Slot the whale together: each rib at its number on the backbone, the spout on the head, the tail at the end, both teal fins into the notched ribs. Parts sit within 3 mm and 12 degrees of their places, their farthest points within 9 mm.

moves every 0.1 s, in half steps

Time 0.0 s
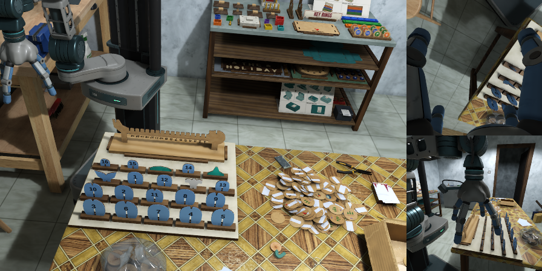C540 R368666505500600500594500467160t500407658i593500658m500593658r407500658e374608576

hold
R500494500
R500480500e500482500
R500464500e500464500
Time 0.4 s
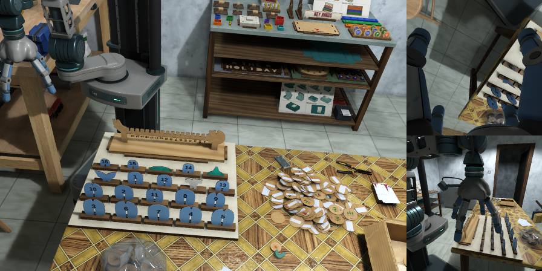C540 R368664505500600500594500467160t500407658i593500658m500593658r407500658e374607576

R500458500e500456500
R500462500e500458500
R500474500e500468500
hold
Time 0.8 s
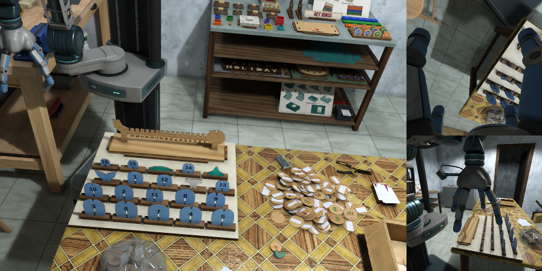C540 R368655505500600500594500467160t500407658i593500658m500593658r407500658e374598576

hold
hold
hold
hold
B500500504
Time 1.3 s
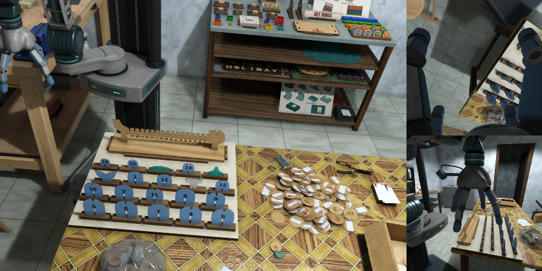C540 R368656505500600500594500467160t500407658i593500658m500593658r407500658e374598576

B500500514
B500500526
B500500537
R502500498 B500500546
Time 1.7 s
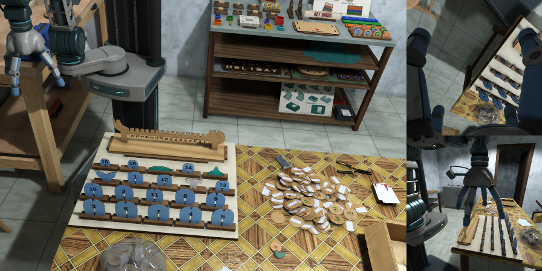C540 R378656501500600500597500475160t500407658i593500658m500593658r407500658e377598574

B500500555
B500500562
B500500568
B500500572
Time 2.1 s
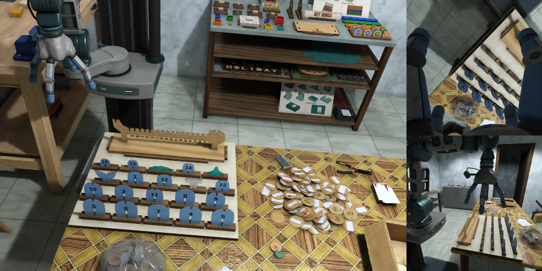C540 R403656496500600500600500495160t500407658i593500658m500593658r407500658e387598567

R502500500 B500500575
B500500576
B500500576
B500500574
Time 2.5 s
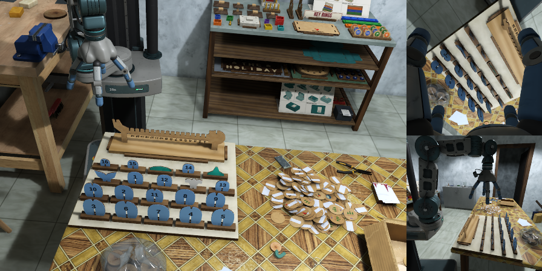C540 R433656497500600500598500519160t500407658i593500658m500593658r407500658e401598562

B500500570
B500500565
B500500557
R498498500 B500500549
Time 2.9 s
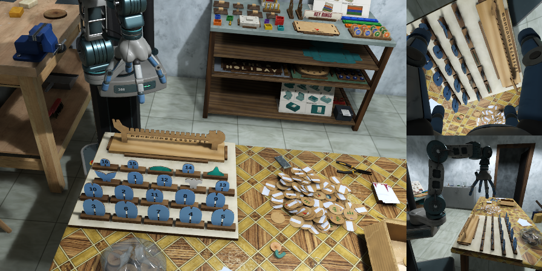C540 R457656503500600500593500537160t500407658i593500658m500593658r407500658e414598560

B500500539
R498500500 B500500530
B500500519
R498500500
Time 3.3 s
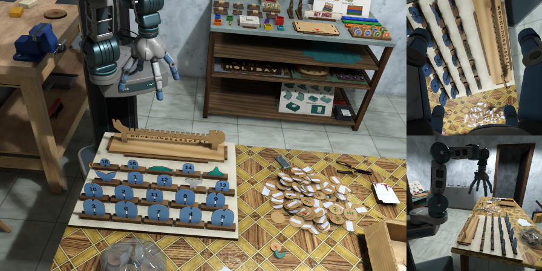C540 R467656506500600500590500545160t500407658i593500658m500593658r407500658e420598561

B500500501
B500500501
B500500503
R500500500 B500500505
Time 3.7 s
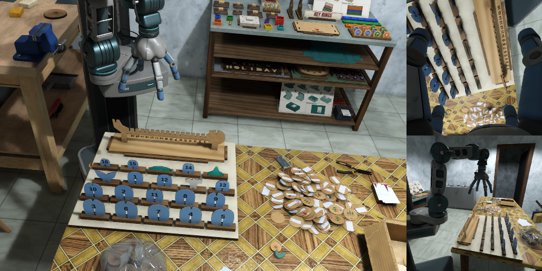C540 R467655506500600500589500545160t500407658i593500658m500593658r407500658e420598561

B500500507
B500500509
B500500510
B500500511
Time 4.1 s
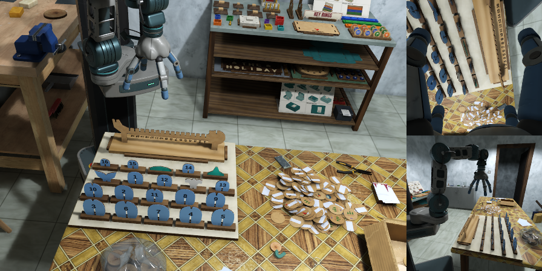C540 R470655508500600500588500547160t500407658i593500658m500593658r407500658e421598561

B500500511
B500500512
B500500514
B500500515
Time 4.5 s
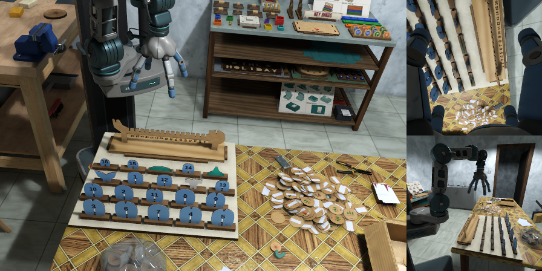C540 R475655510500600500586500551160t500407658i593500658m500593658r407500658e424598561

B500500515
B500500516
B500500517
B500500517
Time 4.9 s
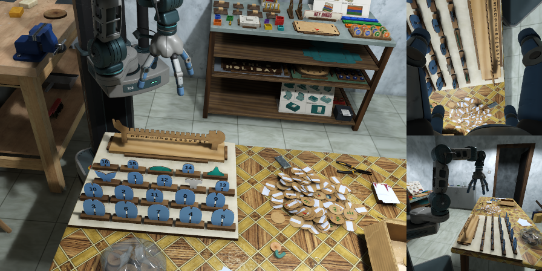C540 R480655513500600500584500555160t500407658i593500658m500593658r407500658e427598562

B500500516
B500500517
B500500517
B500500517
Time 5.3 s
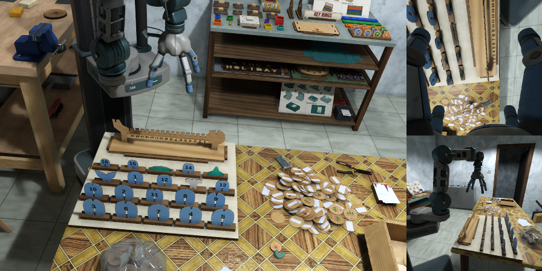C540 R486655517500600500580500560160t500407658i593500658m500593658r407500658e430598562

B500500517
B500500517
B500500516
B500500515
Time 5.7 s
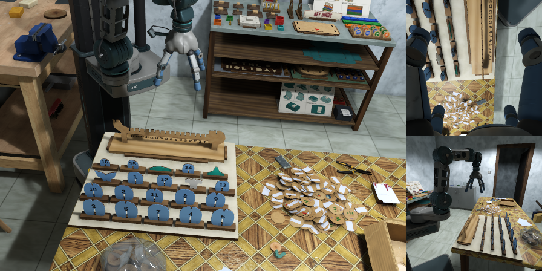C540 R491655521500600500577500564160t500407658i593500658m500593658r407500658e433598563

B500500514
B500500513
B500500512
B500500512
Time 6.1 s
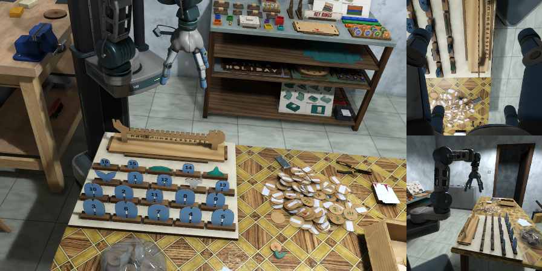C540 R495655524500600500575500567160t500407658i593500658m500593658r407500658e436598564

B500500511
B500500509
B500500507
B500500506
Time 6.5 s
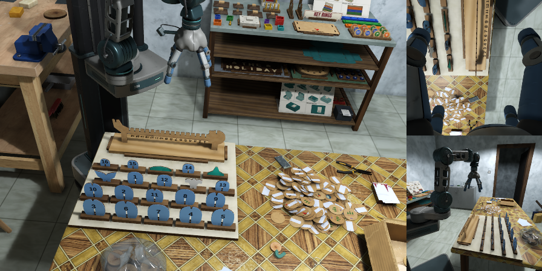C540 R498655526500600500573500569160t500407658i593500658m500593658r407500658e437598565

B500500505
B500500504
hold
hold
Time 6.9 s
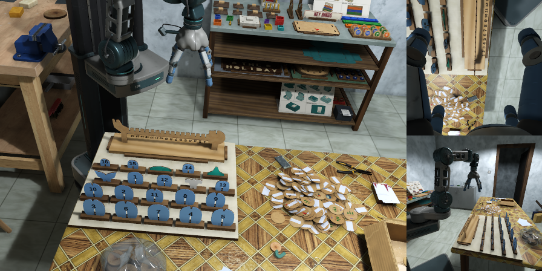C540 R499655527500600500572500569160t500407658i593500658m500593658r407500658e438598565

hold
hold
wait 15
B498500500
B495500500
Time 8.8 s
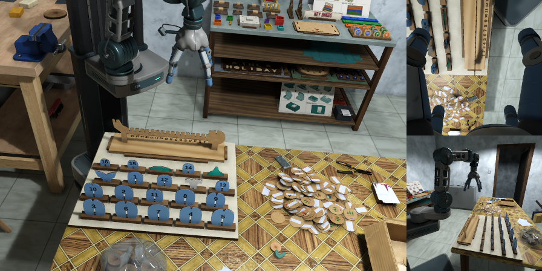C540 R499656527500600500572500569160t500407658i593500658m500593658r407500658e438598565

B493500500
B492500500
B492500500
B492500500
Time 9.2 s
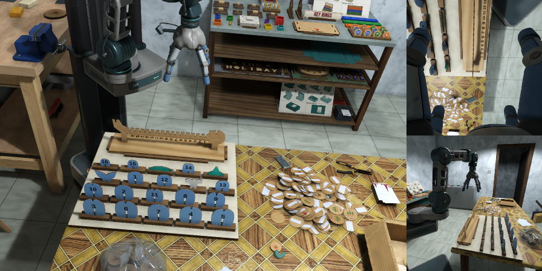C540 R496655529500600500572500569160t500407658i593500658m500593658r407500658e435598567

B492500500
B493500500
hold
B498500500
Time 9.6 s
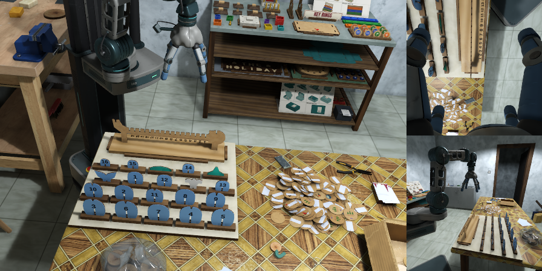C540 R494655532500600500572500569160t500407658i593500658m500593658r407500658e433598569

hold
hold
B498500500
B497500500
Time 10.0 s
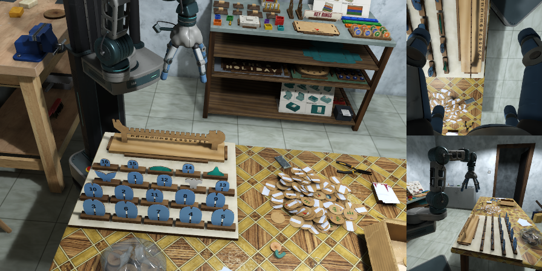C540 R494656532500600500572500569160t500407658i593500658m500593658r407500658e433598570

B496500500
B495500500
B495500500
B496500500
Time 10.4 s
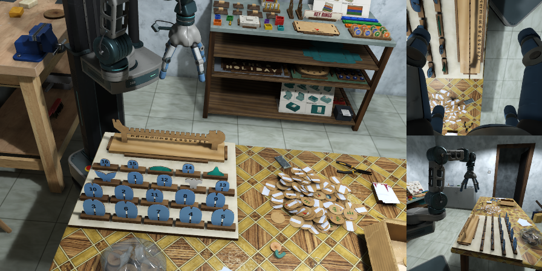C540 R493655533500600500572500569160t500407658i593500658m500593658r407500658e432598571

B496500500
B495500500
B495500500
B496500500
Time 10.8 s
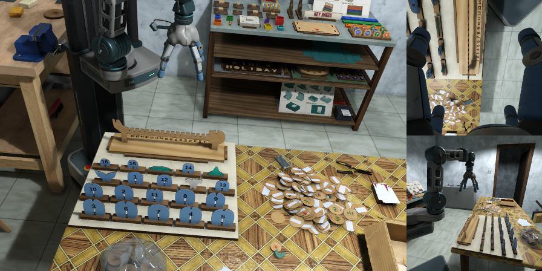C540 R491655535500600500572500569160t500407658i593500658m500593658r407500658e430598573

hold
B504500500
B510500500
B510500500
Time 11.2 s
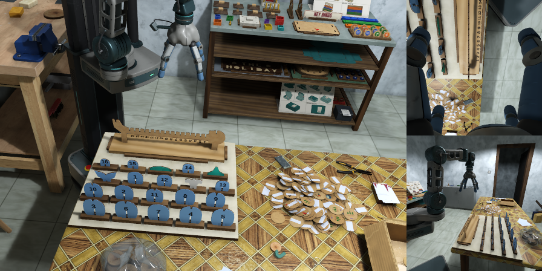C540 R492655534500600500572500569160t500407658i593500658m500593658r407500658e431598572

hold
hold
hold
hold
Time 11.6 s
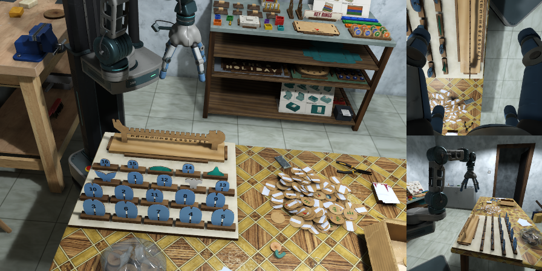C540 R493655533500600500572500569160t500407658i593500658m500593658r407500658e432598571

hold
hold
hold
hold
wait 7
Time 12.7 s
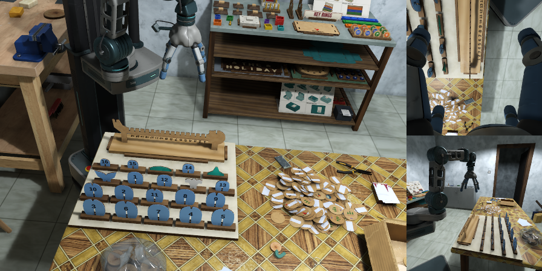C540 R493655533500600500572500569160t500407658i593500658m500593658r407500658e432598571

B502500500
B504500500
B505500500
B504500500
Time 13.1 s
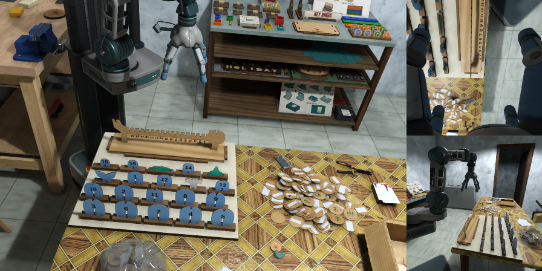C540 R494656531500600500572500569160t500407658i593500658m500593658r407500658e433598570

R502500502500498500500 B499500500
R508500512500494500500
R515498524500484500500
R526500530500460500500e508504493
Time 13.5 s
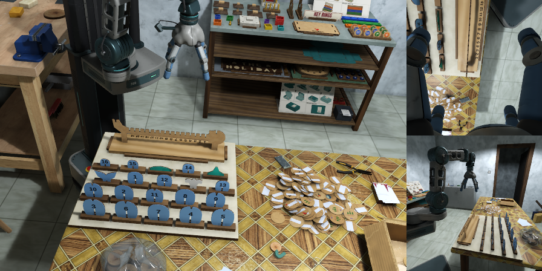C540 R497655535500600500565500576160t500407658i593500658m500593658r407500658e434598570

R530502533500436500500e510504490
R526500534500426500500e512506492
R527502534500424500500e513504495
R526504532500424500500e516502499
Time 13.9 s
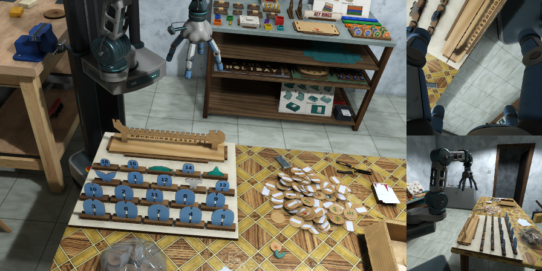C540 R502655542500600500522500598160t500407658i593500658m500593658r407500658e436599568

R524504530500424500500e518498504
R526504532500424500500e519498506
R526502534500424500500e523496505
R526500532500424500500e523498507
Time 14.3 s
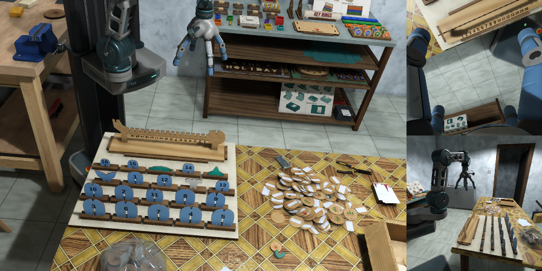C540 R508655548500600500465500594160t500407658i593500658m500593658r407500658e441599569

R526502532500426500500e525496507
R527502534500428500500e529498510
R529500535500434500500e530498511
R526500532500454500500
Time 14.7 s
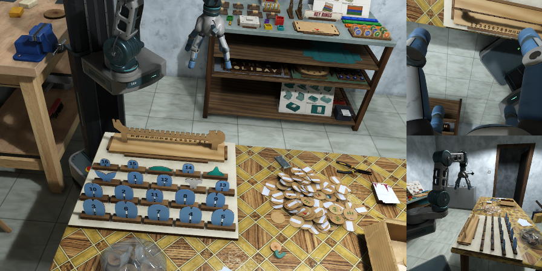C540 R514655556500600500421500562160t500407658i593500658m500593658r407500658e447599571

R519500525500478500500
hold
R504500503
R500500500502500498500
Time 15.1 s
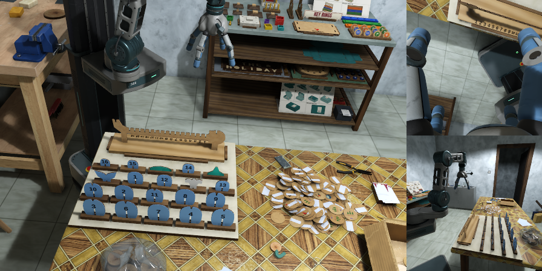C540 R517655559500600500415500553160t500407658i593500658m500593658r407500658e450600572

hold
R500500500500500500500
hold
hold
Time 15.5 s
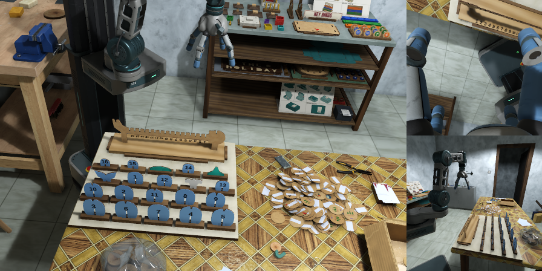C540 R517655559500600500415500553160t500407658i593500658m500593658r407500658e450599572

B500500501
B500500507
B500500517
B500500529
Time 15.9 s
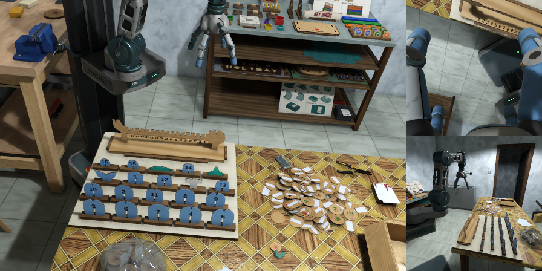C540 R519656562500600500414500550160t500407658i593500658m500593658r407500658e451599573

R502500502 B500500540
B500500550
B500500557
B500500565
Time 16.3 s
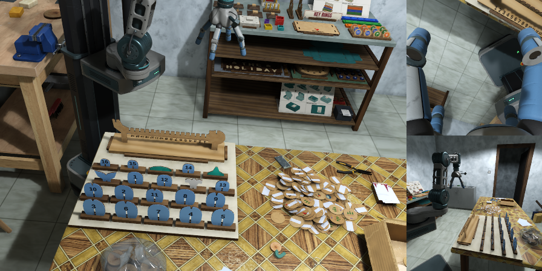C540 R528656580500600500407500536160t500407658i593500658m500593658r407500658e458599580

R500498502 B500500570
B500500574
R500500502 B500500576
B500500576
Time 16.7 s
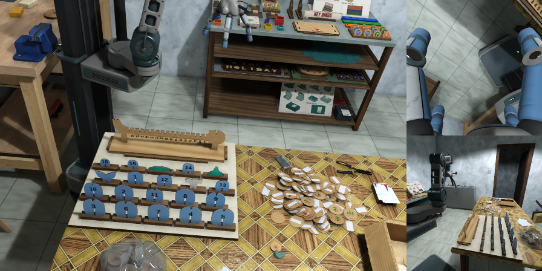C540 R536656609500600500401500513160t500407658i593500658m500593658r407500658e468599592

B500500575
B500500573
B500500569
B500500562
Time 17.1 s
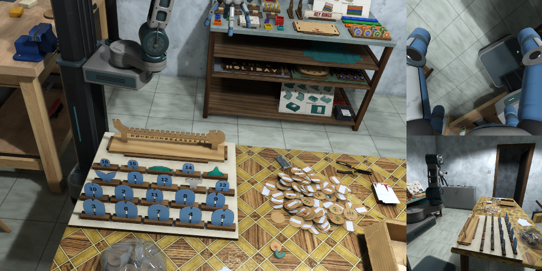C540 R537656637500600500400500491160t500407658i593500658m500593658r407500658e475599606

B500500554
R500500498 B500500545
B500500536
R500500498 B500500525
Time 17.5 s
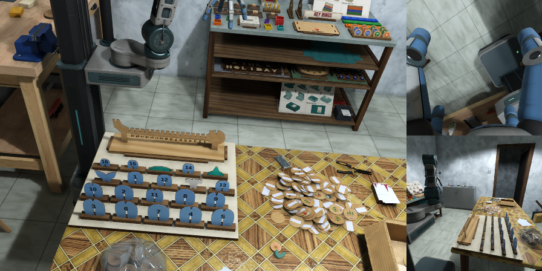C540 R534656654500600500402500478160t500407658i593500658m500593658r407500658e477599615

B500500514
R501500496 B502500504
B509500500
B520500499
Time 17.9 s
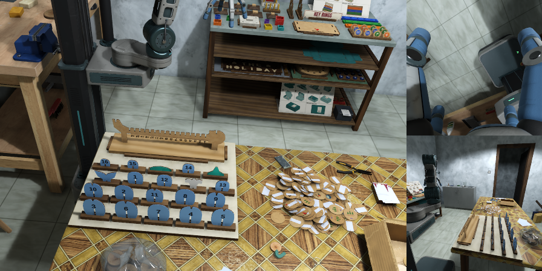C540 R536655655500600500403500477160t500407658i593500658m500593658r407500658e479599617

B533500499
B543500500
B551500500
B557500500
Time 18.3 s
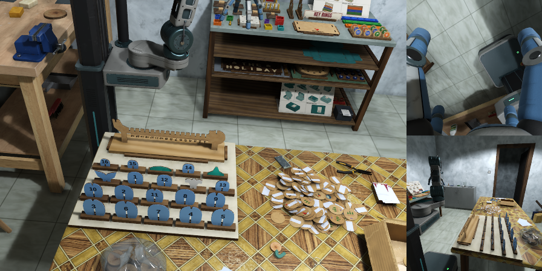C540 R557655655500600500403500477160t500407658i593500658m500593658r407500658e497599616

B561500500
B563500501
B562500501
B558500500
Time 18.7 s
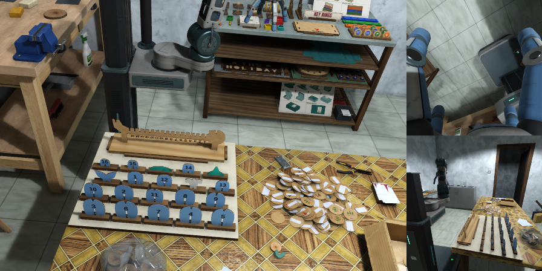C540 R585656655500600500403500477160t500407658i593500658m500593658r407500658e525599616

B551500500
B543500500
B533500500
B522500500
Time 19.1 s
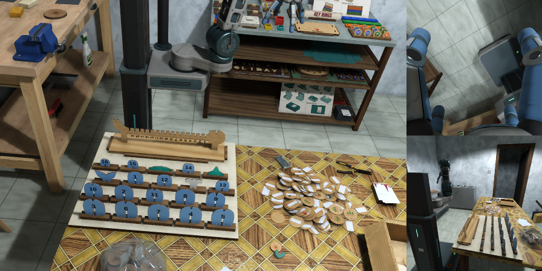C540 R602656654500600500403500477160t500407658i593500658m500593658r407500658e545599616

B510500500
B502500498
B500500492
B501500485
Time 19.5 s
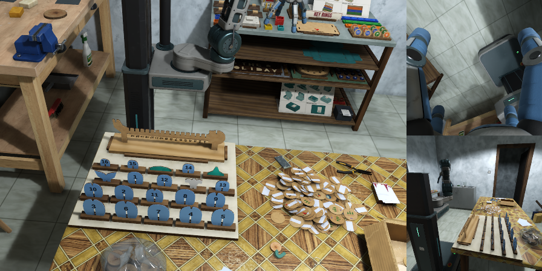C540 R604655653500600500402500478160t500407658i593500658m500593658r407500658e547599615

B502500478
R500500498 B503500472
B504500466
B505500460
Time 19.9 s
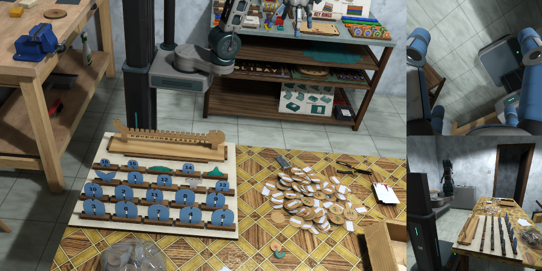C540 R608655641500600500401500487160t500407658i593500658m500593658r407500658e547599610

R500500498 B506500454
B506500449
B506500445
B507500440
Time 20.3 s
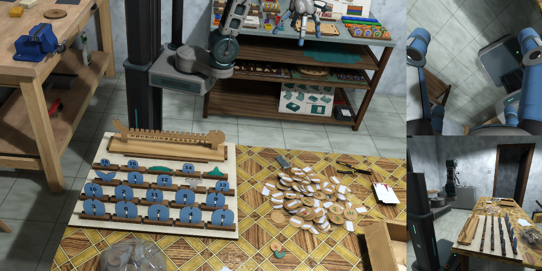C540 R611655619500600500400500504160t500407658i593500658m500593658r407500658e546599599

B508500435
R500500498 B509500431
B509500428
B509500424
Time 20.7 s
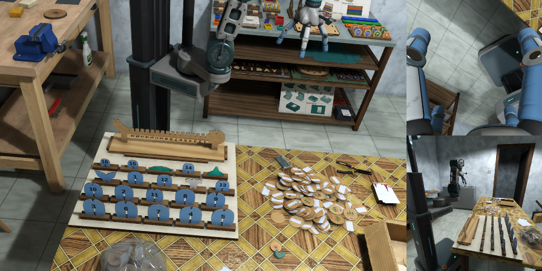C540 R611655595500600500402500522160t500407658i593500658m500593658r407500658e543599586

R500500500500502500500 B509499421
B510499419
B510499419
B510499418
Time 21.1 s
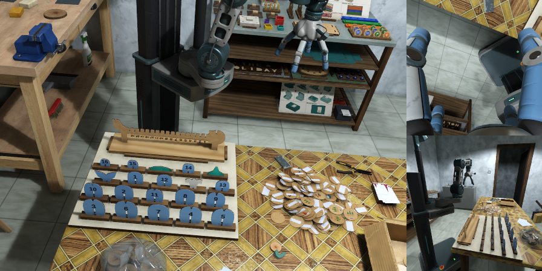C540 R603656563500600500411500546160t500407658i593500658m500593658r407500658e535599571

B510499417
B510499416
B510499417
B510499419
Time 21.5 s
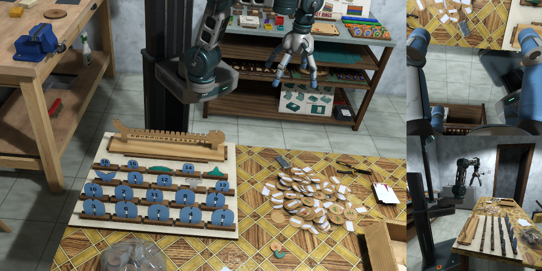C540 R585656530500600500428500570160t500407658i593500658m500593658r407500658e523599558

B509499421
B509499423
B509499425
B509499429
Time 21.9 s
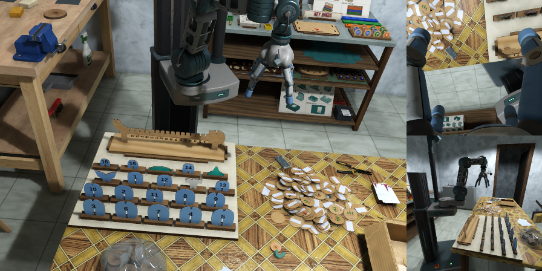C540 R563656507500600500447500585160t500407658i593500658m500593658r407500658e510599549

B508499432
B508499437
B507499441
B506499446
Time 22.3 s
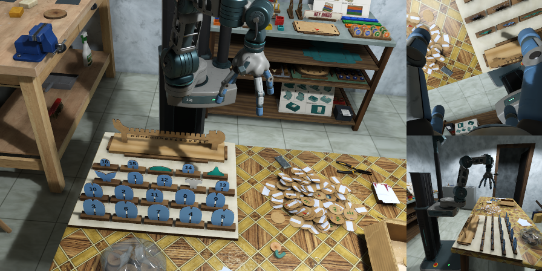C540 R541656493500600500464500593160t500407658i593500658m500593658r407500658e497599544

B506499451
B506499457
R502500500 B505499462
B503499468
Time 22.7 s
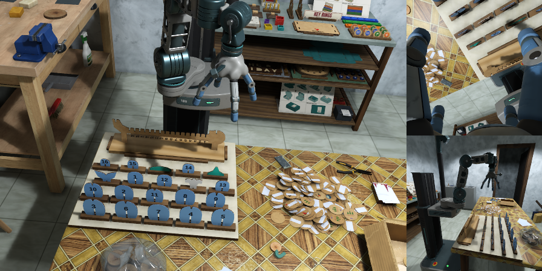C540 R526656486500600500477500597160t500407658i593500658m500593658r407500658e488599543

B503500474
R500498500500498500500 B502500480
R500500498 B502500486
R502500502 B501500493
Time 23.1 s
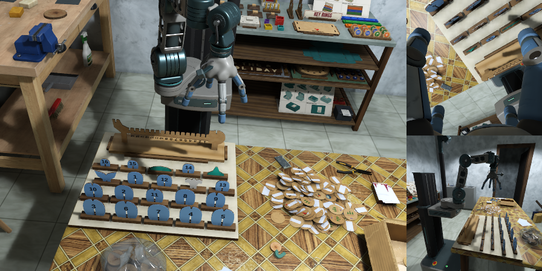C540 R519656484500600500481500598160t500407658i593500658m500593658r407500658e484599542

hold
hold
R492500511500502500500
R479502522500510500500
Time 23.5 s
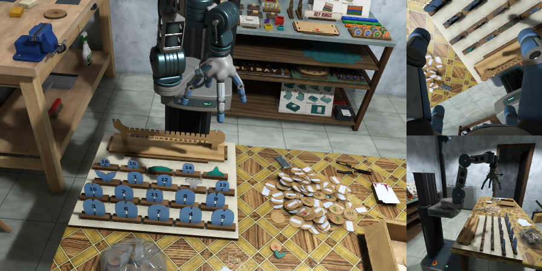C540 R518656485500600500483500598160t500407658i593500658m500593658r407500658e483599543

R466502536500530500500
R458504544500552500500e441508537
R460504547500566500500e446508544
R460506545500574500500e459504551
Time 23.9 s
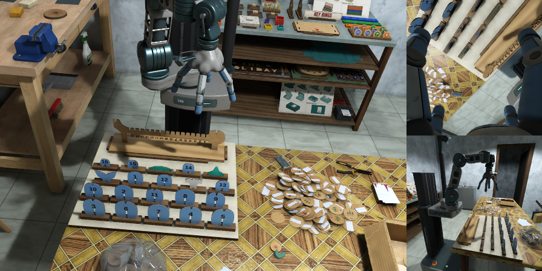C540 R509656495500600500523500597160t500407658i593500658m500593658r407500658e472600551

R467506538500578500500e465508548
R467506540500578500500
R463504539500578500500
R465506538500578500500
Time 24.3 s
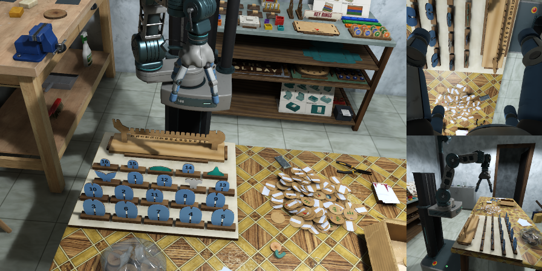C540 R502656503500600499574501567160t500407658i593500658m500593658r407500658e466601562

R465506538500578500500e487502561
R465504540500578500500e490494565
R465504540500578500500e482482557
R465502538500578500500e478484548
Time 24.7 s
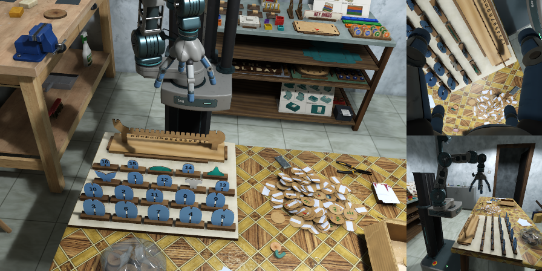C540 R496657511500600500598500521160t500407658i593500658m500593658r407500658e463600575

R464500537500578500500
R463502539502578500500
R465502540502578500500
R465502540502576500500
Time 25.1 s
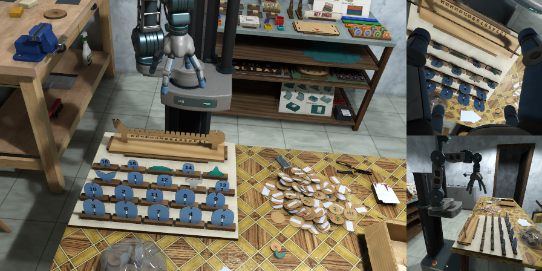C540 R487658520500600500590500456160t500407658i593500658m500593658r407500658e459598585

R460502543500570500500
R458502546500560500500
R465502540502538500500
R476502528502516500500
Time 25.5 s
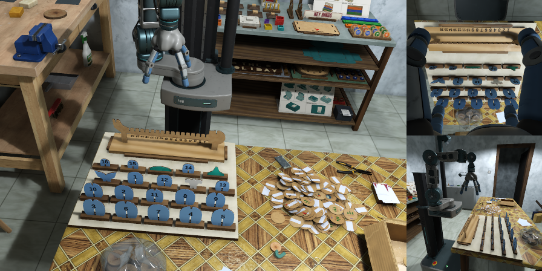C540 R480658529500600500568500427160t500407658i593500658m500593658r407500658e457598597

R489500512
R497500504
hold
R500500498500500500500
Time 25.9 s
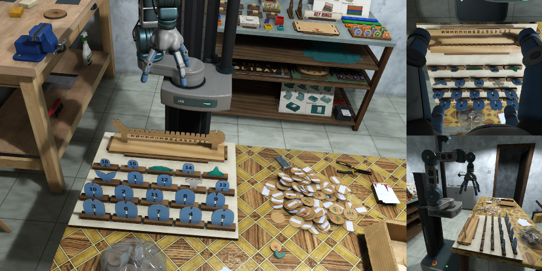C540 R478659530500600500567500426160t500407658i593500658m500593658r407500658e457597599

R498500500t500506500i494500500m500494500r506500500
R496504499t500512500i488500500m500488500r512500500
R493506496t500511500i489500500m500489500r511500500
R489510492t500511499i489500499m500489499r511500499
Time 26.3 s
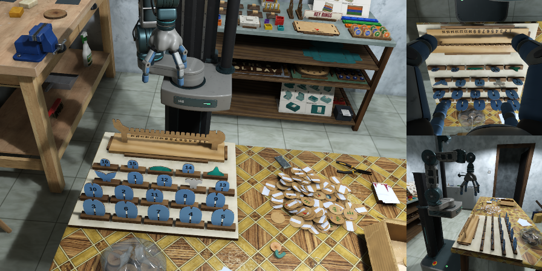C540 R477659530500600500567500426144t500419658i582500658m500582658r418500658e457597599

R486514491t500511500i489500500m500489500r511500500
R484518488t500511500i489500500m500489500r511500500
R480520488t500512500i488500500m500488500r512500500
R477524485t500511500i489500500m500489500r511500500
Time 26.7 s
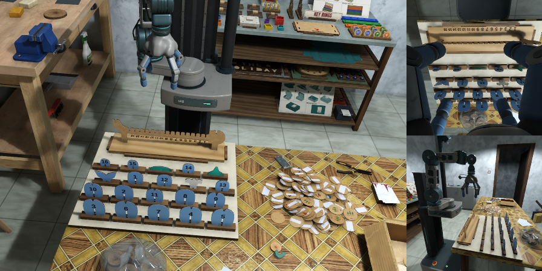C540 R473664527500600500567500426115t500434658i568500658m500568658r432500658e457598597

R475526484t500512500i489500500m500489500r511500500
R473526482t500512500i489500500m500489500r511500500
R473528482t500512500i489500500m500489500r511500500
R473528482t500512500i488500500m500488500r512500500
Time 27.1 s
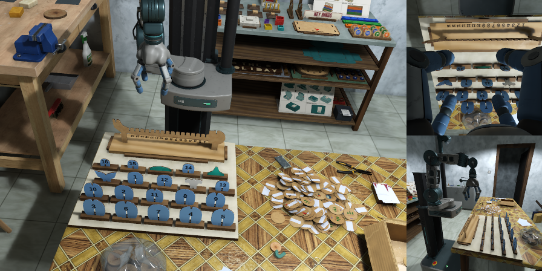C540 R468669524500600500567500426091t500447658i557500658m500557658r443500658e457598595

R473528482t500512500i488500500m500488500r512500500
R473528482t500512500i488500500m500488500r512500500
R473528482t500513500i487500500m500487500r513500500
R473528482t500513500i487500500m500487500r513500500
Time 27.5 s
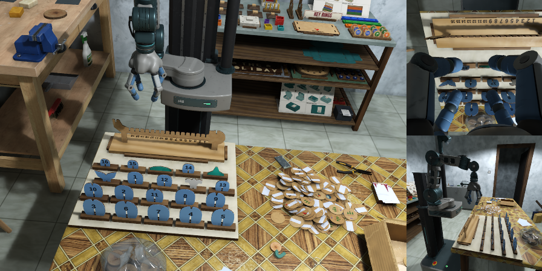C540 R462675520500600500567500426060t500463658i542500658m500542658r458500658e457598591

R473528482t500513500i487500500m500487500r513500500
R473526482t500506500i487500500m500487500r513500500
R473528484t500503499i495500499m500495499r505500499
R473528482t500509496i488500495m500488495r512500495
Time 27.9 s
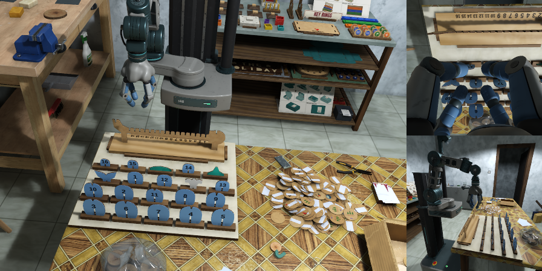C540 R455682516500600500567500426034t500474657i528500657m500528657r472500657e456599586

R473528482500498500500t500503500i495500500m500495500r505500500
R473526482t500508497i486500495m500486495r514500495
R473528482t500515492i475500486m500475486r525500486
R473528482t500501500i497500499m500497499r503500499
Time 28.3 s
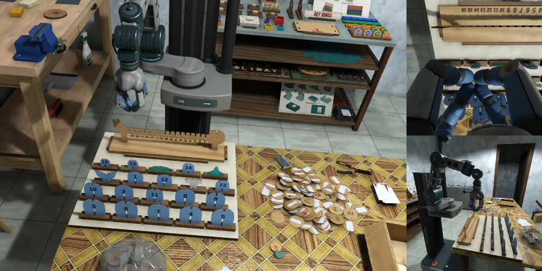C540 R449688512500600500568500426004t500488652i510500650m500511650r490500650e454601581

R473528482t500491505i511500506m500511506r489500506
R473528482
R473528484
R473528482
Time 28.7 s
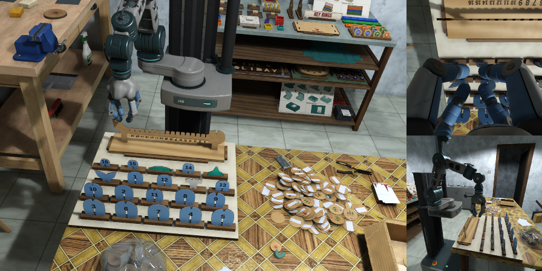C540 R443694508500600500567500426027t500477658i523500657m500523657r477500657e452603575

R473528482
R473528482
R475530484
R475530484
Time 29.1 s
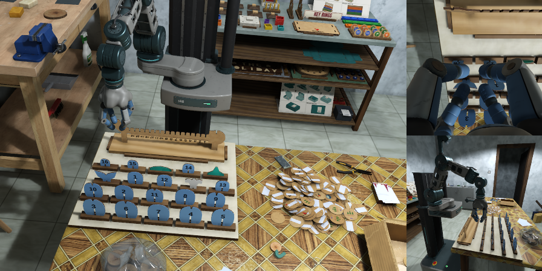C540 R437701504500600500568500426028t500477658i523500657m500523658r477500658e450606569

R475530484
R475530484
R477532485
R479532485
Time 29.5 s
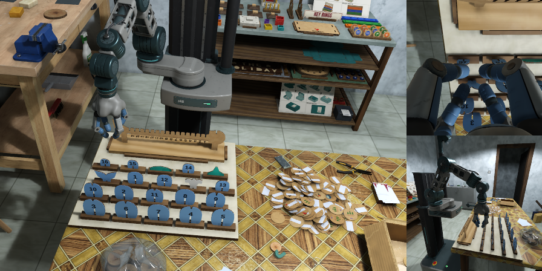C540 R432708501500600500567500426028t500477658i523500658m500523658r477500658e447609564

R479534485
R481536486
R481536486e489524483
R482536488
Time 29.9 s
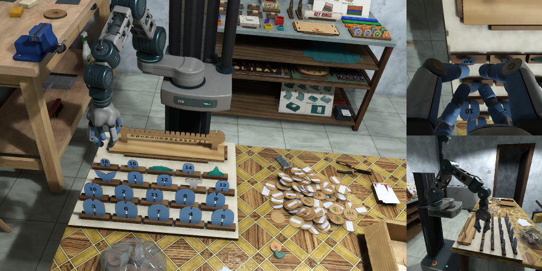C540 R427716498500600500567500426028t500477658i523500658m500523658r477500658e444613558

R484538490
R486538491
R489538494
R495536497
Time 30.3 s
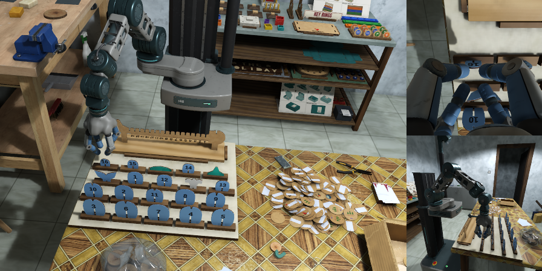C540 R425724496500600500567500426028t500477658i523500658m500523658r477500658e442618554

R496532497
R498526500
R500522500
R500518500
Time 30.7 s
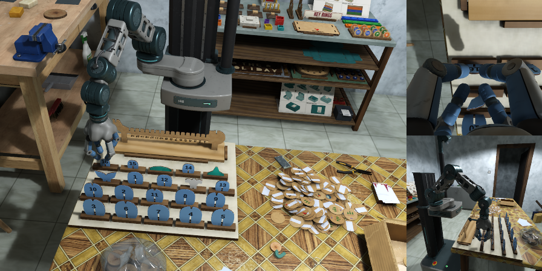C540 R424730496500600500567500426028t500477658i523500658m500523658r477500658e441621551

R500514500
hold
hold
hold
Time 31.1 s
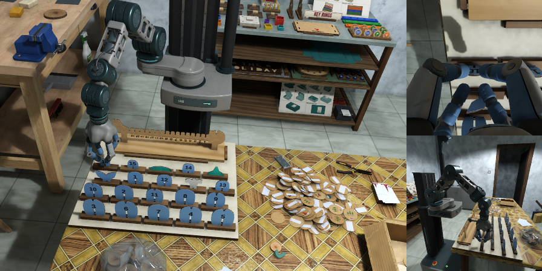C540 R424731496500600500567500426028t500477658i523500658m500523658r477500658e441621550

R500512502t500506500i495500500m500495500r505500500
R502524502
R502526502t500506500i495500500m500495500r505500500
R500520500t500506500i495500500m500495500r505500500
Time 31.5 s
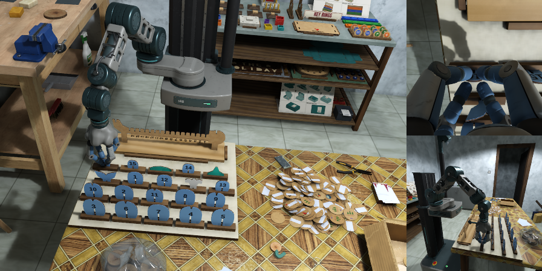C540 R425735496500600500567500426017t500482658i519500658m500519658r481500658e440623549

R500512500t500506500i495500500m500495500r505500500
Rt500506500i495500500m500495500r505500500
Rt500501500i495500500m500494500r501500500
Rt500506497i493500496m500492496r508500496
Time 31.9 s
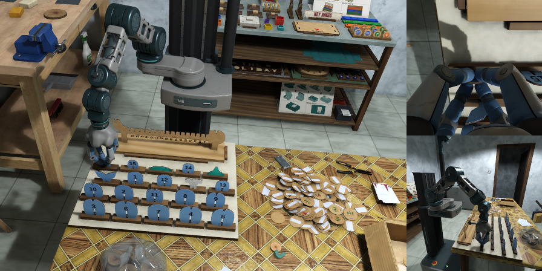C540 R425736496500600500567500426008t500487659i514500658m500514659r484500658e440624548

R500500500t500517489i477500485m500477485r525500485
R500496500t500526482i465500473m500464472r537500472
R500484500t500528480i462500469m500462468r539500468
R500470502500498500500m500463469r538500469
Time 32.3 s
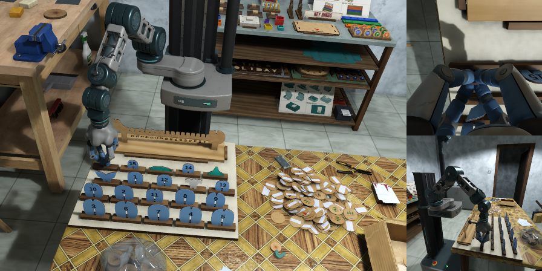C540 R425734496500600500568500426003t500490657i511500656m500511656r488500656e440623549

R506454511500492500500r537500470
R513442525500482500500
R519446537500460500500e516470550
R520458541500438500500
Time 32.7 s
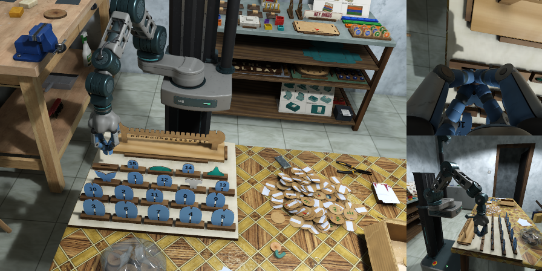C540 R428723502500600499582500443003t500490657i511500656m500511656r488500656e443616557

R520468541500428500500
R522470539502426500500
R522470539502426498500
R522470539502428498500
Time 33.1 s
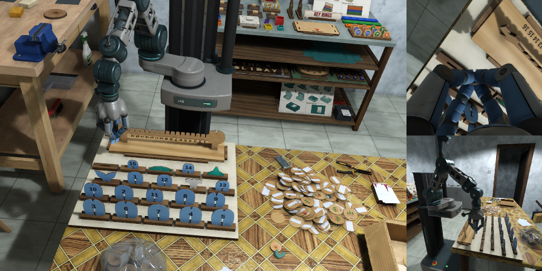C540 R432717510500600500599500488003t500490657i511500656m500511656r488500656e447610567

R520472539500428500500
R522472539500426500500
R522474541502426500500
R523476546502430500500
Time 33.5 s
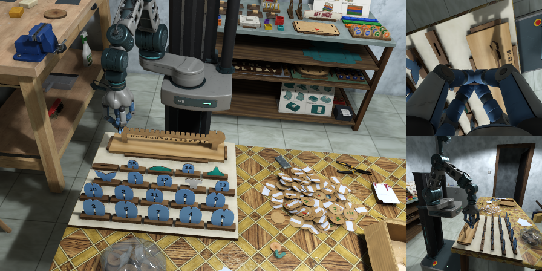C540 R437711520499600500588501548003t500490657i511500656m500511656r488500656e450605577

R528482553500444498500
R531490558500462498500
R522508543502482500500e515498534
R512524523502494500500
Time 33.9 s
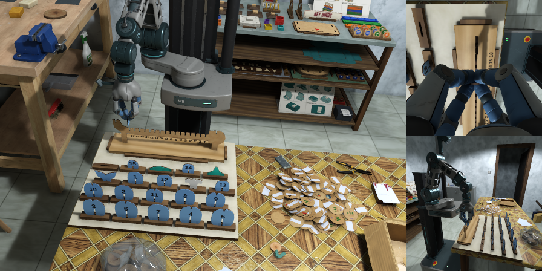C540 R442709530499600500574501567003t500490657i511500656m500511656r488500656e454602587

R505520507
Ri464499471r537499470
R500500500
hold
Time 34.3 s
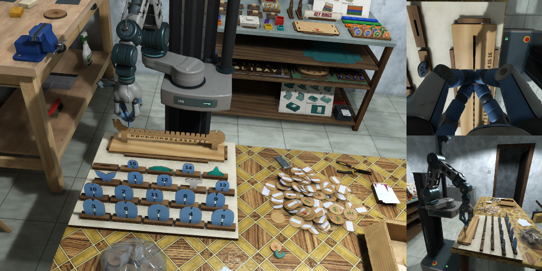C540 R443712530500600500573500568003t500490657i511500656m500511656r488500656e454602586

hold
R498504500498502500500
R498510500
R498520500
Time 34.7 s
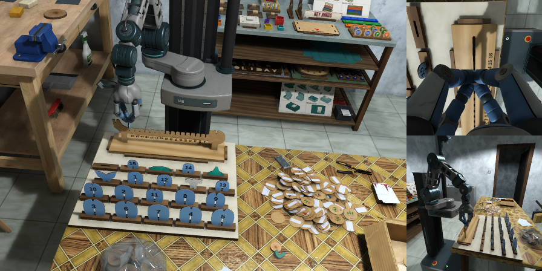C540 R443713531500600499574501567003t500490657i511500656m500511656r488500656e454603586

R500530498
R500534500
R500532500
R500530500
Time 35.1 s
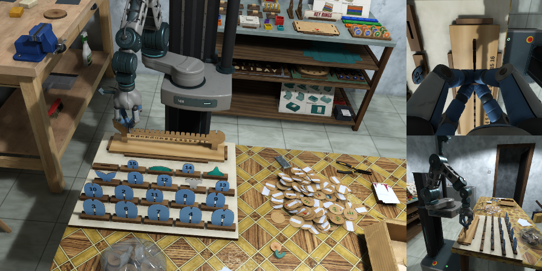C540 R443720530500600499574500567003t500490656i511500656m500511656r488500656e453604582

R500524500
R500514500
hold
Rt500526482i464499471r537499470
Ri464499471r537499470
R500504502500502500500t500520487i472499480m500470478r530499479
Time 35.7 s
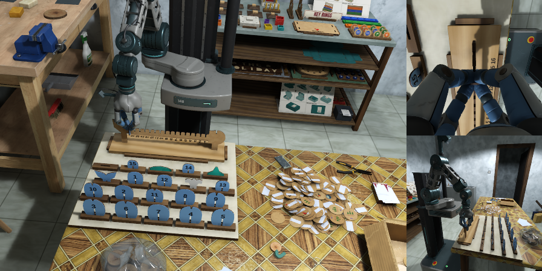C540 R443722530500600499574501567003t500490656i511500656m500511656r488500656e453605580

Rt500507496i490500494m500489494r511500494
R500502502t500499500i501500500m500501500r499500500
Rt500497500i503500500m500503500r497500500
Rt500497500i503500500m500503500r497500500
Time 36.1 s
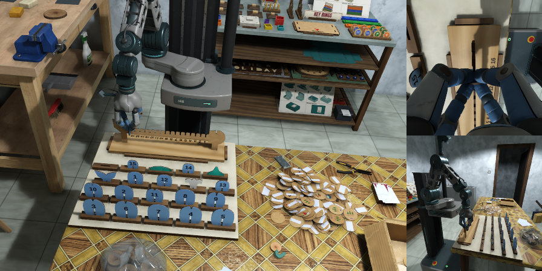C540 R443722530500600499575501567007t500488657i513500657m500514657r486500657e453605580

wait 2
Rr499500499
Rm500500499
Rt500500499
R500496500
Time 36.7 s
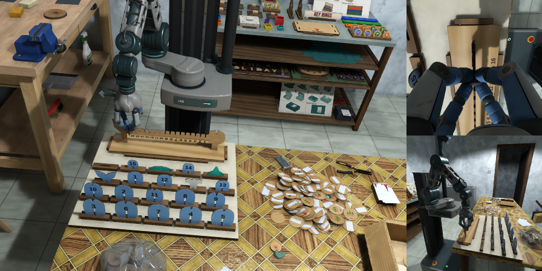C540 R443723531500600499575501567012t500485656i515500656m500516656r483500656e453605580

R502478498
R504464499502500500500
R513472497502512500500r502500500
R522490494500524500500t500498501i501500500m500501501r501500501
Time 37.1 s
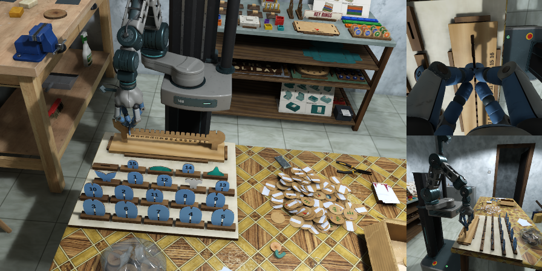C540 R444717530500600500577500564011t500485656i515500656m500516656r483500656e454603583

R517506495500522500500r500500501
R506514499500514500500t500498501i502500501m500501501r499500501
R500516500500508500500m500501501r499500501
R500516500
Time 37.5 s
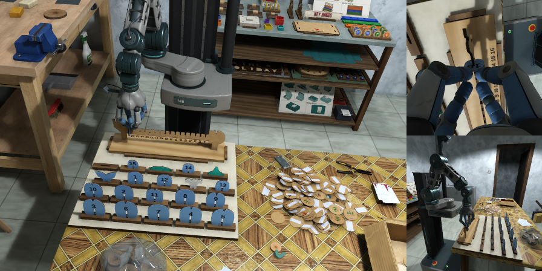C540 R446719530499600500584501554015t500483657i516500656m500517657r483500657e454604581

R500514500t500499500i502500501
Ri503500502
hold
Ri505500503
R501506496t500494501i512500504m500506500r494500500
R501492496i513500504
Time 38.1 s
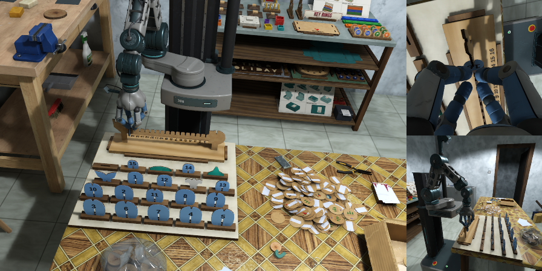C540 R446720530499600500584501553019t500481657i516500656m500519658r482500658e454604581

R501476494500502498500i514500504
R503472476500520498500i504500501
R506480454498542500500i498500499
R507496446500558500500e501516467
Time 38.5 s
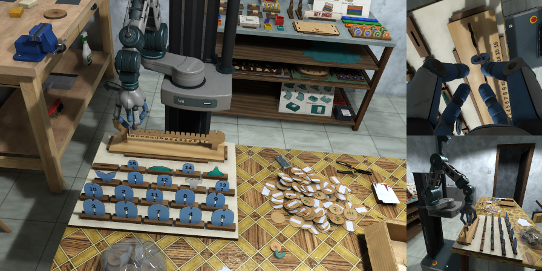C540 R447715526500600500590500544028t500477658i527500659m500523658r477500658e454604580

R506506450500568500500
R506512454500572500500i498500499
R506514452500572500500
R506516452498572500500
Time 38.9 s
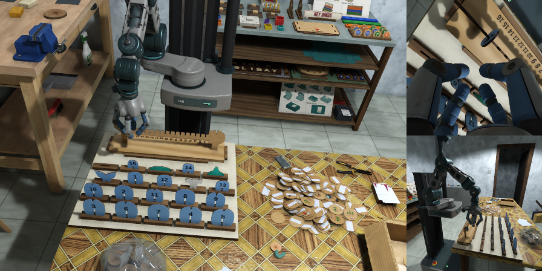C540 R448717515500600501600500495028t500476658i524500658m500524658r477500658e453608570

R508516453498572502500
R508518453500572502500
R506522452500568500500e500528459
R506530450498554500500
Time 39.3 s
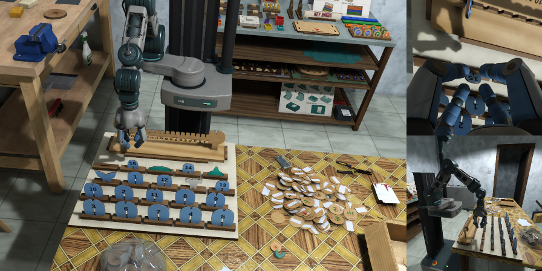C540 R449721504500600501580501439028t500476658i524500658m500524658r477500658e453613561

R506538450498538500500
R506540460500520500500
R503534478
R501518494
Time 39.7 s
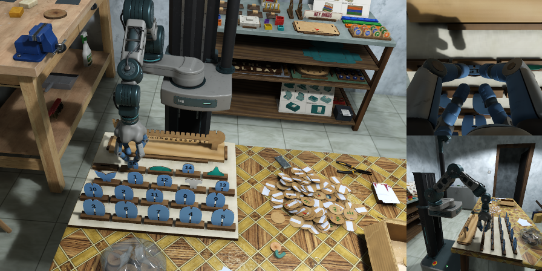C540 R450729495500600501567501426028t500476658i524500658m500524658r477500658e453619551

hold
hold
hold
R500512500t500506500i495500500m500494500r505500500
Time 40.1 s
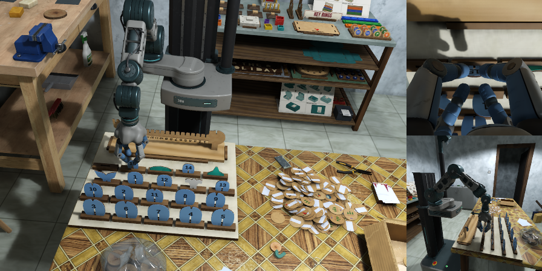C540 R450730495500600500568500426028t500476658i524500658m500524658r477500658e453619551

R500524500
R500524500t500506500i495500500m500494500r506500500
R500518500t500507500i495500500m500494500r506500500
R500510500t500506500i495500500m500494500r506500500
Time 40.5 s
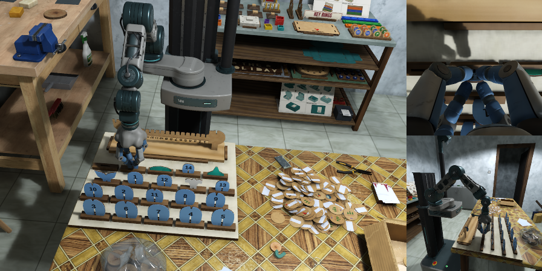C540 R450734495500600500568500426016t500483658i518500658m500518658r482500658e453621549

Rt500507499i495500500m500494500r506500500
Rt500501499i495500500m500499500r501500500
Rt500507496i492500496m500491495r509500495
Rt500518489i477500485m500475484r525500484
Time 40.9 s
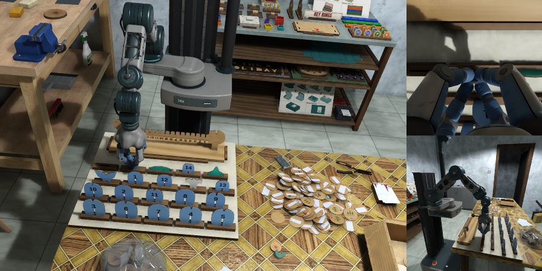C540 R450735495500600500568500426008t500487658i514500658m500514658r486500658e453621549

R500498500t500527482i465500472m500462471r538500471
R500484500t500528480i463500469m500460467r540500467
R502466502500498500500i464500471m500461468r539500468
R499450516500486500500t500527481
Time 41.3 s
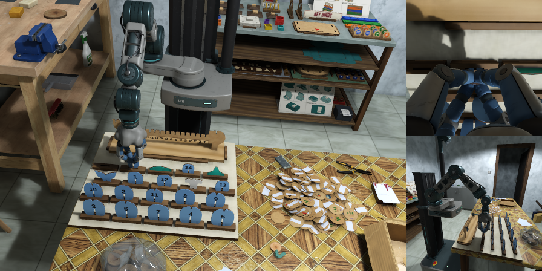C540 R450733495500600500568500426003t500490656i511500656m500511657r488500657e453619550

R497444534500470500500
R495452544500448500500
R495466544500430500500e501476551
R497474542500422500500
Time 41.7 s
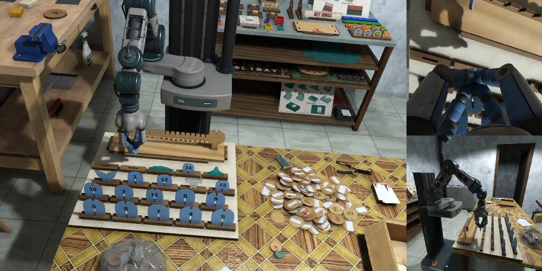C540 R450721504500600499590500456003t500490656i511500656m500511657r488500657e453612561

R496474546502422500500
R497474544502420500500
R497476544502420500500
R497476544500420500500
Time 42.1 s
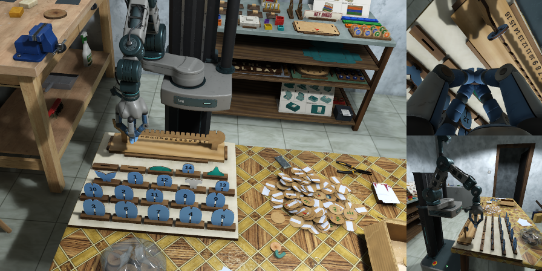C540 R449716514500600500599501514003t500490656i511500656m500511657r488500657e454607571

R496476546500422498500
R495476552502426498500e503484554
R494478556502436500500e506484559
R495488552500462500500e506488548
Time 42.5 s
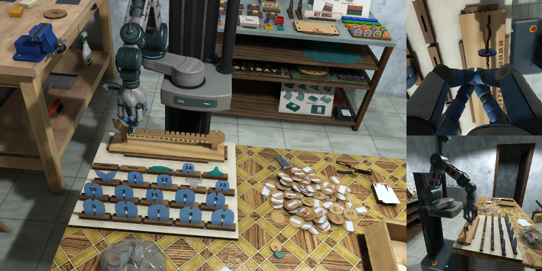C540 R448711525500600500577500563003t500490656i511500656m500511657r488500657e455603583

R496500540500486500500
R497504522
hold
hold
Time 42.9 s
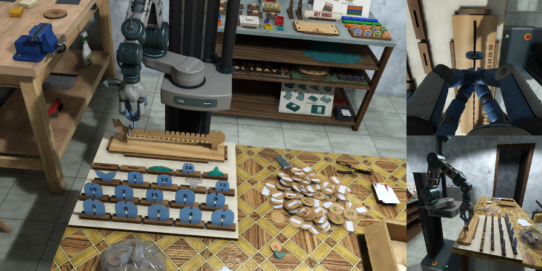C540 R448711530500600499573500568003t500490656i511500656m500511657r488500657e456602587

hold
R500502498498504500500
R499502496494506501500t500526482m499461467
R498504498
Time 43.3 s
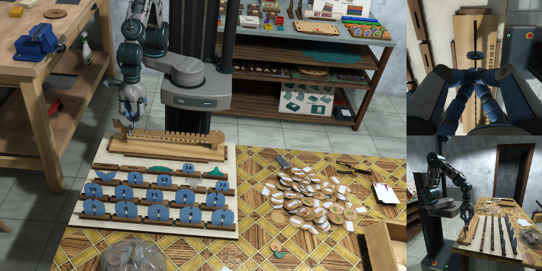C540 R448711530500600498575501567003t500490656i511500656m500511657r488500657e456602588

R500508498
R500518500m499461467
R500526500m499461467
R500530500m499461467
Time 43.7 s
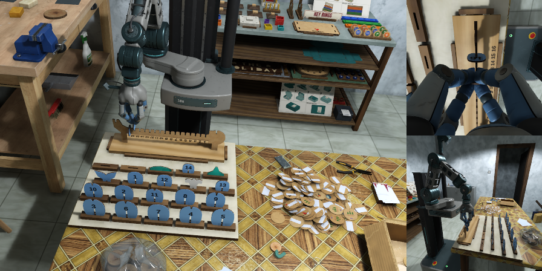C540 R448714530500600497575502566003t500490656i511500656m500511657r488500657e455602586

R500532500m499461467
R500530500m499461467
R498524500m499461467
R498514500m499461468
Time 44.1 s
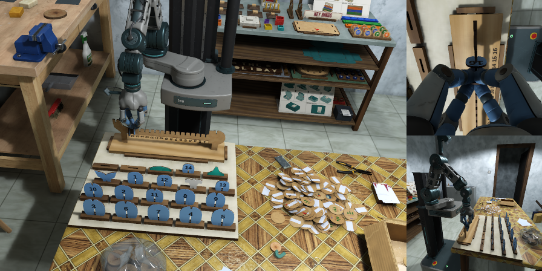C540 R448720530500600497575502566002t500490656i511500656m500511657r488500657e455604582

R500506500i465500472m498461468
Rm498461468
Rm498461468
Rt500520488i472500480m499469477r531500478
Rt500507497i490500495m499489494r511500494
Rt500499500i501500500m500501500r499500500
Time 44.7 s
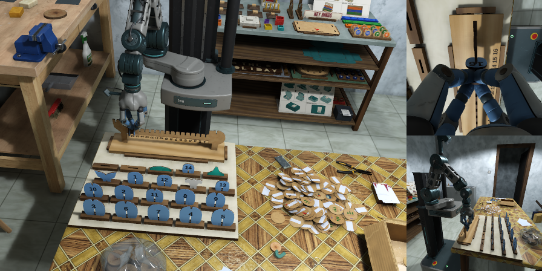C540 R448721530500600497575502566004t500489657i511500656m500512657r488500657e455604582

Rt500497500i503500500m500503500r497500500
Rt500497499i503500499m500503499r497500499
Rm500502499
Ri502500500
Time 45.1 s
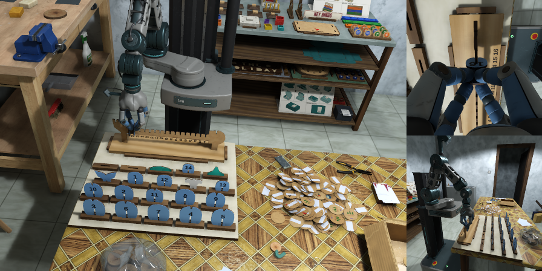C540 R448721530500600497575502566011t500485656i514500655m500516657r484500656e455604581

hold
Ri502500501
hold
R500496500i503500501
R500480502504498499500m500499500
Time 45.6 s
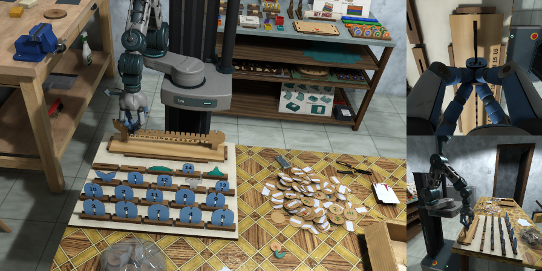C540 R448720530500600497575502566012t500485656i516500656m500516656r484500656e455604582

R504466503506500499500
R513474499504512501500i499500500
R521490496502524500500t500498501i499500501m500501501r500500501
R517506495500522500500i500500501r499500501
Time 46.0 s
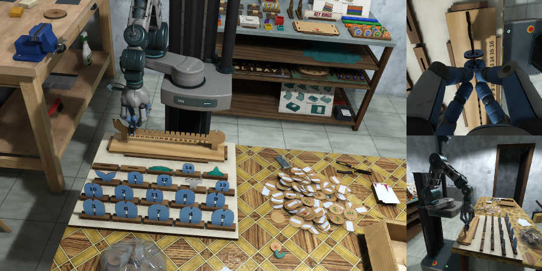C540 R451716530500600500582500558013t500484657i516500657m500516657r484500657e456603583

R507516497500514500500t500498501i501500501
R500520500500508500500m500501500
R500522498i502500501
R500516500
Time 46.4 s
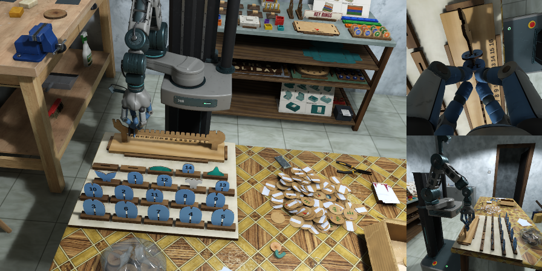C540 R451719530499600500585500553015t500483657i515500656m500517657r483500657e456603581

Ri504500502
hold
Ri505500503
R502506498t500493500i512500503m500506500r493500500
R503494496t500492500i514500504
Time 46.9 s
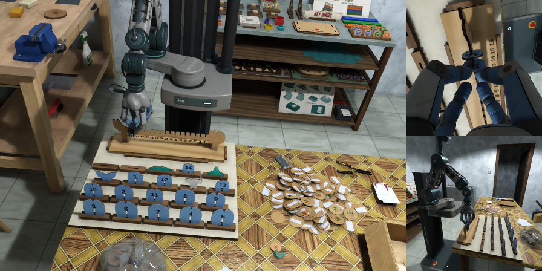C540 R451719530499600500585501553018t500481657i516500656m500518657r482500657e456603581

R510480492500500498500t500494500i514500504
R536482477500512498500t500499500i504500501e511504496
R562496458500528500500i498500499
R574510448500550500500i496500498
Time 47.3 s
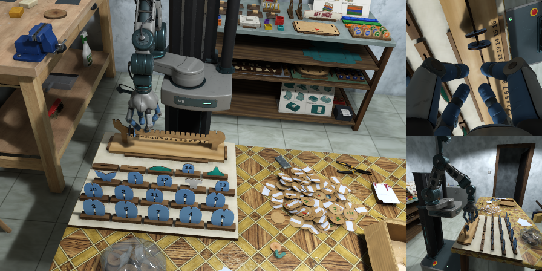C540 R460717523500600500592500540028t500476657i526500658m500523657r476500657e458604579

R575514446498566500500
R574516448498572500500
R574516448500574500500i499500500
R574518448500574500500e533530452
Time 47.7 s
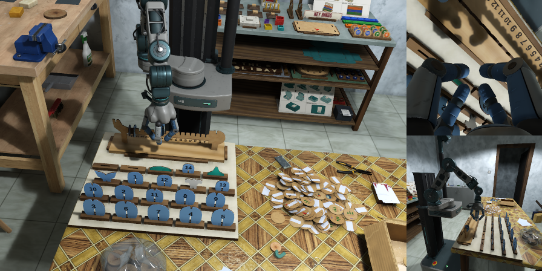C540 R476720511499600501599501487028t500476657i524500657m500523657r476500657e463608567

R572518450498574500500
R572518452498574500500
R572518448498572500500
R572520448498560500500
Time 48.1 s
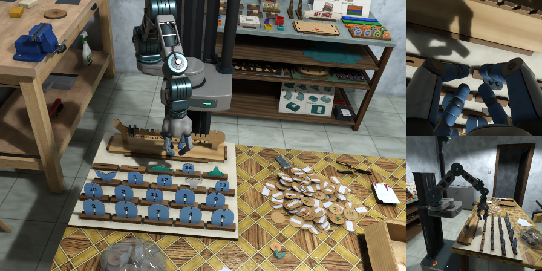C540 R492724500499600500579501438028t500476657i524500657m500523657r476500657e471615556

R569522453498544498500
R553522464498526498500
R534518476
R515508489
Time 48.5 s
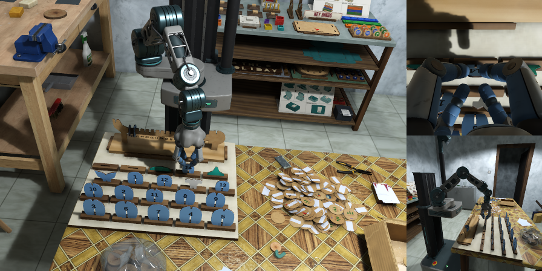C540 R502728493500600500568500426028t500476657i524500657m500523657r476500657e477621546

R505502497500500500500
hold
hold
R498512500t500505500i495500500m500496500r504500500e500508502
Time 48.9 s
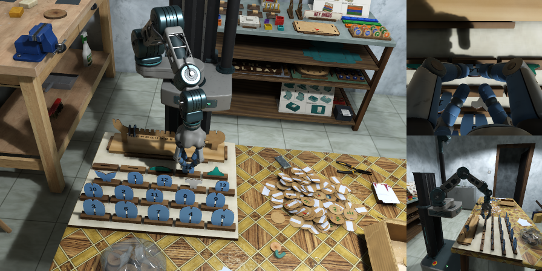C540 R502729493500600500568500426027t500477657i524500657m500523657r476500657e477621546

R500524500e502514498
R502524500t500505500i495500500m500496500r504500500e505516495
R500518500t500505500i495500500m500496500r504500500
R500512502t500505500i495500500m500496500r504500500
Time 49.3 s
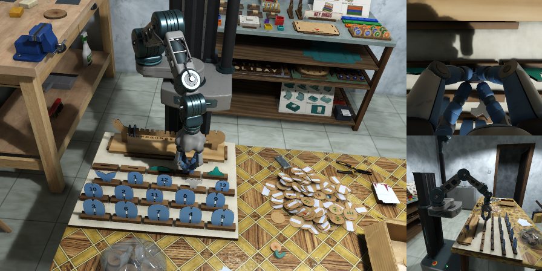C540 R502733493500600500568500426015t500484657i517500658m500518657r481500657e478624545

Rt500505500i495500500m500495500r504500500
R500500500t500505500i495500500m500495500r504500500
Rt500503500i495500500m500495500r505500500
Rt500505497i491500496m500492496r508500496
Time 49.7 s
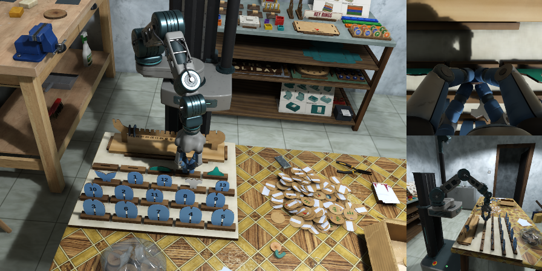C540 R502734493500600500568500426008t500487658i513500659m500515658r484500658e478625545

R500496500t500516490i476500484m500476484r524500485
R500484500t500525482i464500470m500464471r536500472
R498470502t500526481i462500468m500462469r537500470
R483454513500494500500t500525482r535500472
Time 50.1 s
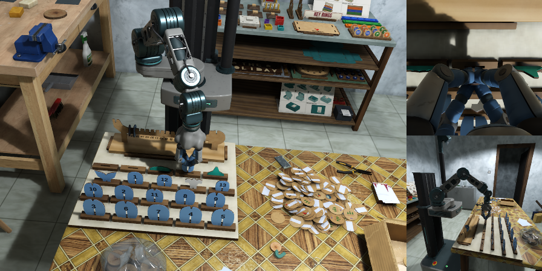C540 R502730493500600500568500426003t500490656i511500656m500512656r488500655e477623546

R464444527500484500500m500464470
R447450540500460500500t500524483
R437462546500438500500
R435468546502428500500
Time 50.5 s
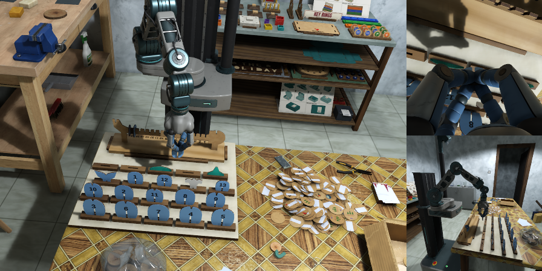C540 R490719502500600499589500454003t500490656i511500656m500512656r488500655e471614557

R436470544502426500500e468472553
R438474544502424500500e472476553
R439474546502424500500
R440474544500424500500
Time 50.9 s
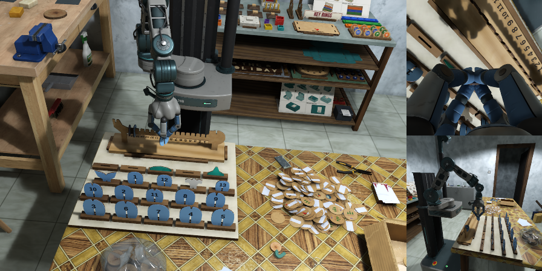C540 R478714511500600500600500502003t500490656i511500656m500512656r488500655e464607568

R438474544500424500500
R437476546502424502500
R435478548502428502500
R430482549500444500500
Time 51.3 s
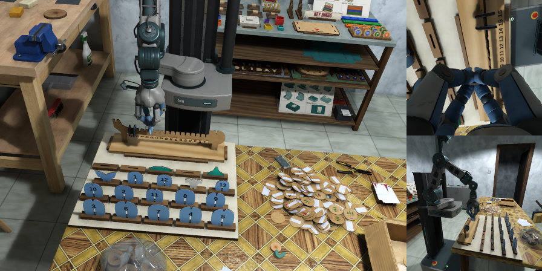C540 R463708523500600500581500559003t500490656i511500656m500512656r488500655e459602580

R430488551500466500500
R447502540502484500500
R468516524
R486514509
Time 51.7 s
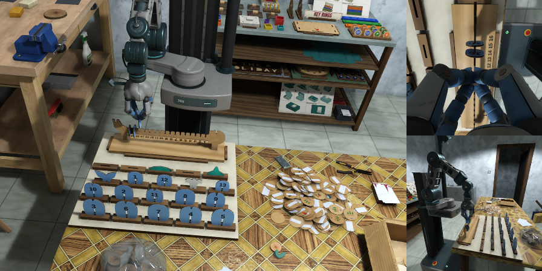C540 R453709530500600500574500568003t500490656i511500656m500512656r488500655e456600587

hold
hold
hold
R500504498502500500500
R500510498504502501500e502510488
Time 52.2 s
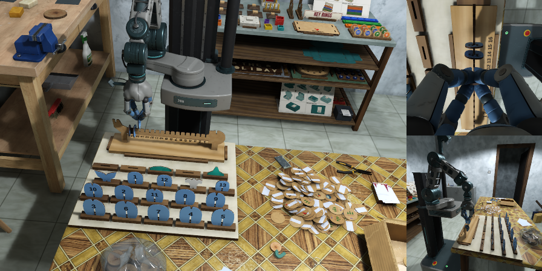C540 R453710530500600501574499567003t500490656i511500656m500512656r488500655e456601587

R500520498504502501500
R500530502
R500534500
R500534498
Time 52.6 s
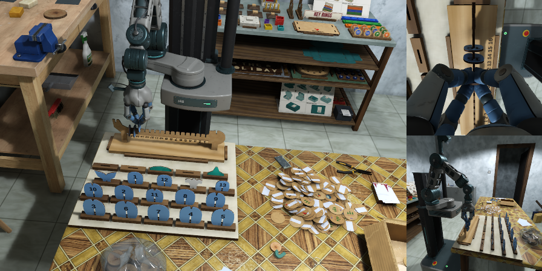C540 R452715530500600503574498567003t500490656i511500656m500512656r488500655e456603583

R500532500
R500526500
R502516498
hold
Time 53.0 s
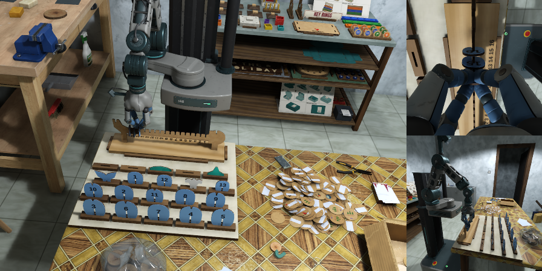C540 R453720530500600503574498567003t500490656i511500656m500512656r488500655e456604579

hold
R500502498r534499473
Rt500518488i471499478m500471479r527499481
Rt500507497i489500494m500489494r510500495
Rt500499500i501500500m500501500r499500500
Rt500497500i503500500m500503500r497500500
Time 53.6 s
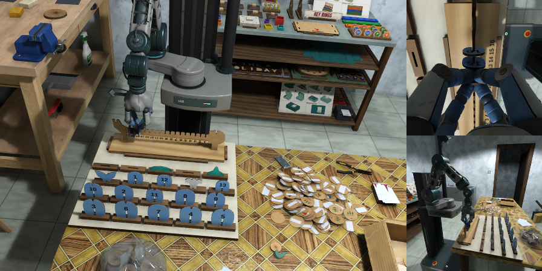C540 R453720530500600503574499567007t500488657i513500657m500514656r486500656e456604579

Rt500497500i503500500m500503500r497500500
Rt500498499
hold
Ri502500500m500500499r499500499
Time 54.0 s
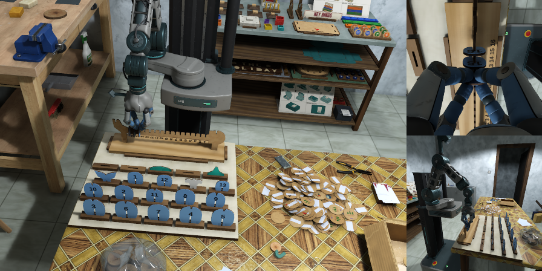C540 R453720530500600503574499567012t500485656i514500656m500516656r484500656e456604579

hold
hold
R500496502
R500478500498500500500r501500500
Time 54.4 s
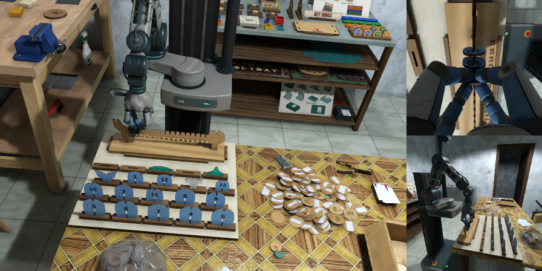C540 R453720530500600503574499567012t500485655i515500656m500516656r483500655e456604579

R504462499494502499500
R515470497496514499500
R523490497500524500500t500498501i502500501m500501501r500500501
R518508494500522500500t500497502i503500501r499500502
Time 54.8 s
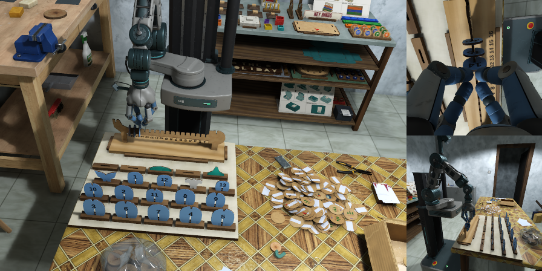C540 R456715529500600500582500558014t500484656i516500657m500517656r484500656e457602584

R507516497500514500500m500502502r498500502
R502522500500506500500t500498501
R500524500500502500500i502500501
R500518500i503500502
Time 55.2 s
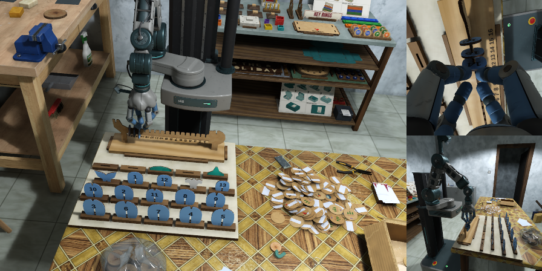C540 R456718529500600500584500554018t500481657i516500656m500518658r482500657e457603581

hold
Ri504500503
Ri505500503
R500506498t500495500i511500503m500505500r495500500
R503494496t500494500i513500504
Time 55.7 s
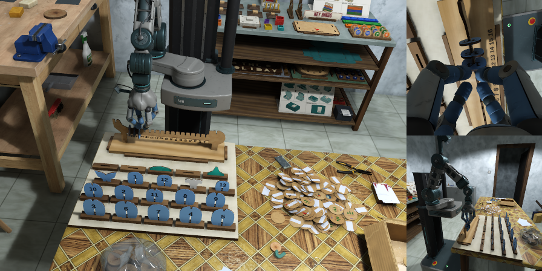C540 R456718529499600500584500554020t500480658i517500656m500519658r481500657e457603581

R512480490t500496500i513500504r495500500
R541482472498508500500i505500501e514504493
R572494450500518500500i498500499r499500500e524512464
R591504435500536500500i496500498
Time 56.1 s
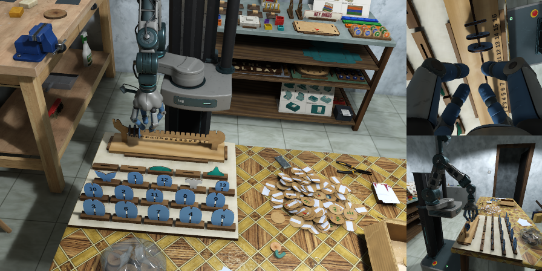C540 R465715523500600500588500548028t500476658i527500659m500523658r477500657e460604578

R599510427500552500500
R601514427500562500500i498500499
R603514428498566500500
R601514427498568500500e545540432
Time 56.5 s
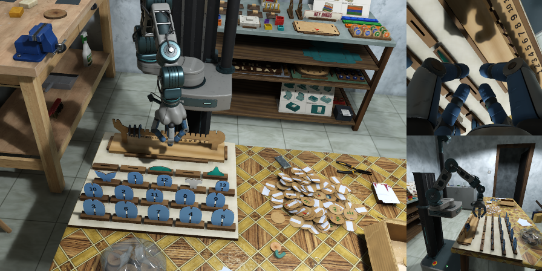C540 R484718509499600501599501513028t500476658i524500657m500523658r477500657e468610562

R601516427498568498500e547546430
R603516428498568498500e550546429
R602516425498568500500e554550428
R602516425498566500500
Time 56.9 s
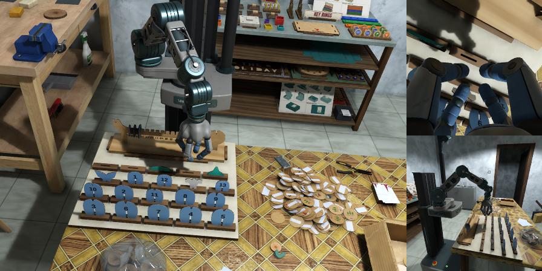C540 R509721491499600501590501457028t500476658i524500657m500523658r477500657e479620546

R601518429498562500500
R594518434498548500500
R582518442498530500500
R560516457498514498500
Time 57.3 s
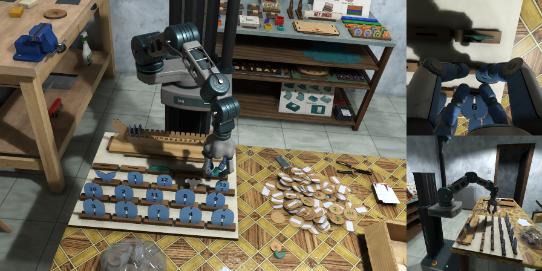C540 R527725478499600501571501429028t500476658i524500657m500523658r477500657e492631530

R538514473
R515506487
R503502495498500500500
hold
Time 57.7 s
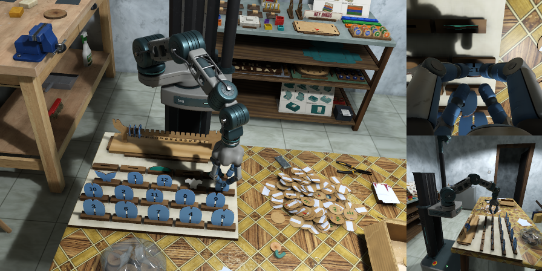C540 R534727473500600500568500426028t500476658i524500657m500523658r477500657e495634526

hold
R498512502t500505500i495500500m500494500r505500500
R498524502
R500526502t500505500i495500500m500494500r505500500
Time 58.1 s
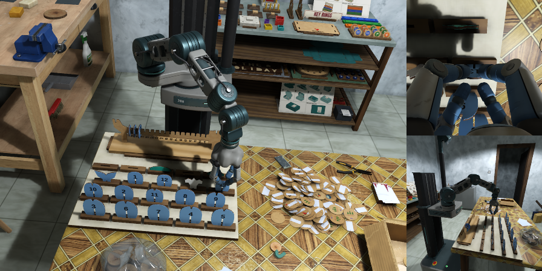C540 R534729473500600500568500426023t500479658i522500657m500521658r479500657e495635526

R500520500t500505500i495500500m500494500r505500500
R500510500t500505500i495500500m500494500r505500500
Rt500505500i495500500m500494500r505500500
Rt500506500i495500500m500494500r505500500
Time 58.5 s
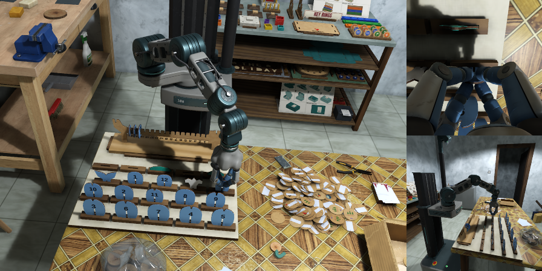C540 R534732473500600500568500427010t500485658i516500658m500514658r485500658e496636525

Rt500501499i499500499m500497498r501500499
Rt500511493i483500490m500482488r517500490
R500498500t500521486i469500478m500467476r531500478
R500484500t500527480i461500468m500459466r539500468
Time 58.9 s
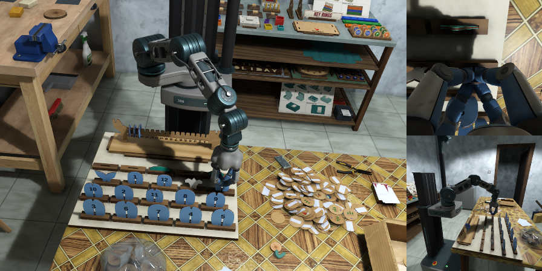C540 R534732473500600500568500426004t500488656i513500656m500511657r488500656e496636525

R498470502t500526482i463500470m500461467r537500470e491494512
R485454511500498500500t500525483m500461468e483482521
R468444524500494500500i464500471
R440446541500478500500
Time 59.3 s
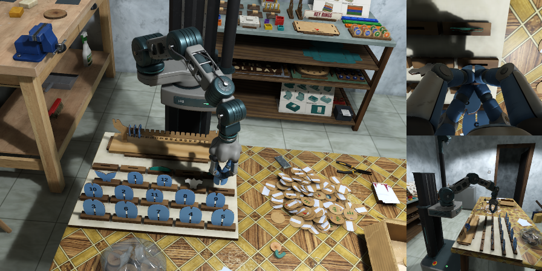C540 R531723475500600500569500428003t500489655i512500656m500511657r489500656e492631530

R418460558502460500500
R408468568502444500500
R406472570500434500500
R406476570500428500500
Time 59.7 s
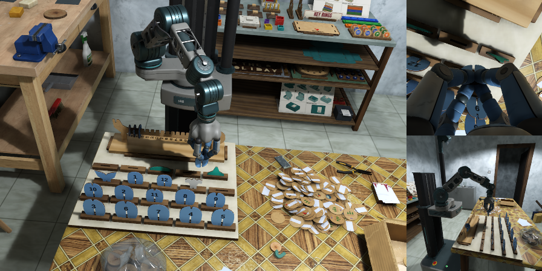C540 R512715489500600499591499460003t500489655i512500656m500511657r489500656e479618546

R406478570502428500500
R406480570502428502500
R406480570502428502500e457466579
R406480570502428500500
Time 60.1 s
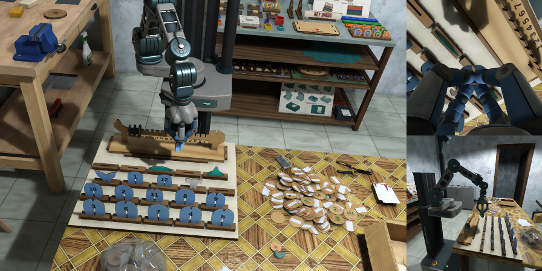C540 R491711505500600499599500513003t500489655i512500656m500511657r489500656e469609563

R404482570502428500500
R404484568502432502500
R406484570502438502500
R415488564502458500500
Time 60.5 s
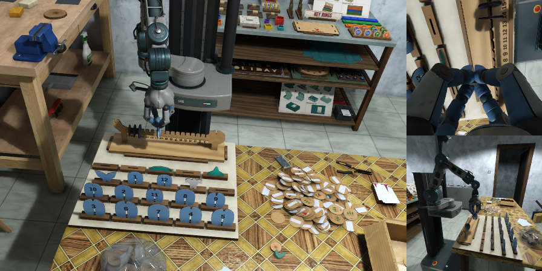C540 R471707520500600499581500559002t500489655i512500656m500511657r489500656e461602580

R427496554502476500500t500524484m500461467
R447504538
R466508526
R483508513
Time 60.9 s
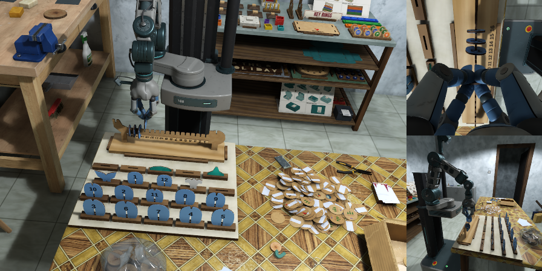C540 R458707530500600500574500567002t500489655i512500656m500511657r489500656e458600588

hold
hold
hold
R500502498
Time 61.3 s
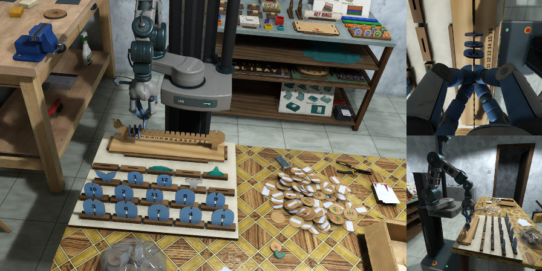C540 R458708530500600500574500567002t500489655i512500656m500511657r489500656e458600588

R500508498502502500500
R500522500
R500534500
R500538500e504514480
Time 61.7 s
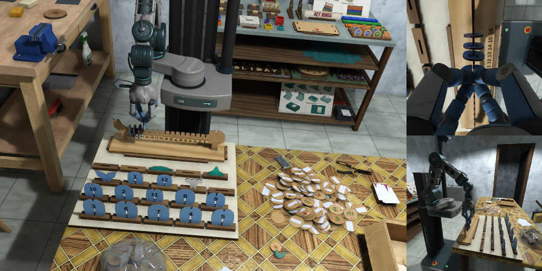C540 R458712530500600501575499567002t500489655i512500656m500511657r489500656e458601585

R500536500
R500532500
R500526498
R500514498
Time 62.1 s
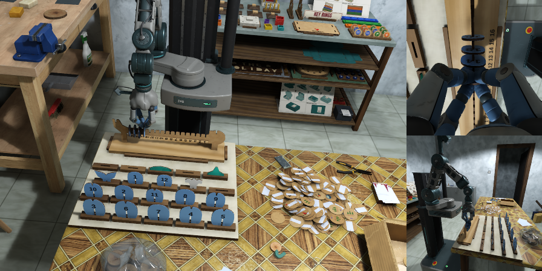C540 R458719530500600501575499567002t500489655i512500656m500511657r489500656e458604581

R500506498
Rt500523485i464501471r537501470
hold
Rt500518489i472501480m500469477r529501479
Rt500506497i490500495m500488494r511500494
R500502498t500499500i501500500m500501500r499500500
Rt500497500i503500500m500503500r497500500
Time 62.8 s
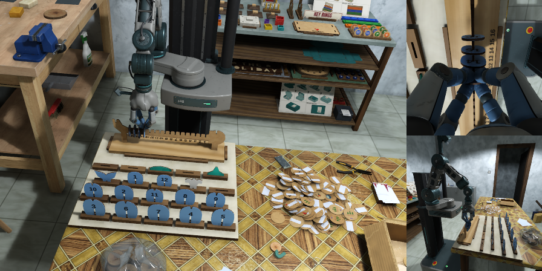C540 R458719530500600501575500567006t500487656i514500656m500513658r487500657e458604581

Rt500497500i503500500m500503500r497500500
Rm500502499
R500500500
hold
Rt500500499r500500499
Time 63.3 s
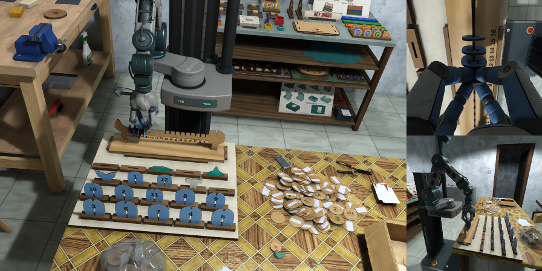C540 R458719530500600501575500567012t500485656i516500656m500515657r484500656e458604581

Ri501500499
R500496500
R500480500
R502466498498502500500i499500500
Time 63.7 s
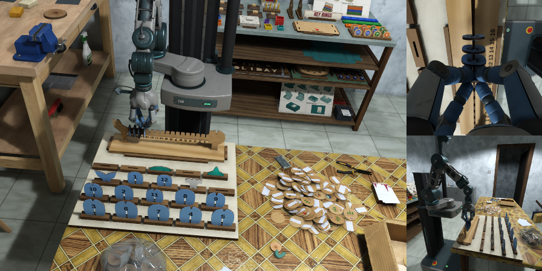C540 R458716530500600501575500566012t500485655i516500655m500516657r484500656e458603582

R513472495498512500500
R524490495500524500500t500499501i500500501m500503500r499500501
R518508494500522500500t500498502i502500502m500503501r498500502
R505516497500516500500t500497502r497500502
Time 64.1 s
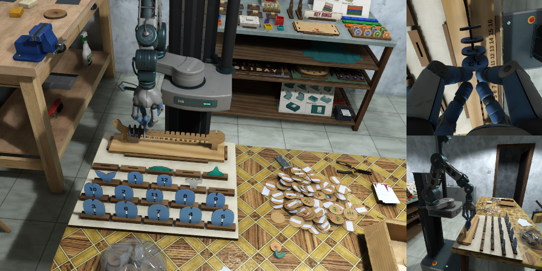C540 R461715529500600500583500555016t500483657i516500656m500518657r483500657e459602583

R500520500i502500501
R500524500i503500501m500501500r499500500
Ri504500502
R500508500
Ri505500503
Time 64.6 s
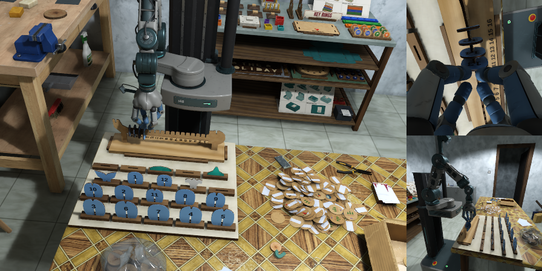C540 R461717529500600500585500553018t500481657i516500656m500519657r482500657e459603581

hold
R500506500t500495500i511500503m500505500r495500500
R500492498t500494500i512500503
R502476492500502500500i513500503
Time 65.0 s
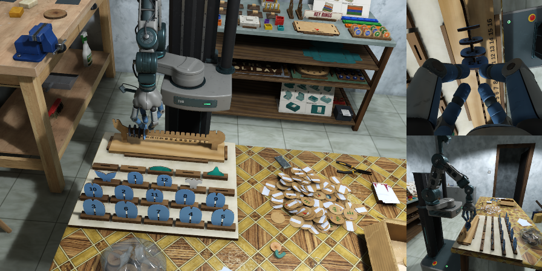C540 R461717529500600500584500554025t500477657i523500657m500522657r478500657e459603582

R513472466500514500500t500499500i503500501
R525482438500530500500i498500499
R531500421500548500500i496500499e512524443
R531510421500564500500
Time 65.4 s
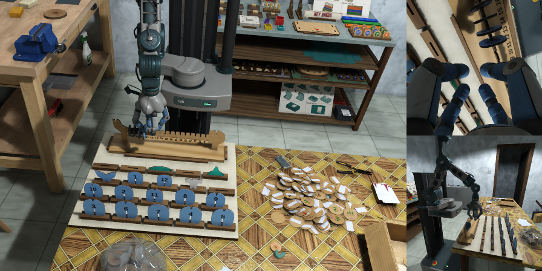C540 R467713515499600501596500528028t500476657i525500658m500524657r477500657e460605575

R530516425498572500500
R529518420498572500500
R529520422498572500500
R530520425498574500500
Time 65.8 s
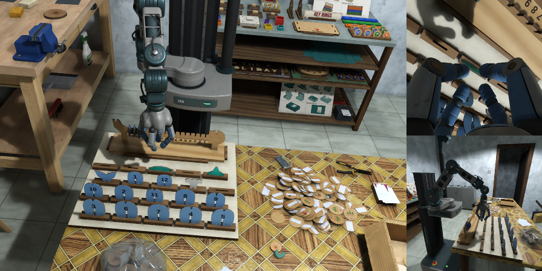C540 R473717498500600500597500474028t500476657i524500658m500524657r477500657e462612559

R530520425498574500500
R529522422500570500500e515544438
R528524424500560500500e515546438
R527524428498546500500
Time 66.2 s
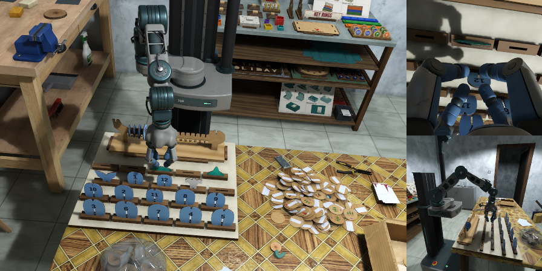C540 R478721484500600501576501435028t500476657i524500658m500524657r477500657e465621544

R524524444498526500500
R516518463498510500500
R508510483
hold
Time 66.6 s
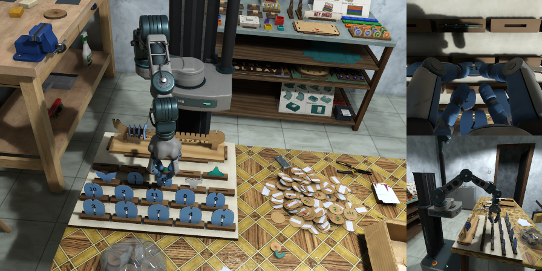C540 R482726474500600500568500426028t500476657i524500658m500524657r477500657e467626536

R498500500
hold
hold
hold
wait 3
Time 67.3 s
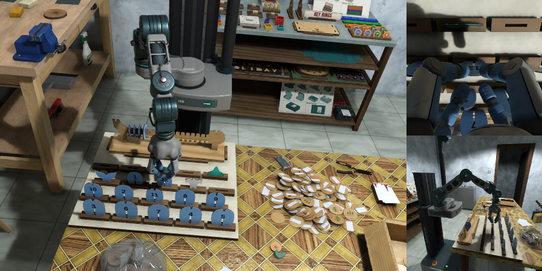C540 R482725474500600500568500426028t500476657i524500658m500524657r477500657e467626536

R500512502t500504500i495500500m500495500r505500500
R499524504
R500526502t500504500i495500500m500495500r505500500
R500520500t500505500i495500500m500495500r505500500
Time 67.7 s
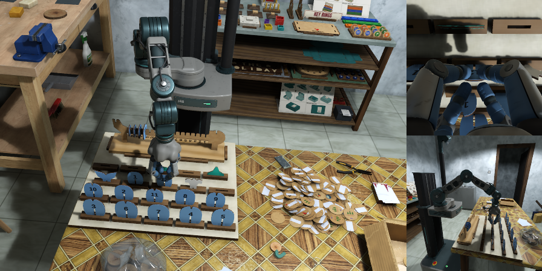C540 R482729475500600500568500426021t500480657i520500658m500520657r481500657e468627535

R500512500i495500500m500495500r505500500
Rt500505500i495500500m500495500r505500500
Rt500505500i495500500m500495500r505500500
Rt500501500i499500500m500499500r501500500
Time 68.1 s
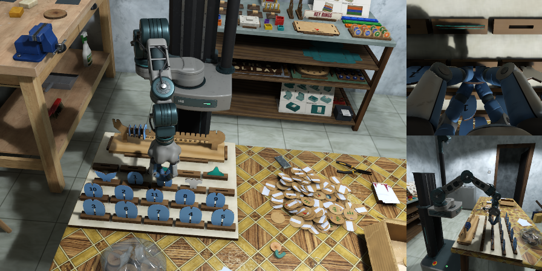C540 R482731475500600500568500426010t500485658i515500658m500515658r486500658e468628535

Rt500509494i484500490m500484490r516500490
R500496500t500519487i469500478m500469478r531500478
R500484500t500526482i461500468m500461468r539500468
R499470504m500463470r537500470
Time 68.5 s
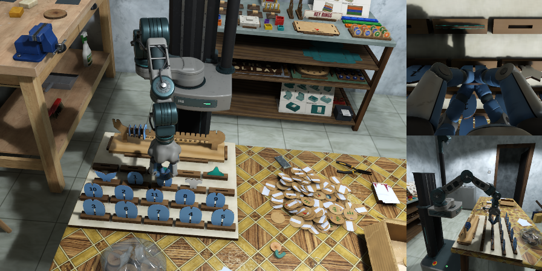C540 R482730475500600500568500426005t500488656i512500656m500512656r488500656e468627535

R492456519500494500500t500523484i463500470
R486446538500484500500
R480450557500464500500
R475464568502442500500
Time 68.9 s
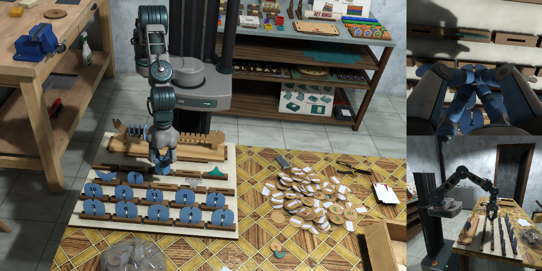C540 R479719482500600499577499437004t500488655i512500656m500511656r489500656e465619544

R475472570502430500500e486468567
R475474568500428500500
R476474566500426500500
R476476564502426500500
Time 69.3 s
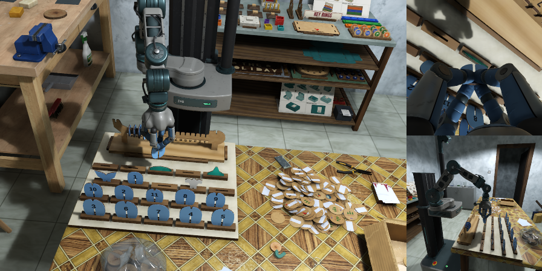C540 R474713498500600499599500485004t500488655i512500656m500511656r489500656e462611559

R476478566502426500500
R477478569502426500500
R475478568502426500500
R475478568502428500500
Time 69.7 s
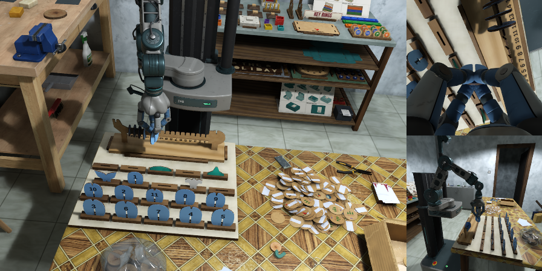C540 R469709512500600500592500540004t500488655i512500656m500511656r489500656e460605573

R475480572502442500500
R474484574500458500500e497484573
R477496559500478500500e500490557
R485504540502492500500e502496531
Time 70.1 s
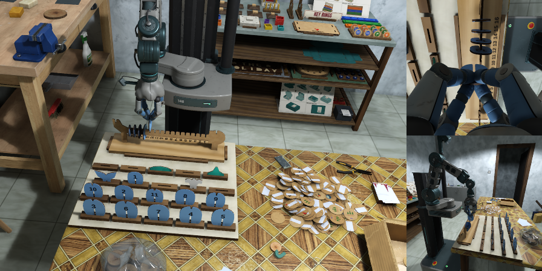C540 R463706528500600499574501567004t500488655i512500656m500511656r489500656e459601588

R492506517
hold
hold
hold
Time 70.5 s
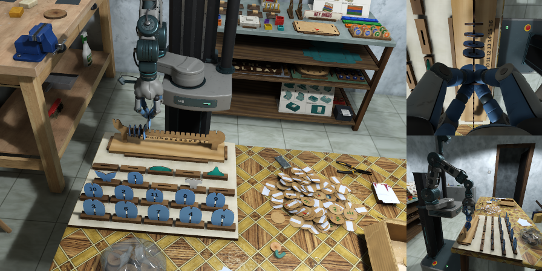C540 R462706530500600500574500568004t500488655i512500656m500511656r489500656e459601589

hold
hold
R500504498500502500500
R502510498
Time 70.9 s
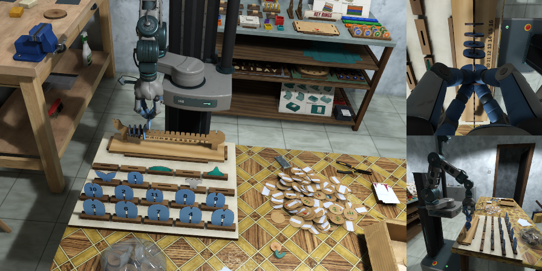C540 R462707530500600500574500567004t500488655i512500656m500511656r489500656e459601589

R502524498
R500536500
R500540500
R500540500
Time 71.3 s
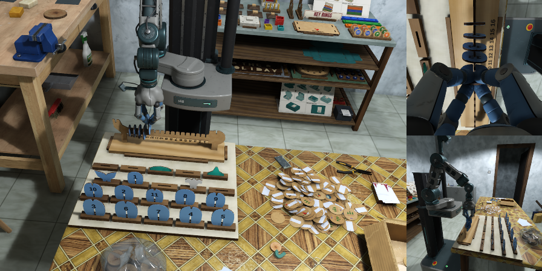C540 R463713529500600500574500567004t500488655i511500656m500511656r489500656e459602585

R500536500
R500528500500500500500
hold
R500506500
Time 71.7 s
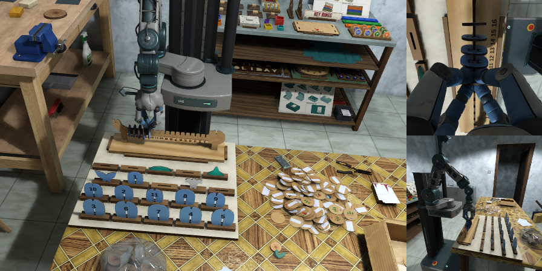C540 R463718530500600501574500567004t500488655i511500656m500511656r489500656e460603581

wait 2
Rt500517490i471500479m500471479r529500479
Rt500506497i489500494m500489494r511500494
Rt500499500i501500500m500501500r499500500
Rt500497500i503500500m500503500r497500500
Rt500497500i503500500m500503500r497500500
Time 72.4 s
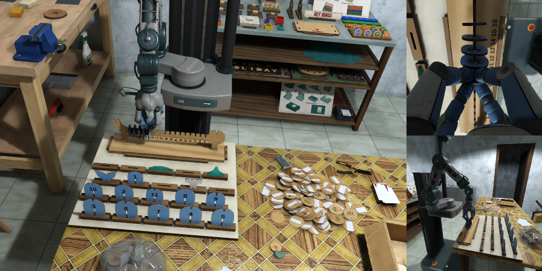C540 R463719529500600500574500567010t500485656i514500656m500514656r486500656e460603581

hold
Ri502500500
Rt500500499
Ri502500500m500500499
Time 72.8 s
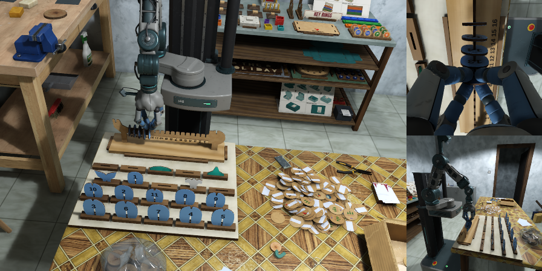C540 R463719529500600501574500567013t500484656i515500656m500516656r485500656e460603581

hold
R500496500
R500480500i502500501
R502464498498502500500
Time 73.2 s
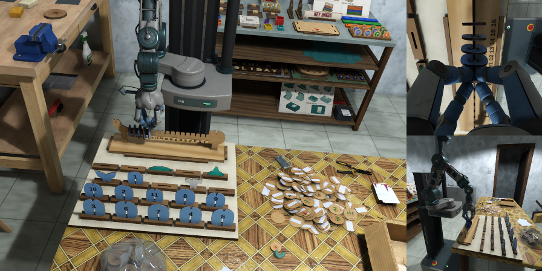C540 R463716529500600500574500567013t500484655i517500656m500516656r484500656e459603582

R515472497498514500500i500500501
R526490495500524500500t500499501i501500500m500502501r498500500
R519506496502522500500t500498502i502500501m500503502r497500501
R507516497500516500500t500497502m500503502r497500501
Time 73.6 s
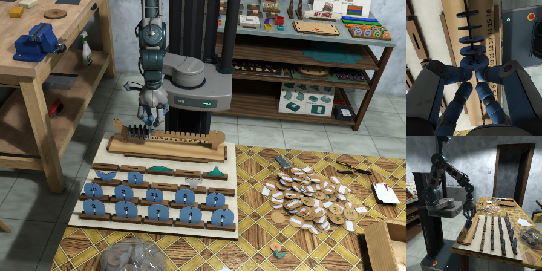C540 R467714529500600500583500555016t500482656i517500656m500518657r483500657e460602583

R500520498i502500501m500503501r497500501
R500522500i503500501
R500516500m500501500r499500500
Ri504500502
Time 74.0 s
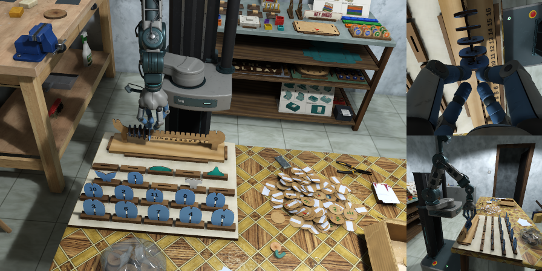C540 R466717529500600500584501554019t500481657i517500656m500520657r481500657e461603581

hold
Rt500499501i505500503
R500506500t500495501i509500503m500504500r496500500
R500492498t500494501i510500503
R500476490500502498500i511500503
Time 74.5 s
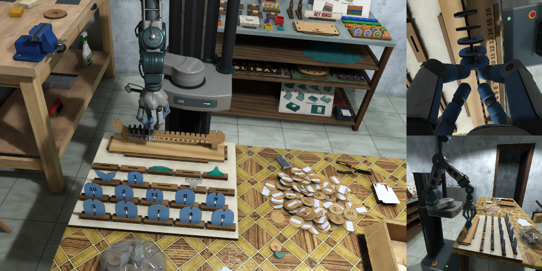C540 R467716528500600500584500554026t500477658i523500658m500522657r478500657e460603582

R505472458500512500500t500499500i503500501e501506484
R511482420500526500500i498500499e504518450
R513500399500546500500e504530421
R513510390500566500500
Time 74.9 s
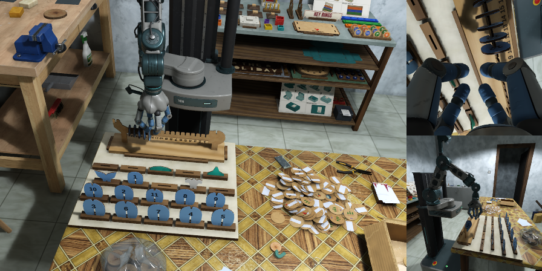C540 R468712514500600500593500536028t500476658i525500658m500523657r477500657e461606572

R515514391500574500500
R515518391498576500500
R513520390498576502500
R513520392498576502500e510550414
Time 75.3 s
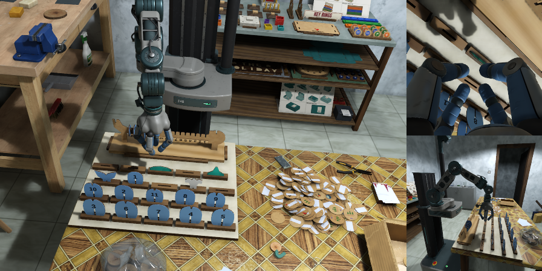C540 R471716490500600501598500480028t500476658i524500658m500523657r477500657e462615551

R514522393498576500500
R514522395498574500500
R514522397498560502500
R514522407498542502500
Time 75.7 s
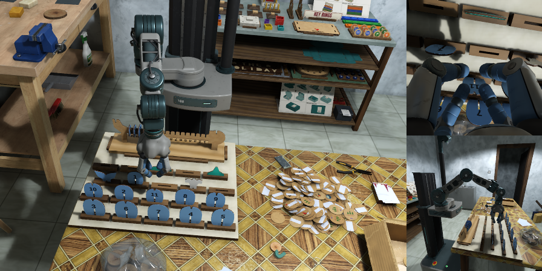C540 R474721467500600501575501434028t500476658i524500658m500523657r477500657e464626532

R511520431498522500500
R505518456
R500510480
R499502494
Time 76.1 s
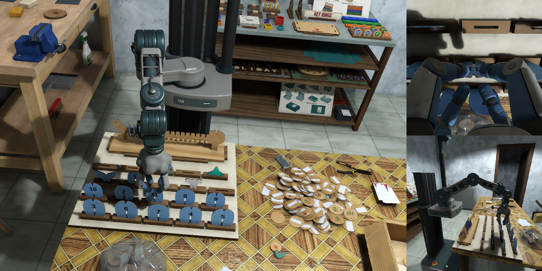C540 R475724456500600501568501427028t500476658i524500658m500523657r477500657e466632522

hold
hold
R500512502t500506500i495500500m500495500r505500500e499510504
R500524500
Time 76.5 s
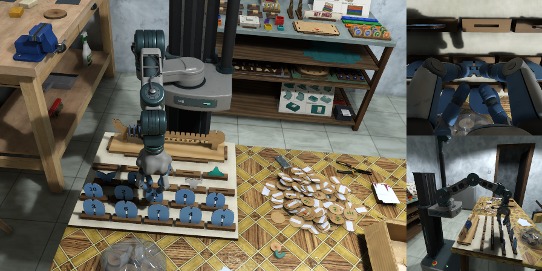C540 R475725456500600500568500427026t500477658i523500658m500523657r478500657e465633522

R500524500t500506500i495500500m500495500r505500500
R502518500t500506500i494500500m500495500r505500500
R500512502t500506500i495500500m500495500r505500500
R500504500t500506500i494500500m500495500r505500500
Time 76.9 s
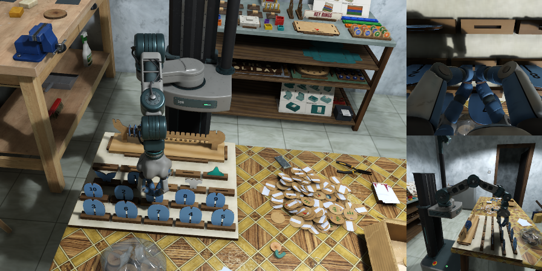C540 R475729456500600500568500427012t500486658i516500658m500516658r484500658e466635521

Rt500501500i494500500m500495500r501500500
Rt500500499i494500500m500500499r499500500
Rt500508496i491500495m500491495r510500495
R500498500t500519489i476500484m500475484r527500484
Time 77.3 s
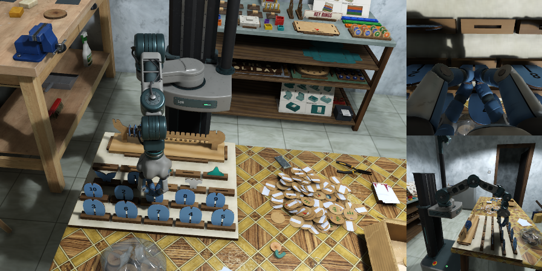C540 R475729456500600500568500427008t500487658i512500658m500515658r485500658e466635521

R500484500t500527482i464500470m500462471r539500471
R499468504t500528481i462500468m500460468r540500468
R497454524500496500500i463500469
R494448550500488500500m500462469
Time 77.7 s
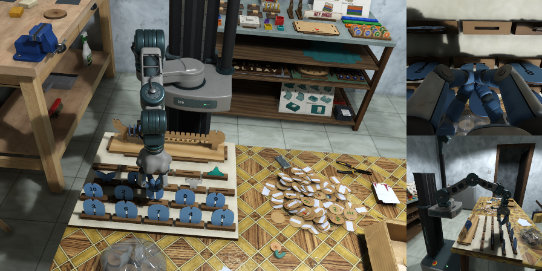C540 R475723458500600500569500428003t500490656i510500656m500512656r488500657e465631524

R490452578500466500500
R488462594500442500500
R490470598502428500500
R490474596502424500500e490458584
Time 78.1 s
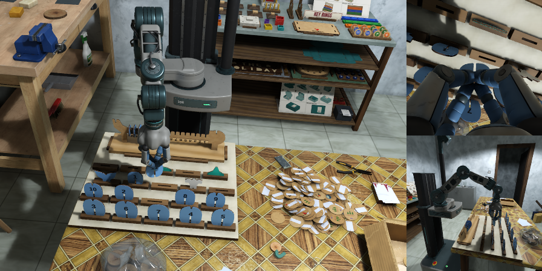C540 R473715474500600499587500452003t500490656i510500656m500512656r488500657e463619542

R492476594502424500500e494464585
R492476596502424500500
R490476594502422498500
R488476594502422498500
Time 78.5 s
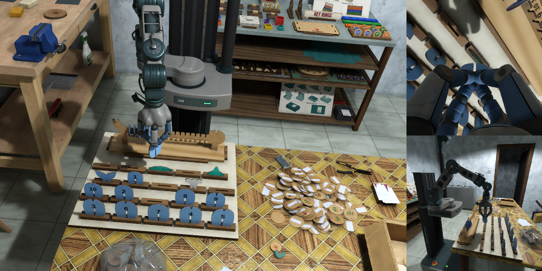C540 R471709497500600499599500514003t500490656i510500656m500512656r488500657e462610561

R488476594502424500500
R490478596502428500500
R490482596502444500500
R489486592502462500500
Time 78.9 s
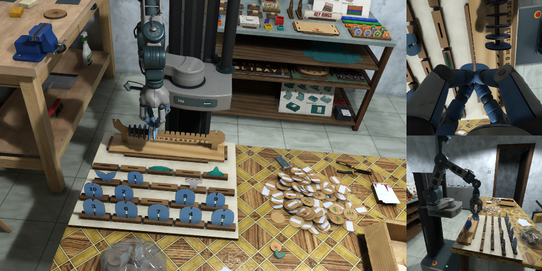C540 R469705518500600499579501561003t500490656i510500656m500512656r488500657e460602580

R491496570502482500500e501490564
R495506544t499526482m499462469r539500468
R499508522m499462469
Rm499462469
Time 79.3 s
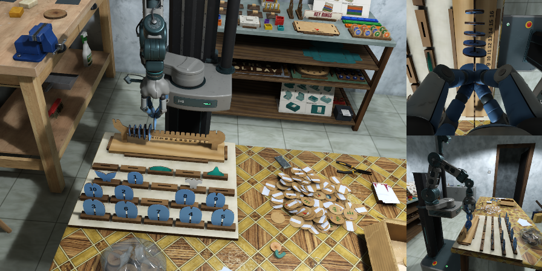C540 R468705529500600500574501567003t500490656i510500656m500512656r488500657e461601590

Rm499462469
Rm498462469
Rm498462469
R498502498498500500500m498462469
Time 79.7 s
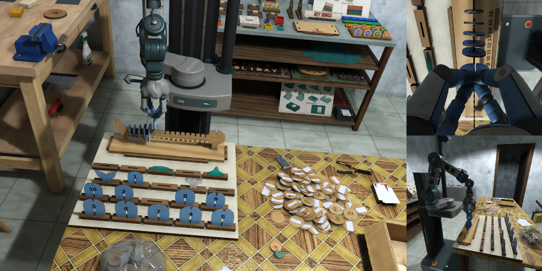C540 R468705529500600500574500567003t500490656i510500656m500512656r488500657e461601589

R496508497t499526483m498462469
R496518499498500500500t499526483m498462469
R498526500m498462469
R500528500t499526482m498462469
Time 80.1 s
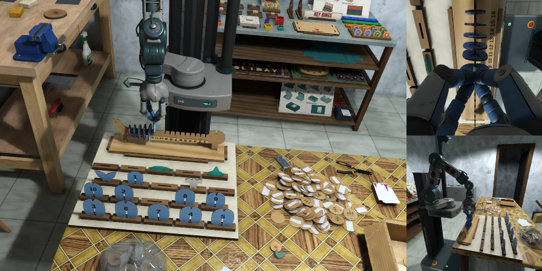C540 R467709529500600499574501567003t500490657i510500656m500512656r488500657e461601588

R502528500t499526482m498462469r539500467
R500532500t499525482m498462469
R500532500t499525483m498462469
R500530500t499525483m498462469r539500468
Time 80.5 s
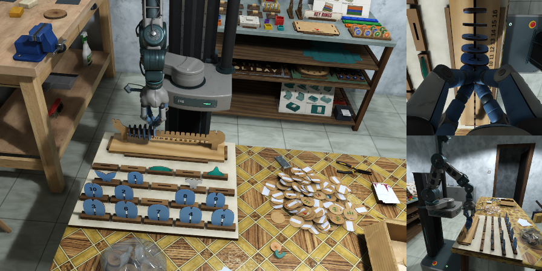C540 R467715529500600499574501567003t500490656i510500656m500512656r488500657e461602584

R500524498t499525483m498462469
R500516500t499525483m498462469
Rt499525483m498462469
Rt499525483m498462469
Rt499525483m498462469
Rt499519488i471500478m498470478r531500477
Rt500507497i489500494m499489494r512500494
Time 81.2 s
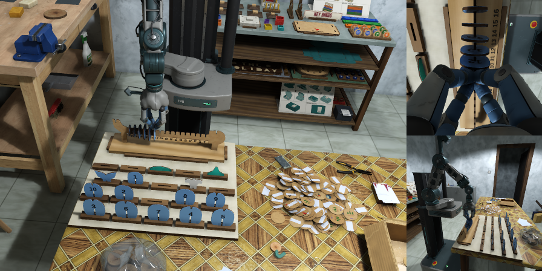C540 R467718529500600499574501567003t500490656i510500657m500512656r488500657e461603582

Rt500499500i501500500m500501500r499500500
Rt500497500i503500500m500503500r497500500
Rt500497499i503500499m500503499r497500499
Rm500502499
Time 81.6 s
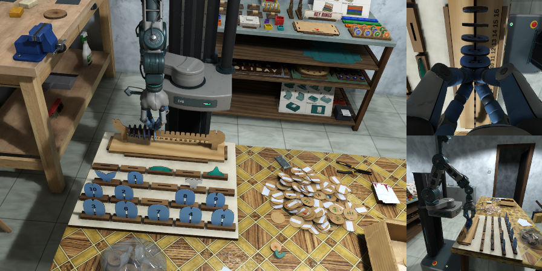C540 R467718529500600499574501567010t500487657i513500656m500516657r484500657e461603582

hold
Rt500499500i502500501
Ri502500501
Ri503500501
R498496500
R500480500
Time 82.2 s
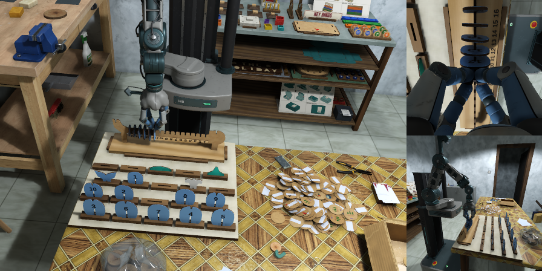C540 R467717529500600499574501567013t500485656i515500656m500517656r483500656e461603582

R504464499502504500500i502500501
R515472497502514500500i500500501m500499500
R522490494502524500500t500498501i501500501m500499501r501500501
R517506495502522500500m500500501r500500501
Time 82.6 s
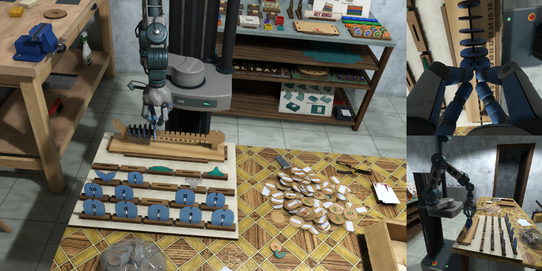C540 R471713529499600500582500558013t500484657i516500657m500517657r483500657e461602584

R507514497500514500500t500498501e498500481
R500520500500508498500i501500500
R500522500
R500516500500500500500i503500501
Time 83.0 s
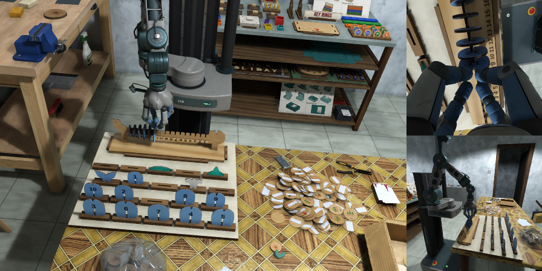C540 R471716528500600500585500553015t500483657i515500656m500517657r483500657e461602581

hold
R500508500i504500502
Rt500499500i504500503
R500504500t500493500i511500503m500507500r494500500
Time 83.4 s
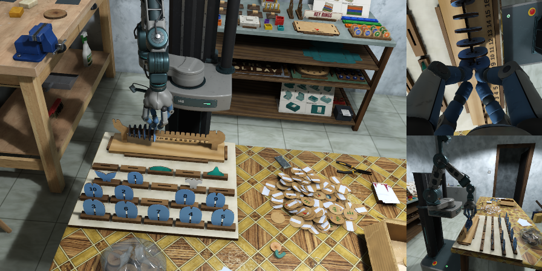C540 R471716529499600500585500553015t500483657i515500656m500517657r483500657e461602581

R500492498t500491500i513500503
R495476493t500494500i514500503
R480472469498506500500t500499500i504500500r497500500
R461480443500516500500i498500499
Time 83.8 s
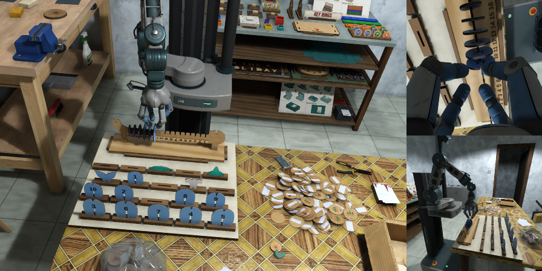C540 R468711524500600500586501551029t500476657i527500658m500524657r477500657e460602581

R446494419500534500500i496500499
R438504407500552500500
R437510403500564500500
R435514402498568500500e475540423
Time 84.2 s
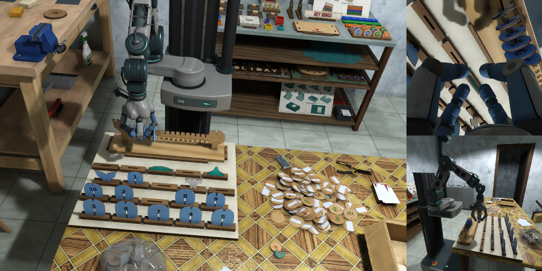C540 R454712504500600501599500513028t500476657i524500658m500524657r476500657e456607566

R435518402498568502500e475542425
R434518406498570502500e472546420
R437520403500570502500
R437520403498568502500
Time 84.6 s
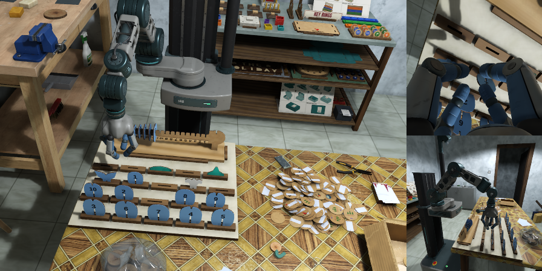C540 R440716483500600501592500462028t500476657i524500658m500524657r476500657e449617549

R439520403498566502500
R438520405498562502500
R445520413498546502500
R454518427498528502500
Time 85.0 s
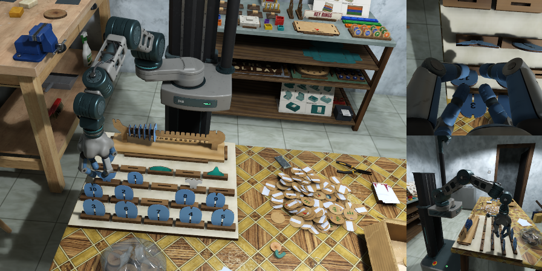C540 R428720466500600501572500430028t500476657i524500658m500524657r476500657e443628531

R466516448498512502500
R478514467
R489508483
R497502493500500500500e498510498
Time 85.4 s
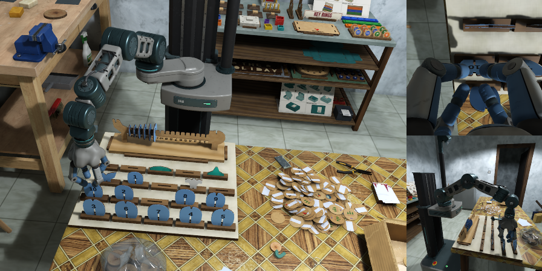C540 R423723458500600500568500427028t500476657i524500658m500524657r476500657e441634523

Re499506504
hold
R502502502t500504500i495500500m500496500r505500500
R502514502
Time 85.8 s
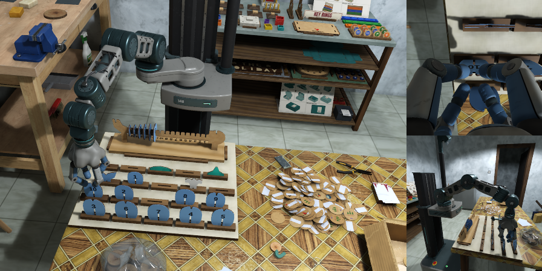C540 R423723458500600500568500427025t500478657i522500658m500522657r478500657e441635523

R501524504t500504500i495500500
R500526502t500504500i495500500m500496500r505500500
R500518500t500504500i495500500m500496500r505500500
R500510500t500504500i494500500m500496500r505500500
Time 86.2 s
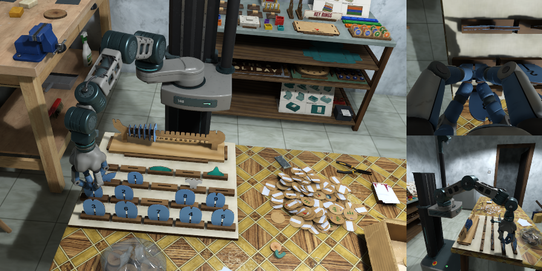C540 R423728458500600500568500427015t500483657i516500658m500517657r484500657e441636523

Rt500504500i494500500m500496500r505500500
Rt500504500i494500499m500496500r502500500
Rt500501500i498500499m500501500
Rt500510494i483500490m500485491r517500490
R500498500t500519487i469500477m500470479r532500477
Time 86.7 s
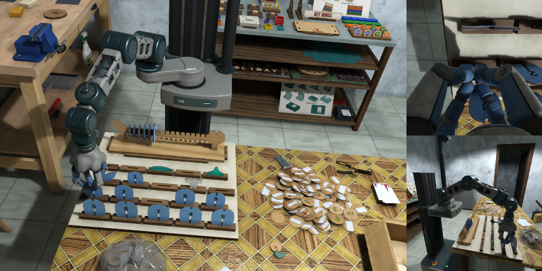C540 R423728458500600500568500427009t500487657i512500658m500515657r486500657e441636523

R500486500t500526482i460500467m500461470r540500467
R502470502t500524483m500464471
R509450514500498500500t500523484i462500469m500464472r538500469
R520436529500494500500t500522485
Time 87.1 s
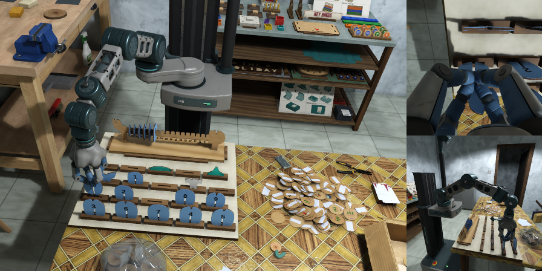C540 R423724459500600500568500427004t500489655i510500656m500512655r488500656e442633525

R537436555500476500500
R553444579500458500500e522442580
R561450590500442500500
R562454593500430498500
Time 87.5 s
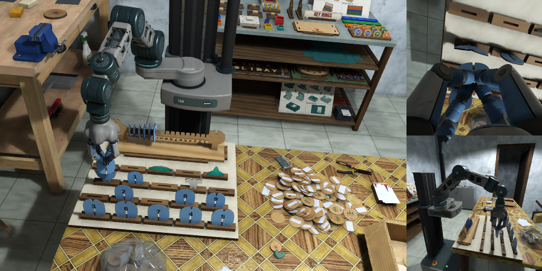C540 R434710475499600499586500449004t500489655i510500656m500512655r488500656e447620542

R565458591502426498500
R567460592502426500500
R566462594502426500500
R566464596502424498500
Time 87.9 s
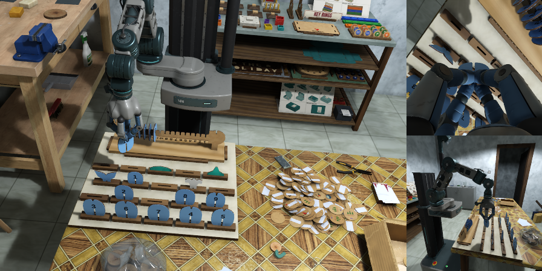C540 R446702492499600499600501494004t500489655i510500656m500512655r488500656e453608561

R566466596502424498500
R566470596502426498500
R567480598504432499500
R566494596504442499500
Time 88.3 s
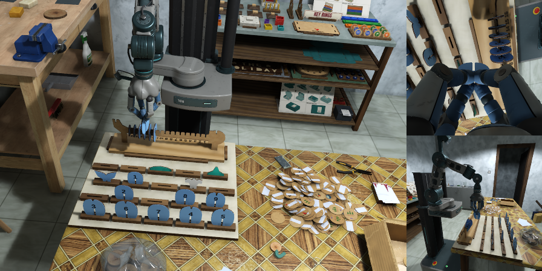C540 R463695515500600499585501552004t500489655i510500656m500512655r488500656e457600581

R556518581502462500500e514492560
R544538562500480500500
R527544538502492498500
R511538515
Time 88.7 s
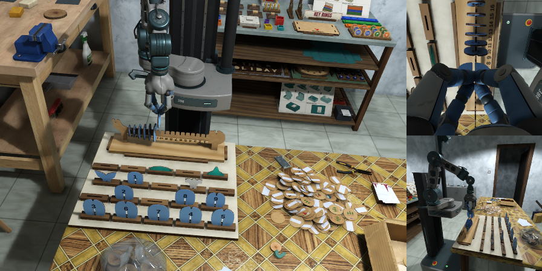C540 R472700528499600499574501567004t500489655i510500656m500512655r488500656e460599590

R504524503
hold
hold
hold
hold
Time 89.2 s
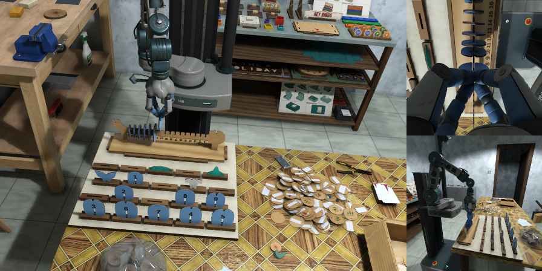C540 R473704529500600500574500568004t500489655i510500656m500512655r488500656e460599588

R498502498
R498508498500498500500
R498518498t500521486m499464472r539501468
R500526500
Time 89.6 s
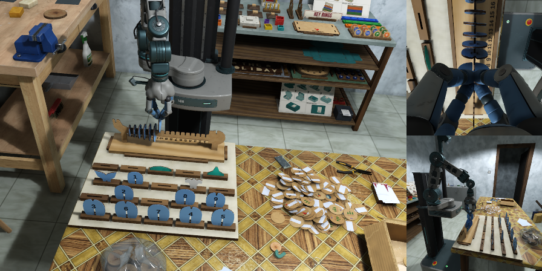C540 R473706529500600500573500568004t500489655i510500656m500512655r488500656e460600587

R500530500
R500532500
R500534502
R500532502i462501469m499465472r539501468
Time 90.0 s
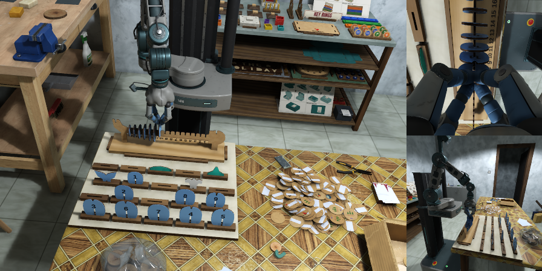C540 R473713529500600500573500568004t500489655i510500656m500512655r488500656e461601583

R500528500
R500524500i462501469m499465472r539501468
R500516500i462501469m499465472r539501468
Ri462501469m499465472r539501468
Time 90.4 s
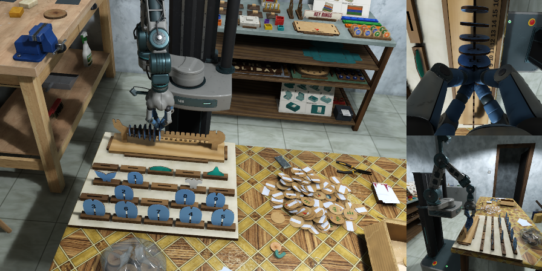C540 R473717529500600501573500568004t500489655i510500656m500512655r488500656e461602580

Ri462501469m499465472r539501468
Ri462501469m499465472r539501468
Rt500516490i470501478m499472480r531501477
Rt500506497i489500494m500490495r511500494
Rt500499500i501500500m500501500r499500500
Rt500497500i503500500m500503500r497500500
Rt500497500i503500500m500503500r497500500
hold
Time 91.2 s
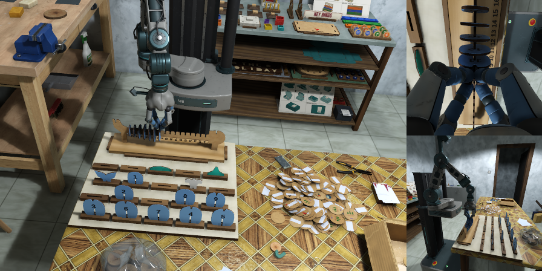C540 R473717529500600500573500568011t500486655i513500657m500516656r485500657e462602580

Ri502500500
Rt500499499m500501499r500500499
R498500500t500500499
Ri502500500m500500499
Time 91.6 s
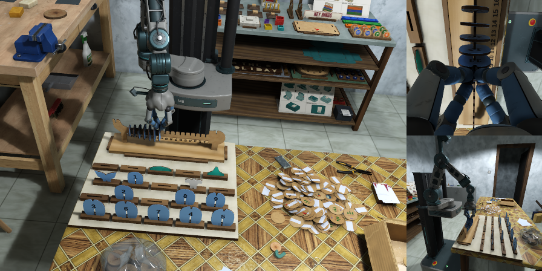C540 R473717529500600500573500568014t500485655i514500656m500517655r484500656e462602580

R500496500t500501500
R500480500500502500500
R504466499500506500500
R515472495500516500500i499500500m500499500
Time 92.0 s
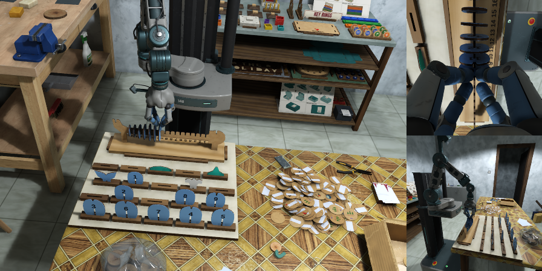C540 R473714529500600500574500567013t500485655i516500656m500517655r484500656e461601582

R526490493500524500500t500498502i503500501m500500502r498500501
R519508496500522500500t500496502m500501502r497500501
R506516499500516500500t500496502i504500501m500502502
R500520500m500502501r498500501
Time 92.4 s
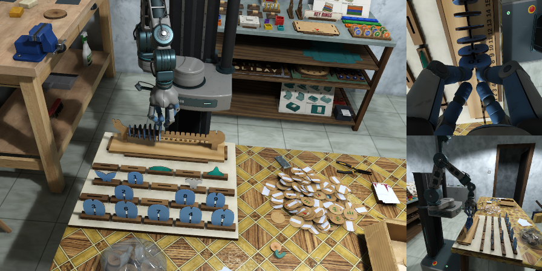C540 R476713528500600500584500554017t500482657i517500656m500518657r482500657e462601581

R500522500i503500501
R500516500i504500501
Ri504500502
Ri505500503
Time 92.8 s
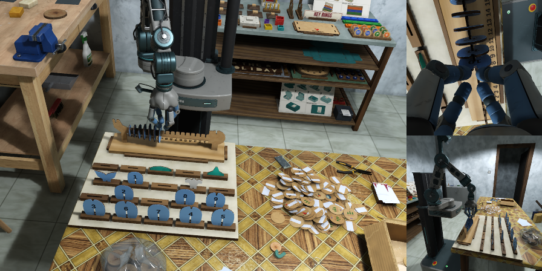C540 R476715528500600500584500554019t500481657i517500655m500519657r481500657e462602579

hold
R500506500t500495500i510500503m500504500r496500500
R500492498t500494500i511500503
R506480491i512500504
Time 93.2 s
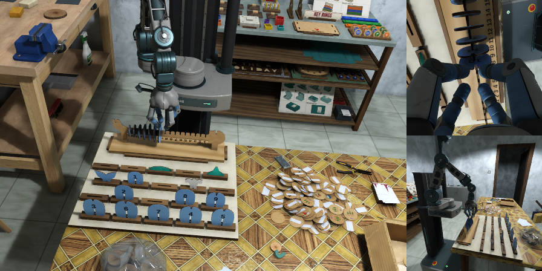C540 R477714528500600500584500554027t500476657i525500658m500522657r478500657e462602580

R524480464498508500500t500499500i503500501m500502500
R544490436500518500500i498500499
R559500412500536500500i496500498
R567504404500554500500i497500499
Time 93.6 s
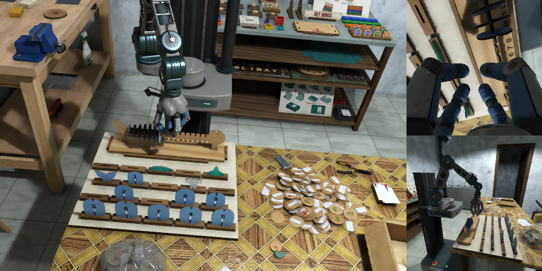C540 R487712513500600500593500536028t500476657i525500658m500523657r477500657e465604570

R570508402500564500500
R570510400498568500500
R568510400498570500500e540548416
R568510402498570500500
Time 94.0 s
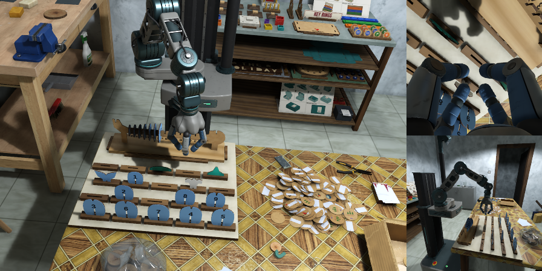C540 R501714491500600501599501485028t500476657i524500658m500524657r477500657e473613550

R567512404498570500500
R568512402498570500500
R568514400498568500500
R567516404498560500500
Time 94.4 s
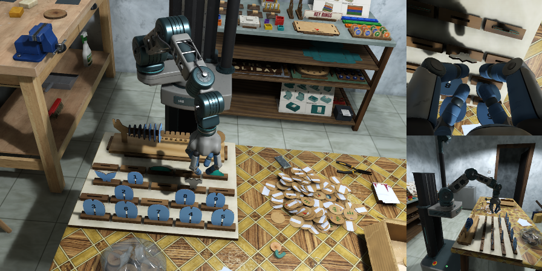C540 R514716472500600501582501443028t500476657i524500658m500524657r477500657e483623530

R563518413498542500500
R553518425496524499500
R536520446496512499500
R522518466
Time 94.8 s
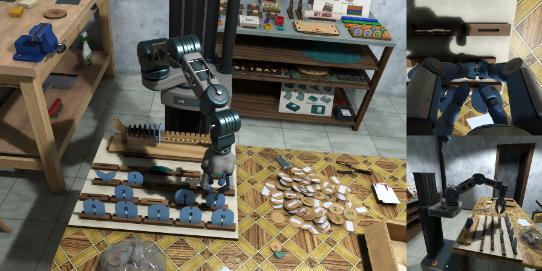C540 R525721456500600501568501426028t500476657i524500658m500524657r477500657e493633516

R508510483
hold
hold
R500500502
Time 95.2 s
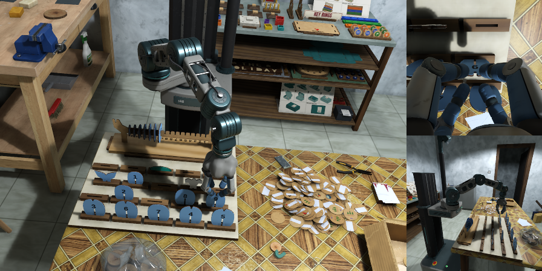C540 R526722454500600500567500426028t500476657i524500658m500524657r477500657e494634514

hold
hold
R502512500t500504500i495500500m500495500r505500500e500514500
R504524501
R502526500t500504500i495500500m500495500r505500500
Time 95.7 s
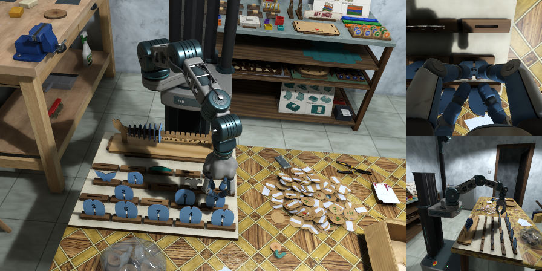C540 R527725454500600500568500426022t500479657i521500658m500520657r480500658e494636514

R500520500t500504500i495500500m500495500r505500500
R500512500t500504500i495500500m500495500r505500500
Rt500504500i495500500m500495500r505500500
Rt500504500i494500500m500495500r505500500
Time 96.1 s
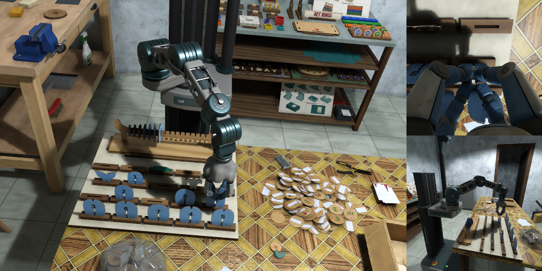C540 R527727454500600500568500426012t500484657i515500658m500515658r485500658e494637513

Rt500505500i499500500m500499500r505500500
Rt500505497i491500495m500491495r509500495
R498496500t500515490i475500483m500475483r525500483
R498482500t500523483i462500470m500463471r537500470
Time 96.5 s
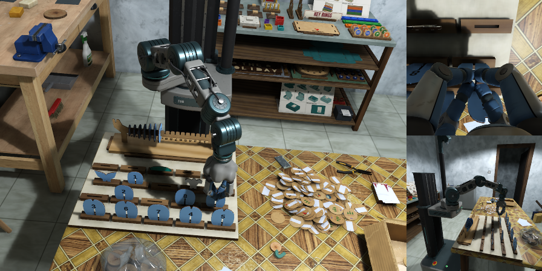C540 R527727454500600500568500426006t500487656i513500657m500512657r488500657e494637514

R498464502t500525483i461500468m500462469r538500468
R493440513500496500500t500523484i462500469m500463470
R482424529500488500500
R459428559502468500500
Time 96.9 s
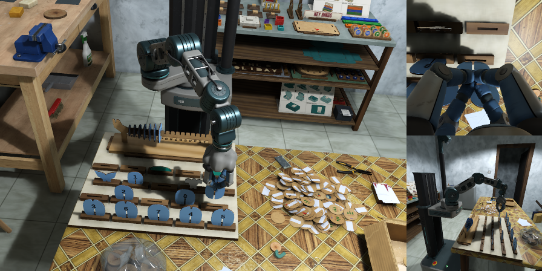C540 R526717456500600499569499428004t500488655i511500656m500511656r489500656e491630518

R439442585502448500500t500522485
R431460602502432500500
R428472608502424500500e442448600
R428482608502420500500
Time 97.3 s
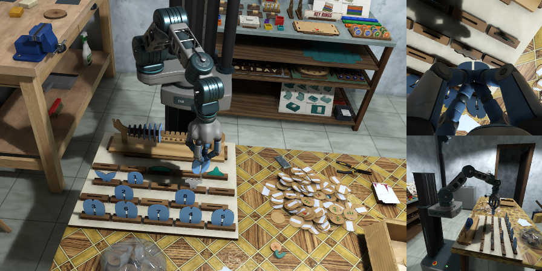C540 R511706477500600499595500469004t500488655i511500656m500511656r489500656e479617538

R428486609502420500500
R430490610502420500500
R428492609502420500500
R426492609502422500500
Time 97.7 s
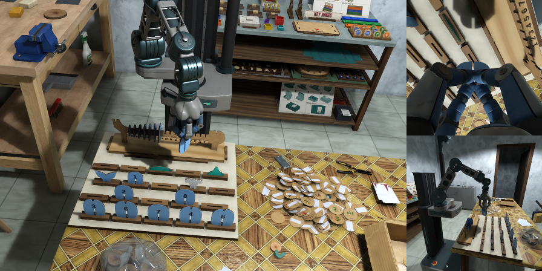C540 R496703501500600499596500528004t500488655i511500656m500511656r489500656e469606561

R428492608502426500500
R434494601502442502500
R440498590502462502500
R455502566502482500500e486490565
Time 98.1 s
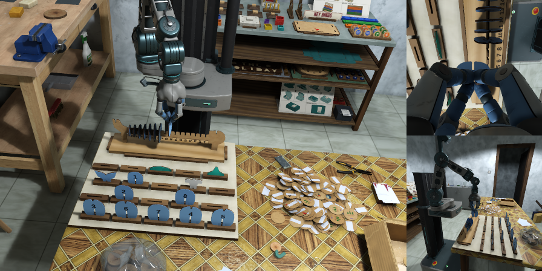C540 R482702523500600499575501566004t500488655i511500656m500511656r489500656e461600582

R471506543502494500500
R485504521
hold
hold
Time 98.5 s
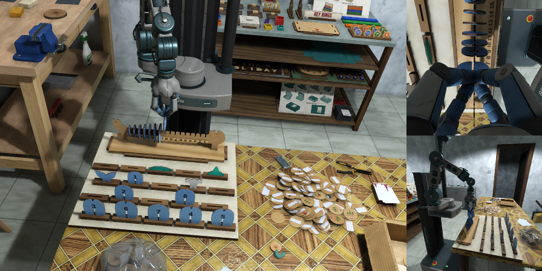C540 R478703529500600499574500568004t500488655i511500656m500511656r489500656e460599588

R502500498502500500500
hold
R500500500
R498500500
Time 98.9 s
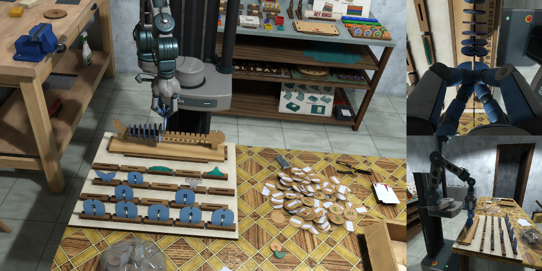C540 R478703529500600500573500568004t500488655i511500656m500511656r489500656e460599587

R498504502
R500510502t500522486r538501468
R500520502
R500528500
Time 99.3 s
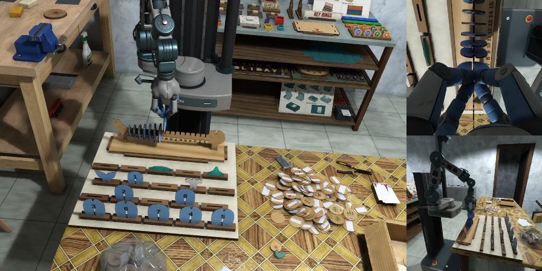C540 R478705529500600500574500568004t500488655i511500656m500511656r489500656e461599586

R500532500
R500532500
R498534500
R500534500
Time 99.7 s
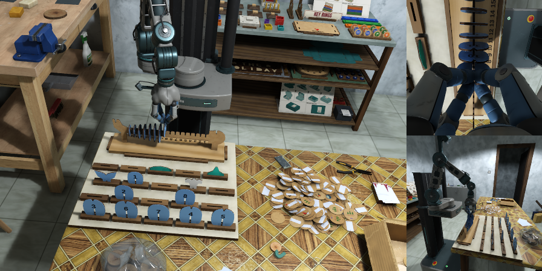C540 R478712529500600501574500568004t500488655i511500656m500511656r489500656e462600582

R500530500
R500524500500500500500
R500514500
hold
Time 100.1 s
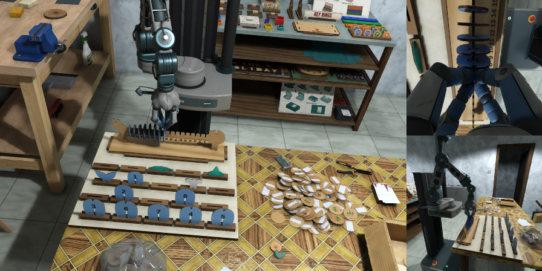C540 R478716529500600501574500568004t500488655i511500656m500511656r489500656e463602579

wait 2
Rt500511494i479501487m500480488r521501486
Rt500501500i500500501m500501500r499500500
Rt500498500i502500500m500502500r498500500
Rt500496500i504500500m500503500r497500500
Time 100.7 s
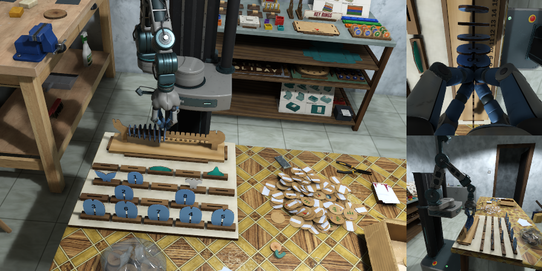C540 R478716529500600501573500568009t500486656i514500657m500514657r486500657e463602579

Ri503500499
hold
R498502500m500501499
Rt500499500r500500499
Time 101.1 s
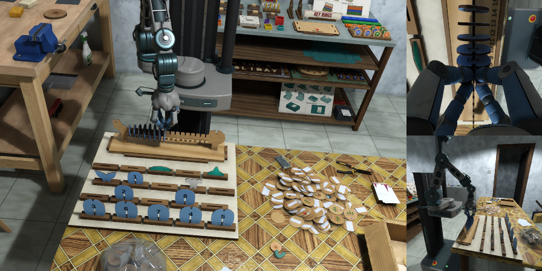C540 R478717529500600501573500568013t500484655i515500656m500516656r485500657e463602578

hold
Rt500499500r500500499
R498490500
R500470498498502500500i502500501
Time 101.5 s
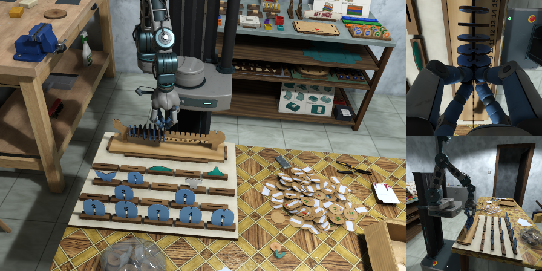C540 R478715529500600501574500568014t500483655i516500656m500516656r484500656e463601579

R509466496498510500500t500501500i501500500m500499500
R522480494500522500500i501500500m500500501r499500500
R524498493500524500500t500499501i502500501m500502501r497500501
R513512497500518500500t500497502i503500501m500503501
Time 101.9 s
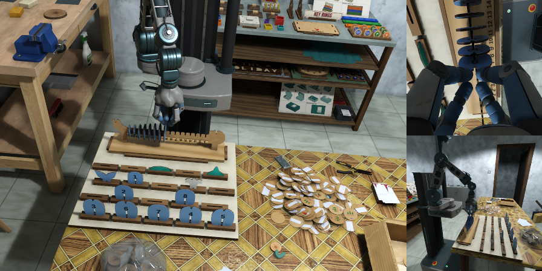C540 R481712528500600500582500558014t500484655i517500656m500517656r483500656e463601581

R502520500500510500500r497500501
R500524500i503500501
R500520500
Ri503500502
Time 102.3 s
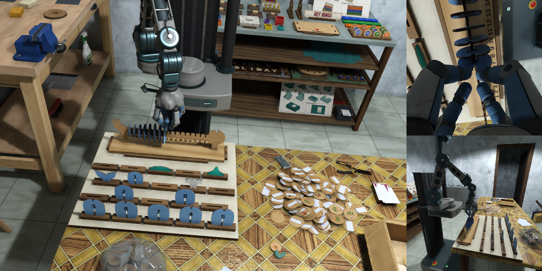C540 R481715528499600500584501554018t500481657i517500656m500519657r481500657e463601578

Ri504500502
R500510500500500498500i505500503
Rt500499500
Ri506500503
R500500500t500494501i511500504m500504501r496500501
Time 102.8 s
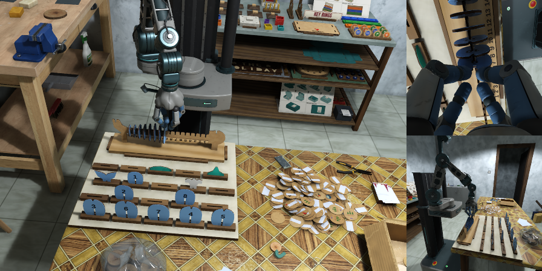C540 R481715528500600500584500554019t500481657i517500656m500519657r481500657e463601578

R500482498i513500504r496500500
R507472475500506500500i511500503m500504500
R517476438500518500500t500499500i500500499m500502500
R526490407500536500500t500501500i496500499
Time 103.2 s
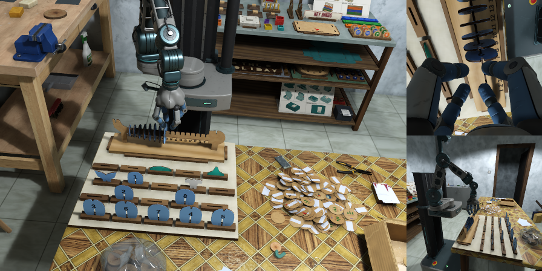C540 R483710522500600500588500548028t500476658i529500659m500523657r477500657e463602575

R529502392500556500500i495500498
R529510390498570500500
R529516390498576500500
R531518390498578500500
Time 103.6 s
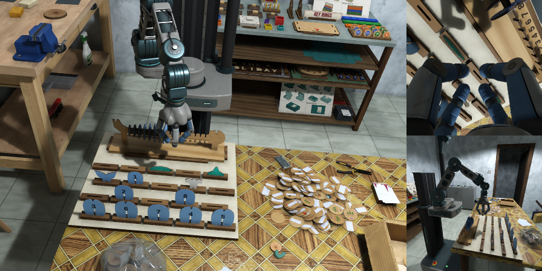C540 R488711501500600500600500509028t500477658i524500657m500523657r477500657e468608555

R531520390498578500500e525548411
R531520390498576502500e529554412
R529520390498576502500e528554414
R529520394498568500500
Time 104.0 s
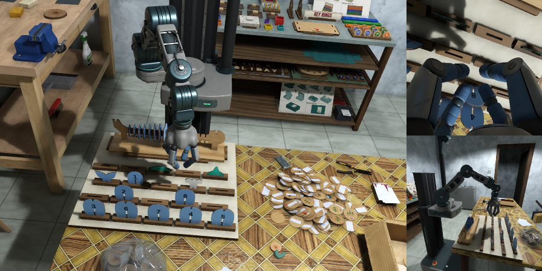C540 R496716474499600501585501447027t500477658i524500657m500523657r477500657e474620535

R527522401498550500500
R523520419498530500500
R518518444498514500500
R509512469
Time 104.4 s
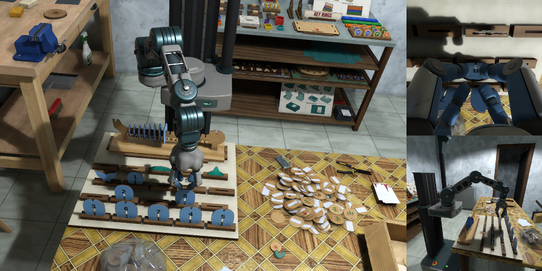C540 R500721457500600501568501426027t500477658i524500657m500523657r477500657e479629519

R503506486
hold
hold
hold
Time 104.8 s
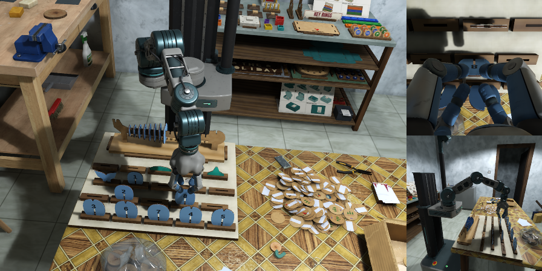C540 R501721455500600500568500426027t500477658i524500657m500523657r477500657e479630518

R500510502t500506499i495500500m500495500r504500500
R500522502
R500524502t500505500i495500500m500495500r504500500
R500518500t500504500i495500500m500495500r504500500
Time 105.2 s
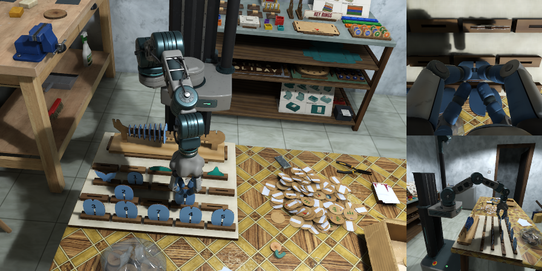C540 R501725455500600500568500426017t500482657i519500657m500519658r480500657e480631518

R500510500t500504500i495500500m500495500r504500500
Rt500505500i495500500m500495500r504500500
Rt500505500i495500500m500495500r504500500
Rt500499500i497500500m500500499r505500500
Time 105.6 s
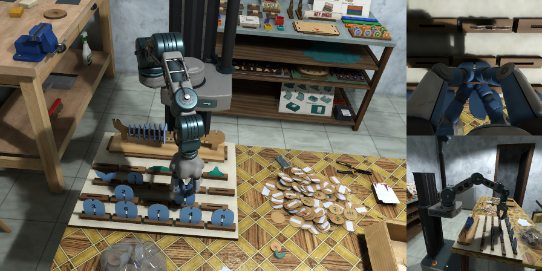C540 R501726455500600500568500426010t500486658i515500658m500515658r484500657e480632517

Rt500505497i491500496m500490495r508500496
R500498500t500516490i476500484m500474483r524500485
R500484500t500526482i464500471m500462471r535500472
R500466502t500527481i462500468m500461468r536500470
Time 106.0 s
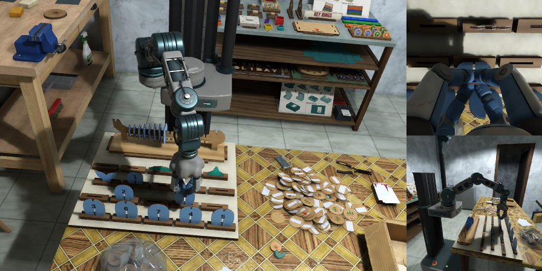C540 R501726455500600500568500426005t500488656i512500657m500512657r488500656e480631518

R498442512500496500500t500525483i463500470m500462469
R495424525500488500500r535500472e485464540
R484426556500468500500
R476440585500446500500
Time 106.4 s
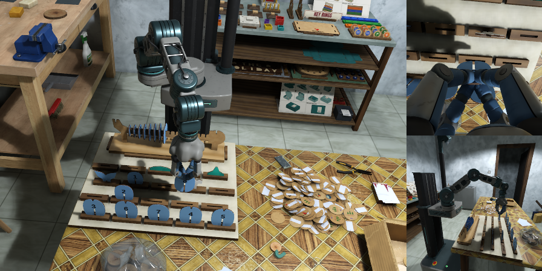C540 R499711461500600499576500435004t500489656i511500656m500512656r488500656e477623526

R473458601502432500500
R474472603502424500500
R474484603502422500500
R474488605502422500500
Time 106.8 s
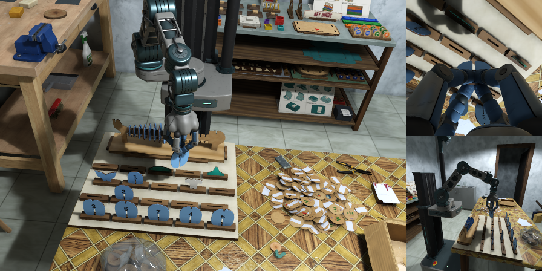C540 R494704483500600499599500483004t500489656i511500656m500512656r488500656e470611546

R473490607502424500500
R473490607502424500500
R474492605502424500500
R474492605502426500500e477476591
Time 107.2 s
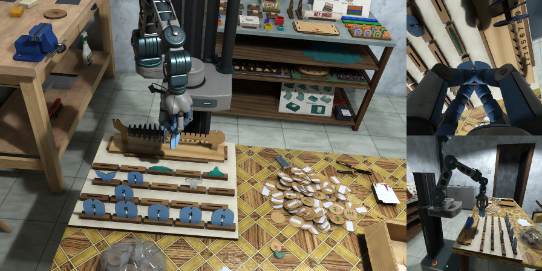C540 R489702503500600499594500533004t500489656i511500656m500512656r488500656e465603566

R475494601502440500500e479482590
R474496595502460500500
R481502570502480500500
R489506545502492500500
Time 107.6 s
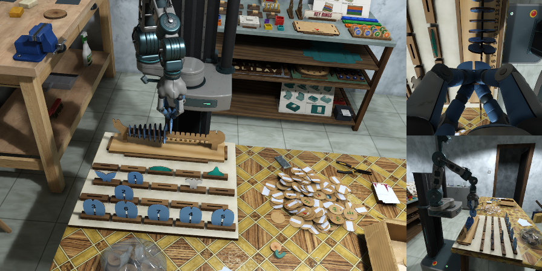C540 R484701525500600499575501566004t500489656i511500656m500512656r488500656e461599584

R495504522
R499502506
R500500500
hold
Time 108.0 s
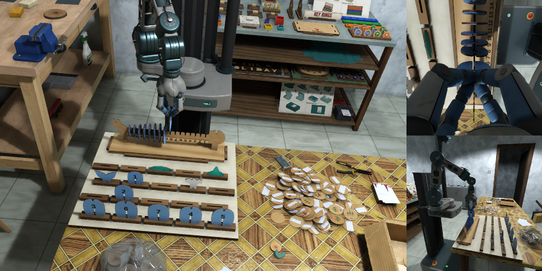C540 R483702529500600499573501568004t500489656i511500656m500512656r488500656e460599586

R500500500502500500500
hold
R500502498502502500500
R498506498504502499500
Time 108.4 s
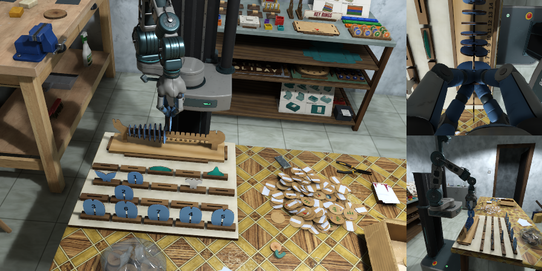C540 R483702529500600500573500568004t500489656i511500656m500512656r488500656e460599586

R498514498504502499500
R498524498
R500532500
R500534500
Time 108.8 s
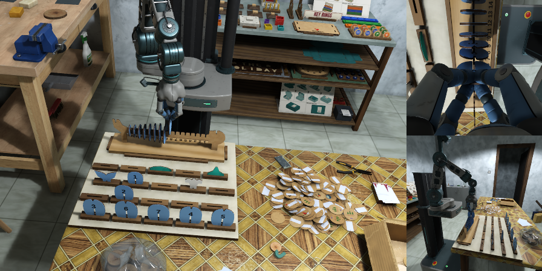C540 R483706528500600502574498567004t500489656i511500656m500512656r488500656e461600582

R500536500
R500538500
R500536500
R500530500
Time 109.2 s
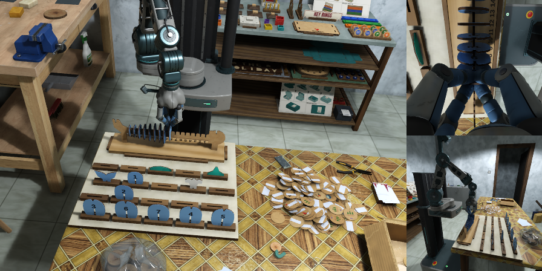C540 R483714528500600503574498567004t500489656i511500656m500512656r488500656e463601577

R500520500
hold
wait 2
Rt500513493i479500487m500479487r519500488
Rt500500499i499500500m500499500r499500500
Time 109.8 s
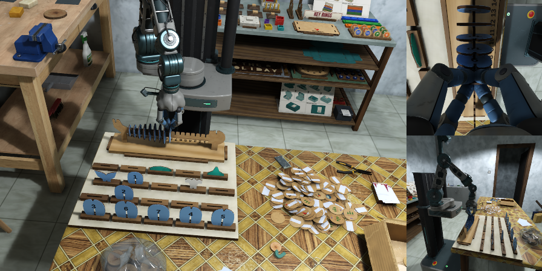C540 R483716528500600503574498567005t500488656i512500656m500512657r488500656e463602576

Rt500498500i502500500m500502500r498500500
Rt500497500i504500500m500504500r497500500
hold
hold
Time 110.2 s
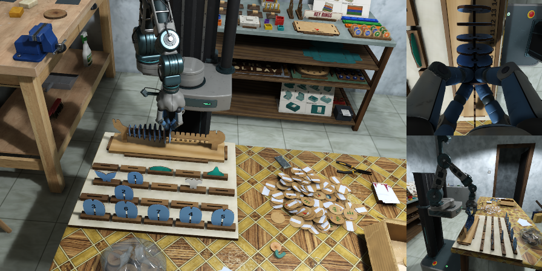C540 R483716528500600502574498567012t500485656i515500656m500516657r484500656e463602576

Rt500499500
hold
Rt500499500i502500500
Rr500500499
R500490500t500499500
R500472500496500501500
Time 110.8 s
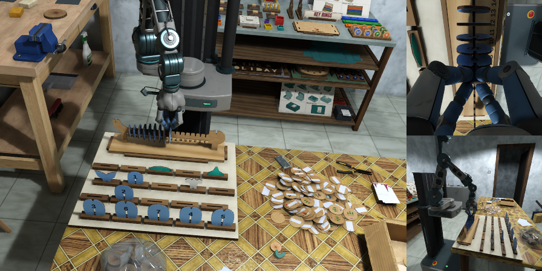C540 R483716528500600502574498567013t500484656i516500656m500517657r484500656e463601576

R508468500494508501500
R521482498498520500500m500501500r500500501
R522500494500524500500t500498501i502500501m500502500r498500502
R513510495500518500500
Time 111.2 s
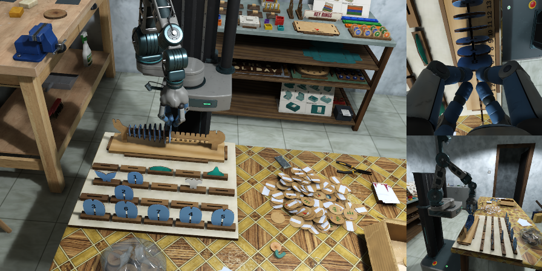C540 R486712528500600500582500558015t500484656i517500656m500517657r483500656e463600579

R504516499500510500500t500498501i502500501r498500501
R500522500500504500500
R498520500i503500501
R500512500
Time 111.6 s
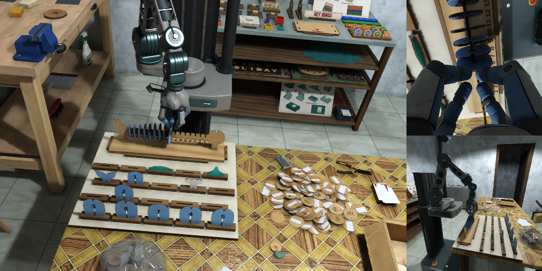C540 R486714528499600500584500554017t500482657i516500656m500518657r482500657e464601577

Ri504500502
Rt500499501i505500503
hold
R500500498t500493501i511500504m500505501r495500500
R500482498t500492501i512500504
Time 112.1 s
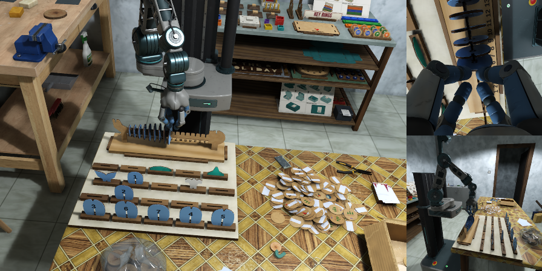C540 R486714528499600500584501554018t500482657i517500656m500519657r481500657e464601577

R499472475500504498500t500495500i511500503
R496474440500512500500t500500499i501500500m500502500
R494488405500526500500i497500498
R493500386500544500500t500501500i496500498
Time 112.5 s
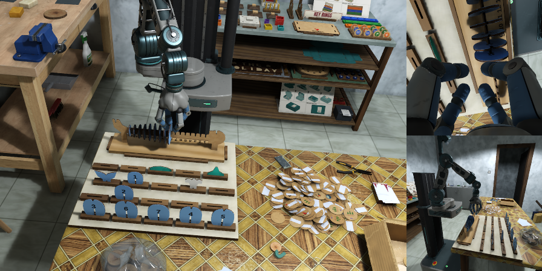C540 R486709519500600500588500548028t500476657i527500659m500523658r477500657e464602570

R493508380500558500500
R493512378498566500500
R493514378498568502500i499500500e513546409
R493514378498568502500
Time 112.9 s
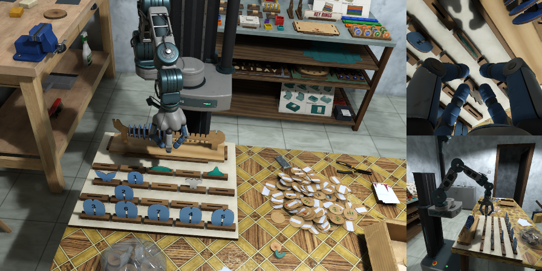C540 R484711489500600501600500500028t500476657i524500658m500524658r477500657e467610549

R493518380498568500500
R493520376498568500500
R493518376498566502500
R495516378498566502500
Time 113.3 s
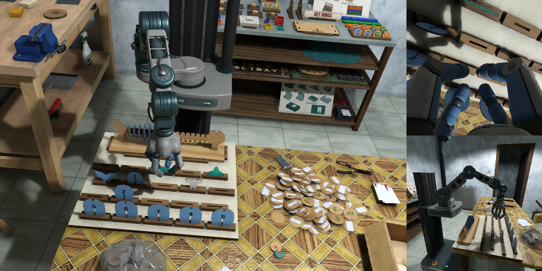C540 R482715463500600501587501451028t500476657i524500658m500524658r477500657e468621527

R496518385496556501500
R496520395496538499500
R497518418498520500500e514552435
R498516442e511544455
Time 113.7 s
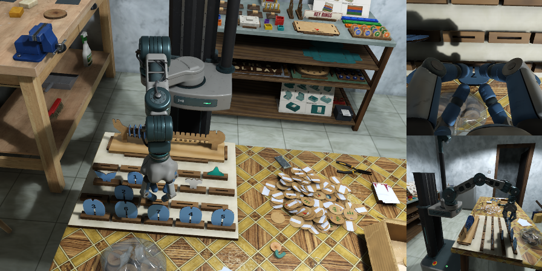C540 R480719441500600501568501427028t500476657i524500658m500524658r477500657e471633509

R499510467498502502500
hold
R500500498
R500500500
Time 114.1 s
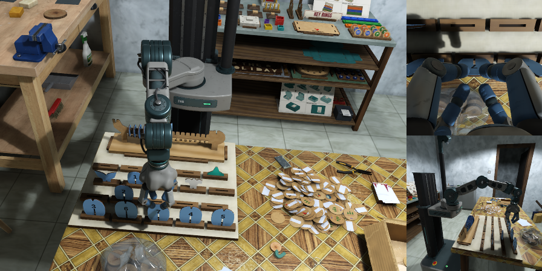C540 R480720437500600500568500426028t500476657i524500658m500524658r477500657e473637506

hold
R500508500t500505500i495500500m500495500r505500500
R500518500
R500524500t500505500i495500500m500495500r505500500
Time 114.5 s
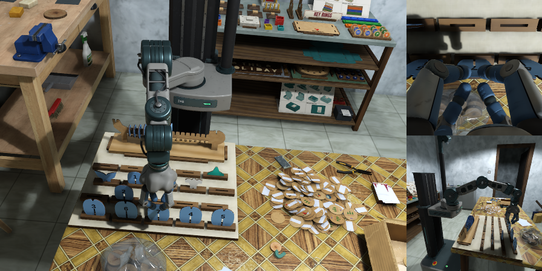C540 R480723437500600500568500426020t500481657i520500658m500520658r481500657e473638505

R500522500t500505500i494500500m500495500r505500500
R500516502t500505500i495500500m500495500r505500500
Rt500505500i494500500m500494500r505500500
Rt500505500i494500500m500494500r505500500
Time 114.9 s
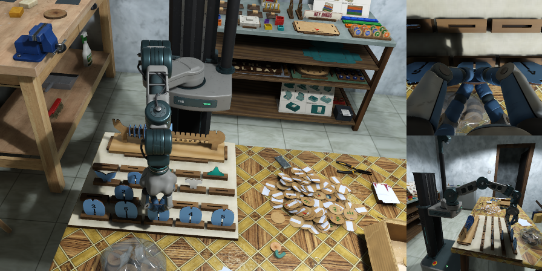C540 R480726437500600500568500426010t500486658i515500658m500515658r485500658e473639505

Rt500505497i492500496m500492496r507500496
Rt500515491i477500485m500477485r523500486
Rt500524483i464500471m500464471r536500472
R500490500t500526482i462500468m500461468r538500469
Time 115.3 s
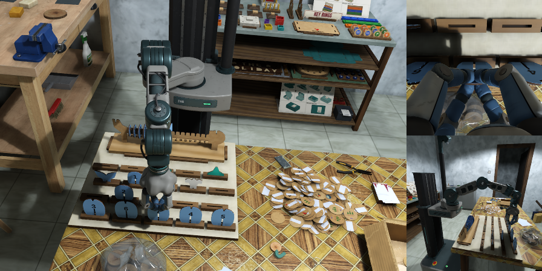C540 R480726437500600500568500426004t500489656i511500657m500512657r488500656e473639505

R500474500m500463469
R503460515500498500500t500524483
R503452542500494500500
R504452577500480500500
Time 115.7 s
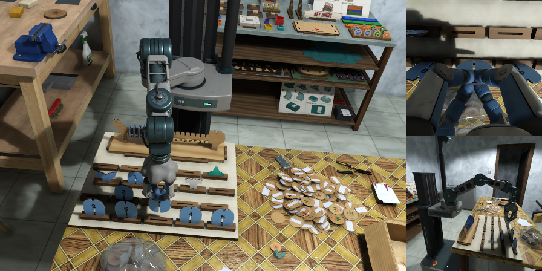C540 R481717443499600499570500429003t500489656i511500656m500512656r488500656e472633510

R504460605500458500500e481436592
R507468620502440498500e479442602
R510472627502428498500
R510476627502420500500
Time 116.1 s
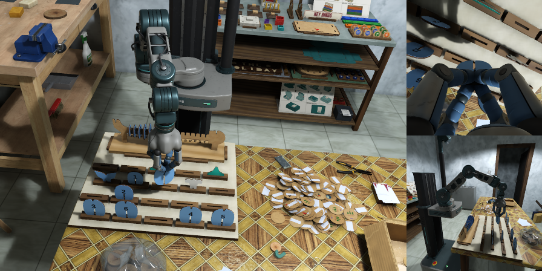C540 R482711465500600499592500461003t500489656i511500656m500512656r488500656e468619531

R510476627502418500500
R510476627502420500500
R510476627502420500500
R510476627504420501500
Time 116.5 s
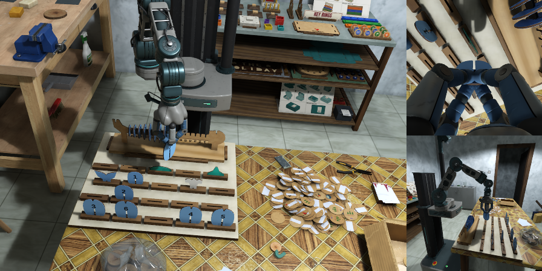C540 R485705496500600498596501527003t500489656i511500656m500512656r488500656e466607555

R510478627504422501500
R509482622504432499500
R507484614502452498500e484480595
R505490593502472500500
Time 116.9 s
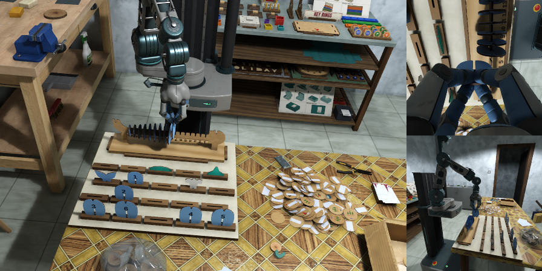C540 R487701521500600499576501565003t500489656i511500656m500512656r488500656e462600577

R504496566502486500500
R505500536
hold
R501500504
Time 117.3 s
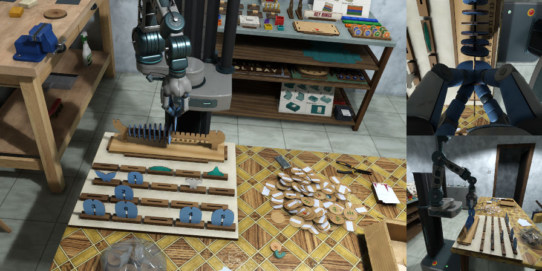C540 R488701528500600499574500568003t500489656i511500656m500512656r488500656e461599584

hold
hold
R500504500502502500500
R500510498504502501500
R498520498
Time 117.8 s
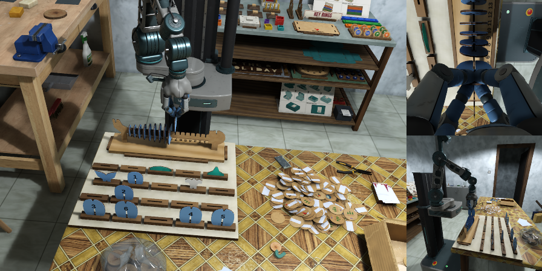C540 R488702528500600501574500567003t500489656i511500656m500512656r488500656e461599583

R500530500
R500534502
R500536500
R500538500
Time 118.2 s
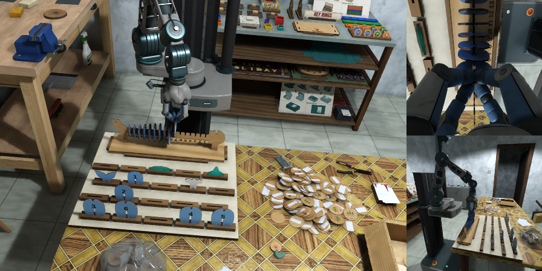C540 R488709528500600501574499567003t500489656i511500656m500511656r488500656e463600579

R500538500
R498532500
R498524500
R500516502
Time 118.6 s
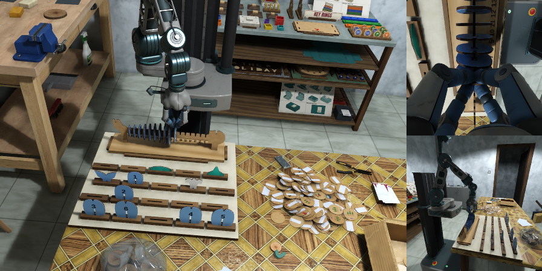C540 R488715528500600502574499567003t500489656i511500656m500511656r488500656e465601575

hold
Rt500523484m499463469
hold
Rt500518489i471500478m499470478r529500479
Rt500506497i489500494m500489494r511500494
R498502500t500499500i501500500m500501500r499500500
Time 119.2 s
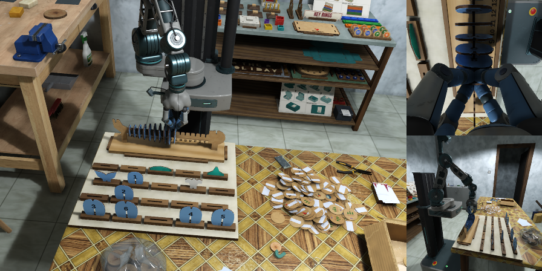C540 R488716528500600501574499567005t500488656i512500657m500512657r488500656e465601575

Rt500497500i503500500m500503500r497500500
Rt500497500i503500500m500503500r497500500
hold
Ri502500500
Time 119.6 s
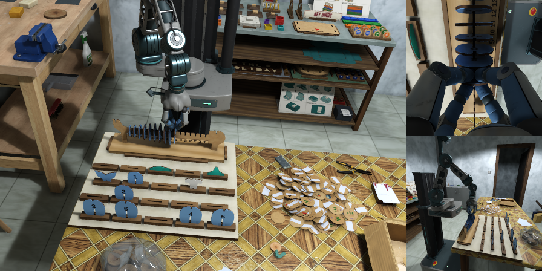C540 R488716528500600501574499567011t500485656i514500656m500516657r484500657e465601575

Rt500499500m500500499
Rm500500499r500500499
Ri502500500
R500496500t500499500
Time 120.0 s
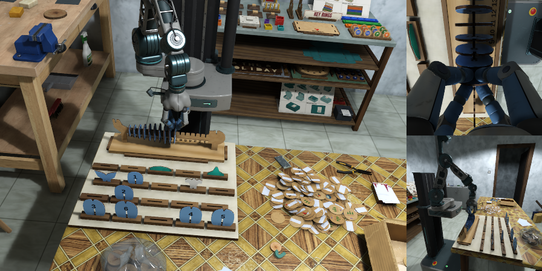C540 R488716528500600501574499567012t500485656i515500656m500516656r484500656e465601575

R500480500498500500500
R502466498496502499500
R515474499498514500500i499500500
R524490495500524500500t500499501i501500501m500501501r499500501
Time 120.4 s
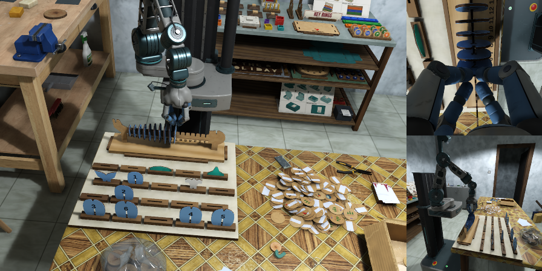C540 R490711528500600500579500562013t500484656i516500656m500516656r484500656e464600578

R520506494500522500500t500498501i502500501m500502501
R509516498500514500500t500498501r498500501
R500522500500508500500
R498524500i503500502
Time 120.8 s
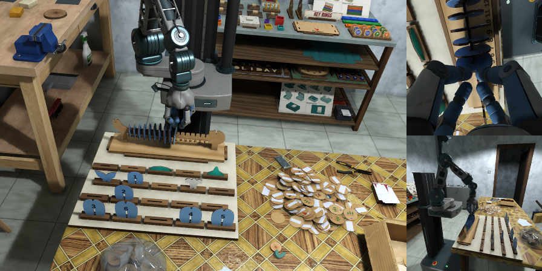C540 R491713528500600500584500554016t500482657i516500656m500518657r482500657e465601576

R500516500i503500502
Ri504500502
hold
Ri505500503
R500506498t500495500i511500503m500505500r495500500
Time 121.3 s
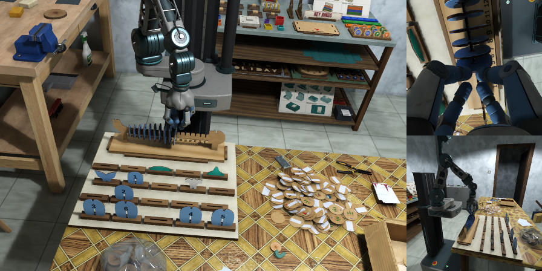C540 R491714528499600500585501553017t500482657i516500656m500518657r482500657e466601575

R499492494i512500504
R495480485t500496501i513500504
R481480453500508498500i503500501r498500501
R466490419500520500500i498500499
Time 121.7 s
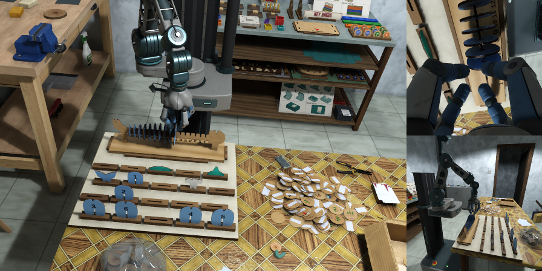C540 R489711523500600500586500552026t500477658i528500659m500523657r477500657e465601574

R457500395500538500500i496500498m500501500
R453504384500554500500
R451506381500564500500i498500499
R454508380498568502500
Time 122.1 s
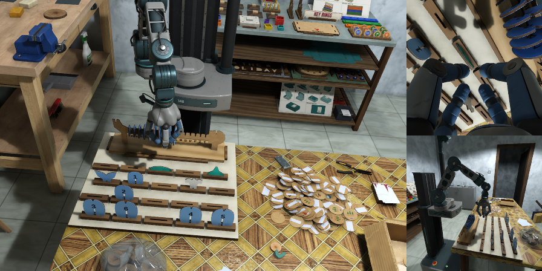C540 R478712496500600501599500511027t500477658i524500658m500523657r476500658e464606556

R453508382498568502500
R453508382498568502500e491544416
R452510379498568502500e490554412
R452512379498568502500
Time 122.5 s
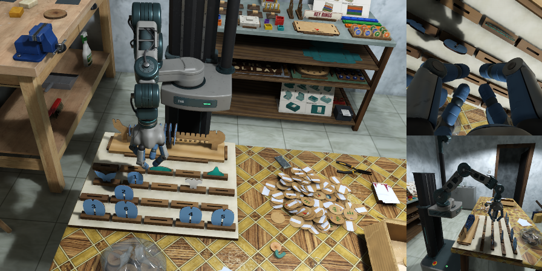C540 R468713473500600501594500466027t500477658i524500657m500523657r476500658e462616537

R453512382498566500500
R455514384498560500500
R460516391498544502500
R465518405498526502500
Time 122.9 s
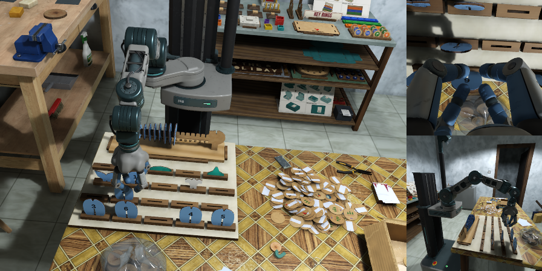C540 R458716449500600501572500430027t500477658i524500657m500523657r476500658e459628516

R476520430498512502500
R485520456
R494512480
hold
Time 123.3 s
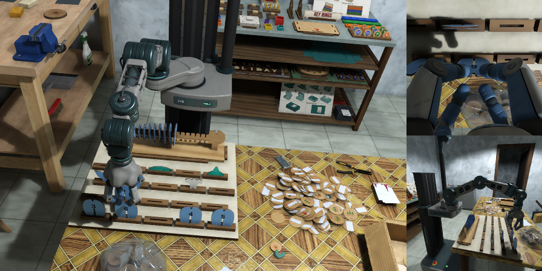C540 R454720438500600501568501426027t500477658i524500657m500523657r476500658e460636507

hold
hold
R500512500t500506500i495500500m500496501r506500500
R500522500
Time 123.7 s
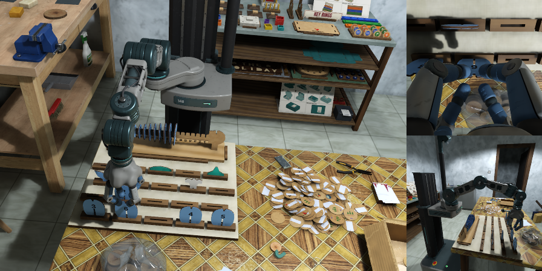C540 R454721438500600500568500426023t500480658i522500658m500522658r479500658e460637507

R500524500t500506500i495500500m500495500r506500500
R500518500t500506500i495500500m500494500r506500500
Rt500506500i495500500m500494500r506500500
R500502500t500506500i495500500m500494500r506500500
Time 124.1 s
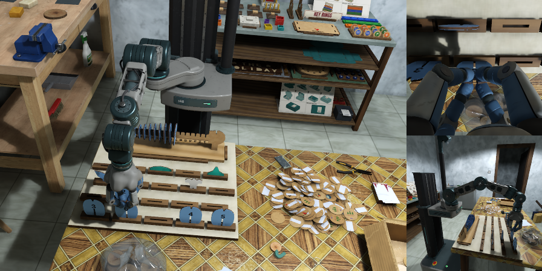C540 R454725438500600500568500426010t500487658i516500658m500516658r485500658e460638506

Rt500501499i495500500m500494500r501500499
Ri495500500m500499499
Rt500509496i492500496m500490495r512500495
R500498500t500520490i477500485m500475484r528500484
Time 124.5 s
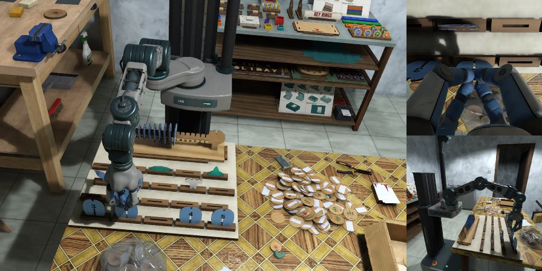C540 R454725438500600500568500426007t500488658i513500658m500514658r487500658e460638506

R500484500t500528482i464500471m500462471r540500470e499498506
R500466500t500530479i462500468m500460467r542500466e498492508
R501440504500498500500i463500469m500461468e499478512
R505418513500494500500t500528480
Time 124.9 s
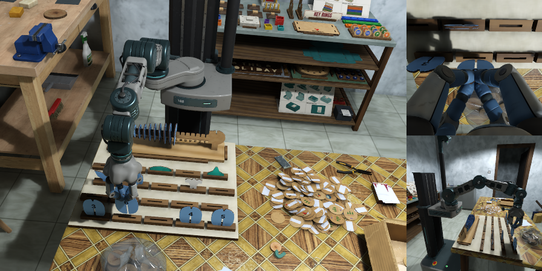C540 R454715438500600500569500427003t500489657i511500656m500512657r488500658e459636508

R515408538500480500500
R526408563500466500500
R535420585502452500500
R541438598502442498500
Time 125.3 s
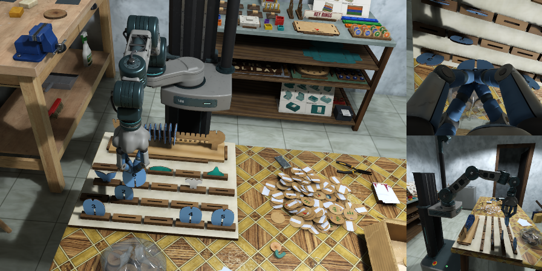C540 R461697453499600499586500450003t500489657i511500656m500512657r488500658e460621522

R545456608502436498500
R545466614502436498500
R549474617502436500500e505454603
R549480615502436500500e503464601
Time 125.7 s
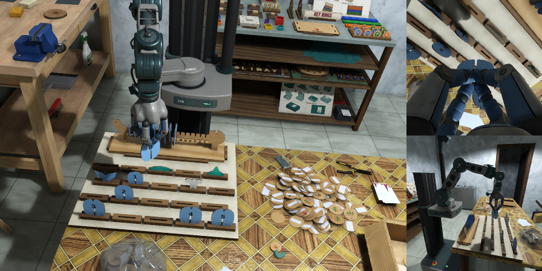C540 R471690477499600499600501495003t500489657i511500656m500512657r488500658e461609544

R549484615502434498500
R547486616502434498500
R549492617502436500500
R549496617502438500500
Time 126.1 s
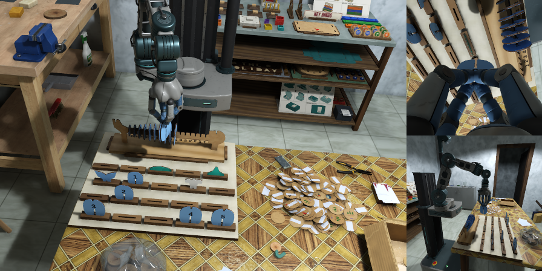C540 R482687502499600498591501541003t500489657i511500656m500512657r488500658e462601566

R549506617504442499500
R546520612504452499500
R539538596502468498500
R531552574502484500500
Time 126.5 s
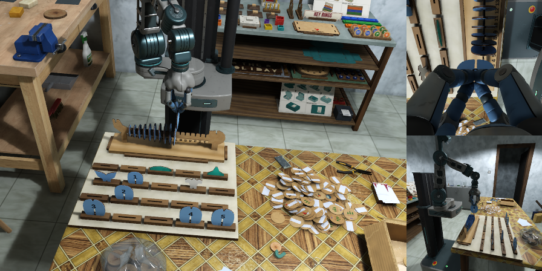C540 R490691522500600499575501566003t500489657i511500656m500512657r488500658e460598582

R518552543502494500500
R508542518e513504497
R503524507
hold
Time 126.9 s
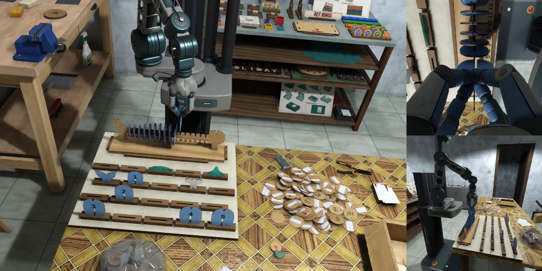C540 R493700528499600500574501568003t500489657i511500656m500512657r488500658e461599582

hold
hold
R500504500496500499500i463499469m499462469r541499466
R500510498492502500500i463499469m499462469r541499466
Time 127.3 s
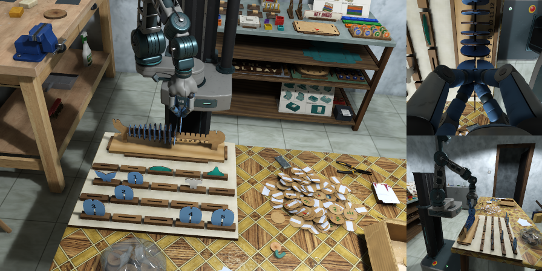C540 R493701528500600498574502567003t500489657i511500656m500512657r488500658e461598582

R500520500i463499469m499462469r541499466
R500530500i463499469m499462469r541499466e502500482
R500536500i463499469m499462469r541499466
R498538498i463499469m499462469r541499466
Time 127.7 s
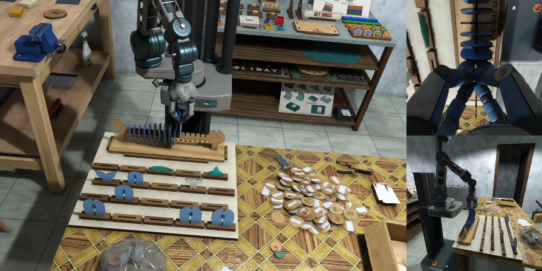C540 R493707528499600497574503567003t500489657i511500656m500512657r488500658e462599579

R498538500t499528481i463499469m498462469r541499466
R500538500t499528481i463499469m498462469r541499466
R500532500t499528481i463499469m498462469r541499466
R500526500t499528481i463499469m498462469r541499466
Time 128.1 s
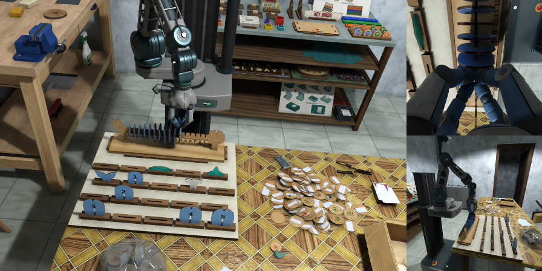C540 R493714528499600497574503567003t500489657i511500656m500512657r488500658e465600575

R498516500t499528481i463499469m498462469r541499466
Rt499528481i463499469m498462469r541499466
Rt499528481i463499469m498462469r541499466
Rt499528481i463499469m498462469r541499466
Rt499522486i471499478m498470478r533499476
Rt500508496i489500494m499489494r512500494
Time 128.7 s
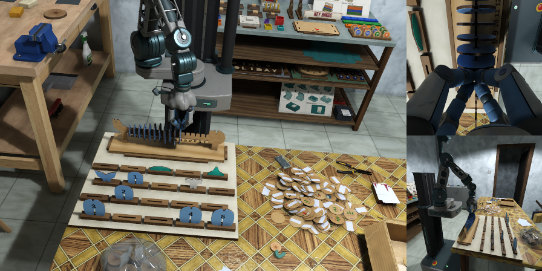C540 R493715528500600496574503567003t500489657i511500656m500512657r488500658e465600574

Rt500499500i501500500m500501500r499500500
Rt500497500i503500500m500503500r497500500
Rt500496499i504500499m500504499r496500499
Rm500503499
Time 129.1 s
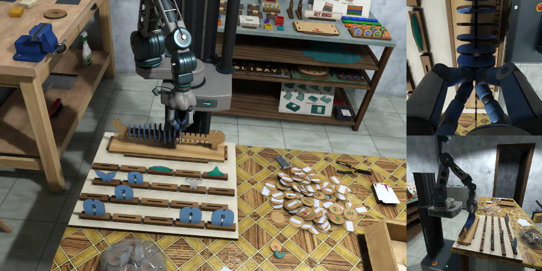C540 R493715528500600496574503567010t500486657i514500656m500516657r484500658e465600574

R500500500i503500500
Rt500498501m500501500r499500500
Rt500498501i503500501m500499500
Rt500498501
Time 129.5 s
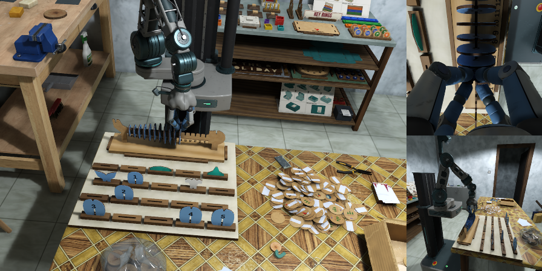C540 R493715528499600496574503567014t500484657i516500656m500517657r483500657e465600574

R500496500
R500482502504500499500i502500501
R502468500506502499500
R513476497506514499500t500501500i498500500
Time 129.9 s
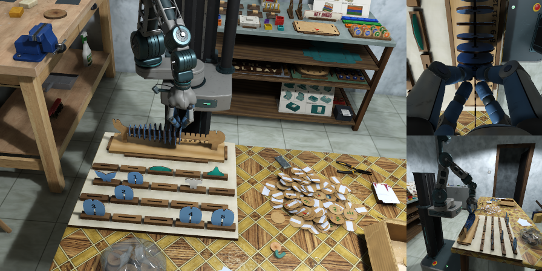C540 R493713528500600498574501567014t500483658i518500657m500516657r483500657e464599575

R521492496502524500500t500500499i499500500
R517506497500522500500t500499500m500501501
R506512499500516500500t500499500i501500501
R500518500
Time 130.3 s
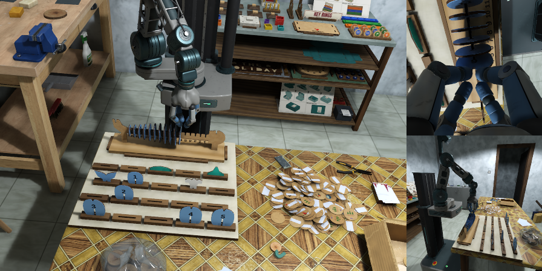C540 R496712528500600500584500554015t500483657i516500656m500517657r483500657e465600573

R500522498
hold
R500510500i503500502
hold
hold
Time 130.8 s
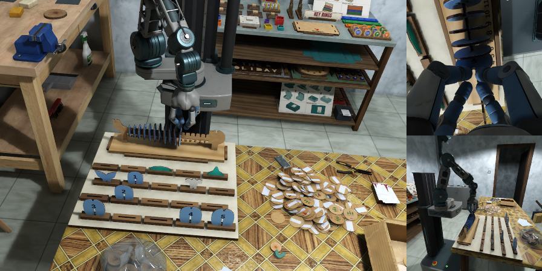C540 R496713528499600500584501554016t500483657i515500656m500517658r483500657e466600572

R498492498t500493500i511500503m500506500r494500500
R494476491500502498500t500492500i513500503
R474474466500514498500t500495500i507500501
R453484441500530500500i501500499
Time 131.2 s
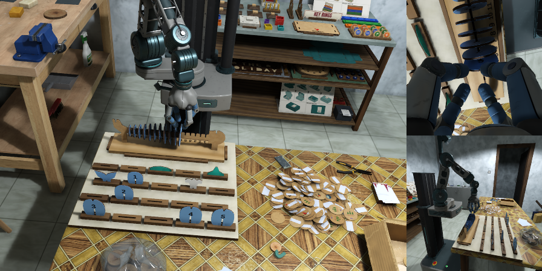C540 R492709523500600500588500547028t500476657i526500659m500523658r477500657e465600573

R442502424500550500500i498500499
R441512422498568500500i498500499e497520456
R440518424498574502500e496522450
R440520424500576502500e493526445
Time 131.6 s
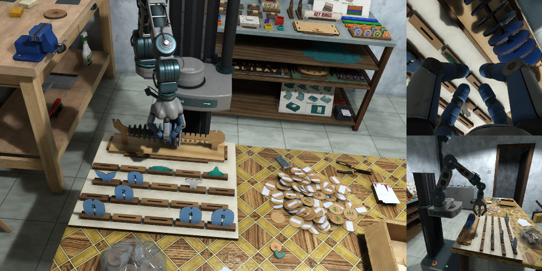C540 R479712506500600500600500499028t500476657i524500658m500523658r477500657e463603563

R443524423500576500500
R440524424498576500500
R440524424498574502500
R442526424498572502500
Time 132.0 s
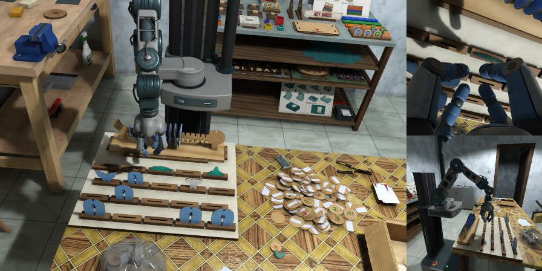C540 R466717489500600501584500445028t500476657i524500657m500523658r477500657e460610550

R444530427498556502500
R449532432498538500500
R464530449498520500500
R478526469
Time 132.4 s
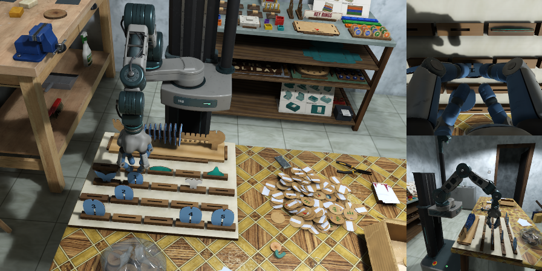C540 R456724477500600500567500426028t500476657i524500657m500523658r477500657e456617537

R491514486
hold
hold
R502500502
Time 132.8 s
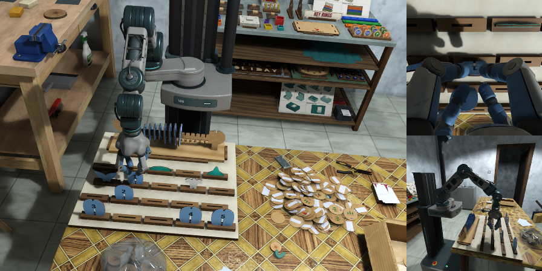C540 R455725476500600500568500426028t500476657i524500657m500523658r477500657e456619535

hold
hold
R500510500t500505500i495500500m500495500r505500500
R500522502
R502524502t500505500i495500500m500495500r505500500
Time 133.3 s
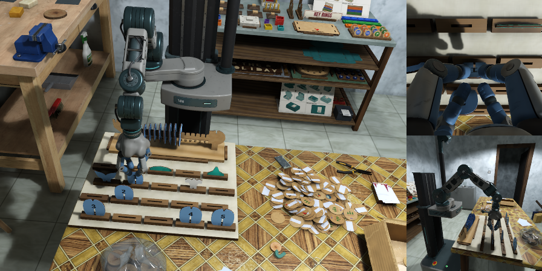C540 R455727476500600500568500426023t500478657i522500657m500521658r479500657e456620534

R502518500t500505500i495500500m500495500r505500500
Rt500505500i495500500m500495500r505500500
Rt500505500i495500500m500495500r505500500
R498500500t500505500i495500500m500495500r505500500
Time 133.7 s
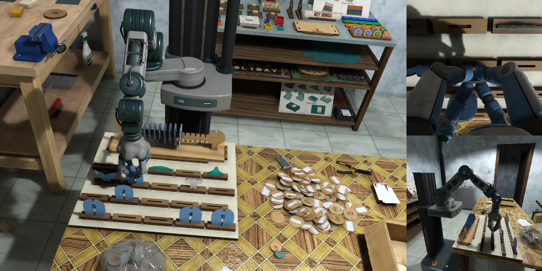C540 R456730476500600500568500426011t500485658i515500658m500515658r485500658e456621533

Rt500501499i498500499m500498499r502500499
Rt500510494i483500490m500483490r517500490
R500498500t500520486i469500478m500468477r531500477
R502484500t500526481i461500468m500461467r539500467e500498510
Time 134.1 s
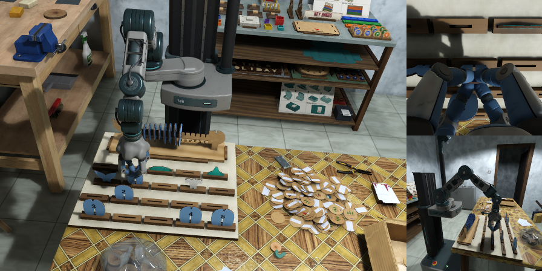C540 R455730476500600500568500426006t500487656i513500657m500512657r488500657e456621533

R504466503t500525483i463500470m500463469r537500470e500490518
R515448515500496500500t500524484
R535440530500488500500i464500471
R561446550502464500500
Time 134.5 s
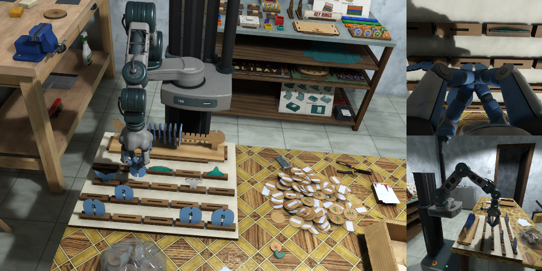C540 R459720479500600499571499429003t500489655i511500656m500511656r489500656e457615540

R578458566502442500500
R585468571502430500500
R583474571502424500500
R582476568502422500500
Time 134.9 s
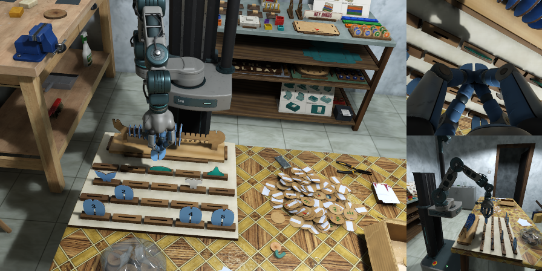C540 R475713492500600500593500464003t500489655i511500656m500511656r489500656e464607552

R582478568500422498500
R581478570502424498500
R583480571502424500500e518488543
R586482569502424500500
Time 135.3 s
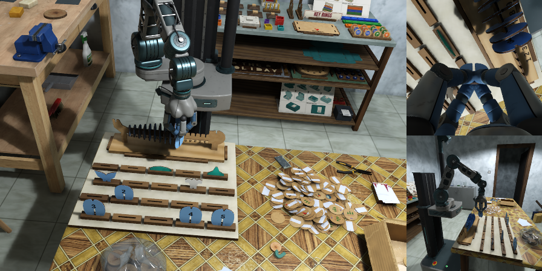C540 R493708507500600500598500522003t500489655i511500656m500511656r489500656e468603563

R583482571502428498500
R580486568502444498500
R575492563500464500500
R557500549500484500500
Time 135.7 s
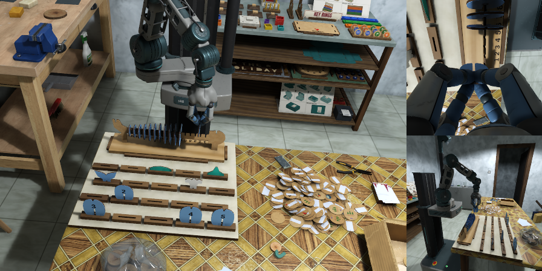C540 R511704521500600500577501564003t500489655i511500656m500511656r489500656e471601567

R537508530
R518508514502500498500
hold
hold
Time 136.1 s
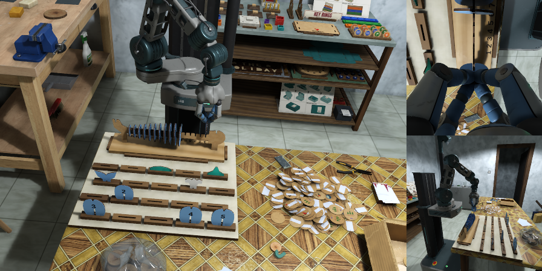C540 R518706527500600500573500568003t500489655i511500656m500511656r489500656e473601567

hold
hold
hold
R500500498
hold
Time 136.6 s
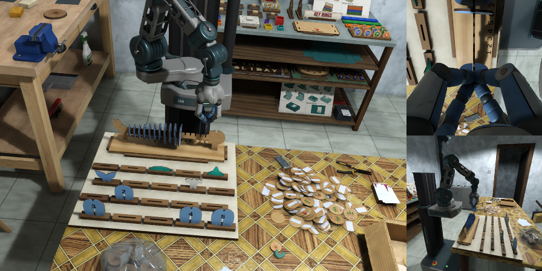C540 R518706527500600500574500568003t500489655i511500656m500511656r489500656e473601567

R500500498
hold
hold
R500502500502502500500
R500508500
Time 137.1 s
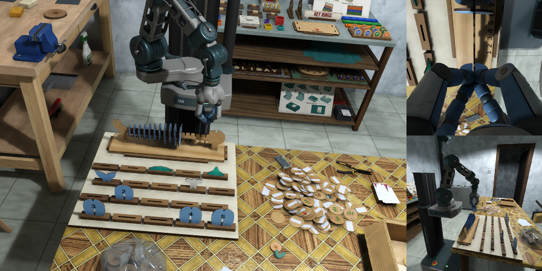C540 R518706527500600501574500567003t500489655i511500656m500511656r489500656e473601567

R500522500
R498536502t500523485i464500470m500463469
R498540500
R500540500
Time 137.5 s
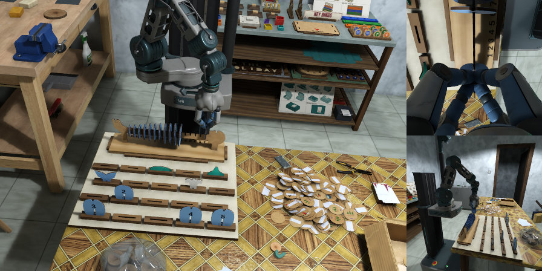C540 R518713527500600501574499567003t500489655i511500656m500511656r489500656e476602564

R500536500
R498526500
R498514500
hold
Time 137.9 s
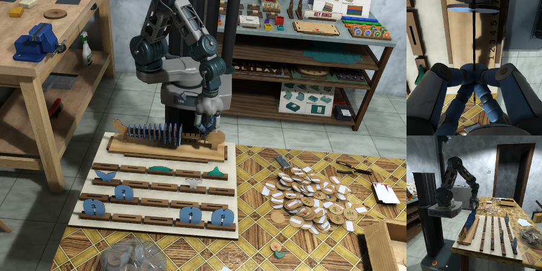C540 R518717527500600501574499567003t500489655i511500656m500511656r489500656e478604562

hold
hold
Rt500512493i480500487m500479487r520500487
Rt500499500i501500500m500499500r501500500
Rt500498500i502500500m500502500r498500500
Rt500497500i503500500m500504500r496500500
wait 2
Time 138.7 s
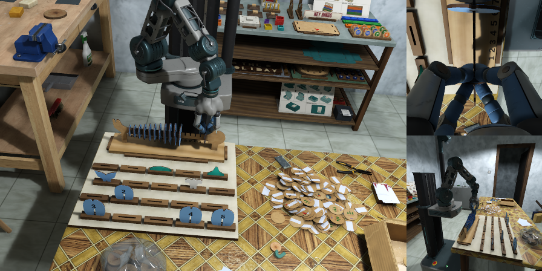C540 R518717527500600501574499567011t500485656i515500656m500515657r485500657e478604562

R500500500m500500499
Rr500500499
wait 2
R500490500
R500472502498500500500
R493470503498508500500
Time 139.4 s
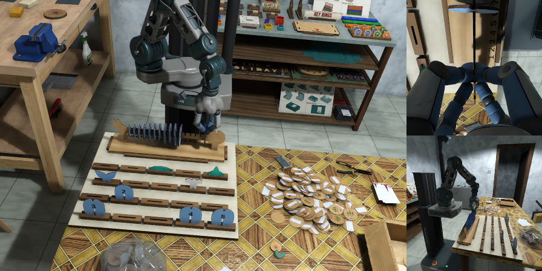C540 R518715527500600500574500567012t500485656i516500656m500516656r484500656e477603563

R481484504498520500500t500499500i501500500m500502501r499500501
R479500504500524500500t500498501i502500500m500503501r498500501
R489512502500518500500t500497501i503500501m500503501r497500501
R498520502500510500500t500497501i503500501r498500501e507500485
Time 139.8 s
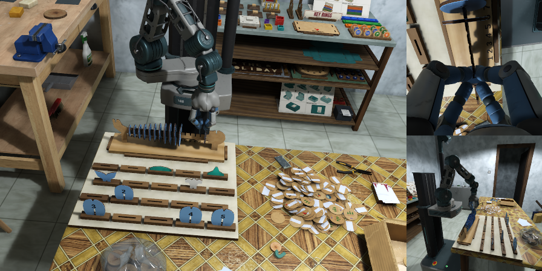C540 R515714528501600500583500556016t500483656i517500656m500518657r483500656e474602565

R498524502502504502500t500498501m500502501r497500502
R498520500
R500512500500500500500r497500502
Rr496500502
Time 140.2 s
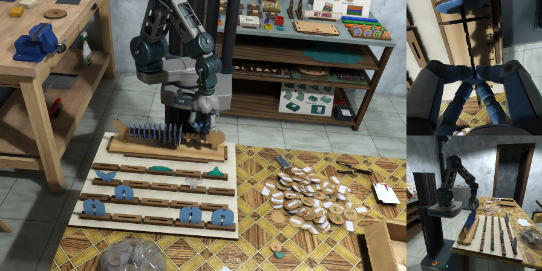C540 R515716528501600499584500554020t500481657i519500657m500519657r483500656e475602563

hold
Rr495500503
R498498502t500496500i504500500m500505500r489500503
R496480499m500506500r488500503
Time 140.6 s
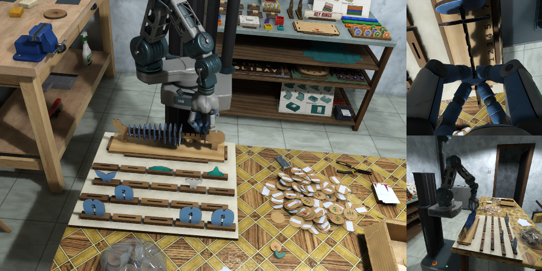C540 R514716528501600499584500554022t500480657i520500657m500520657r481500657e475602564

R482470480502504502500i504500500m500504500
R457474450500512500500m500501500r500500499
R434488425500526500500r503500499
R419500411500546500500
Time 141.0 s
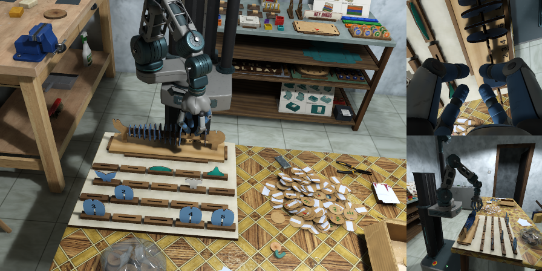C540 R503711516500600500591500541028t500477657i524500657m500524657r475500658e471601563

R414508406500560500500
R414512406500564502500r501500500
R415514407500566502500
R415516407498566502500
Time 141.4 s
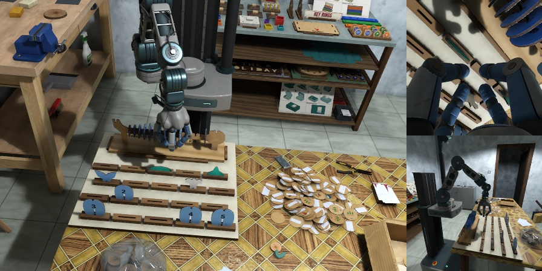C540 R487714498500600501600500500028t500477657i524500657m500524657r476500658e467605552

R415516407498568500500
R416516405498568500500
R416516405498566502500e473544435
R415518407498564502500
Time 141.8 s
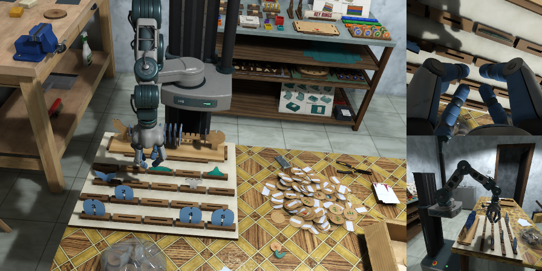C540 R468717478500600501587500451028t500477657i524500657m500524657r476500658e462613538

R419518411498554502500
R428518417498538502500
R445518433498520502500
R463516453498508500500
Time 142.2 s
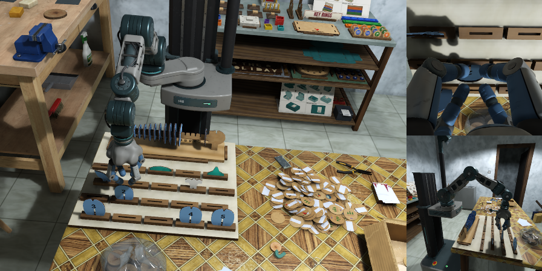C540 R451721461500600501568500427028t500477657i524500657m500524657r476500658e456622524

R480510471
R492504488
hold
R502500500500500502500
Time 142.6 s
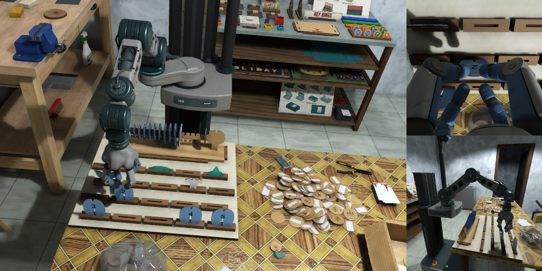C540 R449722457500600500568500426028t500477657i524500657m500524657r476500658e454625521

hold
R502500500
R502506500t500505500i496500500m500495500r506500500
R502518500
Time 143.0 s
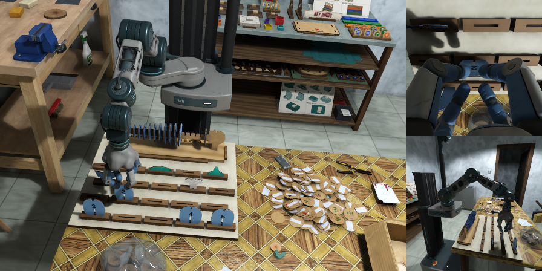C540 R449724457500600500568500426023t500479657i522500657m500522657r479500658e455625521

R502526500t500505500i496500500m500495500r506500500
R500524500t500505500i496500500m500495500r506500500
R500516500t500505500i496500500m500495500r506500500
R500508500t500505500i496500500m500495500r506500500
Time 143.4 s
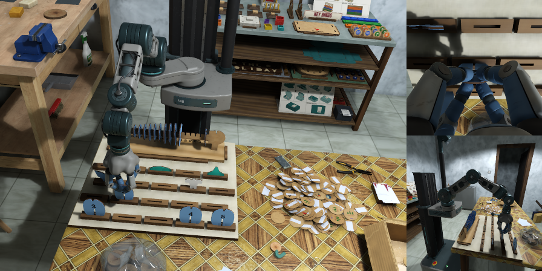C540 R449728457500600500568500426012t500485658i517500657m500516658r485500658e455627519

Rt500501500i496500500m500495500r501500499
Ri496500500m500495500r500500499
Rt500502499i499500500m500499499r503500499
Rt500513493i485500491m500484490r520500490
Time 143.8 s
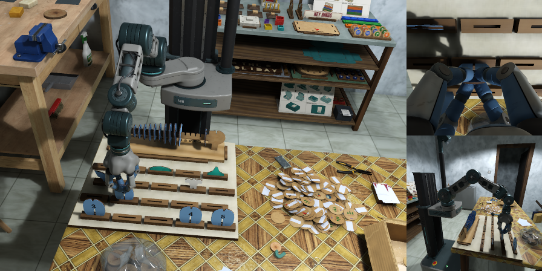C540 R449728457500600500568500426009t500486658i515500658m500514658r486500658e455627519

R500492500t500523486i470500479m500469478r534500478
R500478500t500528481i462500469m500461468r541500467
R506462509i464500471
R519454525500498500500m500463470
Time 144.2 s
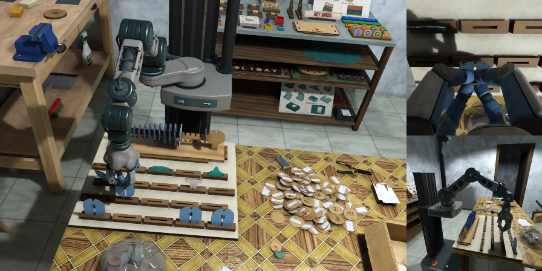C540 R450724458500600500568500426003t500488656i512500656m500511656r489500657e455624521

R540454545500486500500t500526482i465500472r539500468
R562460566500468500500
R575468581500452500500
R578472588502438500500e525458575
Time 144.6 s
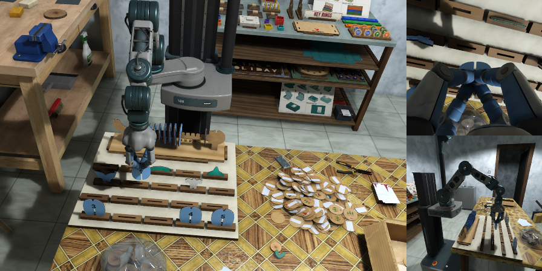C540 R464714473499600499585500448003t500489656i512500656m500511656r489500657e460614534

R576476587502430498500e520466570
R578476588502426498500e518470571
R579476588502426500500e518470569
R579476588502428500500e518468561
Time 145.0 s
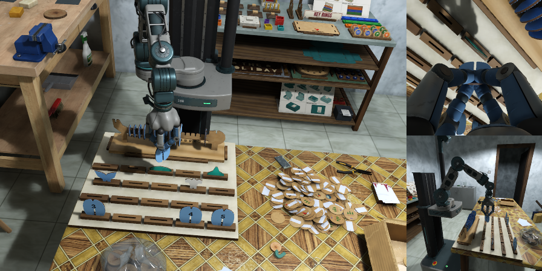C540 R481709492499600499600501499003t500489656i512500656m500511656r489500657e465606550

R578478586502428498500e512470558
R578478586502428498500e509476555
R579478588502430500500e510484551
R579480588502434500500
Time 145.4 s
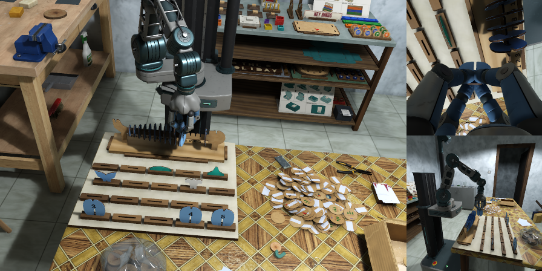C540 R498704511500600499586501550003t500489656i512500656m500511656r489500657e467601563

R572486583502448500500
R566490573502468498500
R553496558502484498500
R536504540
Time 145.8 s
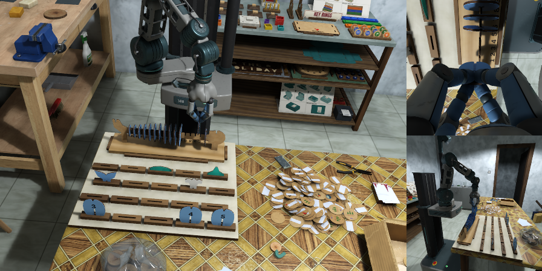C540 R511703526500600499573501568003t500489656i512500656m500511656r489500657e468599569

R520508523
R509506508
hold
hold
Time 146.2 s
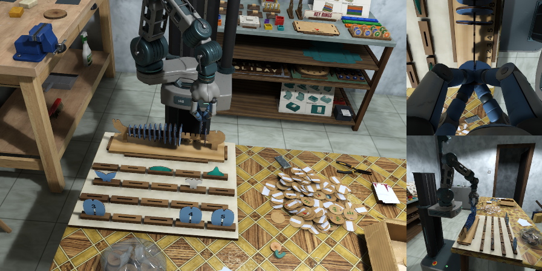C540 R513704527500600500573500568003t500489656i512500656m500511656r489500657e469599568

hold
R498502500496502499500
R498508500494504501500
R498518500
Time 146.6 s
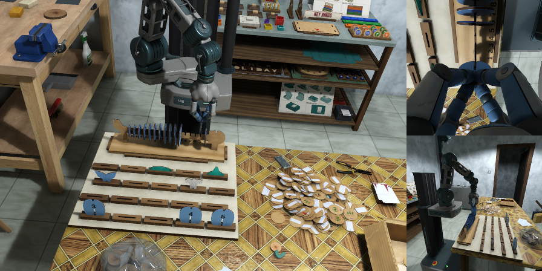C540 R513705527500600497575502566003t500489656i512500656m500511656r489500657e469599569

R500528500
R500532500
R500534502498500500500i465499472m499463469r539499467
R498536500
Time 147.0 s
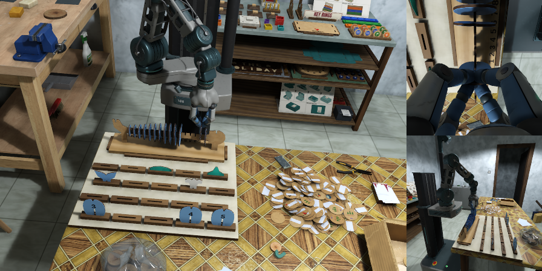C540 R513712527500600496575502566003t500489656i512500655m500511656r489500657e471600567

R498536500i465499472m499463469r539499467
R500530500i465499473m499463470r539499468
R500524500i465499473m499463470r539499468
R498514500i465499472m499463469r539499467
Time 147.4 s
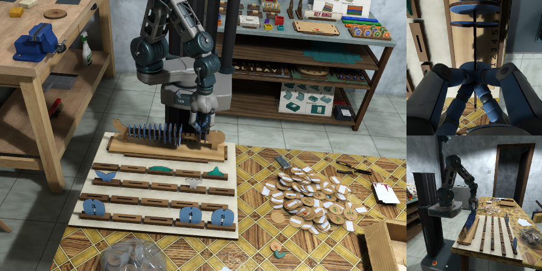C540 R513717527500600497575502566003t500489656i512500655m500511656r489500657e475601564

Ri465499472m499463470r539499467
R498504500i465499472m499463470r539499467
Ri465499473m499463470r539499467
Rt500520488i472499481m499471479r531499477
R498502500t500507496i490500494m500489494r512500493
R498500500t500499500i501500500m500501500r499500500
Rt500497500i503500500m500503500r497500500
R498498500t500497500i503500500m500503500r497500500
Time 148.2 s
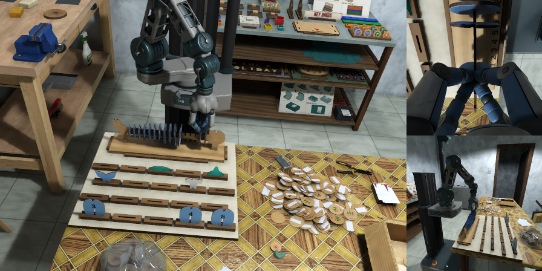C540 R513717527500600496575502566008t500486657i514500656m500514657r486500658e475601564

R498480500504500501500r498500499
R496464499508500500500
R487472501506512499500m500500499
R479490504502524500500t500499500m500501500r498500500
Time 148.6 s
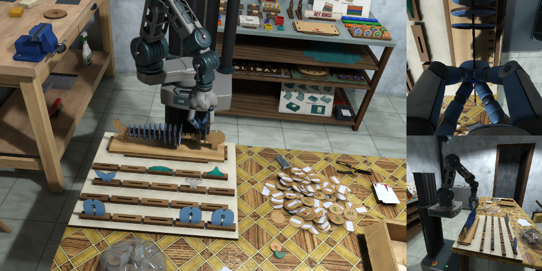C540 R511712527500600500577500564012t500484657i516500656m500515657r484500657e472600565

R485504503500524500500t500498501i501500501m500502501
R496514501500514500500i502500501m500502501r498500501
R500520500500506500500
R500522502t500499500m500502501r498500501
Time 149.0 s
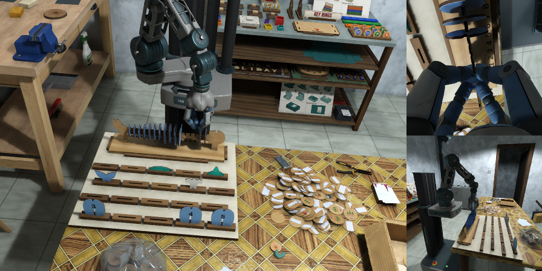C540 R510714528500600500584500554015t500482658i517500657m500516657r483500657e471600565

R498516502m500503501e511508498
Re506506501
Rm500503501r497500501
Rm500503501
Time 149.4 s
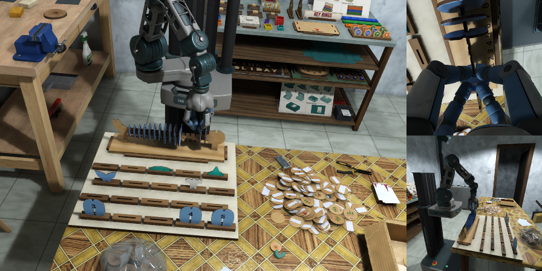C540 R510715528501600500584500554016t500482657i518500657m500517657r483500656e472601566

R500504500t500495500i505500501m500508501r491500502
R498490500m500510501r490500502
R493474492i505500500m500507501r489500502
R471470465500504502500m500501500r497500500
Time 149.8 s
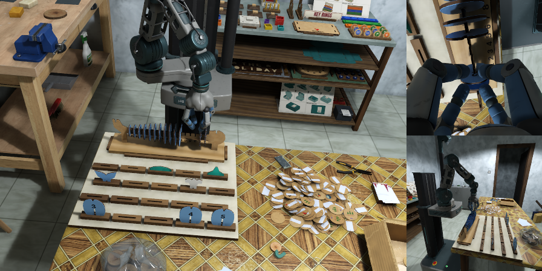C540 R509712527500600500584500554029t500477657i522500658m500526658r474500658e471600567

R446480437500512502500i501500500m500498500r501500500
R429492420500524500500r503500499
R421500412500534500500
R415504408500544500500
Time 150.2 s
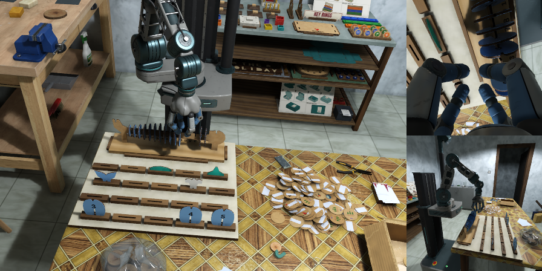C540 R494710512500600500592500539028t500477657i524500658m500524658r476500657e467601562

R415508407500550500500r501500500
R417510407500552502500
R419510407498552502500e481530443
R419510407498552502500e477536442
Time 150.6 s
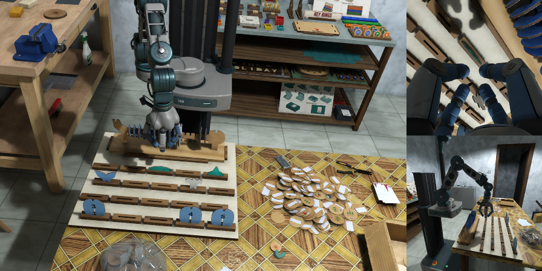C540 R476712491500600501600500502028t500477657i523500658m500524658r476500657e464606549

R417512409498554502500
R417514407498554502500
R420512405498552500500
R417512407498552500500
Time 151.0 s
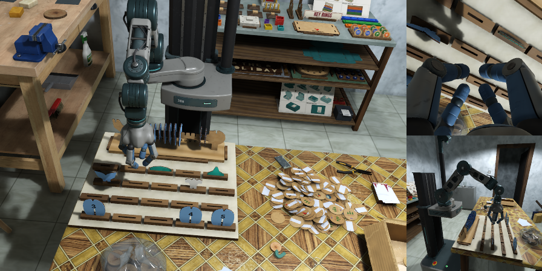C540 R458714472500600501593500463028t500477657i523500658m500524658r476500657e457615534

R419514407498552502500
R422514406498548502500
R422514406498542502500
R426516415498530502500
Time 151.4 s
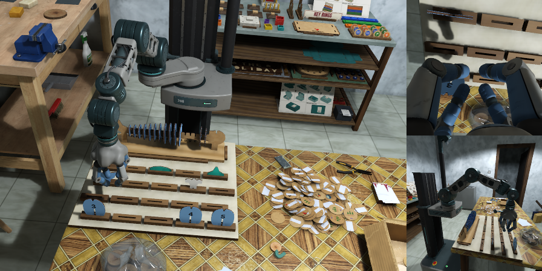C540 R439717452501600501574500433028t500477657i523500658m500524658r476500657e451627518

R438516426498518502500
R457512444498508502500
R473512464
R488506481
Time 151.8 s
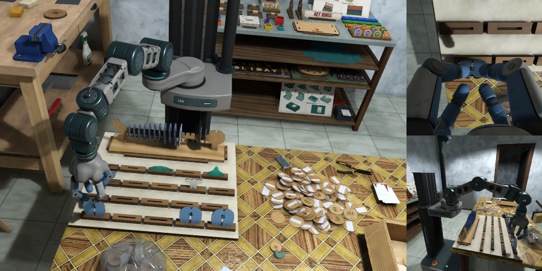C540 R428720440500600500568500426028t500477657i523500658m500524658r476500657e448639507

R497502493
hold
hold
R502512500t500505500i495500500m500494500r505500500
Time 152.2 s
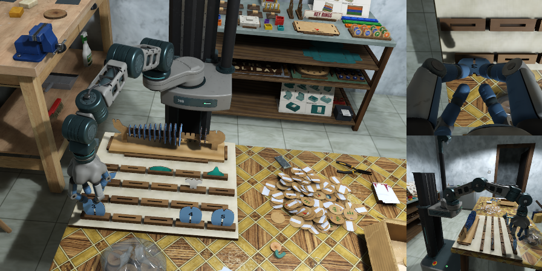C540 R428720439500600500568500427028t500477657i523500658m500524658r476500657e448639507

R502524500
R500528500t500505500i495500500m500494500r505500500
R500522500t500505500i495500500m500494500r505500500
R500512500t500505500i495500500m500494500r505500500
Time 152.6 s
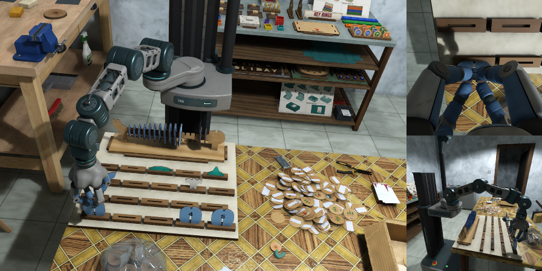C540 R428726439500600500568500427015t500483658i518500658m500517658r482500658e448641506

Rt500505500i495500500m500494500r505500500
Ri494500500m500499500r505500500
Rt500505497i492500496m500491495r507500496
Rt500515490i477500485m500475484r523500485
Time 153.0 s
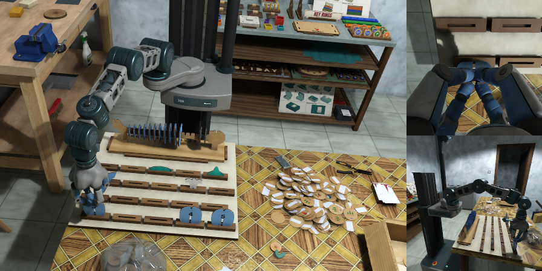C540 R428726439500600500568500427008t500487658i514500658m500514658r486500658e448642506

R500496500t500524483i465500472m500462471r536500472
R500484500t500526482i462500469m500460467r538500469
R504470503r537500470e500490508
R515456517i464500470m500461468
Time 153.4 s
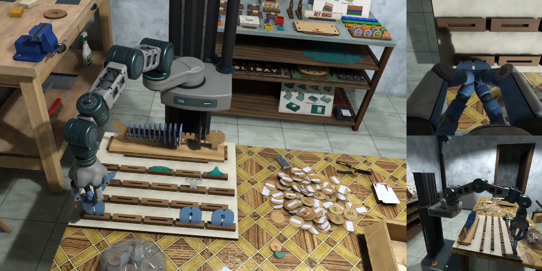C540 R428723439500600499568500427003t500489655i511500656m500511657r488500656e448640507

R531448537502496500500
R553450560500484500500
R571458578500472500500
R577462590502460498500
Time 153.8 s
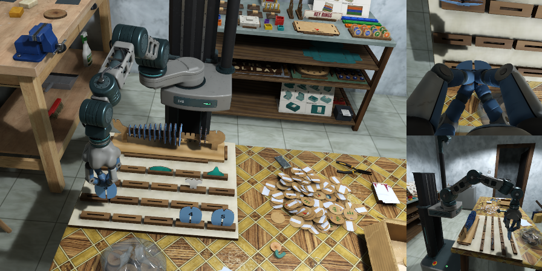C540 R439713451499600499576500435003t500489655i511500656m500511657r489500656e452625519

R579464590502450498500
R578466588502444498500
R577466590502444498500
R577468590502442498500
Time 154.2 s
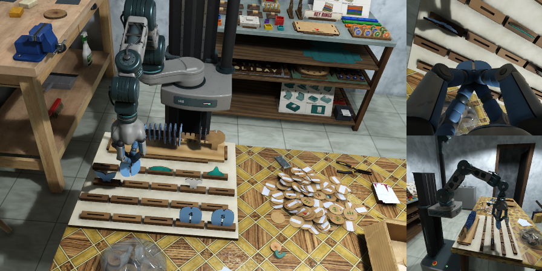C540 R456705470500600499595500468003t500489655i511500656m500511657r489500656e457611537

R579468588502442500500
R579468588502442500500e518470579
R579468588502442498500
R579470590502442498500
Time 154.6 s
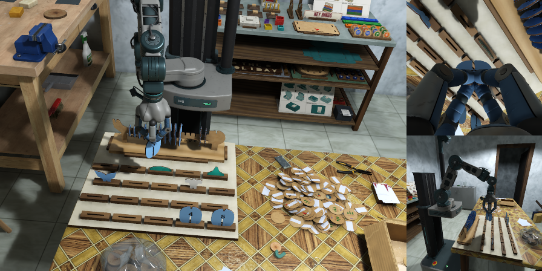C540 R471699487499600499600501506003t500489655i511500656m500511657r489500656e462604555

R581472589502442498500t500524484
R581476589502442498500
R581480591502444500500
R583488591502450500500
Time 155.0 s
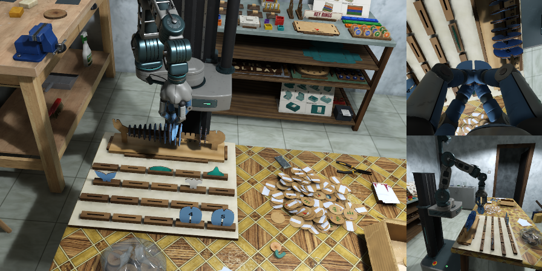C540 R491693509500600499586501551003t500489655i511500656m500511657r489500656e463599569

R581500589504460499500
R571520578504476499500
R557536561502488500500
R535540538
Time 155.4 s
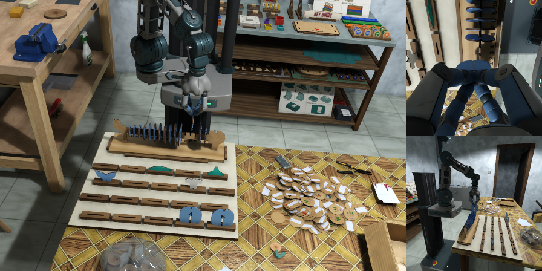C540 R504695524499600500575501567003t500489655i511500656m500511657r489500656e463598573

R517536518
R505522505
hold
hold
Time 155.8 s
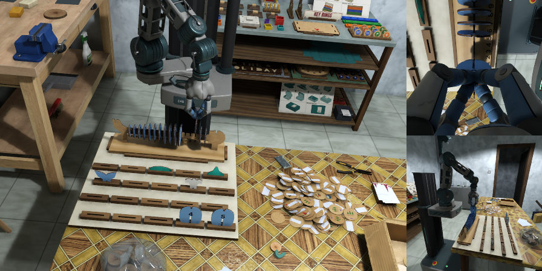C540 R508702528499600500574501567003t500489655i511500656m500511657r489500656e465598571

hold
R498504498502500498500
R499510496506502499500
R500520498
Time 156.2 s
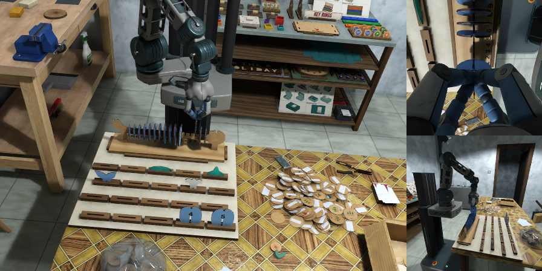C540 R508702527500600501574499567003t500489655i511500656m500511657r489500656e466599570

R500530500
R500534500
R500536500e519510490
R500538500
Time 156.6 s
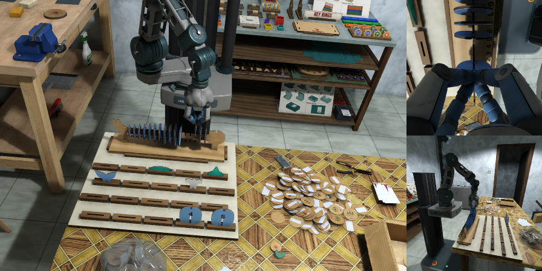C540 R508709527500600503574498567003t500489655i511500656m500511657r489500656e469600567

R498536502
R498532500
R500526498
R500516500t500523485i464501470m499461467r536501470
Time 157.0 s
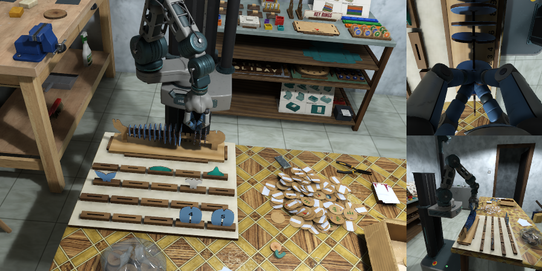C540 R508716527500600503574498567003t500489655i511500656m500511657r489500656e472601564

hold
R498502500
hold
Rt500518489i471501479m499469477r529501479
Rt500506497i489500494m500488494r511500494
Rt500499500i501500500m500501500r499500500
Rt500497500i503500500m500503500r497500500
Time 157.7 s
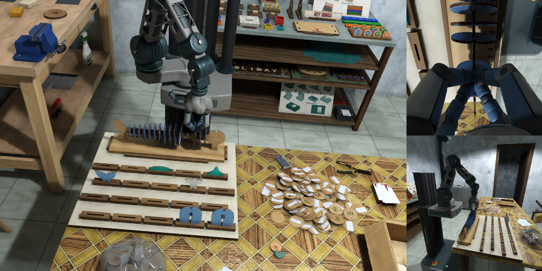C540 R508716527500600503574498567005t500488656i512500656m500512657r488500656e472601564

Rt500497500i503500500m500503500r497500500
Rm500502499
hold
hold
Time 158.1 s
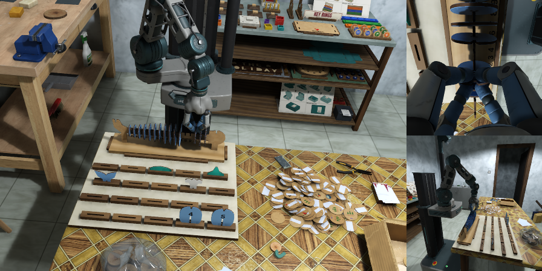C540 R508716527500600503574498567011t500485656i515500657m500515656r485500656e472601564

Ri500500499
Rr499500499
R502498500
R500480502498500500500
R498466502494502499500
R487472505496512501500
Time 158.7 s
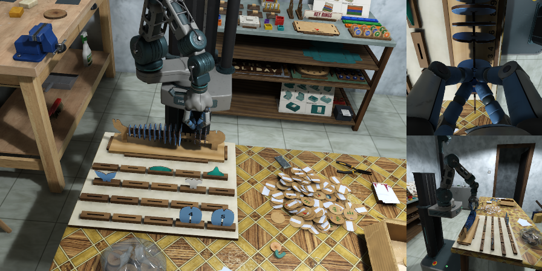C540 R507713527500600501575499566012t500485656i515500656m500516656r484500655e470600567

R478490506498524502500t500499500i501500501m500502501r500500501
R483506503500524500500t500498501i502500501r499500502
R494514501500516500500t500497501i503500501m500502501r498500502
R498518500m500502501
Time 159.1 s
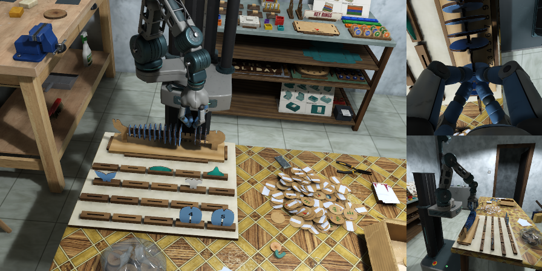C540 R504712528500600500583500555014t500483657i516500656m500517657r484500656e468600569

R500520500
R500514500m500503501r497500501
hold
Rm500503501r496500502
hold
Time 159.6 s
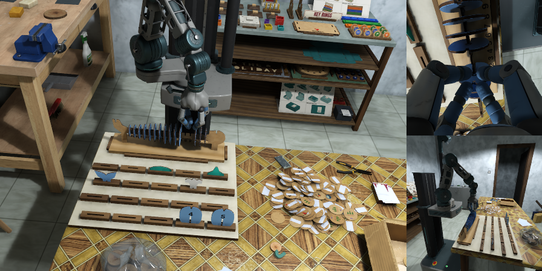C540 R505714528500600499584500554016t500482657i518500657m500517656r484500656e469600568

R498506500t500495500i505500500m500509501r490500502
R499492496m500510502r489500503
R499478485502502500500m500509501r488500503
R502478453500508500500i502500501m500501500r497500501
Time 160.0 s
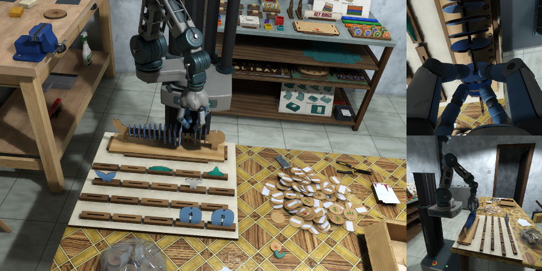C540 R504712527500600500585500553030t500477657i523500657m500526658r474500658e468600568

R503490419500518500500m500498499r502500499
R504500393500536500500m500497499
R505504380500554500500
R506506376500564500500e528536418
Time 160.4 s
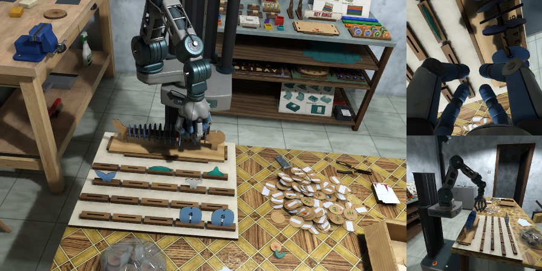C540 R505711506500600500595500530029t500477657i524500658m500525657r475500658e473603555

R504508376498568502500m500499500r501500500
R501510378498570502500
R504510376498570500500
R504510376498570500500
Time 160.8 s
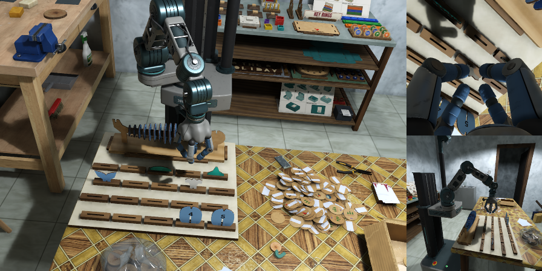C540 R505713479500600501598500478028t500477657i524500658m500524657r476500658e478612535

R503510378498568500500
R504512376498566502500
R505514378498560502500e526560416
R507516389496544499500
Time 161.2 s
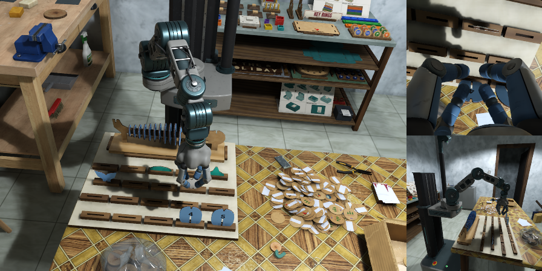C540 R506715452500600501576501435028t500477657i524500658m500524657r476500658e484624515

R504518405496526499500
R502520431
R503520458
R502510480
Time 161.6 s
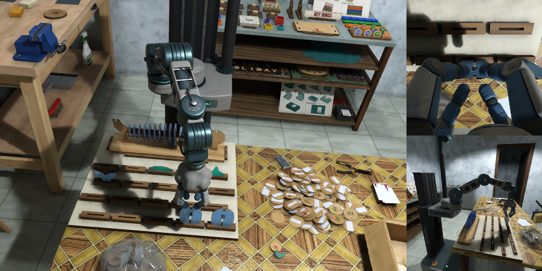C540 R506719437500600501568501426028t500477657i524500658m500524657r476500658e488634503

R501502494498500500500
hold
hold
hold
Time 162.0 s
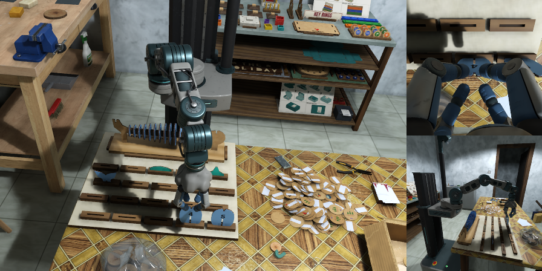C540 R506720436500600500568500426028t500477657i524500658m500524657r476500658e488634503

R500512500t500504500i494500500m500496500r505500500
R500524500
R500526500t500504501i494500500m500496501r505500500
R500518500t500504500i494500499m500495500r505500500
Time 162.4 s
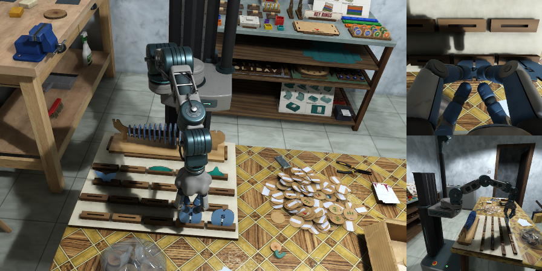C540 R506723436500600500568500426021t500480657i519500658m500521657r480500658e488636502

R500510500t500505500i494500500m500495500r505500500
Rt500505500i494500500m500494500r505500500
Rt500505500i495500500m500495500r505500500
Rt500503500i500500499m500499500r501500500
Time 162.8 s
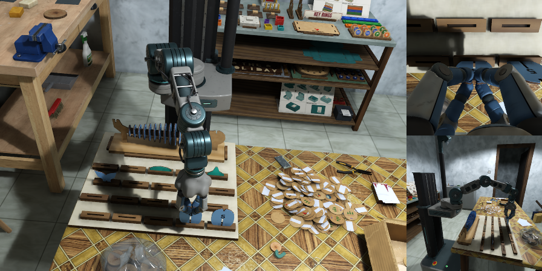C540 R506725436500600500568500426011t500486658i513500658m500515658r485500658e488636502

Rt500510494i483500490m500484490r517500490
R500496500t500520487i468500477m500469478r531500478
R500484500t500526481i459500467m500460468r540500467
R499468504i461500468m500462470
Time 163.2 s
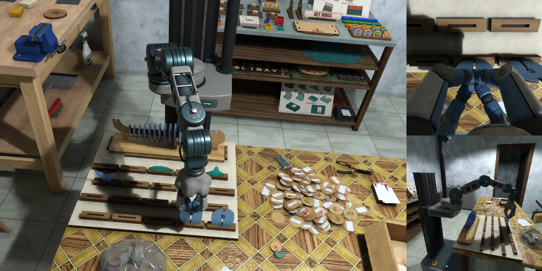C540 R506723436500600500568500426004t500489656i511500656m500512656r488500656e488636502

R499454522500498500500r538500469
R498444547500492500500
R494444578500476500500m500464471e473442568
R493450603502458500500e467438587
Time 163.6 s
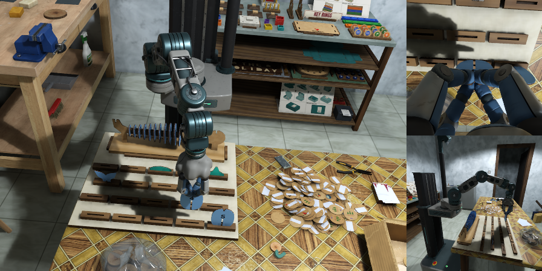C540 R506714443500600499571499430003t500489656i510500656m500512656r488500656e485626511

R494454615502442500500
R496456618502430500500
R496456618502426500500
R496458618502426500500
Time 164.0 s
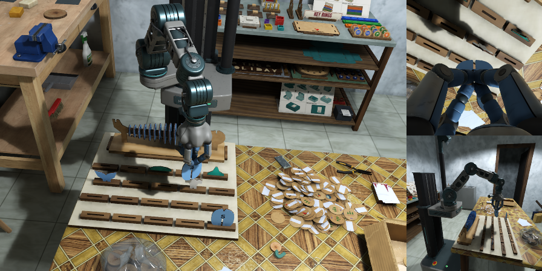C540 R505703470500600499597500474003t500489656i510500656m500512656r488500656e478612533

R496458618502426500500
R495460620504426501500
R493462619504426501500
R493468619504426501500
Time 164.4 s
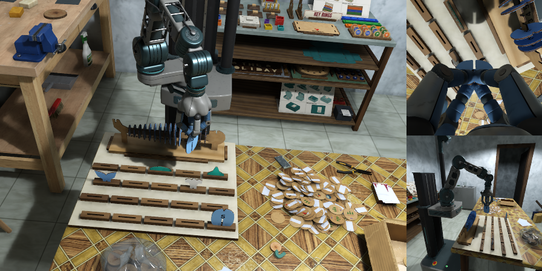C540 R504694496500600499596501528003t500489656i510500656m500512656r488500656e471602555

R495476622502432500500
R495488620502442500500
R494512605502460500500e469492569
R495536583504478501500e484498546
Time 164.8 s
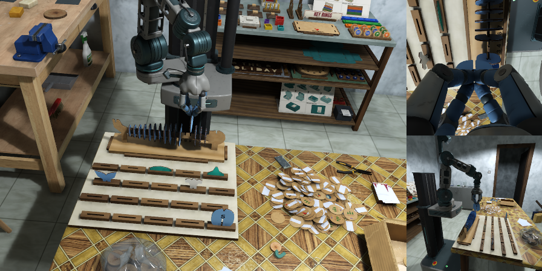C540 R503692521500600498576501565003t500489656i510500656m500512656r488500656e463598574

R498544551
R502538521
R501522506
R500508502t500523484
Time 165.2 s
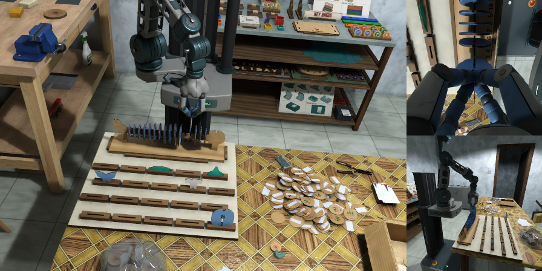C540 R503700528499600500574501568003t500489656i510500656m500512656r488500656e463598575

hold
hold
R502502498
R502508500498500500500
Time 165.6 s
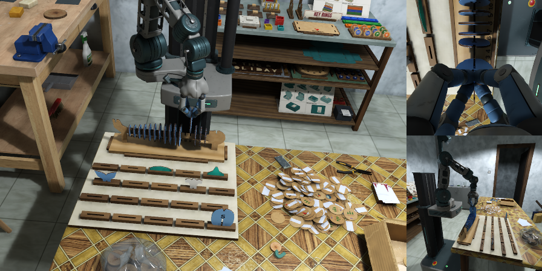C540 R503701528499600500574500567003t500489656i510500656m500512656r488500656e463598575

R500520500
R500532500
R500536500
R500536500
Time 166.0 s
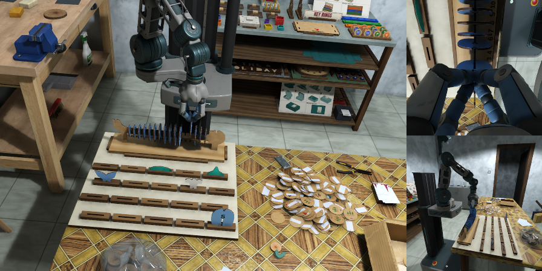C540 R503706528500600499574501568003t500489656i510500656m500512656r488500656e465599572

R500538500
R500538500
R498532500
R498524500
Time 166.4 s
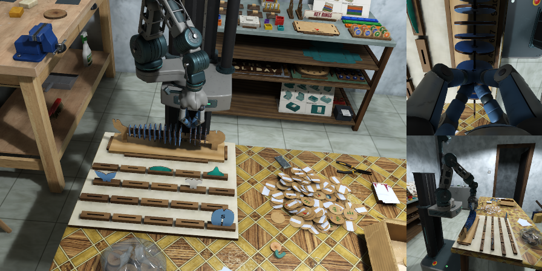C540 R503713528500600500574501568003t500489656i510500656m500512656r488500656e468600569

R500516500
R500506500
R498502500
hold
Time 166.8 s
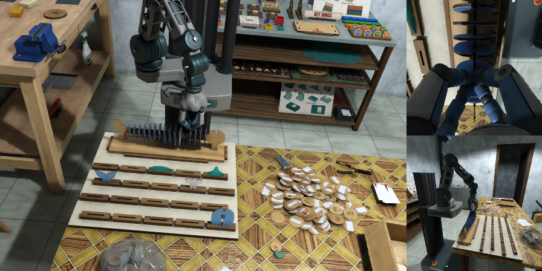C540 R503715528500600499574501568003t500489656i510500656m500512656r488500656e469600568

Rt500518489i469500478m500471480r530500479
Rt500506497i489500494m500489495r511500494
Rt500499500i501500500m500501500r499500500
Rt500497500i503500500m500503500r497500500
Rt500497499i503500499m500503499r497500499
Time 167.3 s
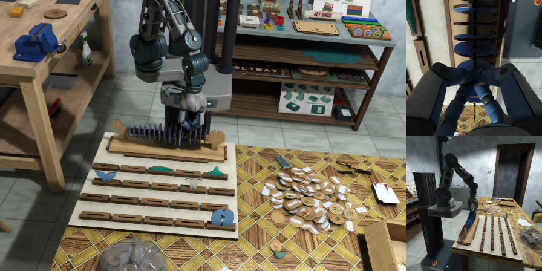C540 R503715528500600499574501568009t500486656i514500657m500515656r485500657e469600568

Ri502500499r498500499
hold
R502500500m500501500
Rm500501500
hold
R500496500m500502501
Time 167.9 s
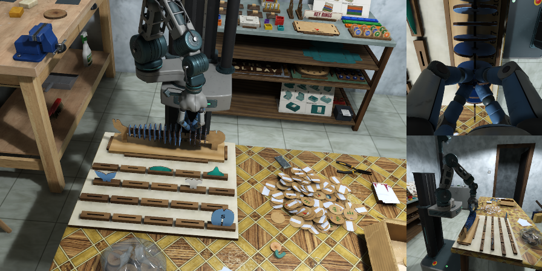C540 R503715528500600499574501567012t500485655i515500656m500516655r484500656e469600568

R500480500t500500501r499500501
R498466502502504500500
R487472503502516500500m500499500
R479490504500524500500t500499500i502500500m500500501
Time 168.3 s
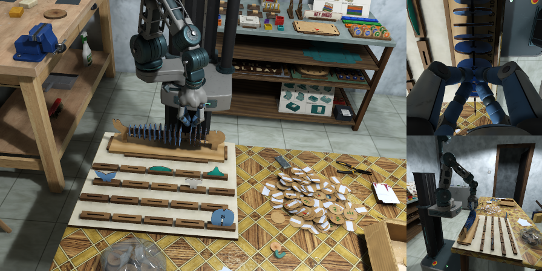C540 R502710528500600500577500564013t500485656i515500656m500517656r483500657e466599571

R483506503500522500500t500498501i503500501m500501501r499500501
R494514501500516500500t500497501
R500520500
R500524502r498500500
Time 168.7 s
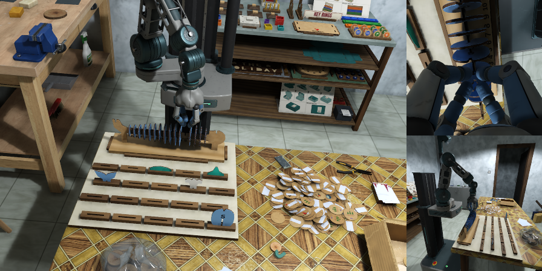C540 R500712528500600500584500554016t500482657i518500657m500517657r484500657e466599571

R498518502r497500501
hold
Rm500501501r496500502
hold
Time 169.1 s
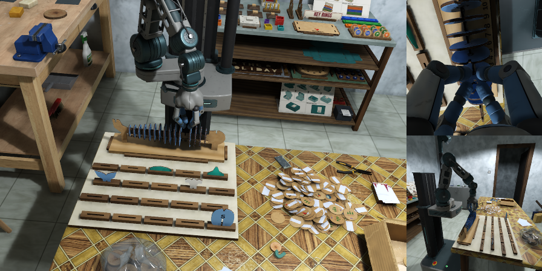C540 R500714528500600500584500554017t500482657i518500657m500518657r484500656e467600570

R500504500t500495500i505500500m500507501r490500502
R500492500m500508501r489500502
R502476492500500500500m500508500r489500502
R514470464500506500500i502500500m500502500r497500500
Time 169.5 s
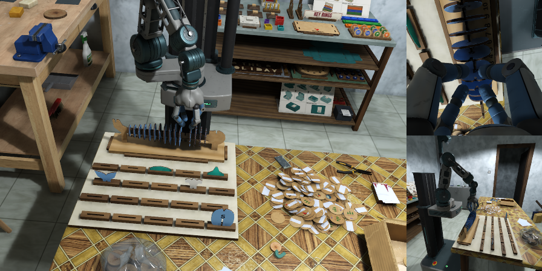C540 R500711528500600500584500554028t500477657i522500657m500525658r474500658e466599571

R525478432500512500500m500499500r502500500
R536492405500526500500
R539502394500542500500e543528423
R540508390500552502500
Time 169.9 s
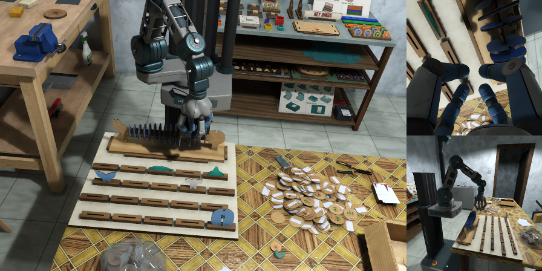C540 R506708509500600500593500536028t500477657i523500657m500524658r476500658e472603558

R540510390500558502500
R542512388498560500500
R540514390498560500500
R539514392498560500500
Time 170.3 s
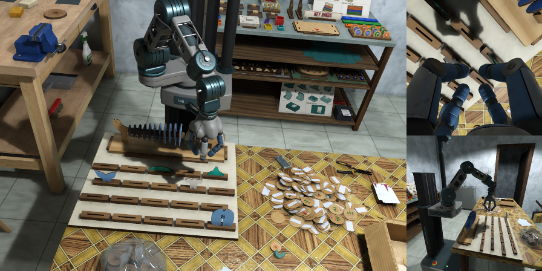C540 R516711482500600501599501487028t500477657i523500657m500524658r476500658e482611538

R540514390498560500500
R540514390496560499500e542554419
R540516390496560499500
R540516390498556500500
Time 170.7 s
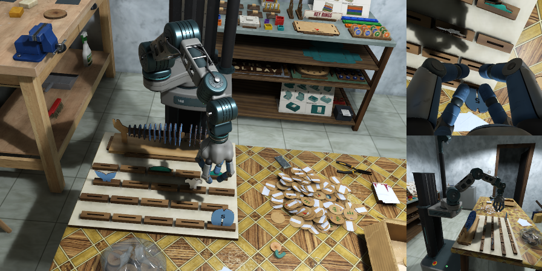C540 R524714458500600501584501445028t500477657i523500657m500524658r476500658e491622520

R539516392498550500500
R537518402498536500500
R530516416498522500500
R523514439498510500500
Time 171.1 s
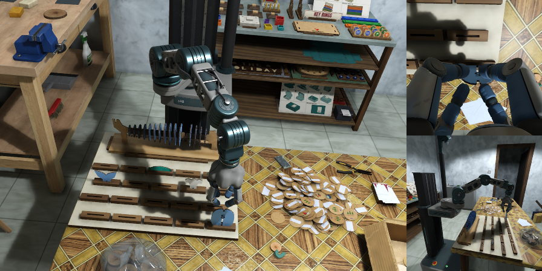C540 R530718440500600501569501427028t500477657i523500657m500524658r476500658e501635503

R515512460
R506508481
hold
hold
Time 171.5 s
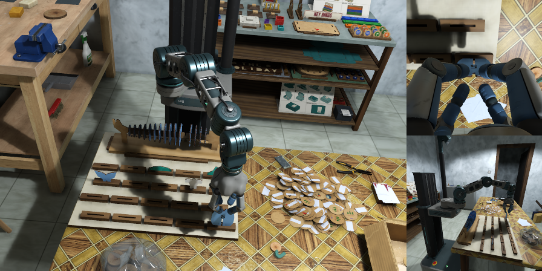C540 R532720435500600501568501427028t500477657i523500657m500524658r476500658e504639499

R500498500498500500500
hold
R500502500t500505500i496500500m500495500r506500499
R500512500
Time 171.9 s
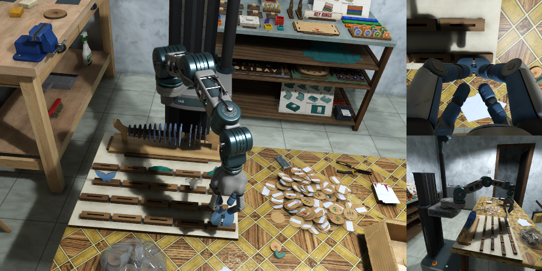C540 R532720434500600500568500426023t500479657i521500657m500522658r479500658e504639499

R500520500t500505500i496500500m500495500r506500500
R500522500t500505500i496500500m500495500r505500500
R500518500t500505500i496500500m500495500r505500500
R500510500t500505500i496500500m500495500r505500500
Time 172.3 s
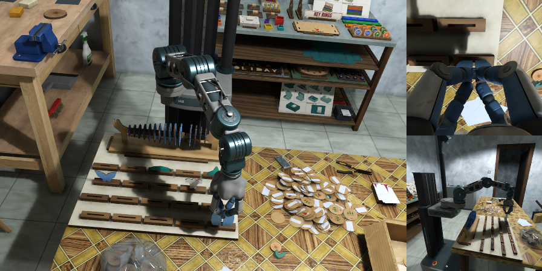C540 R532724434500600500568500427011t500485658i517500657m500516658r485500657e504640498

Rt500505500i496500500m500494500r505500500
Rt500499500i495500500m500499500r499500500
Rt500501499i499500500m500498499r502500499
Rt500513493i485500491m500482490r518500490
R500498500t500523486i471500479m500468478r533500478
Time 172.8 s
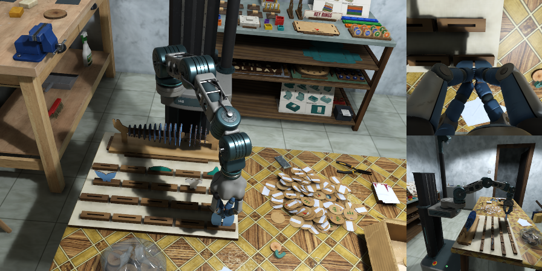C540 R532724434500600500568500427007t500487657i513500657m500513658r487500657e504641498

R500484500t500529480i462500468m500459466r541500467
R499468504t500527481i463500470m500461468
R492454521500498500500i464500471r539500468e483472521
R483446543500494500500e472454537
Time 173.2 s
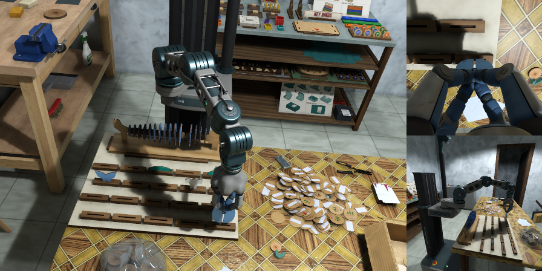C540 R532718436500600500568500427003t500489656i512500656m500511657r489500657e503637501

R468446573500482500500e454438562
R461452596500468500500
R459456606502452500500
R459458608502440500500
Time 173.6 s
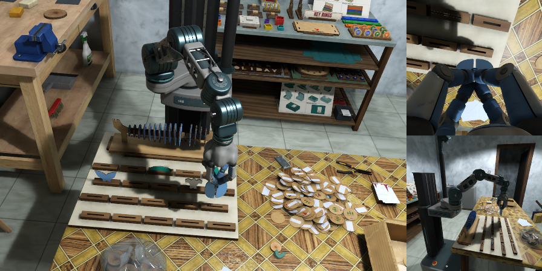C540 R524708455500600499583499444003t500489656i512500656m500511657r489500657e492622517

R460462610502436500500
R458460610502436500500
R458460610502434500500
R458462610504434501500
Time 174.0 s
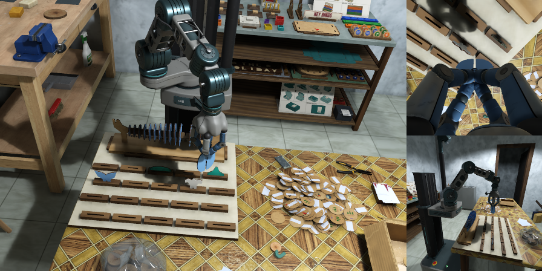C540 R516699479500600499599500489003t500489656i512500656m500511657r489500657e481609538

R458462610504436501500
R459462608502436500500
R459462608502434500500
R458462610502436500500
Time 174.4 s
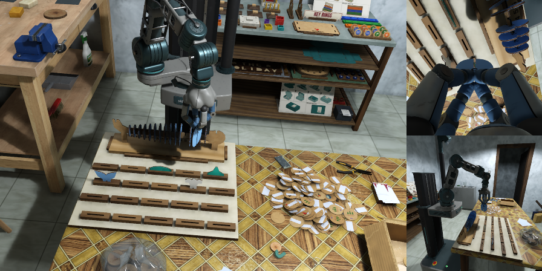C540 R507691503500600499593500537003t500489656i512500656m500511657r489500657e470601560

R456472609502444500500
R459488606502452502500
R468526583504468503500e473496562
R481558553504484501500
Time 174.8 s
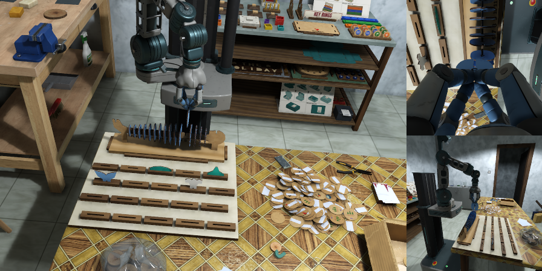C540 R499690524500600499575501566003t500489656i512500656m500511657r489500657e460598579

R490560527
R496544507
R500524502
hold
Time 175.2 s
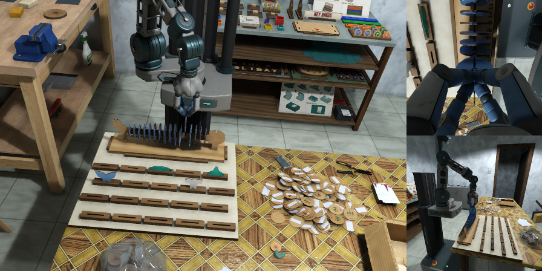C540 R498700528500600500574500568003t500489656i512500656m500511657r489500657e461598578

R500500500
hold
hold
R500502500498502500500
R500508500
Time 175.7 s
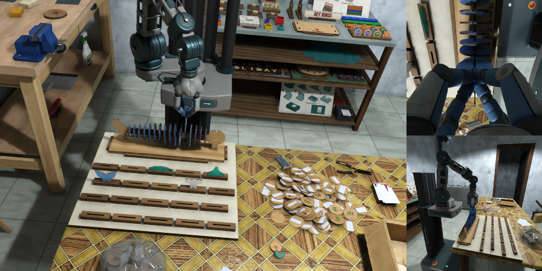C540 R498700528500600500574500567003t500489656i512500656m500511657r489500657e461598578

R500520500498502500500
R500532500
R500536500
R500536500
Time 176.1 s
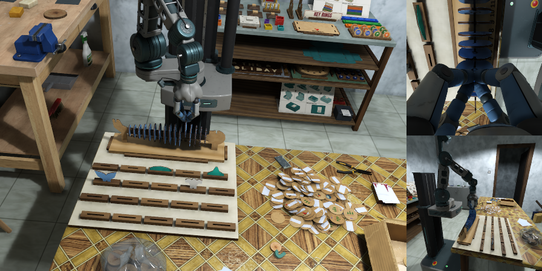C540 R498706528500600499575501567003t500489656i512500656m500511657r489500657e463598575

R498538500
R498540500
R500534502t500526482i465499471m499462468r539499467
R500524500i465499471m499462468r539499467
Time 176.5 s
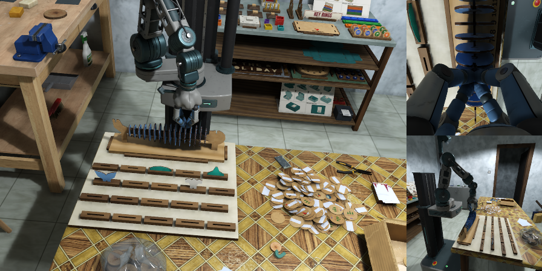C540 R498714528500600499575500566003t500489656i512500656m500511657r489500657e466599571

R500514500i465499471m499462468r539499467
Ri465499472m499462469r539499468
Ri465499472m499462469r539499468
Ri465499472m499462469r539499468
Rt500520488i472499480m499469478r531499477
Rt500507497i490500495m500489494r512500494
Rt500499500i501500500m500501500r499500500
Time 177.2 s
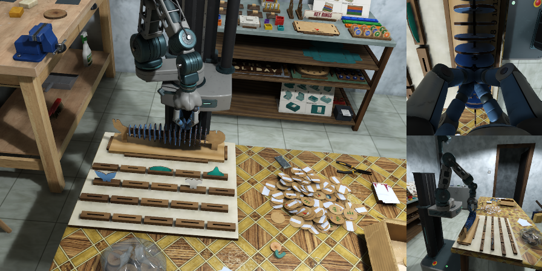C540 R498715528500600499575501566005t500488657i512500656m500512657r488500657e466600570

Rt500497500i503500500m500503500r497500500
Rt500497499i503500499m500503499r497500499
hold
hold
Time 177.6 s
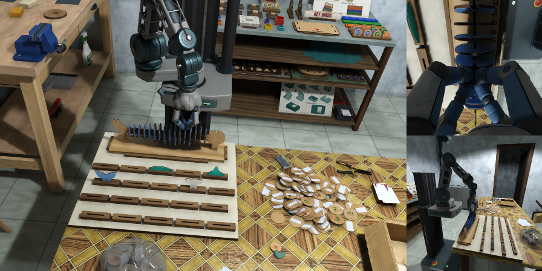C540 R498715528500600499575501566011t500485656i515500655m500515656r485500656e467600570

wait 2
Ri501500501m500501501
R500496500
R500482500502498500500r499500501
R502470500502500500500
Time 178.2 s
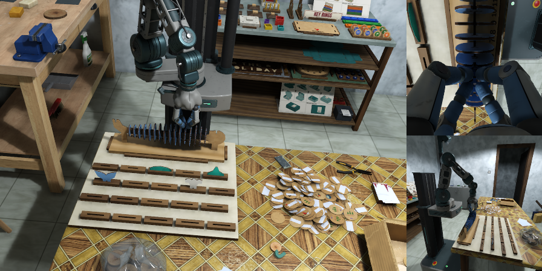C540 R498712528500600499574500567012t500485656i517500656m500516657r484500657e466599571

R513476497502514500500i498500500m500501500
R524492495500524500500t500499501i500500501r499500500
R517506495500522500500t500498501i501500501m500501500
R506514499500516500500m500501500r499500500
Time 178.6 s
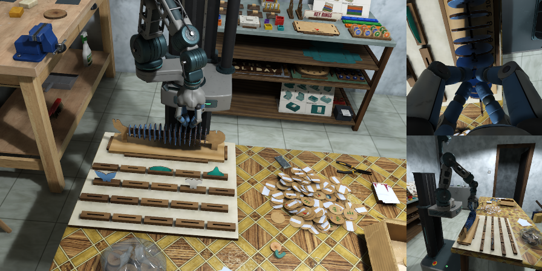C540 R501711527500600500583500556015t500483657i516500657m500517657r483500657e466599571

R500518500
R498522500i503500501
R498516500500500500500
Ri504500502
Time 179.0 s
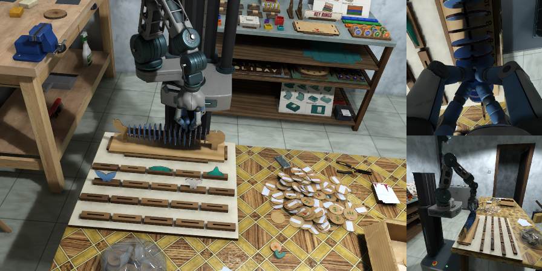C540 R501713527500600500584500554016t500483657i515500656m500517657r483500657e468600569

hold
Rt500499501i505500503
R500504500t500493501i511500503m500506500r494500500
R500490500t500492500i513500503
R499474496500502500500t500494500i513500503
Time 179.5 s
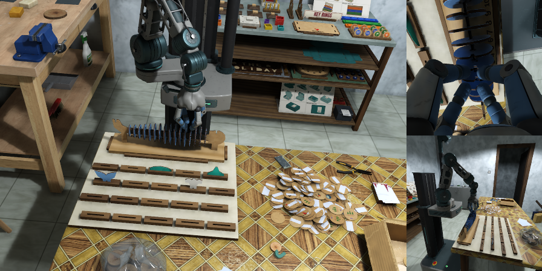C540 R501713527500600500584500554025t500477658i522500658m500521657r479500657e467600569

R502468470500514500500t500499500i504500500
R508474440500530500500i498500499
R512494423500548500500i496500499e524518456
R511512419500564500500
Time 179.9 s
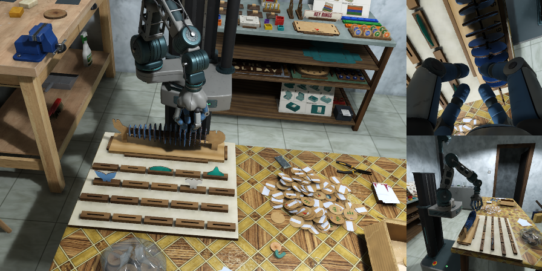C540 R503708516500600500594500534028t500476658i525500658m500523657r477500657e469601565

R508524422500572500500
R511530420498572500500
R510534422498572500500
R508532422498574500500
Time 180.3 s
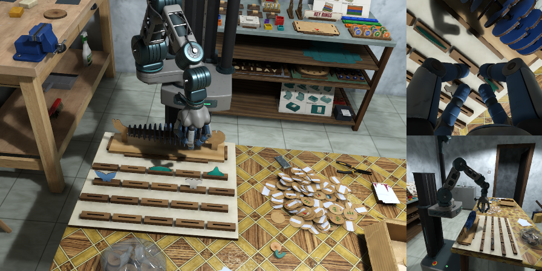C540 R504713501500600501599500488028t500476658i524500658m500523657r477500657e475607550

R508534422498574500500
R510534424498570500500
R510536424498558500500
R511536429498546500500e519546441
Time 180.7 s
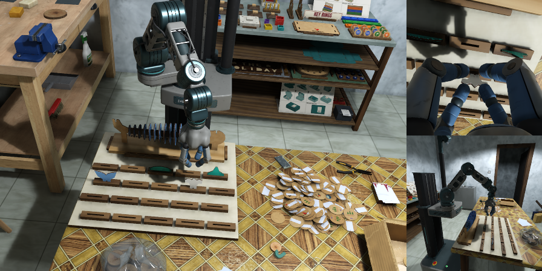C540 R506721482500600501576500435028t500476658i524500658m500523657r477500657e480615535

R510532445498526500500
R503524466498510500500
R500512482
hold
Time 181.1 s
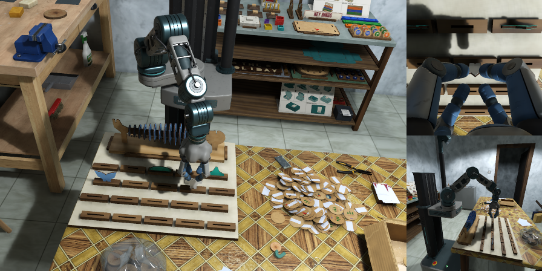C540 R507727473500600501567500426028t500476658i524500658m500523657r477500657e482621527

hold
R502500502
R502504500t500505500i495500500m500496500r504500500
R502520502
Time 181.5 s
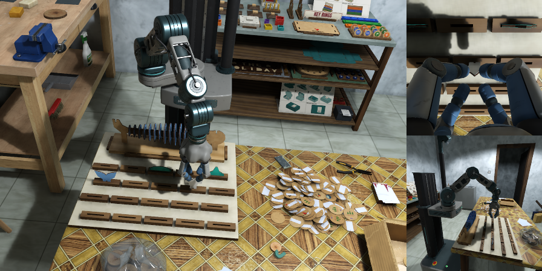C540 R508727473500600500568500426026t500477658i523500658m500523657r477500657e482621527

R502536502t500505500i494500500r504500501
R502540502t500505500i494500500m500496500r505500500
R502534500t500505500i494500500m500496501r505500500
R500518500t500505500i494500500m500496501r506500500
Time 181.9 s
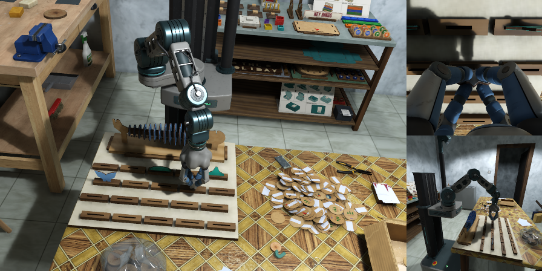C540 R508734474500600500568500426016t500483658i516500658m500518657r482500658e484624525

Rt500506500i494500500m500495500r505500500
Rt500501500i499500500m500494500r500500499
Rt500510494i484500491m500484491r516500491
Rt500520487i469500478m500470479r531500479
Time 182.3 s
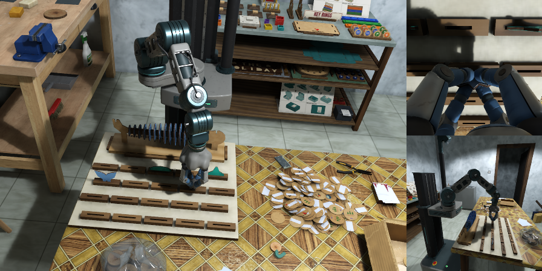C540 R508735474500600500568500426009t500487658i513500658m500515659r485500658e484625524

R500498500t500527480i460500466m500461467r540500468
R500484500m500463469r538500469
R502468502500498500500t500525482m500464470
R506450520500494500500i462500468r537500470
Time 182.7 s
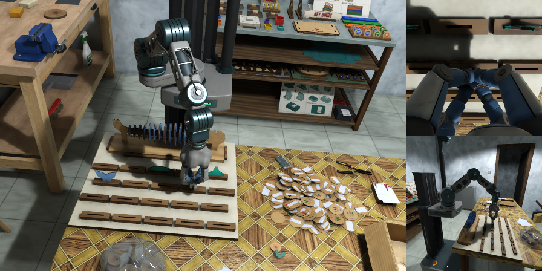C540 R508733474500600500568500426003t500489656i511500657m500512656r488500656e483623526

R515438538500484500500
R521440556500460500500
R525452565502440500500
R525458567502428502500e496472556
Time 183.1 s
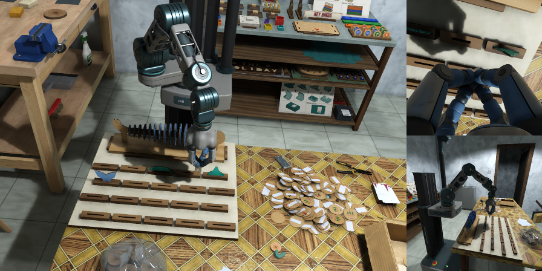C540 R511721483500600499582499443003t500489656i511500657m500512656r488500656e482614536

R525460567502424502500
R523462566500424500500
R525464567502426498500
R525464567502426500500
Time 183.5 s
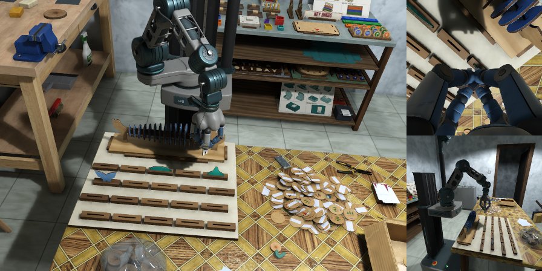C540 R517712497500600499600500495003t500489656i511500657m500512656r488500656e480608548

R525462567502424500500
R527464567502424500500
R526468571502428500500
R529476578500446500500
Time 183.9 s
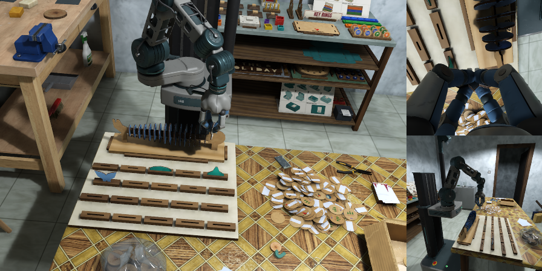C540 R523704512500600500587500550003t500489656i511500657m500512656r488500656e478602557

R529486578500466500500
R521506556502484500500
R512522529
R504520511
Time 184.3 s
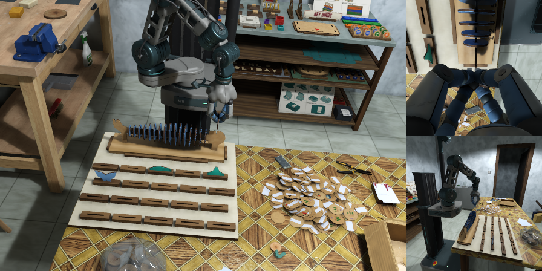C540 R528704526500600500573500568003t500489656i511500657m500512656r488500656e478601561

hold
hold
hold
R500504500500502500500
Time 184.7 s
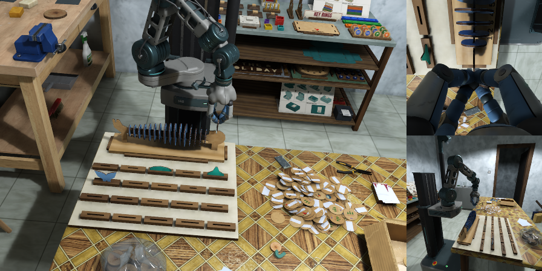C540 R528705527500600500573500568003t500489656i511500657m500512656r488500656e478601561

R500510500
R498520500500502500500t500524483i461499467r537499470e510508500
R498528500e513512497
R500532500
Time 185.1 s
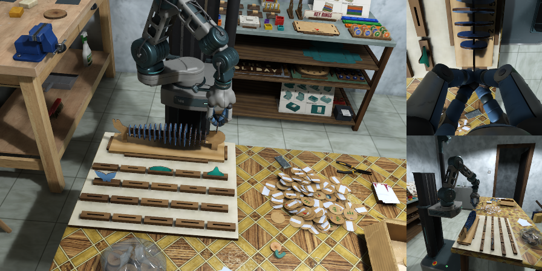C540 R528709527500600500574500567003t500489656i511500657m500512656r488500656e480602561

R500534500
R500532500
R500526500500500500500
Ri461499467r537499470
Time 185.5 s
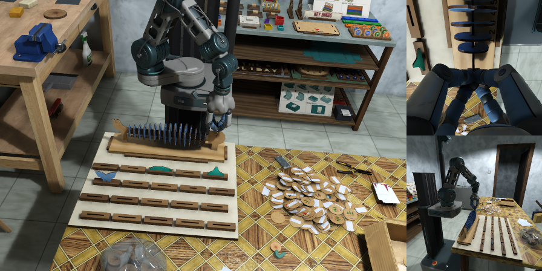C540 R528715527500600500574500567003t500489656i511500657m500512656r488500656e483604559

Ri461499467r537499470
Ri461499467r537499471
Ri461499467r537499471
Rt500519488i469499477m500471479r529499479
Rt500507496i489500493m500489494r511500494
Rt500499500i501500500m500501500r499500500
Rt500497500i503500500m500503500r497500500
Rt500495500i504500500m500505500r495500500
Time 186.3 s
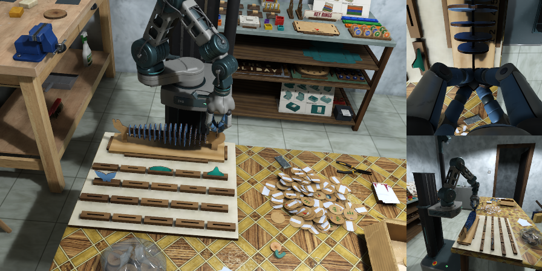C540 R528715527500600500574500567010t500486656i514500657m500515657r485500657e483604559

Rt500490500i511500500m500510500r490500500
R500496500t500489501i512500500m500511500r489500500
R500482500t500494501i508500500m500506501r494500501
R496466497i502500501m500501501r499500501
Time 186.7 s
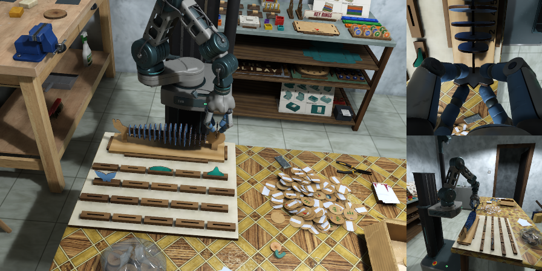C540 R528714527500600500574500567029t500476657i524500657m500524657r476500657e482604559

R482448490500502500500i499500500
R463442480500506500500i499500500m500499500
R432464465500518500500
R404492449500530500500
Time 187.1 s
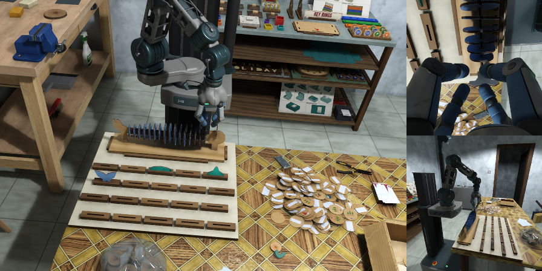C540 R517704521500600500580500560028t500476657i524500657m500523658r477500658e474601563

R394510443500544500500
R391518444500556502500
R393524445500560502500
R395526445500560500500
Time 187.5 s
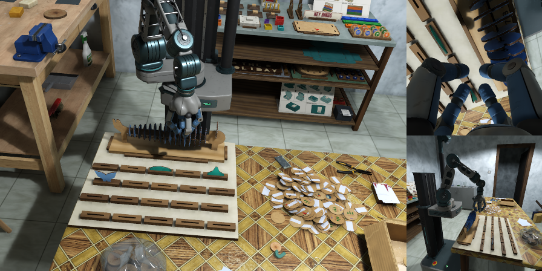C540 R496707511500600500596500528028t500476657i524500657m500523658r477500658e467601562

R395528445500560500500e476518477
R395530443498560502500e476522470
R395530445498562502500e471522463
R395530443500562502500e468526458
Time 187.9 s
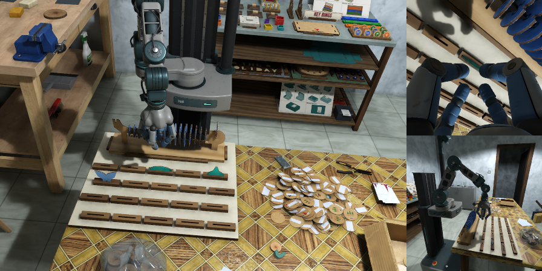C540 R473714499500600500598500482028t500476657i524500657m500523658r477500658e462606555

R395530445500560502500
R395530447498560502500
R395530443498556502500
R397532444498550502500
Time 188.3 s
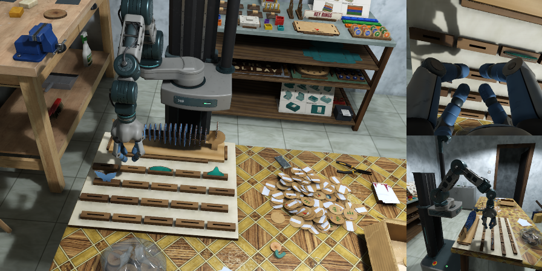C540 R447721486500600501578500437028t500476657i524500657m500523658r477500658e453613545

R406530450498536500500
R421528457498522500500
R443524470500510502500
R466518478
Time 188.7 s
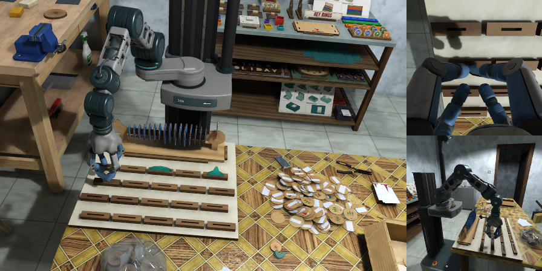C540 R431727478500600501568500426028t500476657i524500657m500523658r477500658e445620536

R484508488
hold
hold
R502500500
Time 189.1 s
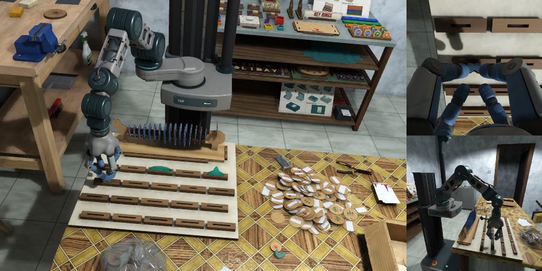C540 R430728477500600500568500427028t500476657i524500657m500523658r477500658e444622534

hold
hold
hold
R502500502
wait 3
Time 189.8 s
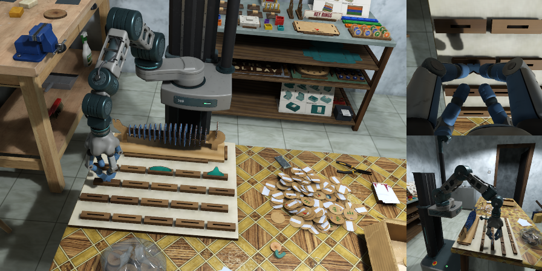C540 R430728477500600500568500427028t500476657i524500657m500523658r477500658e444621534

R498520500t500504500i495500500m500495500r505500500
R496538499
R498542498t500505500i495500500m500495500r505500500
R500532500t500505500i495500500m500495500r505500500
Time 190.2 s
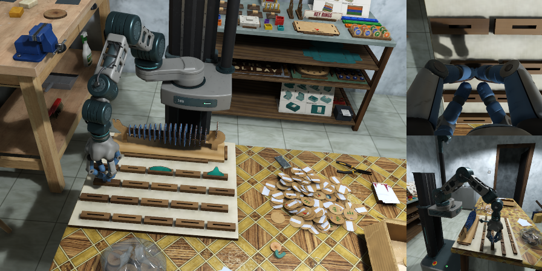C540 R429734477500600500568500427020t500480657i519500657m500519658r481500658e443625532

R500518500t500505500i495500500m500495500r505500500
Rt500505500i495500500m500495500r505500500
R500500500t500505500i495500500m500495500r505500500
Rt500501499i499500499m500498499r502500499
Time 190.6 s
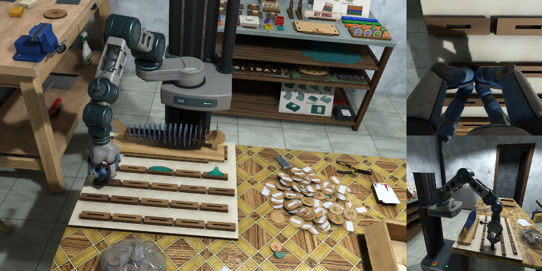C540 R430736477500600500568500427010t500486658i515500658m500515658r485500658e443626531

Rt500510494i483500490m500483490r517500490
R500496500t500520487i469500478m500469478r532500478
R500484500t500526482i461500469m500461468r539500468
R500468502i463500470
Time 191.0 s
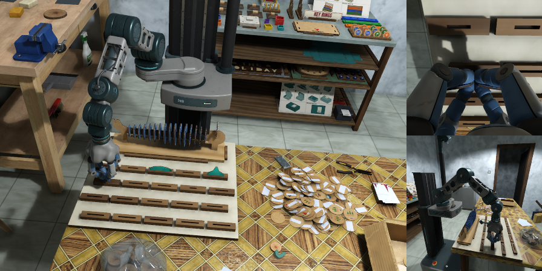C540 R430736477500600500568500427004t500488656i512500656m500512656r489500656e443625531

R501446515500494500500m500463470e503476533
R500430531500484500500t500523484
R499430551500462500500
R499442563500440498500
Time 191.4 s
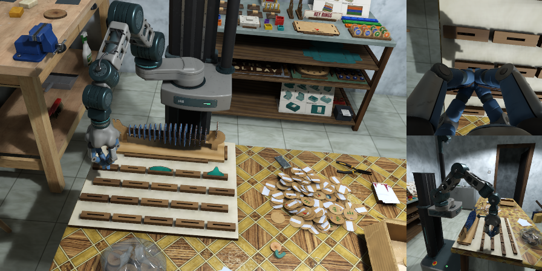C540 R429722483499600500578500437003t500489655i511500656m500511656r489500656e444617542

R500452567500428498500
R500458569502424500500
R500460567502424500500
R500460567502424500500
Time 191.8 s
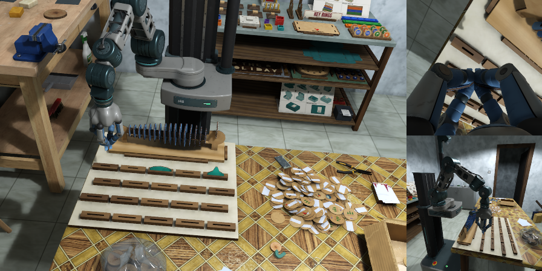C540 R430712498500600499599500488003t500489655i511500656m500511656r489500656e446609557

R500460569502424500500
R500462569500424498500
R500464569500424498500
R499466573502428500500
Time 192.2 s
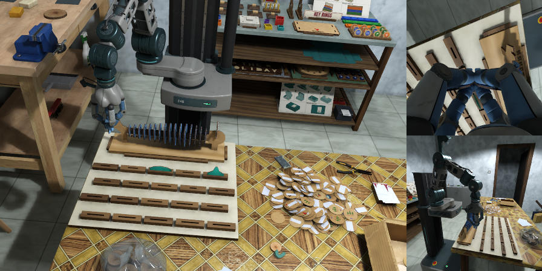C540 R430704513500600499590500544003t500489655i511500656m500511656r489500656e448602574

R499474582502446500500
R499484582502466500500
R500504559500484498500
R502522531500494498500
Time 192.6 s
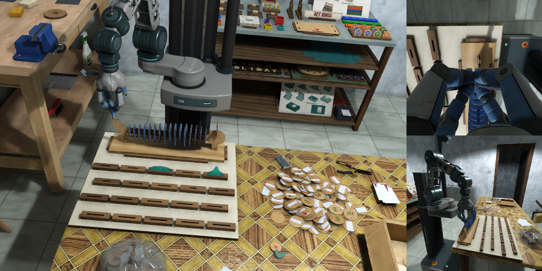C540 R430700528499600499574501567003t500489655i511500656m500511656r489500656e451599588

R500520510
R499506504t500522486i464500471
hold
hold
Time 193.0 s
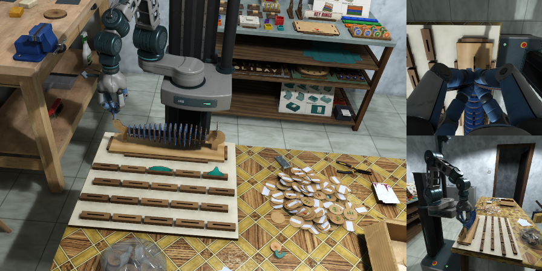C540 R430703531500600499573500568003t500489655i511500656m500511656r489500656e451599588

R498504498504502501500
R498510500508504502500
R498520498
R500528500
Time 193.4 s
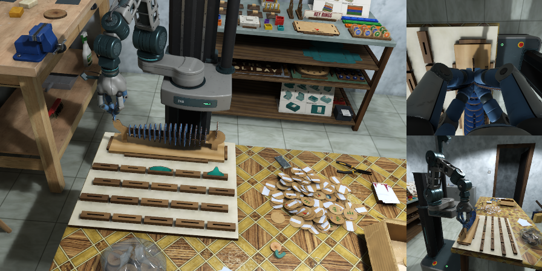C540 R429705531500600503575498567003t500489655i511500656m500511656r489500656e450600585

R500532502
R500530500
R500530500e494512489
R500528500t500523484
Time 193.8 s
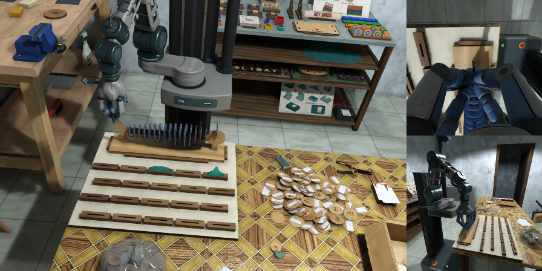C540 R429710531499600503575499567003t500489655i511500655m500511656r489500656e449601583

R500530500500500498500
hold
hold
R500532500
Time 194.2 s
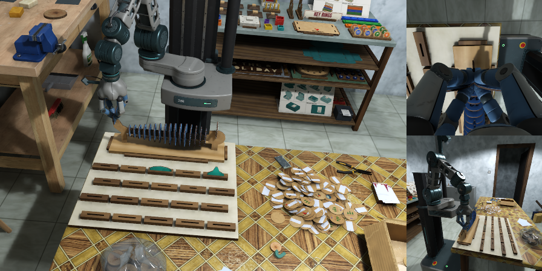C540 R430710531499600502575499567003t500489654i511500655m500511656r489500656e449601583

R498536500
R498538500
R498540500
R498542500
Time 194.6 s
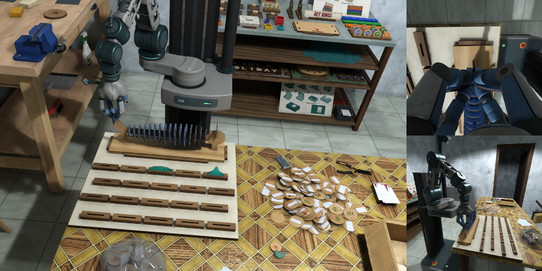C540 R430710531499600502575499567002t500489654i511500655m500511656r489500656e449601583

R497502495500500500500
hold
hold
hold
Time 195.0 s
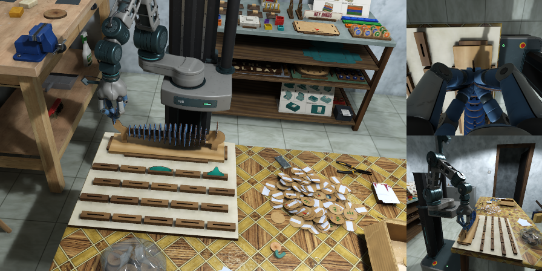C540 R429710531499600503575499567003t500489654i511500655m500511656r489500656e449601583

hold
hold
R498506500496500499500
R498506500494500499500
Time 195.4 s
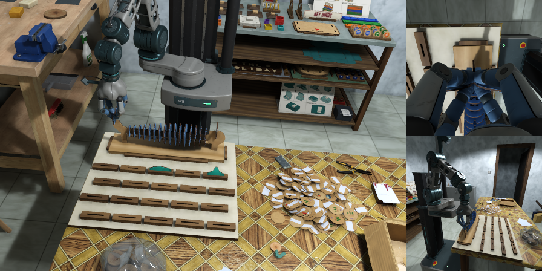C540 R429710531500600502575499567003t500489654i511500655m500511656r489500656e449601584

R498510500
R498518500
R498524500
R498530500
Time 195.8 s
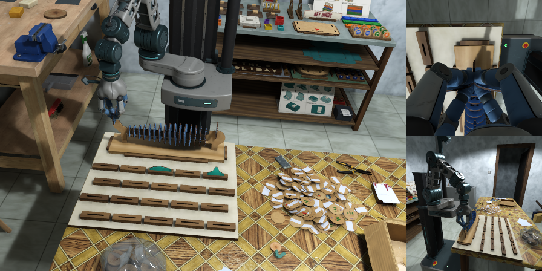C540 R429710531500600500575501567003t500489654i511500655m500511656r489500656e449601584

hold
R498530500
hold
hold
R498516500
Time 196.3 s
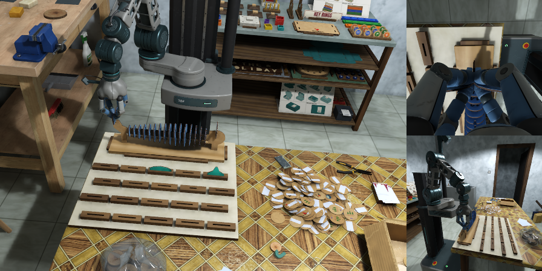C540 R429710531499600499575501567003t500489654i511500655m500511656r489500656e449601584

R498504500
R498502500500500498500
hold
R500506502
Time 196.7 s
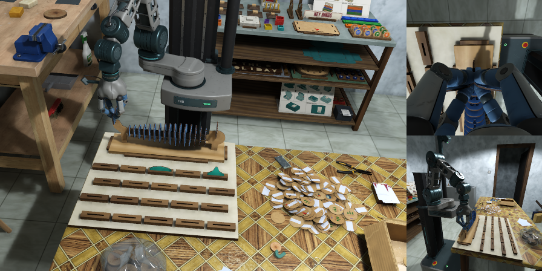C540 R429710531500600500574500567003t500489654i511500655m500511656r489500656e449601585

R500510500
R500514500
R498518500
hold
hold
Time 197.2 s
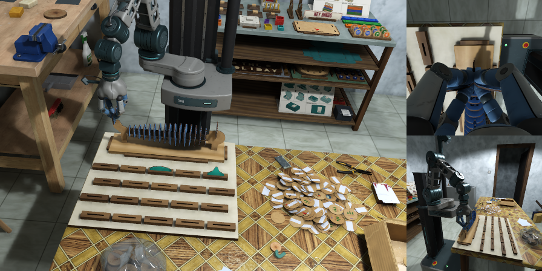C540 R429710531500600500574500567003t500489654i511500655m500511656r489500656e449601584

R498510500501500496500
R496502499500500492500
R496500501501500486500
R496498501499500484500
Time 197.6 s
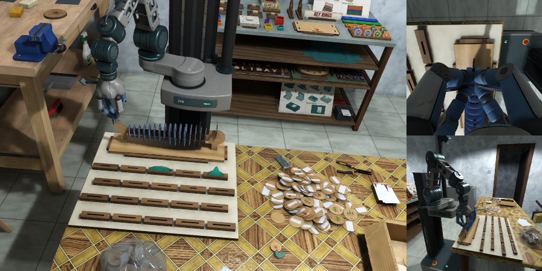C540 R429710531506600500574496567003t500489654i511500655m500511656r489500656e447602584

R496498499498500489500
R498498500499500496500
hold
hold
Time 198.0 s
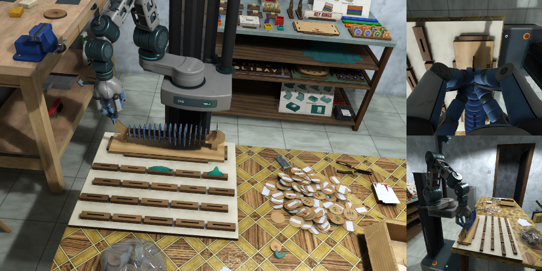C540 R428709531511599500574492567003t500489654i511500655m500511656r489500656e446602584

R500504500
R500510500
R500516500
R500522500
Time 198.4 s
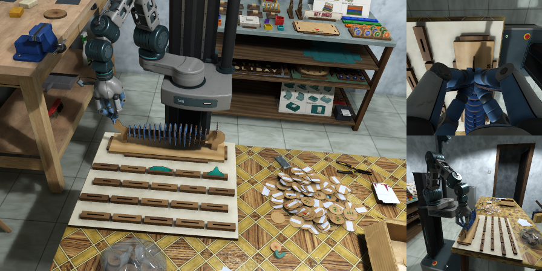C540 R428710531510599499574493567003t500489654i511500655m500511656r489500656e446602584

R500528500
R500532500
hold
R500532500
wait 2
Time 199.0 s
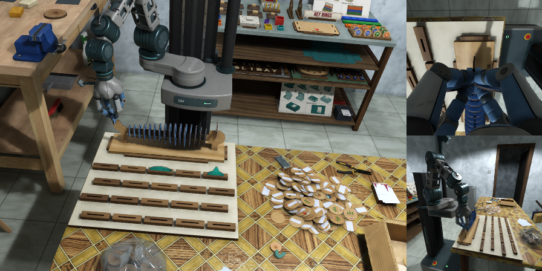C540 R428710531510599499574493567003t500489654i511500655m500511656r489500656e445602583

R500516500
R500502500
R502496500
R504494501
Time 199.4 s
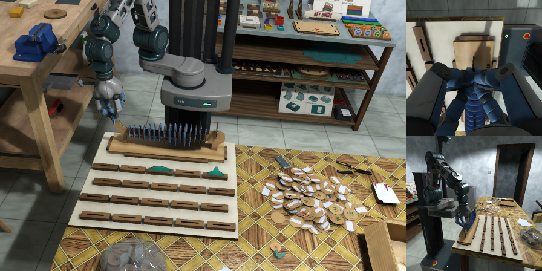C540 R429709531511599499574492567003t500489654i511500655m500511656r489500656e446602584

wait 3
R502498500
R502500500
R502506500
R502512500
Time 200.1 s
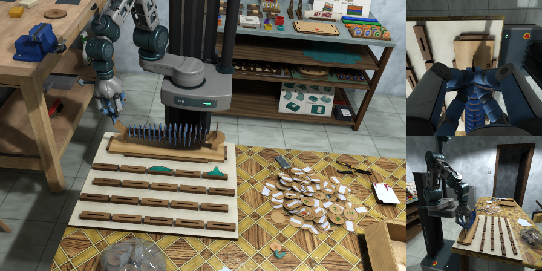C540 R429709531510599499574493567003t500489654i511500655m500511656r489500656e446602584

R502518500
R502522500
R500524500
R500522500
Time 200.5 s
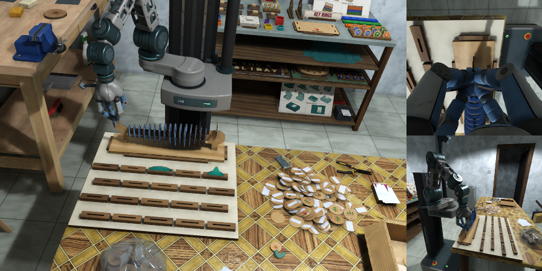C540 R429713531511599499574493567003t500489654i511500655m500511656r489500656e445602582

R500516502
R500512502
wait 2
R500510502t500512493i480500487m500479487r520500487
R500508500t500501500i499500500m500501500r499500500
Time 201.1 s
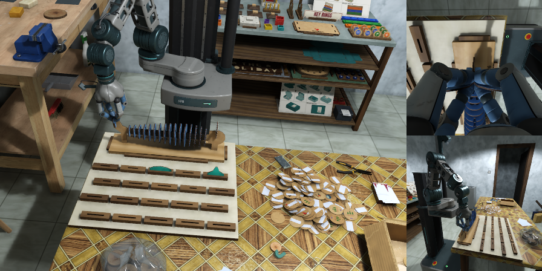C540 R429713531510599499574493567004t500489655i511500655m500512656r488500656e445602582

Rt500498500i502500500m500502500r498500500
Rt500496500i504500500m500504500r496500500
Rt500491500i508500500m500508499r492500499
R500500502500500502500t500489502i510500501m500509500r491500500
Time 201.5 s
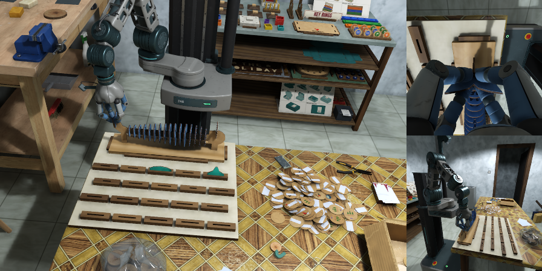C540 R429714531510599499574493567018t500482655i518500656m500518656r481500656e445603581

R500484502499500512500
R502466500502502521500t500497502i504500501
R512444492m500501501r499500501
R523434480501500506500
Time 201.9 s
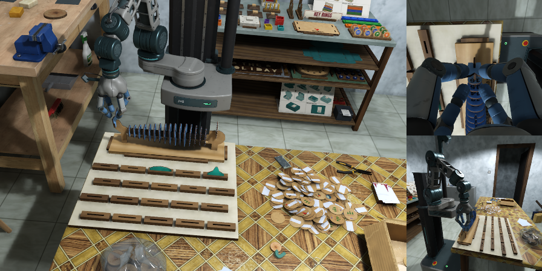C540 R431705530501600500575500566028t500476657i523500657m500524657r476500657e450600586

R549466459
R578512441
R588546431502498498500
R583558434
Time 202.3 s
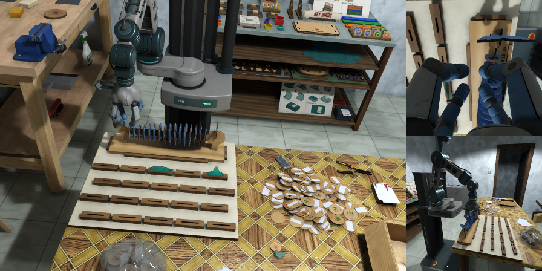C540 R446708517500600501574499567028t500476657i523500657m500524658r476500658e452600577

R581564437
R580566439
R580568439498498500500
R578568441
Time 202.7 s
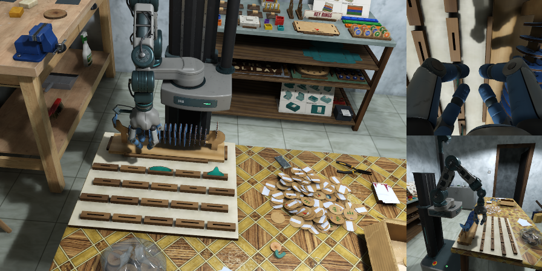C540 R464723504500600501574499568028t500477657i523500657m500524658r476500658e458606557

R571564445
R559556453
R542544466
R527530479
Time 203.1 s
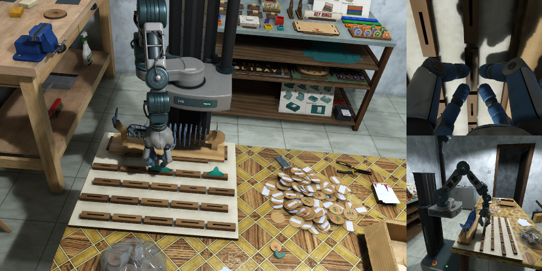C540 R475734495500600501574499568028t500477657i523500657m500524658r476500658e465613541

R512516490
hold
R500500500
hold
Rt500505500i496500501m500495500r505500500
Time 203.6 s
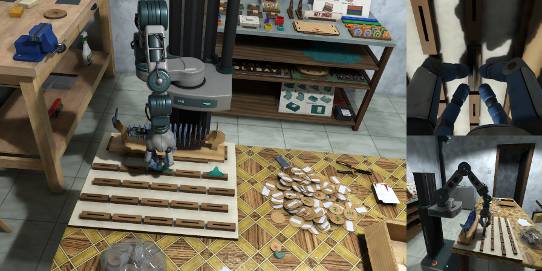C540 R476735494501600500574500568028t500477657i523500657m500523658r476500658e466615539

R500510500
R502518500t500505500i496500500m500494500r505500500
R502520500t500505500i495500500m500494500r505500500
R500514500t500505500i495500500m500494500r505500500
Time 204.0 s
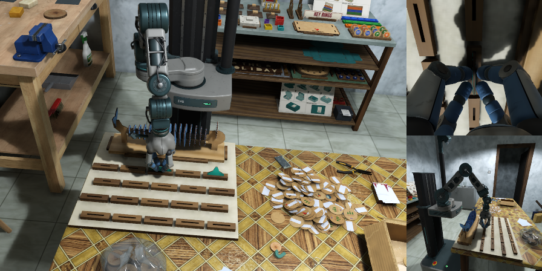C540 R477739494501600500574499568013t500484657i518500658m500516658r483500658e467616537

R500508500t500505500i495500500m500494500r505500500
R500504500t500505500i495500500m500494500r506500500
Rt500499500i497500500m500500499r501500500
Rt500510494i484500491m500483490r516500491e497514522
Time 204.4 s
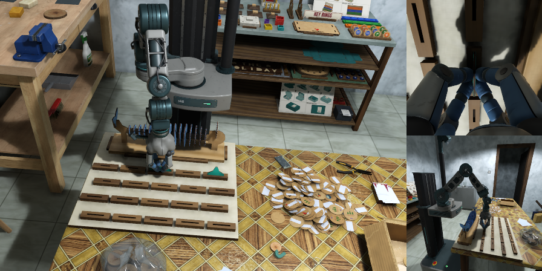C540 R476739494501600500574500568009t500486658i515500658m500514659r486500659e467617536

Rt500521486i470500478m500468477r530500478e497514522
R500496500t500528480i461500467m500459466r540500467
R500484500t500526482i463500470m500461468r538500469
R500470502
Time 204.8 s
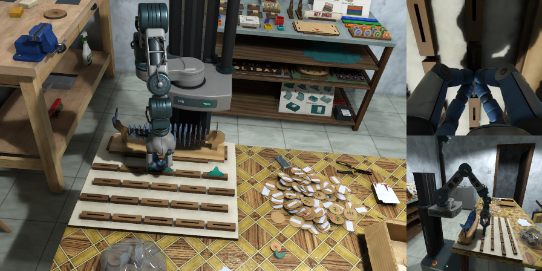C540 R476737494501600500574500568003t500489656i511500656m500511657r488500656e466616538

R502446502t500525483
R505424505
R514410521
R526406540e494468585
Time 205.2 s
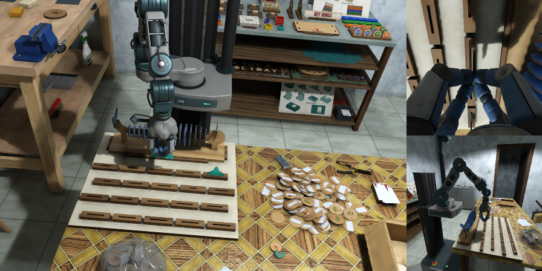C540 R479720497501600500574500568003t500489656i511500656m500511657r488500656e465608547

R541416560
R551430576
R560448584
R561460589502500500500
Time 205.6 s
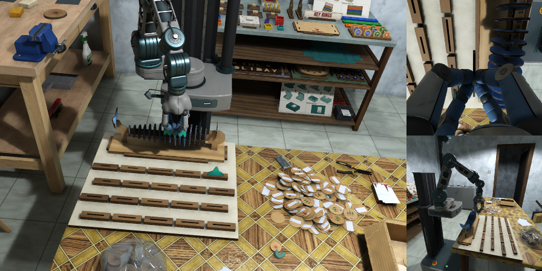C540 R490706514500600499574500568003t500489656i511500656m500511657r488500656e465601566

R556474585
R550490572
R534508550
R519520528
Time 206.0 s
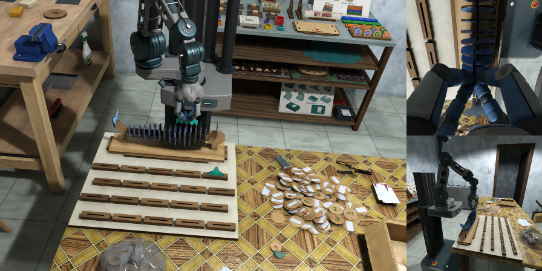C540 R499705527500600499574500567003t500489656i511500656m500511657r488500656e464599575

R508516512
hold
hold
hold
R502504498
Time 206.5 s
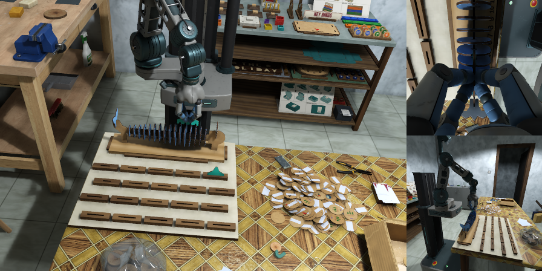C540 R500707528500600500574500568003t500489656i511500656m500511657r488500656e465599575

R504508499500498500500
R504516499
R500524500
R500524500
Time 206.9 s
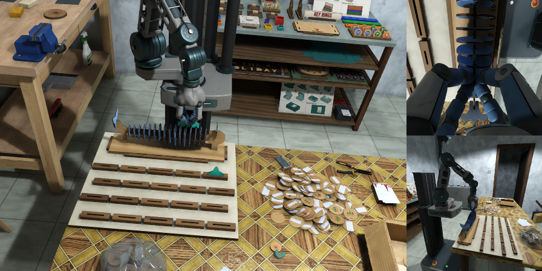C540 R500710528500600500573500568003t500489656i511500656m500511657r488500656e466600572

R500520500
R500514500
hold
hold
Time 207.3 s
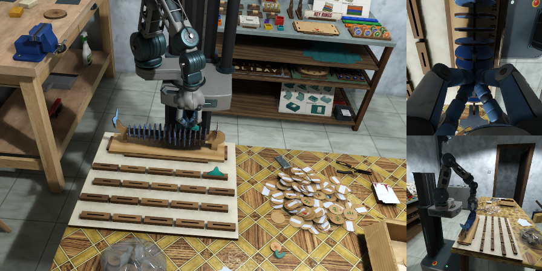C540 R501713528500600500573500568003t500489656i511500656m500511657r489500656e468600571

hold
Rt500513492i480500487m500478486r521500486
Rt500501500i501500500m500501500r500500501
Rt500498500i502500500m500502500r498500500
Rt500496500i503500500m500503500r496500500
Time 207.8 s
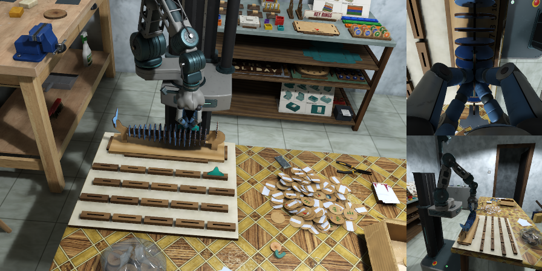C540 R500713528500600500573500568009t500486656i514500657m500514657r486500657e467600571

hold
hold
Ri501500499m500501499
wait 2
Rt500501499
R500490500
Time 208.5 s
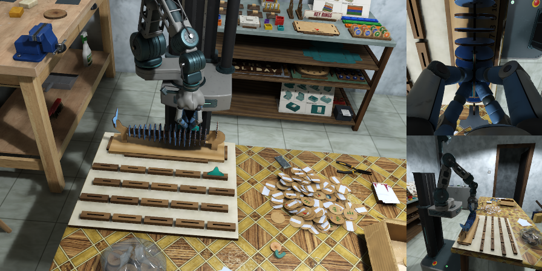C540 R500713528500600500573500568013t500484656i516500656m500516656r484500657e468600571

R500472500500502500500t500501500
R501470506500510500500
R502484519500522500500t500499501i501500501m500502501r499500500
R504498521500526500500t500498501i502500501r498500500
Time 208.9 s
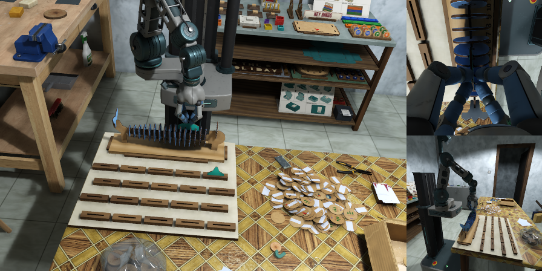C540 R501708530500600500579500562012t500485656i516500656m500516656r484500657e465599575

R503508513500520500500t500497501i502500501m500502501
R501514504502510500500
R500514500502504500500i501500501
R500512500
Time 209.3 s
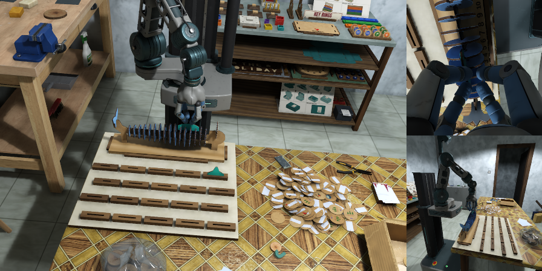C540 R501710531500600500584500554016t500483656i518500657m500518657r482500657e466599574

Rt500498501m500501500
Rr499500501
R500508500t500497502
hold
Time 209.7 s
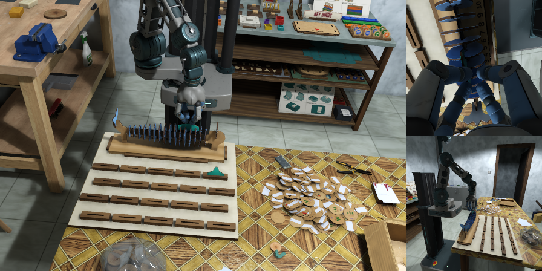C540 R501710531500600500584500554017t500483656i519500658m500519657r482500657e466599574

R500500500t500491502i505500500m500505500r493500501
R500484500t500490502r492500501
R510472484500498500500t500491502r494500501
R529472459500496500500t500499500r499500500
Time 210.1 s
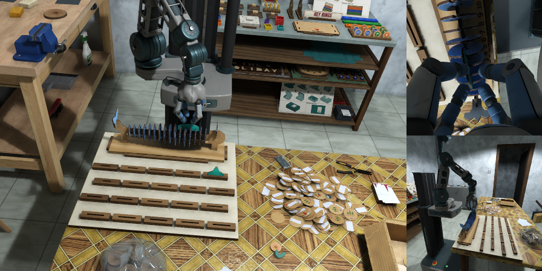C540 R501708531500600500584500554029t500474658i523500658m500522657r476500658e465599575

R549486433500494500500t500503499
R561504415500490500500
R565516407500488500500
R565524407500488500500
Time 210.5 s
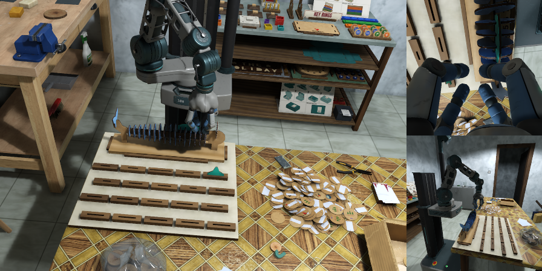C540 R514707513500600501580500560028t500476658i524500658m500523657r476500658e475603559

R564538411498486500500
R560554417498486500500
R549566433498490500500e556552430
R532574454498494498500
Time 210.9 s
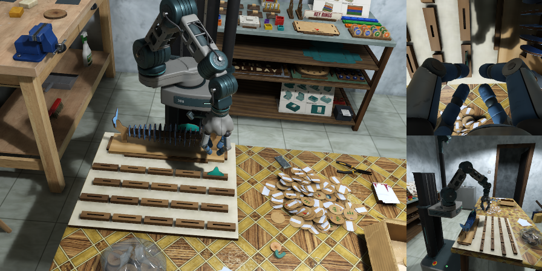C540 R525715497499600501575500566028t500476658i524500658m500523657r476500658e488612540

R516568475
R506552489
R503532496
R500512502498500500500
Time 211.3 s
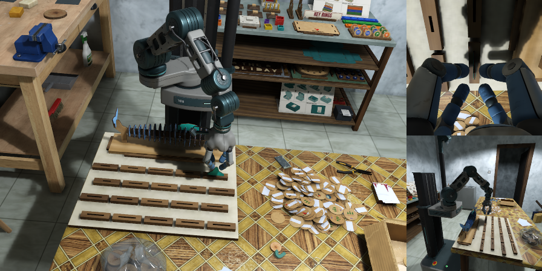C540 R528729492500600501574499568028t500476658i524500658m500523657r476500658e492618534

hold
R500500500
hold
R500512500t500505500i495500500m500496500r506500500
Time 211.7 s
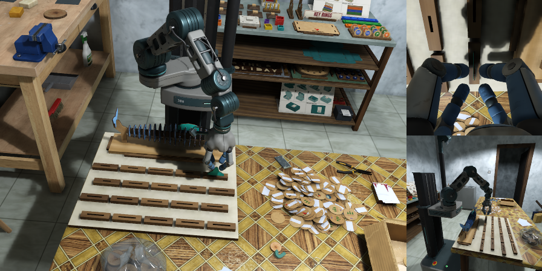C540 R528729492500600500574500568028t500476658i524500658m500523657r476500658e492618534

R500532500
R500544502t500505500i495500500m500496500r506500500
R502540500t500505500i495500500m500496500r506500500
R500528500t500505500i495500500m500496500r506500500
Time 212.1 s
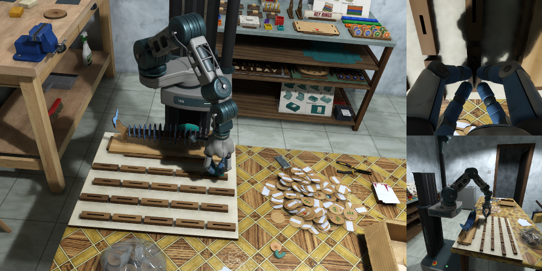C540 R528737492500600500574500568017t500483658i518500658m500519657r483500658e495622531

R500512500t500505500i495500500m500496501r506500500
Rt500505500i494500500m500495501r506500500
Rt500500499i500500499m500495500r501500500
Rt500506496i490500494m500491494r510500494
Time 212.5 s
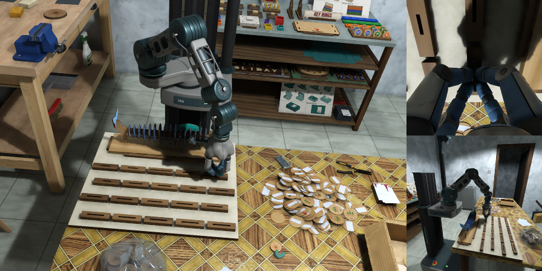C540 R528739492500600500574500568010t500486658i515500659m500515659r487500659e495623531

Rt500517489i474500483m500476483r526500482
R500490500t500526483i462500471m500464471r538500469
R500474500t500526482i461500469m500463470r540500467
R493454505t500525483r539500468
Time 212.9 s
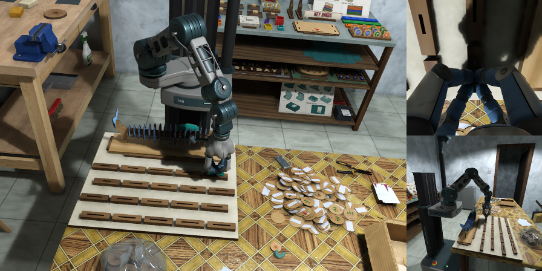C540 R528736492500600500574500568004t500489656i512500656m500512656r489500657e495621532

R481430512
R460418526
R431422545e434452570
R412430557
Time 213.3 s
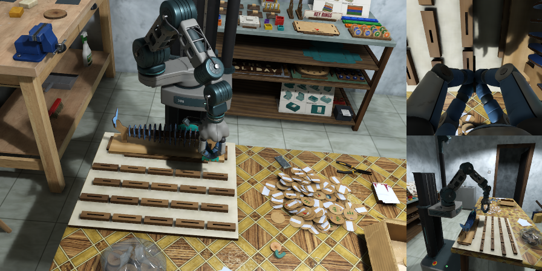C540 R520720497500600500574500568004t500489656i512500656m500512656r489500657e484611543

R403438563
R403446563
R400448565
R398452566
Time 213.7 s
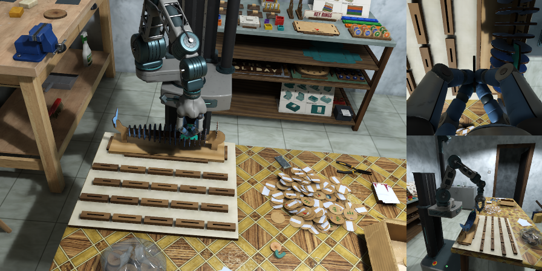C540 R499707511501600499574500568004t500489656i512500656m500512656r489500657e468602563

R396458568
R400476565
R408498558
R431518545
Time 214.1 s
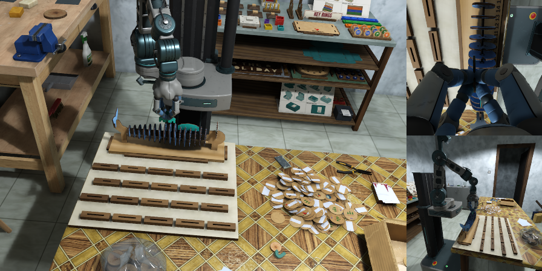C540 R480702524501600499574500568004t500489656i512500656m500512656r489500657e458598583

R462532525
R486530509
hold
hold
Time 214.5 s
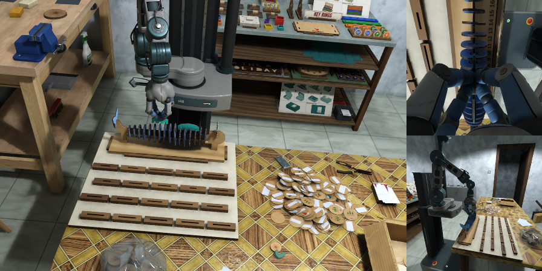C540 R473707529500600500574500568004t500489656i512500656m500512656r489500657e457598584

hold
R500504498
R498510498
R498516498
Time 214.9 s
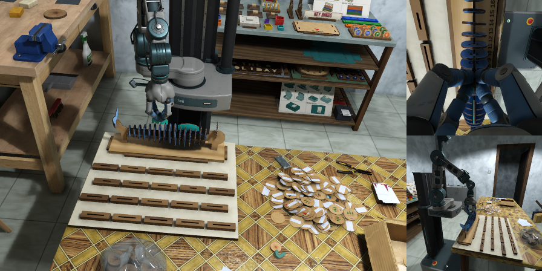C540 R473708529500600500574500568004t500489656i512500656m500512656r489500657e458598583

R500520500
R500522500
R500524500
R500522500
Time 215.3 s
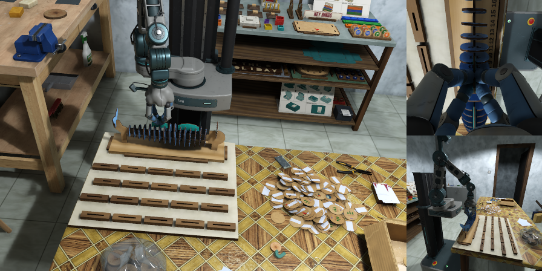C540 R472713529500600500574500568004t500489656i512500656m500512656r490500657e459599579

R500520500
R500514500
hold
hold
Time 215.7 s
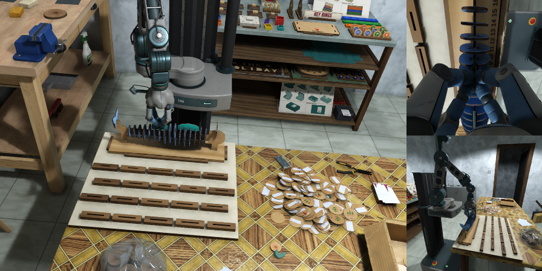C540 R473715529500600500574500568004t500489656i512500656m500512656r489500657e459599578

Rt500524484i462499469r539499467
R498506500t500513493i479499487m500480488r522499486
R496504499t500501500i500500501m500501500r500500501
Rt500498500i502500500m500502500r498500500
R496504501t500496500i504500500m500504500r496500500
Rt500491500i508500499m500508500r490500499
Rt500489500i510500499m500510500r488500499
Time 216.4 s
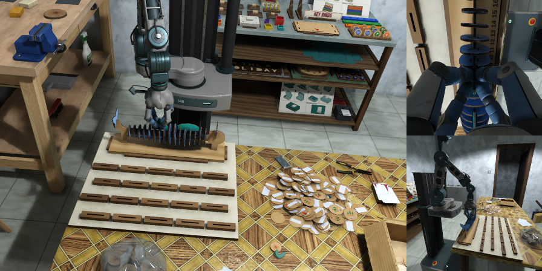C540 R472715529500600500574500568015t500484656i517500657m500518656r484500657e459599578

Rt500492501i507500500m500507501r491500500
Rt500497501i503500501m500503501r497500501
R502494498r499500501
R504484499
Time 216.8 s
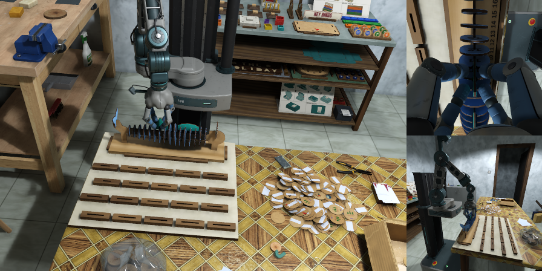C540 R472715529500600500574500568028t500476657i524500657m500524657r477500657e459599578

R504468499
R502450500
R500438500500506500500
R500434500500520500500
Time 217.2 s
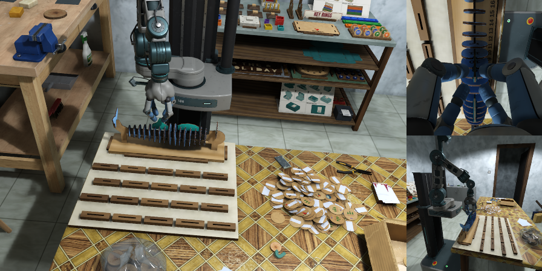C540 R473705529500600500575500566029t500476657i524500657m500524657r476500657e457598585

R502440500500540500500
R504452501502560500500
R506460501502570500500e504502519
R510464502500574500500
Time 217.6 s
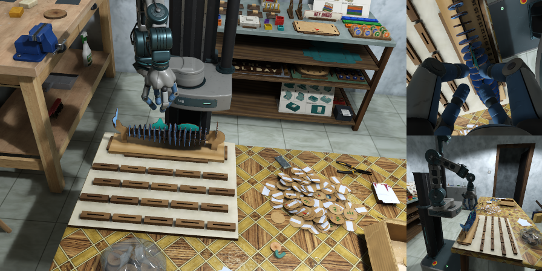C540 R473694529500600500592500538029t500476657i524500657m500524657r476500657e456597592

R511462506500576500500
R512462502502574500500
R514464503502574498500
R517464506500574500500
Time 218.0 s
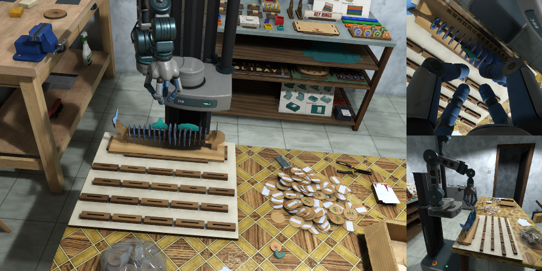C540 R476686530500600500599500483029t500476657i524500657m500524657r476500657e455597595

R517462506500574500500
R518458504500570500500
R517462506500556500500
R515470505500532498500
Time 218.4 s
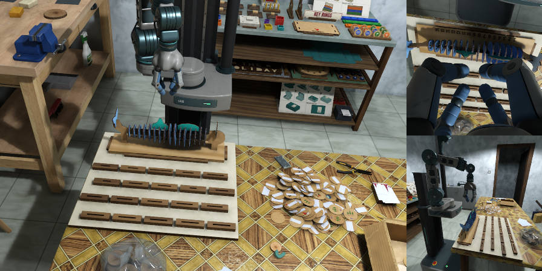C540 R480677531500600499574500432029t500476657i524500657m500524657r476500657e455597597

R509480504500514498500
hold
hold
hold
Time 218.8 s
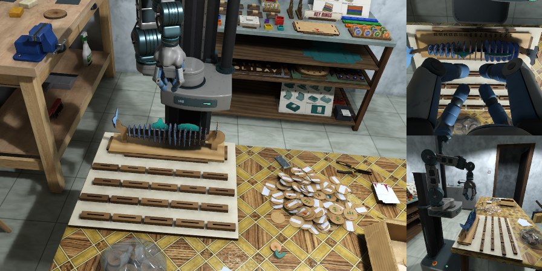C540 R481674532500600500569499428029t500476657i524500657m500524657r476500657e454597598

hold
hold
hold
hold
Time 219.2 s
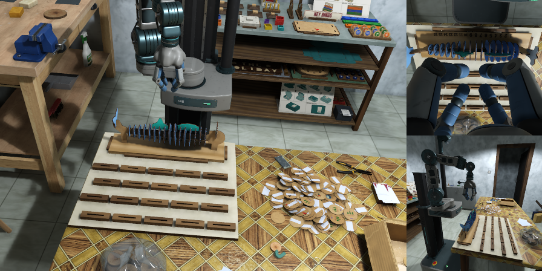C540 R481674531501600500569499428029t500476657i524500657m500524657r476500657e454597598

hold
hold
hold
hold
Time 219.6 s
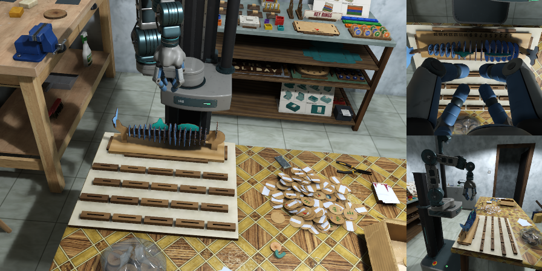C540 R481674532501600500569499428029t500476657i524500657m500524657r476500657e454597598

done
